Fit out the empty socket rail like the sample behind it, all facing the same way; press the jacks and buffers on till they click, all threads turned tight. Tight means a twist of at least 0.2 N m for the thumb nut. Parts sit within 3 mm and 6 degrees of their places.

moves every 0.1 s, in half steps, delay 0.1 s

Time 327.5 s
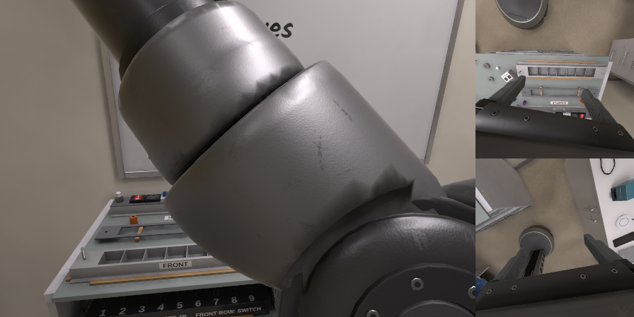C517 R688544360500600500600500492110e711465302 L475541374500600500400500508110e458462313

hold
R500496500 L500496500
R500486500e500488500 L500486500e500488500
R500474500e500472500 L500474500e500472500
R500460500e500460500 L500460500e500460500
R501452498e498454499 L501450498e503454499
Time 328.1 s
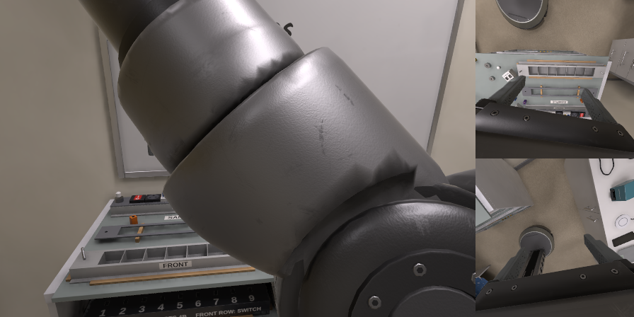C517 R688541360500600500600500492110e710462302 L475538374500600500400500508110e459459313

R501444498e497450496 L501444498e504450497
R500448500e498452499 L500448500e503452499
R500454500e500454500 L500454500e500456500
R500458500e500456500 L500458500e500456500
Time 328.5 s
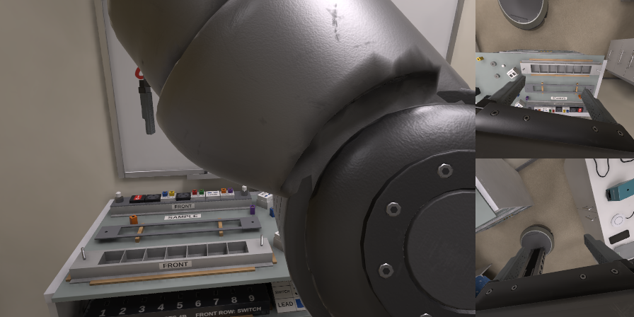C517 R688531360500600500600500492110e710452301 L475528374500600500400500508110e459450313

R500456500e500456500 L500458500e500456500
R500456500e500456500 L500456500e500456500
R500456500e500456500 L500454500e500456500
R500456500e500456500 L500456500e500456500
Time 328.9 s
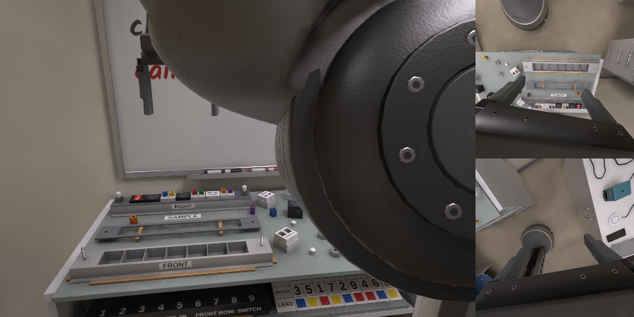C517 R688522360500600500600500492110e710444301 L475519374500600500400500508110e459441313

R500458500e502456501 L500458500e500456500
R500456500e500456500 L500456500e500456500
R500458500e500456500 L498456499e498456499
R500456500e500456500 L500456500e500456500
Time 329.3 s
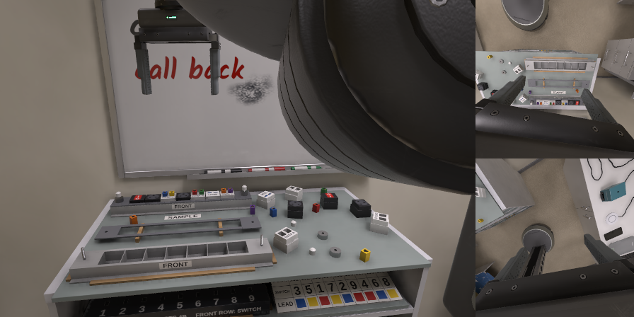C517 R688512360500600500600500492110e710432301 L475509374500600500400500508110e459430313

R501460498e502458501 L500462500e497458501
R501468498e505464503 L500470500e494464504
R500484500e505478503 L500484500e495478502
hold
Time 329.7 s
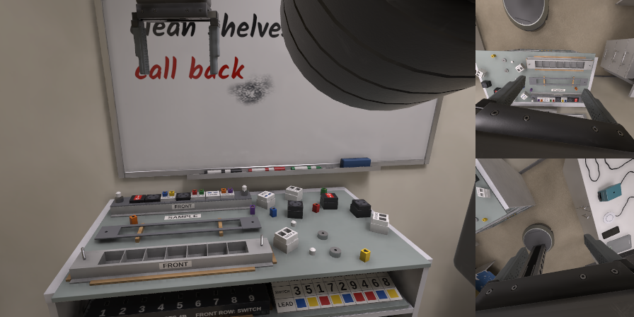C517 R688505360500600500600500492110e710426301 L475502374500600500400500508110e459423313

L500500500
hold
hold
hold
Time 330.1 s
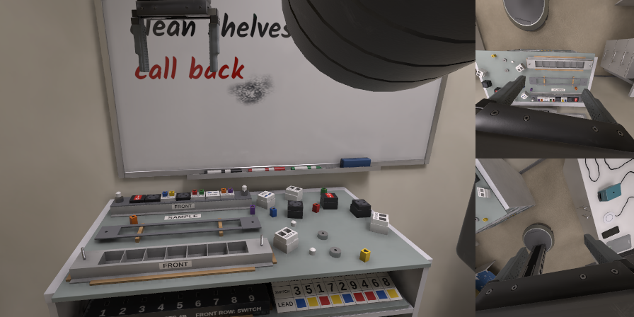C517 R688504360500600500600500492110e711425302 L475502374500600500400500508110e458422313

B501500498
B508500489
R500500500 B520500473
R503502503 L504500506 B534499455
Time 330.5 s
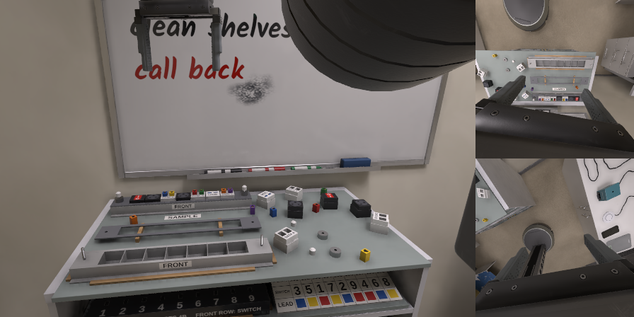C517 R690504359500600500600500490110e711425302 L477501377500600501400500510110e459422315

R508506512 L509502515 B543498442
R510508513 L510502517 B549497434
B550497435
L505498497 B546497440
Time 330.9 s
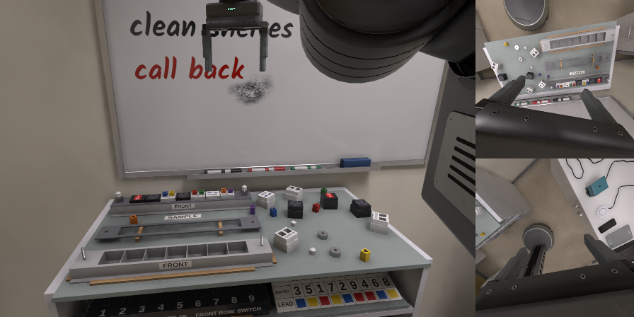C517 R712505358500600499596500471110e721425295 L507502419500600500404500529110e478422361

B539498449
B528499463
B514499483
R492494497 L491498495
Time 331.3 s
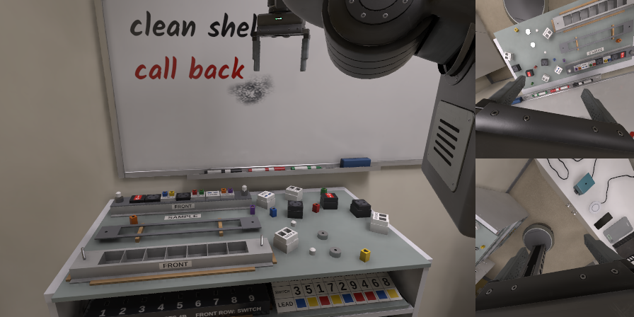C517 R725505355500600500592500461110e726425292 L527502437500600500408500539110e491422383

L489498493
hold
hold
hold
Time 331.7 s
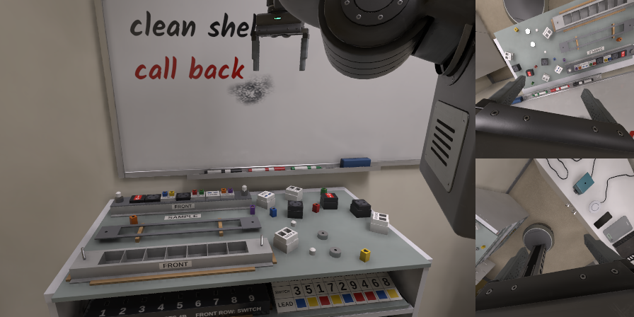C517 R723504354500600500592500461110e726425292 L526501436500600500408500540110e491422384

R505504505
hold
hold
hold
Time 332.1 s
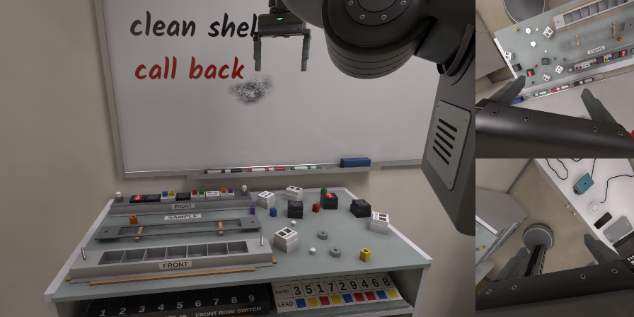C517 R724505355500600500592500460110e726425292 L527502437500600500408500540110e492422384

hold
hold
L498500502
L490500501500498498500
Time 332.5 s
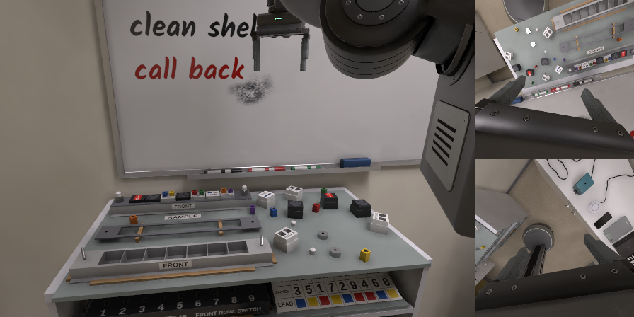C517 R724504354500600500592500460110e726425292 L526502437500600500408500540110e491422384

L478498499500496496500
L464500498501492492500
L452502498501490490500e460514477
L444504498499490488500e455518473
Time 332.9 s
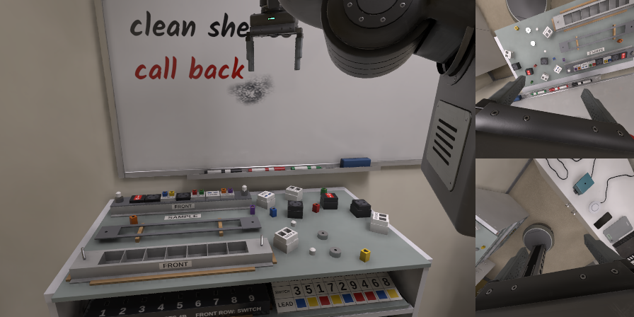C517 R724504354500600500592500460110e726425292 L521502437504600501407503536110e488424383

L440508497500488486500e449524470
L436516493500488484500e439534469
L433524490500488482500e435542468
L431532488499488478500e431552468
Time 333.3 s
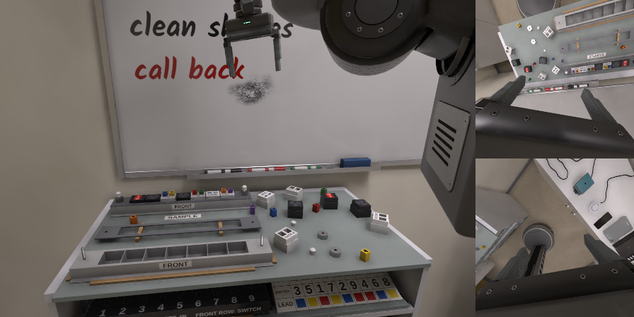C517 R724504354500600500592500460110e726425292 L507505435516599501405515528110e474431375

L433544484497488473500e431564468
L440556483495490471500e433574470
L452570482495492471500
L466580482494494469500
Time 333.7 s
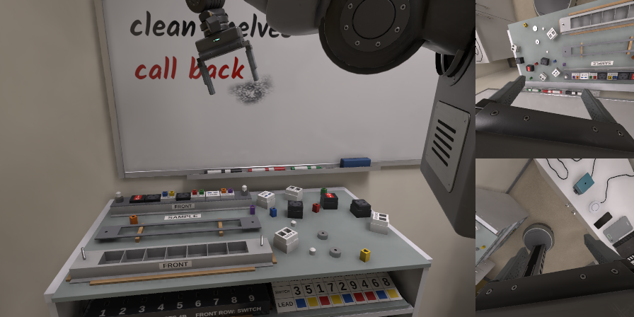C517 R724504354500600500592500460110e726425292 L496513433533594501408532521110e463441370

L484590482494498467500
L504594486494502467500
L523600489494508467500e472614515
L545602493494512467500e487618529
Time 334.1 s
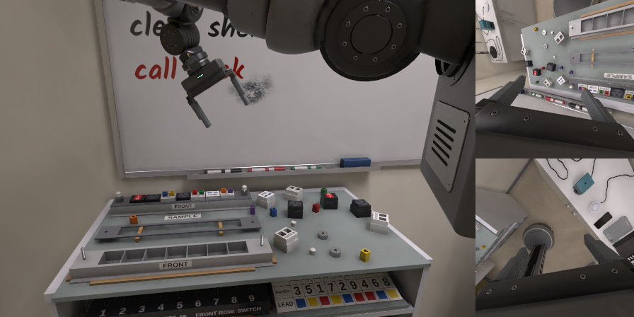C517 R724504354500600500592500460110e726425292 L495534429556583496419556519110e451468369

L569600496494518467500e501620542
L587594498494522467500e514608552
L602584502496526469500e527600564
L614574503499530474500e542590573
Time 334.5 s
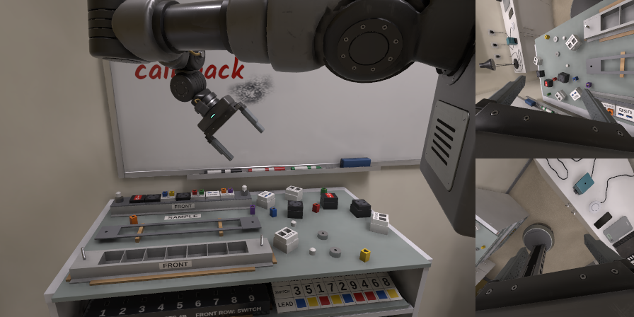C517 R724504354500600500592500460110e726425292 L508552429571569485436572526110e452485376

L624556506503534478500e557574579
L626546505502538482500e570554587
L624536506506540487500e580536588
L618524508511542491500e586520589
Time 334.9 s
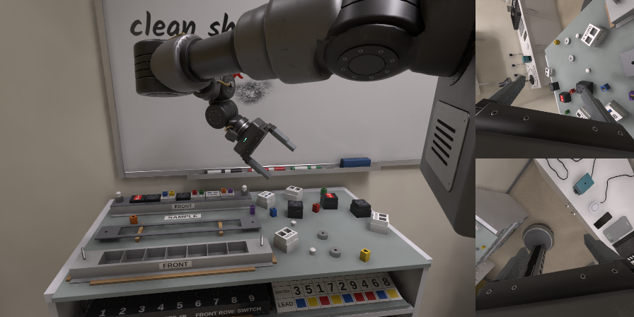C517 R724504354500600500592500460110e726426292 L536564430574557465458580542110e467503396

L604522508519544496500e589502583
L587524516532550500500e590482575
L561528527548554504500e581468568
L540528539558558507500e574458555
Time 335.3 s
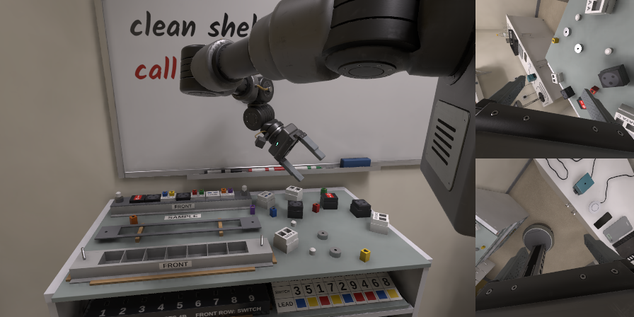C517 R724504354500600500592500460110e726425292 L554569434560565454478569570110e485500412

L521524549559560511500e571452545
L507516557559562513500e570440540
L497506564557560515500e561440529
L490494567550556516500e553440526
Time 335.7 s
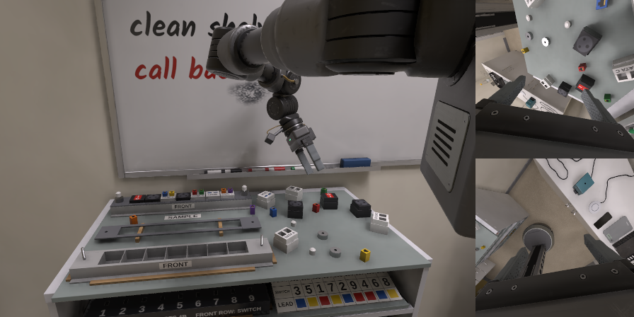C517 R724504354500600500592500460110e726425292 L557572445537586465510534593110e499489420

L484486567546552519500e552442518
L480478566542548519500e545436511
L478474564538544519500e541444509
L477470558532538520500e536452506
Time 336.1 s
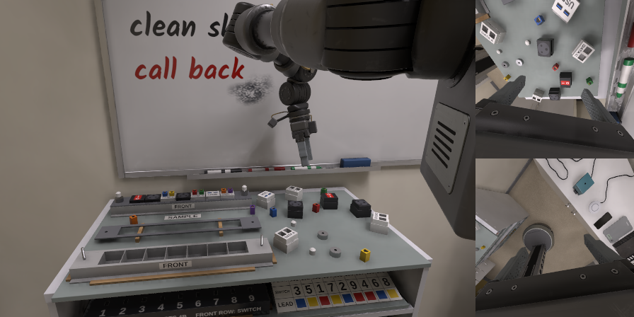C517 R724504354500600500592500461110e726425292 L553569458516597483540509591110e508478423

L478468550526532517500e530458503
L479472542520526516500e526464501
L484474536517520512500e518466498
L489480527513514510500
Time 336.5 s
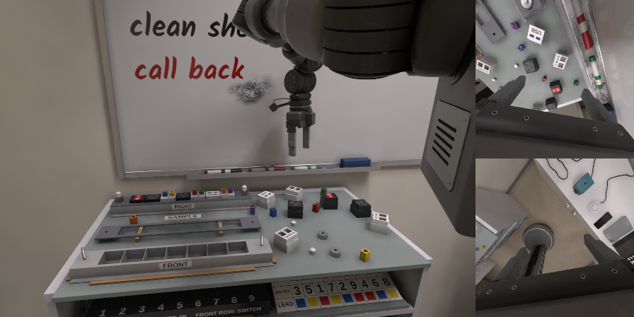C517 R724504354500600500592500460110e726425292 L549563467503600497557501582110e513470423

L492488515507508505500
L495494505504504502500
hold
L500500500
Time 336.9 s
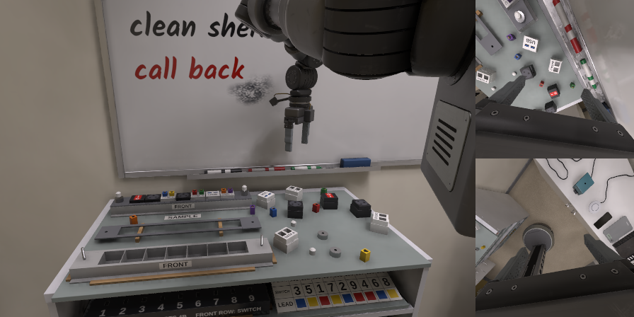C517 R724504354500600500592500460110e726425292 L548561469500600500560500580110e514468423

hold
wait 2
L500500498500500500460
L500500500500500500460
L500500500500500500460
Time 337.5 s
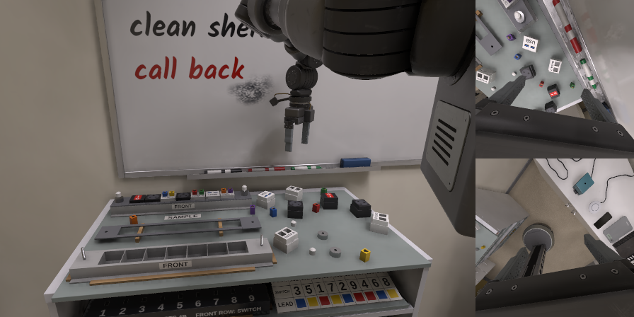C517 R724504354500600500592500460110e726425292 L548561469500600500560500580097e514468423

L500500500500500500460
L500500500500500500471
hold
hold
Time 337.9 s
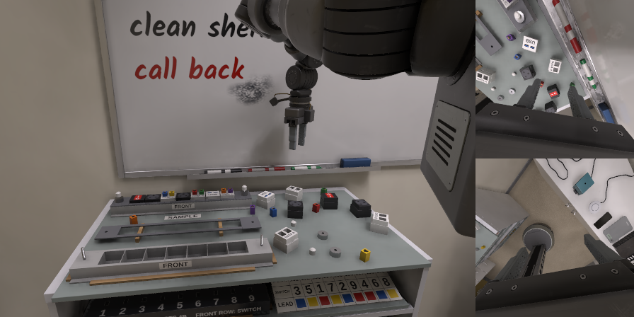C517 R724504354500600500592500460110e726425292 L548561469500600500560500580054e514468423

L500512500
L500528500498500502500e501530506
L500556500
L500582502e503566510
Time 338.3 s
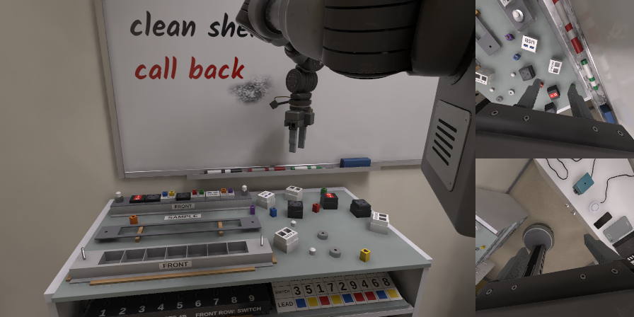C517 R724504354500600500592500460110e726425292 L548567469500600499560501580054e515473424

L500604502e507578511
L500612500e511580511
L500608498e517572506
L500596498e520562504
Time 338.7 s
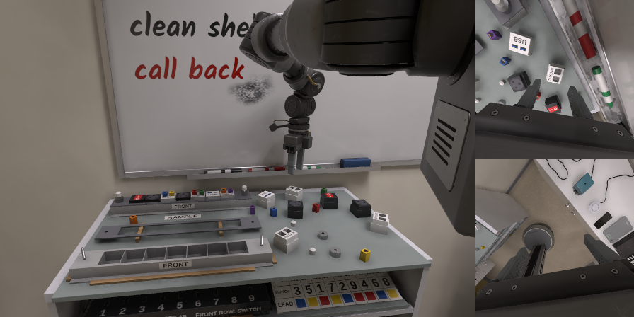C517 R724504354500600500592500460110e726425292 L548586470499600499560501580054e516485426

L500572500e516546500
L500552500
L500532500
L498520500
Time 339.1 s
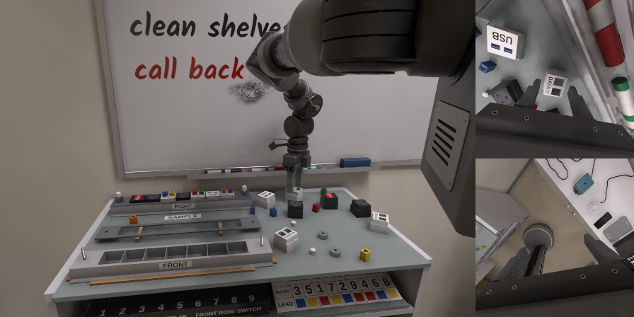C517 R724504354500600500592500460110e726425292 L548600470499600499560501580054e520495427

hold
L500502498
hold
hold
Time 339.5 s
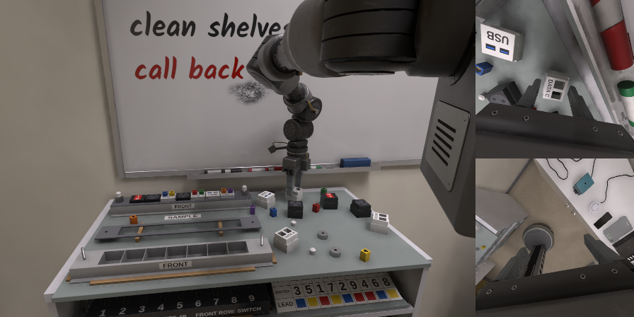C517 R724504354500600500592500460110e726425292 L548601470500600499560501580054e521497426

hold
L500500500500500500474
hold
hold
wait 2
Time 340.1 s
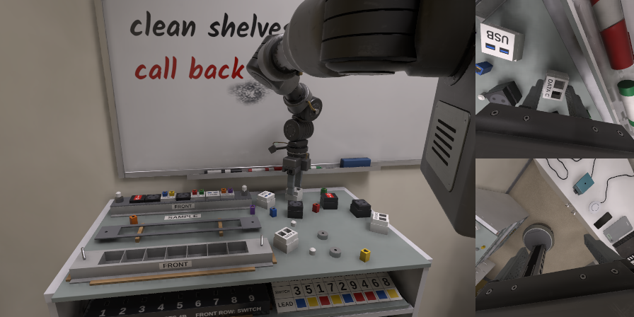C517 R724504354500600500592500460110e726425292 L548601470500600499560501580037e521497427

hold
L498492500
L496472496
L490450483500496500500
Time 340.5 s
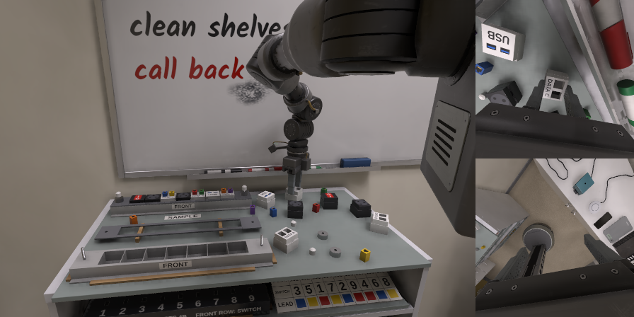C517 R724504354500600500592500460110e726425292 L548600469499600499560501580037e520497426

L473434455500490500500
L452436424500482500500
Re500500502 L437454402500474498500e382464458
L430476389500470498500
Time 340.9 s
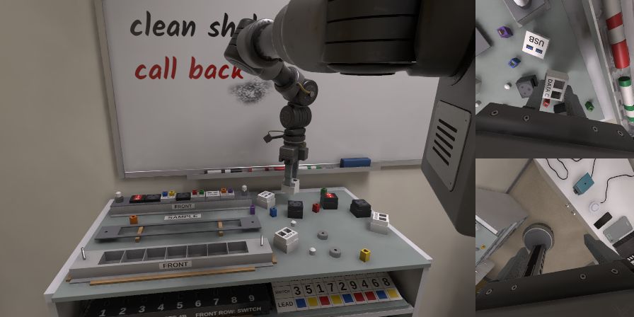C517 R724504354500600500592500461110e726425292 L542588459499600500553500585037e507489423

L427492383498468500500
L431498383498466500500
L431500383498466500500
Re500500502 L429500383498466500500e406506427
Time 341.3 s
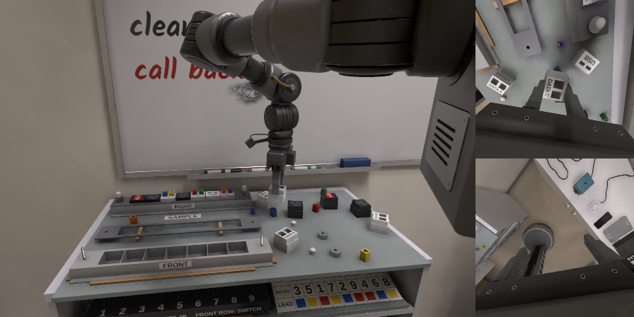C517 R724504354500600500592500460110e726425292 L528586436500600500532500595037e484487412

L427500381498466500500e409508419
L427502381500466500500e412510411
L429504385500468500500
L431508387498468500500
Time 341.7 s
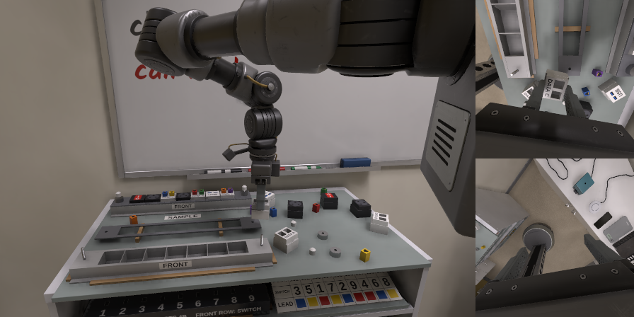C517 R724504354500600500592500460110e726425292 L513587412500600501509499600037e465489396

L438514396498470500500
L450520414500476502500
L465524442500484502500
L478524465
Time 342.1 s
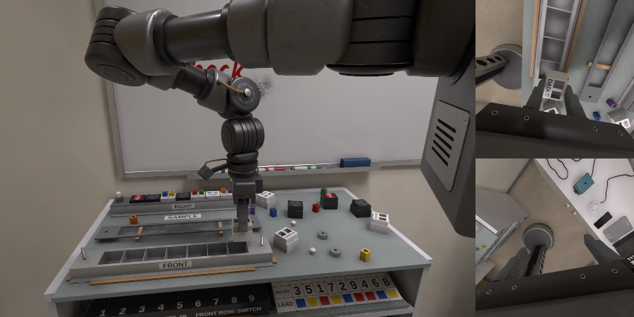C517 R724504354500600500592500460110e726425292 L501590392500600501489499599037e451493373

L491514487
L498506498500498500500
hold
hold
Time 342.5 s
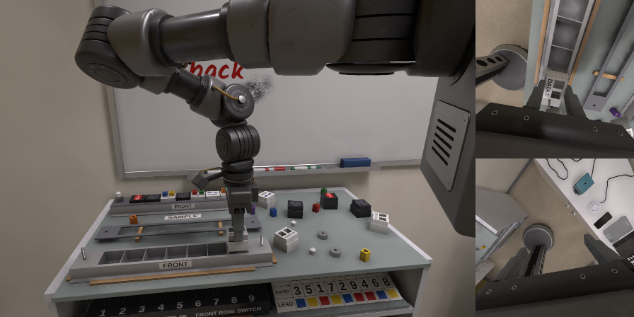C517 R724504354500600500592500460110e726425292 L499592390500600500487500599037e450493371

hold
hold
L502502500
L502506500
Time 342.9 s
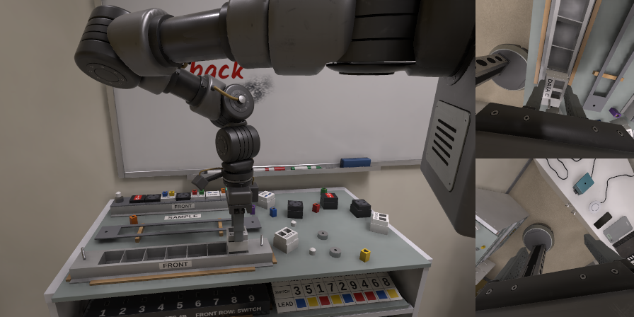C517 R724504354500600500592500461110e726425292 L500593390500600500487500599037e450493371

L502510500
L500512500
L500512500
L498512500
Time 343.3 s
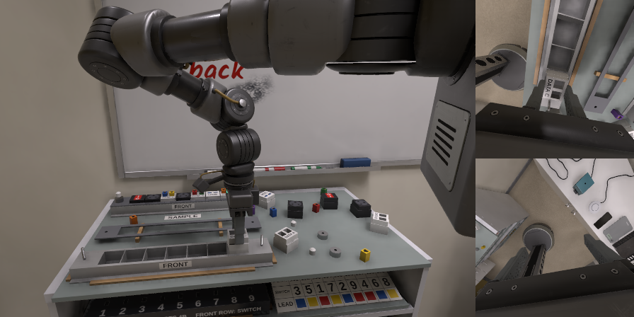C517 R724504354500600500592500460110e726425292 L500595390500600500487500599037e451493373

L500512500
L500512500
L500510500
L500510500
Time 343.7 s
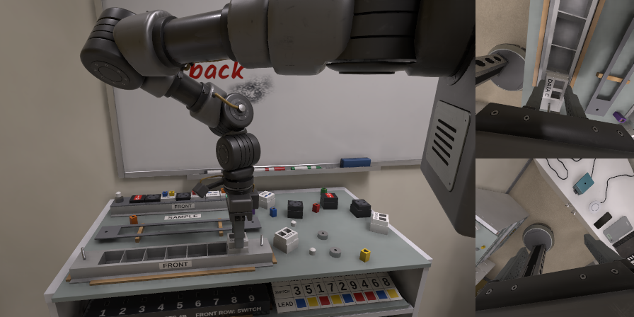C517 R724504354500600500592500460110e726425292 L500597390500600500487500599037e451493374

L500512500
L500512500
L500512500
L500510500
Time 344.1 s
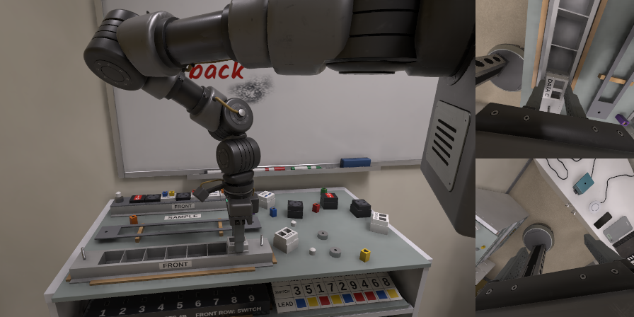C517 R724504354500600500592500460110e726425292 L500600390500600500487500599037e452494376

hold
hold
L500502500500500500517
hold
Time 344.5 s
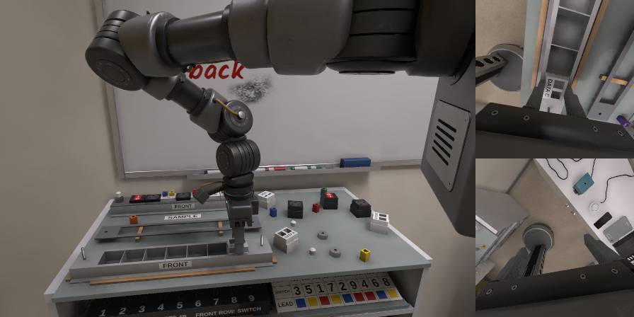C517 R724504354500600500592500460110e726425292 L500600390500600500487500599038e452494376

hold
hold
L500496500
L502480502
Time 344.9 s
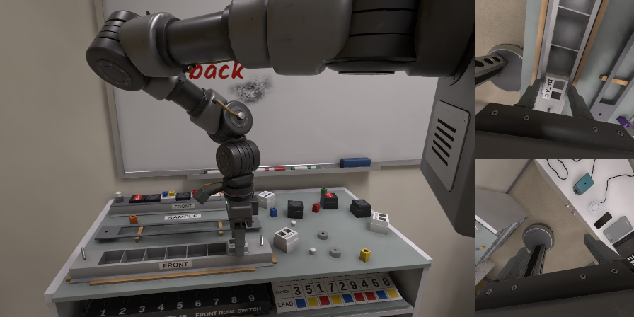C517 R724504354500600500592500460110e726425292 L500601390500600500487500599054e452494376

L503460506500502500500
L511450529500518500500
L519454559500538500500
L529466582500564500500
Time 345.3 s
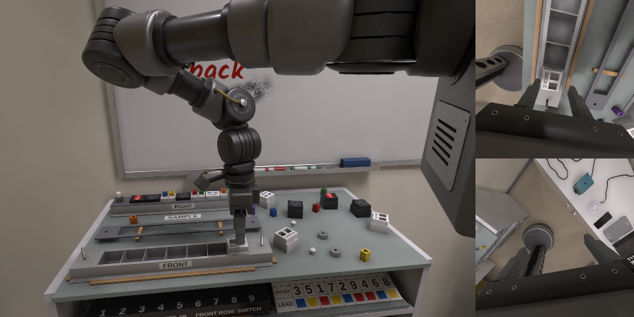C517 R724504354500600500592500460110e726425292 L501593394500600500495500600054e451493374

L530480590500586500500
L532490592500600500500
L532494592500608500500
L532498592500608500500
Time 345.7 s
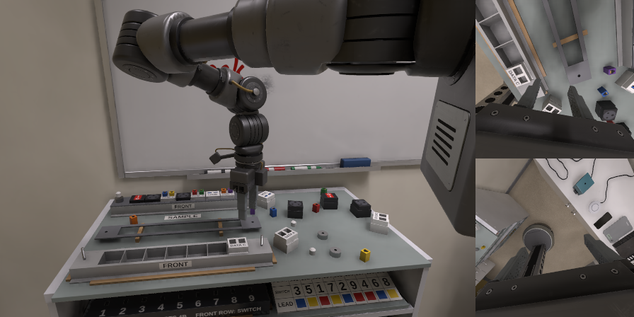C517 R724504355500600500592500460110e726425292 L508589414500600500561500580054e460491389

L530500590500608500500
L532500592500608500500
L532500592502610500500e557488561
L532500592502608500500e562490558
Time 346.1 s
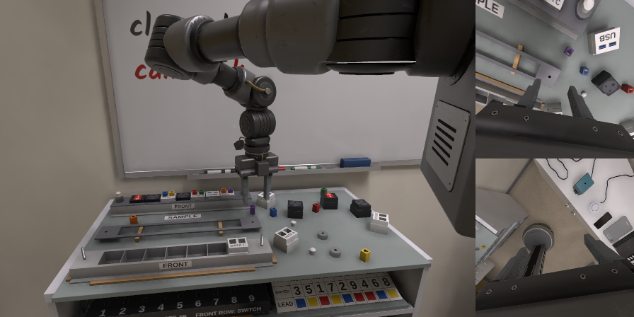C517 R724504354500600500592500460110e726425292 L514589433500600499599500516054e471490402

L530502592502606500500e564490554
L530508590500600500500
L530512588500590498500
L526518573502566500500
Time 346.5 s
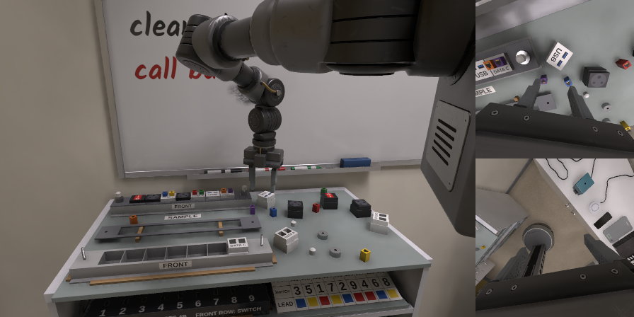C517 R724504354500600500592500460110e726425292 L520590449500600499590500456054e481489410

L518520552502540500500
L509514527502518500500
hold
L498500500
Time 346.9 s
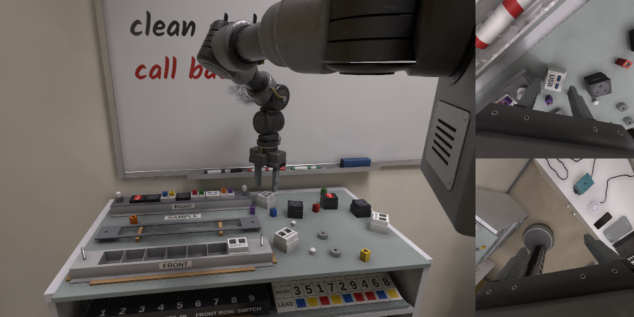C517 R724504355500600500592500460110e726425292 L523593459500600500576500434054e492491417

L498500498500500500500
L500500500
hold
L502504500
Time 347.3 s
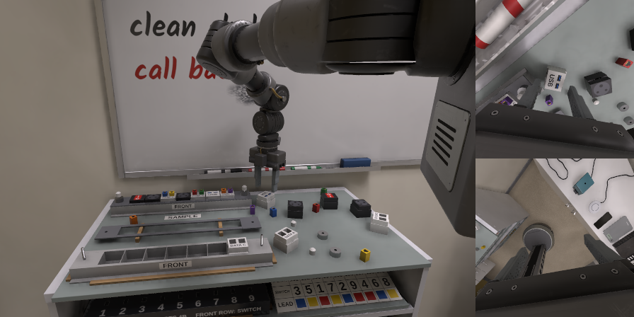C517 R724504354500600500592500460110e726425292 L523593458500600500575500434054e492491417

L500514500
L500526500
L500532500
L502532500
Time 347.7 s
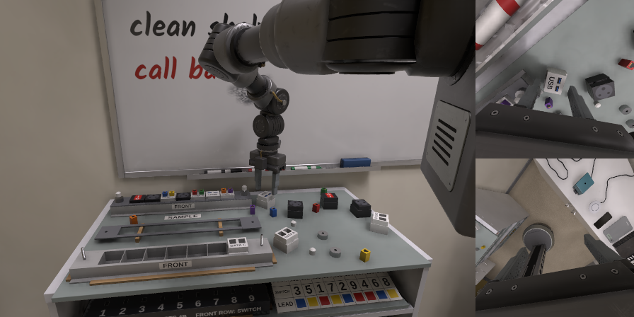C517 R724504354500600500592500460110e726425292 L523597458500600500575500434054e493492417

L502524500
L500514500
hold
hold
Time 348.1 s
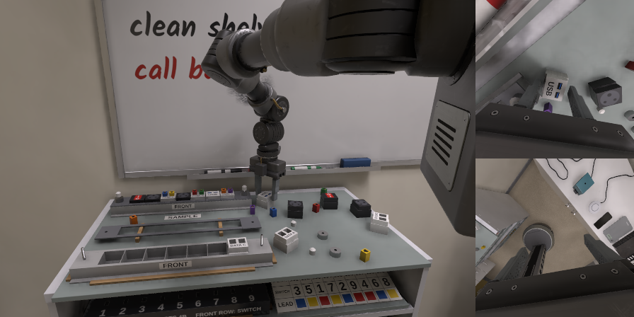C517 R724504354500600500592500460110e726425292 L523601459500600500575500434054e494495418

L500500498500500500474
hold
hold
hold
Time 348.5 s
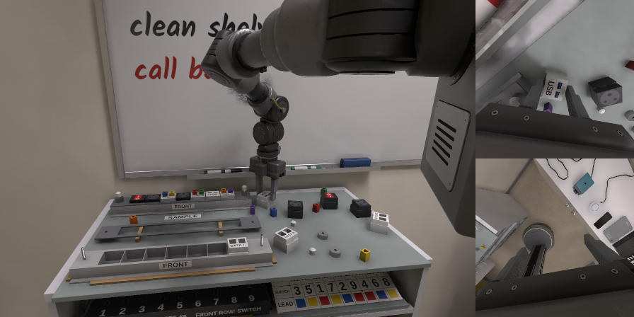C517 R724504354500600500592500460110e726425292 L523601458500600500576500434037e494496418

L500500500
hold
L500498500
L500480500
L498458498500498500500
L493432487500484500500
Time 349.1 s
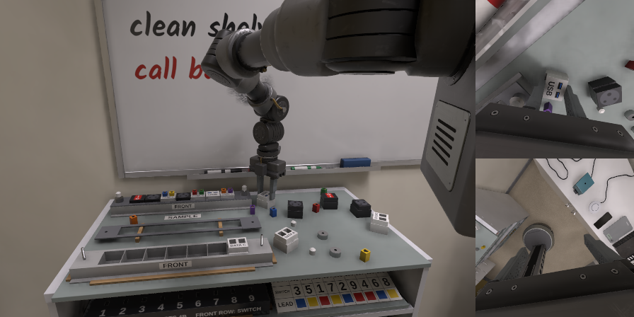C517 R724504354500600500592500460110e726425292 L523599458500600500576500434037e493493417

L486416468500466500500
L472420446500442500500
L462436425500418500500e424474445
L452464410498404500500e419486438
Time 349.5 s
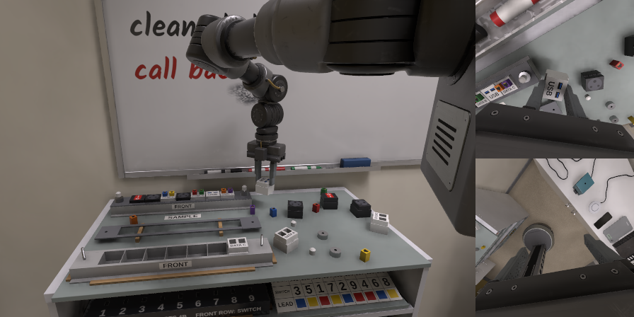C517 R724504354500600500592500460110e726425292 L520585453500600501588500453037e484488412

L451484404498398500500
L449498399498394500500
L449502399498394500500
L449500399498396500500
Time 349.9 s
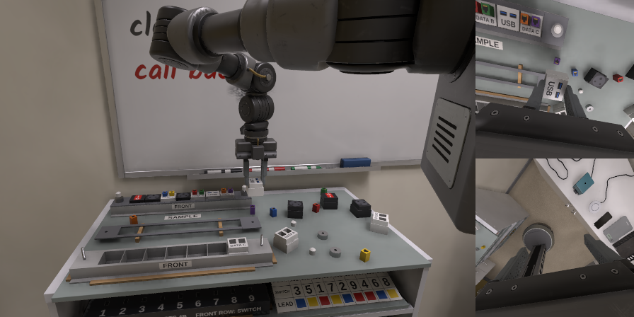C517 R724504354500600500592500460110e727425292 L510580432500600500596500529037e465488395

L449500399500396500500
L451500400500396500500
L449502399498394500500
L451508400498398500500e453520398
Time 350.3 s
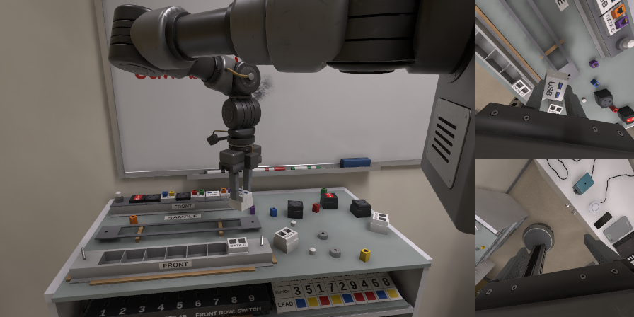C517 R724504354500600500592500460110e727425292 L501581414500600501560499580037e455490381

L453516404498406500500e457518398
L458530413500424500500e470510412
L461540423500448500500
L474546451500474500500
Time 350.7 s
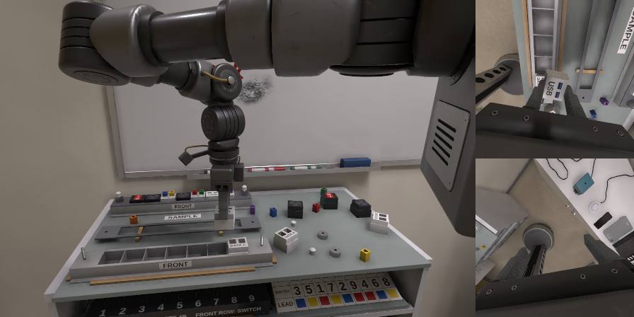C517 R724504354500600500592500460110e726425292 L490585393500600500495500600037e445492358

L490544481500490500500
L498530498
hold
hold
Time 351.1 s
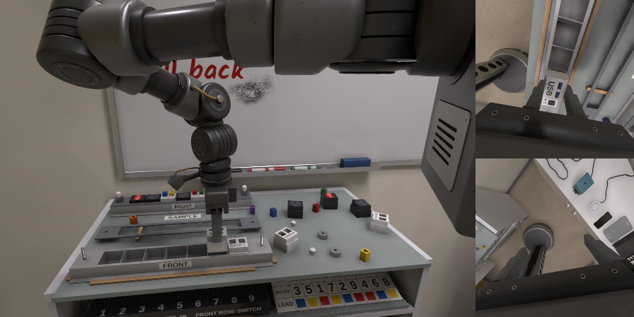C517 R724504354500600500592500460110e726425292 L488592388500600500487500599037e445493357

hold
hold
L500500500
hold
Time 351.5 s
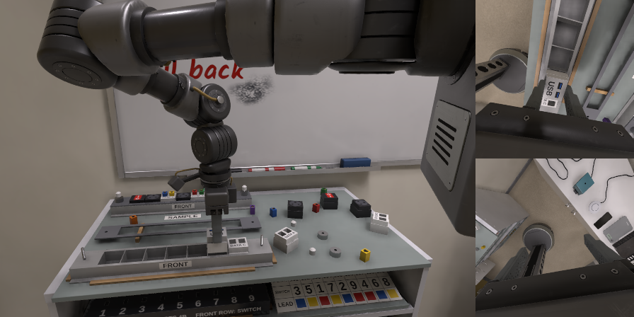C517 R724504354500600500592500461110e726425292 L488592388500600500487500599037e445493357

hold
L502502500
L502506500
L500510500
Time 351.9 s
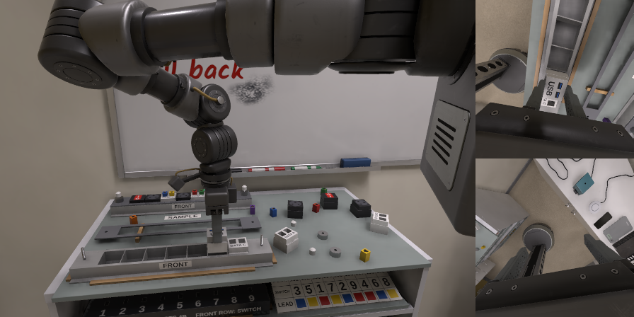C517 R724504354500600500592500460110e726425292 L488592389500600500487500599037e445493357

L500512500
L500512500
L500512500
L500512500
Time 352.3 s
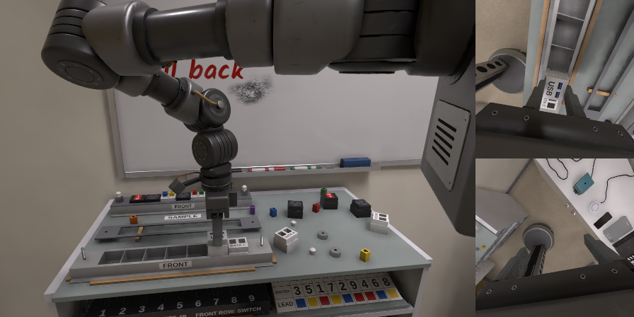C517 R724504354500600500592500460110e726425292 L488595389500600500487500599037e445493359

L500510500
L500512500
L500512500
L500512500
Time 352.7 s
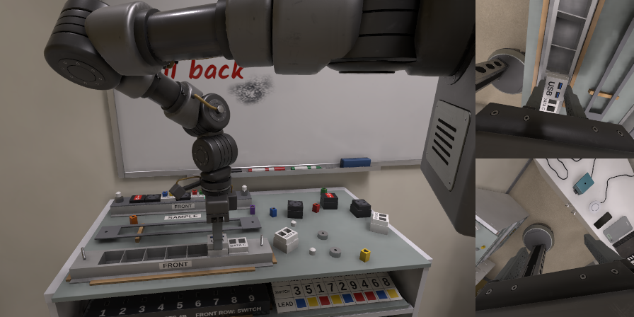C517 R724504354500600500592500460110e726425292 L488597389500600500487500599037e446493360

L500512500
L500512500
L500510500
hold
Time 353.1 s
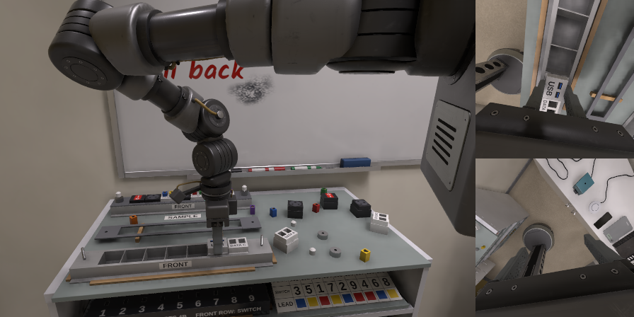C517 R724504354500600500592500460110e726425292 L488600389500600500487500599037e446493362

hold
L500502500500500500517
hold
hold
hold
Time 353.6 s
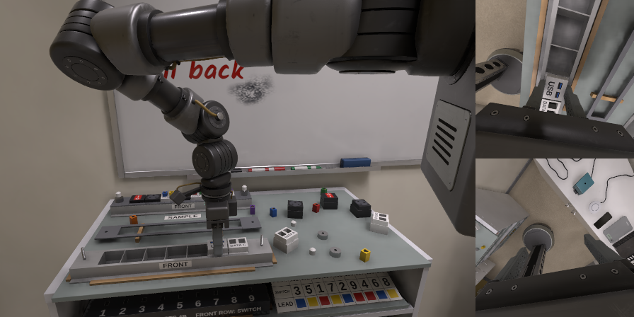C517 R724504354500600500592500460110e726425292 L488600389500600500487500599039e447493362

L500498500
L502482500
L506464501
L529454507500508500500
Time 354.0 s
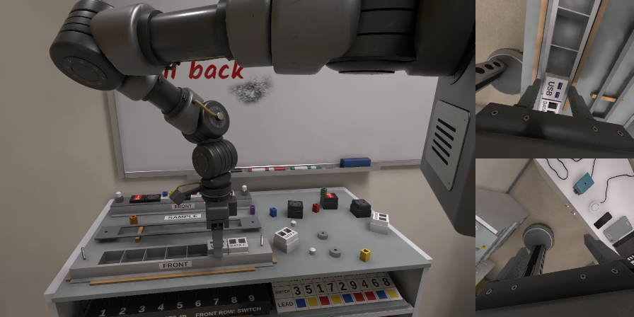C517 R724504354500600500592500460110e726425292 L488598389500600500487500599054e446493361

L562452517500518500500
L595462529498536500500
L613476535498552502500
L624488539500568502500
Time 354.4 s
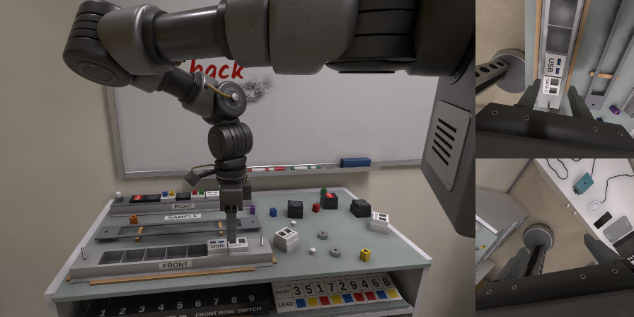C517 R723504354500600500592500460110e726425292 L502590393500600500504500600054e453492378

L626496539500574500500
L627498535500578498500
L627498535500578498500
L623500534500578500500
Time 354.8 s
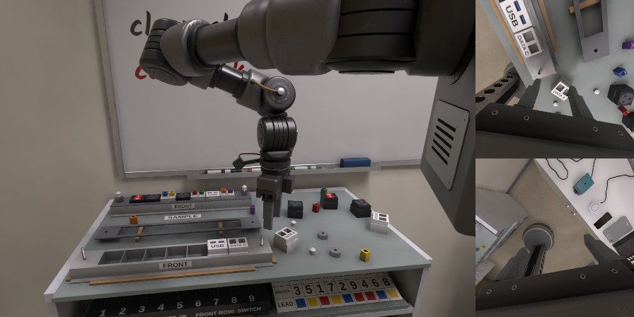C517 R724504355500600500592500461110e726425292 L524589400500600500548500588054e469494400

L625500537500578500500e634502590
L626500539500576500500e632498576
L626498539500576500500e634494562
L627498537500578500500e629496549
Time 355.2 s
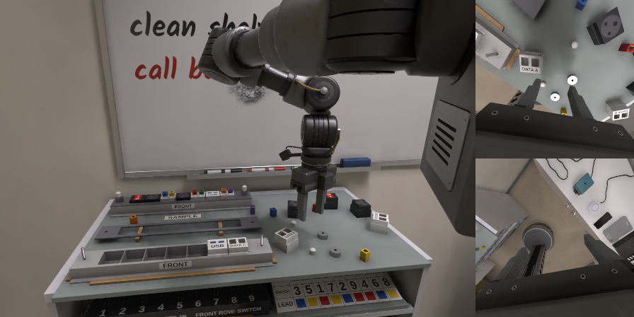C517 R724504354500600500592500460110e726425292 L552589408500600500590500545054e503494422

L625498537500578498500e621494536
L625502537500578498500
L625504537500576498500
L617506534500568500500
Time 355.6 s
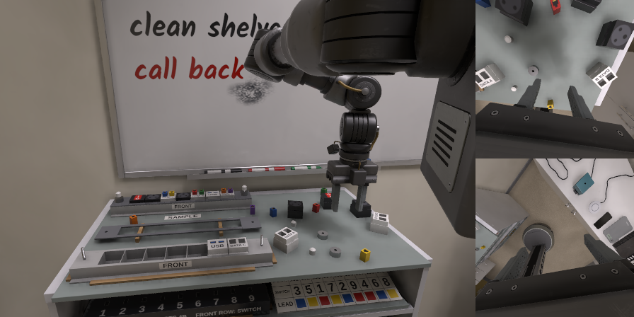C517 R724504354500600500592500460110e726426292 L574589414500600500600500498054e522493427

L607512531500560500500
L582518524500542498500
L554520516502524498500
L527516509502510498500
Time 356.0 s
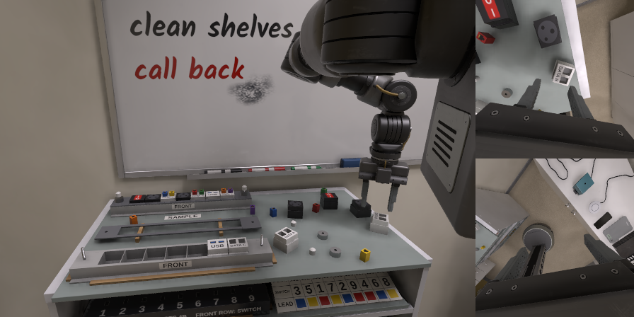C517 R724504354500600500592500460110e726425292 L596591421500600499591500458054e543495428

hold
hold
hold
hold
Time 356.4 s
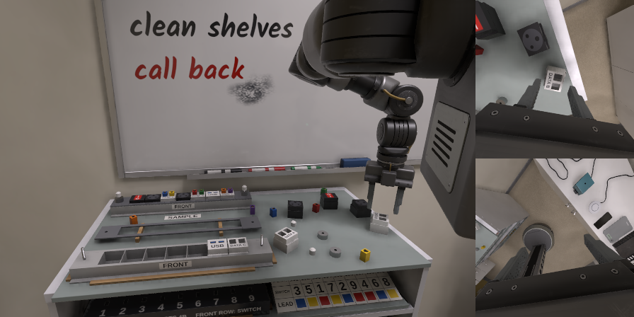C517 R724504354500600500592500460110e726425292 L599593422500600500589500454054e546496428

L500510500
L500522502
L500532502
L500532502
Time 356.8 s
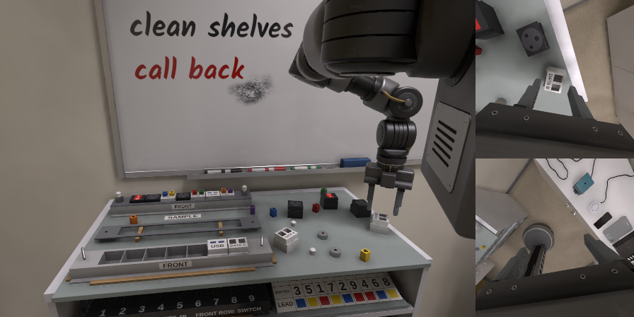C517 R724504354500600500592500460110e726425292 L599596422500600500589500454054e546499427

L500526500
L500518498
L500510498
hold
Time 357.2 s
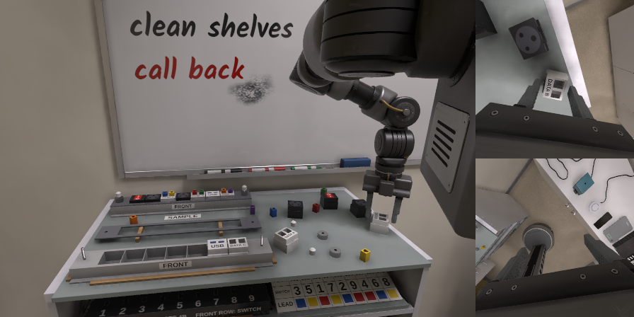C517 R724504354500600500592500460110e726425292 L600601422500600500589500454054e547502427

hold
hold
L500500500500500500474
hold
hold
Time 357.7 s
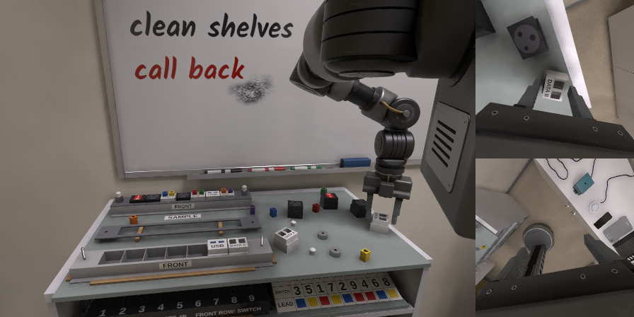C517 R724504354500600500592500460110e726425292 L600601422500600500589500454050e547502427

hold
hold
hold
L498488500500498500500
L496466500e496470504
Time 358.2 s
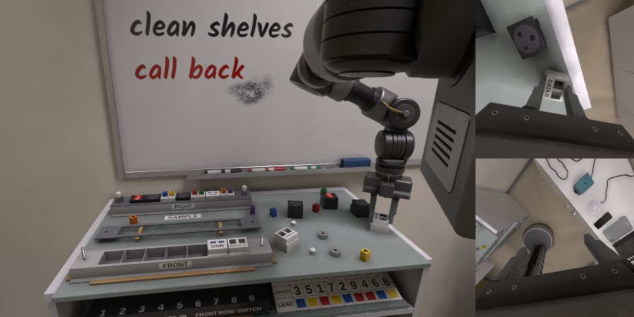C517 R724504354500600500592500460110e726425292 L600601422500600500589500454037e547501427

L478442495500490500500
L449422486500478500500
L416424476498462500500
L393438469498448500500
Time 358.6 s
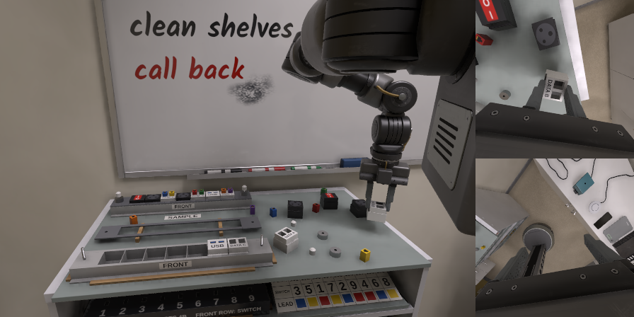C517 R724505354500600500592500460110e726425292 L593589420501600501593500464037e541494428

L375464465498436502500
Re500502500 L369484463500430502500e377490482
L365496462500428502500e370496473
L369500463498428500500e372500459
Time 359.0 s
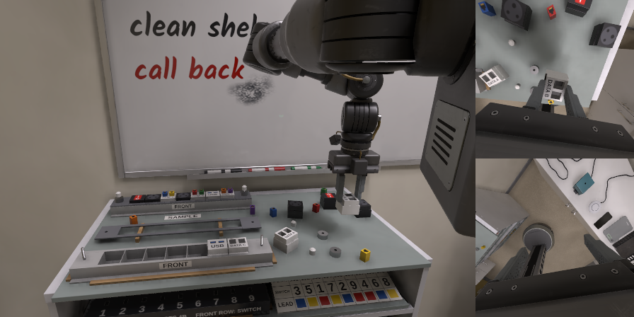C517 R724504354500600500592500460110e726426292 L565582412500600501599499514037e511489425

L368500460498426500500
L370500461500426502500
L365502462500426502500
L367500462500428500500
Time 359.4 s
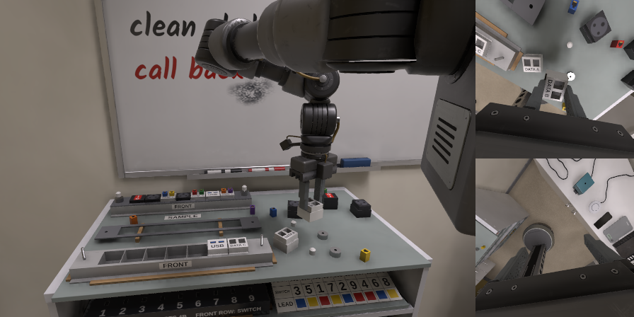C517 R724504354500600500592500460110e727425292 L539583405500600500579500561037e484490412

L365500462500428500500
L368500460500428502500
L369500463500428502500
L369500463500426500500
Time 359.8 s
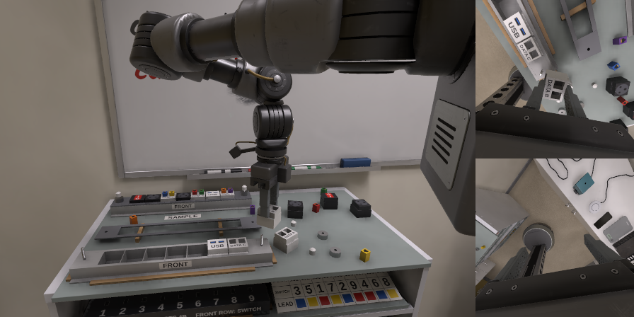C517 R724504354500600500592500460110e727425292 L512583397500600500539500592037e457491385

L369502463500430500500
L370508461498438500500
Re498500500 L377516464498450502500e461488369
L393526469500464502500
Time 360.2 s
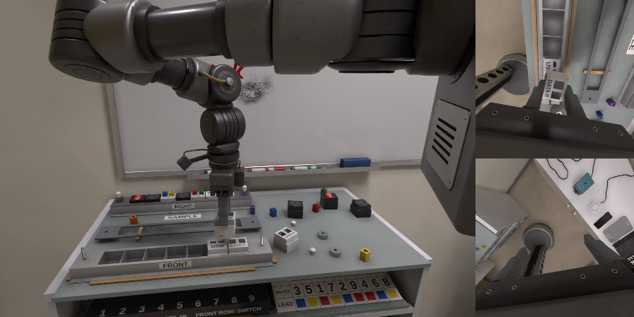C517 R724504354500600500592500460110e727425292 L489584390501600499500501600037e446491361

L426534481502480502500
L463542492
L488536499
L500520502500500500500
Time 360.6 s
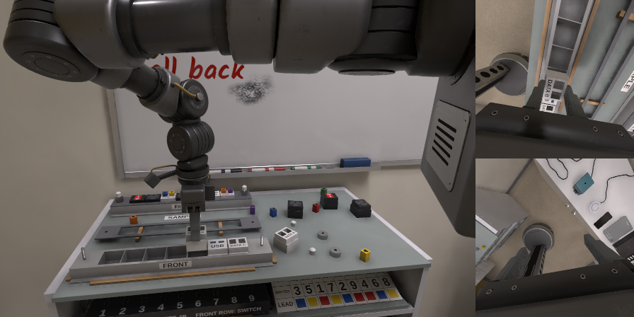C517 R724504354500600500592500460110e726425292 L476592387500600500487500599037e443490348

hold
hold
L500498498
hold
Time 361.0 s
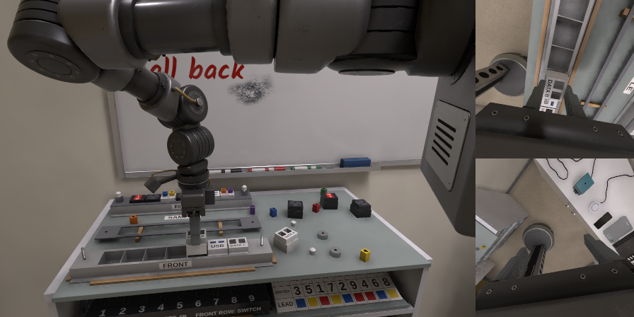C517 R724504354500600500592500461110e726425292 L476593387500600500487500599037e443490348

hold
L502500502
hold
L502498500
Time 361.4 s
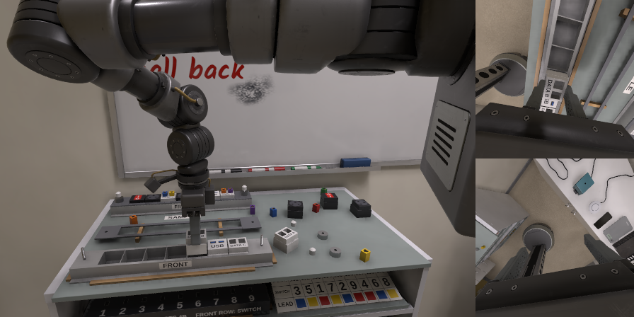C517 R724504354500600500592500460110e726425292 L476593387500600500487500599037e443490348

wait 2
L500500500
hold
L500502500
L500504500
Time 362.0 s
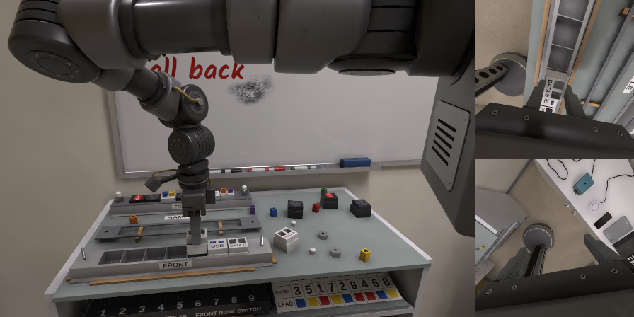C517 R724504354500600500592500460110e726425292 L476592387500600500487500599037e443490348

L500506500
L500508500
L500512500
L500512500
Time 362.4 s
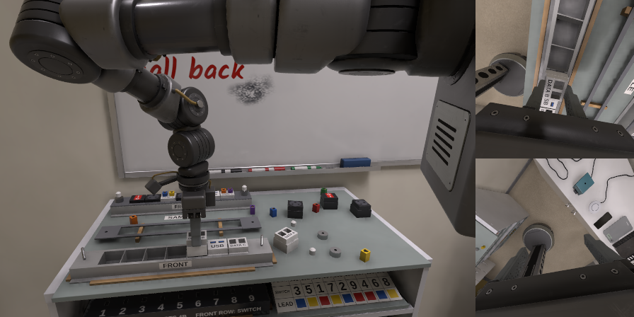C517 R724504354500600500592500460110e726425292 L476594387500600500487500599037e443490349

L500512500
L500512500
L500512500
L500512500
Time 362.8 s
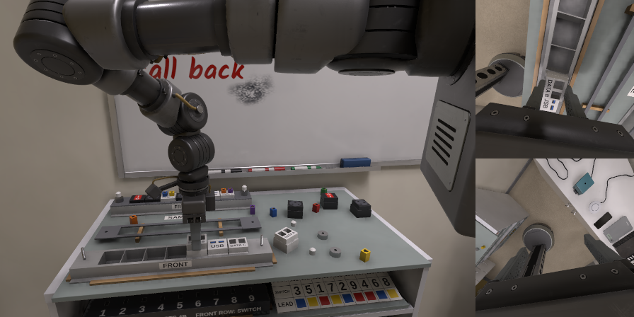C517 R724504354500600500592500460110e726425292 L476597387500600500487500599037e444490351

L500512500
L500512500
L500510500
L500510500
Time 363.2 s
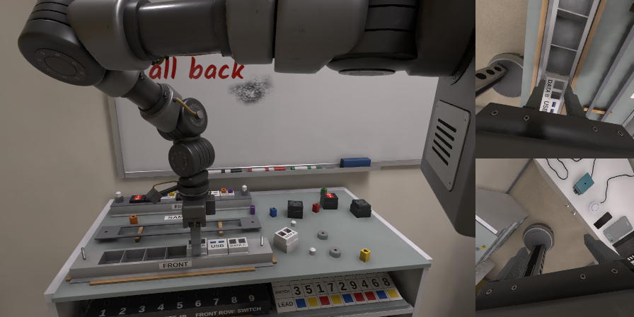C517 R724504354500600500592500460110e726425292 L476599387500600500487500599037e444491352

L500508500
hold
hold
L500500500500500500517
hold
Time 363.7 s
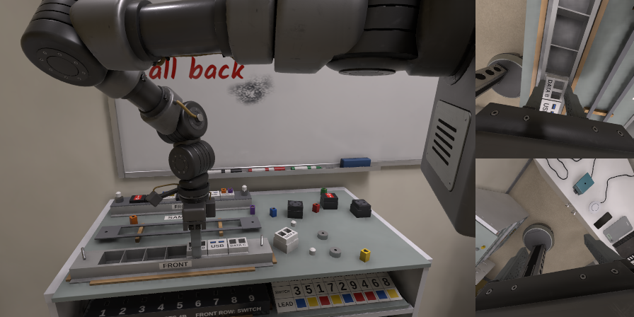C517 R724504354500600500592500460110e726425292 L476600387500600500487500599037e444491353

hold
hold
hold
hold
L500496500
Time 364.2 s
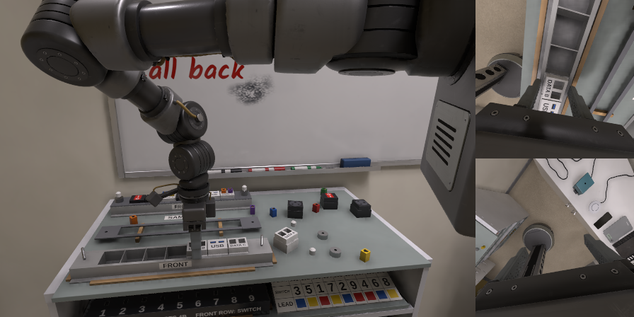C517 R724504354500600500592500460110e726425292 L476600387500600500487500599054e444491353

L502478500
L512460503500502500500e496498483
L538452517500506500500e503504510
L570454534500514500500
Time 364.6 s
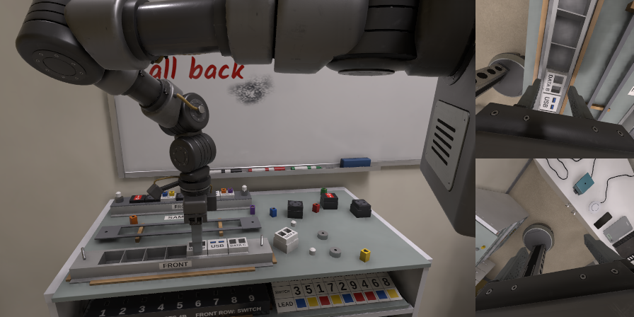C517 R724504354500600500592500460110e726425292 L479594388500600500489500599054e444491352

L599466548500526500500
L612480555500536500500
L618492558500544500500
L620498558498550500500
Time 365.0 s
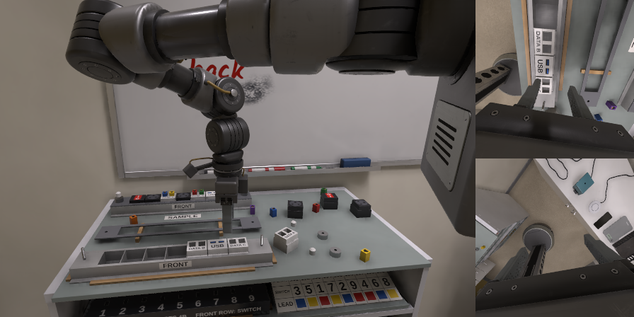C517 R724504354500600500592500460110e726425292 L500589399500600500512500599054e452492375

L620500556498552500500
L622500557500552500500
L620498556502552500500e607502617
L620498556500552500500e614498606
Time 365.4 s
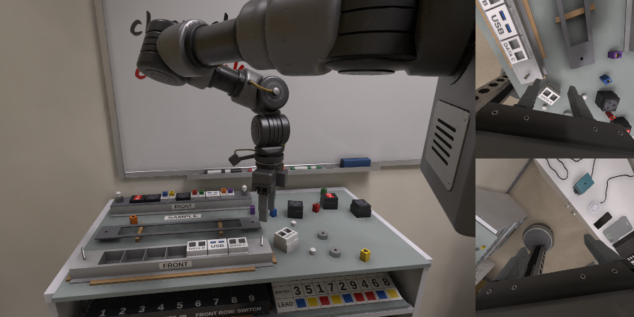C517 R724504354500600500592500461110e726425292 L521589409500600500542500591054e465494396

L618498556500552500500e610498589
L622500557500554498500e616500578
L618500556500552498500
L620500558500552498500
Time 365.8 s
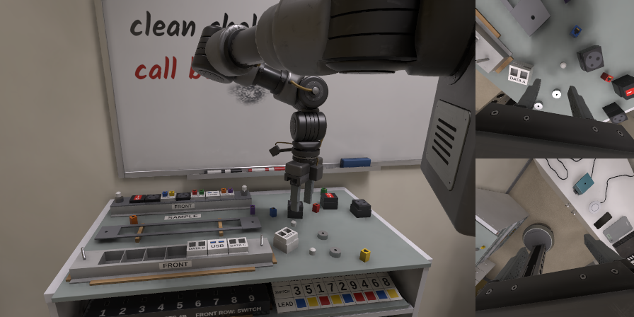C517 R724504354500600500592500460110e726425292 L546589420500600500572500569054e489493415

L620500556500552500500
L618500556502550500500
L620500556502550500500
L617502554500548498500e622492522
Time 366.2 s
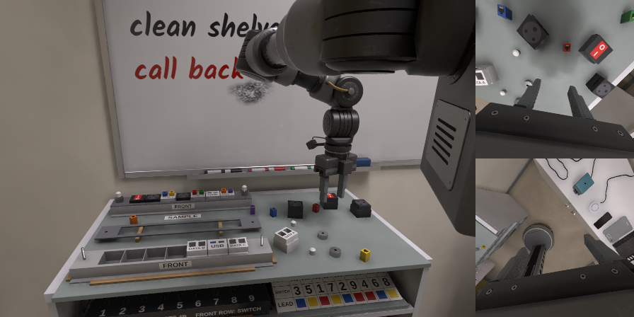C517 R724504354500600500592500460110e726425292 L570589432500600500592500539054e513494425

L611508551500542498500e619494514
L597512548502534498500e606506506
L570520534502522500500
L544520521500512500500
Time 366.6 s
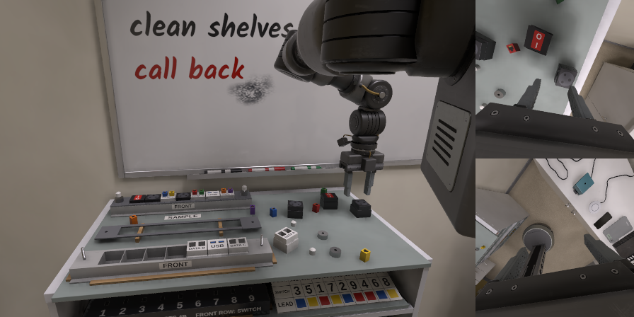C517 R724504354500600500592500461110e726425292 L593591442500600500599500511054e541494428

L519514510
hold
hold
hold
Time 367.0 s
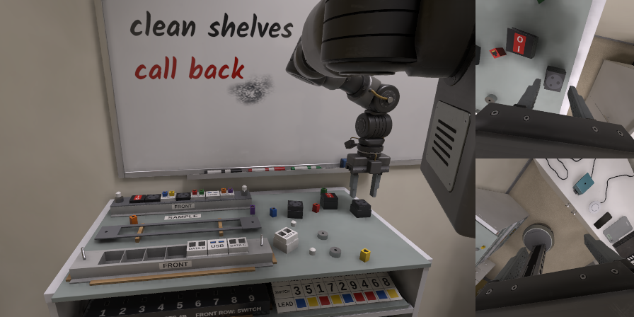C517 R724504354500600500592500460110e726425292 L595593444500600499600500509054e544496428

hold
hold
L500512500
L500522500
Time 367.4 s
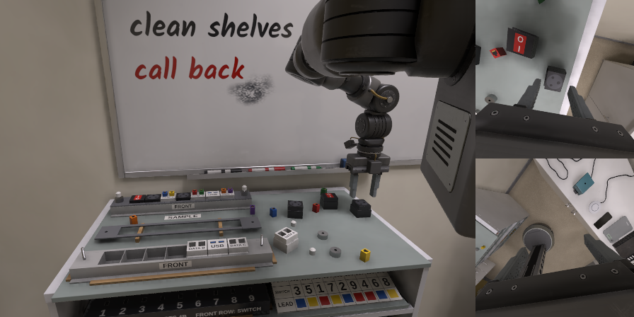C517 R724504354500600500592500460110e726425292 L595593444500600500600500509054e544496428

L500532500
L500532500
L500528500
L500520500
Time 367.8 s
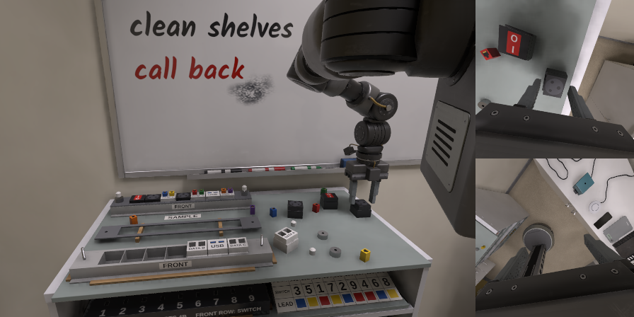C517 R724504354500600500592500460110e726425292 L595599444500600499600500509054e545499427

hold
L500502500
hold
hold
L500500500502500500474
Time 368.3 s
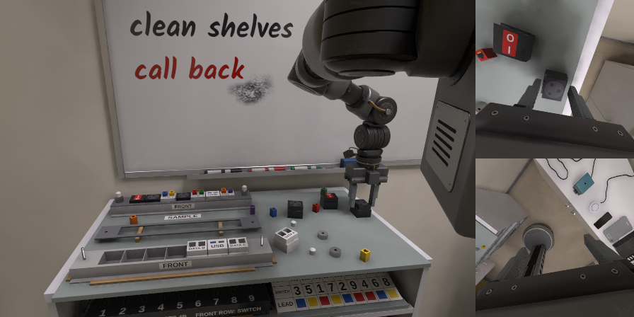C517 R724504354500600500592500460110e726425292 L595601444500600499600500509054e546501427

hold
hold
hold
hold
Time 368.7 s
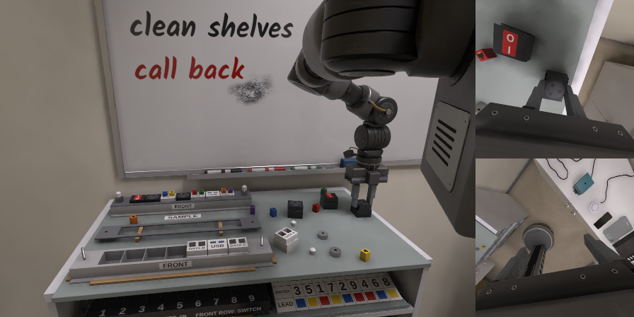C517 R724504354500600500592500460110e726425292 L596601444500600500600500509037e546501427

hold
L498488500
L494466497
L477442489500494500500
L448428478498486500500
L418430464498476500500
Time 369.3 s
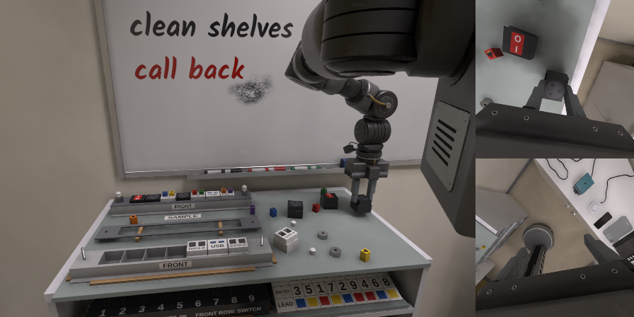C517 R724504354500600500592500460110e726425292 L594596443500600501599500510037e542497428

L393448453498468500500e382464494
L379468446500460500500e375476485
L374486443500454500500
L374496443498450500500
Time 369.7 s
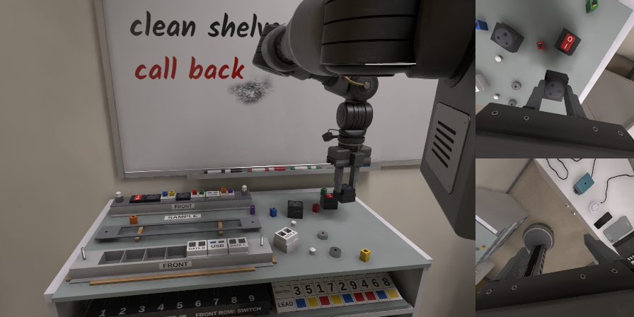C517 R724504354500600500592500460110e726425292 L572584433500600501594499534037e514490425

L372502443498450500500
L374502443498450502500
L372502443498450502500
L374500443500450500500
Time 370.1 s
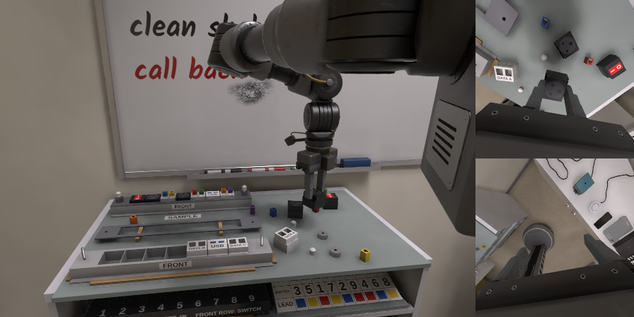C517 R724504354500600500592500460110e726425292 L546584422500600500576500565037e488491415

L374500443500450500500
L374500443500450500500
L376500443498452500500
L376500443500452502500
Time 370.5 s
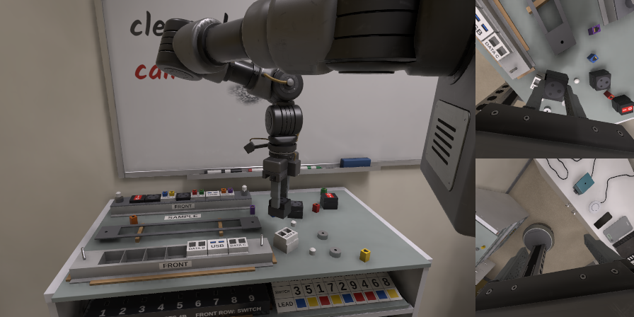C517 R724504354500600500592500460110e726425292 L524584412501600500553499585037e469492400

L376500445500450502500
L374500445500450500500
L374498443500450500500e433502345
L376502443500454500500e451498353
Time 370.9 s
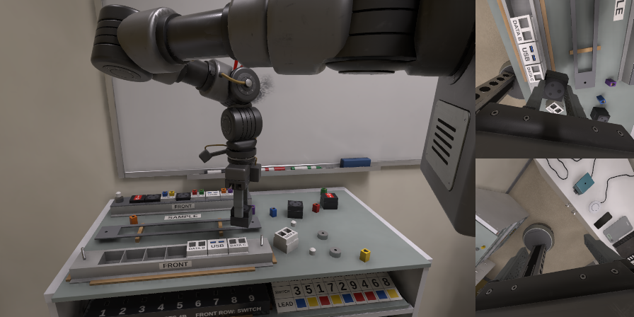C517 R724504354500600500592500460110e726425292 L495584400501600500517500599037e447491365

L376506443500460502500e464490363
L383512448500470502500e479484385
L400518456500478502500e489492408
L429528470500486500500
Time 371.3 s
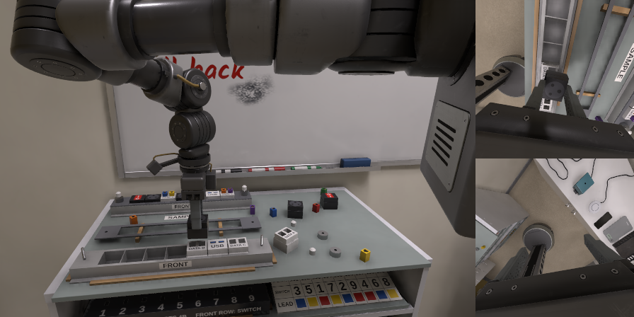C517 R724504354500600500592500460110e726425292 L474585390500600500493500600037e443490345

L463536486
L488534497
L500518502
hold
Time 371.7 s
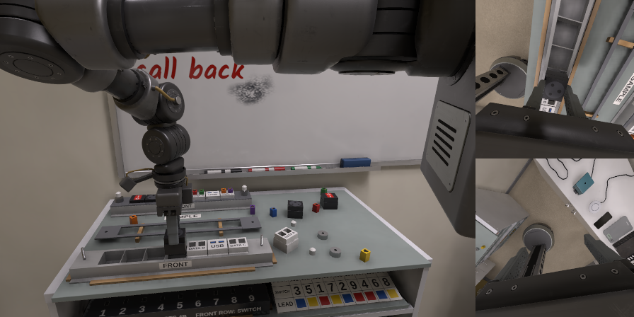C517 R724504354500600500592500460110e726425292 L464592385500600500487500599037e442490339

hold
hold
hold
hold
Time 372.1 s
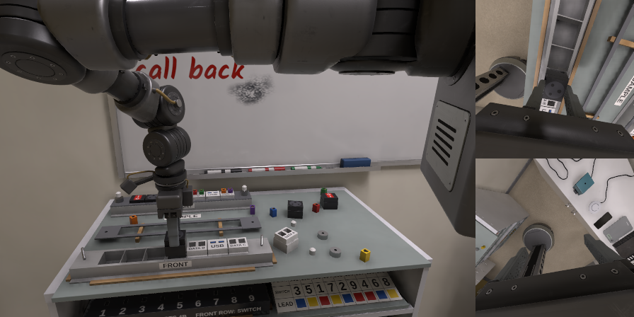C517 R724504354500600500592500460110e726425292 L464592386500600500487500599037e442490339

L500502500
L500504500
L500506500500498500500
L500508500
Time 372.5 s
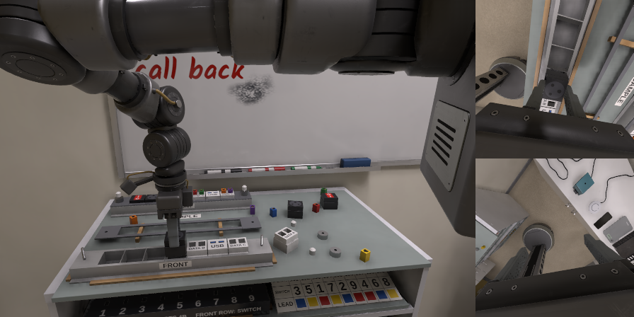C517 R724504354500600500592500460110e726425292 L464593386500600500487500599037e442490339

L500512500
L498512500
L500512500
L500512500
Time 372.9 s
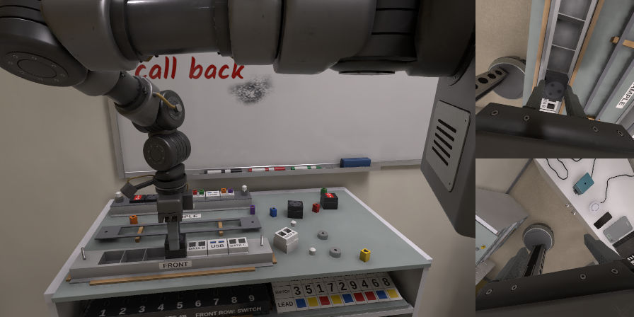C517 R724504354500600500592500460110e726425292 L464595386500600500486500599037e442491340

L500512500
L500512500
L500510500
L500512500
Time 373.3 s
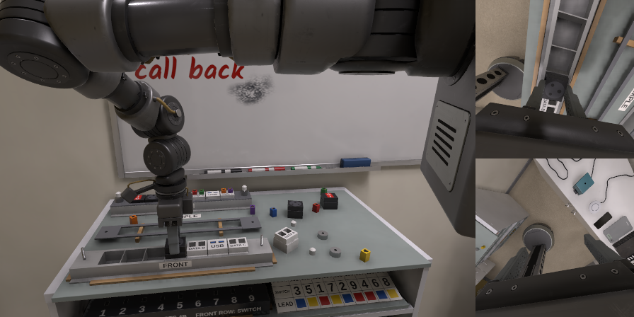C517 R724504354500600500592500460110e726425292 L464598386500600500486500599037e442491342

L500512500
L500512500
L500508500
hold
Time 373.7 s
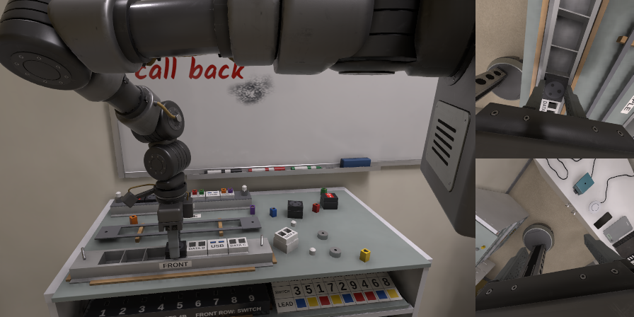C517 R724504354500600500592500460110e726425292 L464600386500600500486500599037e442492343

hold
L500500500500500500517
hold
hold
hold
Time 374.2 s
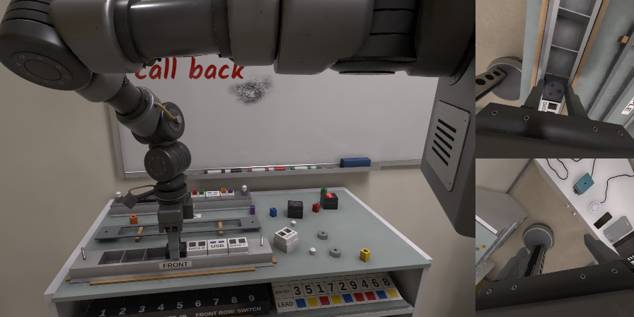C517 R724504354500600500592500460110e726425292 L464600386500600500486500599048e442492343

L502496500
L504476500e499500488
L512458501500498500500e500496486
L543450509500492500500e503496508
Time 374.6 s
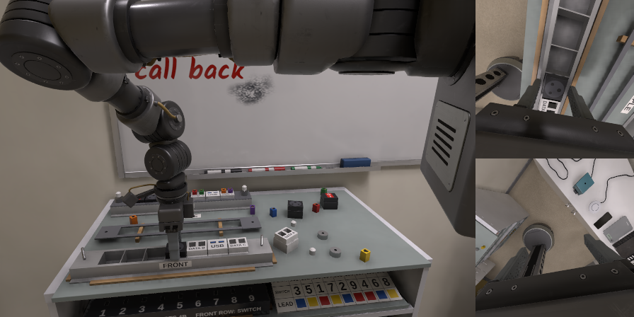C517 R724504354500600500592500460110e726425292 L465598386500600500486500599054e442491341

L581454517500484500500e505498541
L611466529500474500500e513502582
L627482533498468500500e523508615
L633492534498466500500
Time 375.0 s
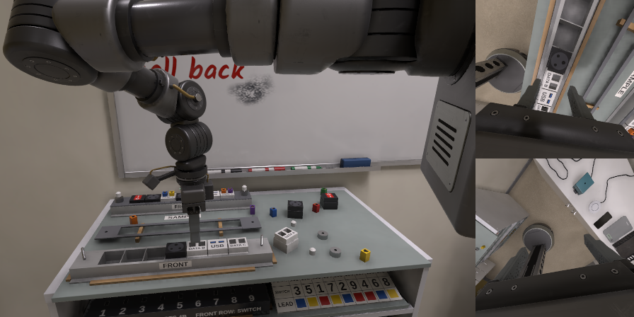C517 R724504354500600500592500460110e726425292 L481589390500600501473499596054e445492355

L633498534500466500500
L633502530500466500500
L633504530500464500500
L628508529500466498500
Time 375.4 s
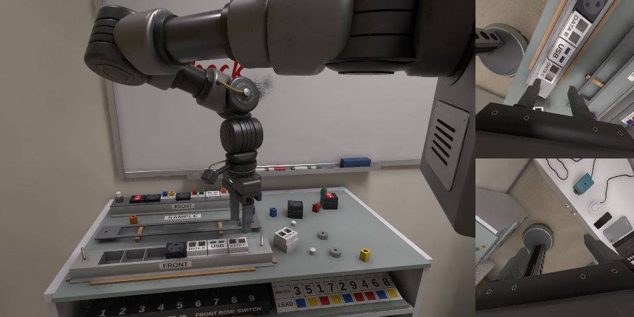C517 R723504354500600500592500461110e726425292 L508589396499600500452499588054e459493387

L612512527500468498500e599510616
L584518520500476498500e583508584
L553520512500486500500
L524514505500494500500
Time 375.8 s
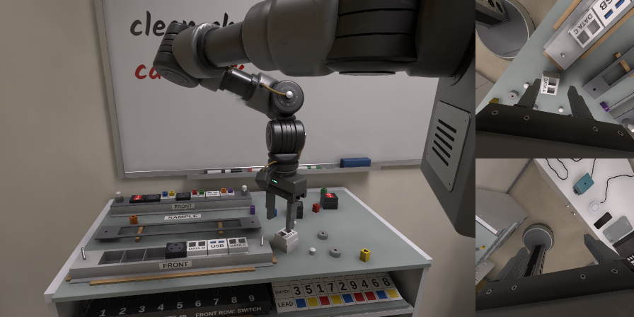C517 R724504355500600500592500461110e726425292 L529592401500600500436500577054e476495406

hold
hold
L498500498
hold
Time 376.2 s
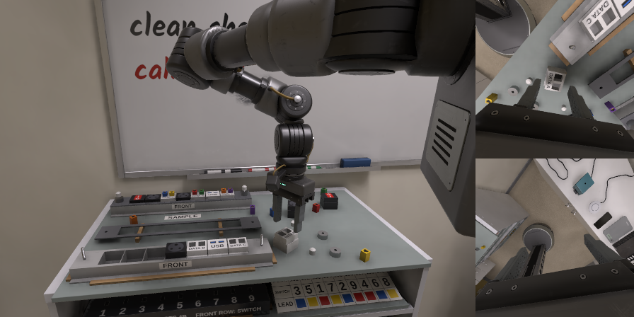C517 R724504354500600500592500461110e726425292 L530593402500600500435500576054e477496407

L500506500
L500516500
L500528500
L500532500
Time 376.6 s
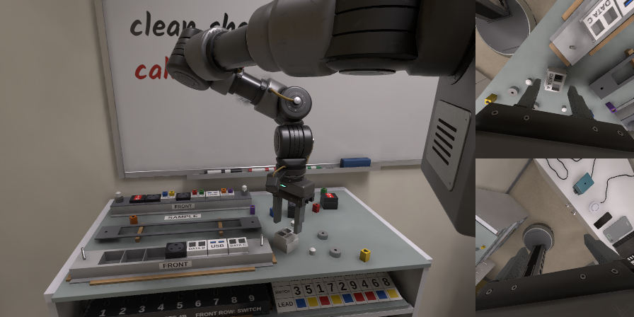C517 R724504354500600500592500460110e726425292 L530595401500600500435500576054e477497407

L500530502
L500522500
L500514500
hold
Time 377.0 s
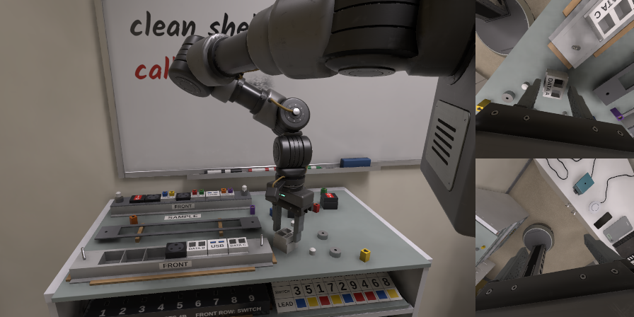C517 R724504354500600500592500460110e726425292 L530601402500600500435500576054e478500407

hold
L500498500500500500474
hold
hold
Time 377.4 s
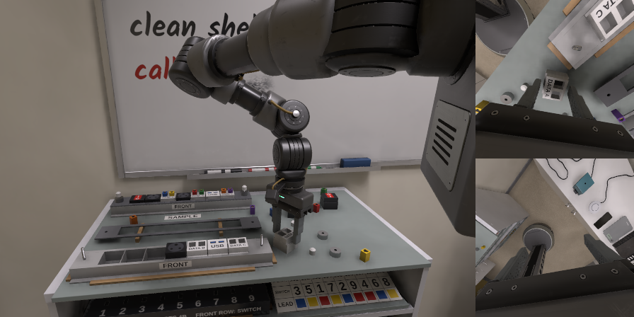C517 R724504354500600500592500460110e726425292 L530601402500600500435500576053e478500407

hold
hold
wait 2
L500488498
L500466498
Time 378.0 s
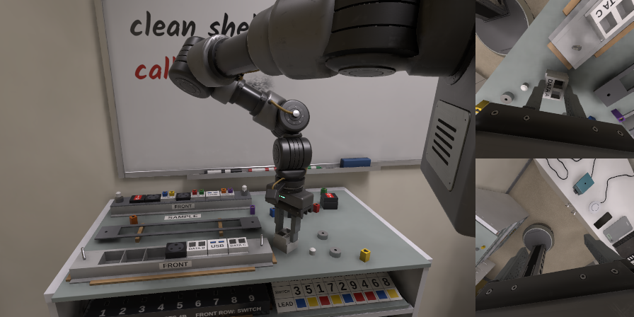C517 R724504354500600500592500460110e726425292 L530601402500600500435500576037e478500407

L488438497500502500500
L468414494498504500500
L437416487500512500500
L406436477500520500500
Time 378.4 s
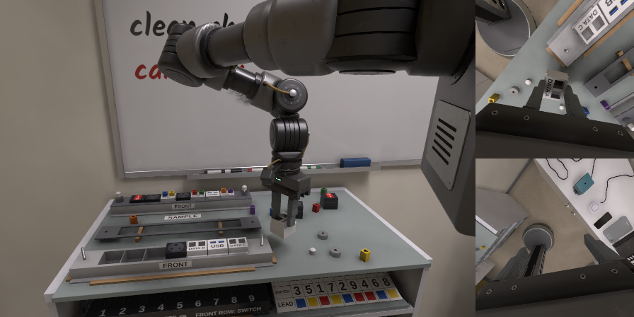C517 R724505355500600500592500460110e726425292 L524586401500600500438500578037e469492400

L382464472500526500500
L369484469498528500500
L369496469500530500500
L371502469500530500500
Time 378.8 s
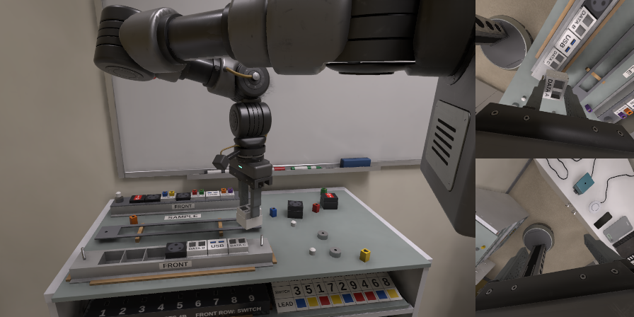C517 R723504354500600500592500460110e726425292 L503581395501600500451501587037e453491378

Re500500498 L372502471500530502500e457478364
L369500471500530502500e472466378
L369502471502532502500
L370510473502530500500
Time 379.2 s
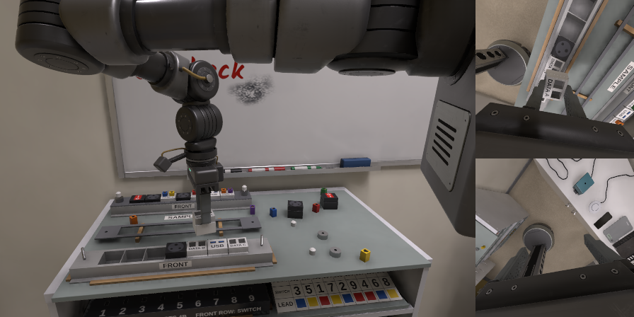C517 R724504354500600500592500460110e726425292 L477581389501600499470501595037e443488350

L384524474500526500500
L402536477500520502500e499504460
L435544484500512502500
L470546495
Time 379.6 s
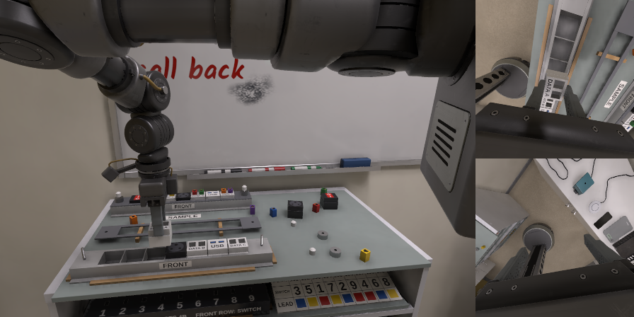C517 R724504354500600500592500460110e726425292 L455587384501600499486501599037e442486335

L492534499
L500516500
hold
hold
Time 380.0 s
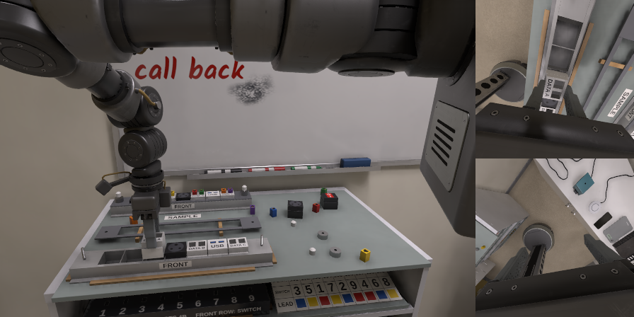C517 R724504355500600500592500460110e726425292 L453593384500600499487501599037e442488336

hold
hold
L502500502
L502502502500502500500
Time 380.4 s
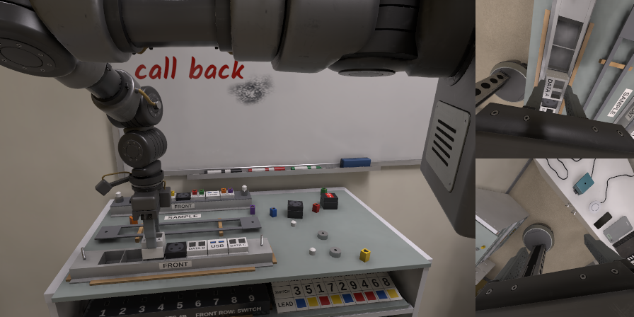C517 R724504354500600500592500460110e726425292 L453593384500600500487500599037e442488336

L500506502
L500510500
L500510500
L500510500
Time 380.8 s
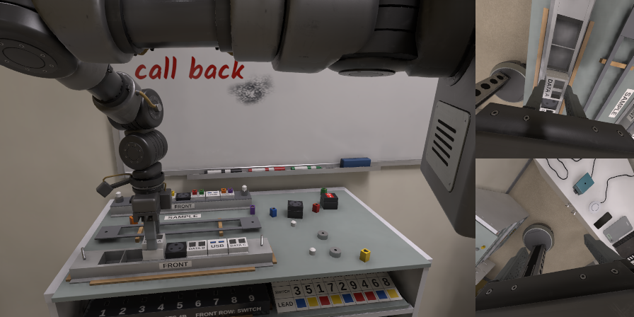C517 R724504354500600500592500460110e726425292 L453594384500600500488500599037e442488337

L500512500
L500512500
L500512500
L500512498
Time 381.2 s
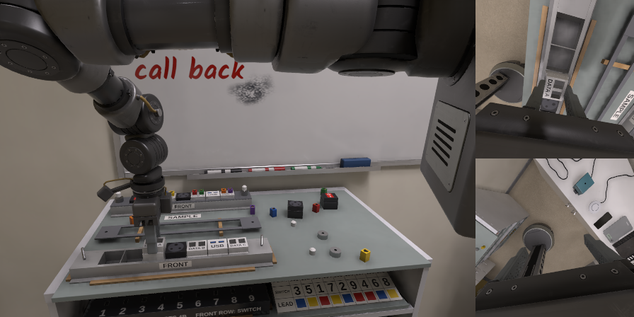C517 R724504354500600500592500460110e726425292 L453596384500600500488500599037e442489338

L500512500
L500510500
L500512500
L500512500
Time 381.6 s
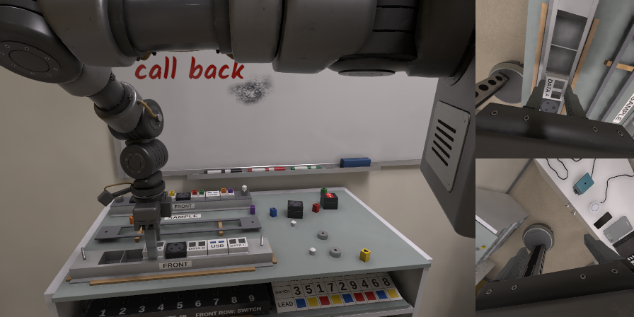C517 R724504354500600500592500460110e726425292 L453599384500600500488501599037e442489339

L500508500
hold
hold
L500502500500500500517
hold
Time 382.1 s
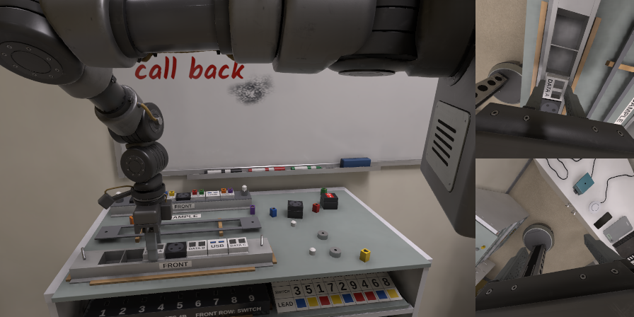C517 R724504354500600500592500460110e726425292 L453600384500600500488500599037e442490340

hold
hold
L502494500
L504476500
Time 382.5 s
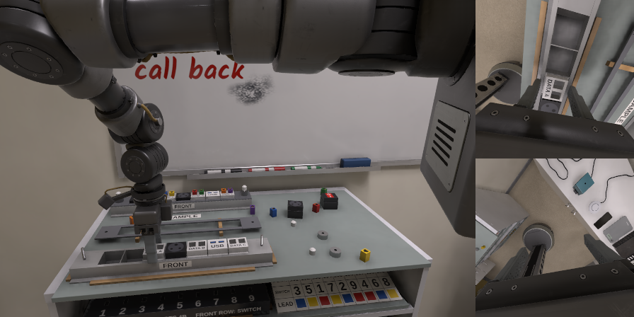C517 R724504354500600500592500460110e726425292 L453601384500600500488500599054e442490340

L511458505e498492482
L538450523500502500500e500496504
L569454544500504500500e502500538
L595468563500506500500e507506577
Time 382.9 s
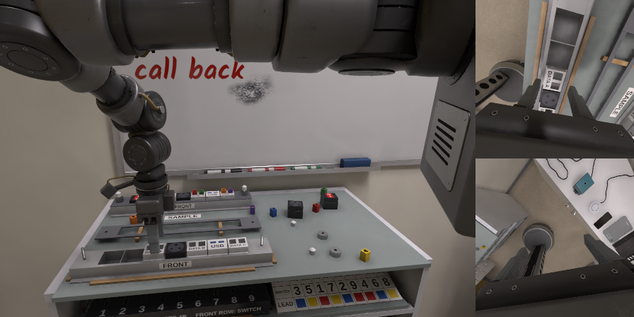C517 R724504354500600500592500460110e727425292 L458592387500600500489500599054e442488341

L609482571500508500500
L616492574500510500500
L614498572500510500500
L614500572500510500500
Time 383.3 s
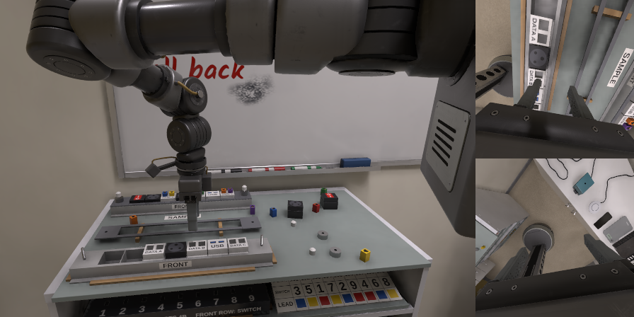C517 R724504355500600500592500460110e726425292 L479589401500600500494500600054e447490363

L614498572500510500500
L614498572500512498500
L614500572500512498500
L614500572500510500500e583504614
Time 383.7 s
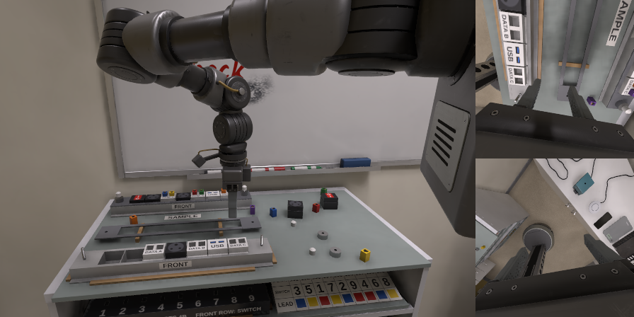C517 R724504354500600500592500461110e726425292 L499589414500600500501500600054e456492382

L612500572500510500500e592500607
L616500574500510500500
L613504569500510500500
L605508567500510500500
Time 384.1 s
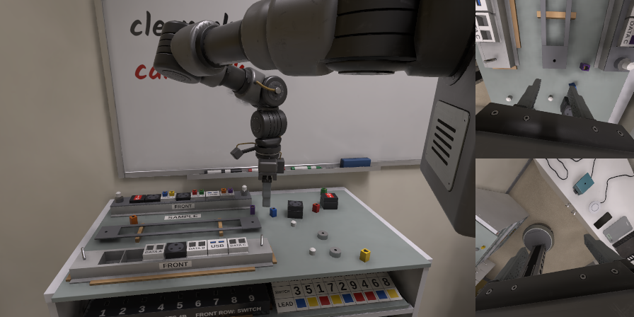C517 R724504354500600500592500460110e726425292 L525589430500600500509500600054e479494409

L594512559500508500500
L569520544
L545520527502504498500
L519514512502502498500
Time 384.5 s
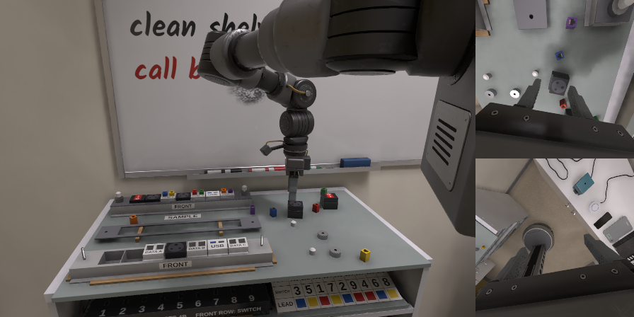C517 R724504354500600500592500460110e726425292 L542592441500600499513501599054e494497418

L505504505
hold
hold
L500502500
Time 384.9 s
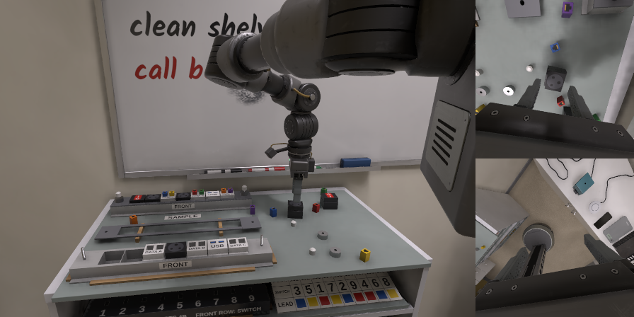C517 R724504354500600500592500460110e726425292 L544593442500600500514500599054e495497418

L500510500
L498520500
L498530500e508508503
L498532500
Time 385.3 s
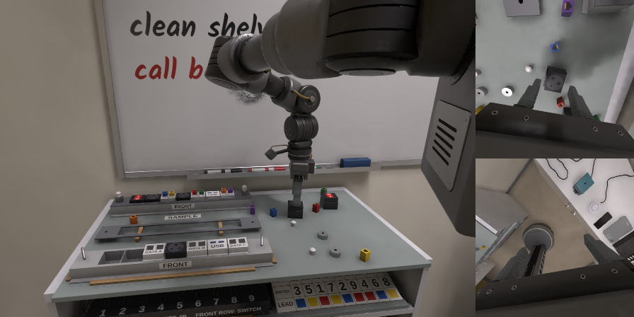C517 R724504354500600500592500460110e726425292 L544595442500600500514500599054e496498418

L500526500
L500520500
hold
hold
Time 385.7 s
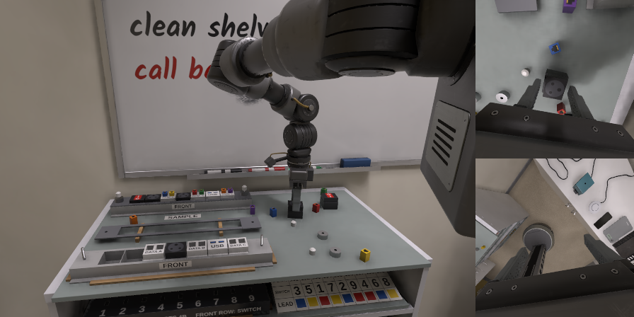C517 R724504354500600500592500460110e726425292 L544601442500600500514500599054e497500419

hold
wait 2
L500500500500500500474
hold
hold
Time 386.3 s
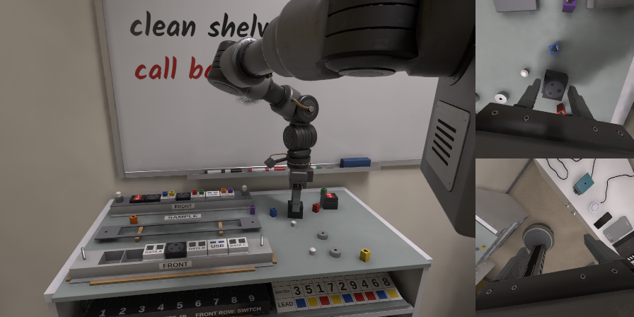C517 R724504354500600500592500460110e726425292 L544601442500600500514500599053e497501419

hold
hold
hold
L498488498
L496466496
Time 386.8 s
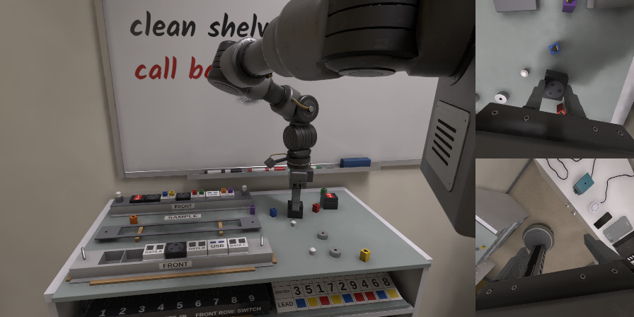C517 R724504354500600500592500460110e726425292 L544601442500600500514500599037e497501419

L479442488
L451424472500498500500
L419430452500494500500
L395446437498492500500
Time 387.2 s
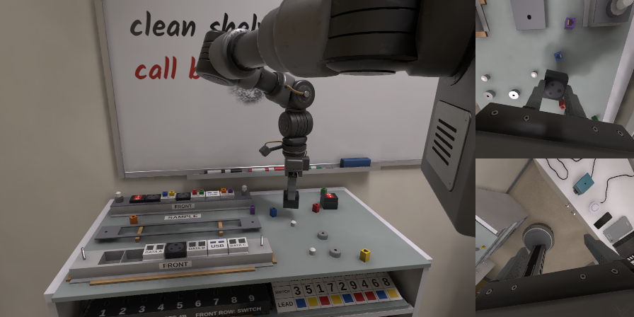C517 R724505355500600500592500460110e726425292 L538589439500600501513499599037e490495416

L381472432498490500500
L377488429498490500500
L377498429500490502500
L379500430500490502500
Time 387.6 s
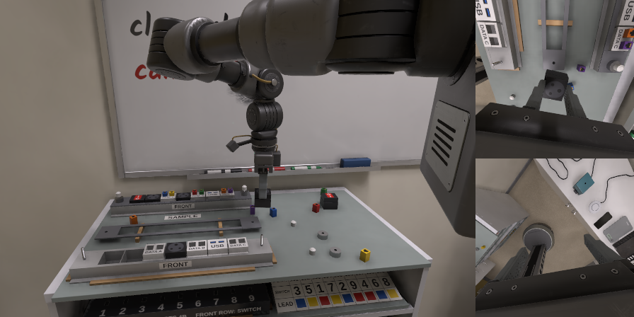C517 R723504354500600500592500460110e726425292 L511584423500600500506500600037e464492394

L379500430500490500500
L378500427500490500500
L378500427500490500500
L379500430500490500500e453500370
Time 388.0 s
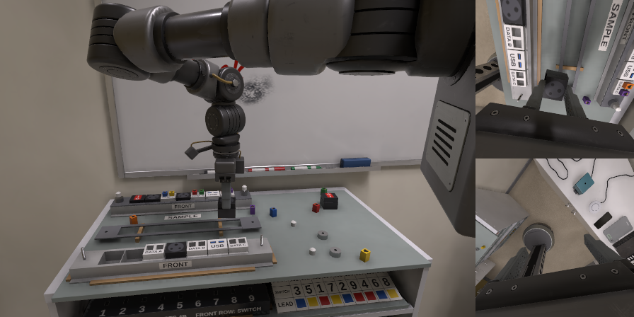C517 R724504354500600500592500460110e726425292 L490584411500600500500500600037e452491375

L379500430498490502500
L379500430498490502500
L379500432500490502500
L381504432502490500500
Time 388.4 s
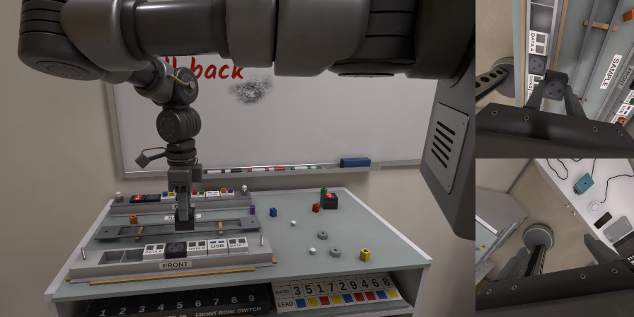C517 R724504354500600500592500460110e726426292 L462584395500600500492500600037e443489344

L387510434500492500500
L402518442500494500500
L428528459
L462538479
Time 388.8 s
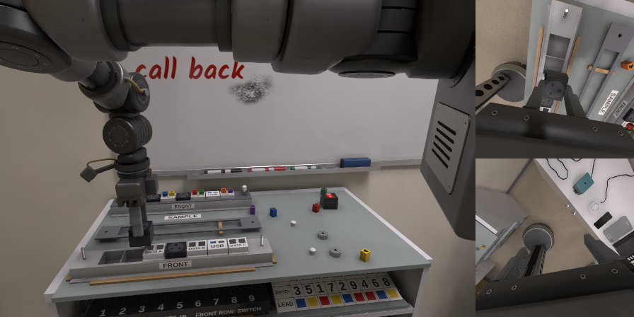C517 R724504354500600500592500460110e726426292 L444587384501600500488500599037e442487333

L489534495
L500518500
hold
hold
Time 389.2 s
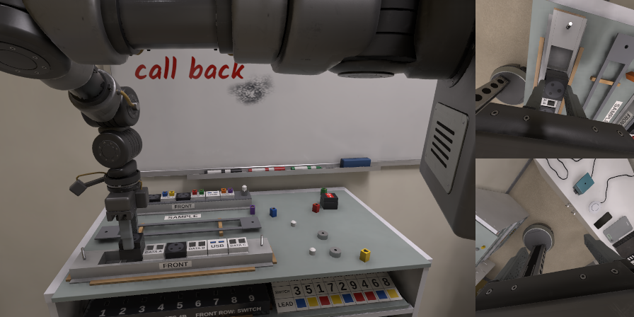C517 R724504355500600500592500460110e726426292 L441592383500600500488500599037e442488332

hold
hold
L500502500
L502504500
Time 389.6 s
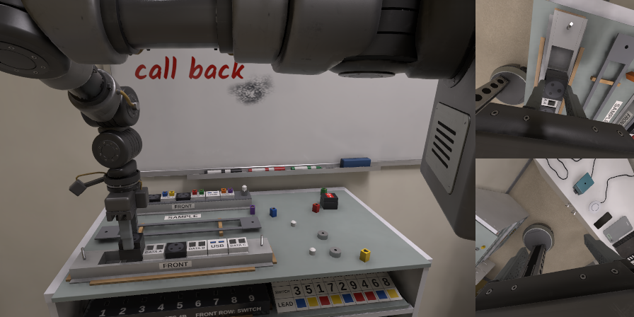C517 R724504354500600500592500460110e726426292 L441592382500600500488500599037e442488332

L502506500
L500510500
L500512500
L500512500
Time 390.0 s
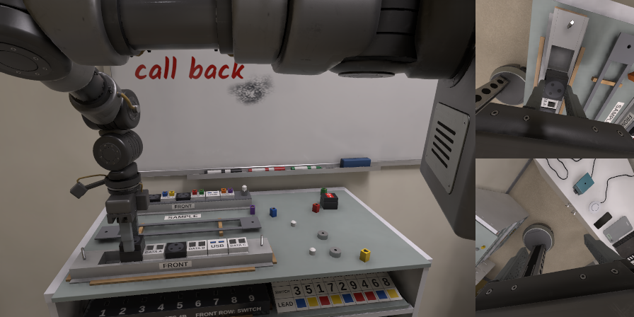C517 R724504354500600500592500460110e726426292 L441594382500600500488500599037e442489333

L500512500
L500512500
L500512500
L500510500
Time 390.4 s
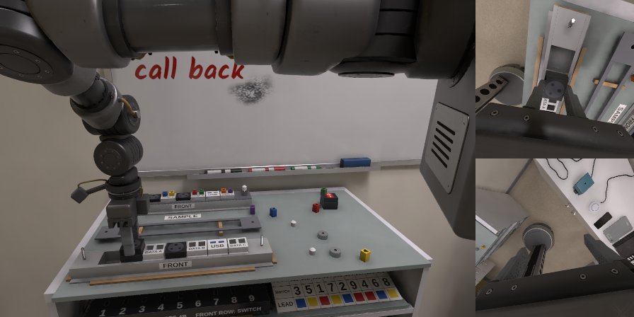C517 R724504354500600500592500460110e726426292 L441596383500600500487500599037e442490334

L500510498
L500512500
L500512500
L500512500
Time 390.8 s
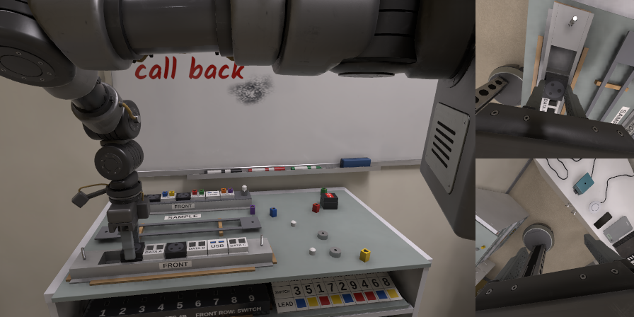C517 R724504354500600500592500460110e726426292 L441599383500600500488500599037e442491335

hold
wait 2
L500500500500500500517
hold
hold
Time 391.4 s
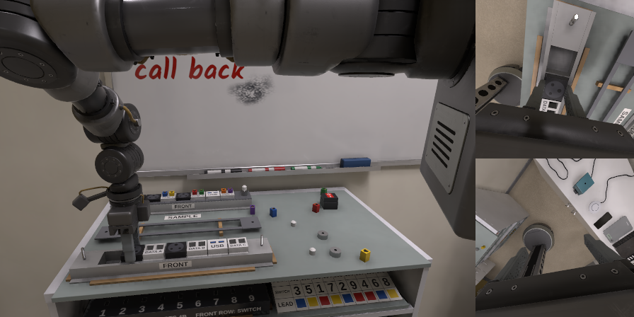C517 R724504354500600500592500460110e726426292 L441600383500600500487500599037e442491336

hold
hold
hold
L502492500
L504472500e500496484
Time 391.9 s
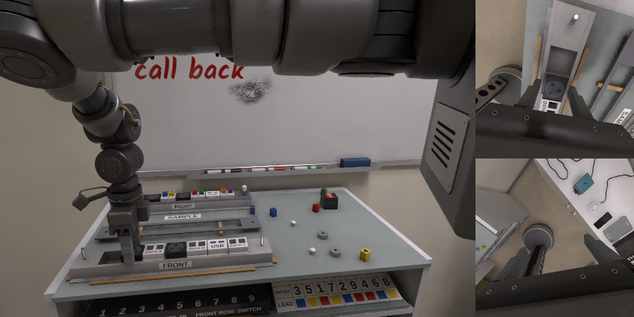C517 R724504354500600500592500460110e726426292 L441600383500600500488500599054e442491336

L519456508500504500500
L551452526500514500500
L583458546500530500500
L606472561500548500500
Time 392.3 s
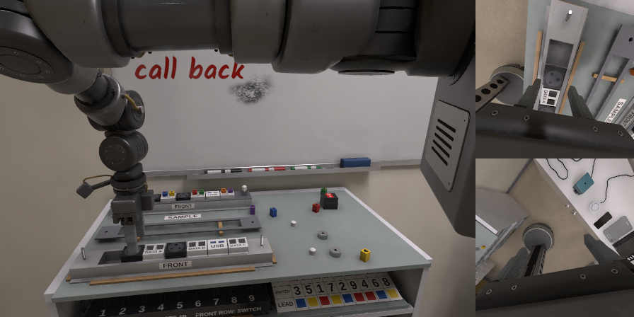C517 R723504354500600500592500460110e726425292 L447592386500600500494500600054e442488337

L617486566500566500500e508506588
L621494568500582500500e516512605
L621498568500592500500e523514611
L621500566500596500500
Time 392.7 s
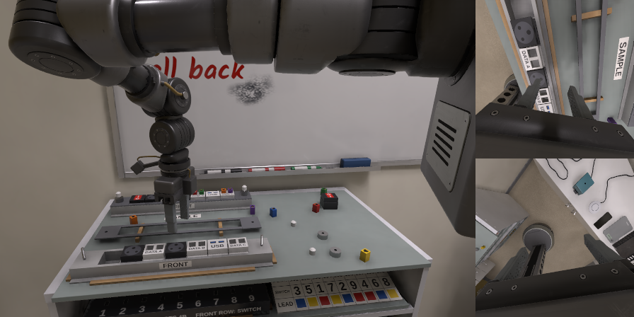C517 R724504354500600500592500460110e726425292 L471589399500600500542500591054e445490356

L619500564500596500500
L621500564498596500500
L621500566498596500500
L621500566500594500500
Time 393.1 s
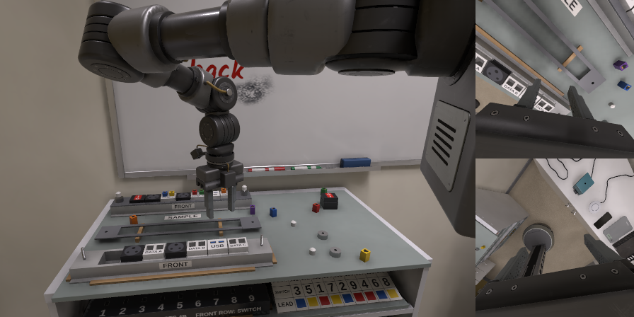C517 R724504354500600500592500461110e726425292 L492589411499600500586500552054e452492376

L621500566500596498500
L619500566500596498500e590504605
L619498566500596498500e603498603
L621498566500598500500
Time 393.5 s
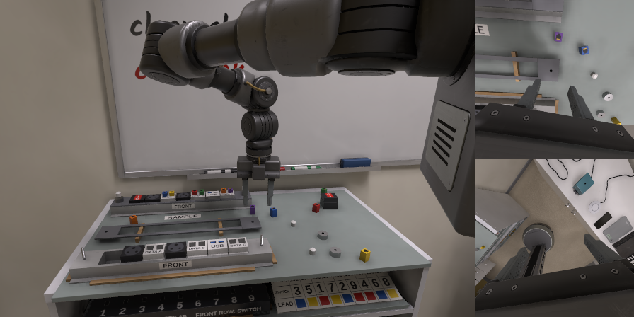C517 R724504354500600500592500460110e726425292 L519589426500600500598500478054e474494404

L619500566500596500500
L621500566500596500500
L621500566500596498500
L619500564500592498500
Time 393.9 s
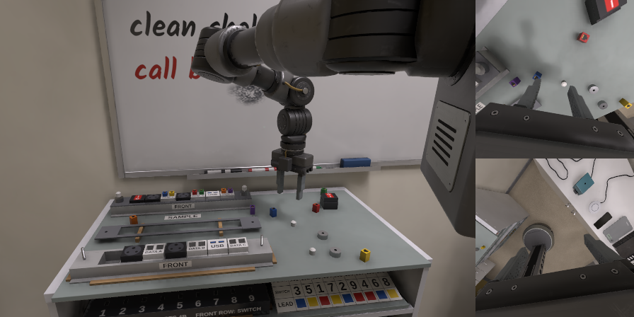C517 R724504354500600500592500460110e726425292 L541589438500600499568500427054e491494417

L619502564502586498500
L612508561502572500500e627494535
L593514551502554500500
L570520538500534500500
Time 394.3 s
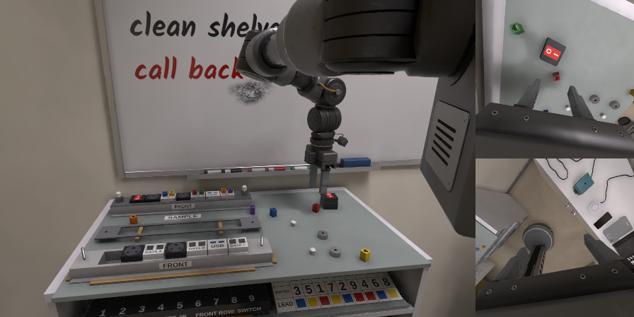C517 R724504354500600500592500460110e726425292 L564590451500600500517500401054e516494426

L542522523500518500500
L517512512
hold
L496500500
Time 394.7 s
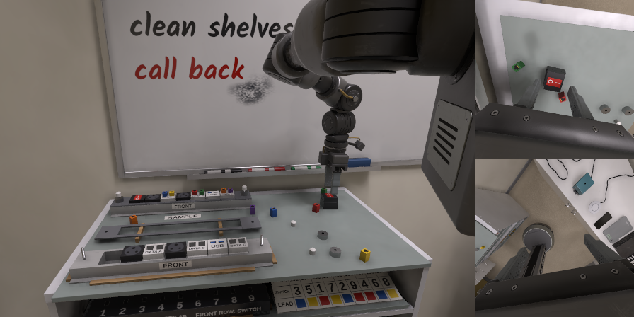C517 R724505354500600500592500460110e726425292 L575593456499600500500500400054e530495428

hold
hold
hold
hold
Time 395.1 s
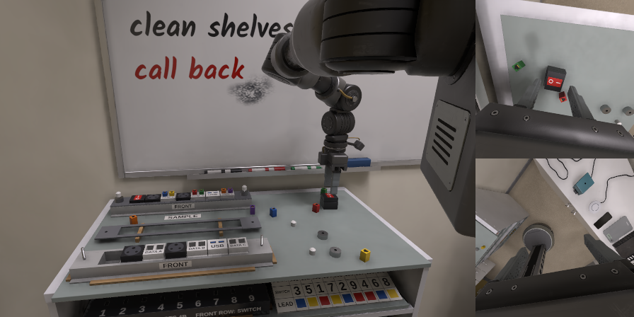C517 R724504354500600500592500460110e726425292 L575594456500600500500500400054e530495428

L498500498
hold
hold
hold
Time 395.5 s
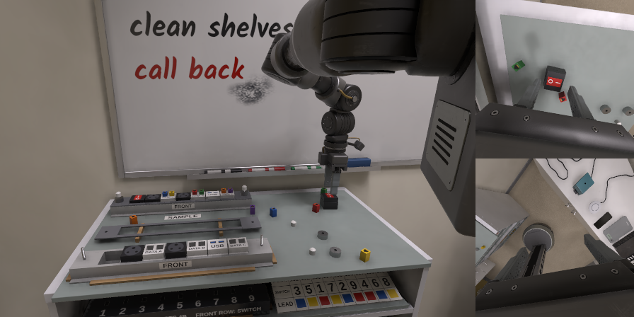C517 R724504354500600500592500460110e726425292 L575594456500600500500500400054e529495428

L500510500
L500522500
L500532500500502500500
L502532502
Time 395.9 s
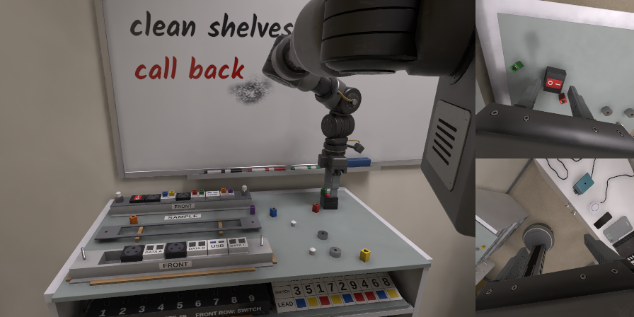C517 R724504354500600500592500460110e726425292 L575597456500600500500500400054e530498428

L502526502
L500520500
hold
hold
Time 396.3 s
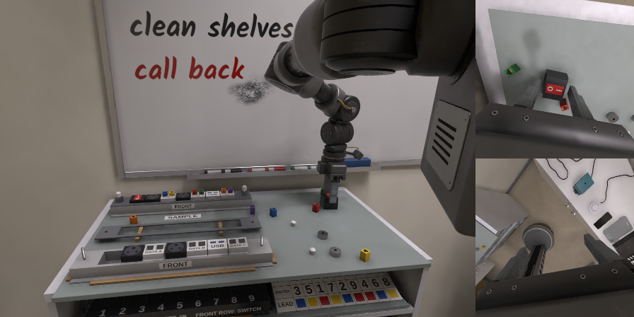C517 R724504354500600500592500460110e726425292 L575602457500600500499500400054e531501427

hold
L500500500500500500474
hold
hold
hold
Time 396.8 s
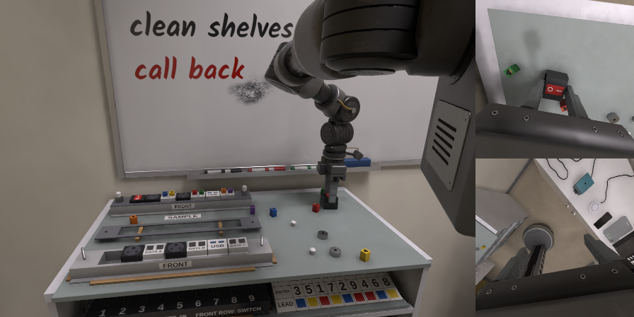C517 R724504354500600500592500460110e726425292 L575602457500600500499500400037e532501427

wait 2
L500496500
L496476498500498500500
L489452495500494498500
L462432479500482498500
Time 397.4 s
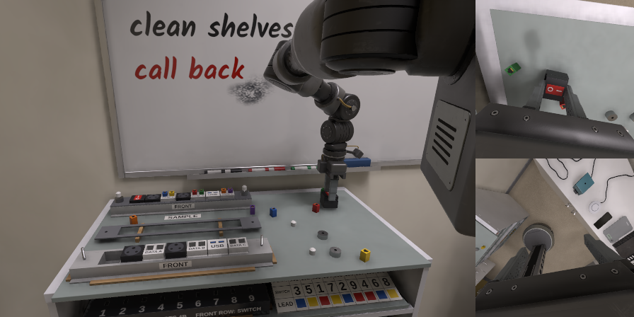C517 R724504354500600500592500460110e726425292 L574597456500600500501500400037e529498428

L428426463500468500500
L399438448500452500500
L382460440498436500500
L375482435498420500500
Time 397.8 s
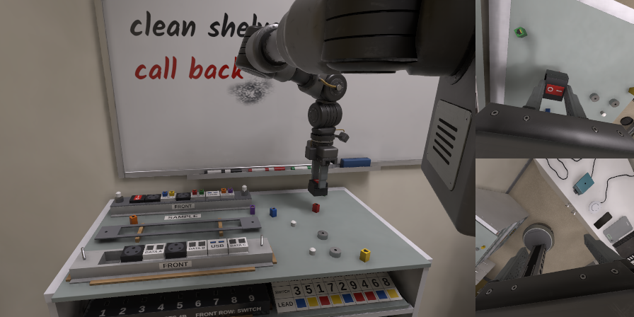C517 R724504354500600500592500460110e726425292 L556585447500600501531501405037e506491423

L373494433498410500500
L375500433498410502500e379502434
L373502433498408502500e386498426
L373500433500408500500
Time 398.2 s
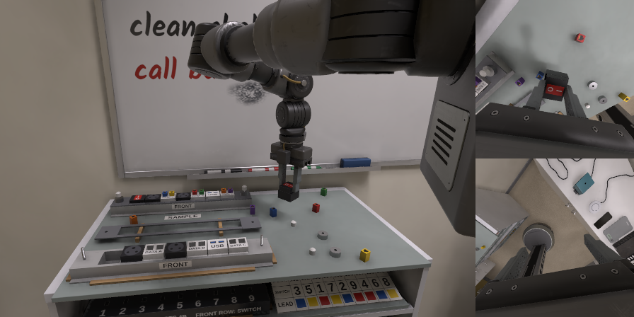C517 R724504354500600500592500460110e726425292 L531584434500600500581500442037e481492410

L373500435500406500500
L375500435500408500500
L375500435498408500500
L375500433498408500500
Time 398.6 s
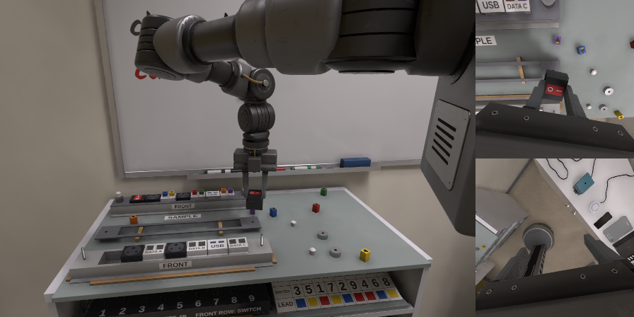C517 R724504354500600500592500460110e727425292 L505584420501600500600499503037e459492388

L377500435500408502500
L375500433500406502500e440496374
L377500435500408500500e451498371
L375500433500410500500e460502375
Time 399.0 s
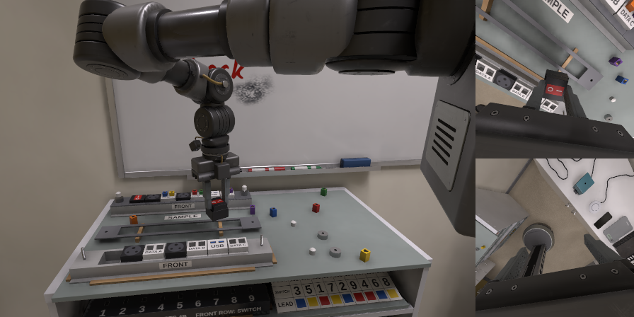C517 R724504354500600500592500460110e726425292 L480584407501600500578499563037e447491363

L373500433500408500500e471502384
L375500433498410502500e480492395
L375500435500412500500e487478408
L373502435500422502500e493478419
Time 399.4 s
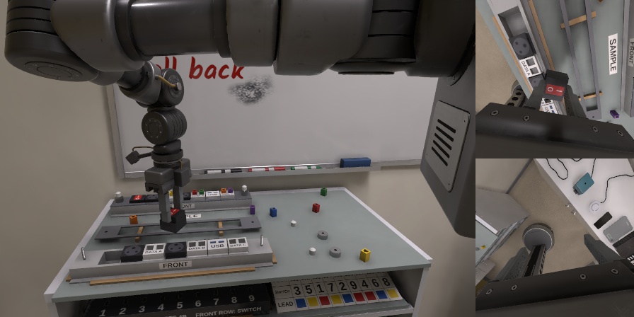C517 R724504354500600500592500460110e726425292 L454585394501600500525500597037e442489341

L376506437500436502500e496486433
L392516443500454502500e500500452
L411522453500470500500e500508468
L445534473500486500500
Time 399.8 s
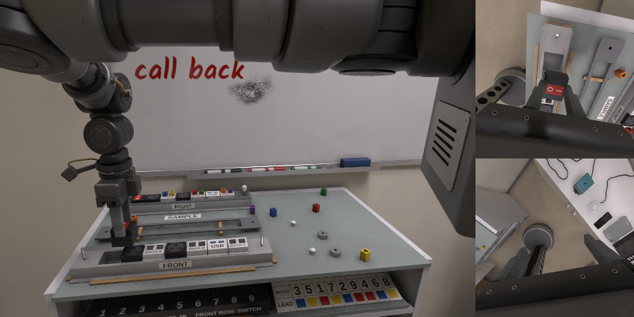C517 R724504354500600500592500460110e726425292 L434587383500600500491500600037e442488331

L475538489
L494526499500500502500
L500510500
L502500500
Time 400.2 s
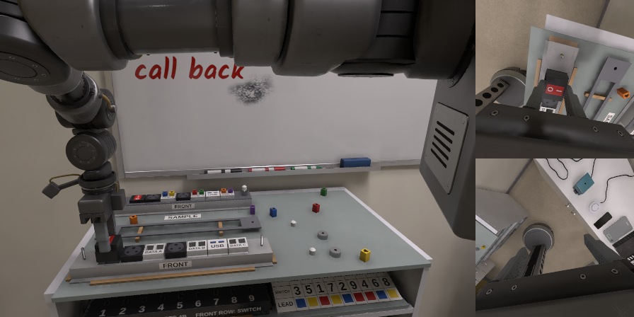C517 R724504354500600500592500460110e726426292 L429593381500600500487500599037e442490331

hold
hold
hold
L500502502
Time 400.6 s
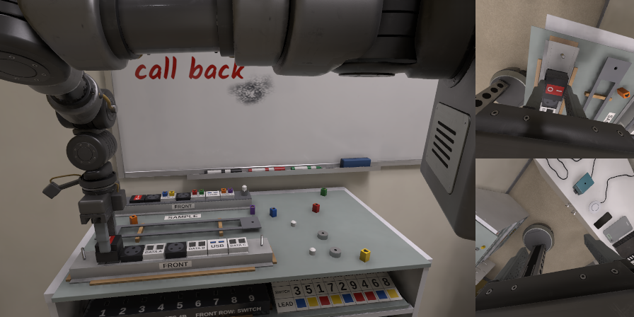C517 R724504354500600500592500460110e726426292 L429593381500600500487500599037e442490331

L500506502
L500510502
L500510500
L500510498
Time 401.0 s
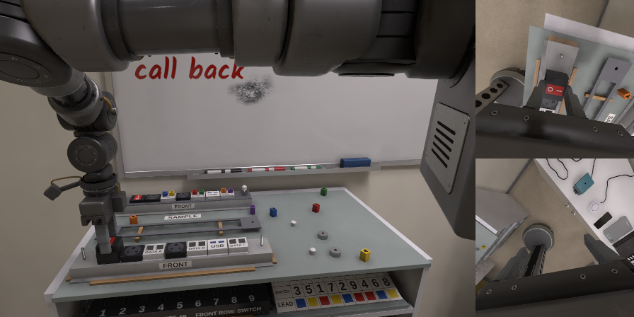C517 R724504354500600500592500460110e726426292 L429594381500600500487500599037e442491332

L500512500
L500512500
L500512500
L500512500
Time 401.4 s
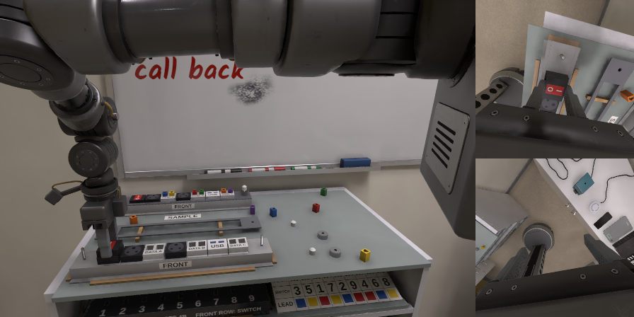C517 R724504354500600500592500460110e726426292 L429597381500600500487500599037e442492333

L500512500
L500512500
L500512500
L500512498
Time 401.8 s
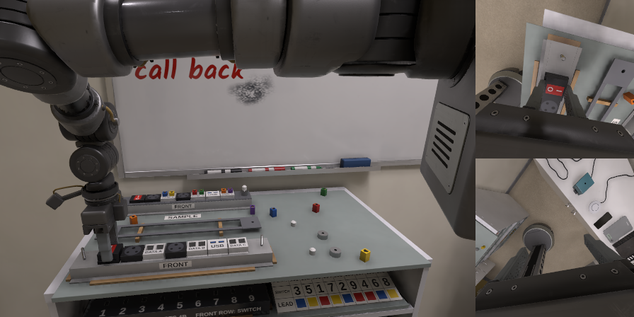C517 R724504354500600500592500460110e726426292 L429599381500600500487500599037e442493334

L500508500
L500504500
hold
hold
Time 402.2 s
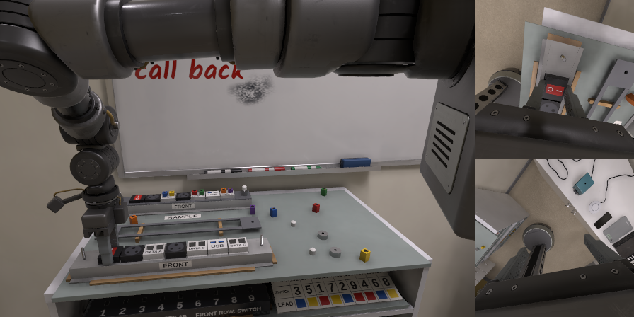C517 R724504354500600500592500460110e726426292 L429601381500600500488500599037e442493334

L500500500500500500510
hold
hold
hold
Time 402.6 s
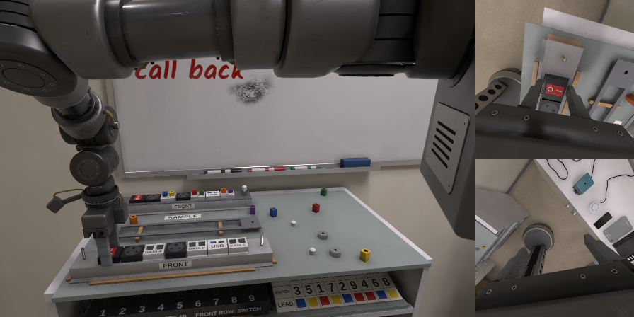C517 R724504354500600500592500460110e726426292 L429601381500600500487500599047e442493334

L502490500
L504472500
L517458512500506500500
L541456531500520500500
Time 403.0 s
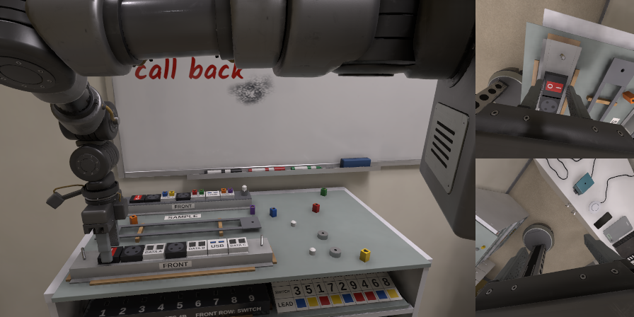C517 R724504354500600500592500460110e726426292 L429597381500600500488500599047e442492333

L563464550500540500500e501490526
L574478559500562500500e499496544
L579488562500582500500e501492557
L581494562498598500500e508494569
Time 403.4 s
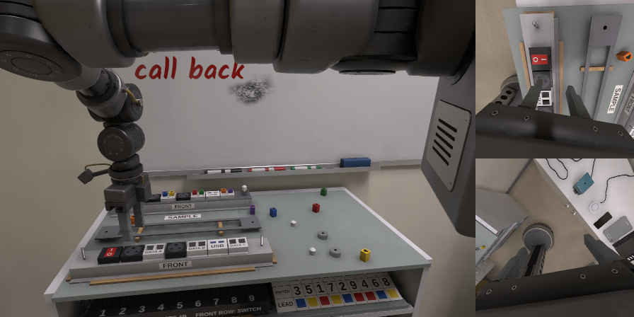C517 R724504354500600500592500460110e726425292 L442591391500600500520500598047e442489338

L579498562498604500500e512500574
L579498564500608500500e511504576
L581500562500610498500e515504576
L582500560500608498500e519506577
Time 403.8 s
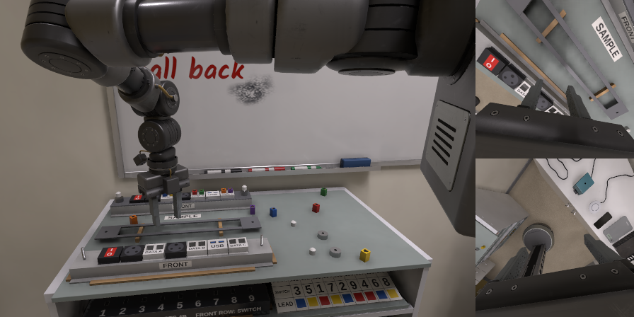C517 R724504354500600500592500460110e726425292 L458590404500600500581500559047e444489352

L579500562500606500500
L579498562502606500500
L580500560500606500500
L579500562500608500500
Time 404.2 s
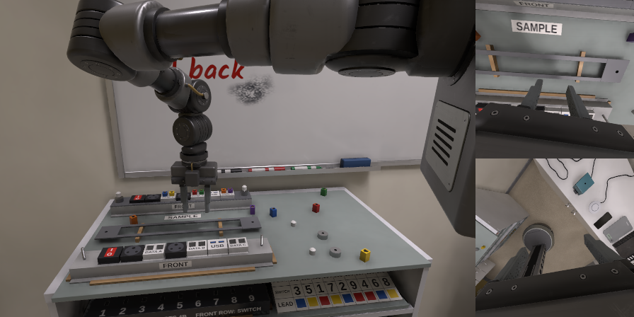C517 R724504354500600500592500460110e726425292 L476590418500600500598500478047e450491372

L581500564500608500500
L579500562500606500500
L581500562500606498500e551508580
L579502562500604500500
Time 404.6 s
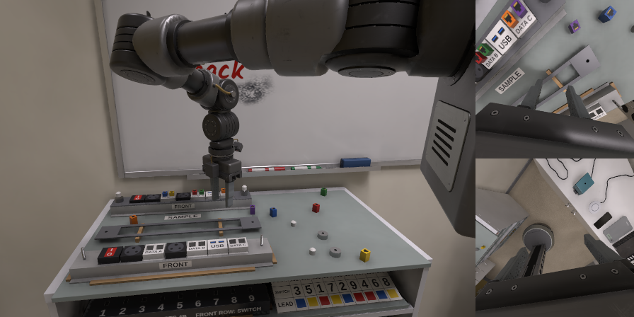C517 R724504354500600500592500460110e726425292 L493591430500600500557500418047e459494388

L579506564500592500500
L578514559500570500500
L568520552500548498500
L544528533500526500500
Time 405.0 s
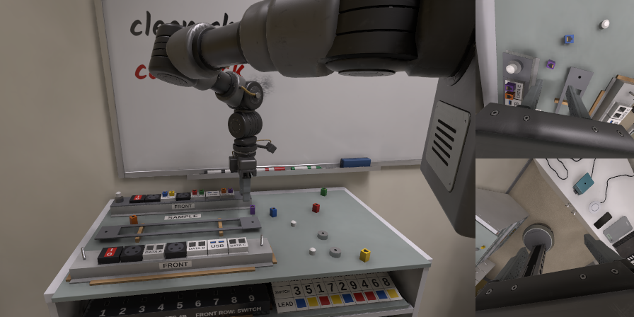C517 R724504354500600500592500460110e726425292 L508593442500600500508500400047e472495402

L522528517
L507516505502502500500
hold
hold
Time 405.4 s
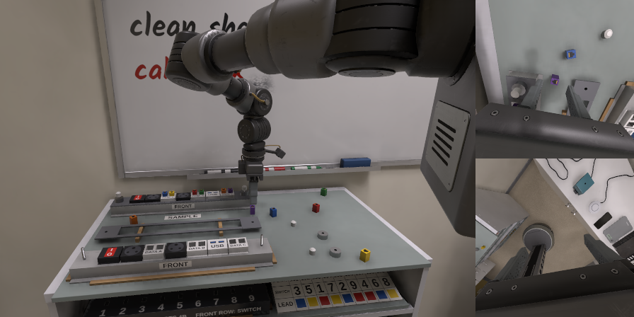C517 R724504354500600500592500461110e726425292 L511597445500600500503500400047e476497406

hold
L500500500500500500482
hold
hold
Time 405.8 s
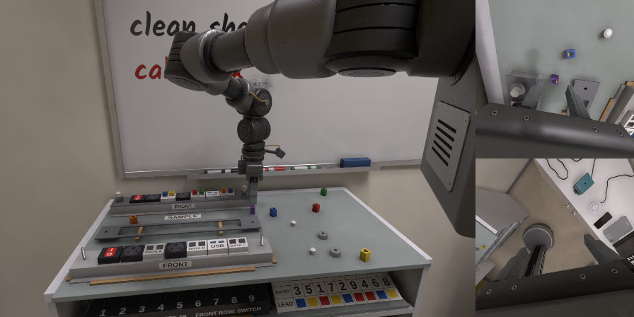C517 R724504354500600500592500460110e726425292 L511597445500600500503500400031e475497405

hold
hold
L500510500
L500520500500498500500
L502530500
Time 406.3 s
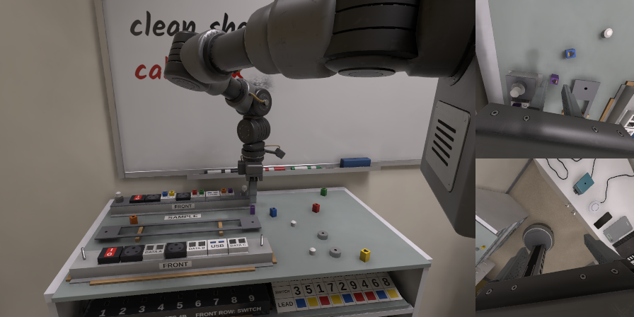C517 R724504354500600500592500460110e726425292 L511597445500600500503500400029e476498405

L502532502
L500528500
L500518500
L500510498
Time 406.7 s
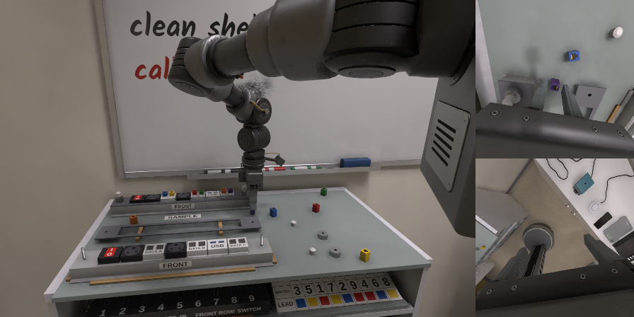C517 R724504354500600500592500460110e726425292 L511604445500600500504500400029e477501406

L500504500
L500500500
hold
hold
L500500500500500500471
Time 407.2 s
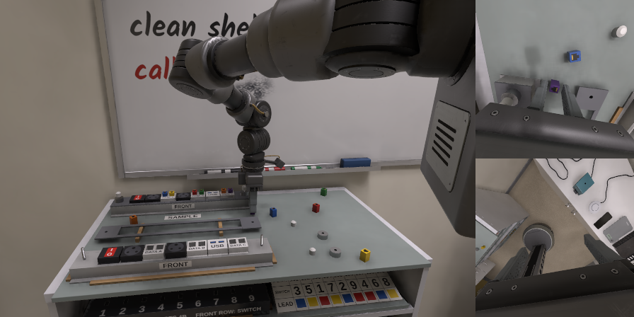C517 R724504354500600500592500460110e726425292 L511605445500600500504500400029e478501406

hold
hold
hold
L500490500
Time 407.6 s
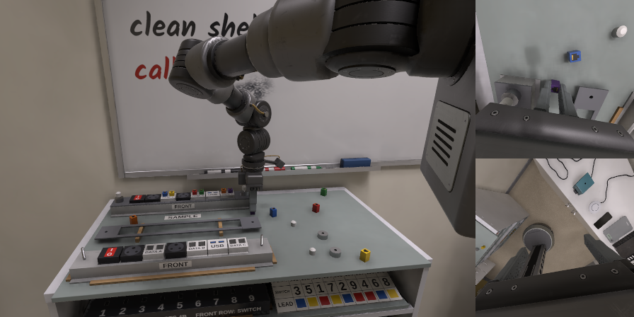C517 R724504354500600500592500460110e726425292 L511605445500600500504500400016e478501407

L500468500
L500444500
L500426500
L499428492500496500500
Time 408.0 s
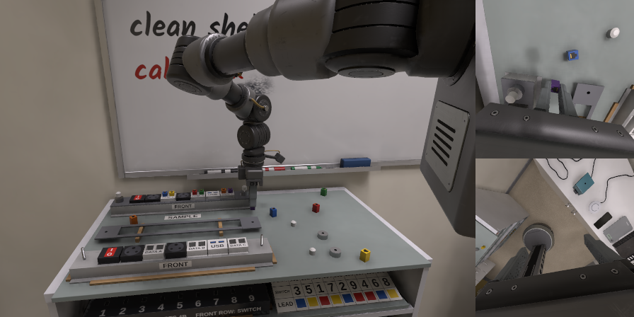C517 R724504354500600500592500460110e726425292 L511597445500600500504500400016e475497405

L497448477498488500500
L494470463498472500500e476484479
L491484455500450500500e473490475
L490488450500428500500e471490472
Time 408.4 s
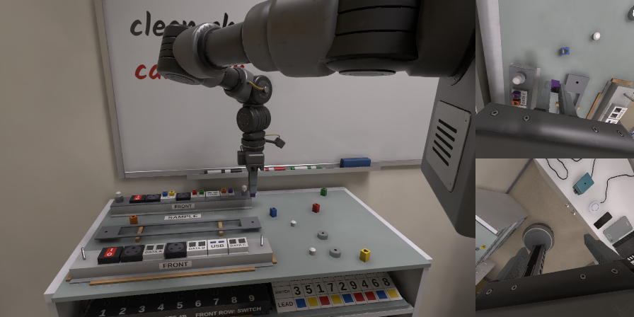C517 R724504354500600500592500460110e726425292 L511588441500600500513500401016e471494402

L490494446498410500500
L492494449498400500500
L492496449500394500500
L494496449500394500500
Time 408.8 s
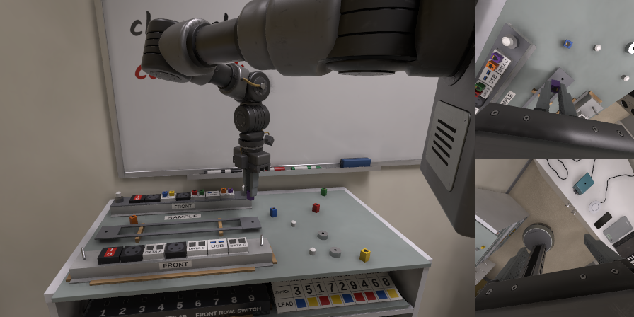C517 R724504354500600500592500460110e726425292 L509586430500600500572500431016e464493395

L492498447500390500500
L490498448500390500500
L490500448500392500500
L492500449500394500500
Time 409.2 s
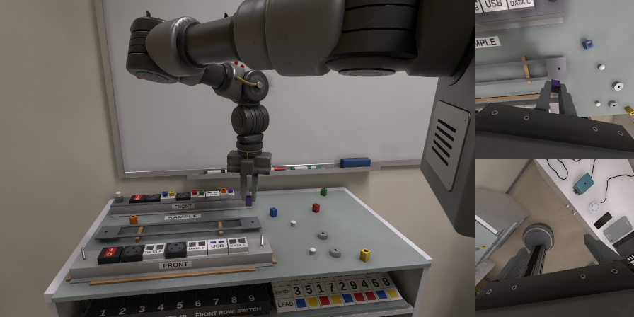C517 R724504354500600500592500460110e726425292 L507585419500600500600500499016e459493388

L492502447498392500500
L492502449498392500500
L492504449500392500500
L492506451500394500500
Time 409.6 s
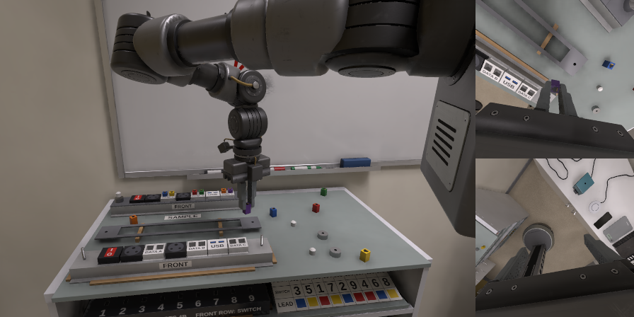C517 R724504354500600500592500460110e726425292 L505586410500600500580500560016e456493384

L492508449500394500500
L492510451500402500500
L492514451498416500500
L493518457498438500500
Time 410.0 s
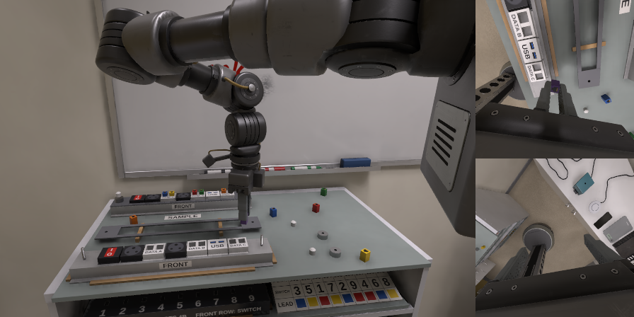C517 R724504354500600500592500460110e726425292 L503588398500600500513500599016e453492377

L494524463500460500500
L497524473500480500500
hold
hold
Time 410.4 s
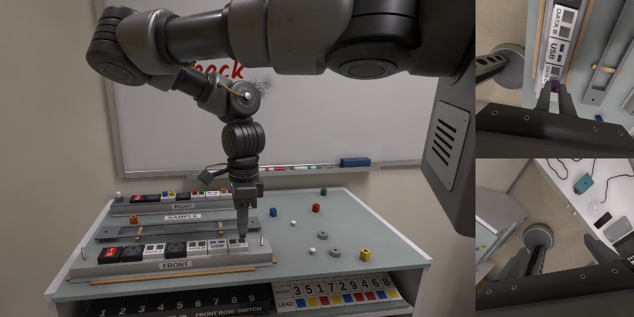C517 R724504354500600500592500460110e726425292 L502592392500600500488500599016e452492376

L500500500500500500500
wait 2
L498502500
hold
L500506500
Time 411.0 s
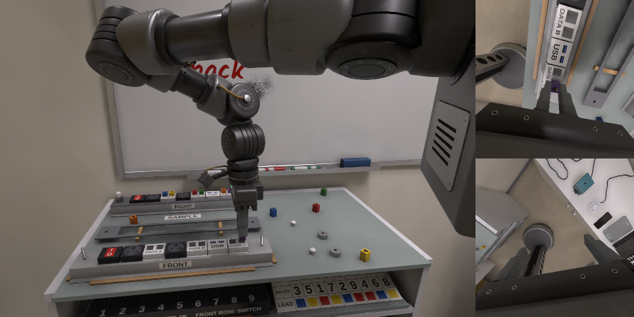C517 R724504354500600500592500460110e726425292 L502592392500600500487500599016e452492376

L500510500
L500512500
L500512500
L500512500
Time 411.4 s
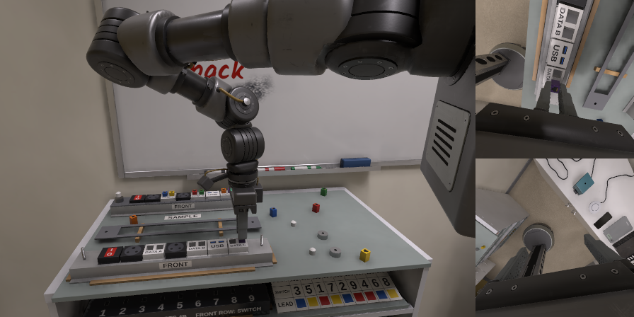C517 R724504354500600500592500460110e726425292 L502594392500600500487500599016e452493376

L500512500
L500514500
L500516500
L500516500
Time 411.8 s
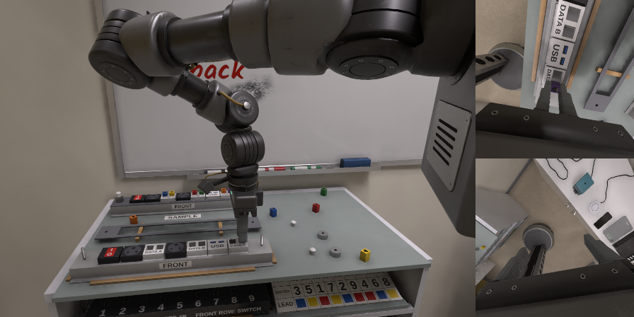C517 R724504354500600500592500460110e726425292 L502596392500600500487500599016e453494377

L500518500
L500516500
L498508500
L498504500
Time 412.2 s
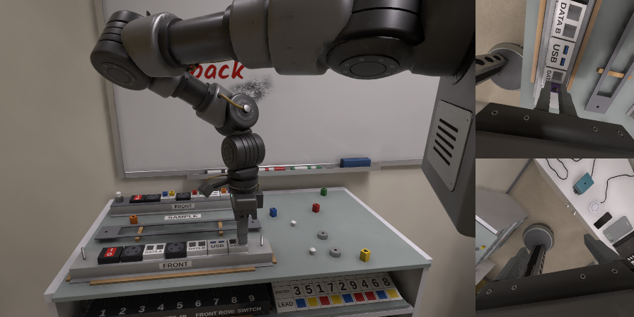C517 R724504354500600500592500460110e726425292 L502597392500600500487500599016e453494377

L498502500
L500502500500502500500
hold
hold
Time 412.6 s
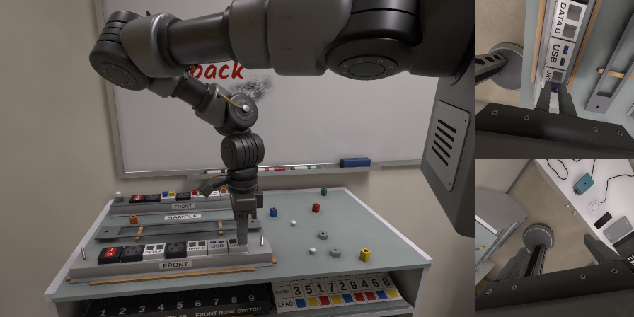C517 R724504354500600500592500460110e726425292 L502597392500600500488500599016e453494377

L500502500500500500513
hold
hold
hold
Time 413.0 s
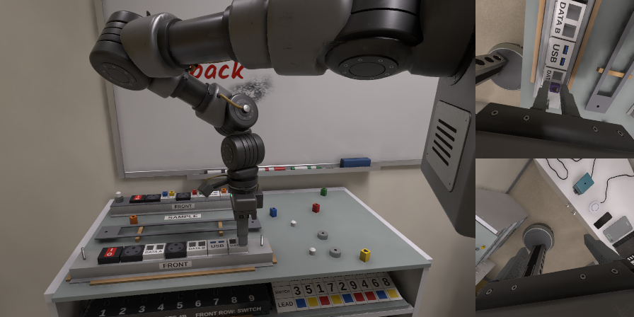C517 R724504354500600500592500460110e726425292 L502597392500600500488500599029e453494377

L498496500
L498480500
L496462502500498500500
L472458513500486500500
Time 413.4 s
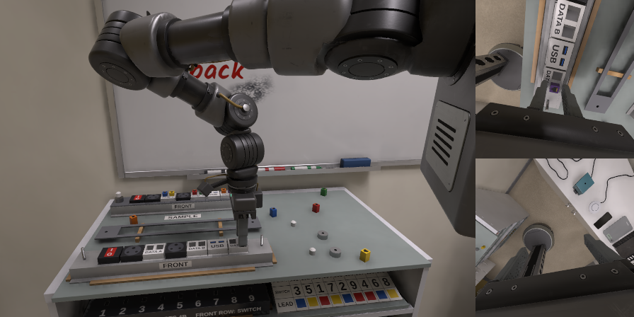C517 R724504354500600500592500460110e726425292 L502596392500600500488500599029e452493377

L445466526500470500500
L413478540500444500500
L393486550500422500500
L381494557500406500500
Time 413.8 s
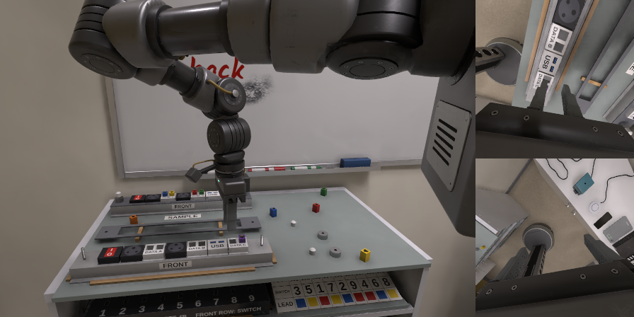C517 R724504354500600500592500460110e726425292 L489589398500600500461500592029e447487365

L381498557500400500500e488492468
L383500555500398500500e494502483
L381500557500396502500e496506498
L383500557500396502500
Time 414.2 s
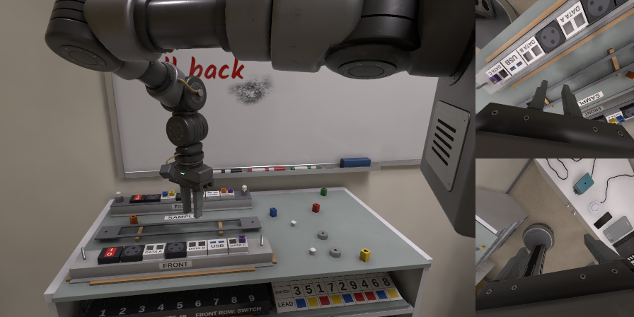C517 R724504354500600500592500460110e726425292 L468588408501600500416501553029e446486361

L381500557500396502500
L383504557502398502500
L385510555502400502500
L393522550500406502500
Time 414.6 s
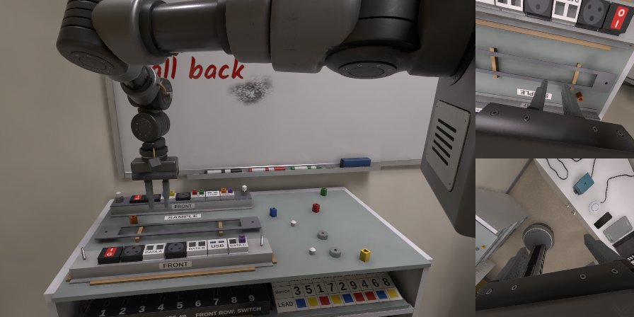C517 R724504354500600500592500460110e726425292 L441589420501600500403501475029e449489369

L406530543500416502500
L434536533500440502500
L461536520500466502500
L485524508500486502500
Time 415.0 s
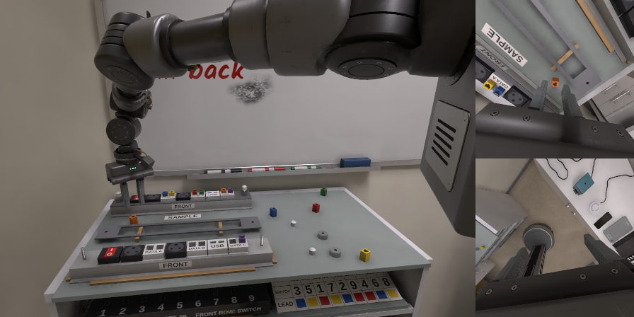C517 R724504355500600500592500460110e726425292 L425594428501600500428501430029e456497383

L496510502
hold
hold
hold
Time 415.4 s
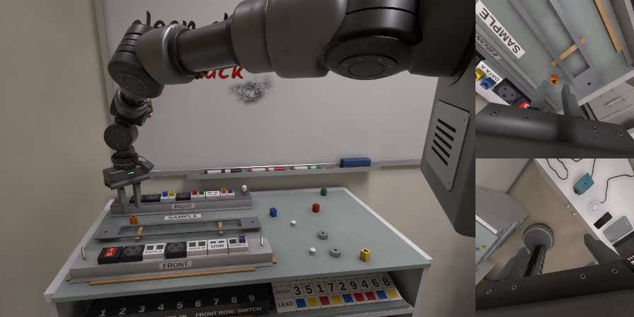C517 R724504354500600500592500460110e726425292 L423597428500600500431500428029e457498384

L500512502
L502522502
L502532500
L502532498
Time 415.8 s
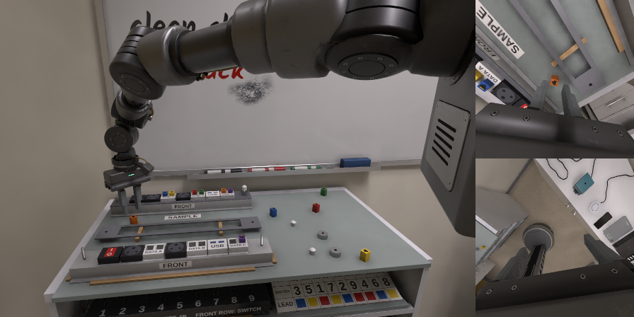C517 R724504354500600500592500460110e726425292 L424599429500600500431500428029e458499385

L502528498
L500518500
hold
hold
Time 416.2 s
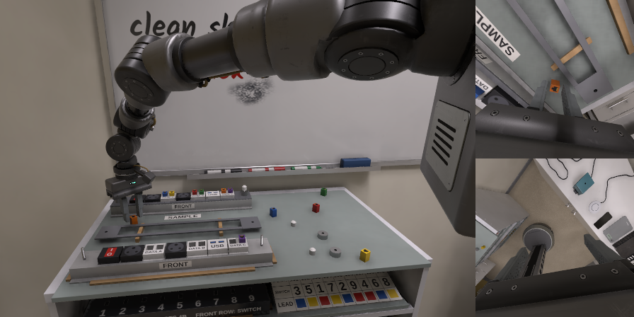C517 R724504354500600500592500460110e726425292 L424604429500600500431500428029e459502386

L500500500
hold
hold
L500500500500500500471
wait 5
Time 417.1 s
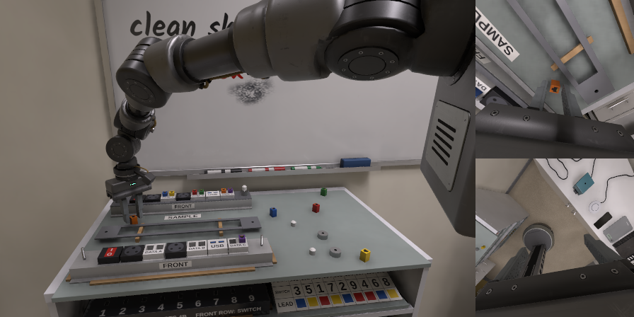C517 R724504354500600500592500460110e726425292 L424605429500600500431500428022e459503386

hold
hold
L500486500
L500464500
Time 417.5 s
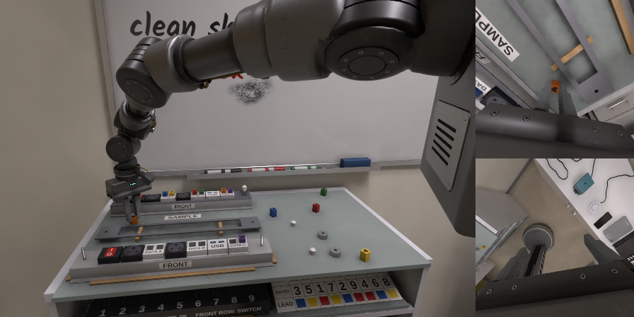C517 R724504354500600500592500460110e726425292 L424604429500600500431500428016e459502386

L513438491500508500500
L537420478500522500500
L565420463500546500500
L588438452500576498500
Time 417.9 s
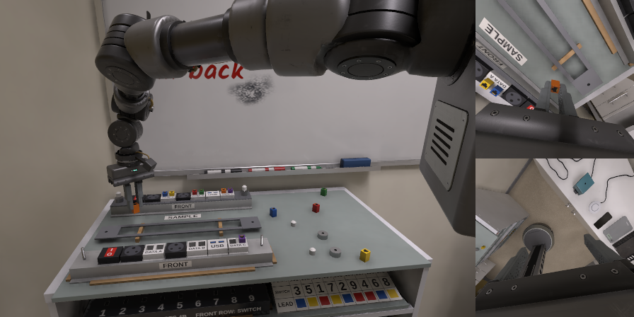C517 R724504355500600500592500461110e726425292 L428592426499600500424500435016e454494379

L605460446500598498500e467474420
L611480444498608500500e477484437
L613494445498610500500e485490454
L616500441498614498500e488488464
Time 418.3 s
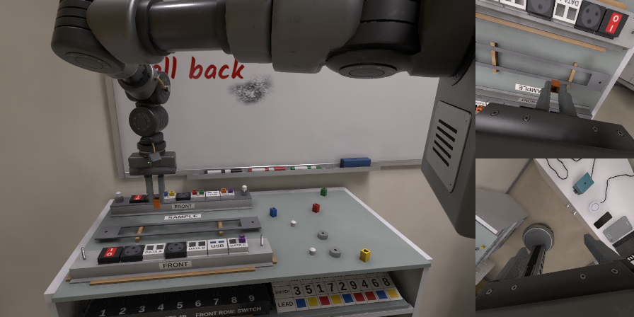C517 R724504354500600500592500460110e726425292 L452584414499600501400499506016e446487361

L616502441498612498500e494492479
L616502439498612498500e499494494
L618502439498612500500e500500504
L616504441498610500500
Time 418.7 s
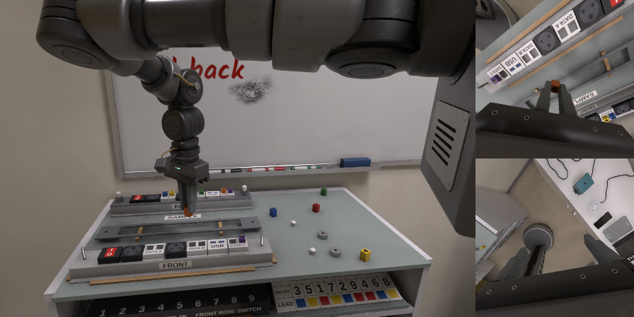C517 R724504354500600500592500460110e726425292 L472584404500600501427499568016e445486358

L609512444498598500500
L601518447498578498500
L577526459498550498500
L543536477500524498500
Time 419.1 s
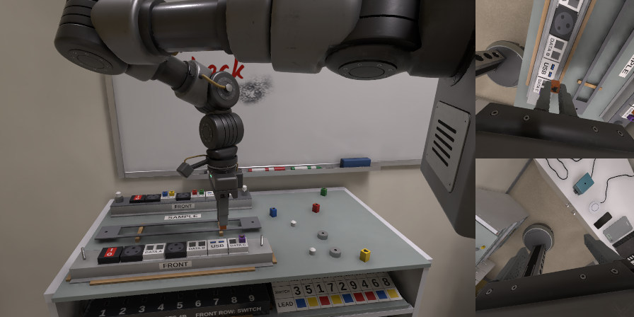C517 R724504354500600500592500460110e726425292 L494588392500600500484500599016e448489367

L519534490
L502518496500500500500
hold
hold
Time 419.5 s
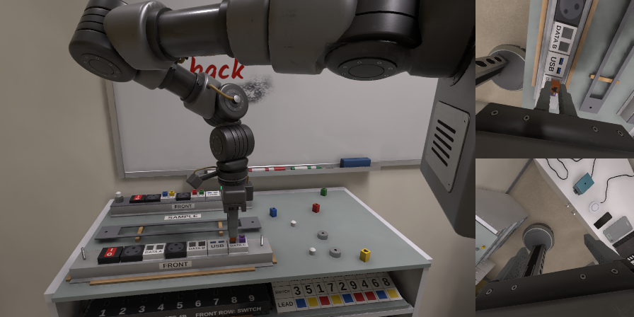C517 R724504354500600500592500461110e726425292 L497592391500600500487500599016e449490370

hold
hold
hold
L500502500
L502502500500502500500
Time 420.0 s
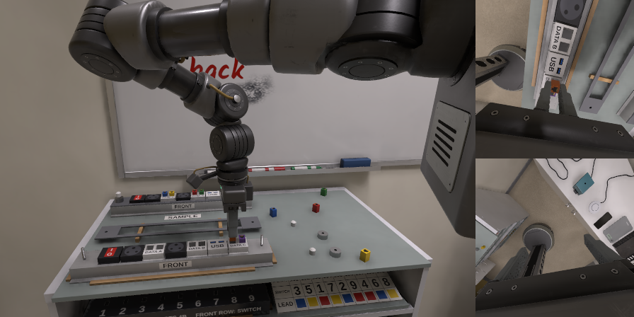C517 R724504354500600500592500460110e726425292 L497592391500600500487500599016e449490370

L502504500
L502508500
L500512500
L500512498
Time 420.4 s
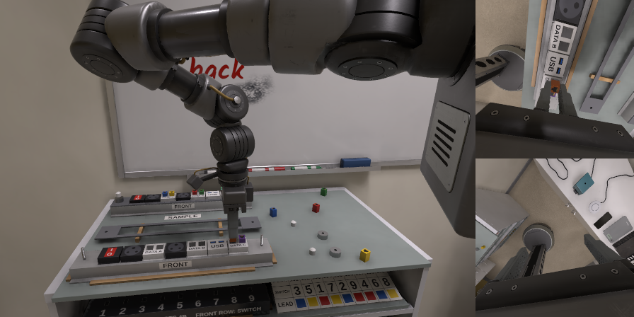C517 R724504354500600500592500460110e726425292 L497593391500600500488500599016e450491371

L500512500
L500512500
L500514500
L500516500
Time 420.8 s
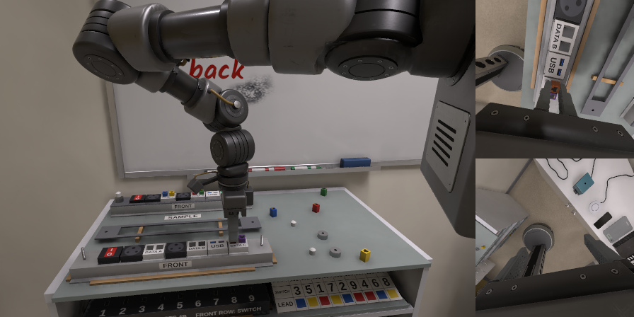C517 R724504354500600500592500460110e726425292 L497595391500600500488500599016e450491371

L500516500
L500520500
L500522500
L500516500
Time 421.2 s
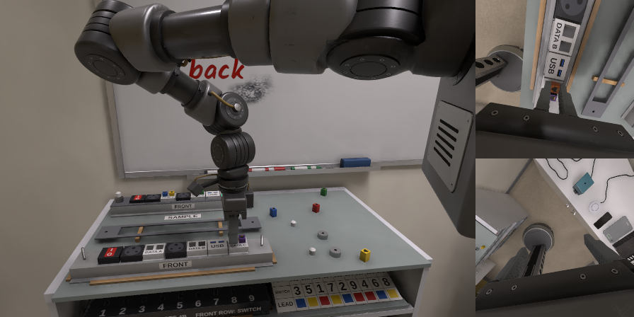C517 R724504354500600500592500460110e726425292 L497597391499600501487499599016e450492372

L500506500
L500502500
hold
hold
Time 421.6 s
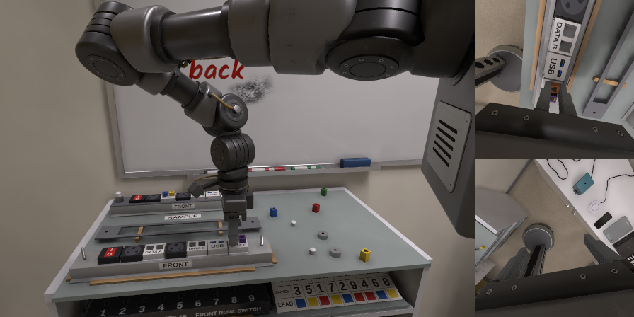C517 R724504354500600500592500460110e726426292 L497597391500600501488499599016e450492372

hold
L500500500 B500500500
hold
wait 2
L500500500500500500513
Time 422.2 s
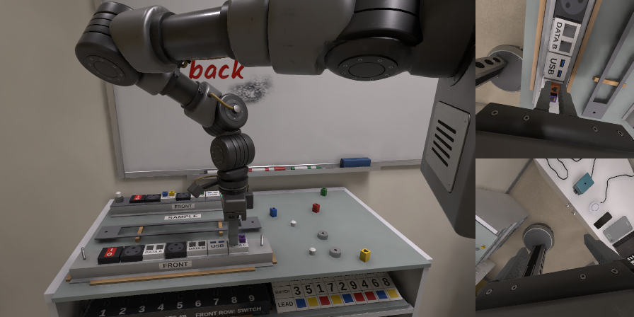C517 R724504354500600500592500460110e726425292 L497597391500600500488500599016e450492372

hold
hold
hold
L500498500
L502484502
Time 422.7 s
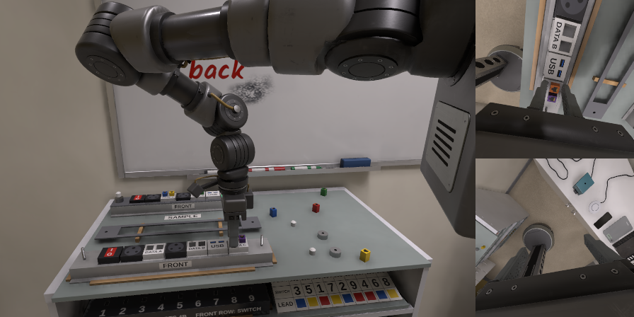C517 R724504354500600500592500460110e726425292 L497597391500600500488500599029e450492372

L507468507500502500500
L525464527500510500500
L546472552500522502500
L570482577500542504500
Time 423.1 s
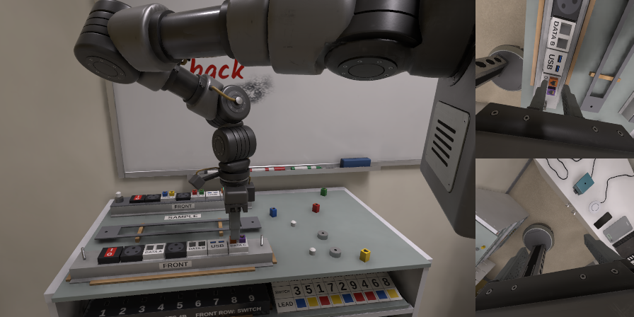C517 R724504354500600500592500460110e726425292 L500591394500600501492499600029e452492376

L582490592499562506500
L587494599499576506500
L587498597501584506500e587520603
L588500595504586504500e592502595
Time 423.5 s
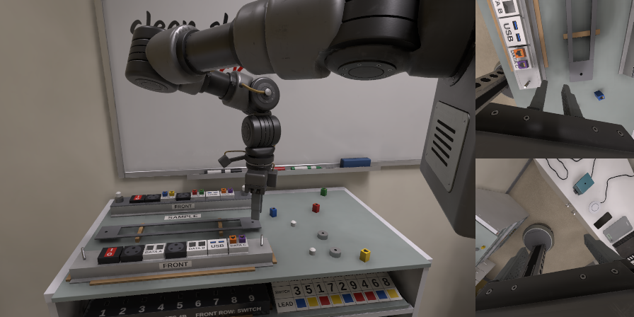C517 R724504355500600500592500460110e726425292 L516589413497600501536500593029e467499397

L587498597505588505500e598486590
L587498597505588505500e590484575
L589498601506588503500
L589500599506588503500
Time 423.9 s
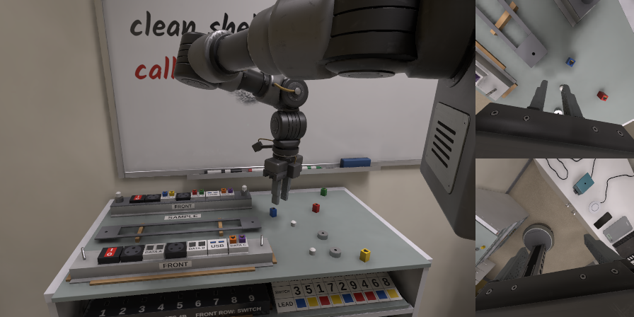C517 R724504354500600500592500460110e726425292 L532589430496600505579500562029e482497410

L589500597508588501500
L590500595508588501500
L590500595508588499500
L590502595508588499500e587494532
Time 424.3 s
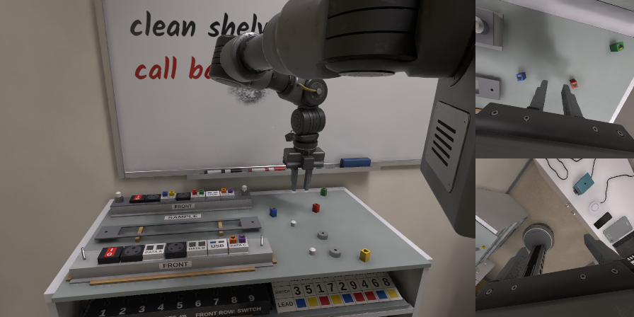C517 R724504354500600500592500460110e726425292 L552589452500599511600500497029e504497422

L591506597506588497500e593494529
L582514588506576497500
L573522579504564496500
L554532557504544496500
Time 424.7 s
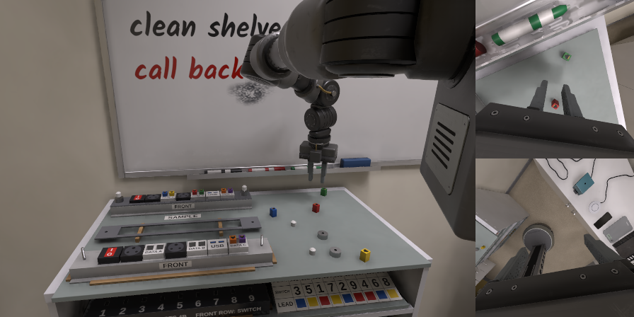C517 R724504354500600500592500460110e726426292 L570591471509599513582500443029e523497427

L534532536502526498500
L512524516502510498500
hold
hold
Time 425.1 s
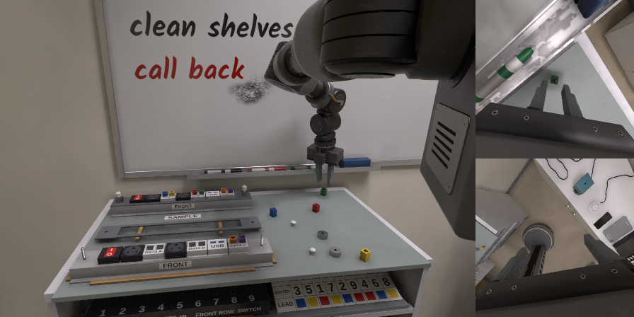C517 R724504354500600500592500460110e726426292 L576596478512599512572500430029e531500428

hold
L500500500500500500500
hold
hold
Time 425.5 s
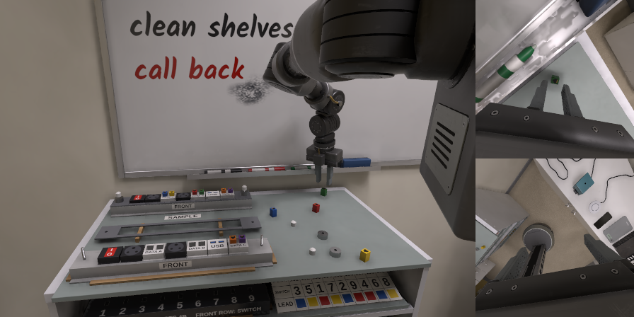C517 R724504354500600500592500460110e726426292 L576596477512598513572500430029e530500427

L502512500
L504522502
L504532502
L505532505
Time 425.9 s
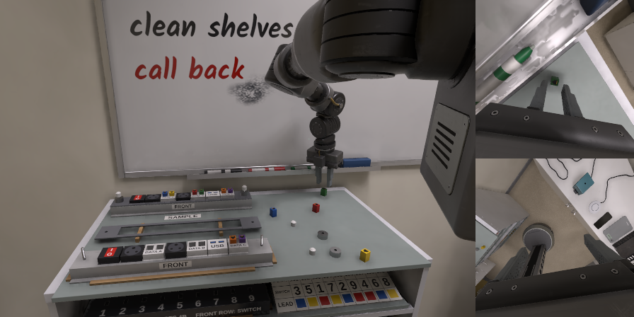C517 R724504354500600500592500460110e726426292 L576598478512598513572500430029e532502427

L504528502
L504518502
L502510500
L500504500
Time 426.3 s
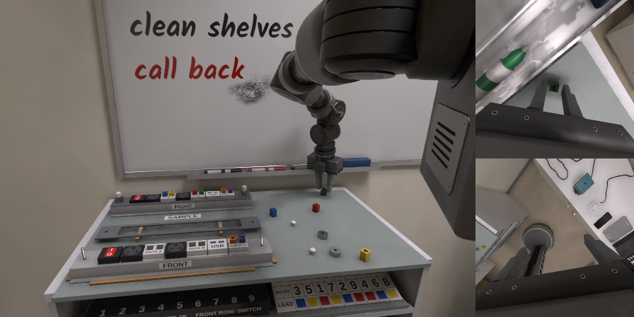C517 R724504354500600500592500460110e726426292 L577604478512598513572500430029e535506427

hold
hold
hold
L500498500500500500471
hold
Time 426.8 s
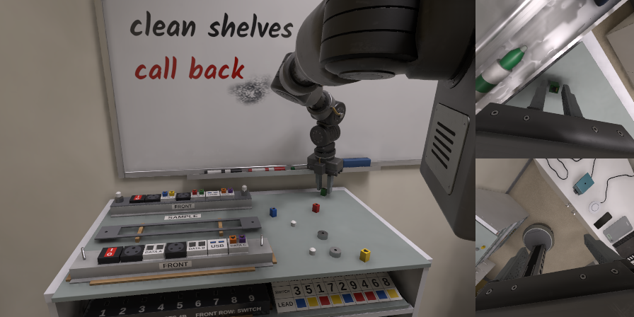C517 R724504354500600500592500460110e726426292 L577604478512598513572500430029e535506427

hold
hold
L498488498
L497468492500498500500
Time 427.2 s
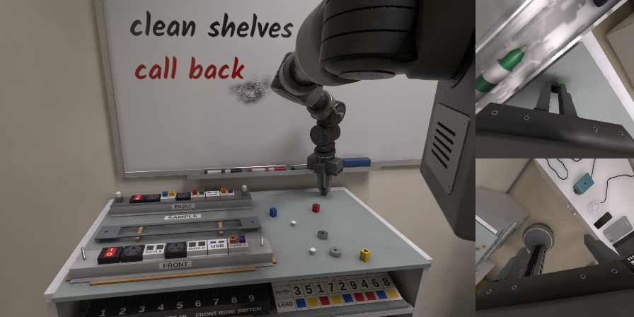C517 R724504354500600500592500460110e726426292 L577604478512598513572500430016e535506427

L484444480500490500500
L462426463500478500500
L436424446498462500500
L416440430498446500500
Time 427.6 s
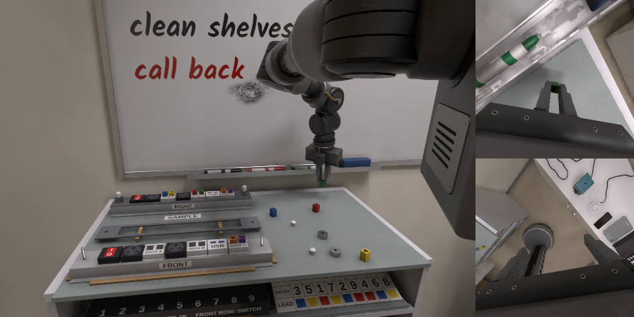C517 R724504354500600500592500460110e726426292 L571591472510598515581500441016e520497427

L401462418498432500500e386478473
L397484414498426500500e393490465
L396496409498422500500e400498460
L394502407498420500500e408502457
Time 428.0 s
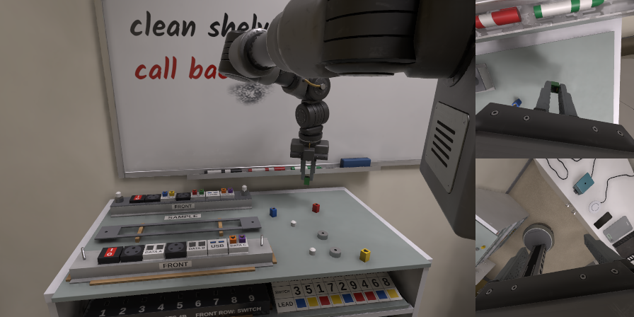C517 R724504354500600500592500460110e726425292 L553585457504598517598500480016e503494422

L396502407498420502500
L396502407498420502500
L394502407500420502500e427488453
L394502405500420500500e432484448
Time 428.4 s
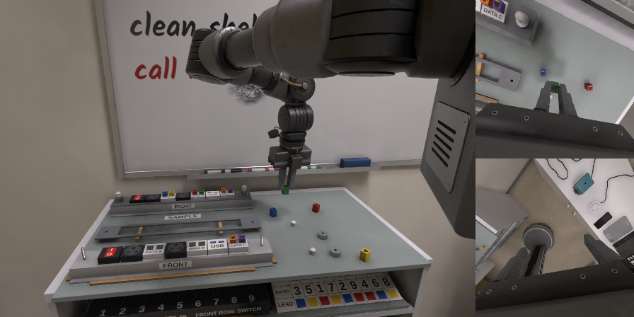C517 R724504354500600500592500460110e726426292 L533585439494598517594499535016e485495413

L394502403498420500500
L396502403498420500500
L394502403498420502500
L396500403498420502500
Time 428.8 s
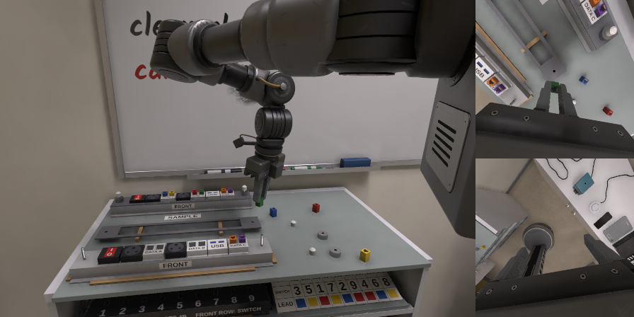C517 R724504354500600500592500460110e726426292 L509586418486598510556499583016e466493396

L396502403498422500500
L398502404500422500500
L404506410500432500500
L415514418498446500500
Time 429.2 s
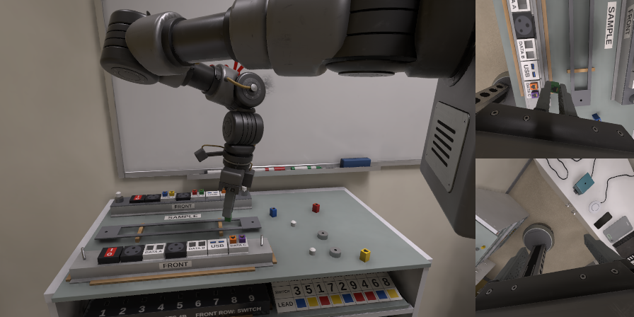C517 R724504354500600500592500460110e726425292 L489586398483599502506499600016e452492375

L431524436498462502500
L456530461500478502500
L480526482
L493514495500498500500
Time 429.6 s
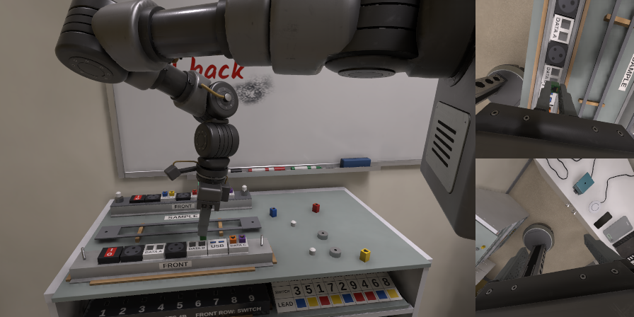C517 R724504354500600500592500460110e726425292 L479591389483598498488500599016e447491365

hold
hold
hold
L502500498
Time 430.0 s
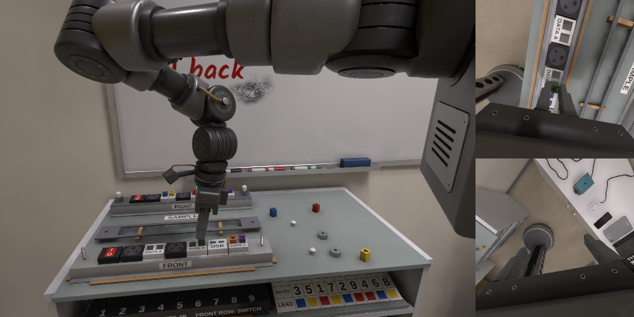C517 R724504354500600500592500460110e726425292 L478592389483598498487500599016e447491364

L502502500502500500500
L502506500504502498500
L500508500
L500510498
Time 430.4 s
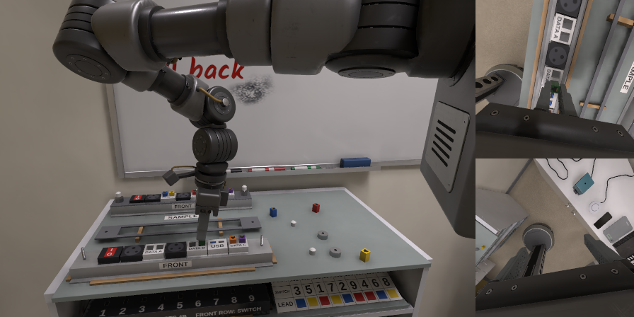C517 R724504354500600500592500460110e726425292 L478593389483599499488499599016e447491364

L500512500
L500512500
L500512500
L500514500
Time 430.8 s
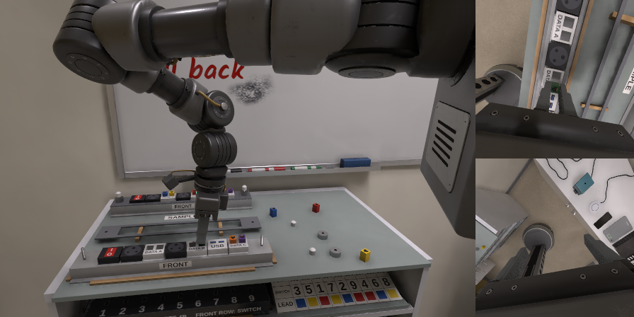C517 R724504354500600500592500460110e726425292 L478595389483599500488498599016e447491364

L500516500
L500516500
L500520500
hold
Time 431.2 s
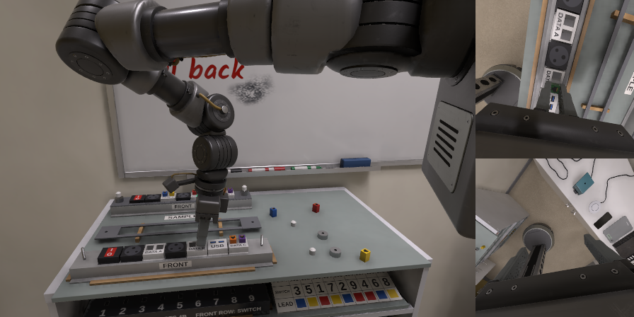C517 R724504354500600500592500460110e726425292 L478596389483598500488498599016e447491365

L500508502
L500504502
L500502502
hold
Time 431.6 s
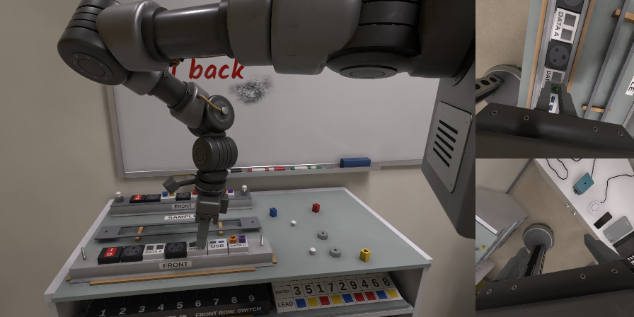C517 R724504354500600500592500460110e726426292 L478597389483599499488498599016e448491365

hold
hold
L500500500500500500500
hold
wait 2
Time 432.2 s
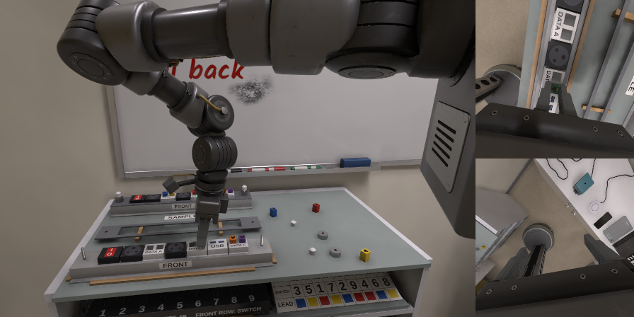C517 R724504354500600500592500460110e726425292 L478597389483599499488498599016e448491365

L500500500500500500513
hold
hold
hold
hold
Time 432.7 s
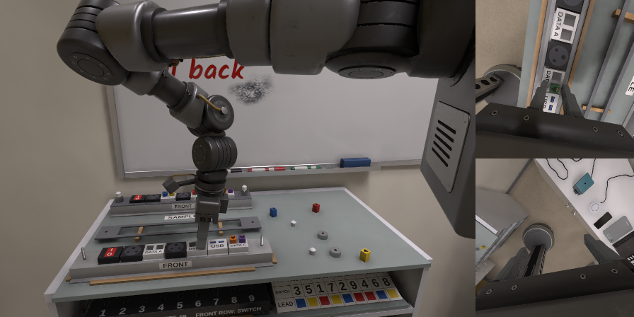C517 R724504354500600500592500460110e726425292 L478597389483599499488498599029e448491365

hold
L502494500
L504478502
L517466512500498500500
L543468529500494498500
L571476549500492498500
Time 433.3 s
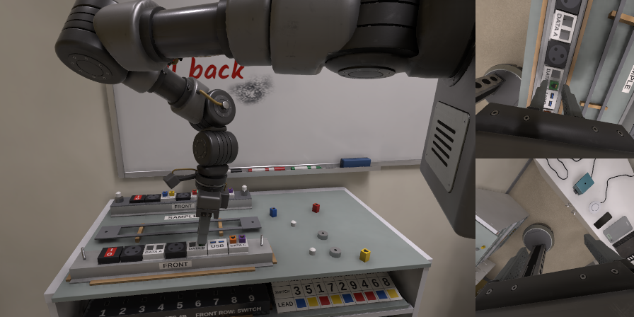C517 R724504354500600500592500460110e726425292 L480592390483599499487498599029e448491367

L591484565500486496500
L600490574500482496500
L606496577501480494500
L608500575501480494500
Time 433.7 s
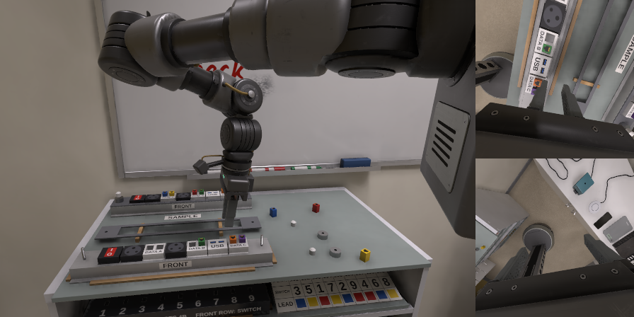C517 R724504354500600500592500460110e726425292 L499589403486599498477498597029e460495388

L606500573501478492500e580502594
L606500573501478492500e584490588
L604498575503478492500e587492579
L606500577503480494500e586496570
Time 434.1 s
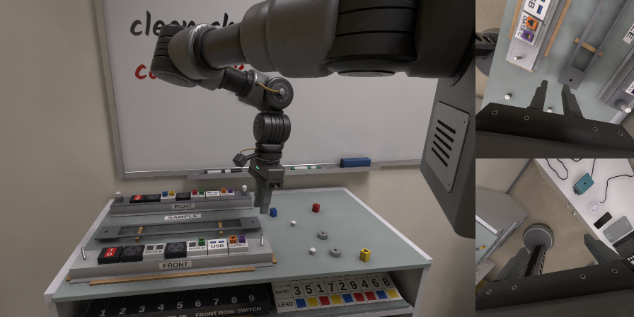C517 R724504354500600500592500460110e726425292 L517589416491600497464500593029e472495403

L606500575503480494500
L606502575503478492500
L606504573505478493500
L602510572505480495500
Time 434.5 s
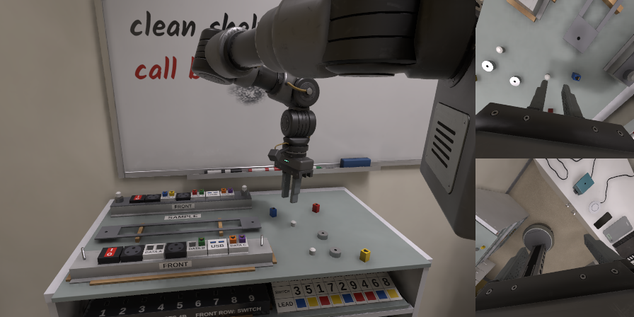C517 R724504354500600500592500460110e726426292 L539589432495600497451500587029e490495416

L595518567503482494500
L578526557503486494500
L552532538502490496500
L528528521
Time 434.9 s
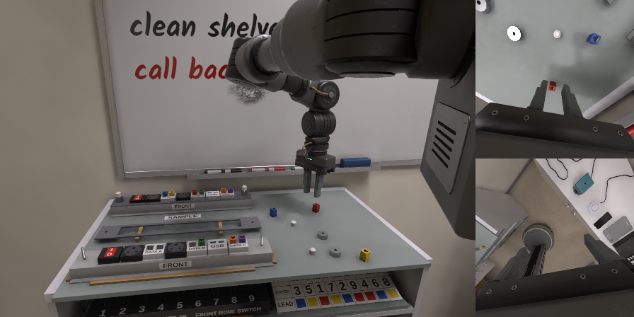C517 R724504354500600500592500460110e726426292 L558593445500600499440501580029e508499423

hold
hold
hold
L500500500
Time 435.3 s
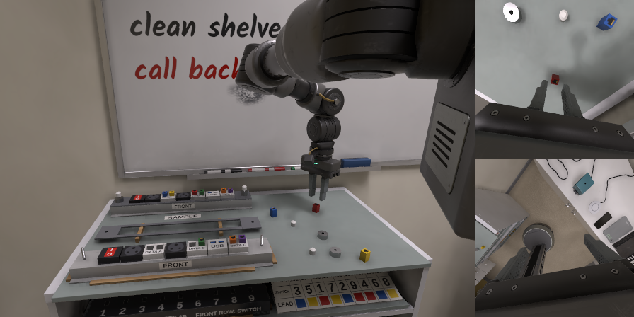C517 R724504354500600500592500460110e726426292 L562596448500600500438500579029e513501424

hold
L500510500
L498520500500498500500e506504501
L498528500
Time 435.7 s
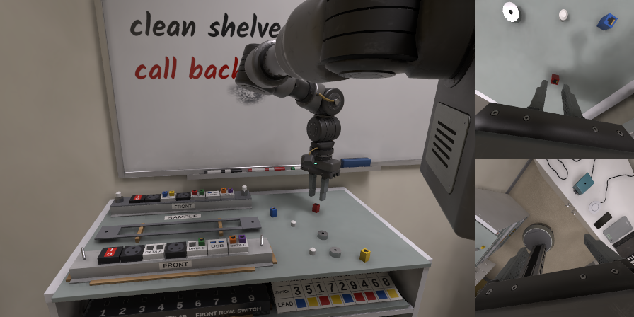C517 R724504354500600500592500460110e726426292 L562597448500600500438500579029e513501424

L500532500
L500530498
L502522500
L500510500
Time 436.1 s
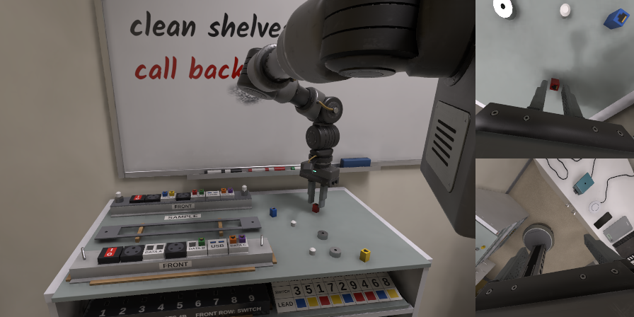C517 R724504354500600500592500460110e726425292 L562604448500600500438500578029e515505424

hold
hold
L500500500
hold
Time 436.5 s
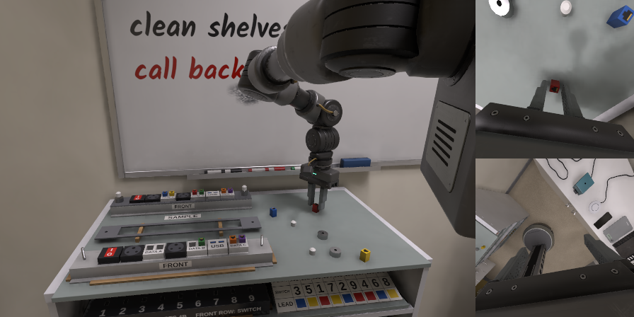C517 R724504354500600500592500460110e726425292 L562605448500600500438500578029e515505424

L500500500500500500471
hold
hold
hold
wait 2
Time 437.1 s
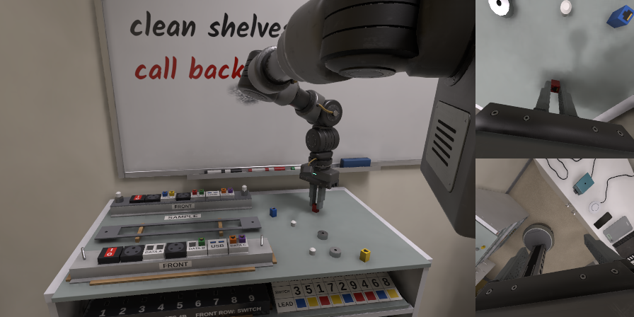C517 R724504354500600500592500460110e726425292 L562604448500600500438500578016e515505424

L500492500
L498474498
L491450493500502500500
L472428479500506500500
L448420464500510500500
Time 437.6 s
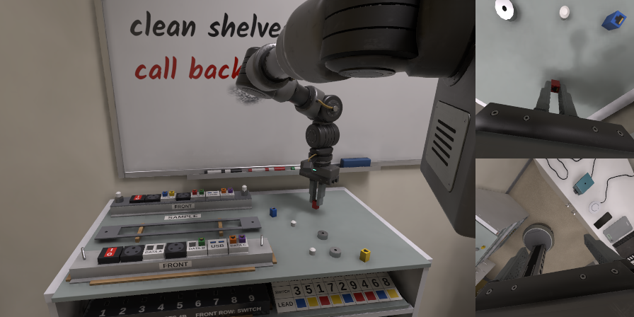C517 R724504354500600500592500460110e726425292 L561598447500600500438500579016e510500424

L421428449500514500500
L405450437500518500500
L395472429498520500500e393476447
L392488427498520502500
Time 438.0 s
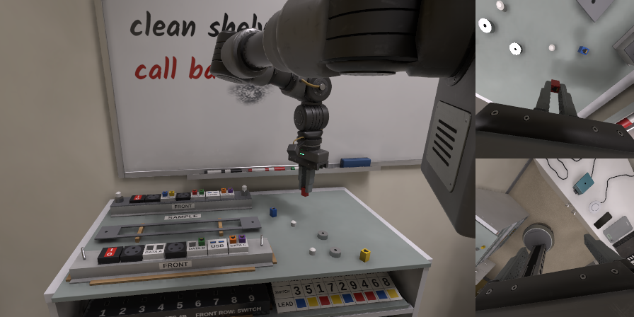C517 R724504354500600500592500460110e726426292 L545585436500600501447499585016e489493415

L392498427498520502500
L394500427500520500500
L394500427500520500500
L392500427500520500500
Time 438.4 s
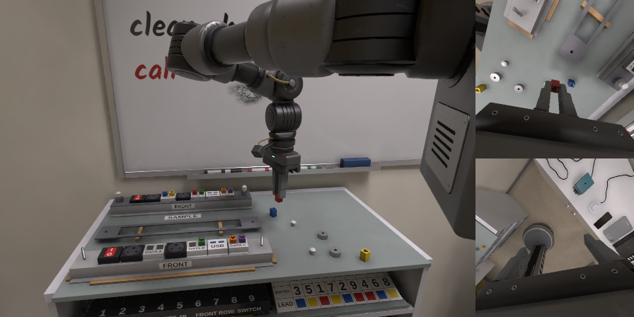C517 R724504354500600500592500460110e726426292 L523584422500600501459500591016e468493399

L394500427498520500500
L394500427500520500500
L394500427500520502500
L392502427500520502500
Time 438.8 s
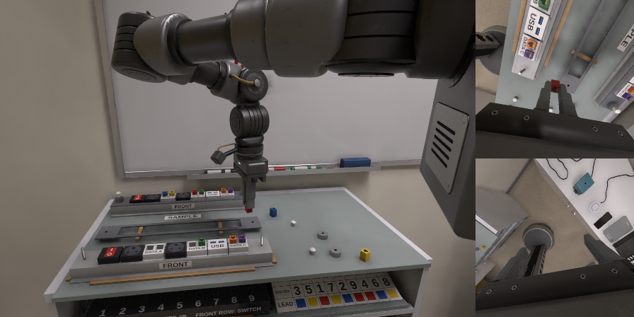C517 R724504354500600500592500460110e726426292 L501584407500600501473500596016e452492375

Re500498500 L394506427500518500500e449494365
L397510430500516500500e461500367
L412518439500512500500e473498388
L433524454
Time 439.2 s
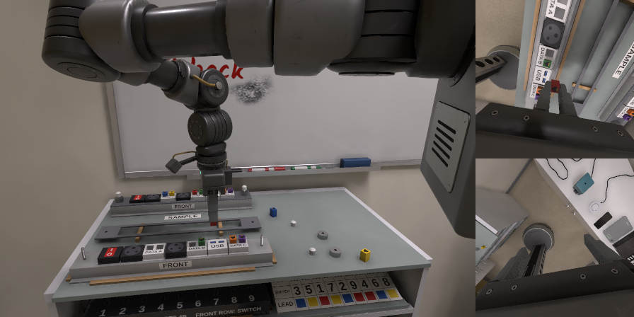C517 R724504354500600500592500460110e726425292 L483585394500600500484500599016e444491355

L461532475500504502500
L485532492
L498520500
hold
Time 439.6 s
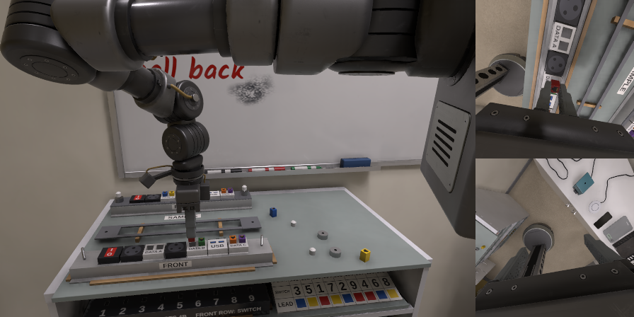C517 R724504354500600500592500460110e726425292 L473592388500600500487500599016e443491346

hold
hold
hold
hold
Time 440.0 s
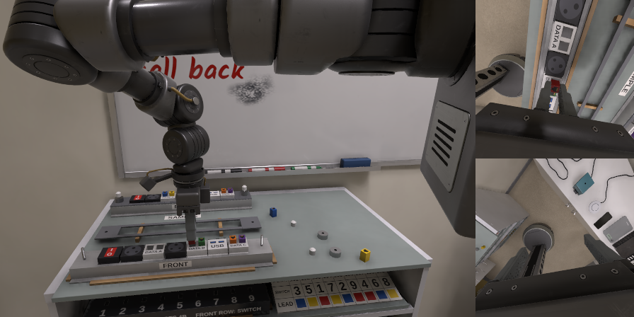C517 R724504354500600500592500460110e726425292 L473592388500600500487499599016e443491346

hold
L500502502
L500506500
L500510500
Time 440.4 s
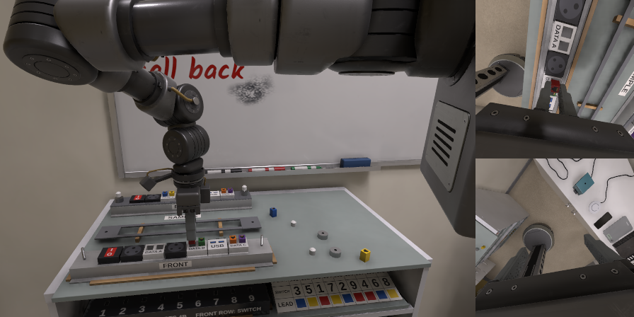C517 R724504354500600500592500460110e726425292 L473592388500600500487500599016e443491346

L500512500
L500512500
L500512500
L500512500
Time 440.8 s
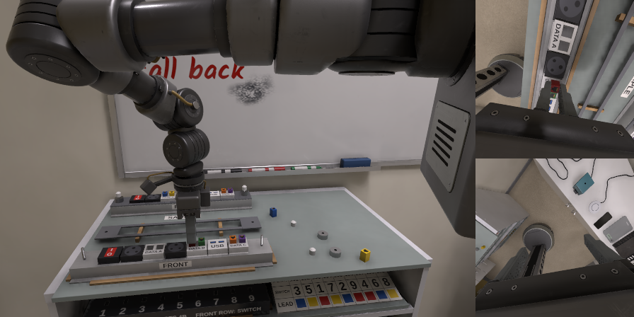C517 R724504354500600500592500460110e726425292 L473595388500600500487500599016e443491348

L500514500
L500516500
L500516500
L500518500
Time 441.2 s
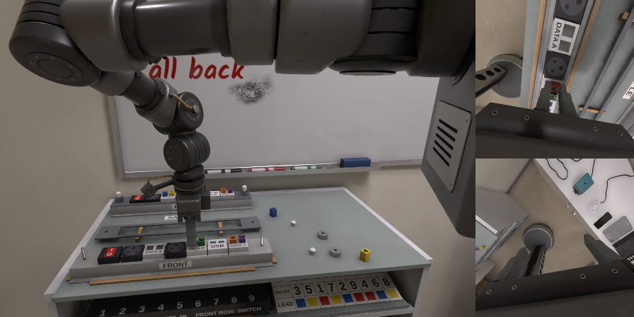C517 R724504354500600500592500460110e726425292 L473596388499600501487499599016e443491349

L500516500498500498500
L500510500
L500504500
L500502500
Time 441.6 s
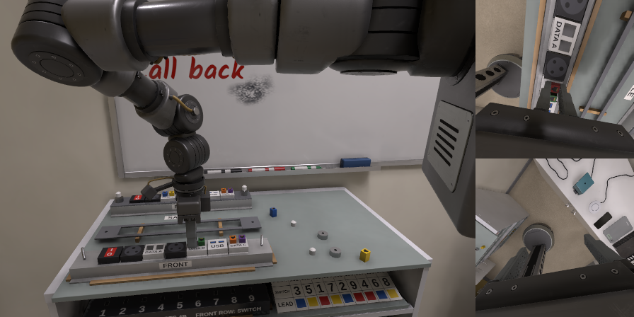C517 R724504354500600500592500460110e726425292 L473597388500600500487500599016e443491349

hold
hold
hold
L500500500
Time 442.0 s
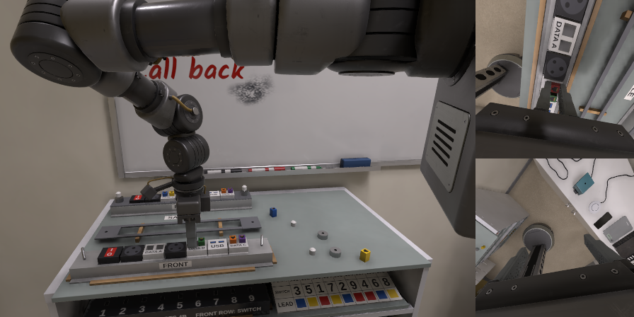C517 R724504354500600500592500460110e726425292 L473597388500600500487500599016e443491349

hold
hold
hold
L500500500500500500513
hold
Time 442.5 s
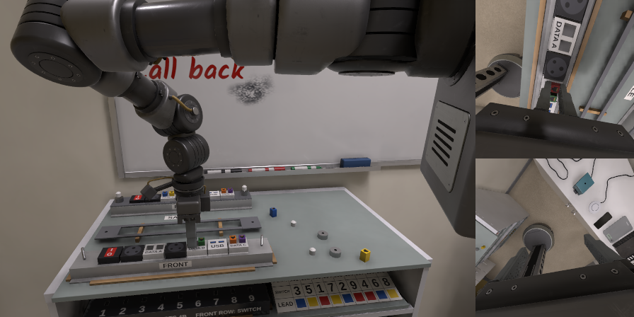C517 R724504354500600500592500460110e726425292 L473597388500600500487500599016e443491349

hold
hold
L502494500
L504480500
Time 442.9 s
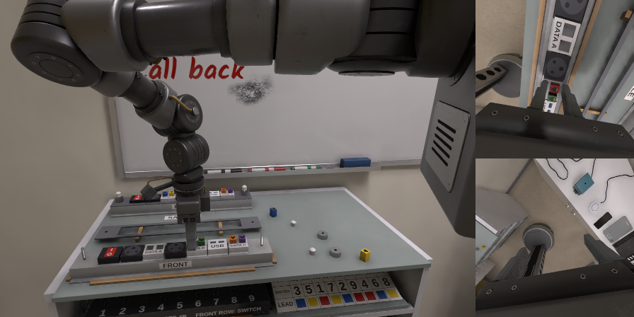C517 R724504354500600500592500460110e726425292 L473597388500600500487500599029e443491349

L516468500500502500500
L546466499500510500500
L579474499500518500500
L606482502500528500500
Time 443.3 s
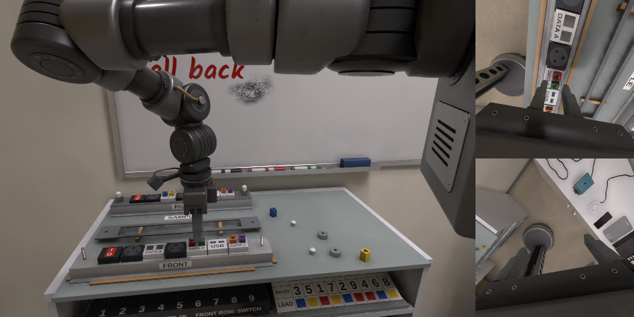C517 R724504354500600500592500460110e726425292 L479591388500600500491500600029e443490349

L622490504500536500500
L628496505500542500500
L626498507498544500500
L628500509498546500500
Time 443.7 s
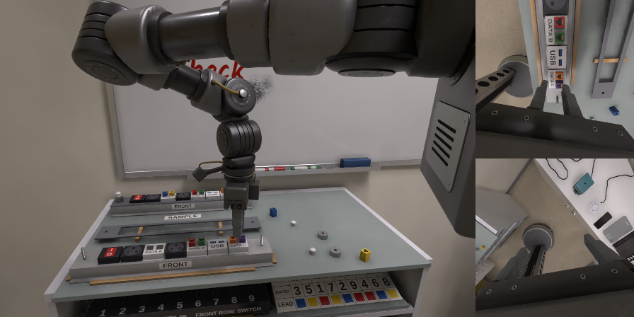C517 R724504354500600500592500460110e726425292 L507589389500600500521500598029e453493378

L628500509500546500500e616520659
L634500506500546500500e643516660
L636498506500546500500e662516644
L637500500498546500500e681506624
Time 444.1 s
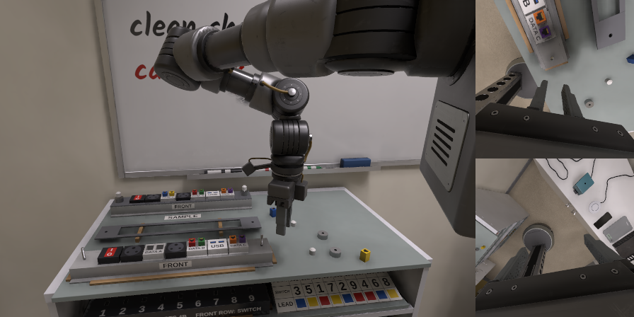C517 R724504354500600500592500460110e726425292 L533589391500600500550500586029e480497409

L637500496500546500500e691498605
L632502493500544500500e686498576
L628508491500544498500e670508548
L616518491500540498500e644518527
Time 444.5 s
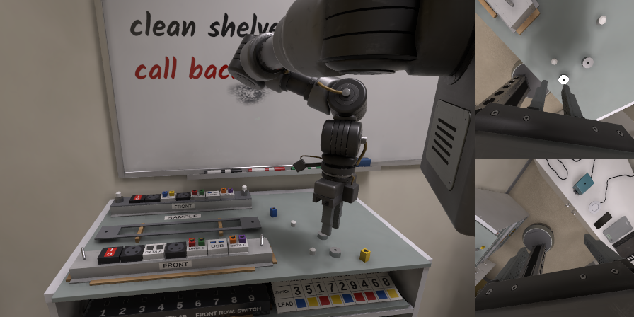C517 R724505354500600500592500460110e726425292 L560590390500600500575500567029e517497426

L597526493500534500500e613524515
L565532495500522500500e574530503
L536528498500510498500e539524496
L512518499500504498500
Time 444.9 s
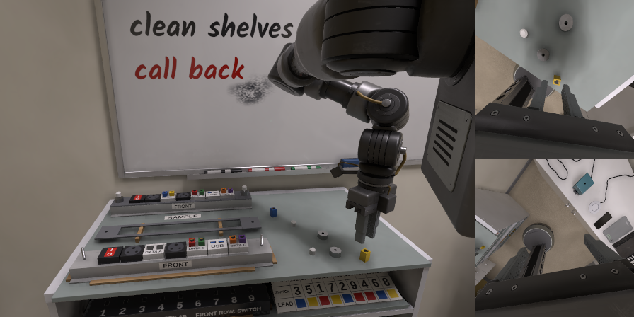C517 R724504354500600500592500460110e726425292 L574595389499600500585500553029e534501427

L502506498
hold
hold
L500510502500498500500
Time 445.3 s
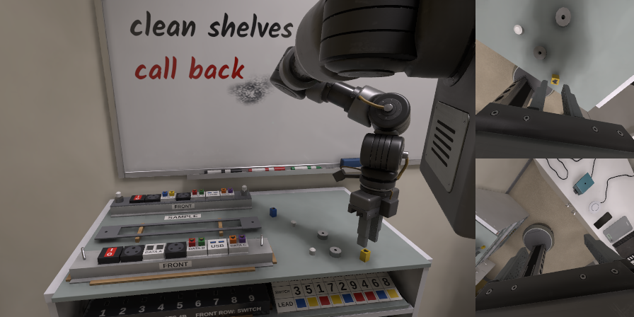C517 R724504354500600500592500460110e726425292 L575597388500600500585500552029e535503427

L500522502
L500530500
L500532500500498500500
L500528500
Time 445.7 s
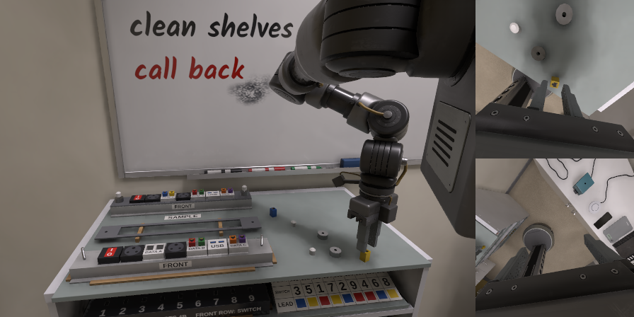C517 R724504354500600500592500460110e726425292 L575601389500600500585500553029e535506427

L500520500
hold
hold
L500500500
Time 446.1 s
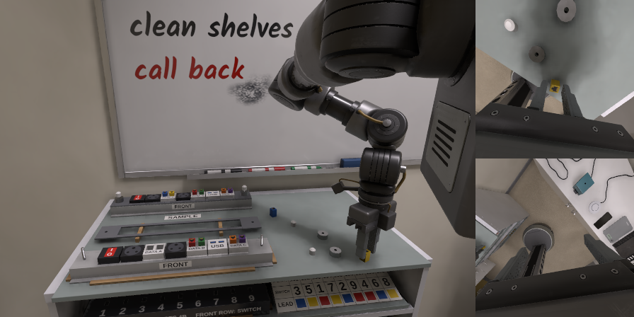C517 R724504354500600500592500460110e726425292 L575604389500600500584500554029e534510426

hold
hold
L500500500500500500471
hold
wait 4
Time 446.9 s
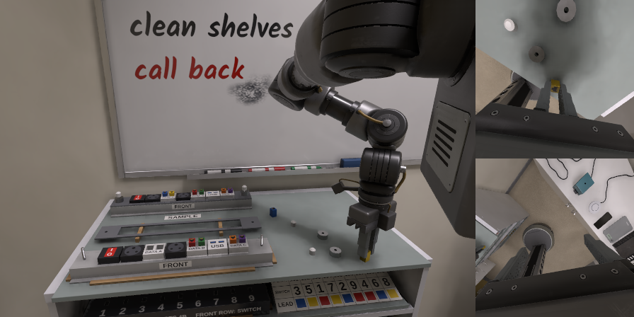C517 R724504354500600500592500460110e726425292 L575604389500600500584500554016e534510426

L500488502
L499466506
L483442508500494500500
L453424509500488500500
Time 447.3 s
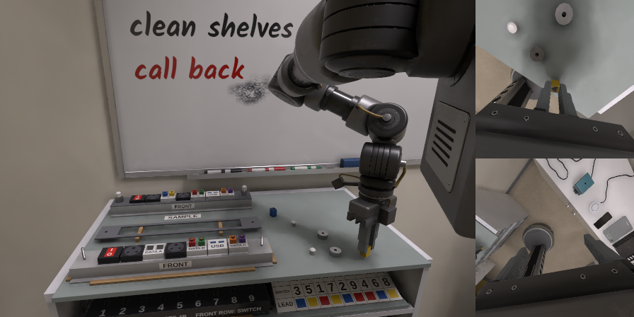C517 R724504354500600500592500460110e726425292 L575600389500600500584500554016e534508426

L418424511500478500500
L390440513500470500500
L368466513498464500500e334460459
L356486511498462500500
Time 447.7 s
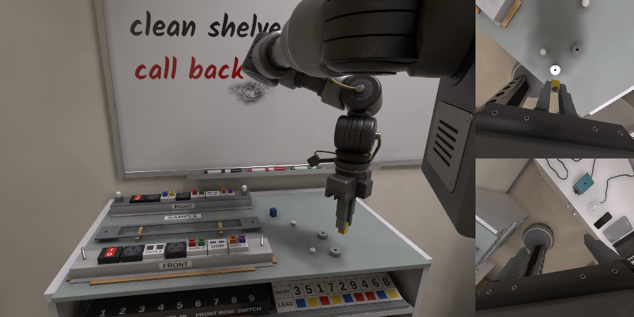C517 R724504354500600500592500460110e726425292 L554586392500600500572499570016e507494424

L352496505500462502500
L350500495500460502500e313492380
L353500487500460502500e324494355
L355500483500460500500
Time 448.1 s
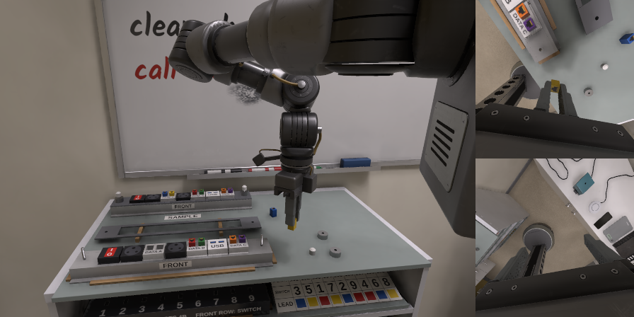C517 R724504354500600500592500460110e726425292 L525586392500600499550500586016e470492400

L355500483502460500500
L359502480502460500500
L365500480500460502500
L367500483500458502500
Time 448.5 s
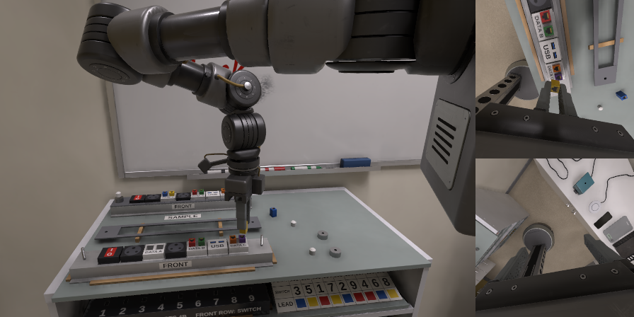C517 R723504354500600500592500460110e727425292 L496586388501600500525500597016e447492363

L368500489500460502500
L368500491500462502500
L372506493500464502500
L380514496500470500500
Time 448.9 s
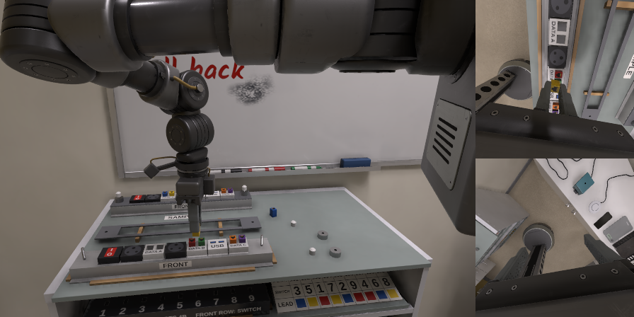C517 R724504354500600500592500460110e727425292 L470586386500600500498500600016e442490340

L404524497502480500500
L440530499502488502500
L470528501
L490514503
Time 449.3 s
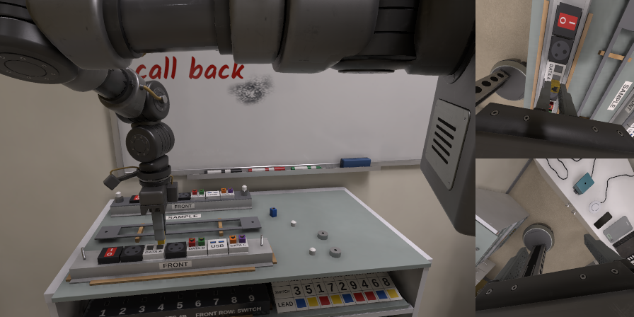C517 R723504354500600500592500460110e727425292 L455592386500600500487500599016e442490336

hold
hold
hold
hold
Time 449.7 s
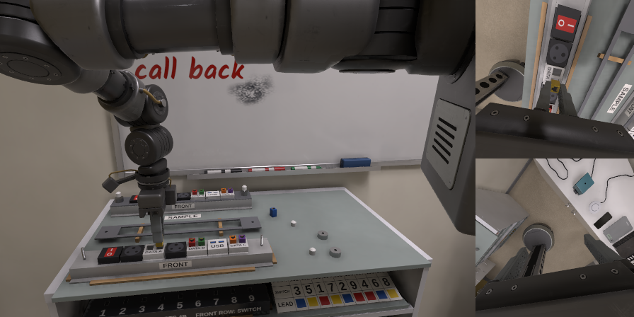C517 R724504354500600500592500460110e726425292 L455592386500600500488500599016e442490336

L500502500
L500504500500502500500
L500506500
L500510500
L500512500e500510500
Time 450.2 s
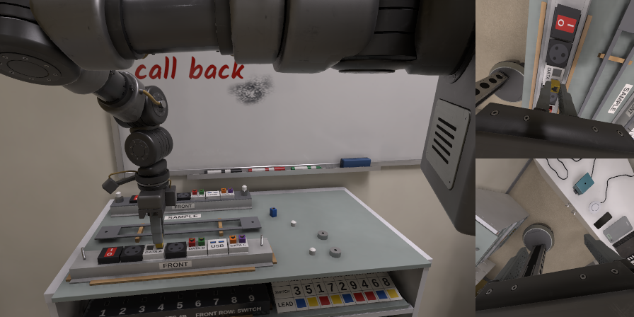C517 R724504354500600500592500460110e726425292 L455593386500600500488500599016e442490336

L500512500
L500512500
L500512498
L500514498
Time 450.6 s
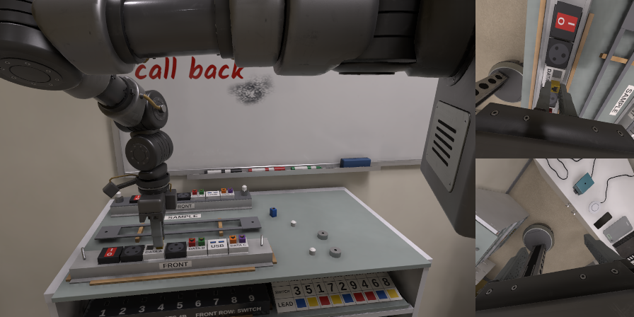C517 R724504354500600500592500460110e726425292 L455595386500600500488500599016e442492337

L500516500
L500518500
L498522500
hold
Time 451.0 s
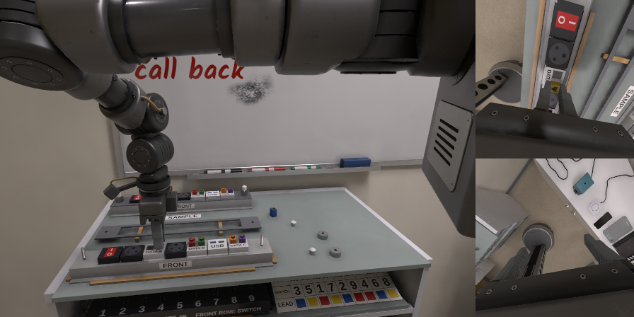C517 R724504354500600500592500460110e726425292 L455596386499600501488499599016e442492338

L498514500498500498500
L498506500
L498502500
hold
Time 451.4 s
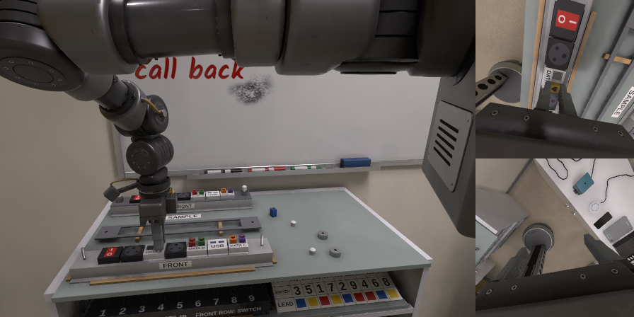C517 R724505354500600500592500460110e726425292 L455597386500600500488500599016e442492338

hold
hold
L500502498500500500513
hold
hold
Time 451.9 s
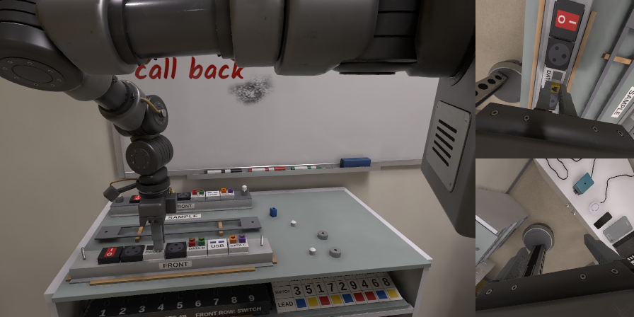C517 R724504354500600500592500460110e726425292 L455597386500600500489500599016e442492337

hold
hold
hold
L502496500
L504482502
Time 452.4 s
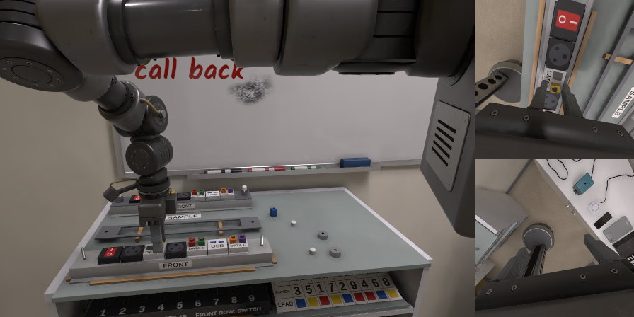C517 R724504354500600500592500460110e726425292 L455597386500600500489500599029e442492337

L511466509
L535464528500496500500
L565472550500494500500e504502555
L587484569500490500500e510508588
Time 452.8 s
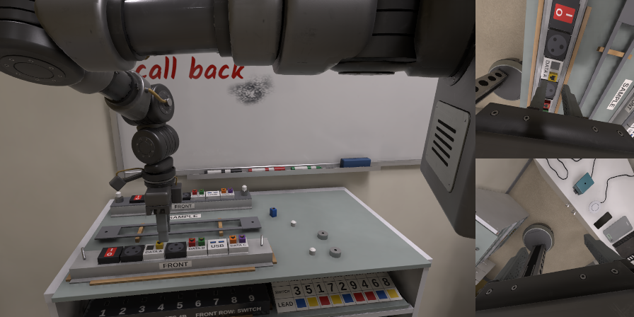C517 R724504354500600500592500460110e726425292 L460591389500600501487499599029e442491338

L600490578498488500500e518510609
L603496580498486500500
L605498581500486500500
L604500578500484500500
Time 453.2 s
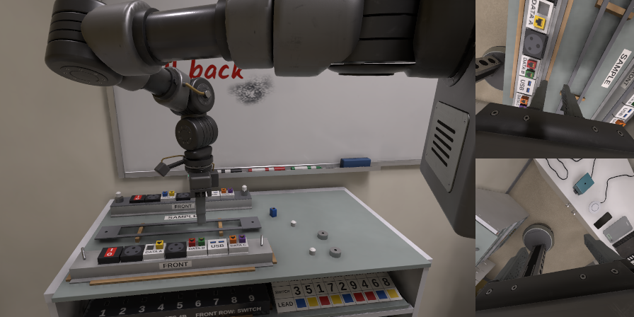C517 R724504354500600500592500460110e726425292 L482589407500600500477500597029e448492366

L604500579500484500500
L604500579500484500500
L605500581500486500500
L605502581500484500500e582494608
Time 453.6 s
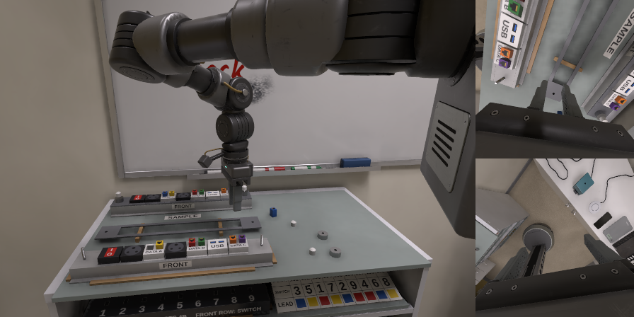C517 R724504354500600500592500460110e726425292 L503589423500600500467500594029e461492390

L602508578500486500500
L594516573502486500500
L582524560500488500500
L559530543500492498500
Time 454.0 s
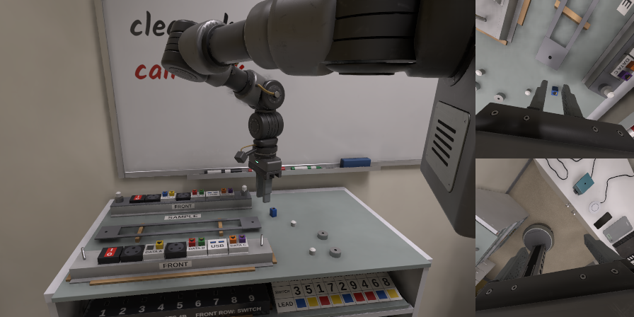C517 R724504354500600500592500460110e726425292 L520592436499600500459500591029e475492405

L533530526500496498500
L513520512
hold
L500500498502500500500
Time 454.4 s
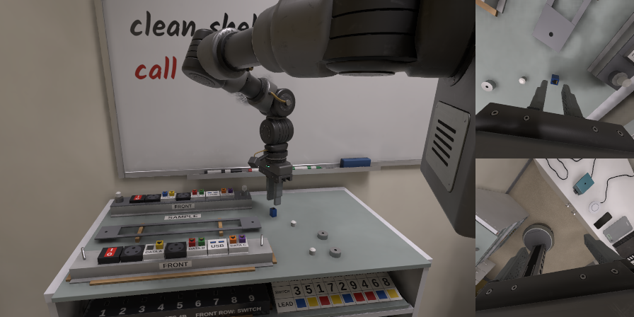C517 R724504354500600500592500460110e726425292 L527597441500600499456501590029e484496412

L500498498
hold
L500506500
L500518500
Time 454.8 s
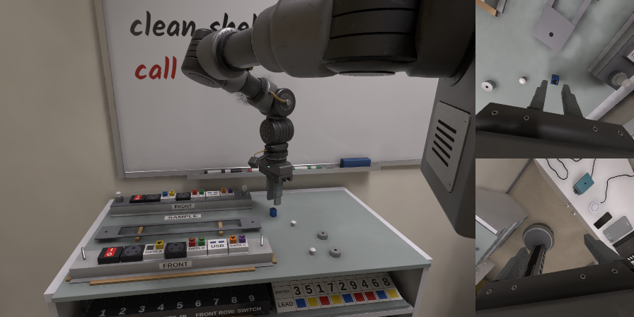C517 R724504354500600500592500460110e726425292 L527596441500600500456500590029e484496412

L500528500
L500532500
L500530500
L500522500
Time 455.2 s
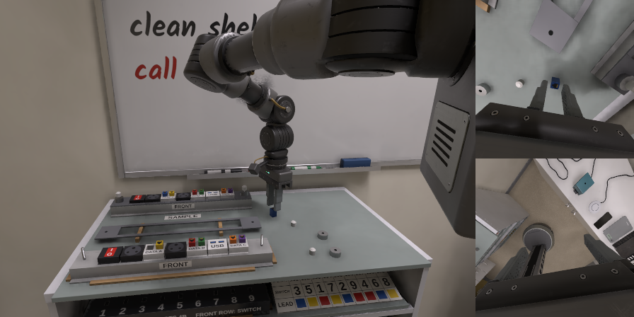C517 R724504354500600500592500460110e726425292 L527602441500600500456500590029e485498412

L500512500
hold
hold
L500500500500500500471
hold
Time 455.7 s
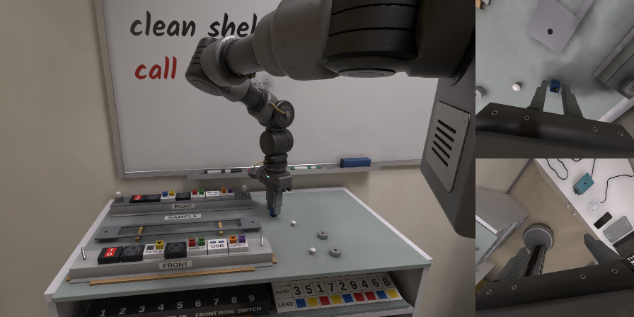C517 R724504354500600500592500460110e726425292 L527604441500600500456500590029e486500413

hold
hold
hold
L498488498
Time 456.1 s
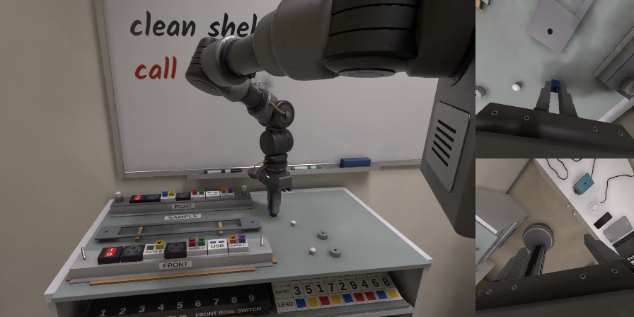C517 R724504354500600500592500460110e726425292 L527604441500600500456500590016e486500413

L496468498
L483440488500502500500e472466485
L465420474500504500500e449454468
L439420455500508500500e428456447
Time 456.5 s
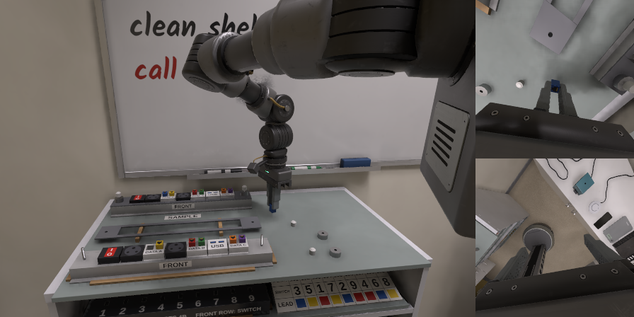C517 R724504355500600500592500460110e726425292 L525596439500600500457500590016e480494409

L418436440500512500500
L402458428498514500500
L394478425498514500500
L394494423500512500500
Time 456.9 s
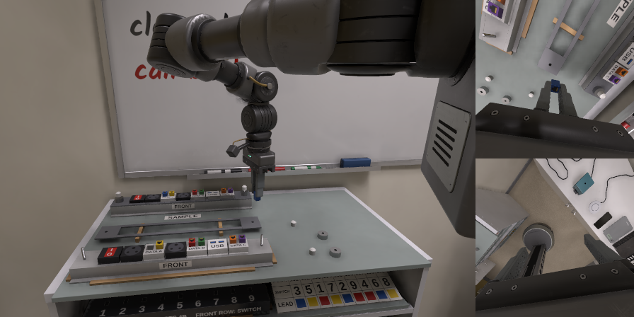C517 R724504354500600500592500460110e726425292 L508585427500600500464500593016e462490391

L394500423500512502500
L394500423500514502500
L396500423500514500500
L394500421500514500500
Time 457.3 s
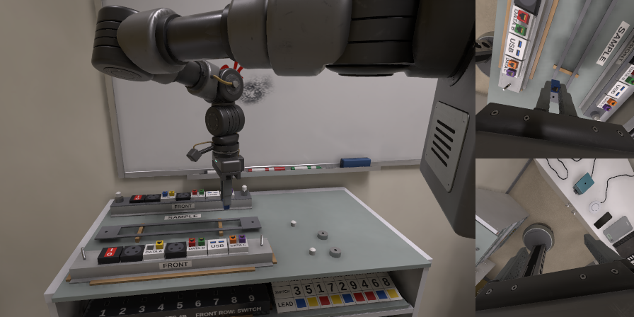C517 R724504354500600500592500460110e726425292 L489584414500600500472500596016e451492374

L394502421500514500500
L394502423500514500500e474480390
L396506425500512500500
L401510430500510502500
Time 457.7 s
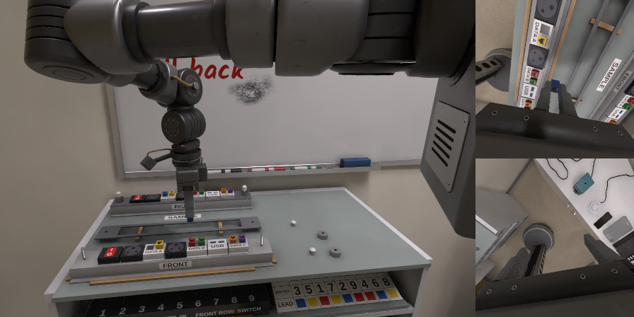C517 R723504354500600500592500460110e727425292 L465585396501600500483500598016e442489344

L415518438500508502500
L441526457
L470534478
L489530495
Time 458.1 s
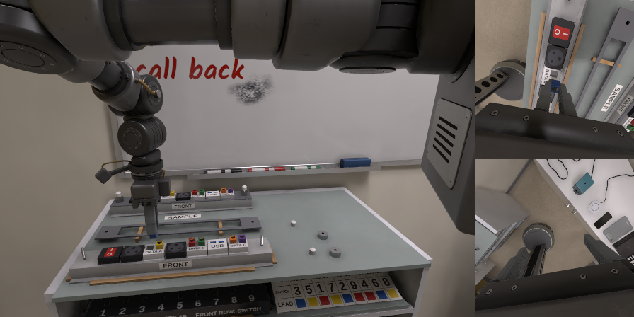C517 R724504354500600500592500460110e727425292 L450589385500600500487500599016e442488334

L498516502
hold
hold
hold
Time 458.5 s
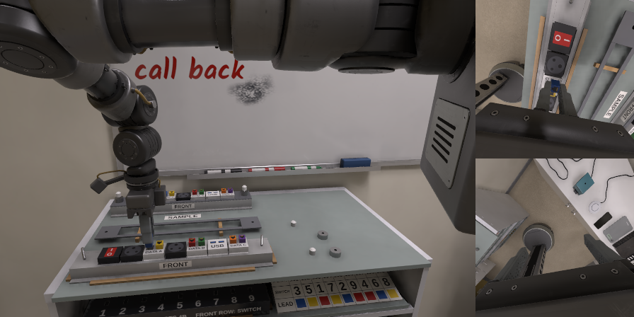C517 R724504355500600500592500460110e727425292 L449592385500600500487500599016e442488335

hold
hold
L500502500
hold
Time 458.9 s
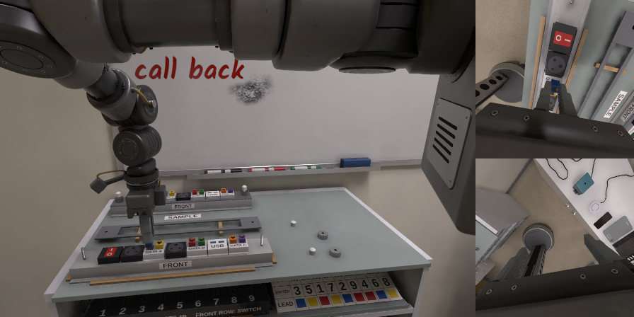C517 R724504354500600500592500460110e727425292 L450592385500600500487500599016e442488335

L502504500
L502508500e500510500
L500512500
L500512500
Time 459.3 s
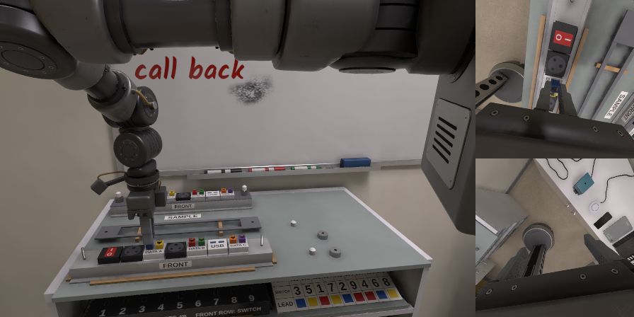C517 R724504354500600500592500461110e726425292 L450593385500600500487500599016e442490335

L500512500
L500512500
L500514500
L500516500
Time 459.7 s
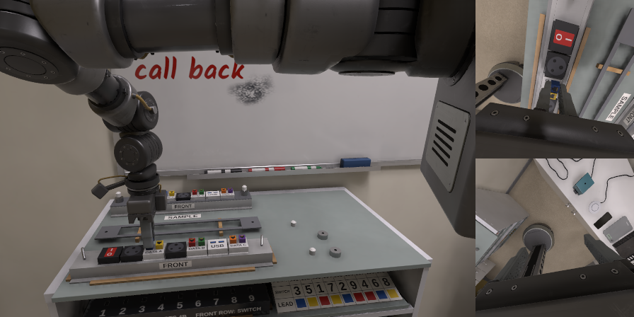C517 R724504354500600500592500460110e726425292 L450595385500600500487500599016e442490336

L500518500
L500520500
L500522500
L500518500
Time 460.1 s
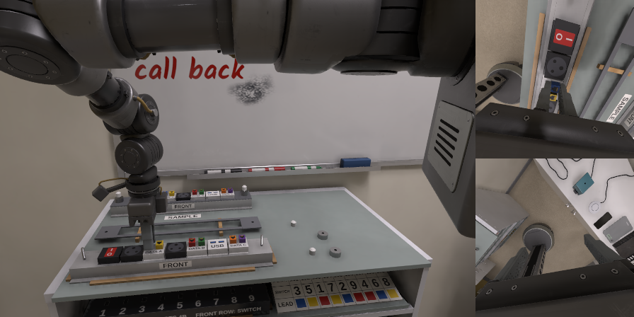C517 R724505354500600500592500460110e726425292 L450597385499600501487499599016e442490337

L500508500
L500502500
hold
hold
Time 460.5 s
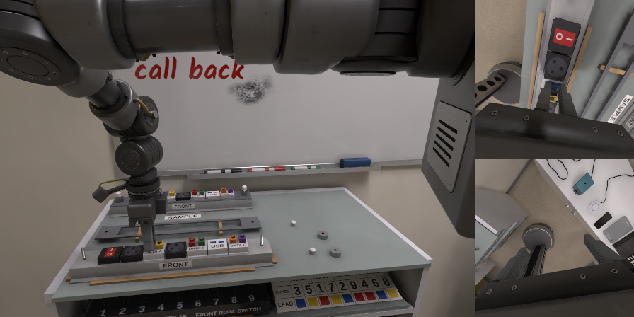C517 R724504354500600500592500460110e726425292 L450597385500600500487500599016e442490337

hold
L500502500500500500540
L500502500500500500540
L500502500500500498540
L500502500500500498540
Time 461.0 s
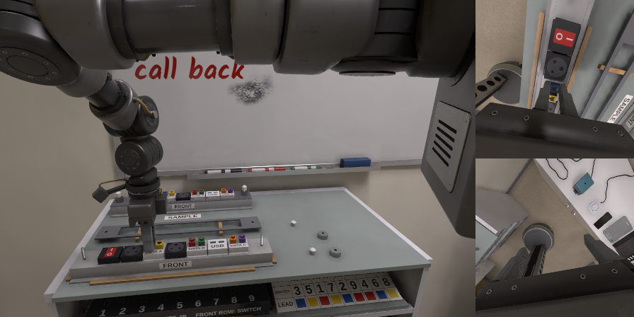C517 R724504354500600500592500460110e726425292 L450597385500600500487500599033e442490337

L500500500500500500530
hold
hold
hold
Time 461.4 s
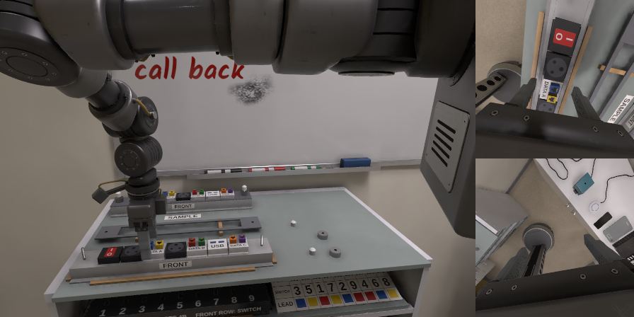C517 R724504354500600500592500460110e726425292 L450597385500600500487500599070e442490337

L500494500
L500476500
L502452504
Re500500500 L509426525e500484496
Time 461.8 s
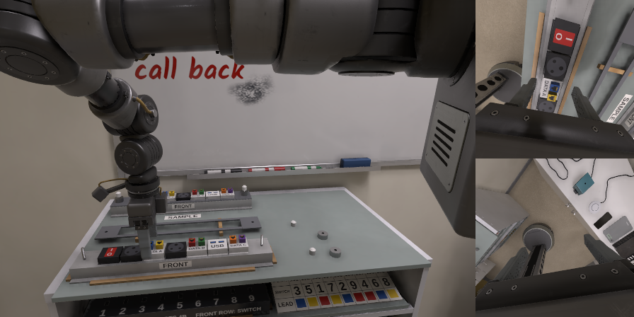C517 R724504354500600500592500460110e726425292 L450594385500600500487500599070e442488335

Re500500500 L518412552e501480522
L528424586e506478567
L536452609e512478604
L539484617e520496619
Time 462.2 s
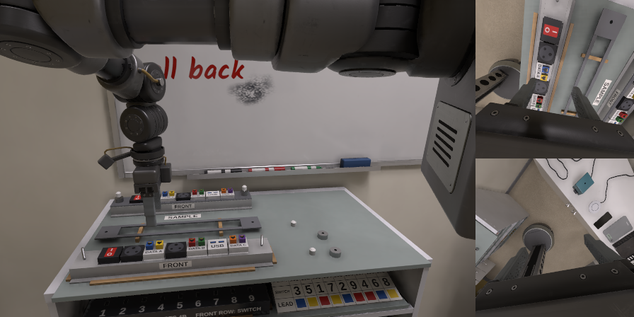C517 R724504354500600500592500460110e726425292 L453580394500600501487499599070e442485340

L535504611e524512609
L527518582
L518518550
L507510523
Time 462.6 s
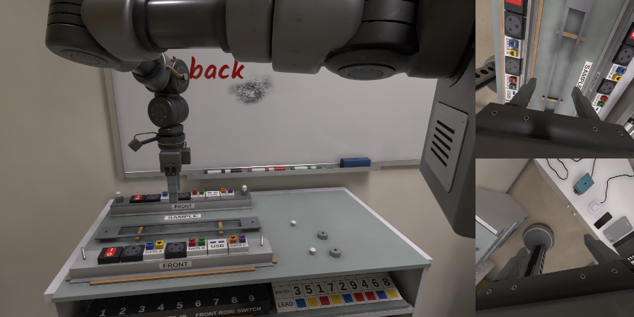C517 R724504355500600500592500460110e726425292 L460580417500600500487500599070e447487364

hold
hold
hold
L502502500
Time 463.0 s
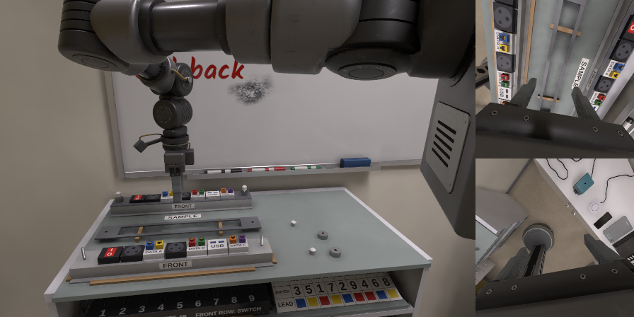C517 R724504354500600500592500460110e726425292 L460581418500600500487500599070e447487365

L502510500
L500522500
L500538500
L500554500
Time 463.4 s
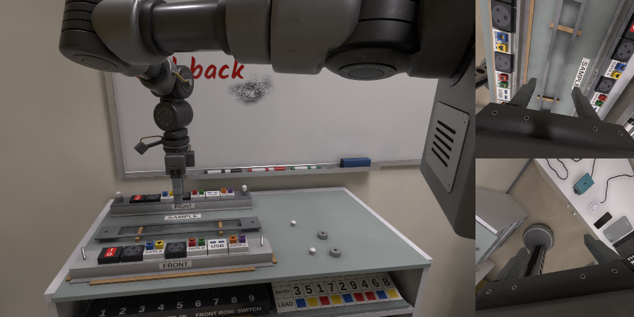C517 R724504354500600500592500460110e726425292 L461583419500600500487500599070e447487365

L500564502
L500570500
L500566500
L500556498
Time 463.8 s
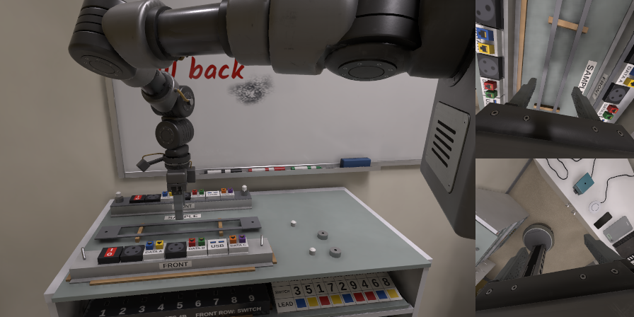C517 R724504354500600500592500460110e726425292 L461595419500600500487500599070e449490370

L500542498500500500500
L500528500
L500518500
L500510500
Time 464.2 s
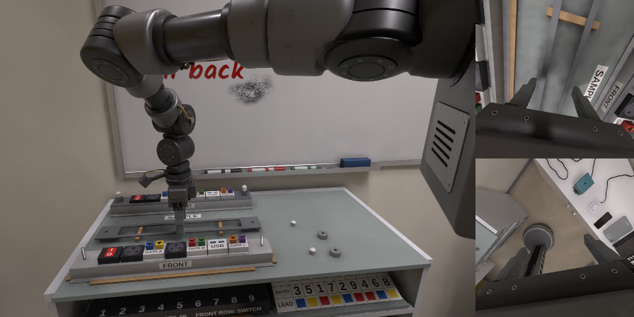C517 R724504354500600500592500460110e726425292 L461605419500600500487500599070e452493375

L500504500
hold
hold
L500500500500500500480
hold
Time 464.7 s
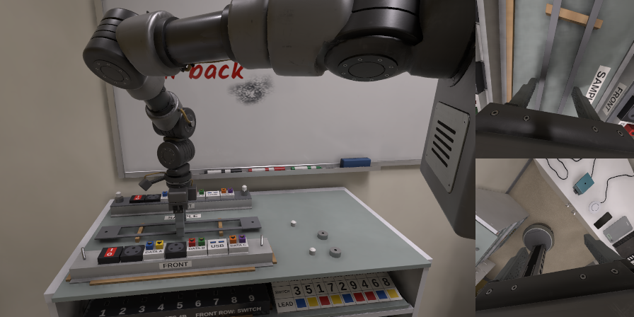C517 R724504354500600500592500460110e726425292 L461606419500600500487500599070e452493375

hold
hold
L500496498
L500480496
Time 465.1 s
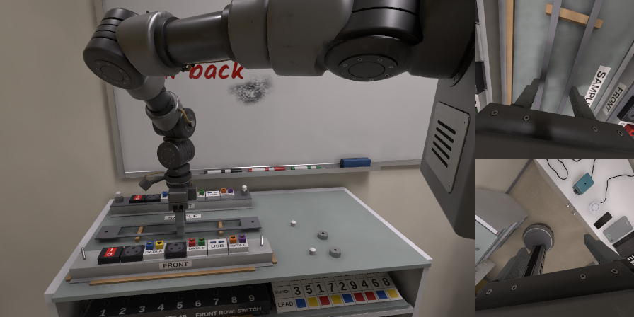C517 R724504354500600500592500460110e726425292 L461606419500600500487500599059e452493375

L501458490
L503434470
L507422442
L510436413e468466410
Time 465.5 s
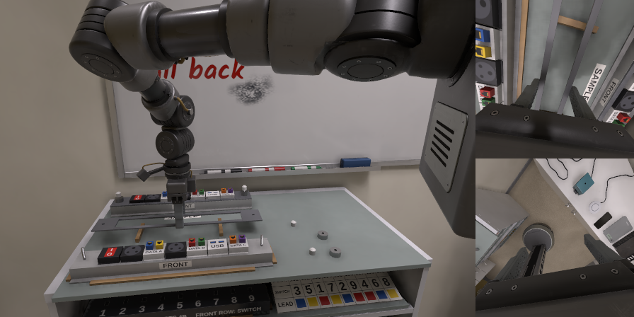C517 R724504355500600500592500460110e726425292 L461597415500600500487500599059e449490370

L513458391
L513486389
L512502399
L509514426
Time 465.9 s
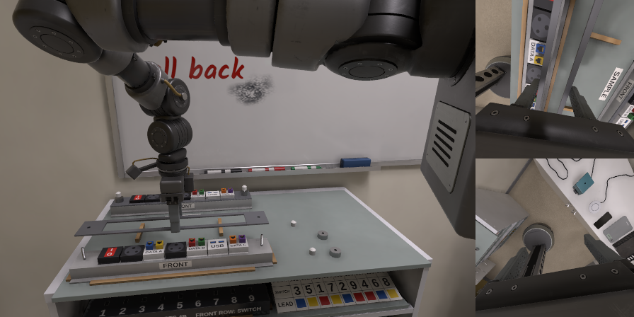C517 R724504354500600500592500460110e726425292 L463589394500600501487499599059e444483352

L508516453
L503512476
hold
hold
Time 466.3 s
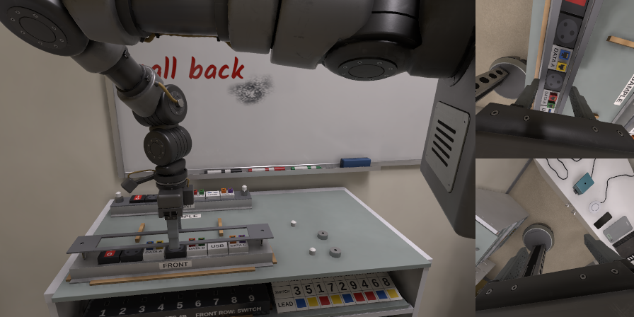C517 R724504354500600500592500460110e726425292 L465592386500600500487500599059e443481346

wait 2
L500500500
L500502500
L500506500
L500510500
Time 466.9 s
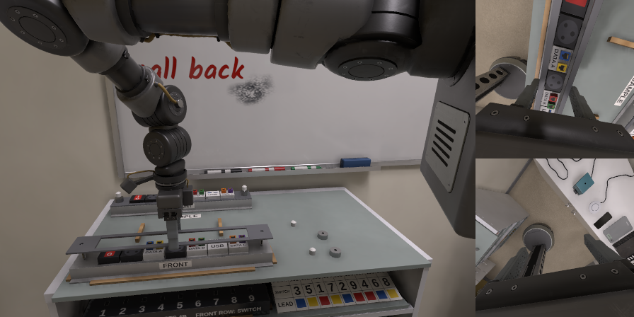C517 R724504354500600500592500460110e726425292 L464592386500600500487500599059e443481346

L500512500
L500512500
L500510500
L502510500e500512502
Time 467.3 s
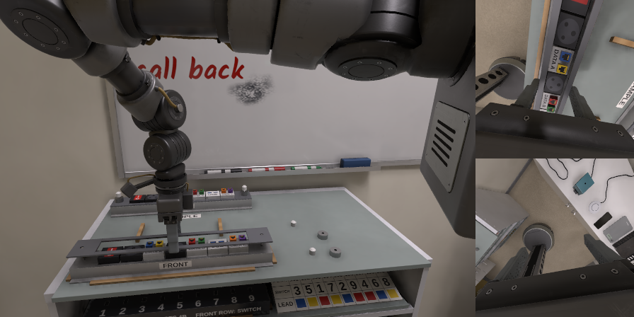C517 R724504354500600500592500460110e726425292 L464595386500600500487500599059e443482348

L502510500e500512502
L500512500e501508508
L498510500e501502508
L500512498
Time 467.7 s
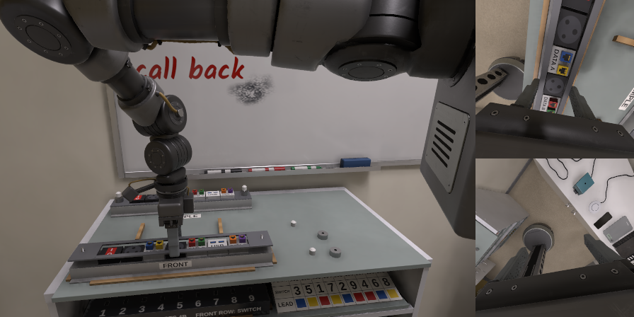C517 R724504354500600500592500460110e726425292 L464598386500600500487500599059e443483349

L502512500
L500512500500500502500
L500510500
L500510500
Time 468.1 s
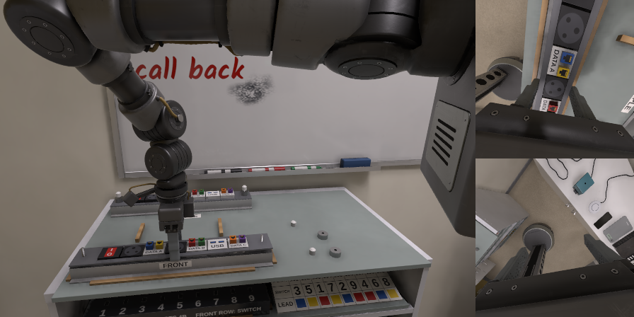C517 R724504354500600500592500460110e726425292 L464600386500600500487500599059e444484350

L500508500
L500498500
hold
hold
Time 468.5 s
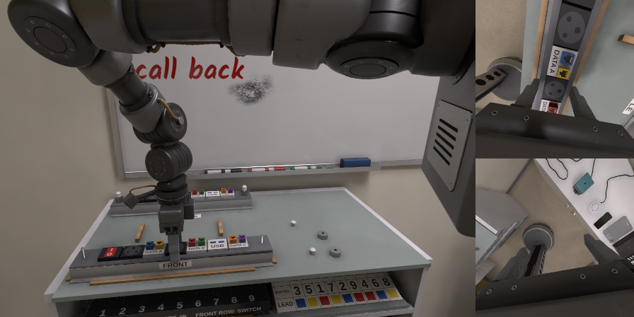C517 R724504354500600500592500460110e726425292 L465601386500600500487500599059e444484351

hold
hold
hold
L500500502
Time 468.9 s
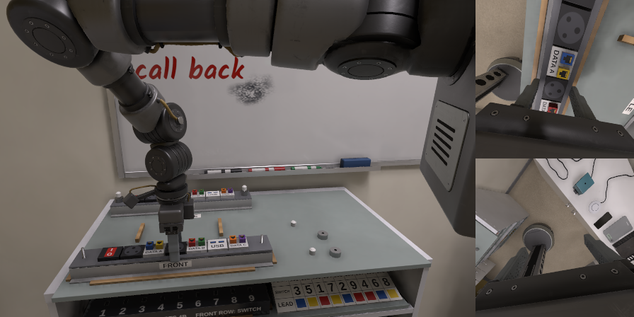C517 R724504354500600500592500460110e726425292 L464601386500600500487500599059e444484351

L500500504
L498500498
L501500494
L502500498
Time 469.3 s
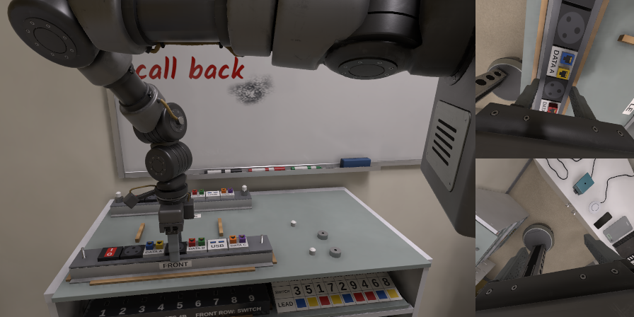C517 R724504354500600500592500460110e726425292 L464601386500600500487500599059e444484351

L504498504
L500498502
L496498498
L500500498
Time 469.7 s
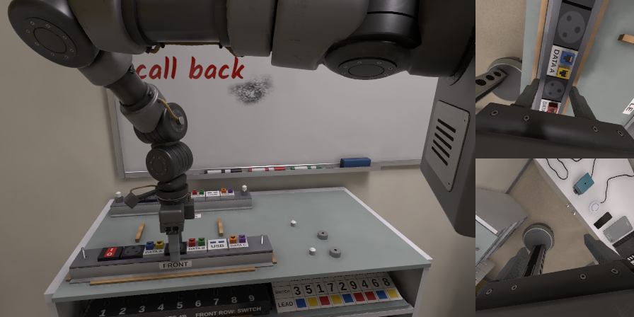C517 R724504354500600500592500460110e726425292 L465601386500600500487500599059e444484351

L506500499
L502500502
L496498504
L498498500
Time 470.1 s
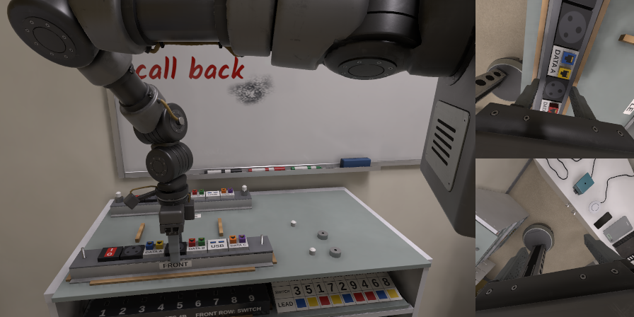C517 R724504354500600500592500460110e726425292 L465601386500600500487500599059e444484351

L505498495
L502500496
L500502500
L498504502
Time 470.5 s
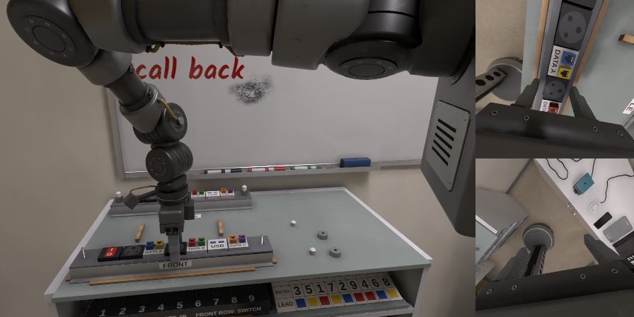C517 R724504354500600500592500460110e726425292 L465601385500600500487500599059e444484351

L500504502
hold
hold
hold
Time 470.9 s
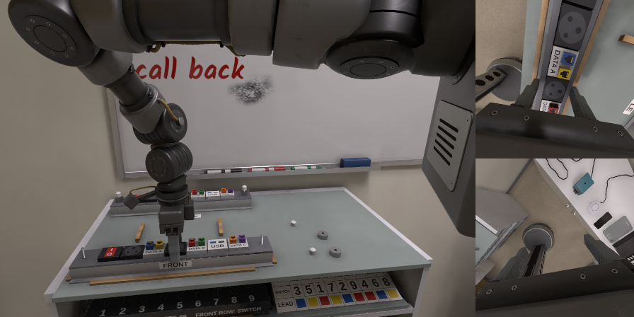C517 R724504354500600500592500460110e726425292 L464601385500600500487500599059e444484351

L498500502
hold
hold
hold
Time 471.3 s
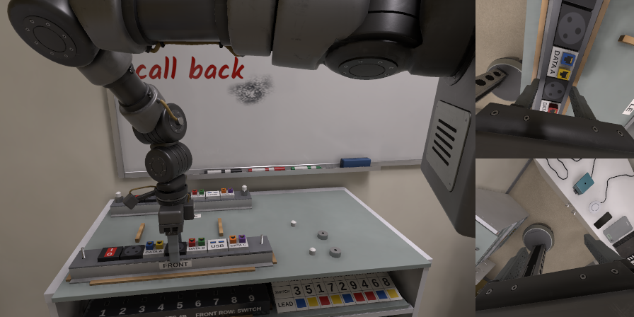C517 R724504354500600500592500460110e726425292 L464601386500600500487500599059e444484351

L500500500
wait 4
L500500500500500500510
hold
hold
hold
L500490500
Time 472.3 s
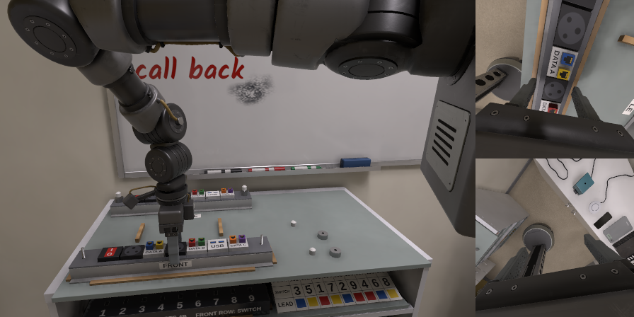C517 R724504354500600500592500460110e726425292 L464601386500600500487500599069e444484351

L502472500
L510458499
L524452501500498500500
L554458504500496500500
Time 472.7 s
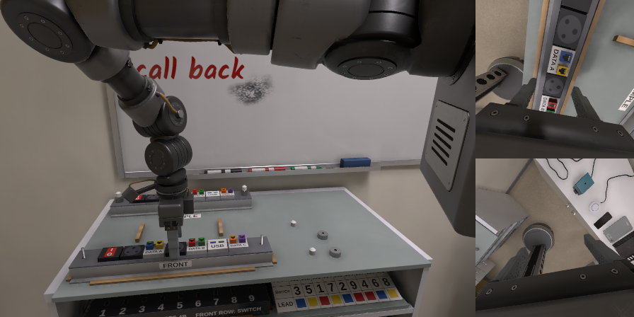C517 R724504354500600500592500460110e726425292 L465596386500600500487500599069e443482349

L586470506500492500500
L616484509498490500500
L628492511498488500500
L633498514500486500500
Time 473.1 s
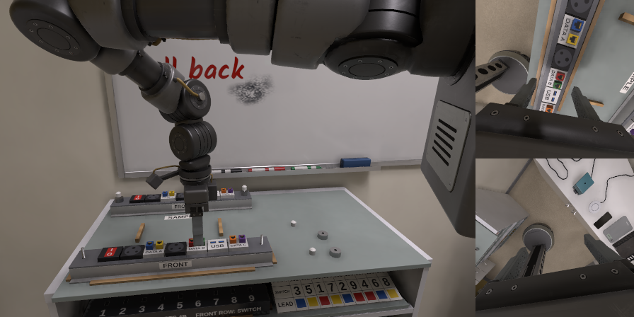C517 R724504354500600500592500460110e726425292 L484589387500600500481500598069e446485360

L630500511500484500500
L634500510500484498500
L630500509500484500500
L634500512500484500500e611552650
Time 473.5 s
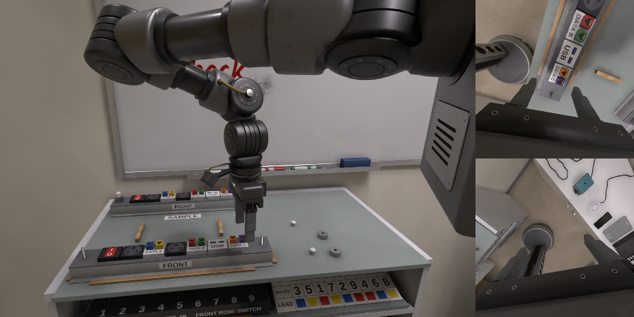C517 R724504354500600500592500460110e726425292 L507589389500600500472500596069e453493378

L634500512498484500500e635528651
L633502514498486500500e658502643
L634508510500486500500e680484632
L624518508500484500500e672486601
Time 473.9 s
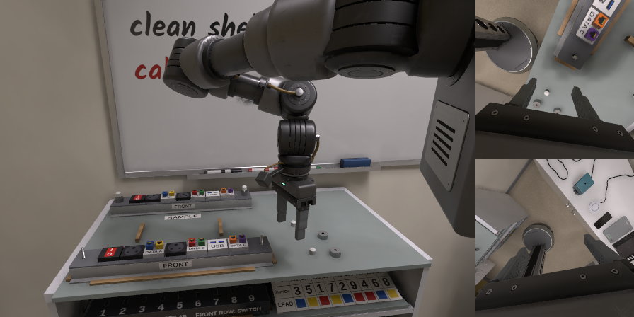C517 R724504354500600500592500460110e726425292 L534590391500600500463500593069e479500408

L612532509500486500500
L586542506500490500500
L552544502500494498500
L522534501500496498500
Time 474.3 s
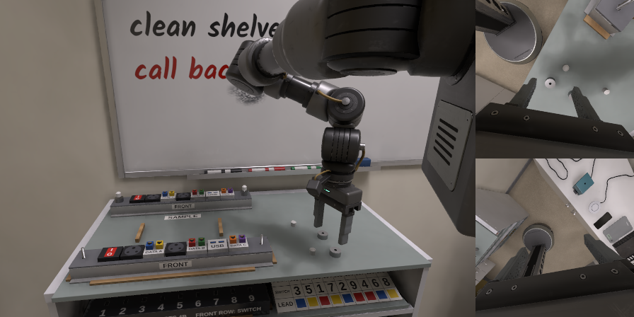C517 R724505354500600500592500460110e726425292 L556595393499600500454500589069e510502423

L506518499
hold
hold
hold
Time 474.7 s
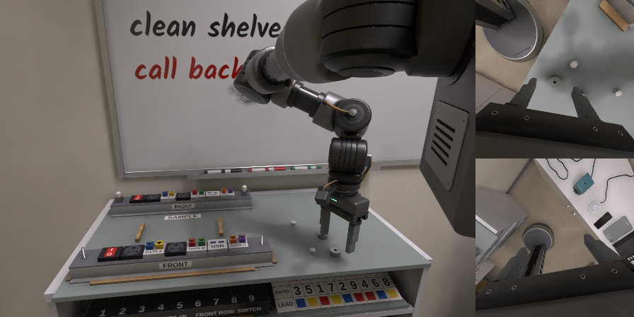C517 R723504354500600500592500461110e726425292 L559600393500600500453500588069e513505424

L500510500500500500469
L500522502
L500532502
L500532502
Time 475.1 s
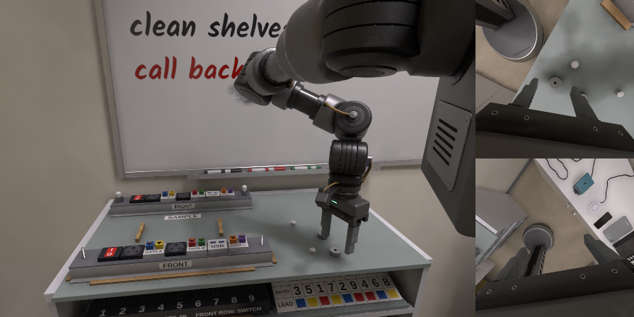C517 R724504354500600500592500460110e726425292 L559603393500600500453500588049e513508423

L500528500
L500520500
hold
hold
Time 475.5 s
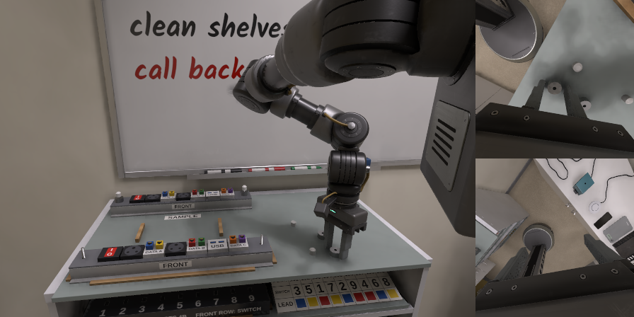C517 R724504354500600500592500460110e726425292 L559607394500600500453500588038e512511422

hold
L500500500500500500478
hold
hold
hold
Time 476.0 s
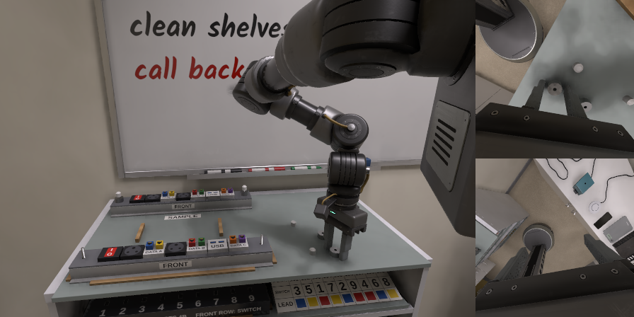C517 R724504354500600500592500460110e726425292 L559608394500600500453500588028e512512422

hold
hold
L498488500500498500500
L496470500500496500500
L484444500500482500500
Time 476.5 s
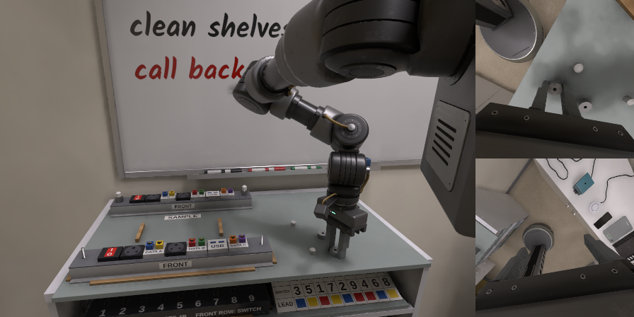C517 R724504354500600500592500460110e726425292 L559607394500600500452500588025e512511422

L464422498500462500500
L436416499500442500500e425428487
L406428497500432500500e390434463
L384454497498428500500e357450433
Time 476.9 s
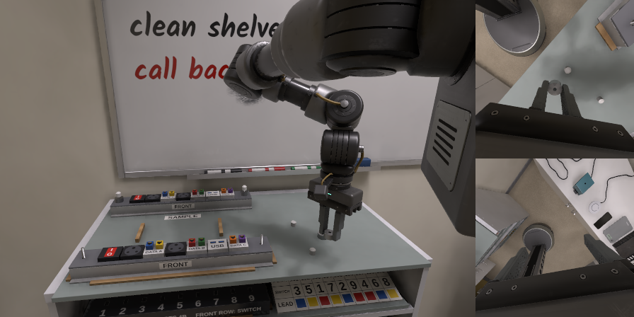C517 R724505354500600500592500460110e726425292 L552593394500600501433500574025e504500422

L371478497498426500500
L373498497500426502500
L386508497500428502500
L412516498500440502500
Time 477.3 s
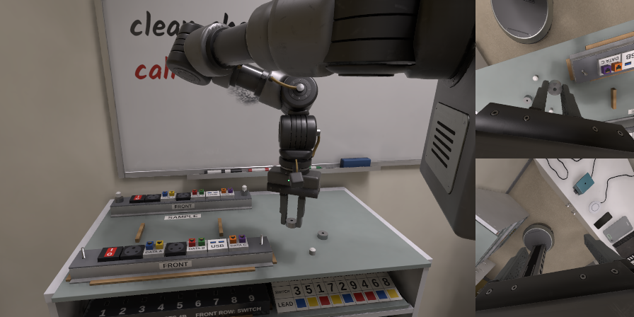C517 R723504354500600500592500461110e726426292 L528587393500600500405500532025e474494404

L440520499500458500500
L468516500500478500500
L486508500500490500500
hold
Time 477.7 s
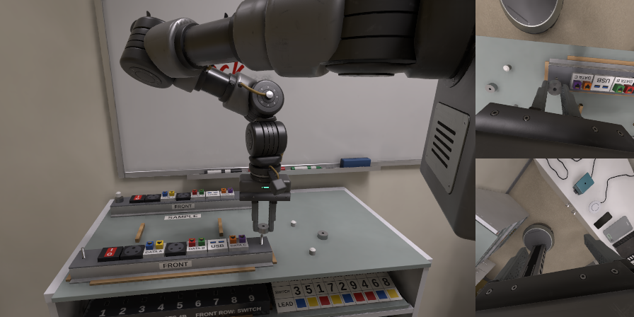C517 R724504354500600500592500460110e726426292 L514591393500600500400500499025e460494388

hold
hold
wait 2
L502500498
L502502498
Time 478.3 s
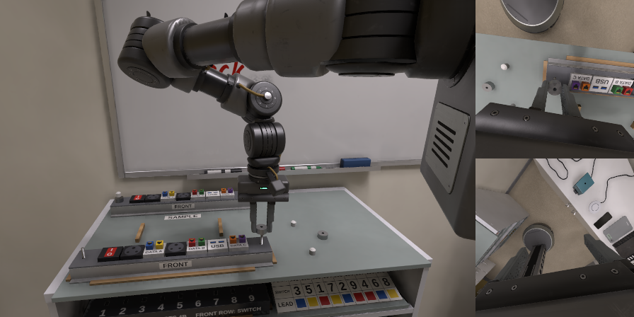C517 R724504354500600500592500460110e726426292 L514591393500600500400500499025e460494388

L500506496
L500508498
L500510498
L500512500
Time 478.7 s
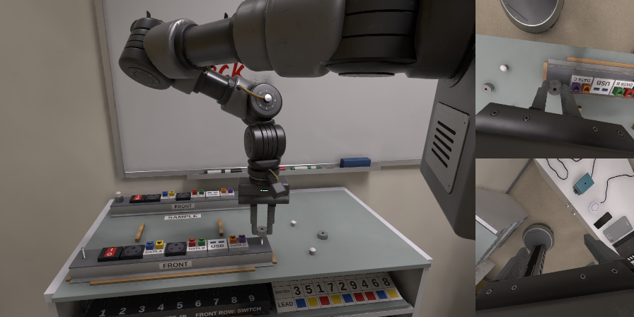C517 R724504354500600500592500460110e726426292 L514592392500600500400500499025e460494389

L500512500
L500512500
L500512500
L500512500502500500500
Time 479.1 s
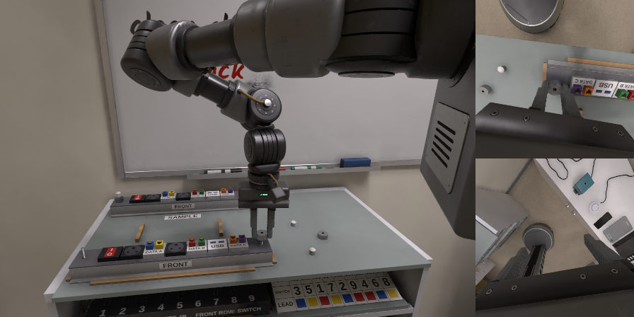C517 R724504354500600500592500460110e726426292 L514595392500600499400500499025e461496390

L500512500
L500512500
L500510500
L500510500
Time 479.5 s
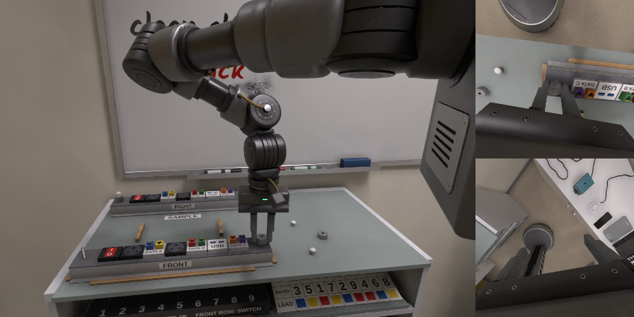C517 R724504354500600500592500460110e726426292 L514598392500600500400500499025e461496390

hold
L500500500
L500500500500500500490
hold
hold
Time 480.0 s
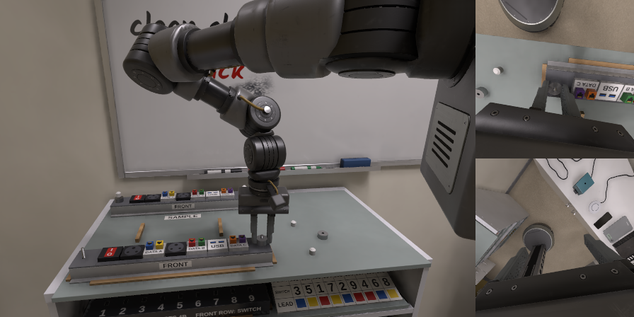C517 R724504354500600500592500460110e726426292 L514598392500600500400500499024e461497390

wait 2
L500500500500522500500
L500500500498550500500
L500500500498582500500
L500500500500606500500
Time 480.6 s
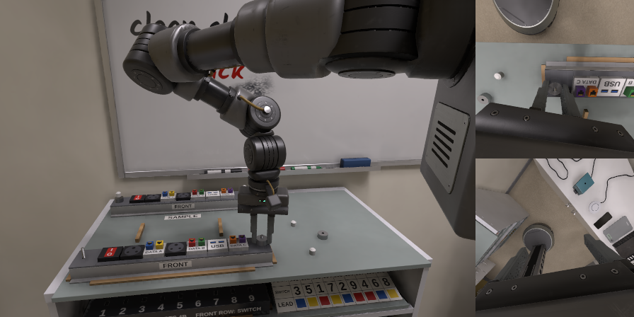C517 R724504354500600500592500460110e726426292 L514598392500600500402500521024e461497390

L500500500500616500500
L498500500500618500500
L498500500500620500500e502496502
L498500500500620500500
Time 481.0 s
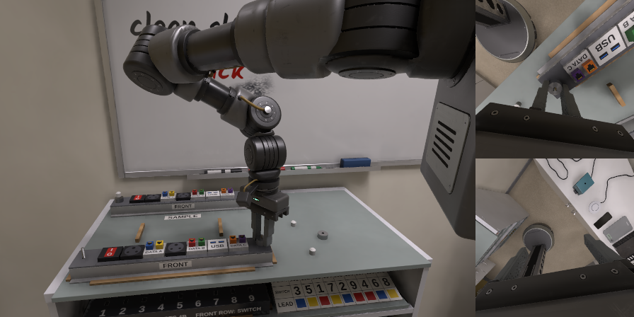C517 R724504354500600500592500460110e726425292 L514598392500600500447500585024e461497390

L498500502500622500500
L498500502500622500500
L498500502500622500500
L498500502500622500500
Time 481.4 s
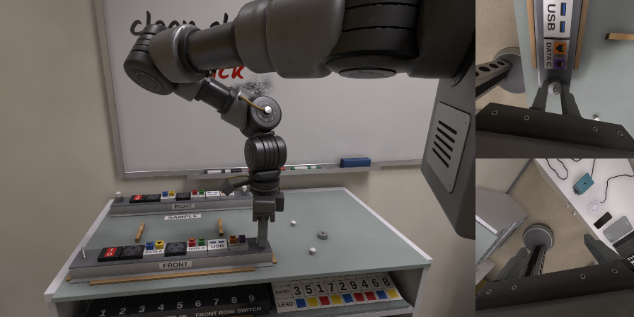C517 R724504354500600500592500460110e726425292 L514598392500600500528500596024e461497390

L498500502500620500500e498494502
L498500504500618500500
L498500504500620500500
L498500504500622500500
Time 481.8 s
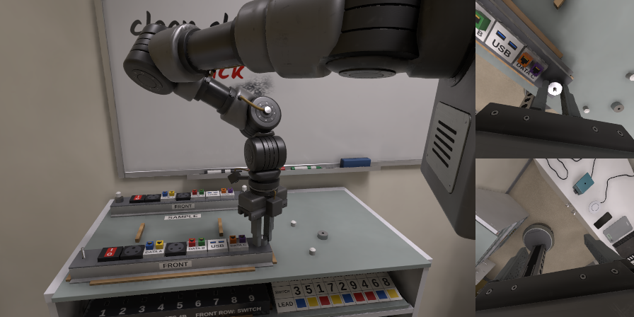C517 R724504354500600500592500460110e726425292 L514598392500600500585500553024e461497391

L500500504500622500500
L500500504500622500500
L500500504500622500500
L500500504500618500500e502494504
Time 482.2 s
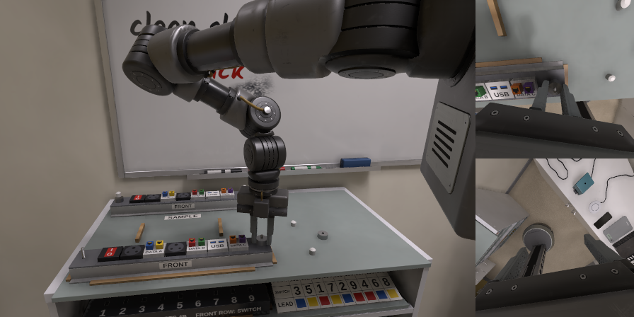C517 R724504354500600500592500461110e726425292 L514598392500600500596500472024e461497390

L502500504500622500500
L502500502500620500500
L502500502500622500500
L502500502500620500500
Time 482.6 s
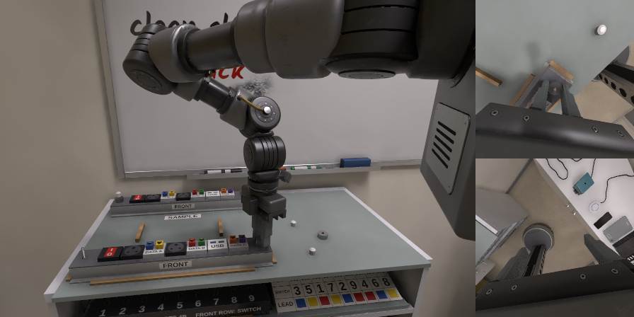C517 R724504354500600500592500460110e726426292 L514598392500600500534500406024e461497390

L502500502500620500500
L502500500500610500500
L502500500500574500500
hold
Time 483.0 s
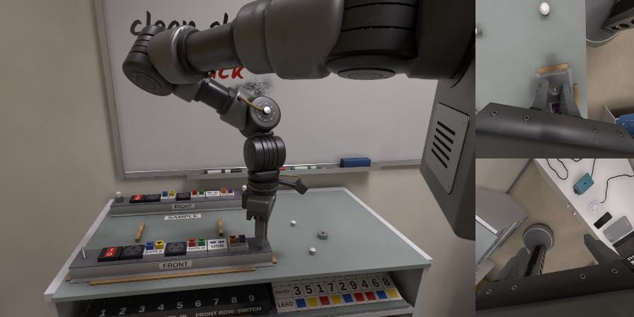C517 R724504354500600500592500460110e726426292 L514598392500600500457500410024e461498390

L502500500500506500500
hold
hold
L502500500500486500510
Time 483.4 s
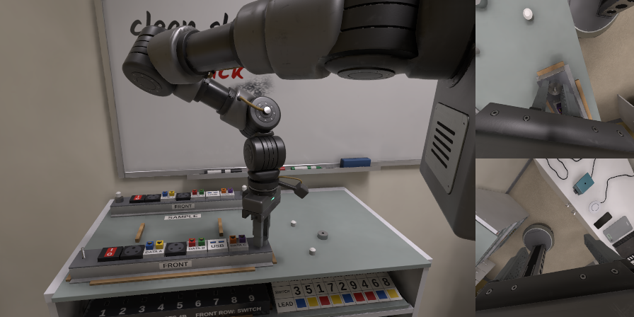C517 R724504354500600500592500460110e726426292 L514598392500600500451500413024e461498390

L502500500500466500509
L502500500500432500500e502496504
L500500500500400500500
L500500500500382500500
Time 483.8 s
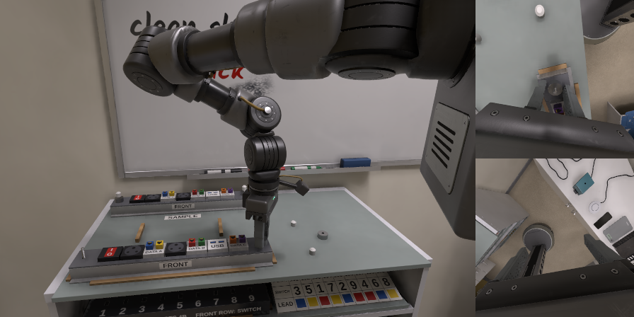C517 R724504354500600500592500460110e726426292 L514598392500600500473500404033e461497390

L498500498500380500500
L500500498500380500500
L500500500500376500500e504496502
L500500500500376500500
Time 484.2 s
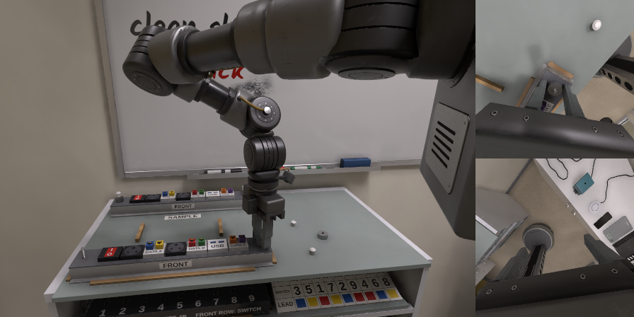C517 R724504354500600500592500460110e726426292 L514599392500600500553500415033e461498390

L500500502500378500500
L500500500500378500500
L500500500500378502500
L500500498500378502500
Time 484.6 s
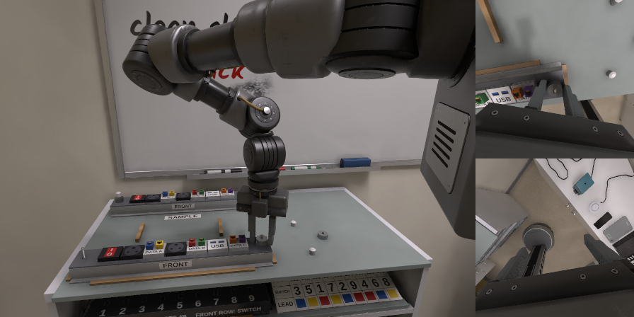C517 R724504354500600500592500460110e726426292 L514599392500600500600500495033e461497390

L500500500500378500500e504496502
L500498500502378500500
L500498500500380500500
L500500498500376500500
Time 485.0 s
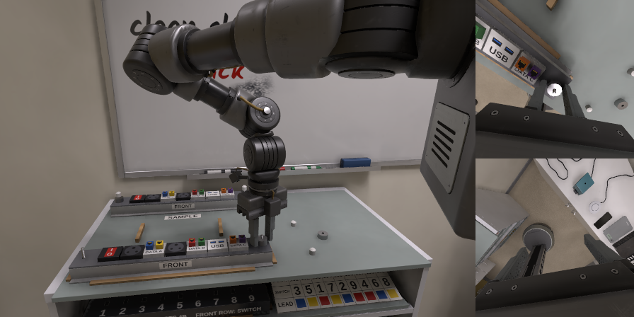C517 R724504354500600500592500460110e726426292 L514599392500600500577500563033e461497390

L500500500500376500500
L500500500500378500500
L500500500500378500500
L500500500500378500500e502494504
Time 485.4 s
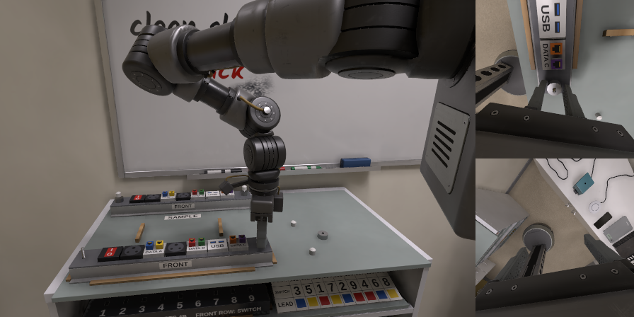C517 R724504354500600500592500460110e726426292 L514599392500600500492500600033e461497390

L500500500500378500500
L500500500500378500500
L500500500498376500500
L500500500500378500500
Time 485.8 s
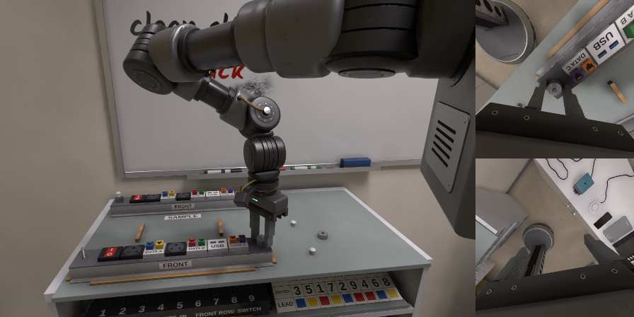C517 R724504354500600500592500460110e726425292 L514599392500600500420500560033e461497390

L500500500500386500500
L500500498500426500500
hold
hold
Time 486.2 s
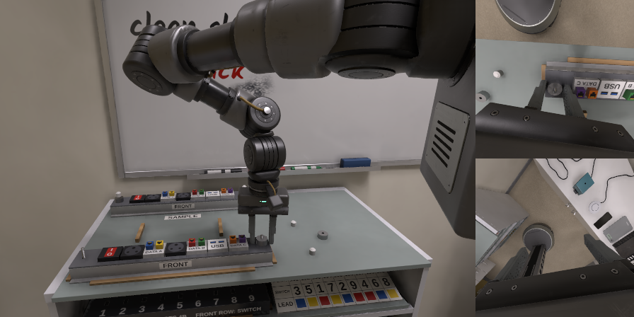C517 R724504354500600500592500460110e726425292 L514599392500600500400500499033e461497390

L500500500500500500500
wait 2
L500498500500508500483
L500498500500522500500
L500500500500560500500
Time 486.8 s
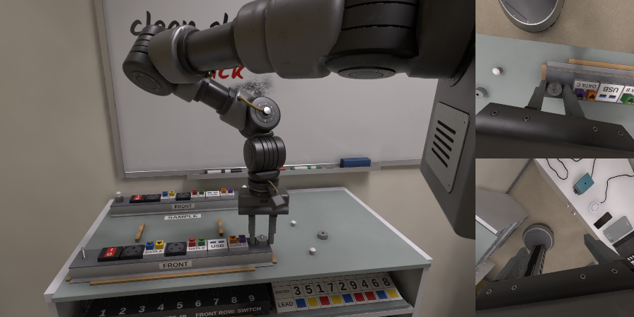C517 R724504354500600500592500460110e726425292 L514598392500600500400500502033e461497390

L500500500500598500500e504496504
L500500500500620500500
L500500500500622500500
L500500500500624500500
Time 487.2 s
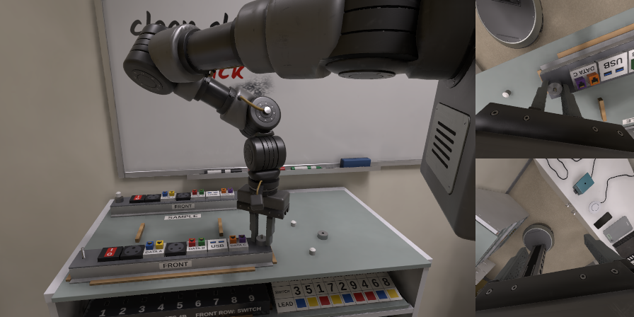C517 R724504354500600500592500460110e726426292 L514598392500600500422500563026e461497390

L500500500500624500500
L500502500500624500500
L498502500500626500500e502496502
L498502500500624500500
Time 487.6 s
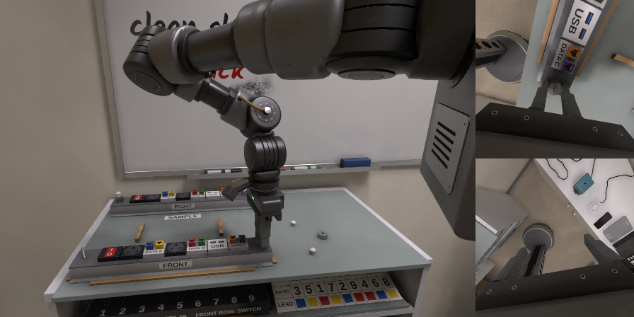C517 R724504354500600500592500460110e726426292 L514598392500600500497500600026e461497390

L498502502500624500500
L500502502500624500500
L500502502500624500500
L500502502500624500500
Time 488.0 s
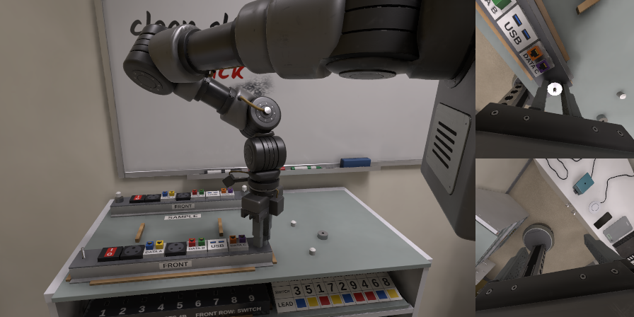C517 R724504354500600500592500460110e726426292 L514599392500600500574500567026e461497390

L500502502500624500500
L500502502500624500500e500496502
L500502502500624500500
L500502502500622500500
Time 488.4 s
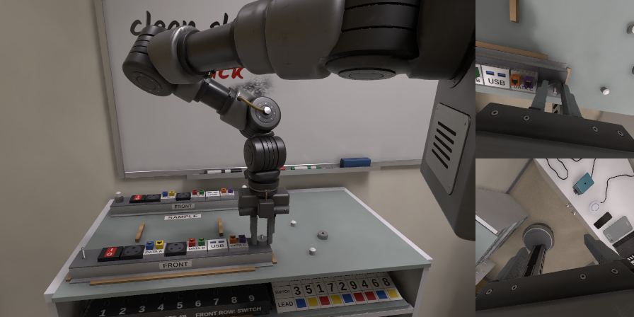C517 R724504354500600500592500460110e726426292 L514599392500600500600500498026e461497390

L500502502500624500500
L500502502500626500500
L500502502500624500500
L500502502500624500500e504496504
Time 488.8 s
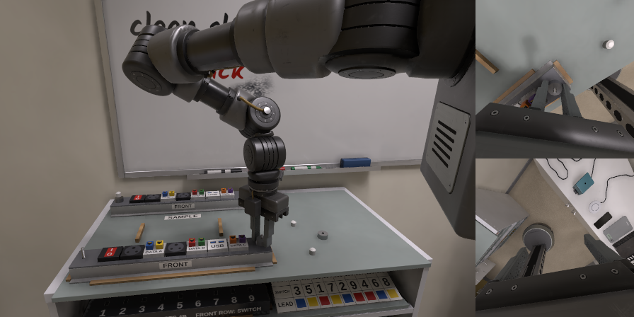C517 R724504354500600500592500460110e726425292 L514599392500600500564500423026e461497390

L502502502500624500500
L502502502500622500500
L502502500500616500500
L502502500500576500500
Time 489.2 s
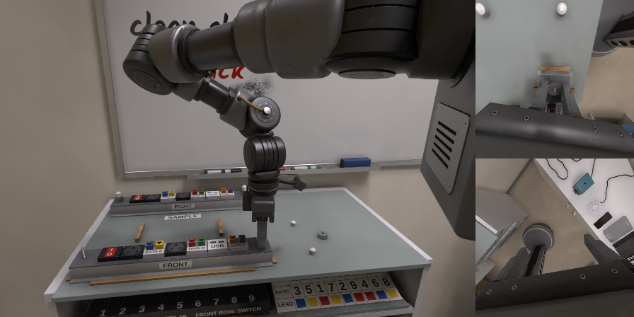C517 R724504354500600500592500460110e726426292 L514599392500600500474500404026e461497390

L502502500500534500500
hold
hold
L500500500500500500500
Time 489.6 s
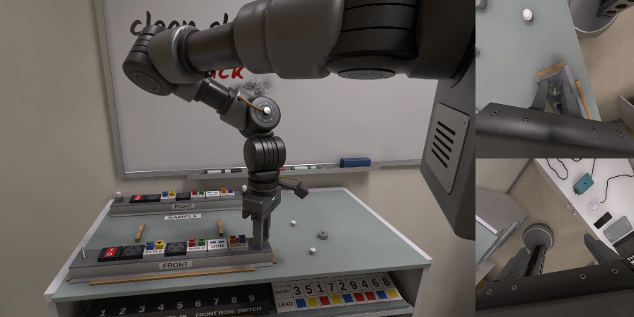C517 R724504354500600500592500460110e726426292 L514599392500600500451500413026e461497390

hold
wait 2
L500500500500484500510
L502502500500466500507
L502502500500432500500
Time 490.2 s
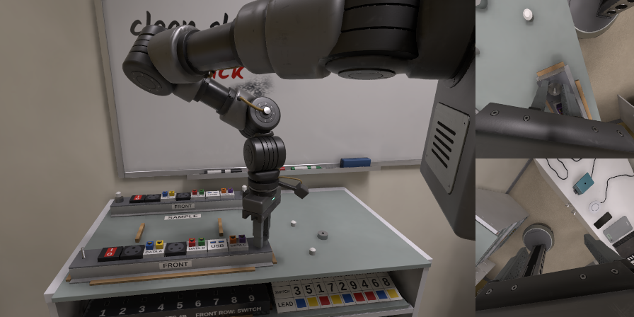C517 R724504354500600500592500460110e726426292 L514599392500600500456500410026e461497390

L500502500500400500500
L500500500500380500500
L500500500500378500500
L500498500500378500500e502496502
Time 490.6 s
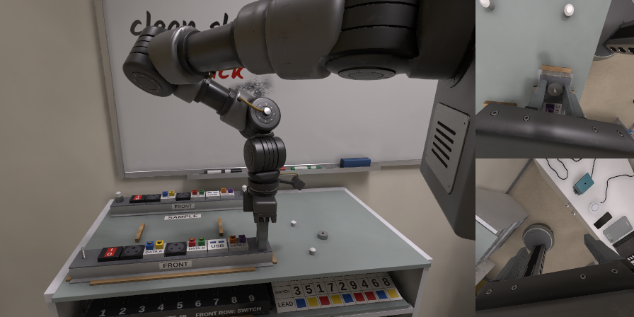C517 R724504354500600500592500460110e726426292 L514599392500600500524500403033e461498390

L500498500500378500500
L500500500500376500500
L500502498500378500500
L500500500500376502500
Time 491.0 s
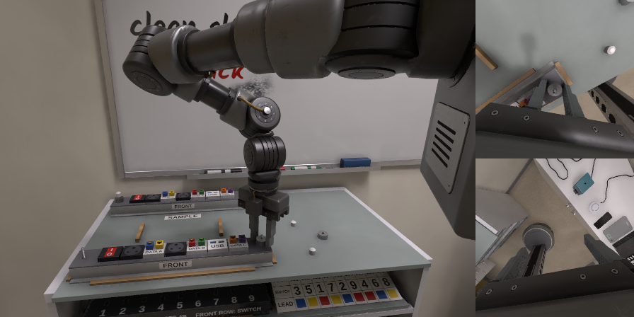C517 R724504354500600500592500460110e726425292 L514599392500600500583500444033e461498390

L500498500500378502500
L500500500500378500500e500496502
L500500500500376500500
L500500500500378500500
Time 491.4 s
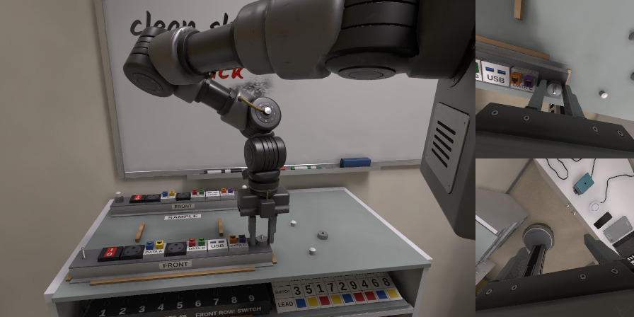C517 R724504354500600500592500460110e726426292 L514599392500600500593500537033e461497390

L500500500500378500500
L500500500500376500500
L500500500500376502500e503498506
L500500498500378502500
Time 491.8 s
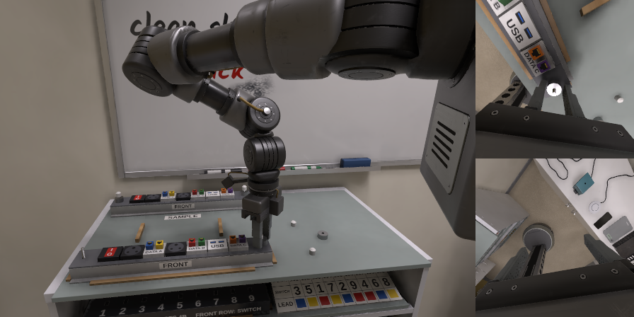C517 R724504354500600500592500460110e726426292 L514599392500600500544500590033e461498390

L500500500500378500500
L500500500500378500500
L500500500500376500500
L500500500500378500500e504494504
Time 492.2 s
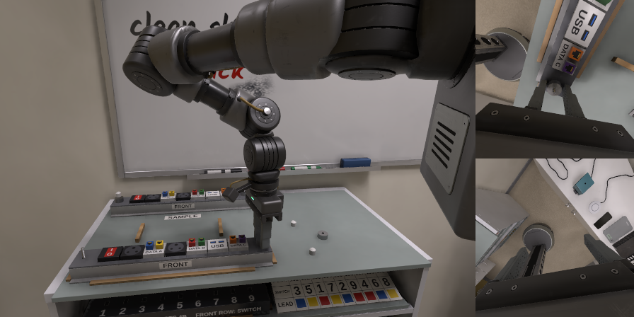C517 R724504354500600500592500460110e726426292 L514599392500600500461500592033e461498390

L500500500500376500500
L500498500500378500500
L500498500500386500500
L500500500500426500500
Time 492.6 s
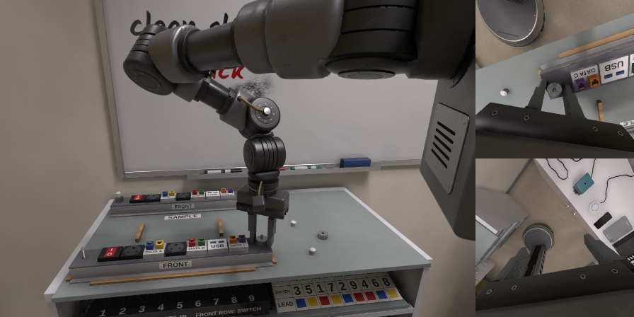C517 R724504354500600500592500460110e726426292 L514599392500600500402500521033e461497390

L500500500500470500500
hold
hold
hold
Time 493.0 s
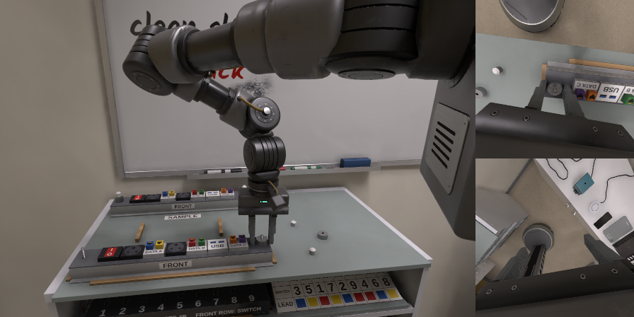C517 R724504354500600500592500460110e726426292 L514599392500600500400500498033e461497390

L500500498500508500483
L500500498500522500500
L500500500500560500500
L500500500500598500500
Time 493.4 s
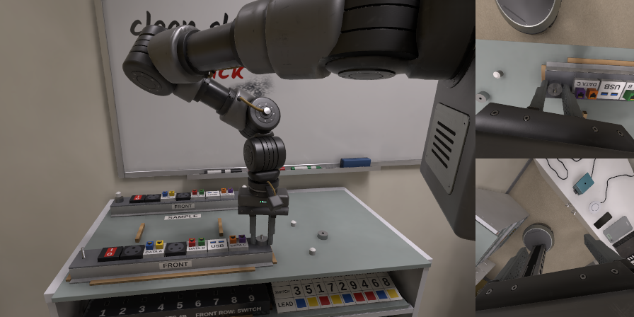C517 R724504354500600500592500460110e726426292 L514599392500600500401500517025e461497390

L500500500500618500500
L500500500500624500500
L500500500500624500500e504496504
L500500500500624500500
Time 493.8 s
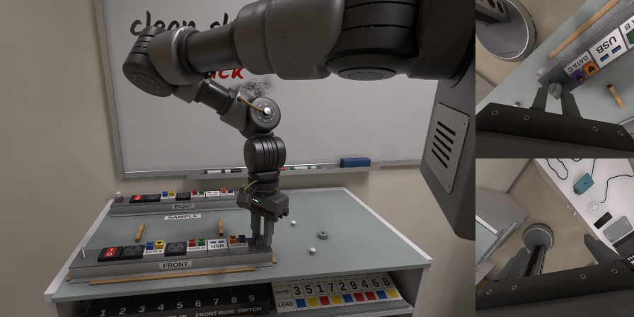C517 R724504354500600500592500460110e726426292 L514599392500600500437500578024e461498390

L500500500500626500500
L500500500500626500500
L500500500500624500500
L500500502500624500500
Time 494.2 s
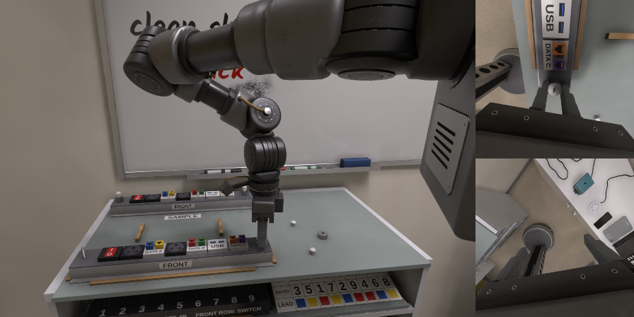C517 R724504354500600500592500460110e726426292 L514599392500600500529500596024e461498390

L500500502500624500500e500496502
L500500502500622500500
L500500502500622500500
L500500502500624500500
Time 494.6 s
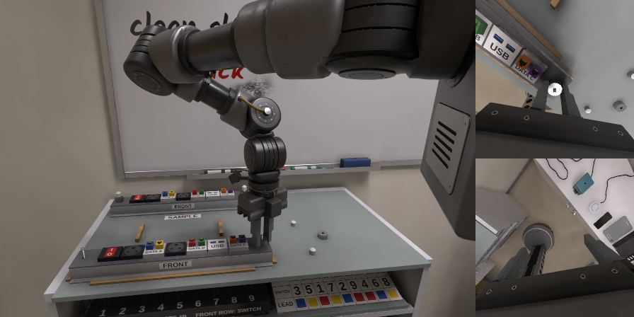C517 R724504354500600500592500460110e726426292 L514599392500600500591500540024e461498390

L500500502500624500500
L500500502500624500500
L500500502500624500500e504496502
L500500502500622500500
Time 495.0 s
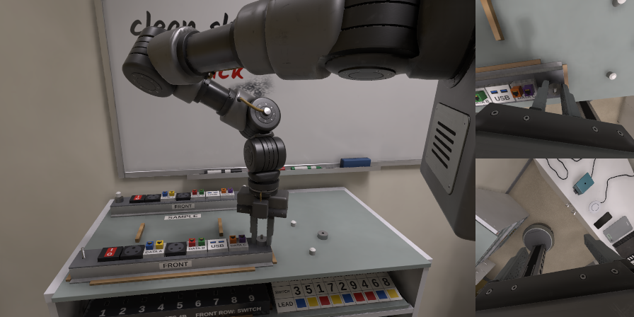C517 R724504354500600500592500460110e726426292 L514599392500600500594500466024e461498390

L500500502500624500500
L500500502500624500500
L500500500500624500500
L500500500500624500500
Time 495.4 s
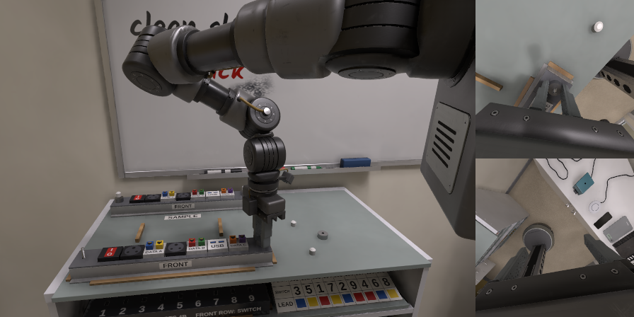C517 R724504354500600500592500460110e726426292 L514599392500600500526500403024e461498390

L500500500500622500500
L500502500500616500500e504496504
L500500500500576500500
L500500500500534502500
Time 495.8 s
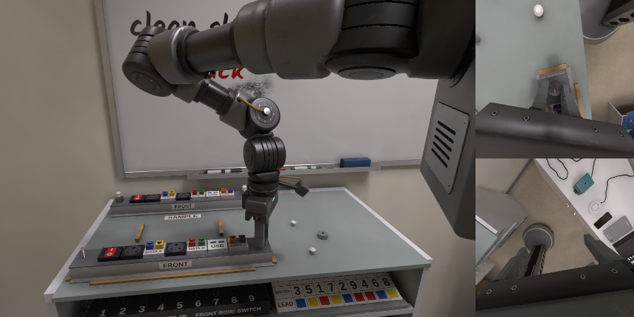C517 R724504354500600500592500460110e726426292 L514599392500600500454500411024e461497390

hold
hold
hold
L500500500500486500510
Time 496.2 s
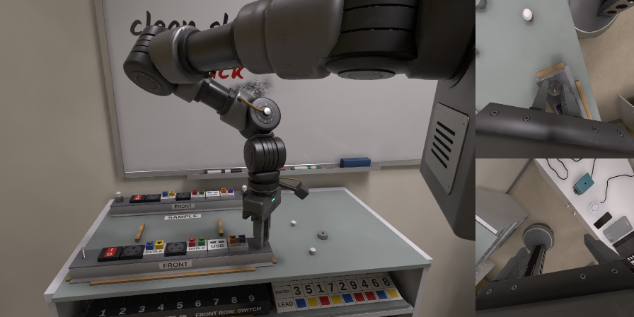C517 R724504354500600500592500460110e726426292 L514599392500600500451500413024e461497390

L500500500500466500509
L500500500500432500500
L500500500500400500500
L500500500500382500500
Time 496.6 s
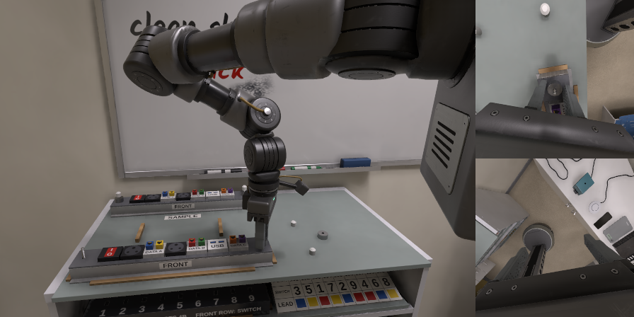C517 R724504354500600500592500460110e726426292 L514599392500600500481500402033e461498390

L500500500500376500500
L500500500500376500500
L500500500500378500500e504494504
L500500500500378500500
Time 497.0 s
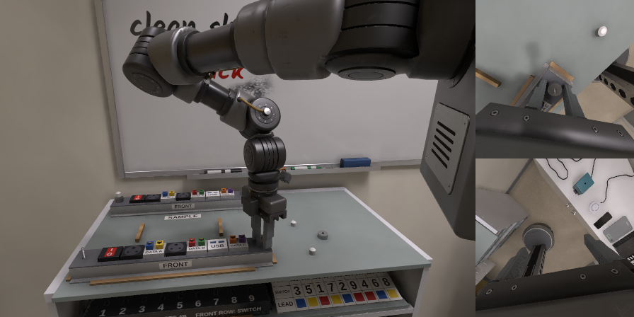C517 R724504354500600500592500460110e726426292 L514599392500600500562500421033e461498390

L500500502500378500500
L500500500500376500500
L500500500500376502500
L500500498500380502500
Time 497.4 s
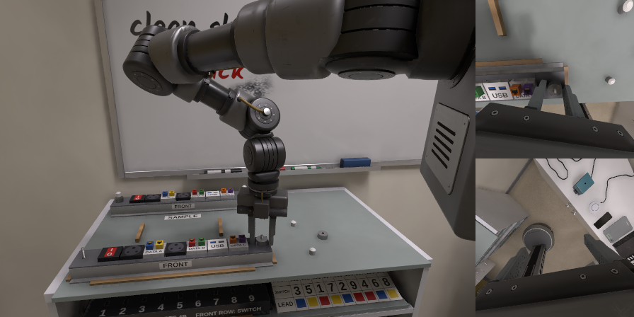C517 R724504354500600500592500460110e726426292 L514599392500600500600500505033e461498390

L500500500500378500500
L500500500500378500500
L500500500500378500500e502496502
L500500500500378500500
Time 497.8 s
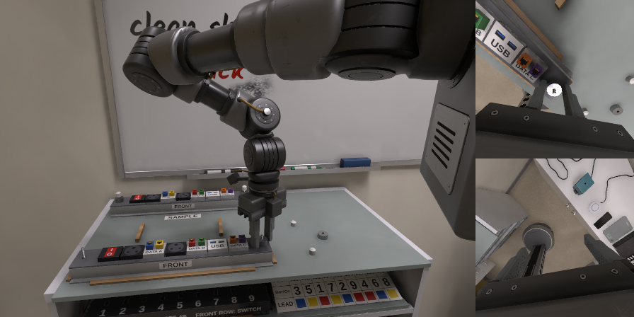C517 R724504354500600500592500460110e726426292 L514599392500600500562500579033e461498390

L500498500500378500500
L500500500500376502500
L500500500500376502500
L500500500500376500500
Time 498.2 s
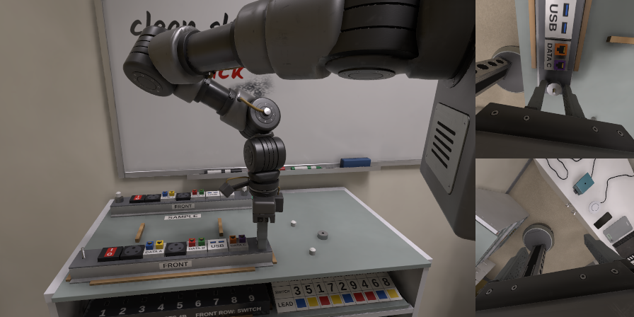C517 R724504354500600500592500460110e726426292 L514599392500600500492500600033e461498390

L500500500500378500500e500498500
L500500498500378500500
L500500500500378500500
L500500498500380500500
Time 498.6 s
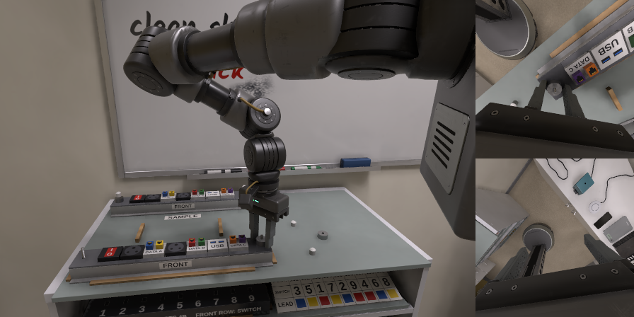C517 R724504354500600500592500460110e726426292 L514599392500600500414500551033e461498390

L500500500500386500500e504496502
L500498500500426500500
L500498502500468500500
L500500500500494500500
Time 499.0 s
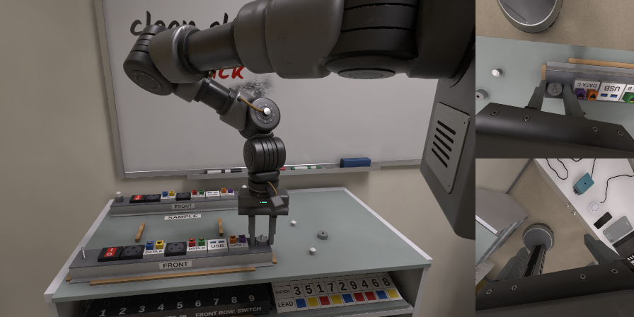C517 R724504354500600500592500460110e726425292 L514599392500600500400500499033e461497390

hold
hold
L500500498500508500483
L500500498500522500500
L500500500500560500500
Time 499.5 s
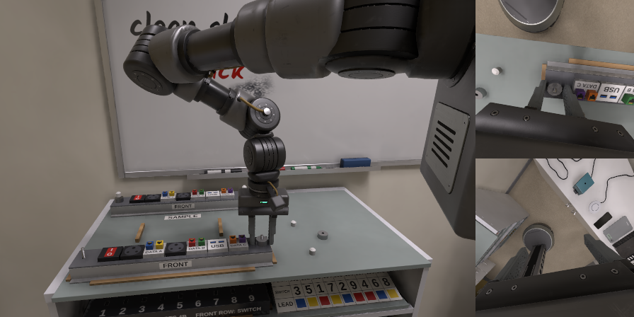C517 R724504354500600500592500460110e726426292 L514599392500600500400500500033e461497390

L500500500500598500500
L500500500500620500500
L500500500500622500500
L500500500500624500500
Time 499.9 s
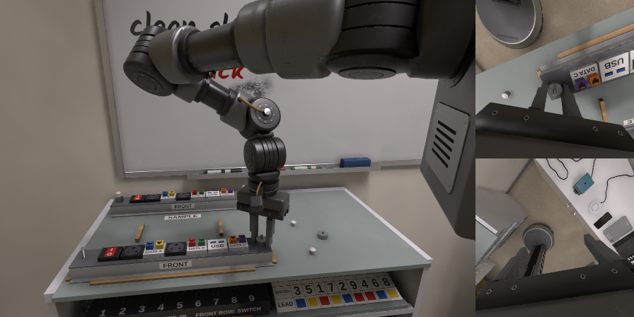C517 R724504354500600500592500460110e726426292 L514599392500600500416500555026e461498390

L500500500500622500500e500494504
L500500500500624500500
L500500500500624500500
L500500500500624500500
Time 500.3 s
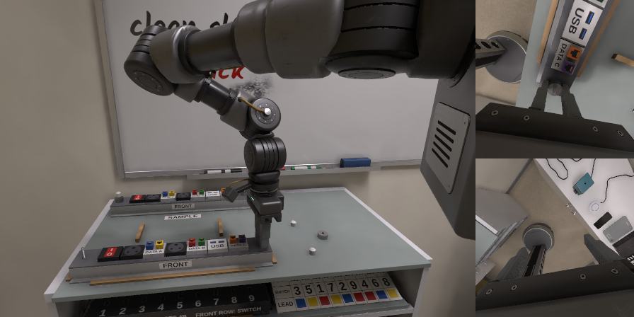C517 R724504354500600500592500460110e726426292 L514599392500600500486500599026e462497391

L500500500500624500500
L500500502500624500500
L500500502500624500500
L500500502500624500500e502496502
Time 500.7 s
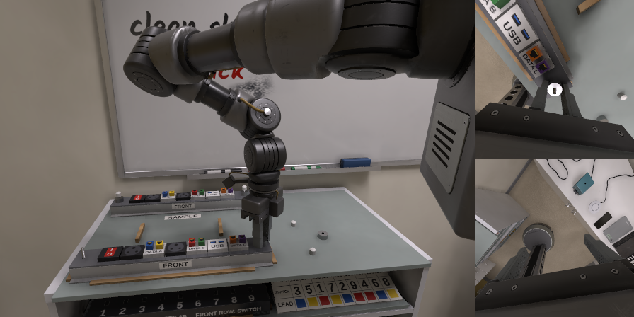C517 R724504354500600500592500460110e726426292 L514599392500600500574500567026e461498390

L500500502500624500500
L500500502500624500500
L500500502500624500500
L500500502500624500500
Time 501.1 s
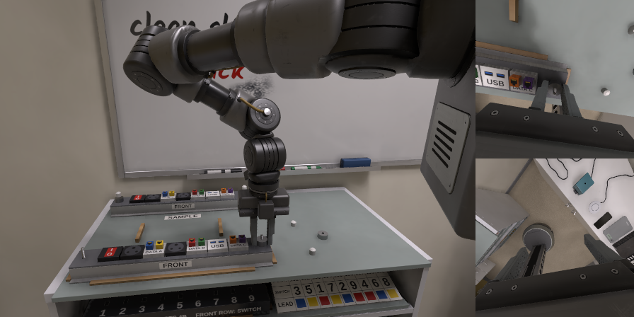C517 R724504354500600500592500460110e726425292 L514599392500600500600500499026e461498390

L500500502500624500500
L500500502500624500500e506498503
L500500502500624502500
L500500502500624502500
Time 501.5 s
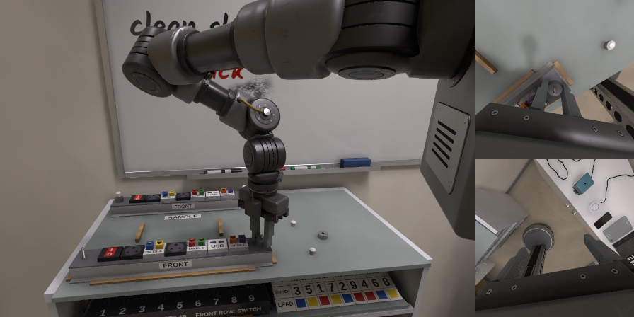C517 R724504354500600500592500460110e726426292 L514599392500600500564500423026e461498390

L500500500500624500500
L500500500500626500500
L500500500500616500500
L500500500500576500500
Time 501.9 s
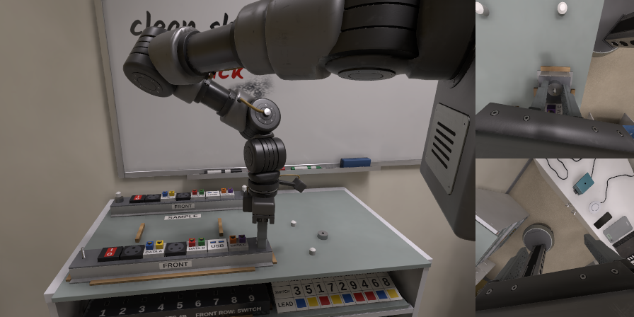C517 R724504354500600500592500460110e726426292 L514599392500600500473500404026e461498390

L500500500500532500500
hold
hold
L500500500500486500510
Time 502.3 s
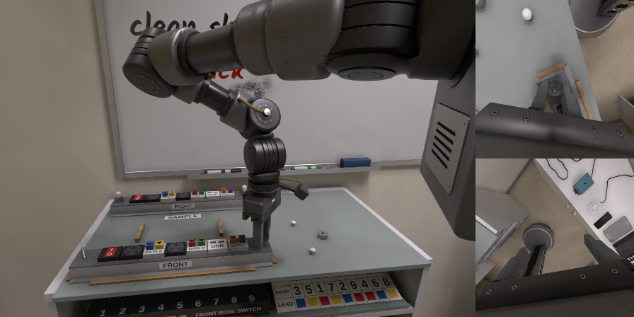C517 R724504354500600500592500460110e726426292 L514599392500600500451500413026e461498390

L500500500500466500507e502494504
L500500500500430500500
L500500502500400500500
L500500500500382500500
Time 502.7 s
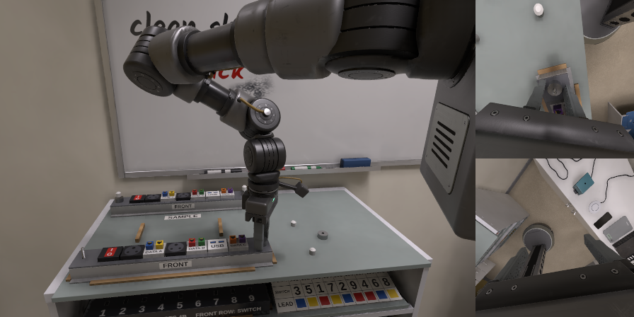C517 R724504354500600500592500460110e726426292 L514599392500600500482500402033e461498390

L500500500500378500500
L500500498500376500500
L500500500500378500500e502494504
L500500500500378500500
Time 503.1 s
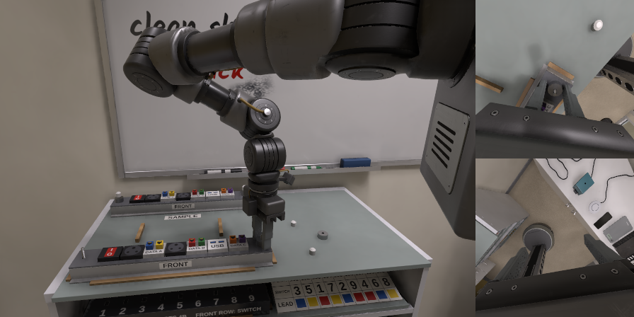C517 R724504354500600500592500460110e726426292 L514599392500600500553500415033e461498390

L502498502500378500500
L500500498500376500500
L500500498500378502500
L500500500500376502500
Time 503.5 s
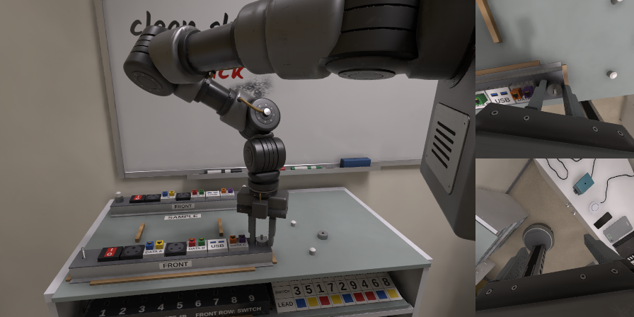C517 R724504354500600500592500460110e726426292 L514599392500600500599500484033e461498390

L500500500500376500500
L500500500502378500500
L500500500502380500500e502496502
L500500500500378500500
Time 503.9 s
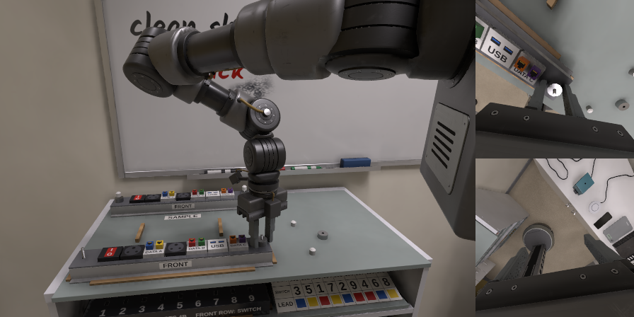C517 R724504354500600500592500460110e726426292 L514599392500600500570500572033e461498390

L500500500500378500500
L500500500500378500500
L500500500500376500500
L500500500500378500500
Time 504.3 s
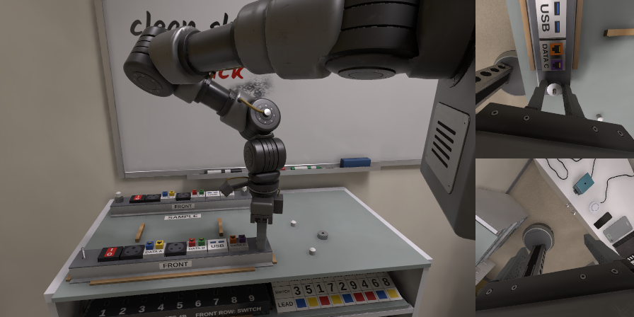C517 R724504354500600500592500460110e726426292 L514600392500600500492500600033e461498390

L500498500500378500500e504498502
L500498498500378500500
L500500500500376500500
L500500500500378500500
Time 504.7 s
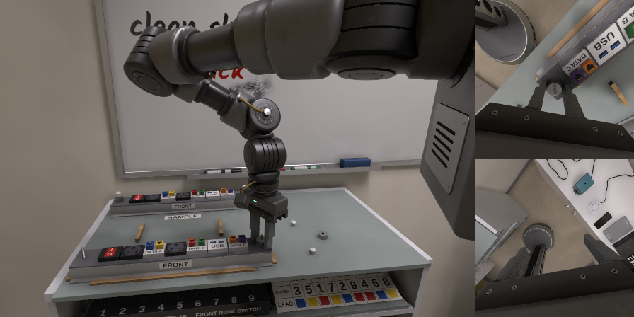C517 R724504354500600500592500460110e726426292 L514599392500600500420500560033e461498390

L500500500500386500500
L500500500500426500500
L500500500500468500500e502494504
hold
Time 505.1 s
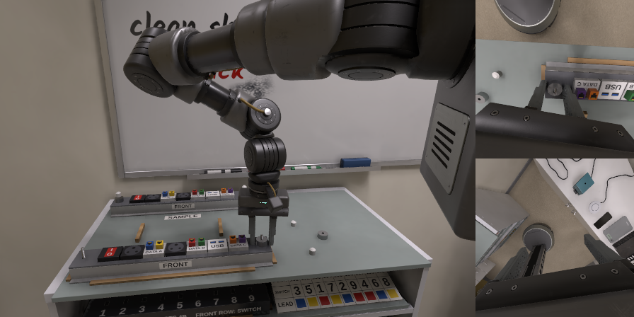C517 R724504354500600500592500460110e726426292 L514599392500600500400500499033e461498390

hold
hold
L500500498500508500483
L500500498500522500500
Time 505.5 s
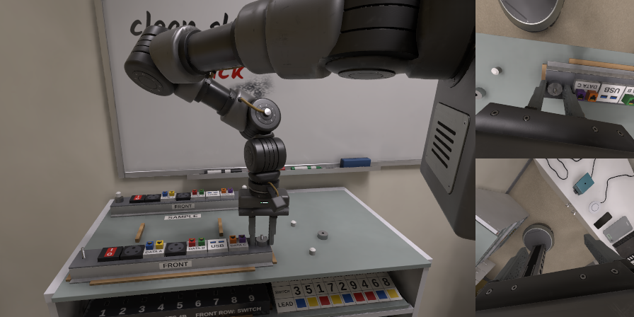C517 R724504354500600500592500460110e726426292 L514599392500600500400500498033e462497391

L500500500500558500500
L500500500500594500500
L500500500500612500500
L500500500498618500500
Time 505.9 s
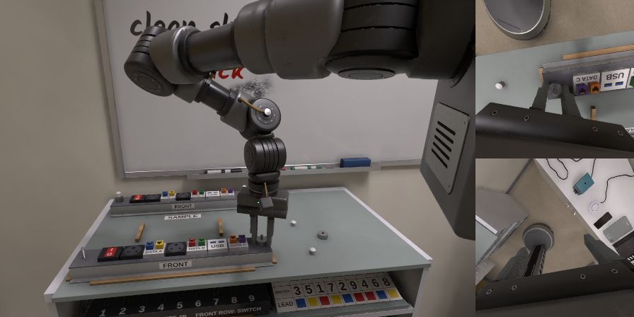C517 R724504354500600500592500460110e726426292 L514599392500600500406500534024e462498391

L500500500498620500500
L500500500498620500500e500498502
L500500500500618500500
L500500500500618500500
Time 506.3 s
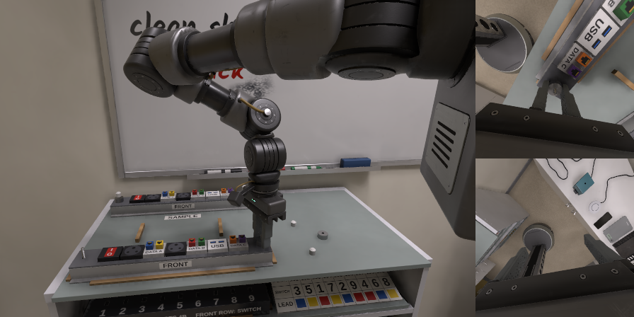C517 R724504354500600500592500460110e726425292 L514599392500600500471500596024e461498390

L500500500498618500500
L500500500498620500500e502496504
L500500500500618500500
L500500502500618500500
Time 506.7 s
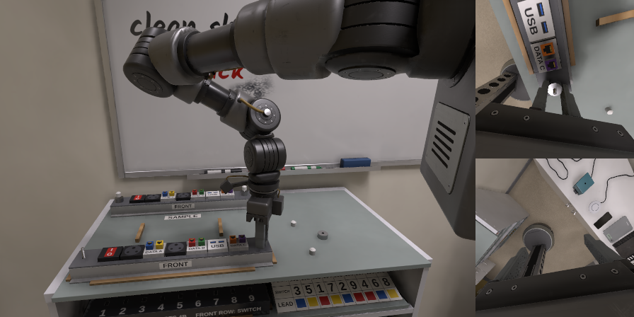C517 R724504354500600500592500460110e726426292 L514599392500600500550500587024e461498390

L500500502498620500500
L500500502500618500500
L500500502500618500500
L500500502500618500500e504498502
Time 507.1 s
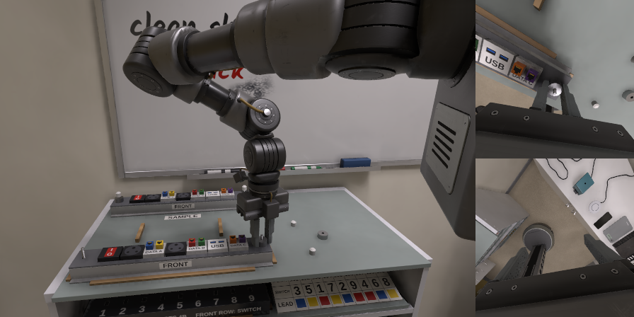C517 R724504354500600500592500460110e726426292 L514600392500600500595500532024e461498390

L500500502500618500500
L500500502500616500500
L500500502500596500500
L500500502500574500500
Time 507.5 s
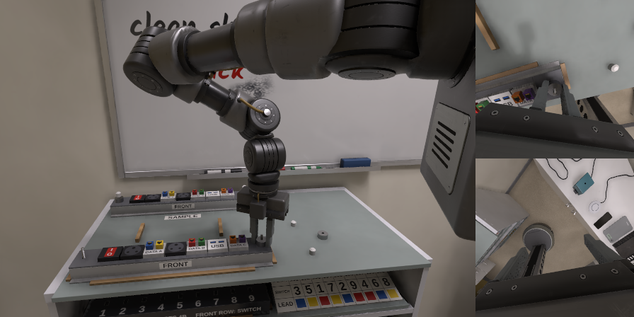C517 R724504354500600500592500460110e726426292 L514600392500600500584500445024e461498390

L500500502500552500500
L500500502500538500500
L500500502500530500500
L500500502500530500500
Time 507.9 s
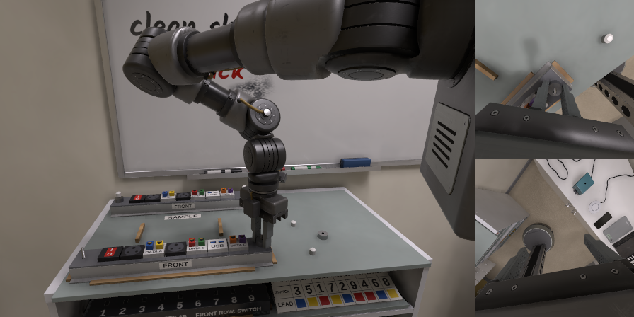C517 R724504354500600500592500460110e726426292 L514600392500600500562500422024e461498390

L500500500500528500500
L500500500500530500500
L500500500500530500500e504494504
L500500500500530500500
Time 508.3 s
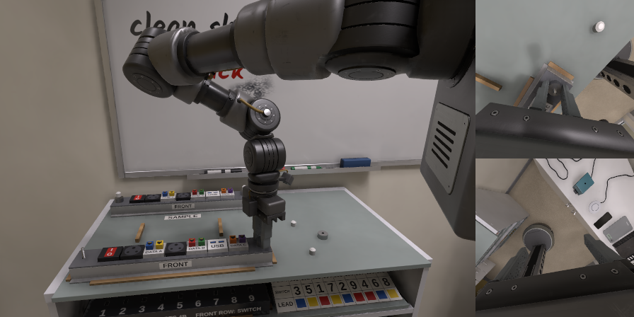C517 R724504354500600500592500460110e726426292 L514600392500600500544500410024e461498390

L500500500500528500500
L500500500500528500500
L500500500500530500500
L500500500500530500500
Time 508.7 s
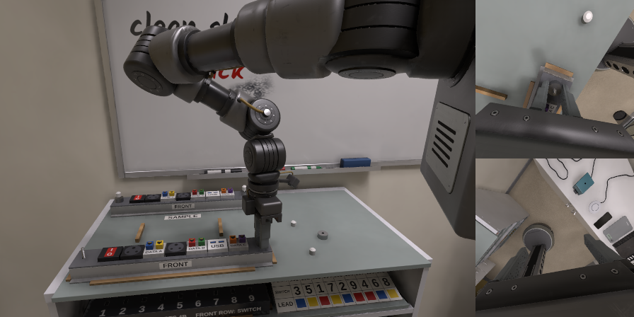C517 R724504354500600500592500460110e726426292 L514600392500600500523500403024e461498390

L500500500500530500500
L500500500500530500500
L500500500500530500500
L500500500500528500500
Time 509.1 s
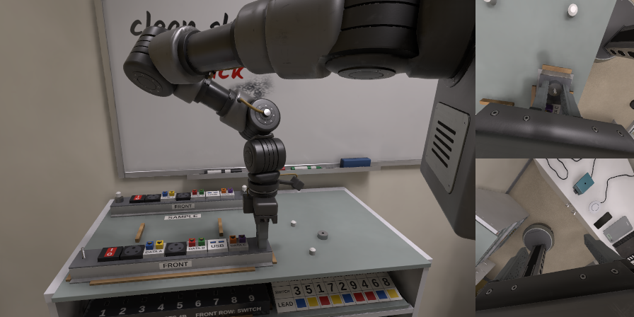C517 R724504354500600500592500460110e726426292 L514600392500600500504500400024e461498390

L500500500500524500500
L500500500500518500500
L500500500500496500500
hold
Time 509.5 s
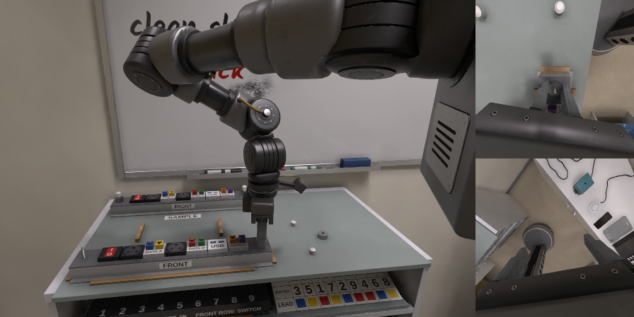C517 R724504354500600500592500460110e726425292 L514600392500600500490500401024e461498390

hold
hold
hold
L500500500500508500500
L500500500500516500500
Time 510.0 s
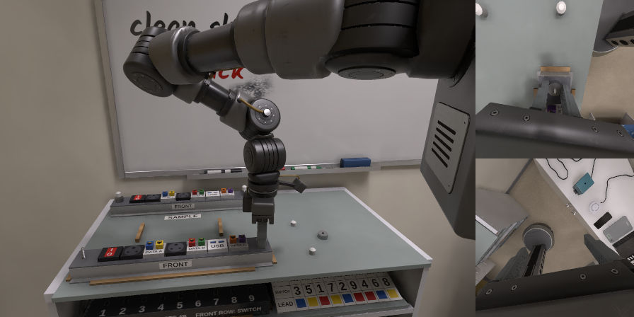C517 R724504354500600500592500460110e726425292 L514600392500600500492500400024e461498390

L500500500500516500500
hold
hold
L500500500500504500514
hold
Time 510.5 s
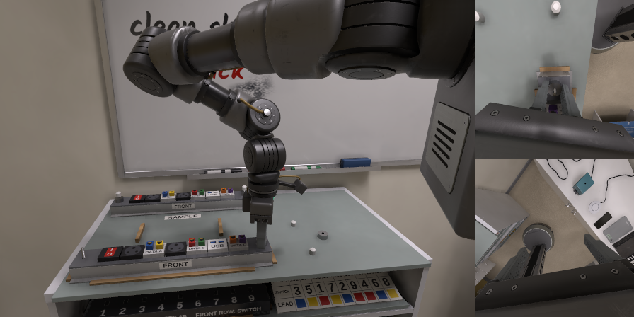C517 R724504354500600500592500460110e726425292 L514600392500600500486500401024e461498390

hold
L500500500500502500500
L500496500
L500478500
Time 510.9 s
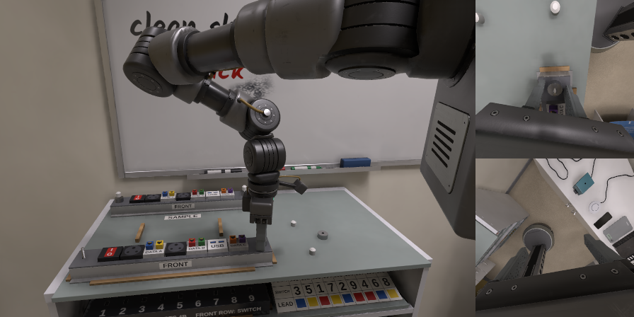C517 R724504354500600500592500460110e726426292 L514599392500600500485500401038e461498390

L504458500
L517450508500492500500
L534458516500480500500
L550472524500454500500
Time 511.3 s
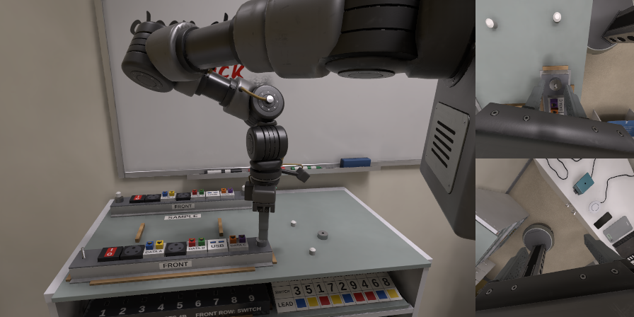C517 R724504354500600500592500460110e726425292 L517591393500600500491500400038e462496392

L559484529500428500500
L563492529500408500500e567494568
L565494530500396500500e571494567
L563496529500392500500e568498558
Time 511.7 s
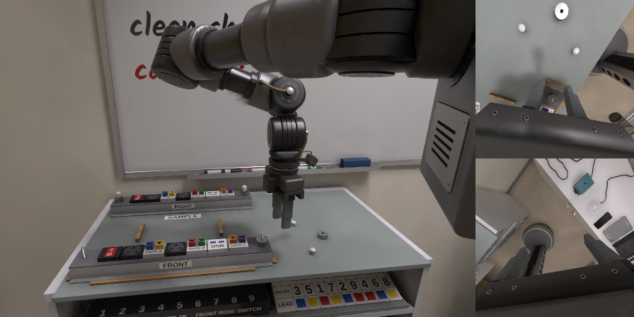C517 R724504354500600500592500460110e726425292 L529589399500600500547500412038e474495405

L561498527500392500500e562500552
L563502529500392500500
L563506529500390500500
L561514527500392500500
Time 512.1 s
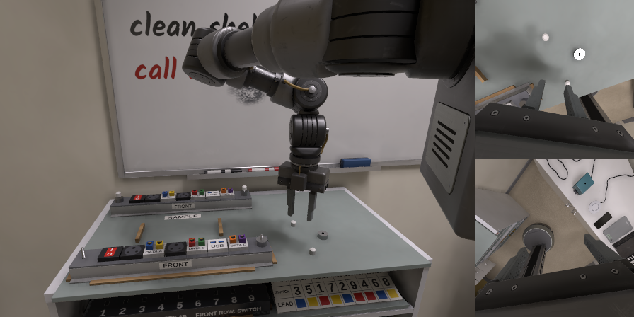C517 R724504354500600500592500460110e726426292 L542589405500600500595500468038e488495414

L559520527500394500500
L557528527500398500500e561516529
L552534524500410500500e556516525
L538540517502436500500
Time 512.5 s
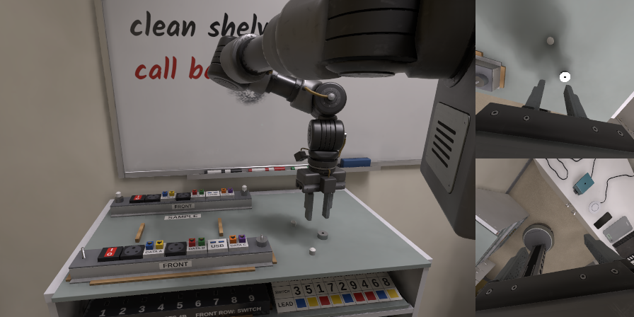C517 R724504354500600500592500460110e726425292 L552593410500600500595501530038e497498419

L525540511502462498500
L510528503500482498500
L502510502
hold
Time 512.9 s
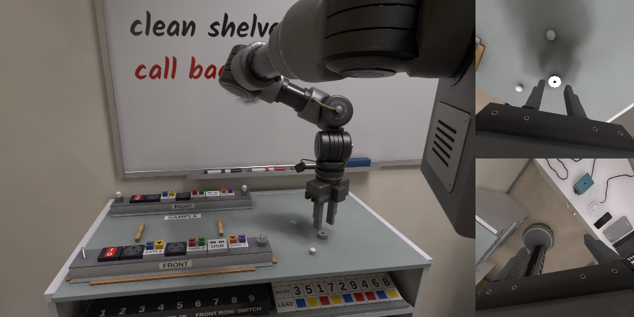C517 R724504354500600500592500460110e726425292 L557600412500600500585500553038e503503421

hold
hold
L502510500
L500522500500500502500
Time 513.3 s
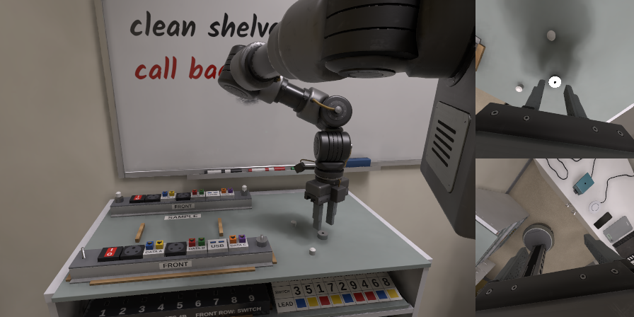C517 R724504354500600500592500460110e726425292 L557600412500600500585500552038e503503421

L500530500
L500532500
L502526500
L500520498
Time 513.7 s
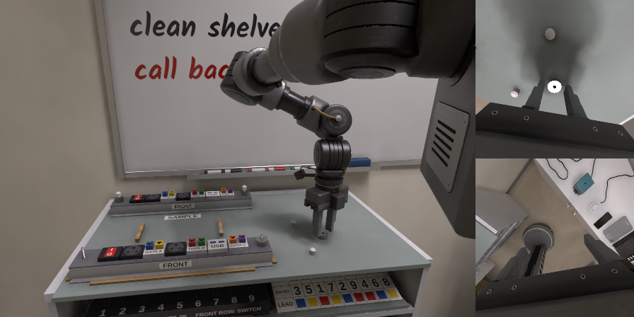C517 R724504354500600500592500460110e726425292 L557606412499600500585501553038e505506421

hold
hold
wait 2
L500500500500500500478
hold
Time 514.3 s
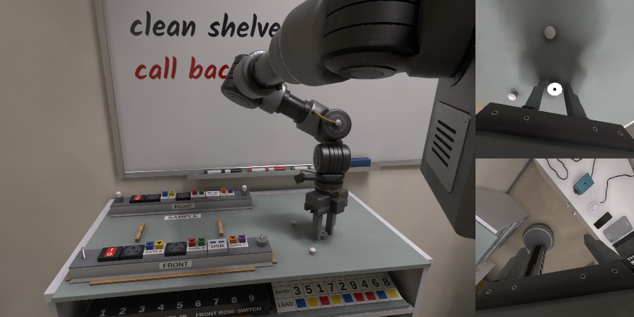C517 R724504354500600500592500460110e726425292 L557608412500600500585500553038e505508421

hold
hold
L500496500
L498478500500498500500
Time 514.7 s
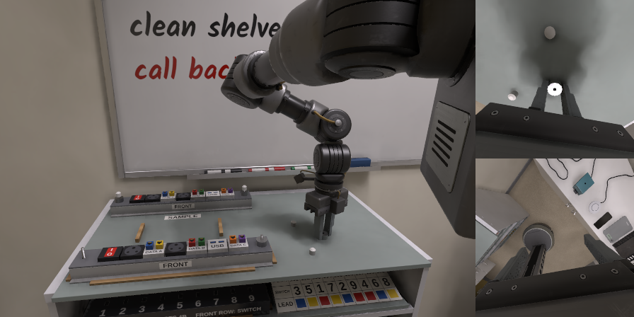C517 R724504354500600500592500460110e726425292 L557608412499600500585501553026e505508421

L492454499500494500500
L471426493500480500500
L441412485500464500500
L410422477500444500500
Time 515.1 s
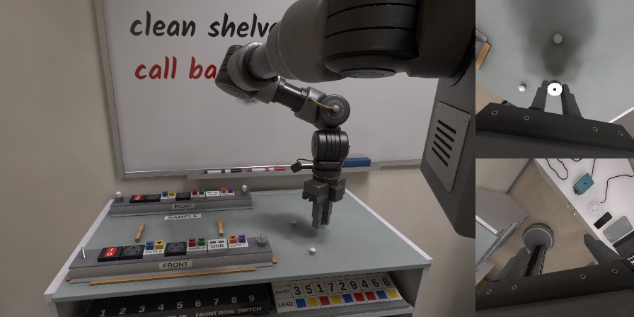C517 R724505354500600500592500460110e726425292 L551595411500600500577500563026e497500419

L386440475500426500500e381454436
L369466471500408500500e369468412
L365486468500400500500
L365498468500396500500
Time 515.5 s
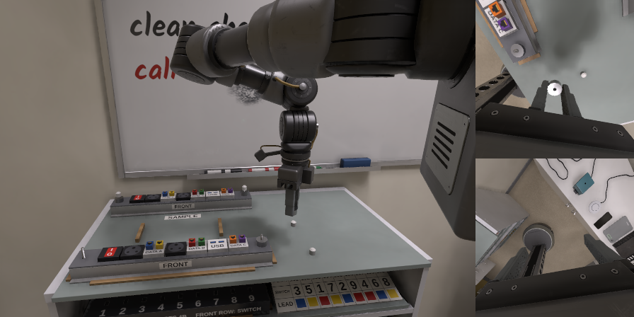C517 R724504354500600500592500460110e726426292 L530586406500600500537500593026e478494408

L365500468500396500500
L365500468500396500500
L365500468500396500500
L367500468500396502500
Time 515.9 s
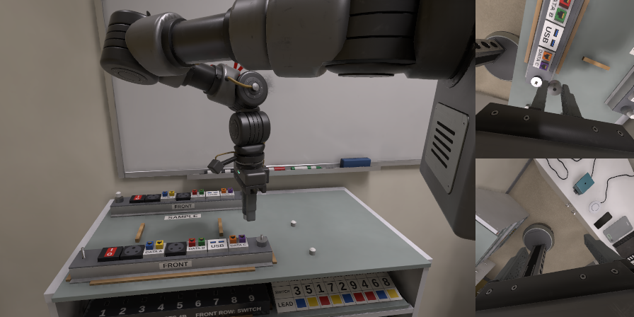C517 R724504354500600500592500460110e726426292 L503586400501600501466500594026e455493381

L365500470500396502500e452496361
L369498471500398500500e465496371
L369500471500398500500e476500380
L365500468500396500500e486498398
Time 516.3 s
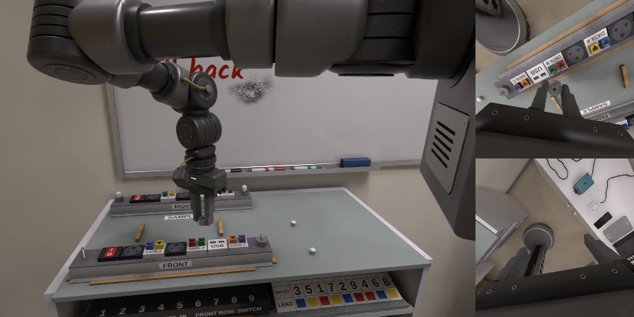C517 R724504354500600500592500460110e726426292 L476586394501600500412500547026e444491353

L367500470500398500500e491500418
L365498470500398502500e498498431
L365500470500398502500e501506444
L367502470500400502500e500510464
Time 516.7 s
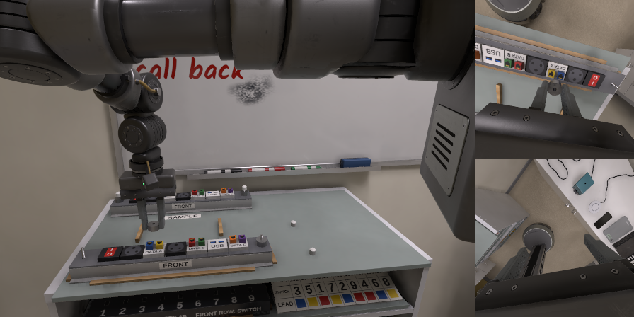C517 R724504354500600500592500460110e726425292 L445586387500600500405501467026e442491332

L371506471500406502500
L378508474500420502500
L396512476500440502500
L423518485500460502500
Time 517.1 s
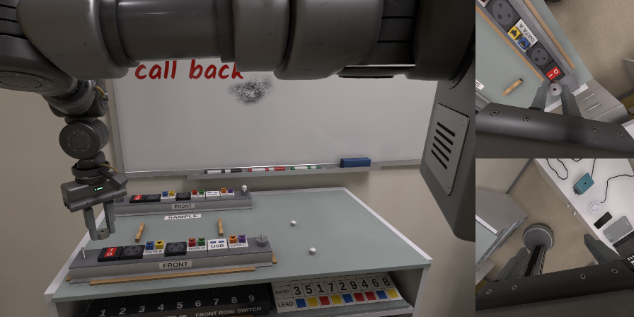C517 R724504354500600500592500460110e726426292 L420588381500600500438500421026e442493330

L453520492500478502500
L478514499
hold
hold
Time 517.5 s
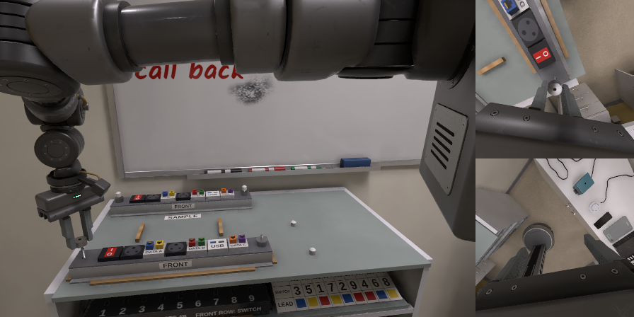C517 R724504354500600500592500460110e726426292 L414591380500600500447500415026e442495333

hold
L500500498
L502502498
L504502498
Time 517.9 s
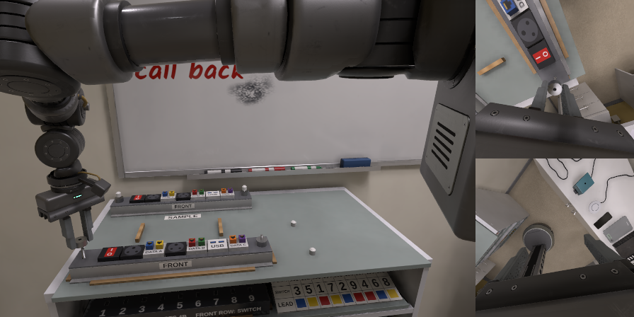C517 R724504354500600500592500460110e726426292 L414591379500600500446500416026e442495332

L504504498
L502508498
L502510498
L500512500
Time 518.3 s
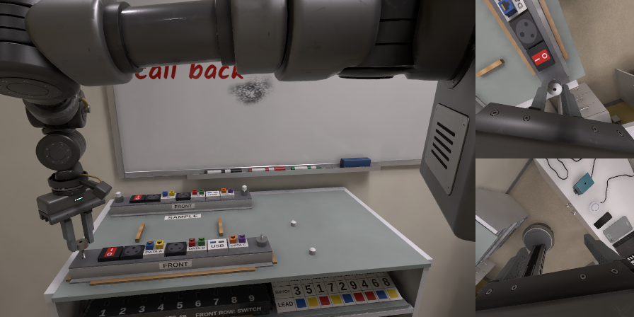C517 R724504354500600500592500460110e726426292 L415592379500600500446500416026e442495332

L500512500
L500512500
L500510500
L500510500
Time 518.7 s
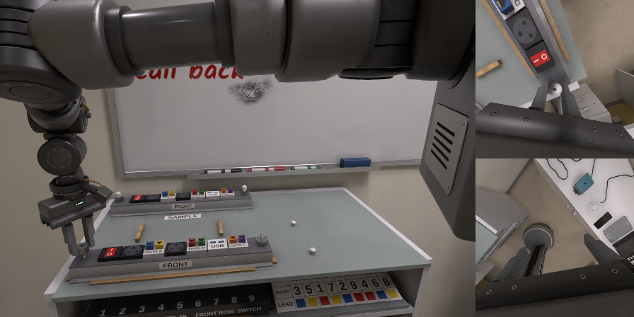C517 R724504354500600500592500460110e726426292 L415595379500600500446500416026e442497333

L500510500
L500512500
L500512500
L500512500
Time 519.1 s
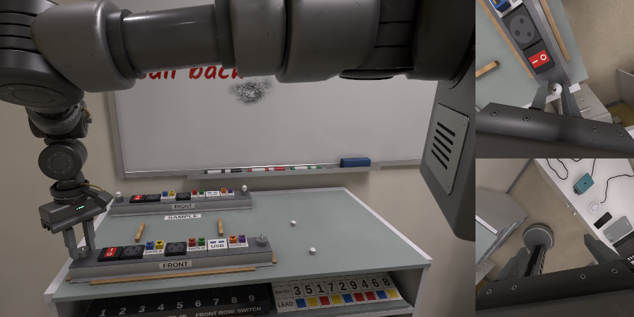C517 R724504354500600500592500460110e726426292 L415598379500600500446500416026e442498334

hold
L500500500
hold
hold
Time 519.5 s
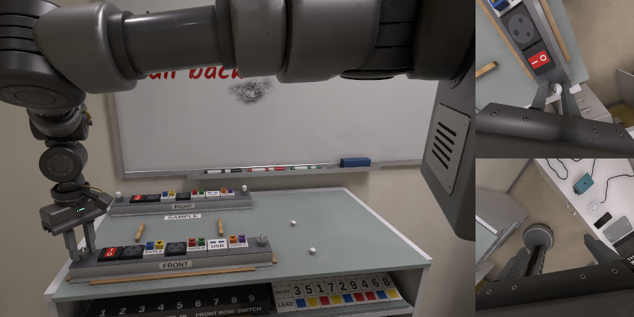C517 R724504354500600500592500460110e726426292 L415598379500600500446500416026e442498334

hold
hold
hold
L500500500500522500500
L500500500500550500500
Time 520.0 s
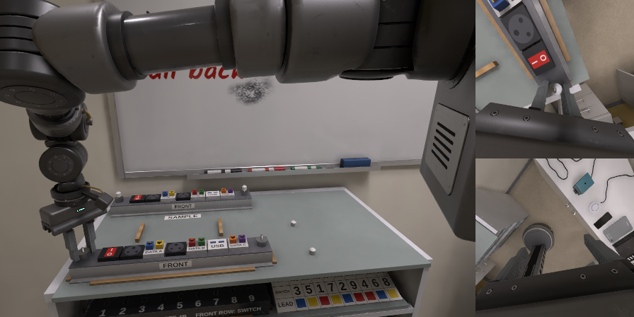C517 R724504354500600500592500460110e726426292 L415598379500600500443500418026e442498334

L500500500500582500500
L500500500500604500500
L500500500500616500500
L500500500500620500500
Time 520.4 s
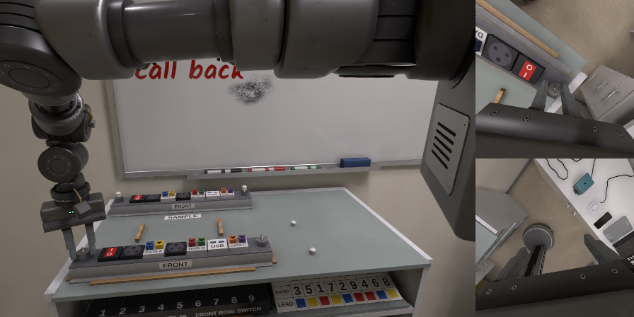C517 R724504354500600500592500460110e726426292 L415598379500600500404500471026e442492337

L500500500500620500500e500474518
L500500500500620500500
L500500500500620500500
L500500500500620500500
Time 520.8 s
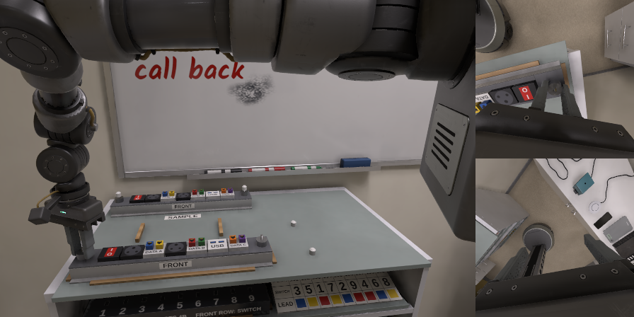C517 R724504354500600500592500460110e726426292 L415598379500600500415500552026e442486342

L500500500500620500500
L500500500500620500500
L500500500500620500500e504482519
L500500500500620500500
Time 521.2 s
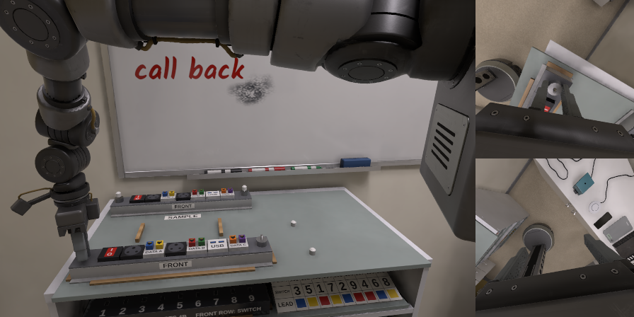C517 R724504354500600500592500460110e726426292 L415598379500600500481500598026e443482347

L500500500500622500500
L500500500500620500500
L500500500500618500500
L500500500500620500500
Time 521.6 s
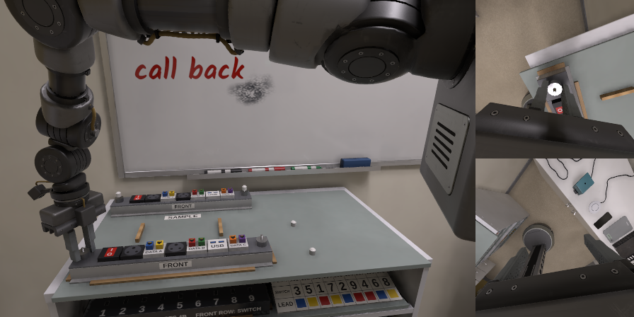C517 R724504354500600500592500460110e726426292 L415598379500600500552500586026e444479351

L500500500500622500500e506488517
L500500500500622500500
L500500500500620500500
L500500500500622500500
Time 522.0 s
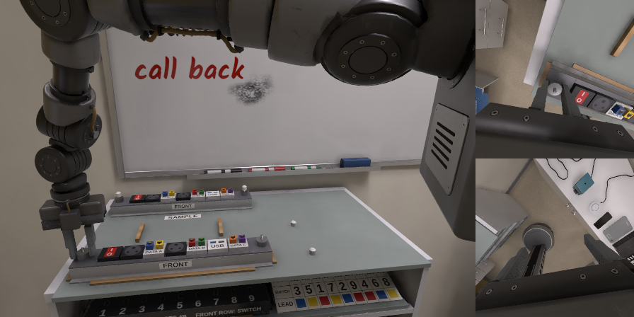C517 R724504354500600500592500460110e726426292 L415598379500600500598500518026e445477355

L500500500500620500500
L500500500500618500500
L500500500500620500500e505496513
L500500500500614500500
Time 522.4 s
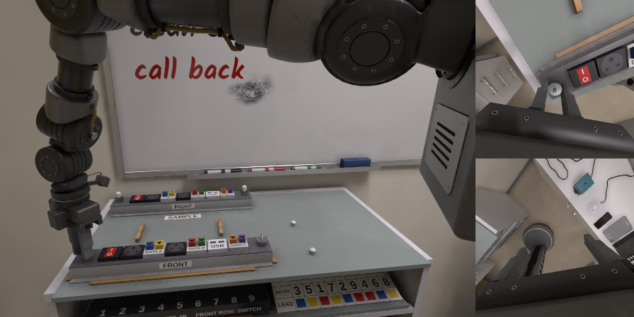C517 R724504354500600500592500460110e726426292 L415598379500600500580500440026e447475360

L500500500500574500500
L500500500500532500500
hold
hold
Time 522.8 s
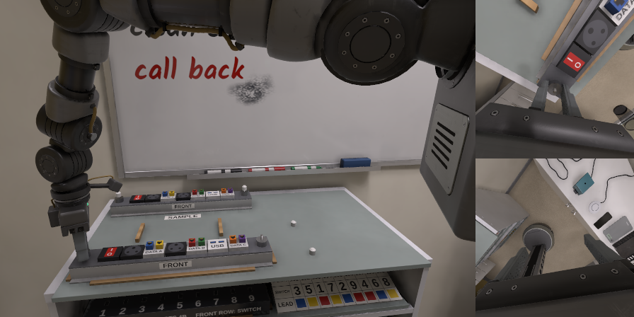C517 R724504354500600500592500460110e726426292 L415598379500600500546500411026e447475362

L500500500500486500510
L500500500500468500507
L500500500500432500500
L500500500500400500500
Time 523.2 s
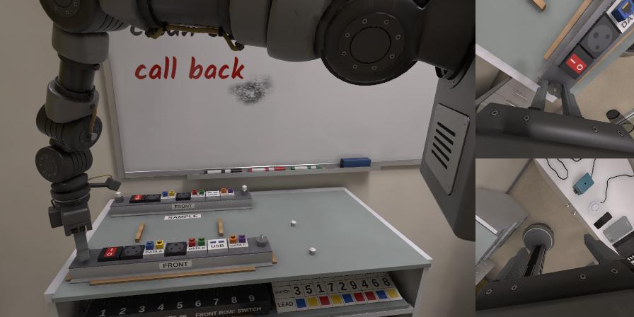C517 R724504354500600500592500460110e726426292 L415598379500600500559500419033e447475361

L500500498500382500500
L498500498500378500500e493506475
L498498500500376500500
L500498500500378500500
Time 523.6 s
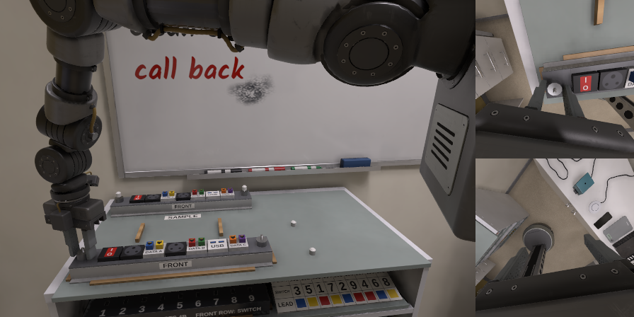C517 R724504354500600500592500460110e726426292 L415598379500600500600500498033e446477357

L500500500500378500500
L502502500500378500500
L500500500500376500500e493512475
L500498498500376500500
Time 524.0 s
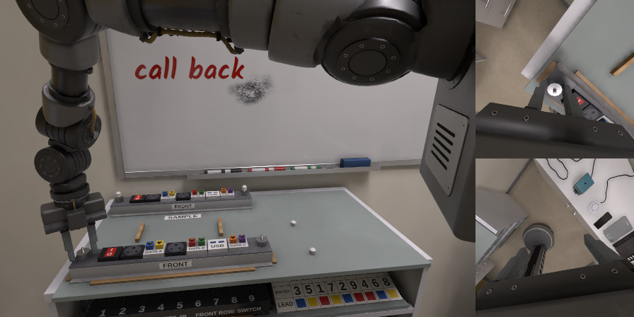C517 R724504354500600500592500460110e726426292 L415599379500600500568499574033e445478352

L500498500500376500500
L500500500498378500500e493520473
L500500500498378500500
L500500500500380500500
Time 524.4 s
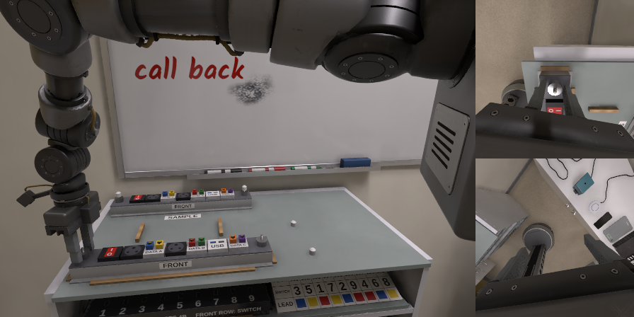C517 R724504354500600500592500460110e726426292 L415598379500600500499500600033e443481348

L500500498500380500500
L502500500500380500500
L500500500500376500500
L500500500500378500500
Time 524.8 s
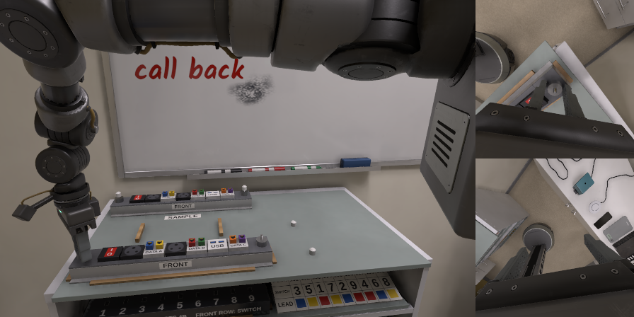C517 R724504354500600500592500460110e726425292 L415598379500600501418500557033e442486342

L500500500498378500500e499534478
L500500500498380500500
L500500500500378500500
L500500500500376500500
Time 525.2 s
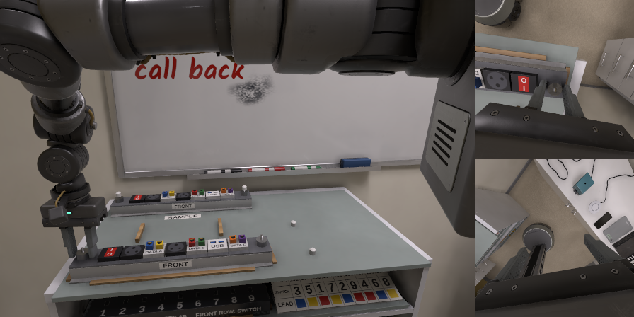C517 R724504354500600500592500460110e726425292 L415599379500600500401500486033e442491338

L500498500500378500500
L502498502500386500500
L500500500500428500500
L500500498500470500500
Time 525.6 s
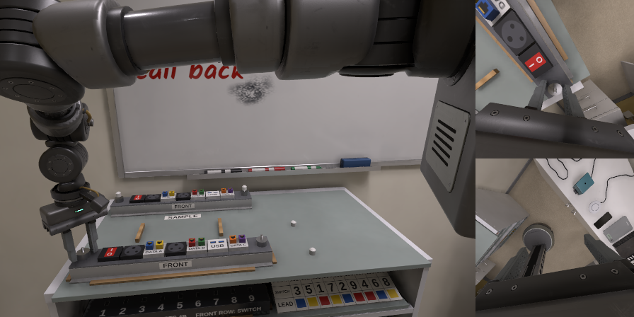C517 R724504354500600500592500460110e726425292 L415598379500600500442500419033e442496335

L500500498
hold
hold
L500500500500508500483
L500500500500522500500
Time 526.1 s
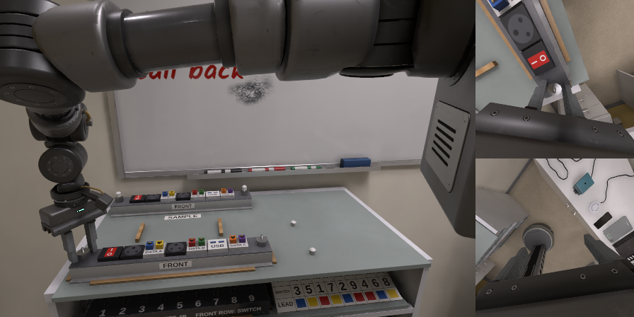C517 R724504354500600500592500460110e726425292 L415598379500600500446500416033e442497334

L500500500500560500500
L500500502500598500500
L500500500500618500500e500470516
L500500500500622500500
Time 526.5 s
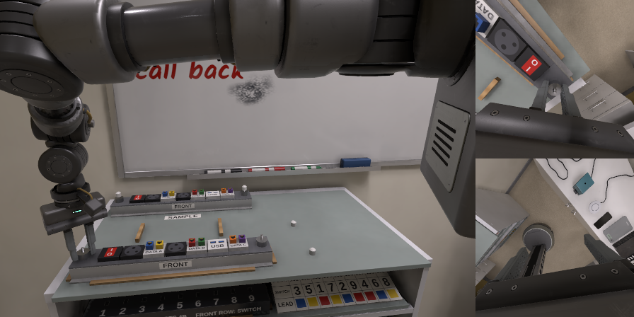C517 R724504354500600500592500460110e726425292 L415599379500600500413500451024e442493337

L500500500500622500500
L500500500500624500500
L500500500500624500500e501472522
L500500500500624500500
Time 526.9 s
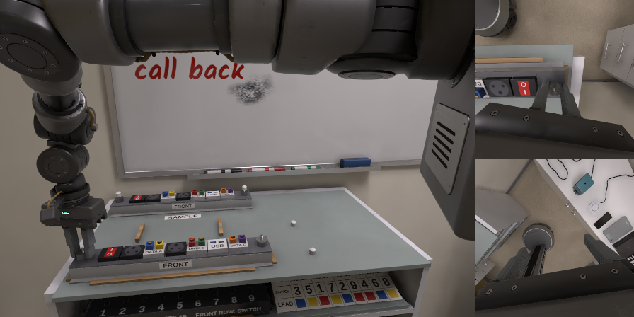C517 R724504354500600500592500460110e726426292 L415599379500600500406500533024e442487342

L500500500500624500500
L500500500500624500500
L500500500500624500500e504484521
L500500500500624500500
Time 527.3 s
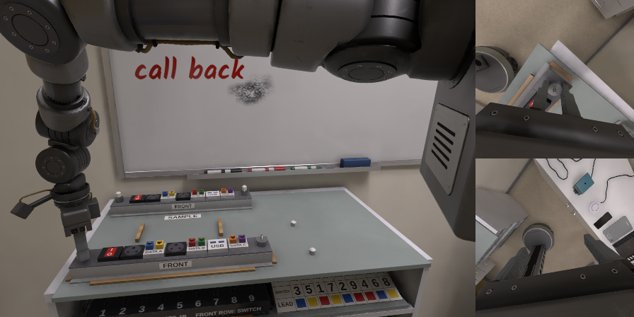C517 R724504354500600500592500460110e726426292 L415599379500600500464500593024e443482347

L500500500500624500500
L500500500500624500500
L500500500500624500500
L500500500500622500500
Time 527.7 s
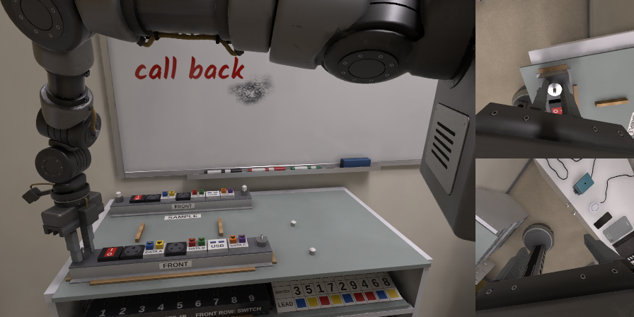C517 R724504354500600500592500460110e726426292 L415599379500600500538500593024e444479350

L500500500500622500500e506490519
L500500498500622500500
L500500498500624500500
L500500498500624500500
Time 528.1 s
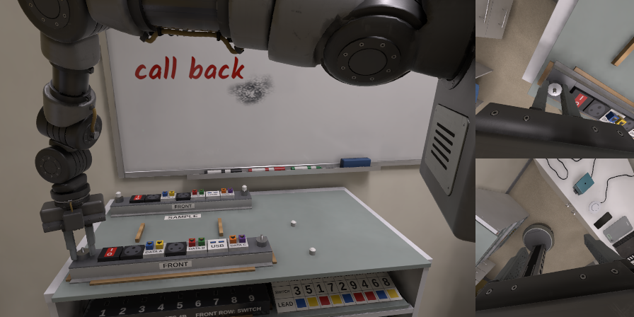C517 R724504354500600500592500460110e726426292 L415599379500600500595500533024e445477355

L500500498500624500500
L500500500500624500500e504498517
L500500500500622500500
L500500500500616500500
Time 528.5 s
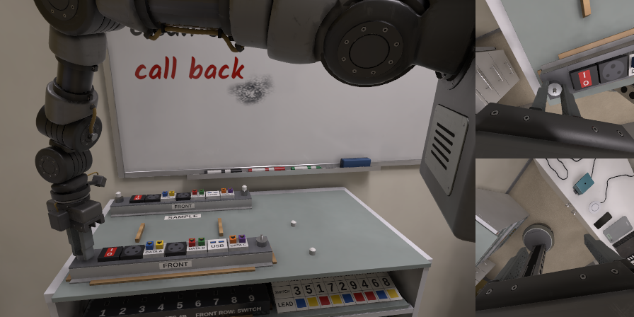C517 R724504354500600500592500460110e726426292 L415599379500600500586500449024e447476359

L500500498500576500500
L500500498500532500500
hold
hold
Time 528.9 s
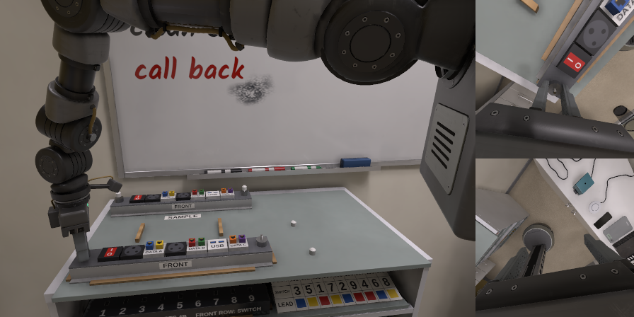C517 R724504354500600500592500460110e726426292 L415599379500600500546500411024e447475362

hold
hold
L500500500500486500510
L500500500500466500509
L500500500500432500500
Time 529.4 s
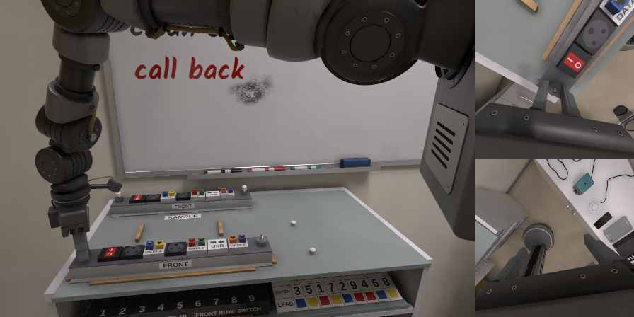C517 R724504354500600500592500460110e726426292 L415599379500600500552500414024e447475361

L498500500500400500500
L500500500500382500500e493504475
L500500500500380500500
L500498500500378500500
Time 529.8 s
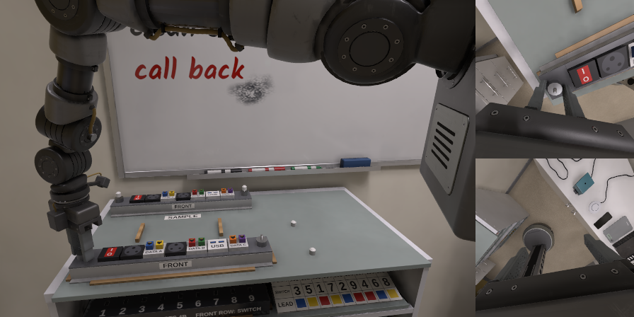C517 R724504354500600500592500460110e726426292 L415599379500600500590500457033e446476359

L498498498500376500500
L500500500500378500500
L500500500500376500500e493512477
L500500500500376500500
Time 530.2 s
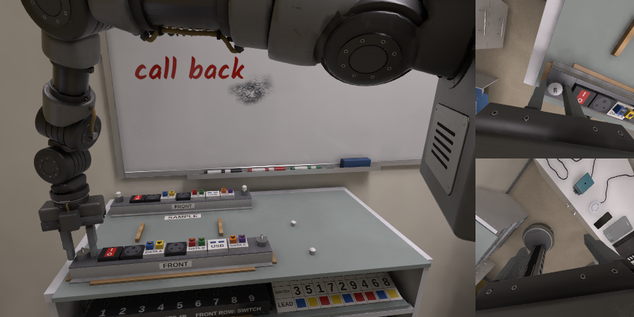C517 R724504354500600500592500460110e726426292 L415599379500600500592500539033e445477355

L500500500500378500500
L500500500500378500500e493516473
L502498500500378500500
L502500500500378500500
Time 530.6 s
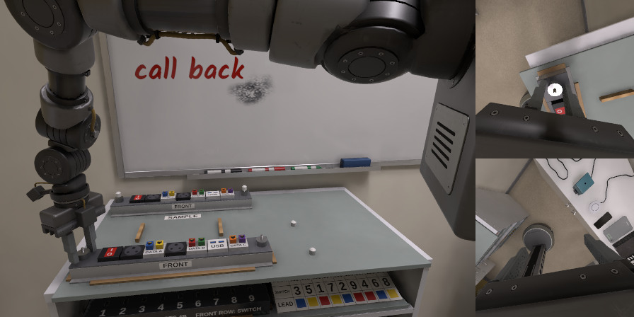C517 R724504354500600500592500460110e726426292 L415599379500600501521499598033e443481348

L500500500498378500500
L500500500500378500500
L500500500500378500500e495522473
L500500500500378500500
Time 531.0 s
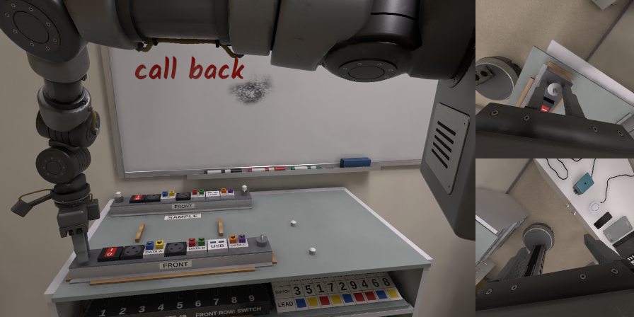C517 R724504354500600500592500460110e726426292 L415599379500600500448500586033e443483345

L500500500500380498500
L500500498500380498500e497528475
L500498500500378500500
L500498500498378500500
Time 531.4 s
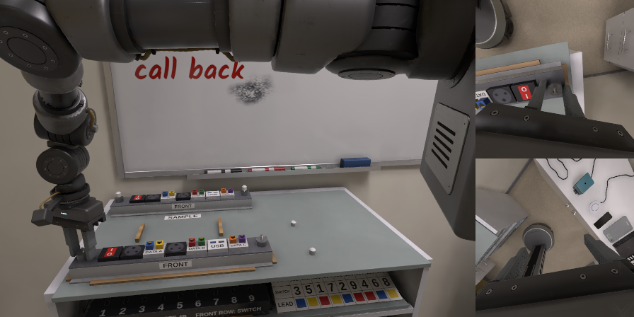C517 R724504354500600500592500460110e726426292 L415599379500600501402500517033e442489340

L500500500500380500500
L500500500500378500500e500538480
L500500500500386500500
L502500500500426498500
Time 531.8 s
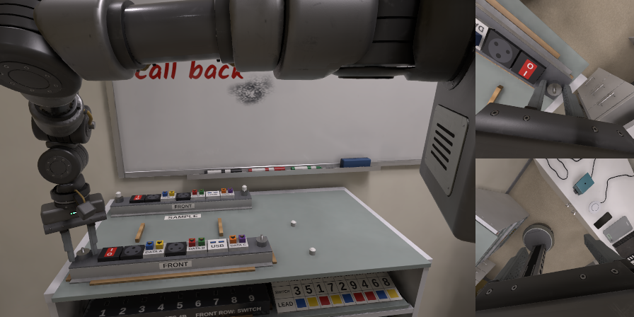C517 R724504354500600500592500460110e726426292 L415599379500600500429500429033e442497335

L500500498500470500500
hold
hold
L500500500
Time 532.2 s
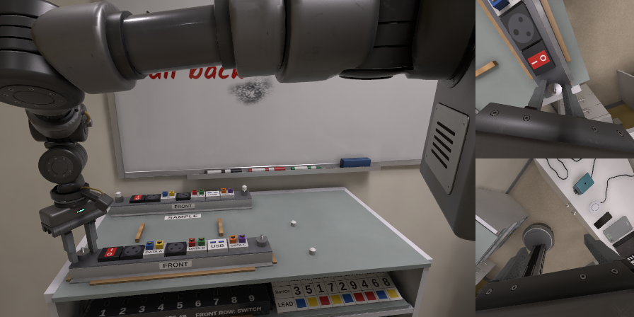C517 R724504354500600500592500460110e726426292 L415599379500600500447500415033e442498334

L500500500500504500483
L500500500500512500500
L500500500500540500500
L500500500500580500500
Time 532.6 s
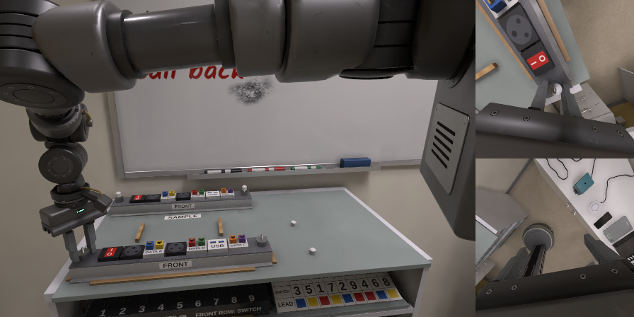C517 R724504354500600500592500460110e726426292 L415599379500600501437500422026e442497335

L500500500500610500500
L500500500500620500500
L500500500500624500500e498472520
L500500500500624500500
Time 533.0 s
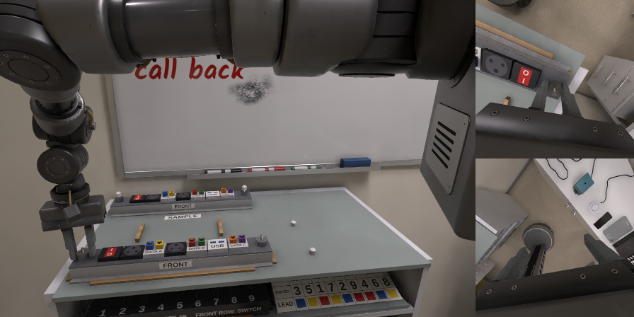C517 R724504354500600500592500460110e726426292 L415599379500600501400500491026e442490338

L500500500500622500500
L500500500500624500500
L500500500500624500500
L500500500500624500500
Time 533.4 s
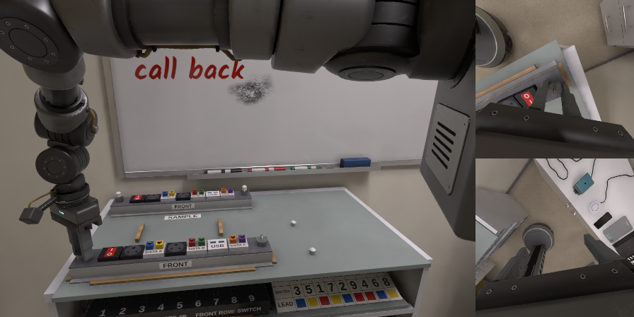C517 R724504354500600500592500460110e726426292 L415599379500600500428500569026e443485344

L500500500500624500500e504482521
L500500500500622500500
L500500500500624500500
L500500500500624500500
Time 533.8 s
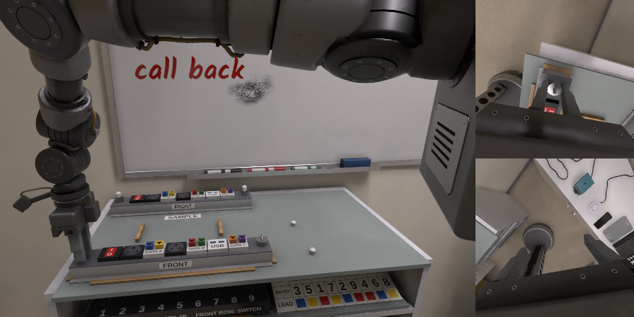C517 R724504354500600500592500460110e726426292 L415599379500600500506500600026e444481349

L500500500500624500500
L500500500502624500500
L500500500502622500500e504490515
L500500500500624500500
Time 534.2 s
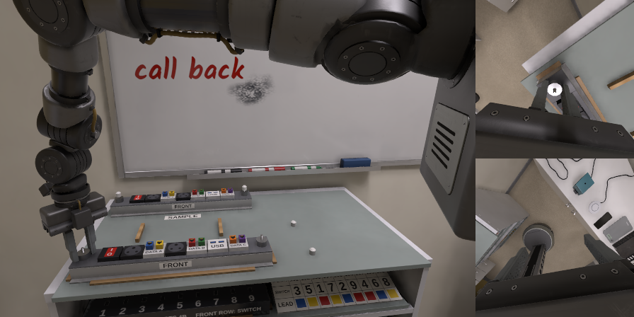C517 R724504354500600500592500460110e726426292 L415599379500600500580500560026e445478354

L500500500500622500500
L500500500500624500500
L500500500500624500500
L500500500500622500500
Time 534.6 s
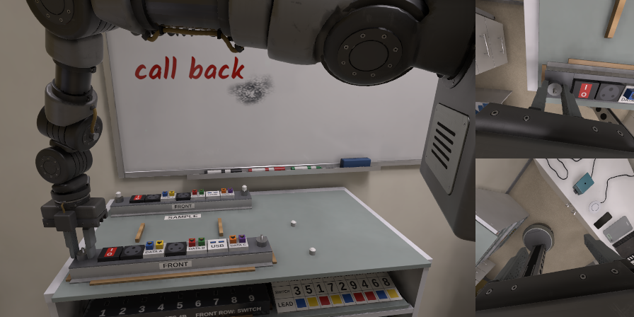C517 R724504354500600500592500460110e726426292 L415599379500600500598500478026e446476358

L500500498500622500500e504498517
L500500498500624500500
L500500500500598500500
L500500500500554500500
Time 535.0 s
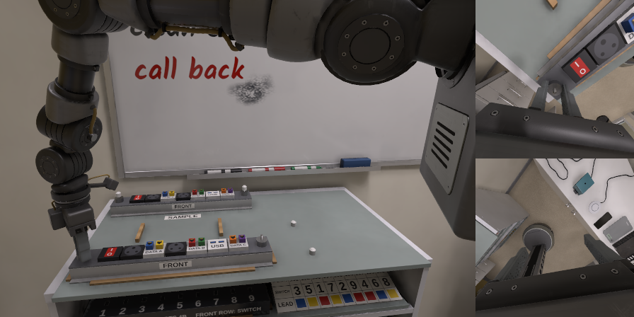C517 R724504354500600500592500460110e726426292 L415599379500600500553500415026e447475362

hold
hold
hold
L500500500500486500510
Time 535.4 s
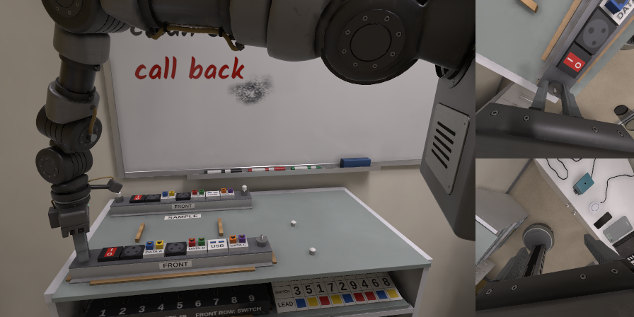C517 R724504354500600500592500460110e726426292 L415599379500600500546500411026e447475362

L500500500500466500507
L500500500500430500500
L500500498500400500500e492506479
L500500500500382500500
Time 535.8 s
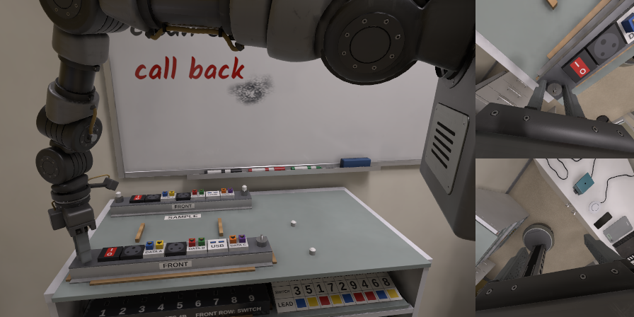C517 R724504354500600500592500460110e726426292 L415599379500600500573500432033e447476361

L500500500500380500500
L498500498500378500500
L500500500500378500500
L500498500500378500500e493508475
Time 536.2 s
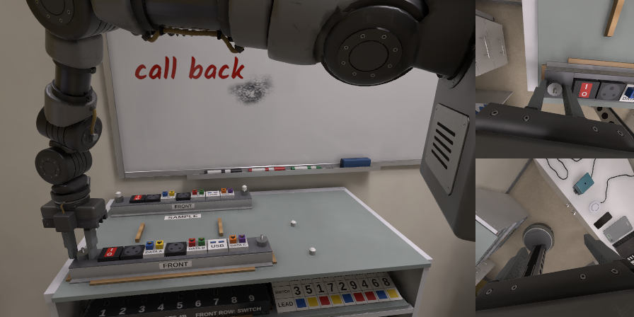C517 R724504354500600500592500460110e726426292 L415599379500600500598500519033e446477356

L500498500500378500500
L500500500500376500500
L500500500500378500500
L500500500500378500500e493514473
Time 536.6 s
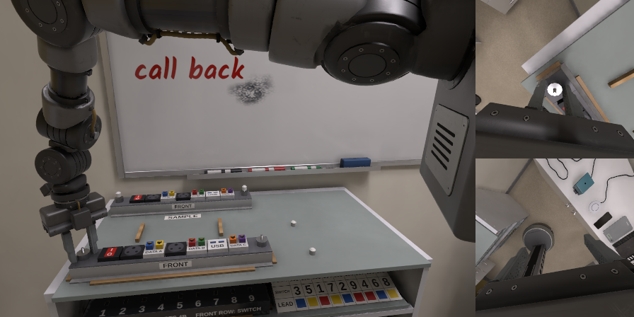C517 R724504354500600500592500460110e726426292 L415599379500600500550500587033e444479352

L500500500500380500500
L500500500500380500500
L500500498498378500500
L500498498498376500500e495524473
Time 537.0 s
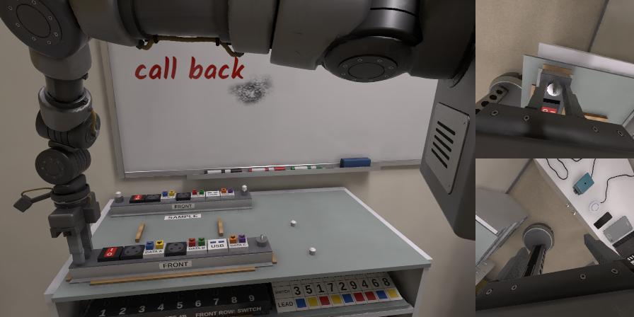C517 R724504354500600500592500460110e726426292 L415599379500600500468500595033e443482347

L500500500500376500500
L500500500500380500500
L500500500500380500500
L500500500500378500500
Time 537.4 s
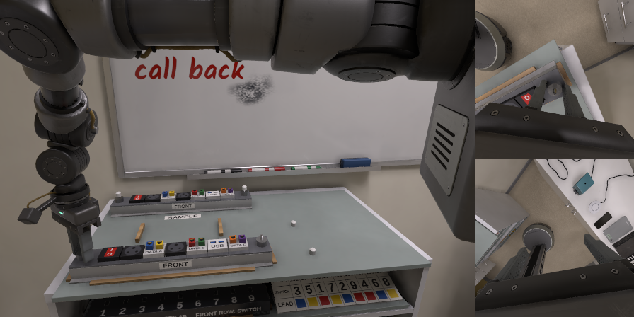C517 R724504354500600500592500460110e726426292 L415599379500600500412500547033e442486342

L500500500500378500500
L500500500500378500500
L502500500500380500500e498534480
L500498500500378500500
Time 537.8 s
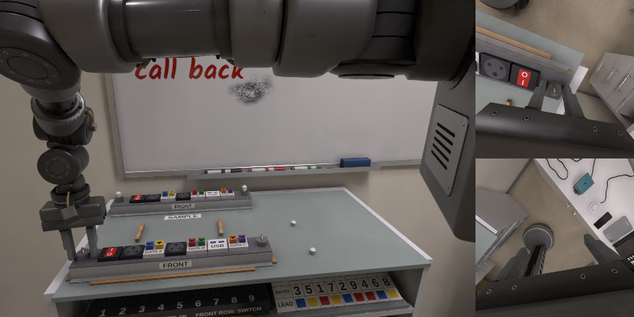C517 R724504354500600500592500460110e726426292 L415599379500600500411500455033e442493337

L500498500500386500500
L500500500500424498500
hold
L500500500500496500500
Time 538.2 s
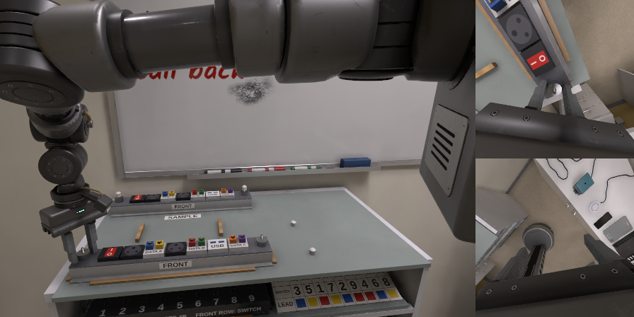C517 R724504354500600500592500460110e726426292 L415599379500600500447501415033e442497335

hold
hold
L500500500500508500483
L500500500500522500500
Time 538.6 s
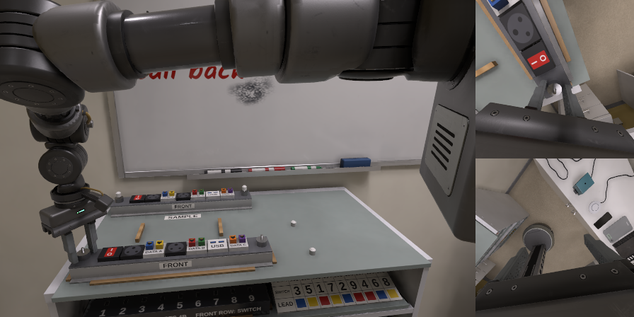C517 R724504354500600500592500460110e726426292 L415599379500600500445500416030e442497335

L500500500500560500500
L500500500500596500500e498478514
L500500500500618500500
L500500500500624500500
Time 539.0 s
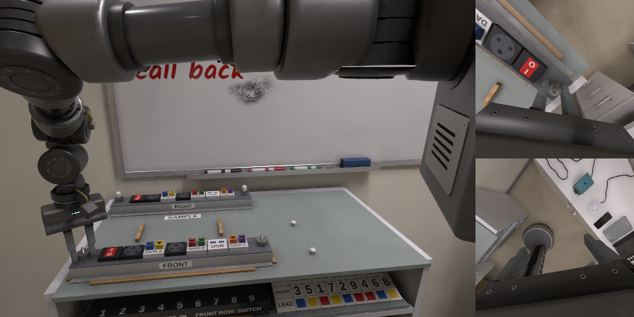C517 R724504354500600500592500460110e726426292 L415599379500600500409500460024e442493337

L500500500500624500500
L500500500500622500500
L500500500500624500500e501474522
L500500500500622500500
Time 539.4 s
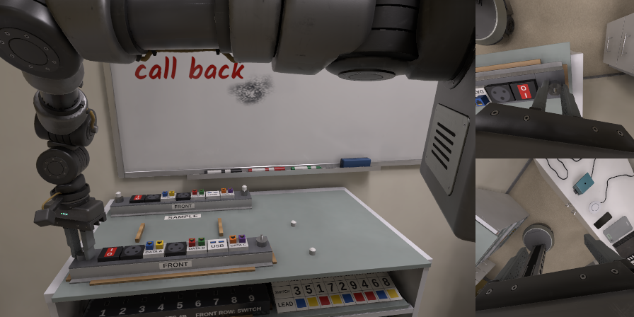C517 R724504354500600500592500460110e726426292 L415599379500600500406500533024e442488341

L500500500500624502500
L500500500500622500500
L500500500500622500500e504482519
L500500500500624500500
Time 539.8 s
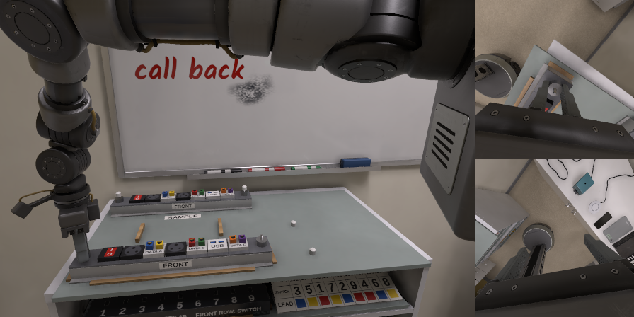C517 R724504354500600500592500460110e726426292 L415599379500600500474500596024e443482347

L500500500500624500500
L500500500500624500500
L500500500500624500500
L500500500500624500500
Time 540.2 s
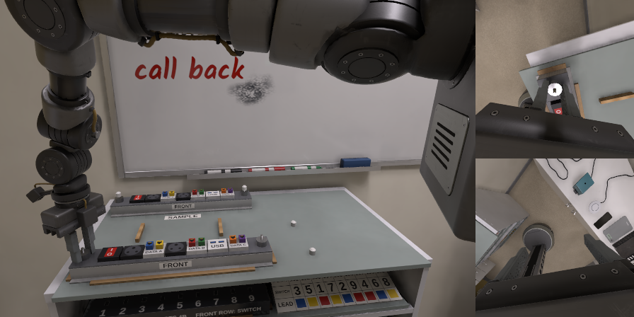C517 R724504354500600500592500460110e726426292 L415599379500600500547500588024e444480351

L500500500500624500500
L500500500500622500500e504494517
L500500500500624500500
L500500500500624500500
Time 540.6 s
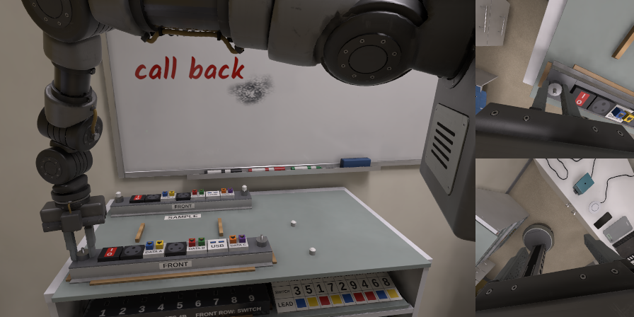C517 R724504354500600500592500460110e726426292 L415599379500600500597500522024e445477356

L500500500500626498500
L500500500500624498500
L500500500500624500500
L500500500500616500500e505496511
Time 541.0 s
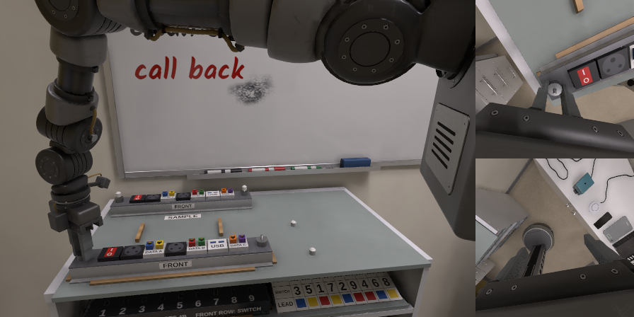C517 R724504354500600500592500460110e726426292 L415599379500600500580500440024e447476360

L500500500500576500500
hold
hold
hold
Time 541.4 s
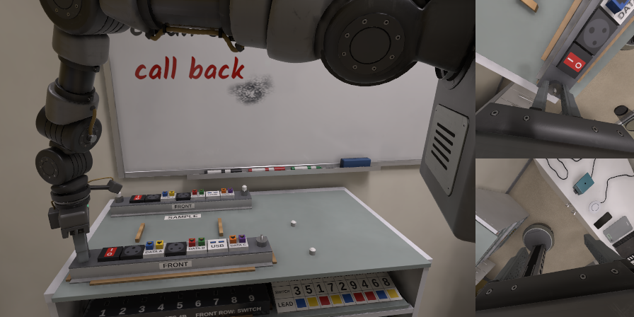C517 R724504354500600500592500460110e726426292 L415599379500600500546500411024e447476362

L500500500500486500510
L500500500500468500509
L500500500500432500500
L500500500500400500500
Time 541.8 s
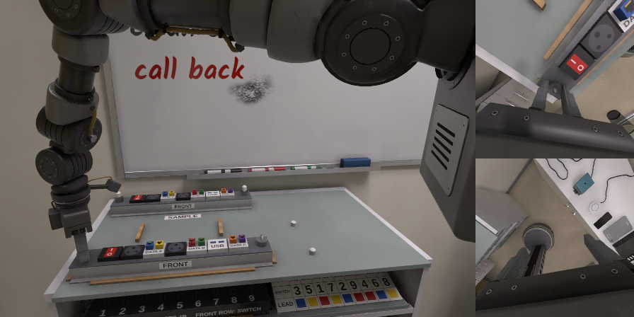C517 R724504354500600500592500460110e726426292 L415599379500600500566500425033e447476361

L500500498500382500500
L500500498500378500500
L500500498500378500500e492508479
L500498500500378500500
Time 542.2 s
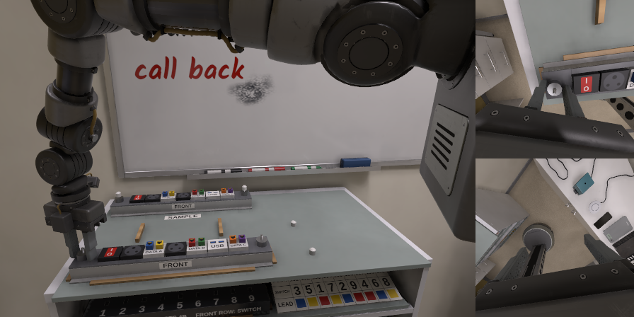C517 R724504354500600500592500460110e726426292 L415599379500600500599500487033e446477359

L500498500500378500500
L498500500500378500500e493510473
L500500500500378500500
L500500500500376500500
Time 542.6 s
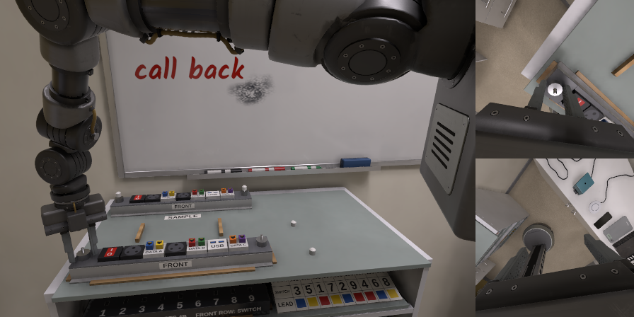C517 R724504354500600500592500460110e726426292 L415599379500600500568500573033e444479352

L500500500500376500500
L500500500500380500500
L500500500500380500500e495516477
L500500500500378500500
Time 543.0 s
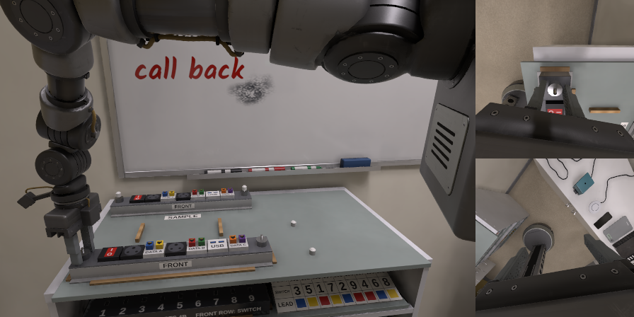C517 R724504354500600500592500460110e726426292 L415599379500600500488500599033e443482348

L500500500500378500500e495524473
L500498500498376500500
L500498500500378500500
L500498500500380500500
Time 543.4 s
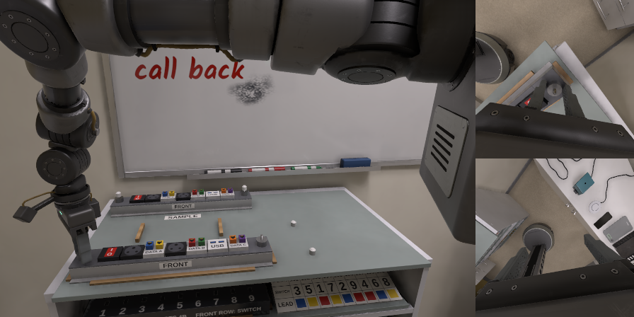C517 R724504354500600500592500460110e726426292 L415599379500600500424500565033e443485344

L500500500500378500500e497530475
L502500500500378500500
L500500498500376500500
L500500500500378500500
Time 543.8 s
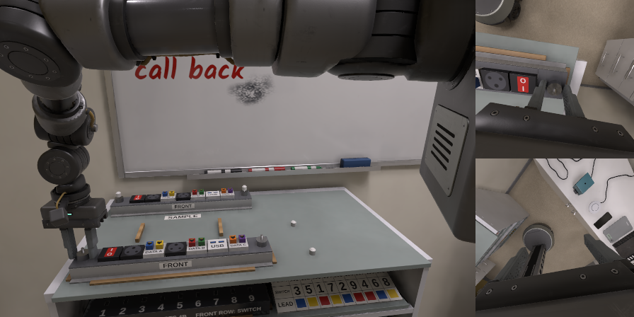C517 R724504354500600500592500460110e726426292 L415599379500600500403500475033e442492338

L500500500500378500500
L500500500500388500500
L502500500500426500500e501526488
hold
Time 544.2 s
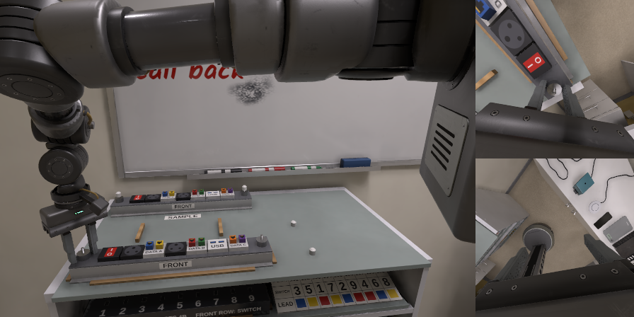C517 R724504354500600500592500460110e726426292 L415599379500600500441500419033e442496335

L500500500500494500500
hold
hold
L500500500500508500483
L500500500500522500500
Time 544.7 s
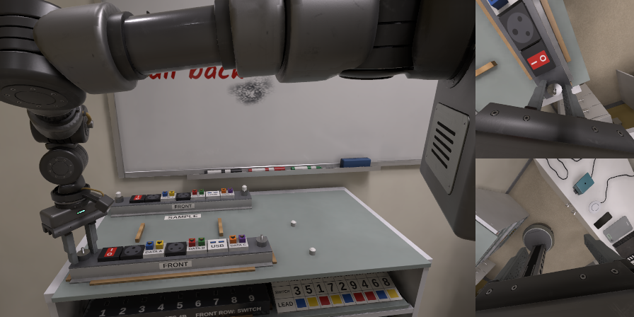C517 R724504354500600500592500460110e726426292 L415599379500600500447500415033e442498335

L500500500500558500500
L500500500500594500500
L500500500500614500500
L500500500500618500500
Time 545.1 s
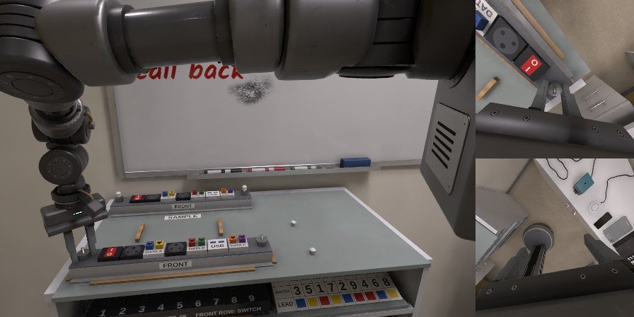C517 R724504354500600500592500460110e726426292 L415599379500600500420500440026e442495336

L500500500500618500500
L500500500500616500500e502476518
L500500500500618500500
L500500500500618500500
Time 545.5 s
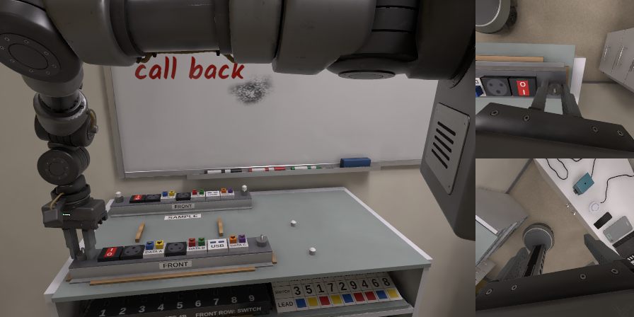C517 R724504354500600500592500460110e726426292 L415599379500600500402500518026e442489341

L500500500500618500500
L500500500500618500500
L500500500500618500500
L500500500500620500500e504486521
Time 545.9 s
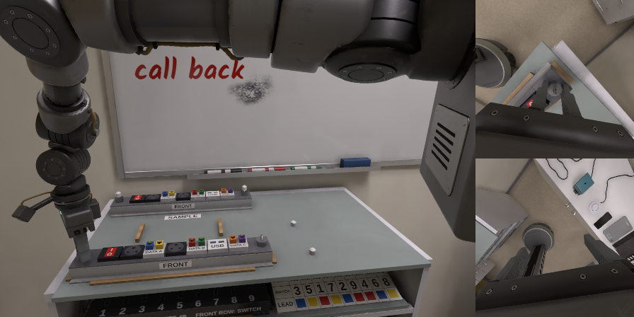C517 R724504354500600500592500460110e726426292 L415599379500600500455500589026e443482347

L500500500500618500500
L500500500500618500500
L500500500500618500500
L500500500500616500500
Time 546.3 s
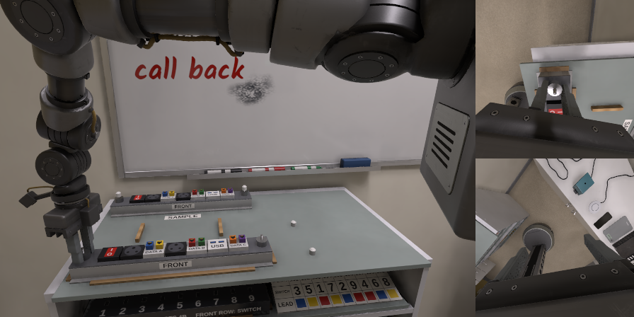C517 R724504354500600500592500460110e726426292 L415600379500600500525500597026e444480350

L500500500500618500500
L500500500500614500500e506490517
L500500500500598500500
L500500500500574500500
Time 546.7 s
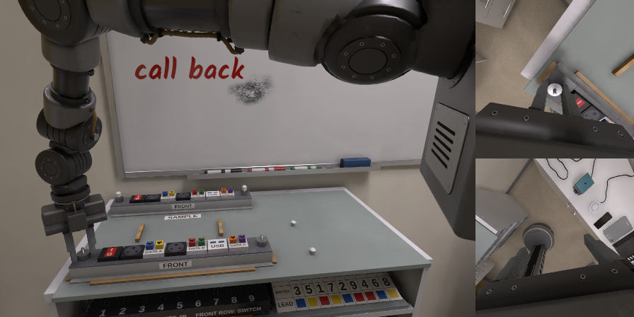C517 R724504354500600500592500460110e726426292 L415600379500600500587500549026e445478355

L500500500500550500500
L500500500500536500500
L500500500500530500500
L500500500500530500500
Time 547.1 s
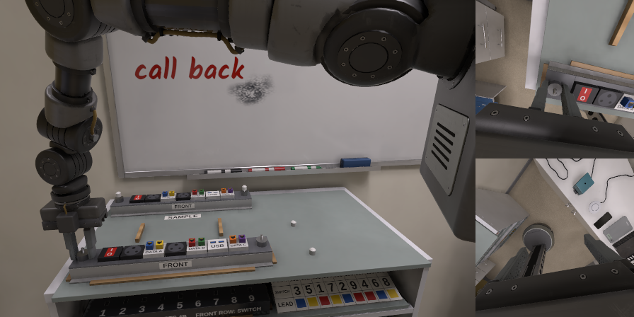C517 R724504354500600500592500460110e726426292 L415600379500600500600500507026e446477357

L500500500500530500500
L500500500500530500500
L500500500500530500500
L500500500500530500500
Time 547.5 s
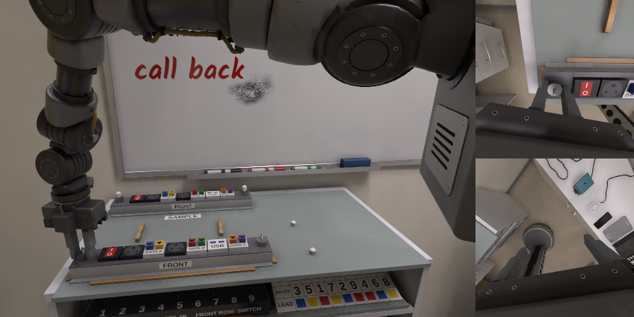C517 R724504354500600500592500460110e726426292 L415600379500600500599500489026e446477358

L500500500500530500500
L500500500500530500500
L500500500500530500500
L500500500500530500500
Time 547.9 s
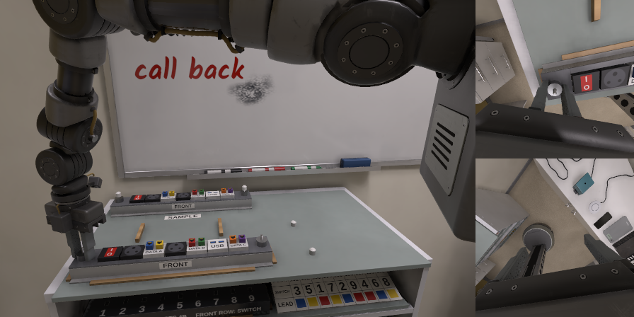C517 R724504354500600500592500460110e726426292 L415600379500600500594500465026e447477360

L500500500500530500500
L500500500500530500500e499500494
L500500500500530500500
L500500500500528500500
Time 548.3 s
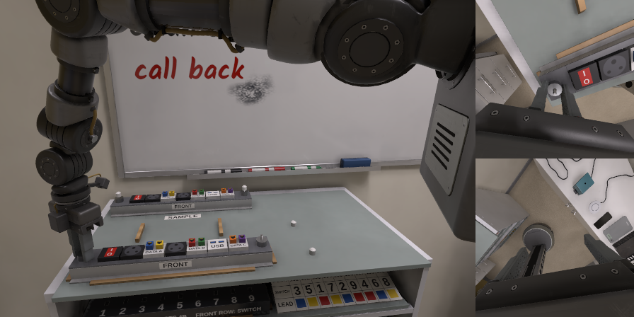C517 R724504354500600500592500460110e726426292 L415600379500600500586500449026e447477360

L500500498500522500500
L500500500500516500500
L500500500500512500500
L500500500500512500500
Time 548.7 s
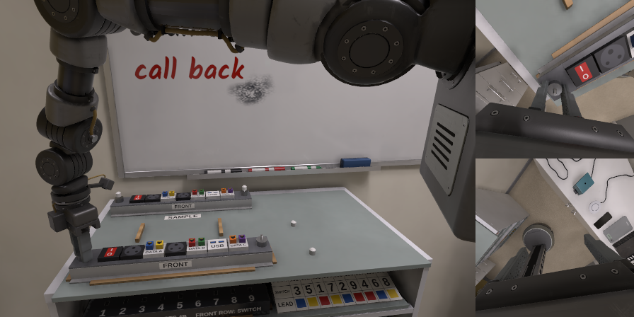C517 R724504354500600500592500460110e726426292 L415600379500600500577500437026e447477360

L500500500500512500500
L500500500500512500500
L500500500500512500500
L500500500500510500500
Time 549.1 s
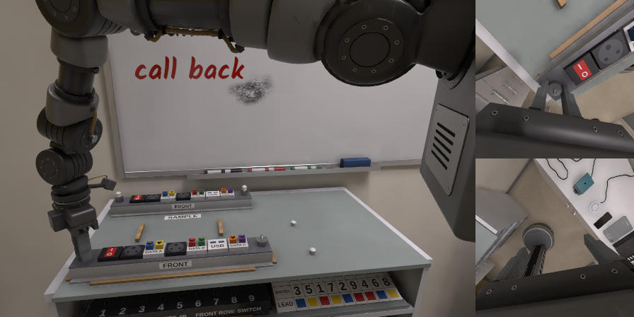C517 R724504354500600500592500460110e726426292 L415600379500600500572500430026e447476360

L500500500500510500500
L500500500500510500500
L500500500500512500500
L500500500500512500500
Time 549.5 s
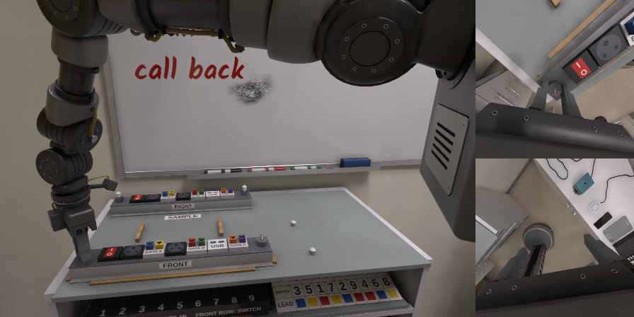C517 R724504354500600500592500460110e726426292 L415600379500600500567500426025e447476361

L500500500500518500500
L500500500500524500500
L500500500500528500500
L500500500500530500500
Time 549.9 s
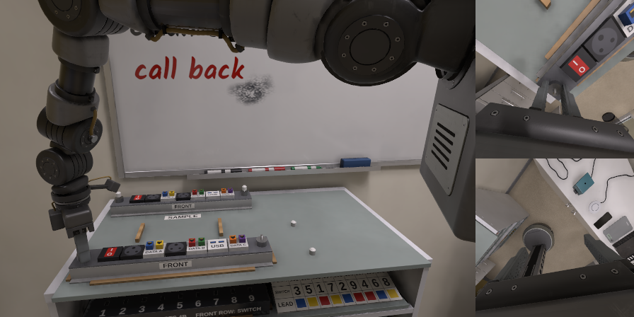C517 R724504354500600500592500460110e726426292 L415600379500600500556500417024e447476362

L500500500500532500500
L500500500500498500500
hold
hold
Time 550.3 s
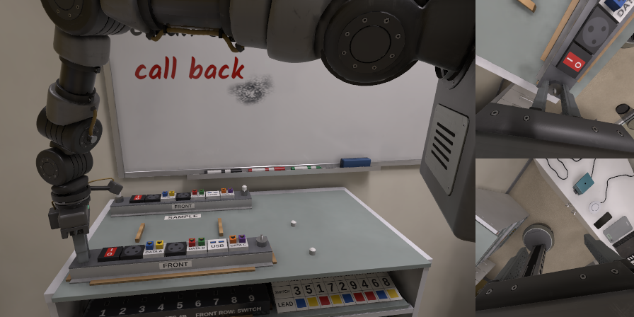C517 R724504354500600500592500460110e726426292 L415600379500600500546500411024e447476362

hold
L500500500500498500490
L500500500500498500510
hold
hold
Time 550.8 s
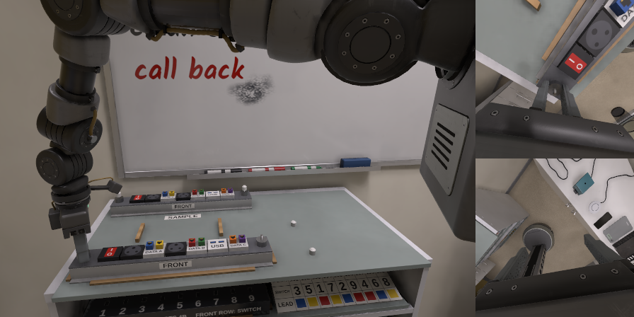C517 R724504354500600500592500460110e726426292 L415600379500600500550500413024e447476362

hold
hold
L500484500
L500462500
L516448500
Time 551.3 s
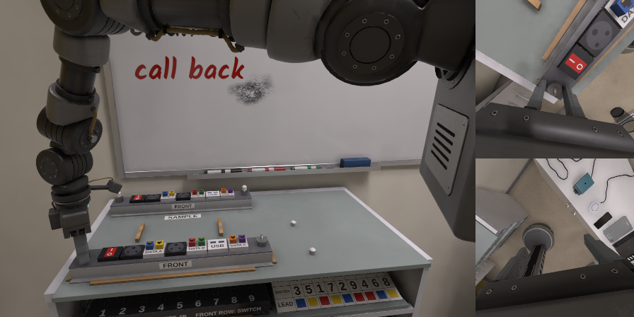C517 R724504354500600500592500460110e726426292 L415599379500600500550500414034e447475362

L544450503
L579464509
L611476513500502500500
L633488516e505470489
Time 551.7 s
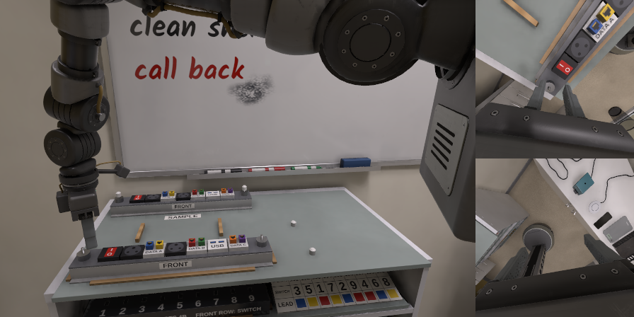C517 R724504354500600500592500460110e726426292 L425589380499600500550500414034e449463358

L637496516500504500500
L639500516
L637500514498504498500
L637500516
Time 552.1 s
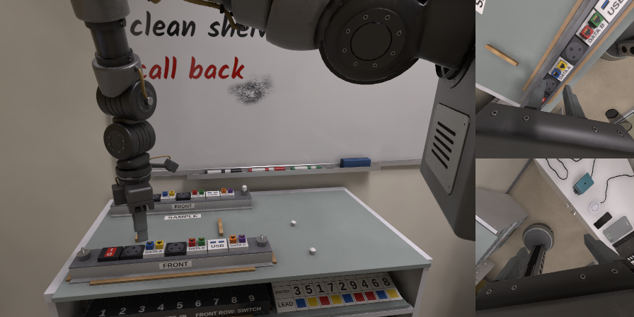C517 R724504354500600500592500460110e726426292 L450588383499600500549501413034e450461358

L637500516500504498500
L641502516
L641502514500504500500
L639502514498504500500
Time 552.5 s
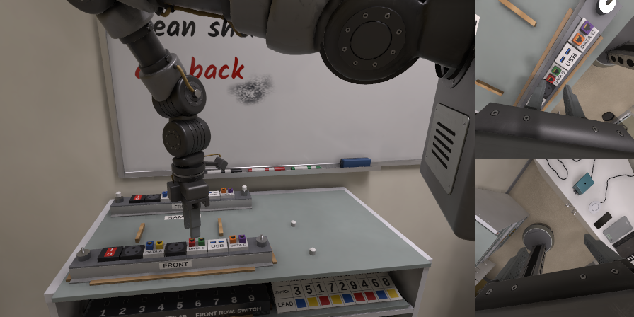C517 R724504354500600500592500460110e726426292 L481588387500600500546500411034e450472366

L639500514
L609500515500502500500
L569500510
L546500505500502500500
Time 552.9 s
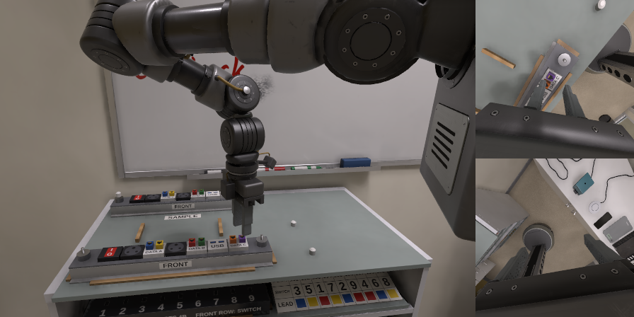C517 R724504354500600500592500460110e726426292 L504588389500600500544500410034e452491376

L538500502
L538500502
L538502502e528546534
L540502505e533528542
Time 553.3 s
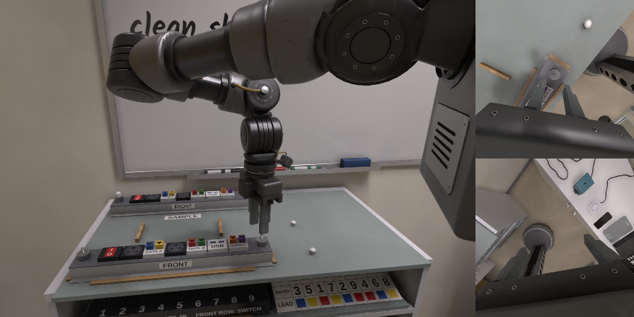C517 R724504354500600500592500460110e726426292 L514588390500600500544500410034e458505383

L546502505500502500500e542512555
L556502506e554504569
L562506507e566508574
L565506510500502502500e573506579
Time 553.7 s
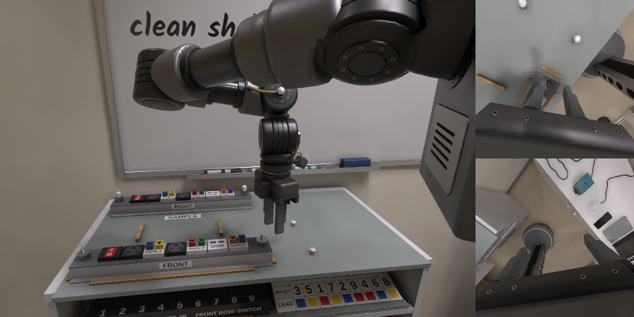C517 R724504354500600500592500460110e726426292 L524589391500600500543500410034e468507396

L572514508e584512578
L587530510500502500500e605516581
L584546508500502500500e601518570
L560548507e573516545
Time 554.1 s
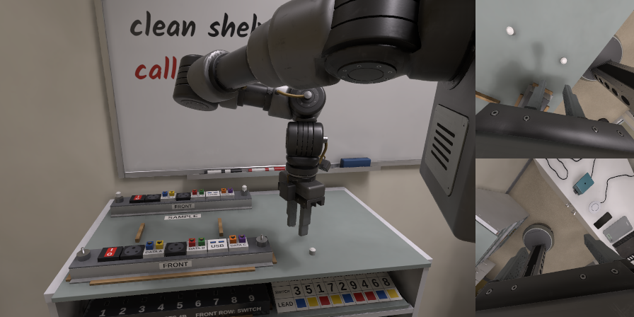C517 R724504354500600500592500460110e726426292 L537592393500600500542500409034e482509408

L530538503e538510521
L508520499e513504506
hold
L498500498
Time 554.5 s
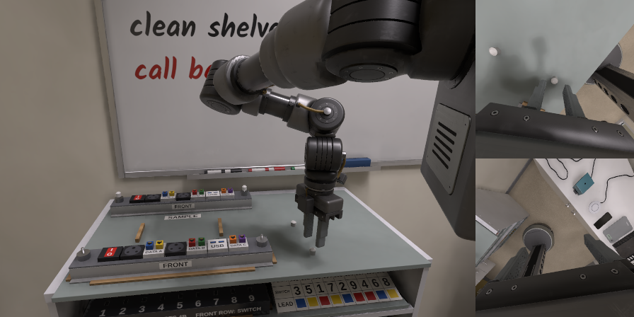C517 R724504354500600500592500460110e726426292 L545600394499600500541500409034e492511414

hold
hold
hold
L500510500500500500493
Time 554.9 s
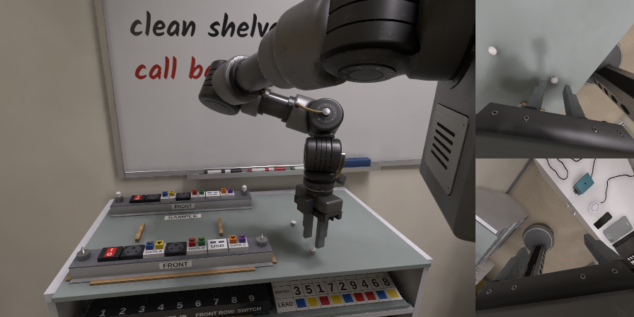C517 R724504354500600500592500460110e726426292 L545600394500600500541500409034e492511414

L500522502e502506500
L502532502e508506503
L502532504e506508501
L502528502e500512498
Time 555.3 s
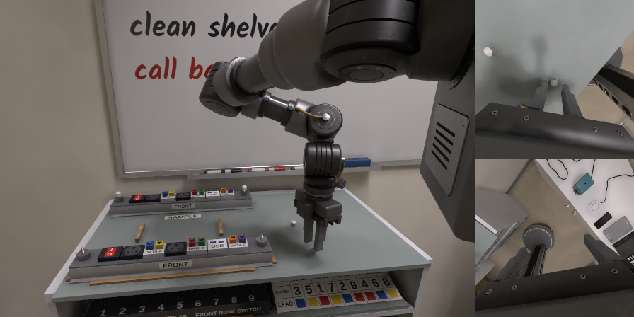C517 R724504354500600500592500460110e726426292 L545603394500600500541500409027e493512414

L500518500e498508498
L500508498
hold
hold
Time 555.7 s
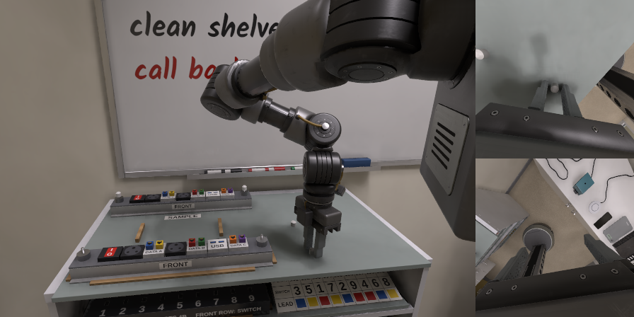C517 R724504354500600500592500460110e726426292 L546608394500600500541500409027e493514414

L500500500
hold
L500500500500500500473
L500500500
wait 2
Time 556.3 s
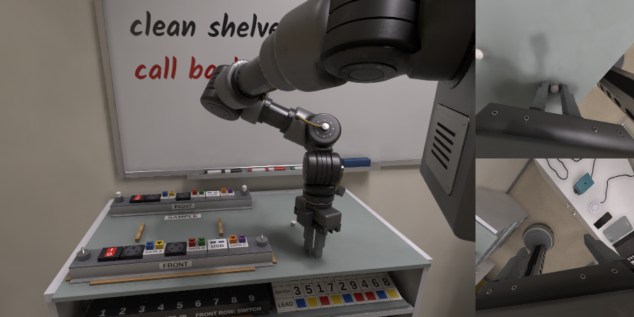C517 R724504354500600500592500460110e726426292 L546608394500600500541500409014e493514414

hold
hold
L500488500
L498470500
L486442500
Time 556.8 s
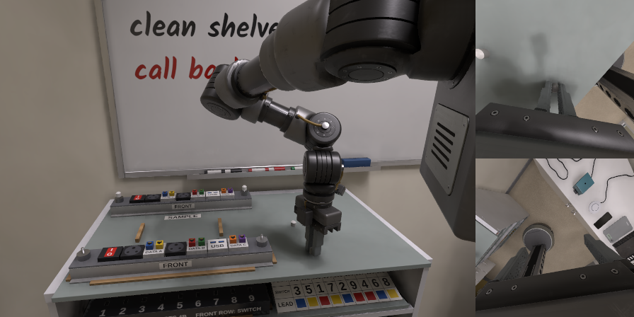C517 R724504354500600500592500460110e726426292 L545605394500600500541500409014e493513414

L468418498e466430498
L440416495e434418478
L408434491
L391464489
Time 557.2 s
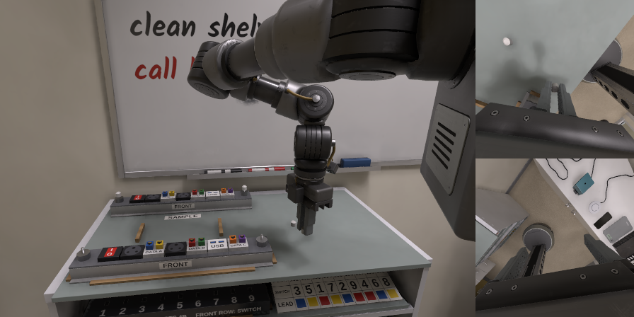C517 R724505354500600500592500460110e726426292 L535590394500600500541500409014e480499409

L390490491
L408508493
L434518494
L466516498500500500500
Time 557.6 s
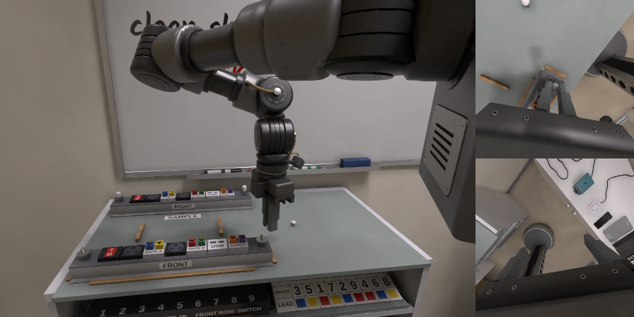C517 R723504354500600500592500460110e726426292 L516590392500600500541500409014e461496390

L486508500
hold
hold
hold
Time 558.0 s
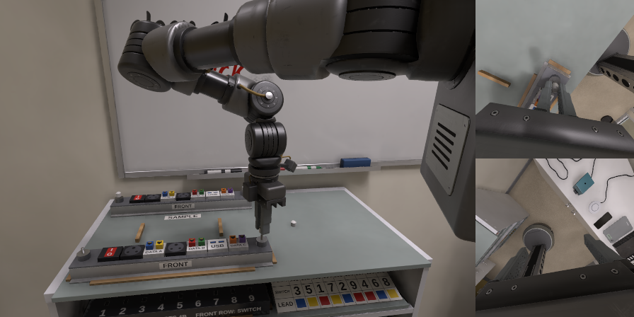C517 R724504354500600500592500460110e726426292 L514591392500600500541500409014e459496388

hold
L500502500
L502504500
L500508500
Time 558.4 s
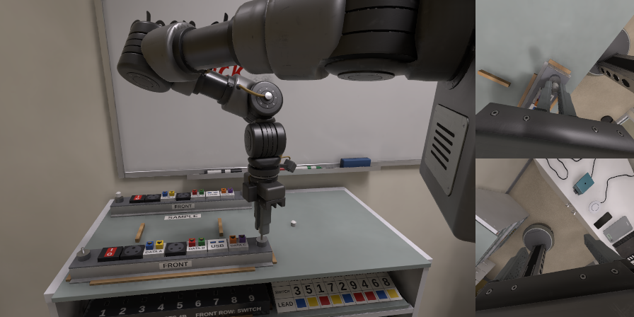C517 R724504354500600500592500460110e726426292 L514591392500600500541500409014e459496388

L500510500
L500512500
L500512500
L500512500
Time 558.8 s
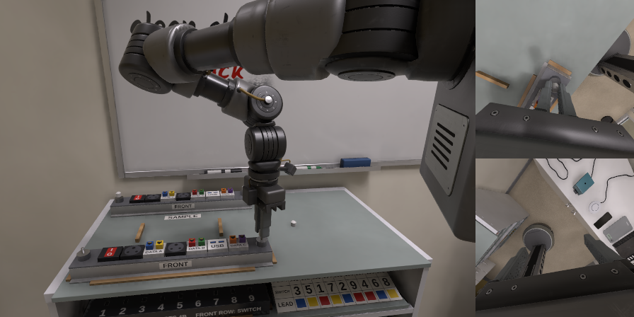C517 R724504354500600500592500460110e726426292 L514593392500600500541500409014e460497388

hold
L500504500
L500500500
hold
hold
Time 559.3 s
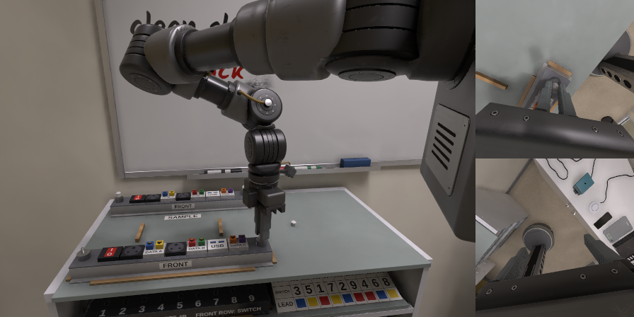C517 R724504354500600500592500460110e726426292 L514595392500600500541500409014e460497388

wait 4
L500502500
L500504500
L500508500
L500512500
L500518500
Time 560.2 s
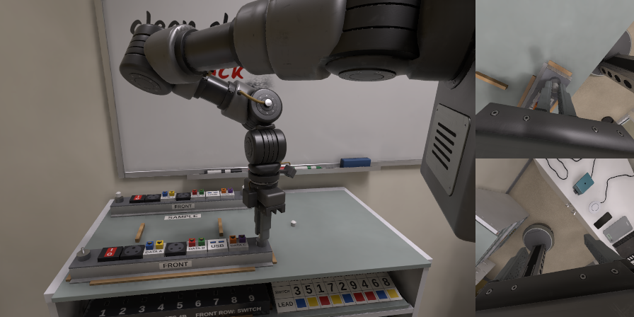C517 R724504354500600500592500460110e726426292 L514595392500600500541500409014e460497389

L500522500
hold
L500516500
L500510500
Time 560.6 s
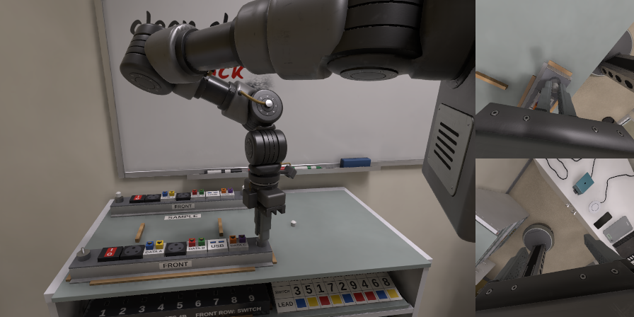C517 R724504354500600500592500460110e726426292 L514595392500600501541501409014e460497389

L500506500
L500502500
hold
hold
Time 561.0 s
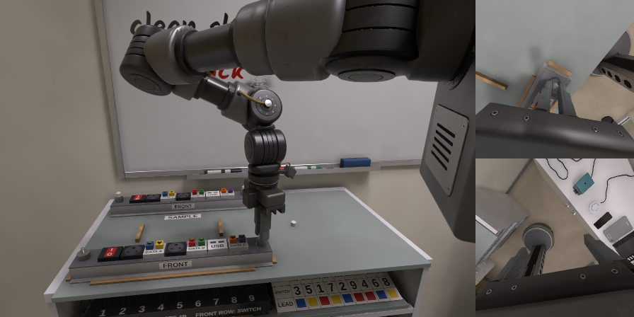C517 R724504354500600500592500460110e726426292 L514595392500600500541500409014e460497389

hold
L500502500500500500513
hold
hold
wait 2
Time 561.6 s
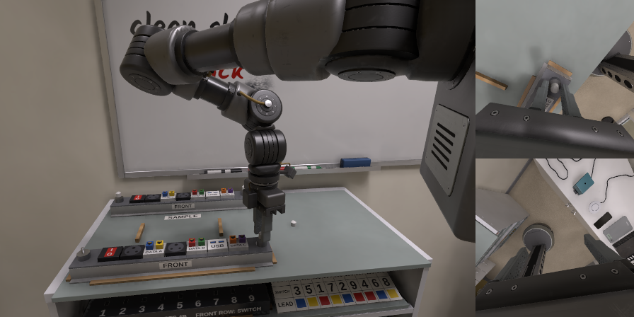C517 R724504354500600500592500460110e726426292 L514595392500600500541500409027e460498389

hold
L500492500
L502474502
L511462513500498500500
L528466535500496500500
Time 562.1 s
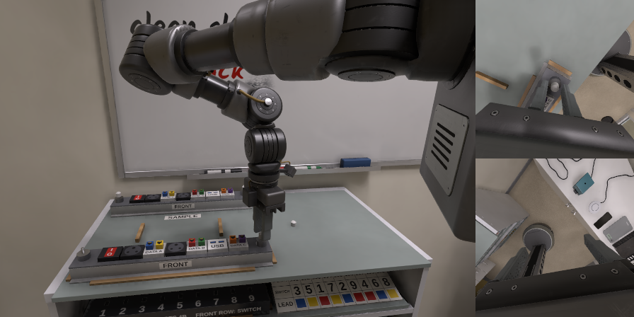C517 R724504354500600500592500460110e726426292 L514592393500600500541500409027e460496388

L547476562500494500500
L563486584500492500500
L573494599500490500500
L577508602500488500500e582498578
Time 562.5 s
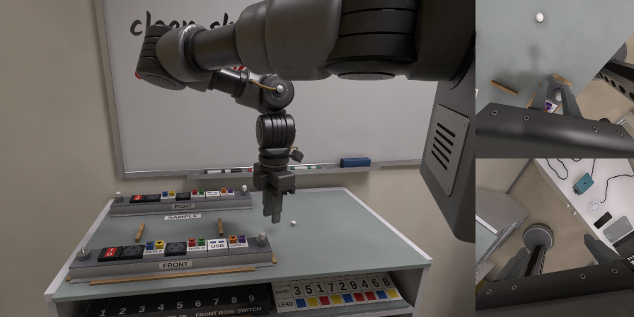C517 R724504354500600500592500460110e726426292 L524587405500600500546500411027e470496401

L572524595500488500500
L559542579500490500500
L544552557500492500500
L524550533502494500500
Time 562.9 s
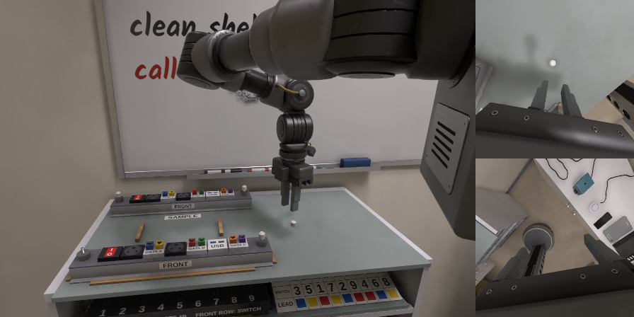C517 R724504354500600500592500460110e726426292 L538593423500600499552499415027e485499413

L510538515502496500500
L502520504
hold
hold
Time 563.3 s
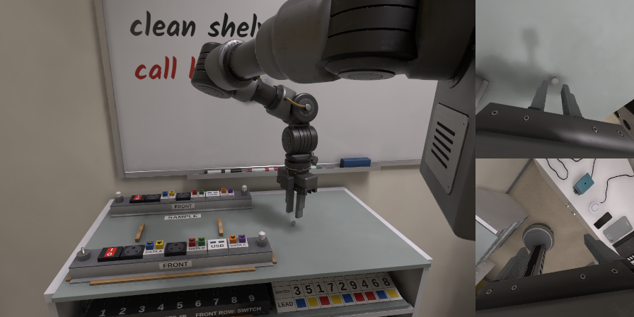C517 R724504354500600500592500460110e726426292 L540600427500600500554500416027e488502414

L500500498
hold
hold
L500510500
L500522500
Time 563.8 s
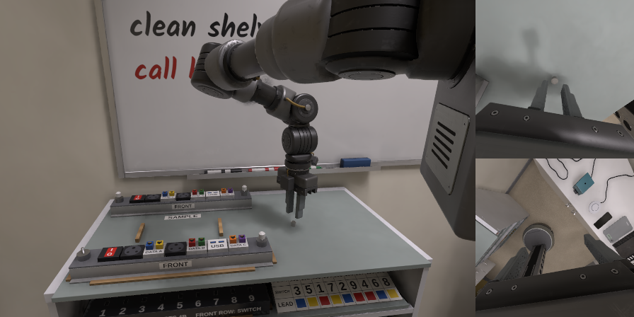C517 R724504354500600500592500460110e726426292 L540600427500600500554500416027e488502414

L500532500
L502532500
L500528500
L500518500
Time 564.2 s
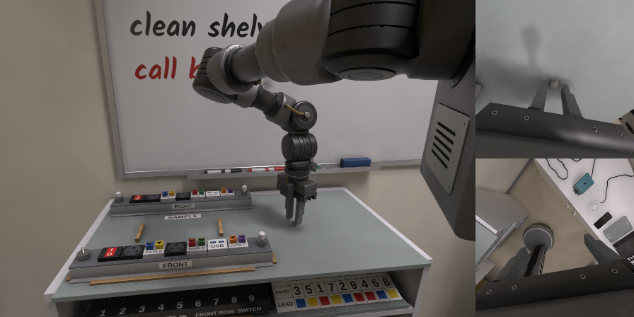C517 R724504354500600500592500460110e726426292 L540605427500600500554500416027e489505414

L500510500
hold
L500500500
hold
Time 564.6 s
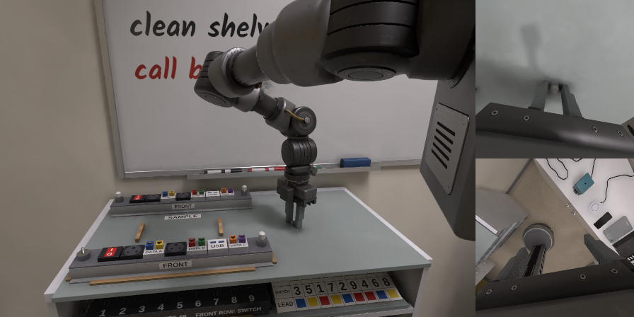C517 R724504354500600500592500460110e726426292 L540608427500600500554500416027e490507414

hold
L500500500500500500473
hold
hold
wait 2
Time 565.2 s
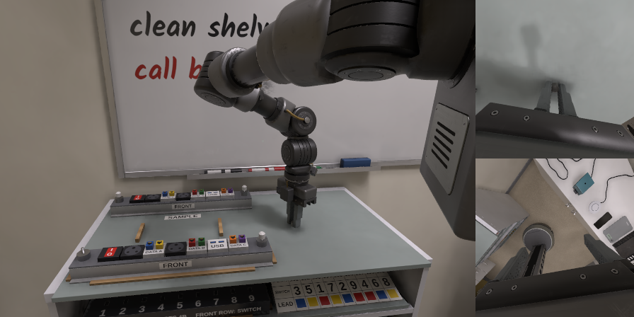C517 R724504354500600500592500460110e726426292 L540608427500600500554500416014e490507414

hold
L498488500
L496466498
L483438492500498500500
L460416483500496500500
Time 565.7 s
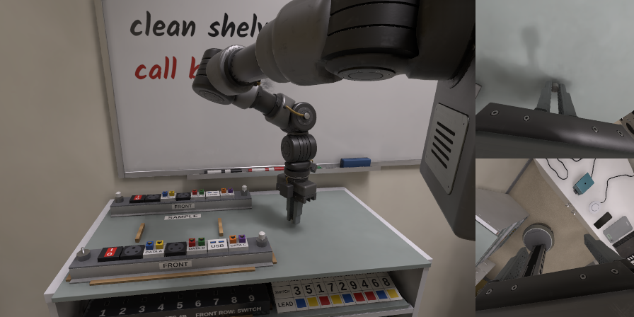C517 R724504354500600500592500460110e726426292 L539602426500600500555500416014e487503413

L427414473500492500500
L400430462500490500500
L383456454498488500500
L373478451498488500500
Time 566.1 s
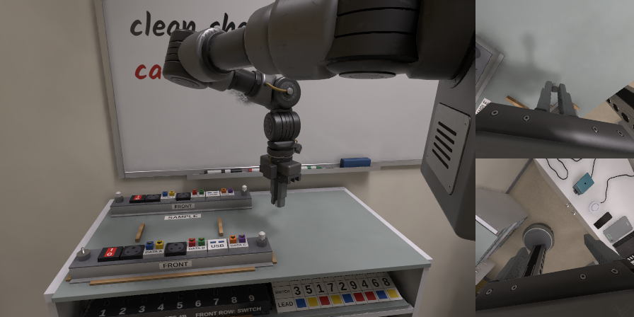C517 R724504354500600500592500460110e726426292 L524588421500600501559501419014e474496404

L371494451498486500500
L369500450500486500500
L371500451500486500500
L369500450500486502500e442486374
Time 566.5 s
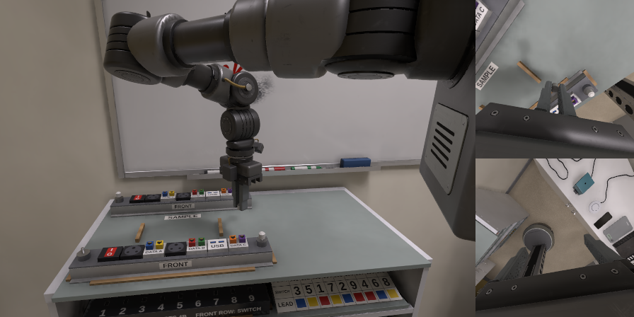C517 R724504354500600500592500460110e726426292 L498587411501600500566499425014e455493382

L371500451500486502500e456490380
L373500451500486500500e465494385
L371500451500486500500e470490392
L373500451500488502500e481490405
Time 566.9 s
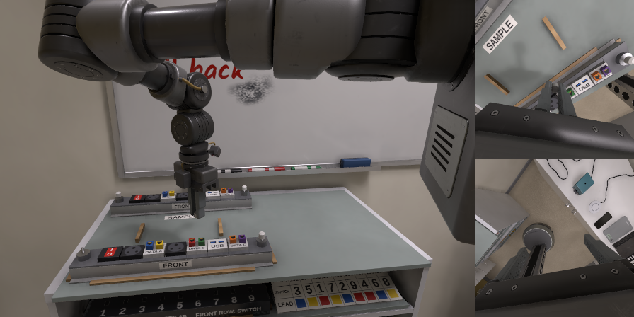C517 R724504354500600500592500460110e726426292 L468587400501600500574499433014e444490352

L373500451500488502500e486488416
L371500451500486500500e492490427
L371500451500486500500e495490439
L369502451500486502500
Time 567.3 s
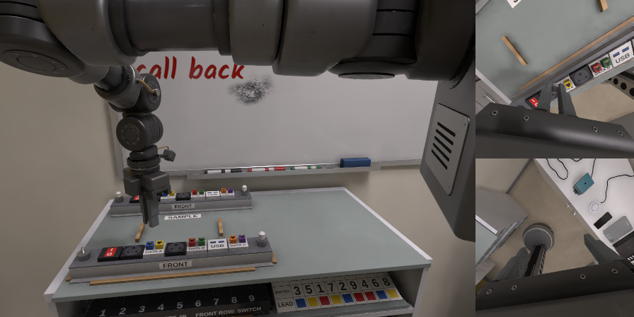C517 R724504354500600500592500460110e726426292 L442587390501600500580499440014e442488336

L377506453500488502500
L386512459500490502500
L407518465500494502500
L436522476500496502500e499516506
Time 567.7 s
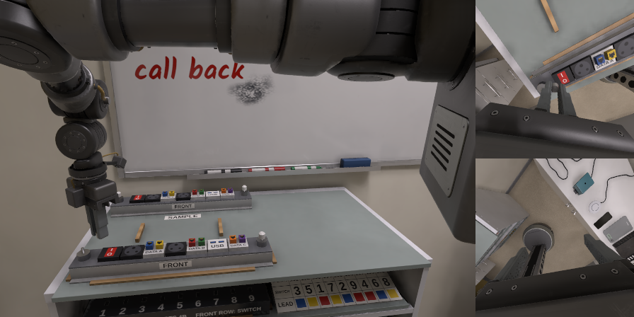C517 R724504354500600500592500460110e726426292 L419589381501600500584499446014e442487334

L465518488e501516506
L486510496
hold
hold
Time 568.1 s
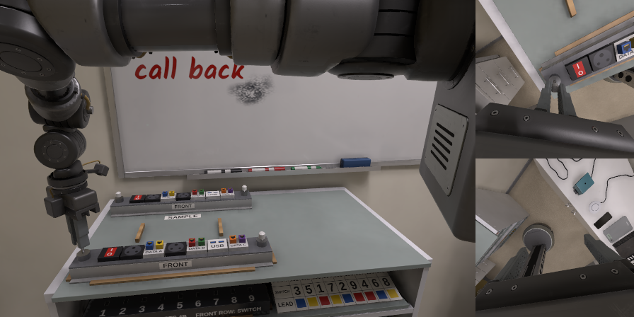C517 R724504354500600500592500460110e726426292 L415591379500600500584500446014e442489335

hold
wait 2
L500502500
L500504500
L500506502
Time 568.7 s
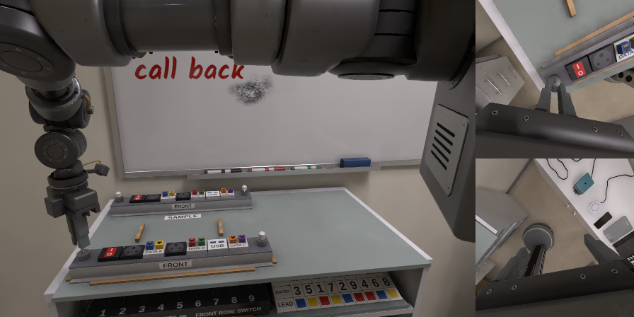C517 R724504354500600500592500460110e726426292 L415592379500600500584500446014e442489335

L500510500
L500512500
L500512500
L500510500502500500500
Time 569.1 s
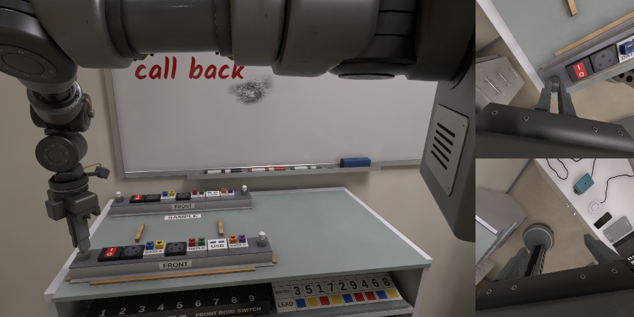C517 R724504354500600500592500460110e726426292 L415594379500600499584500446014e442490336

L500506500
hold
hold
hold
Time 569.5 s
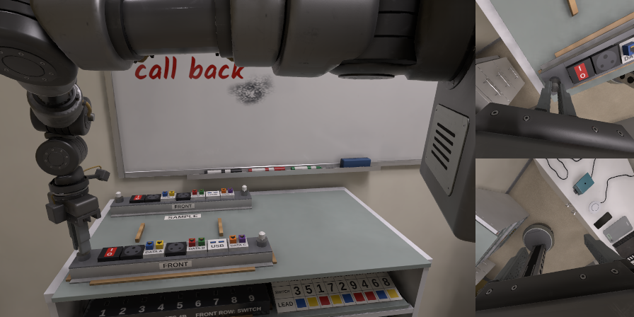C517 R724504354500600500592500460110e726426292 L415595379500600500584500446014e442490336

hold
L500502500
L500504500
L500508500
L500514500
L500518500
L500522500
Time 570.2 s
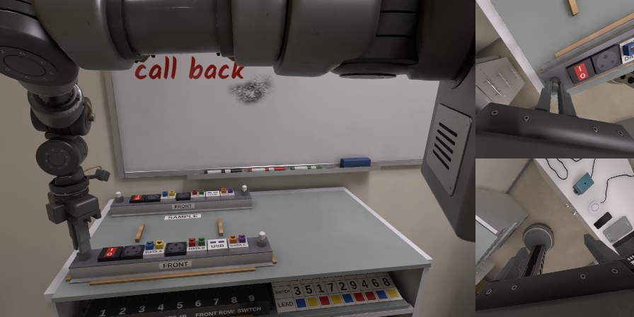C517 R724504354500600500592500460110e726426292 L415595379499600501584501446014e442490336

L500522500498500498500
L500516500
L500510500
L500506500
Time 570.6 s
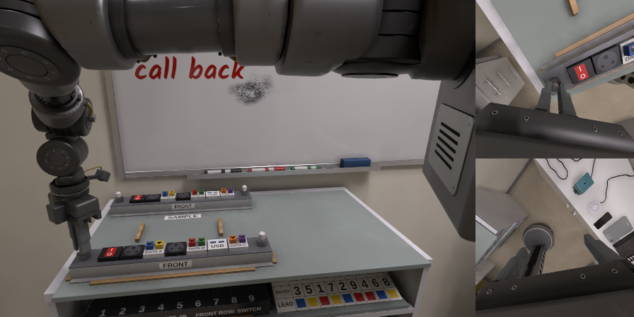C517 R724505354500600500592500460110e726426292 L415595379500600500585501447014e442490336

L500502500
hold
hold
hold
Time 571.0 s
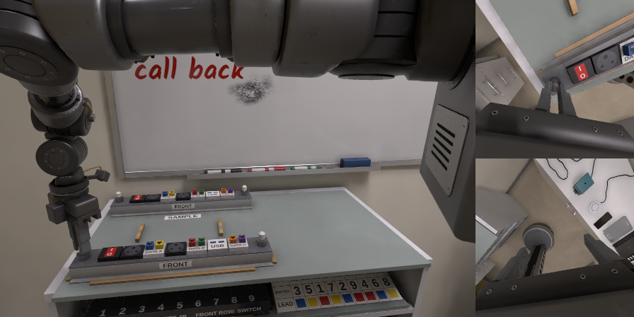C517 R724504354500600500592500460110e726426292 L415595379500600500584500446014e442490336

L500502500500500500540
L500502500500500500540
L500502500500500500540
L500502500500500500540
L500500500500500500535
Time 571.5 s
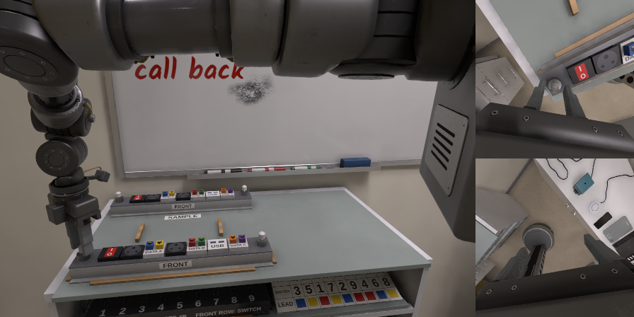C517 R724504354500600500592500460110e726426292 L415595379500600500584500446042e442490336

hold
hold
hold
L500496500
L502484500
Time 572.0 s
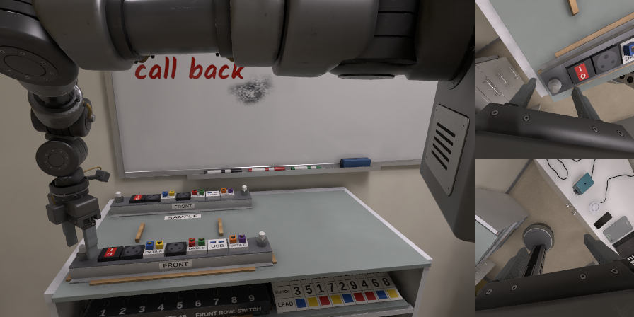C517 R724504354500600500592500460110e726426292 L415595379500600500584500446070e442490336

L506468501
L512452501
L522444501e499478470
L538444500
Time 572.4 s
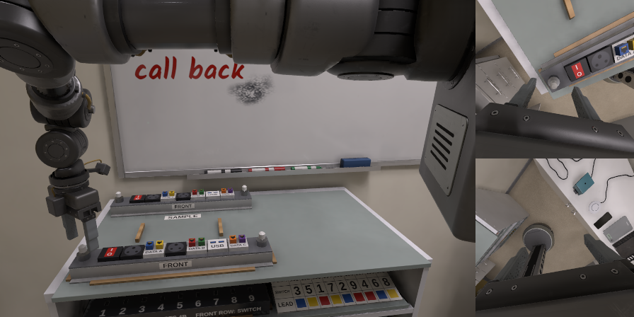C517 R724504354500600500592500460110e726426292 L416588380500600500585500447070e442486333

L552454504
L562468505
L558482505
L548492504
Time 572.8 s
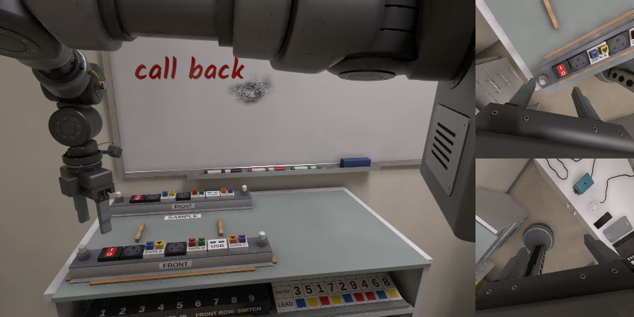C517 R724504354500600500592500460110e726426292 L425580380500600500585500447070e442483328

L532498502
hold
L504500500
hold
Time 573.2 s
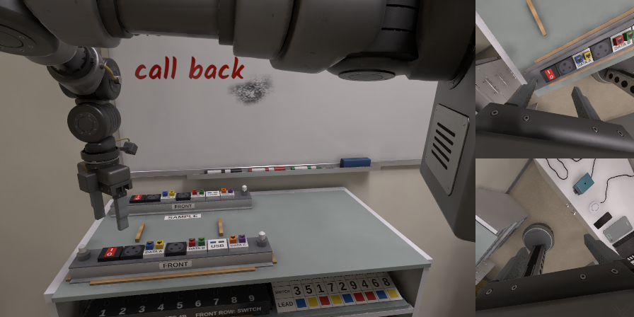C517 R724504354500600500592500460110e726426292 L432579381500600500584500446070e442483327

hold
hold
hold
hold
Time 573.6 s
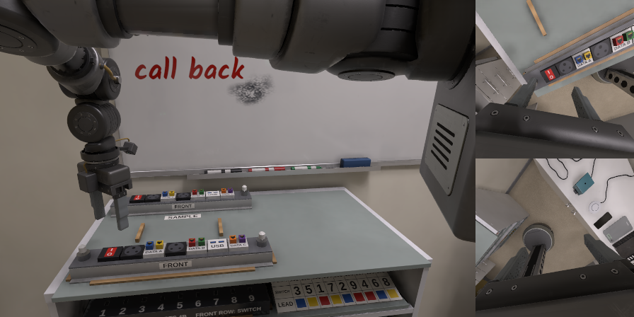C517 R724504354500600500592500460110e726426292 L432579381500600500584500446070e442483327

hold
hold
hold
hold
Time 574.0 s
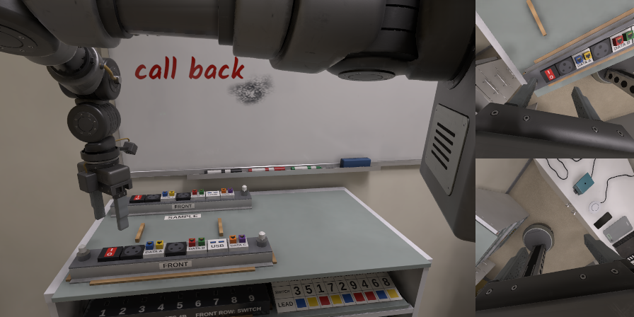C517 R724504354500600500592500460110e726426292 L432579381500600500584500446070e442483327

done
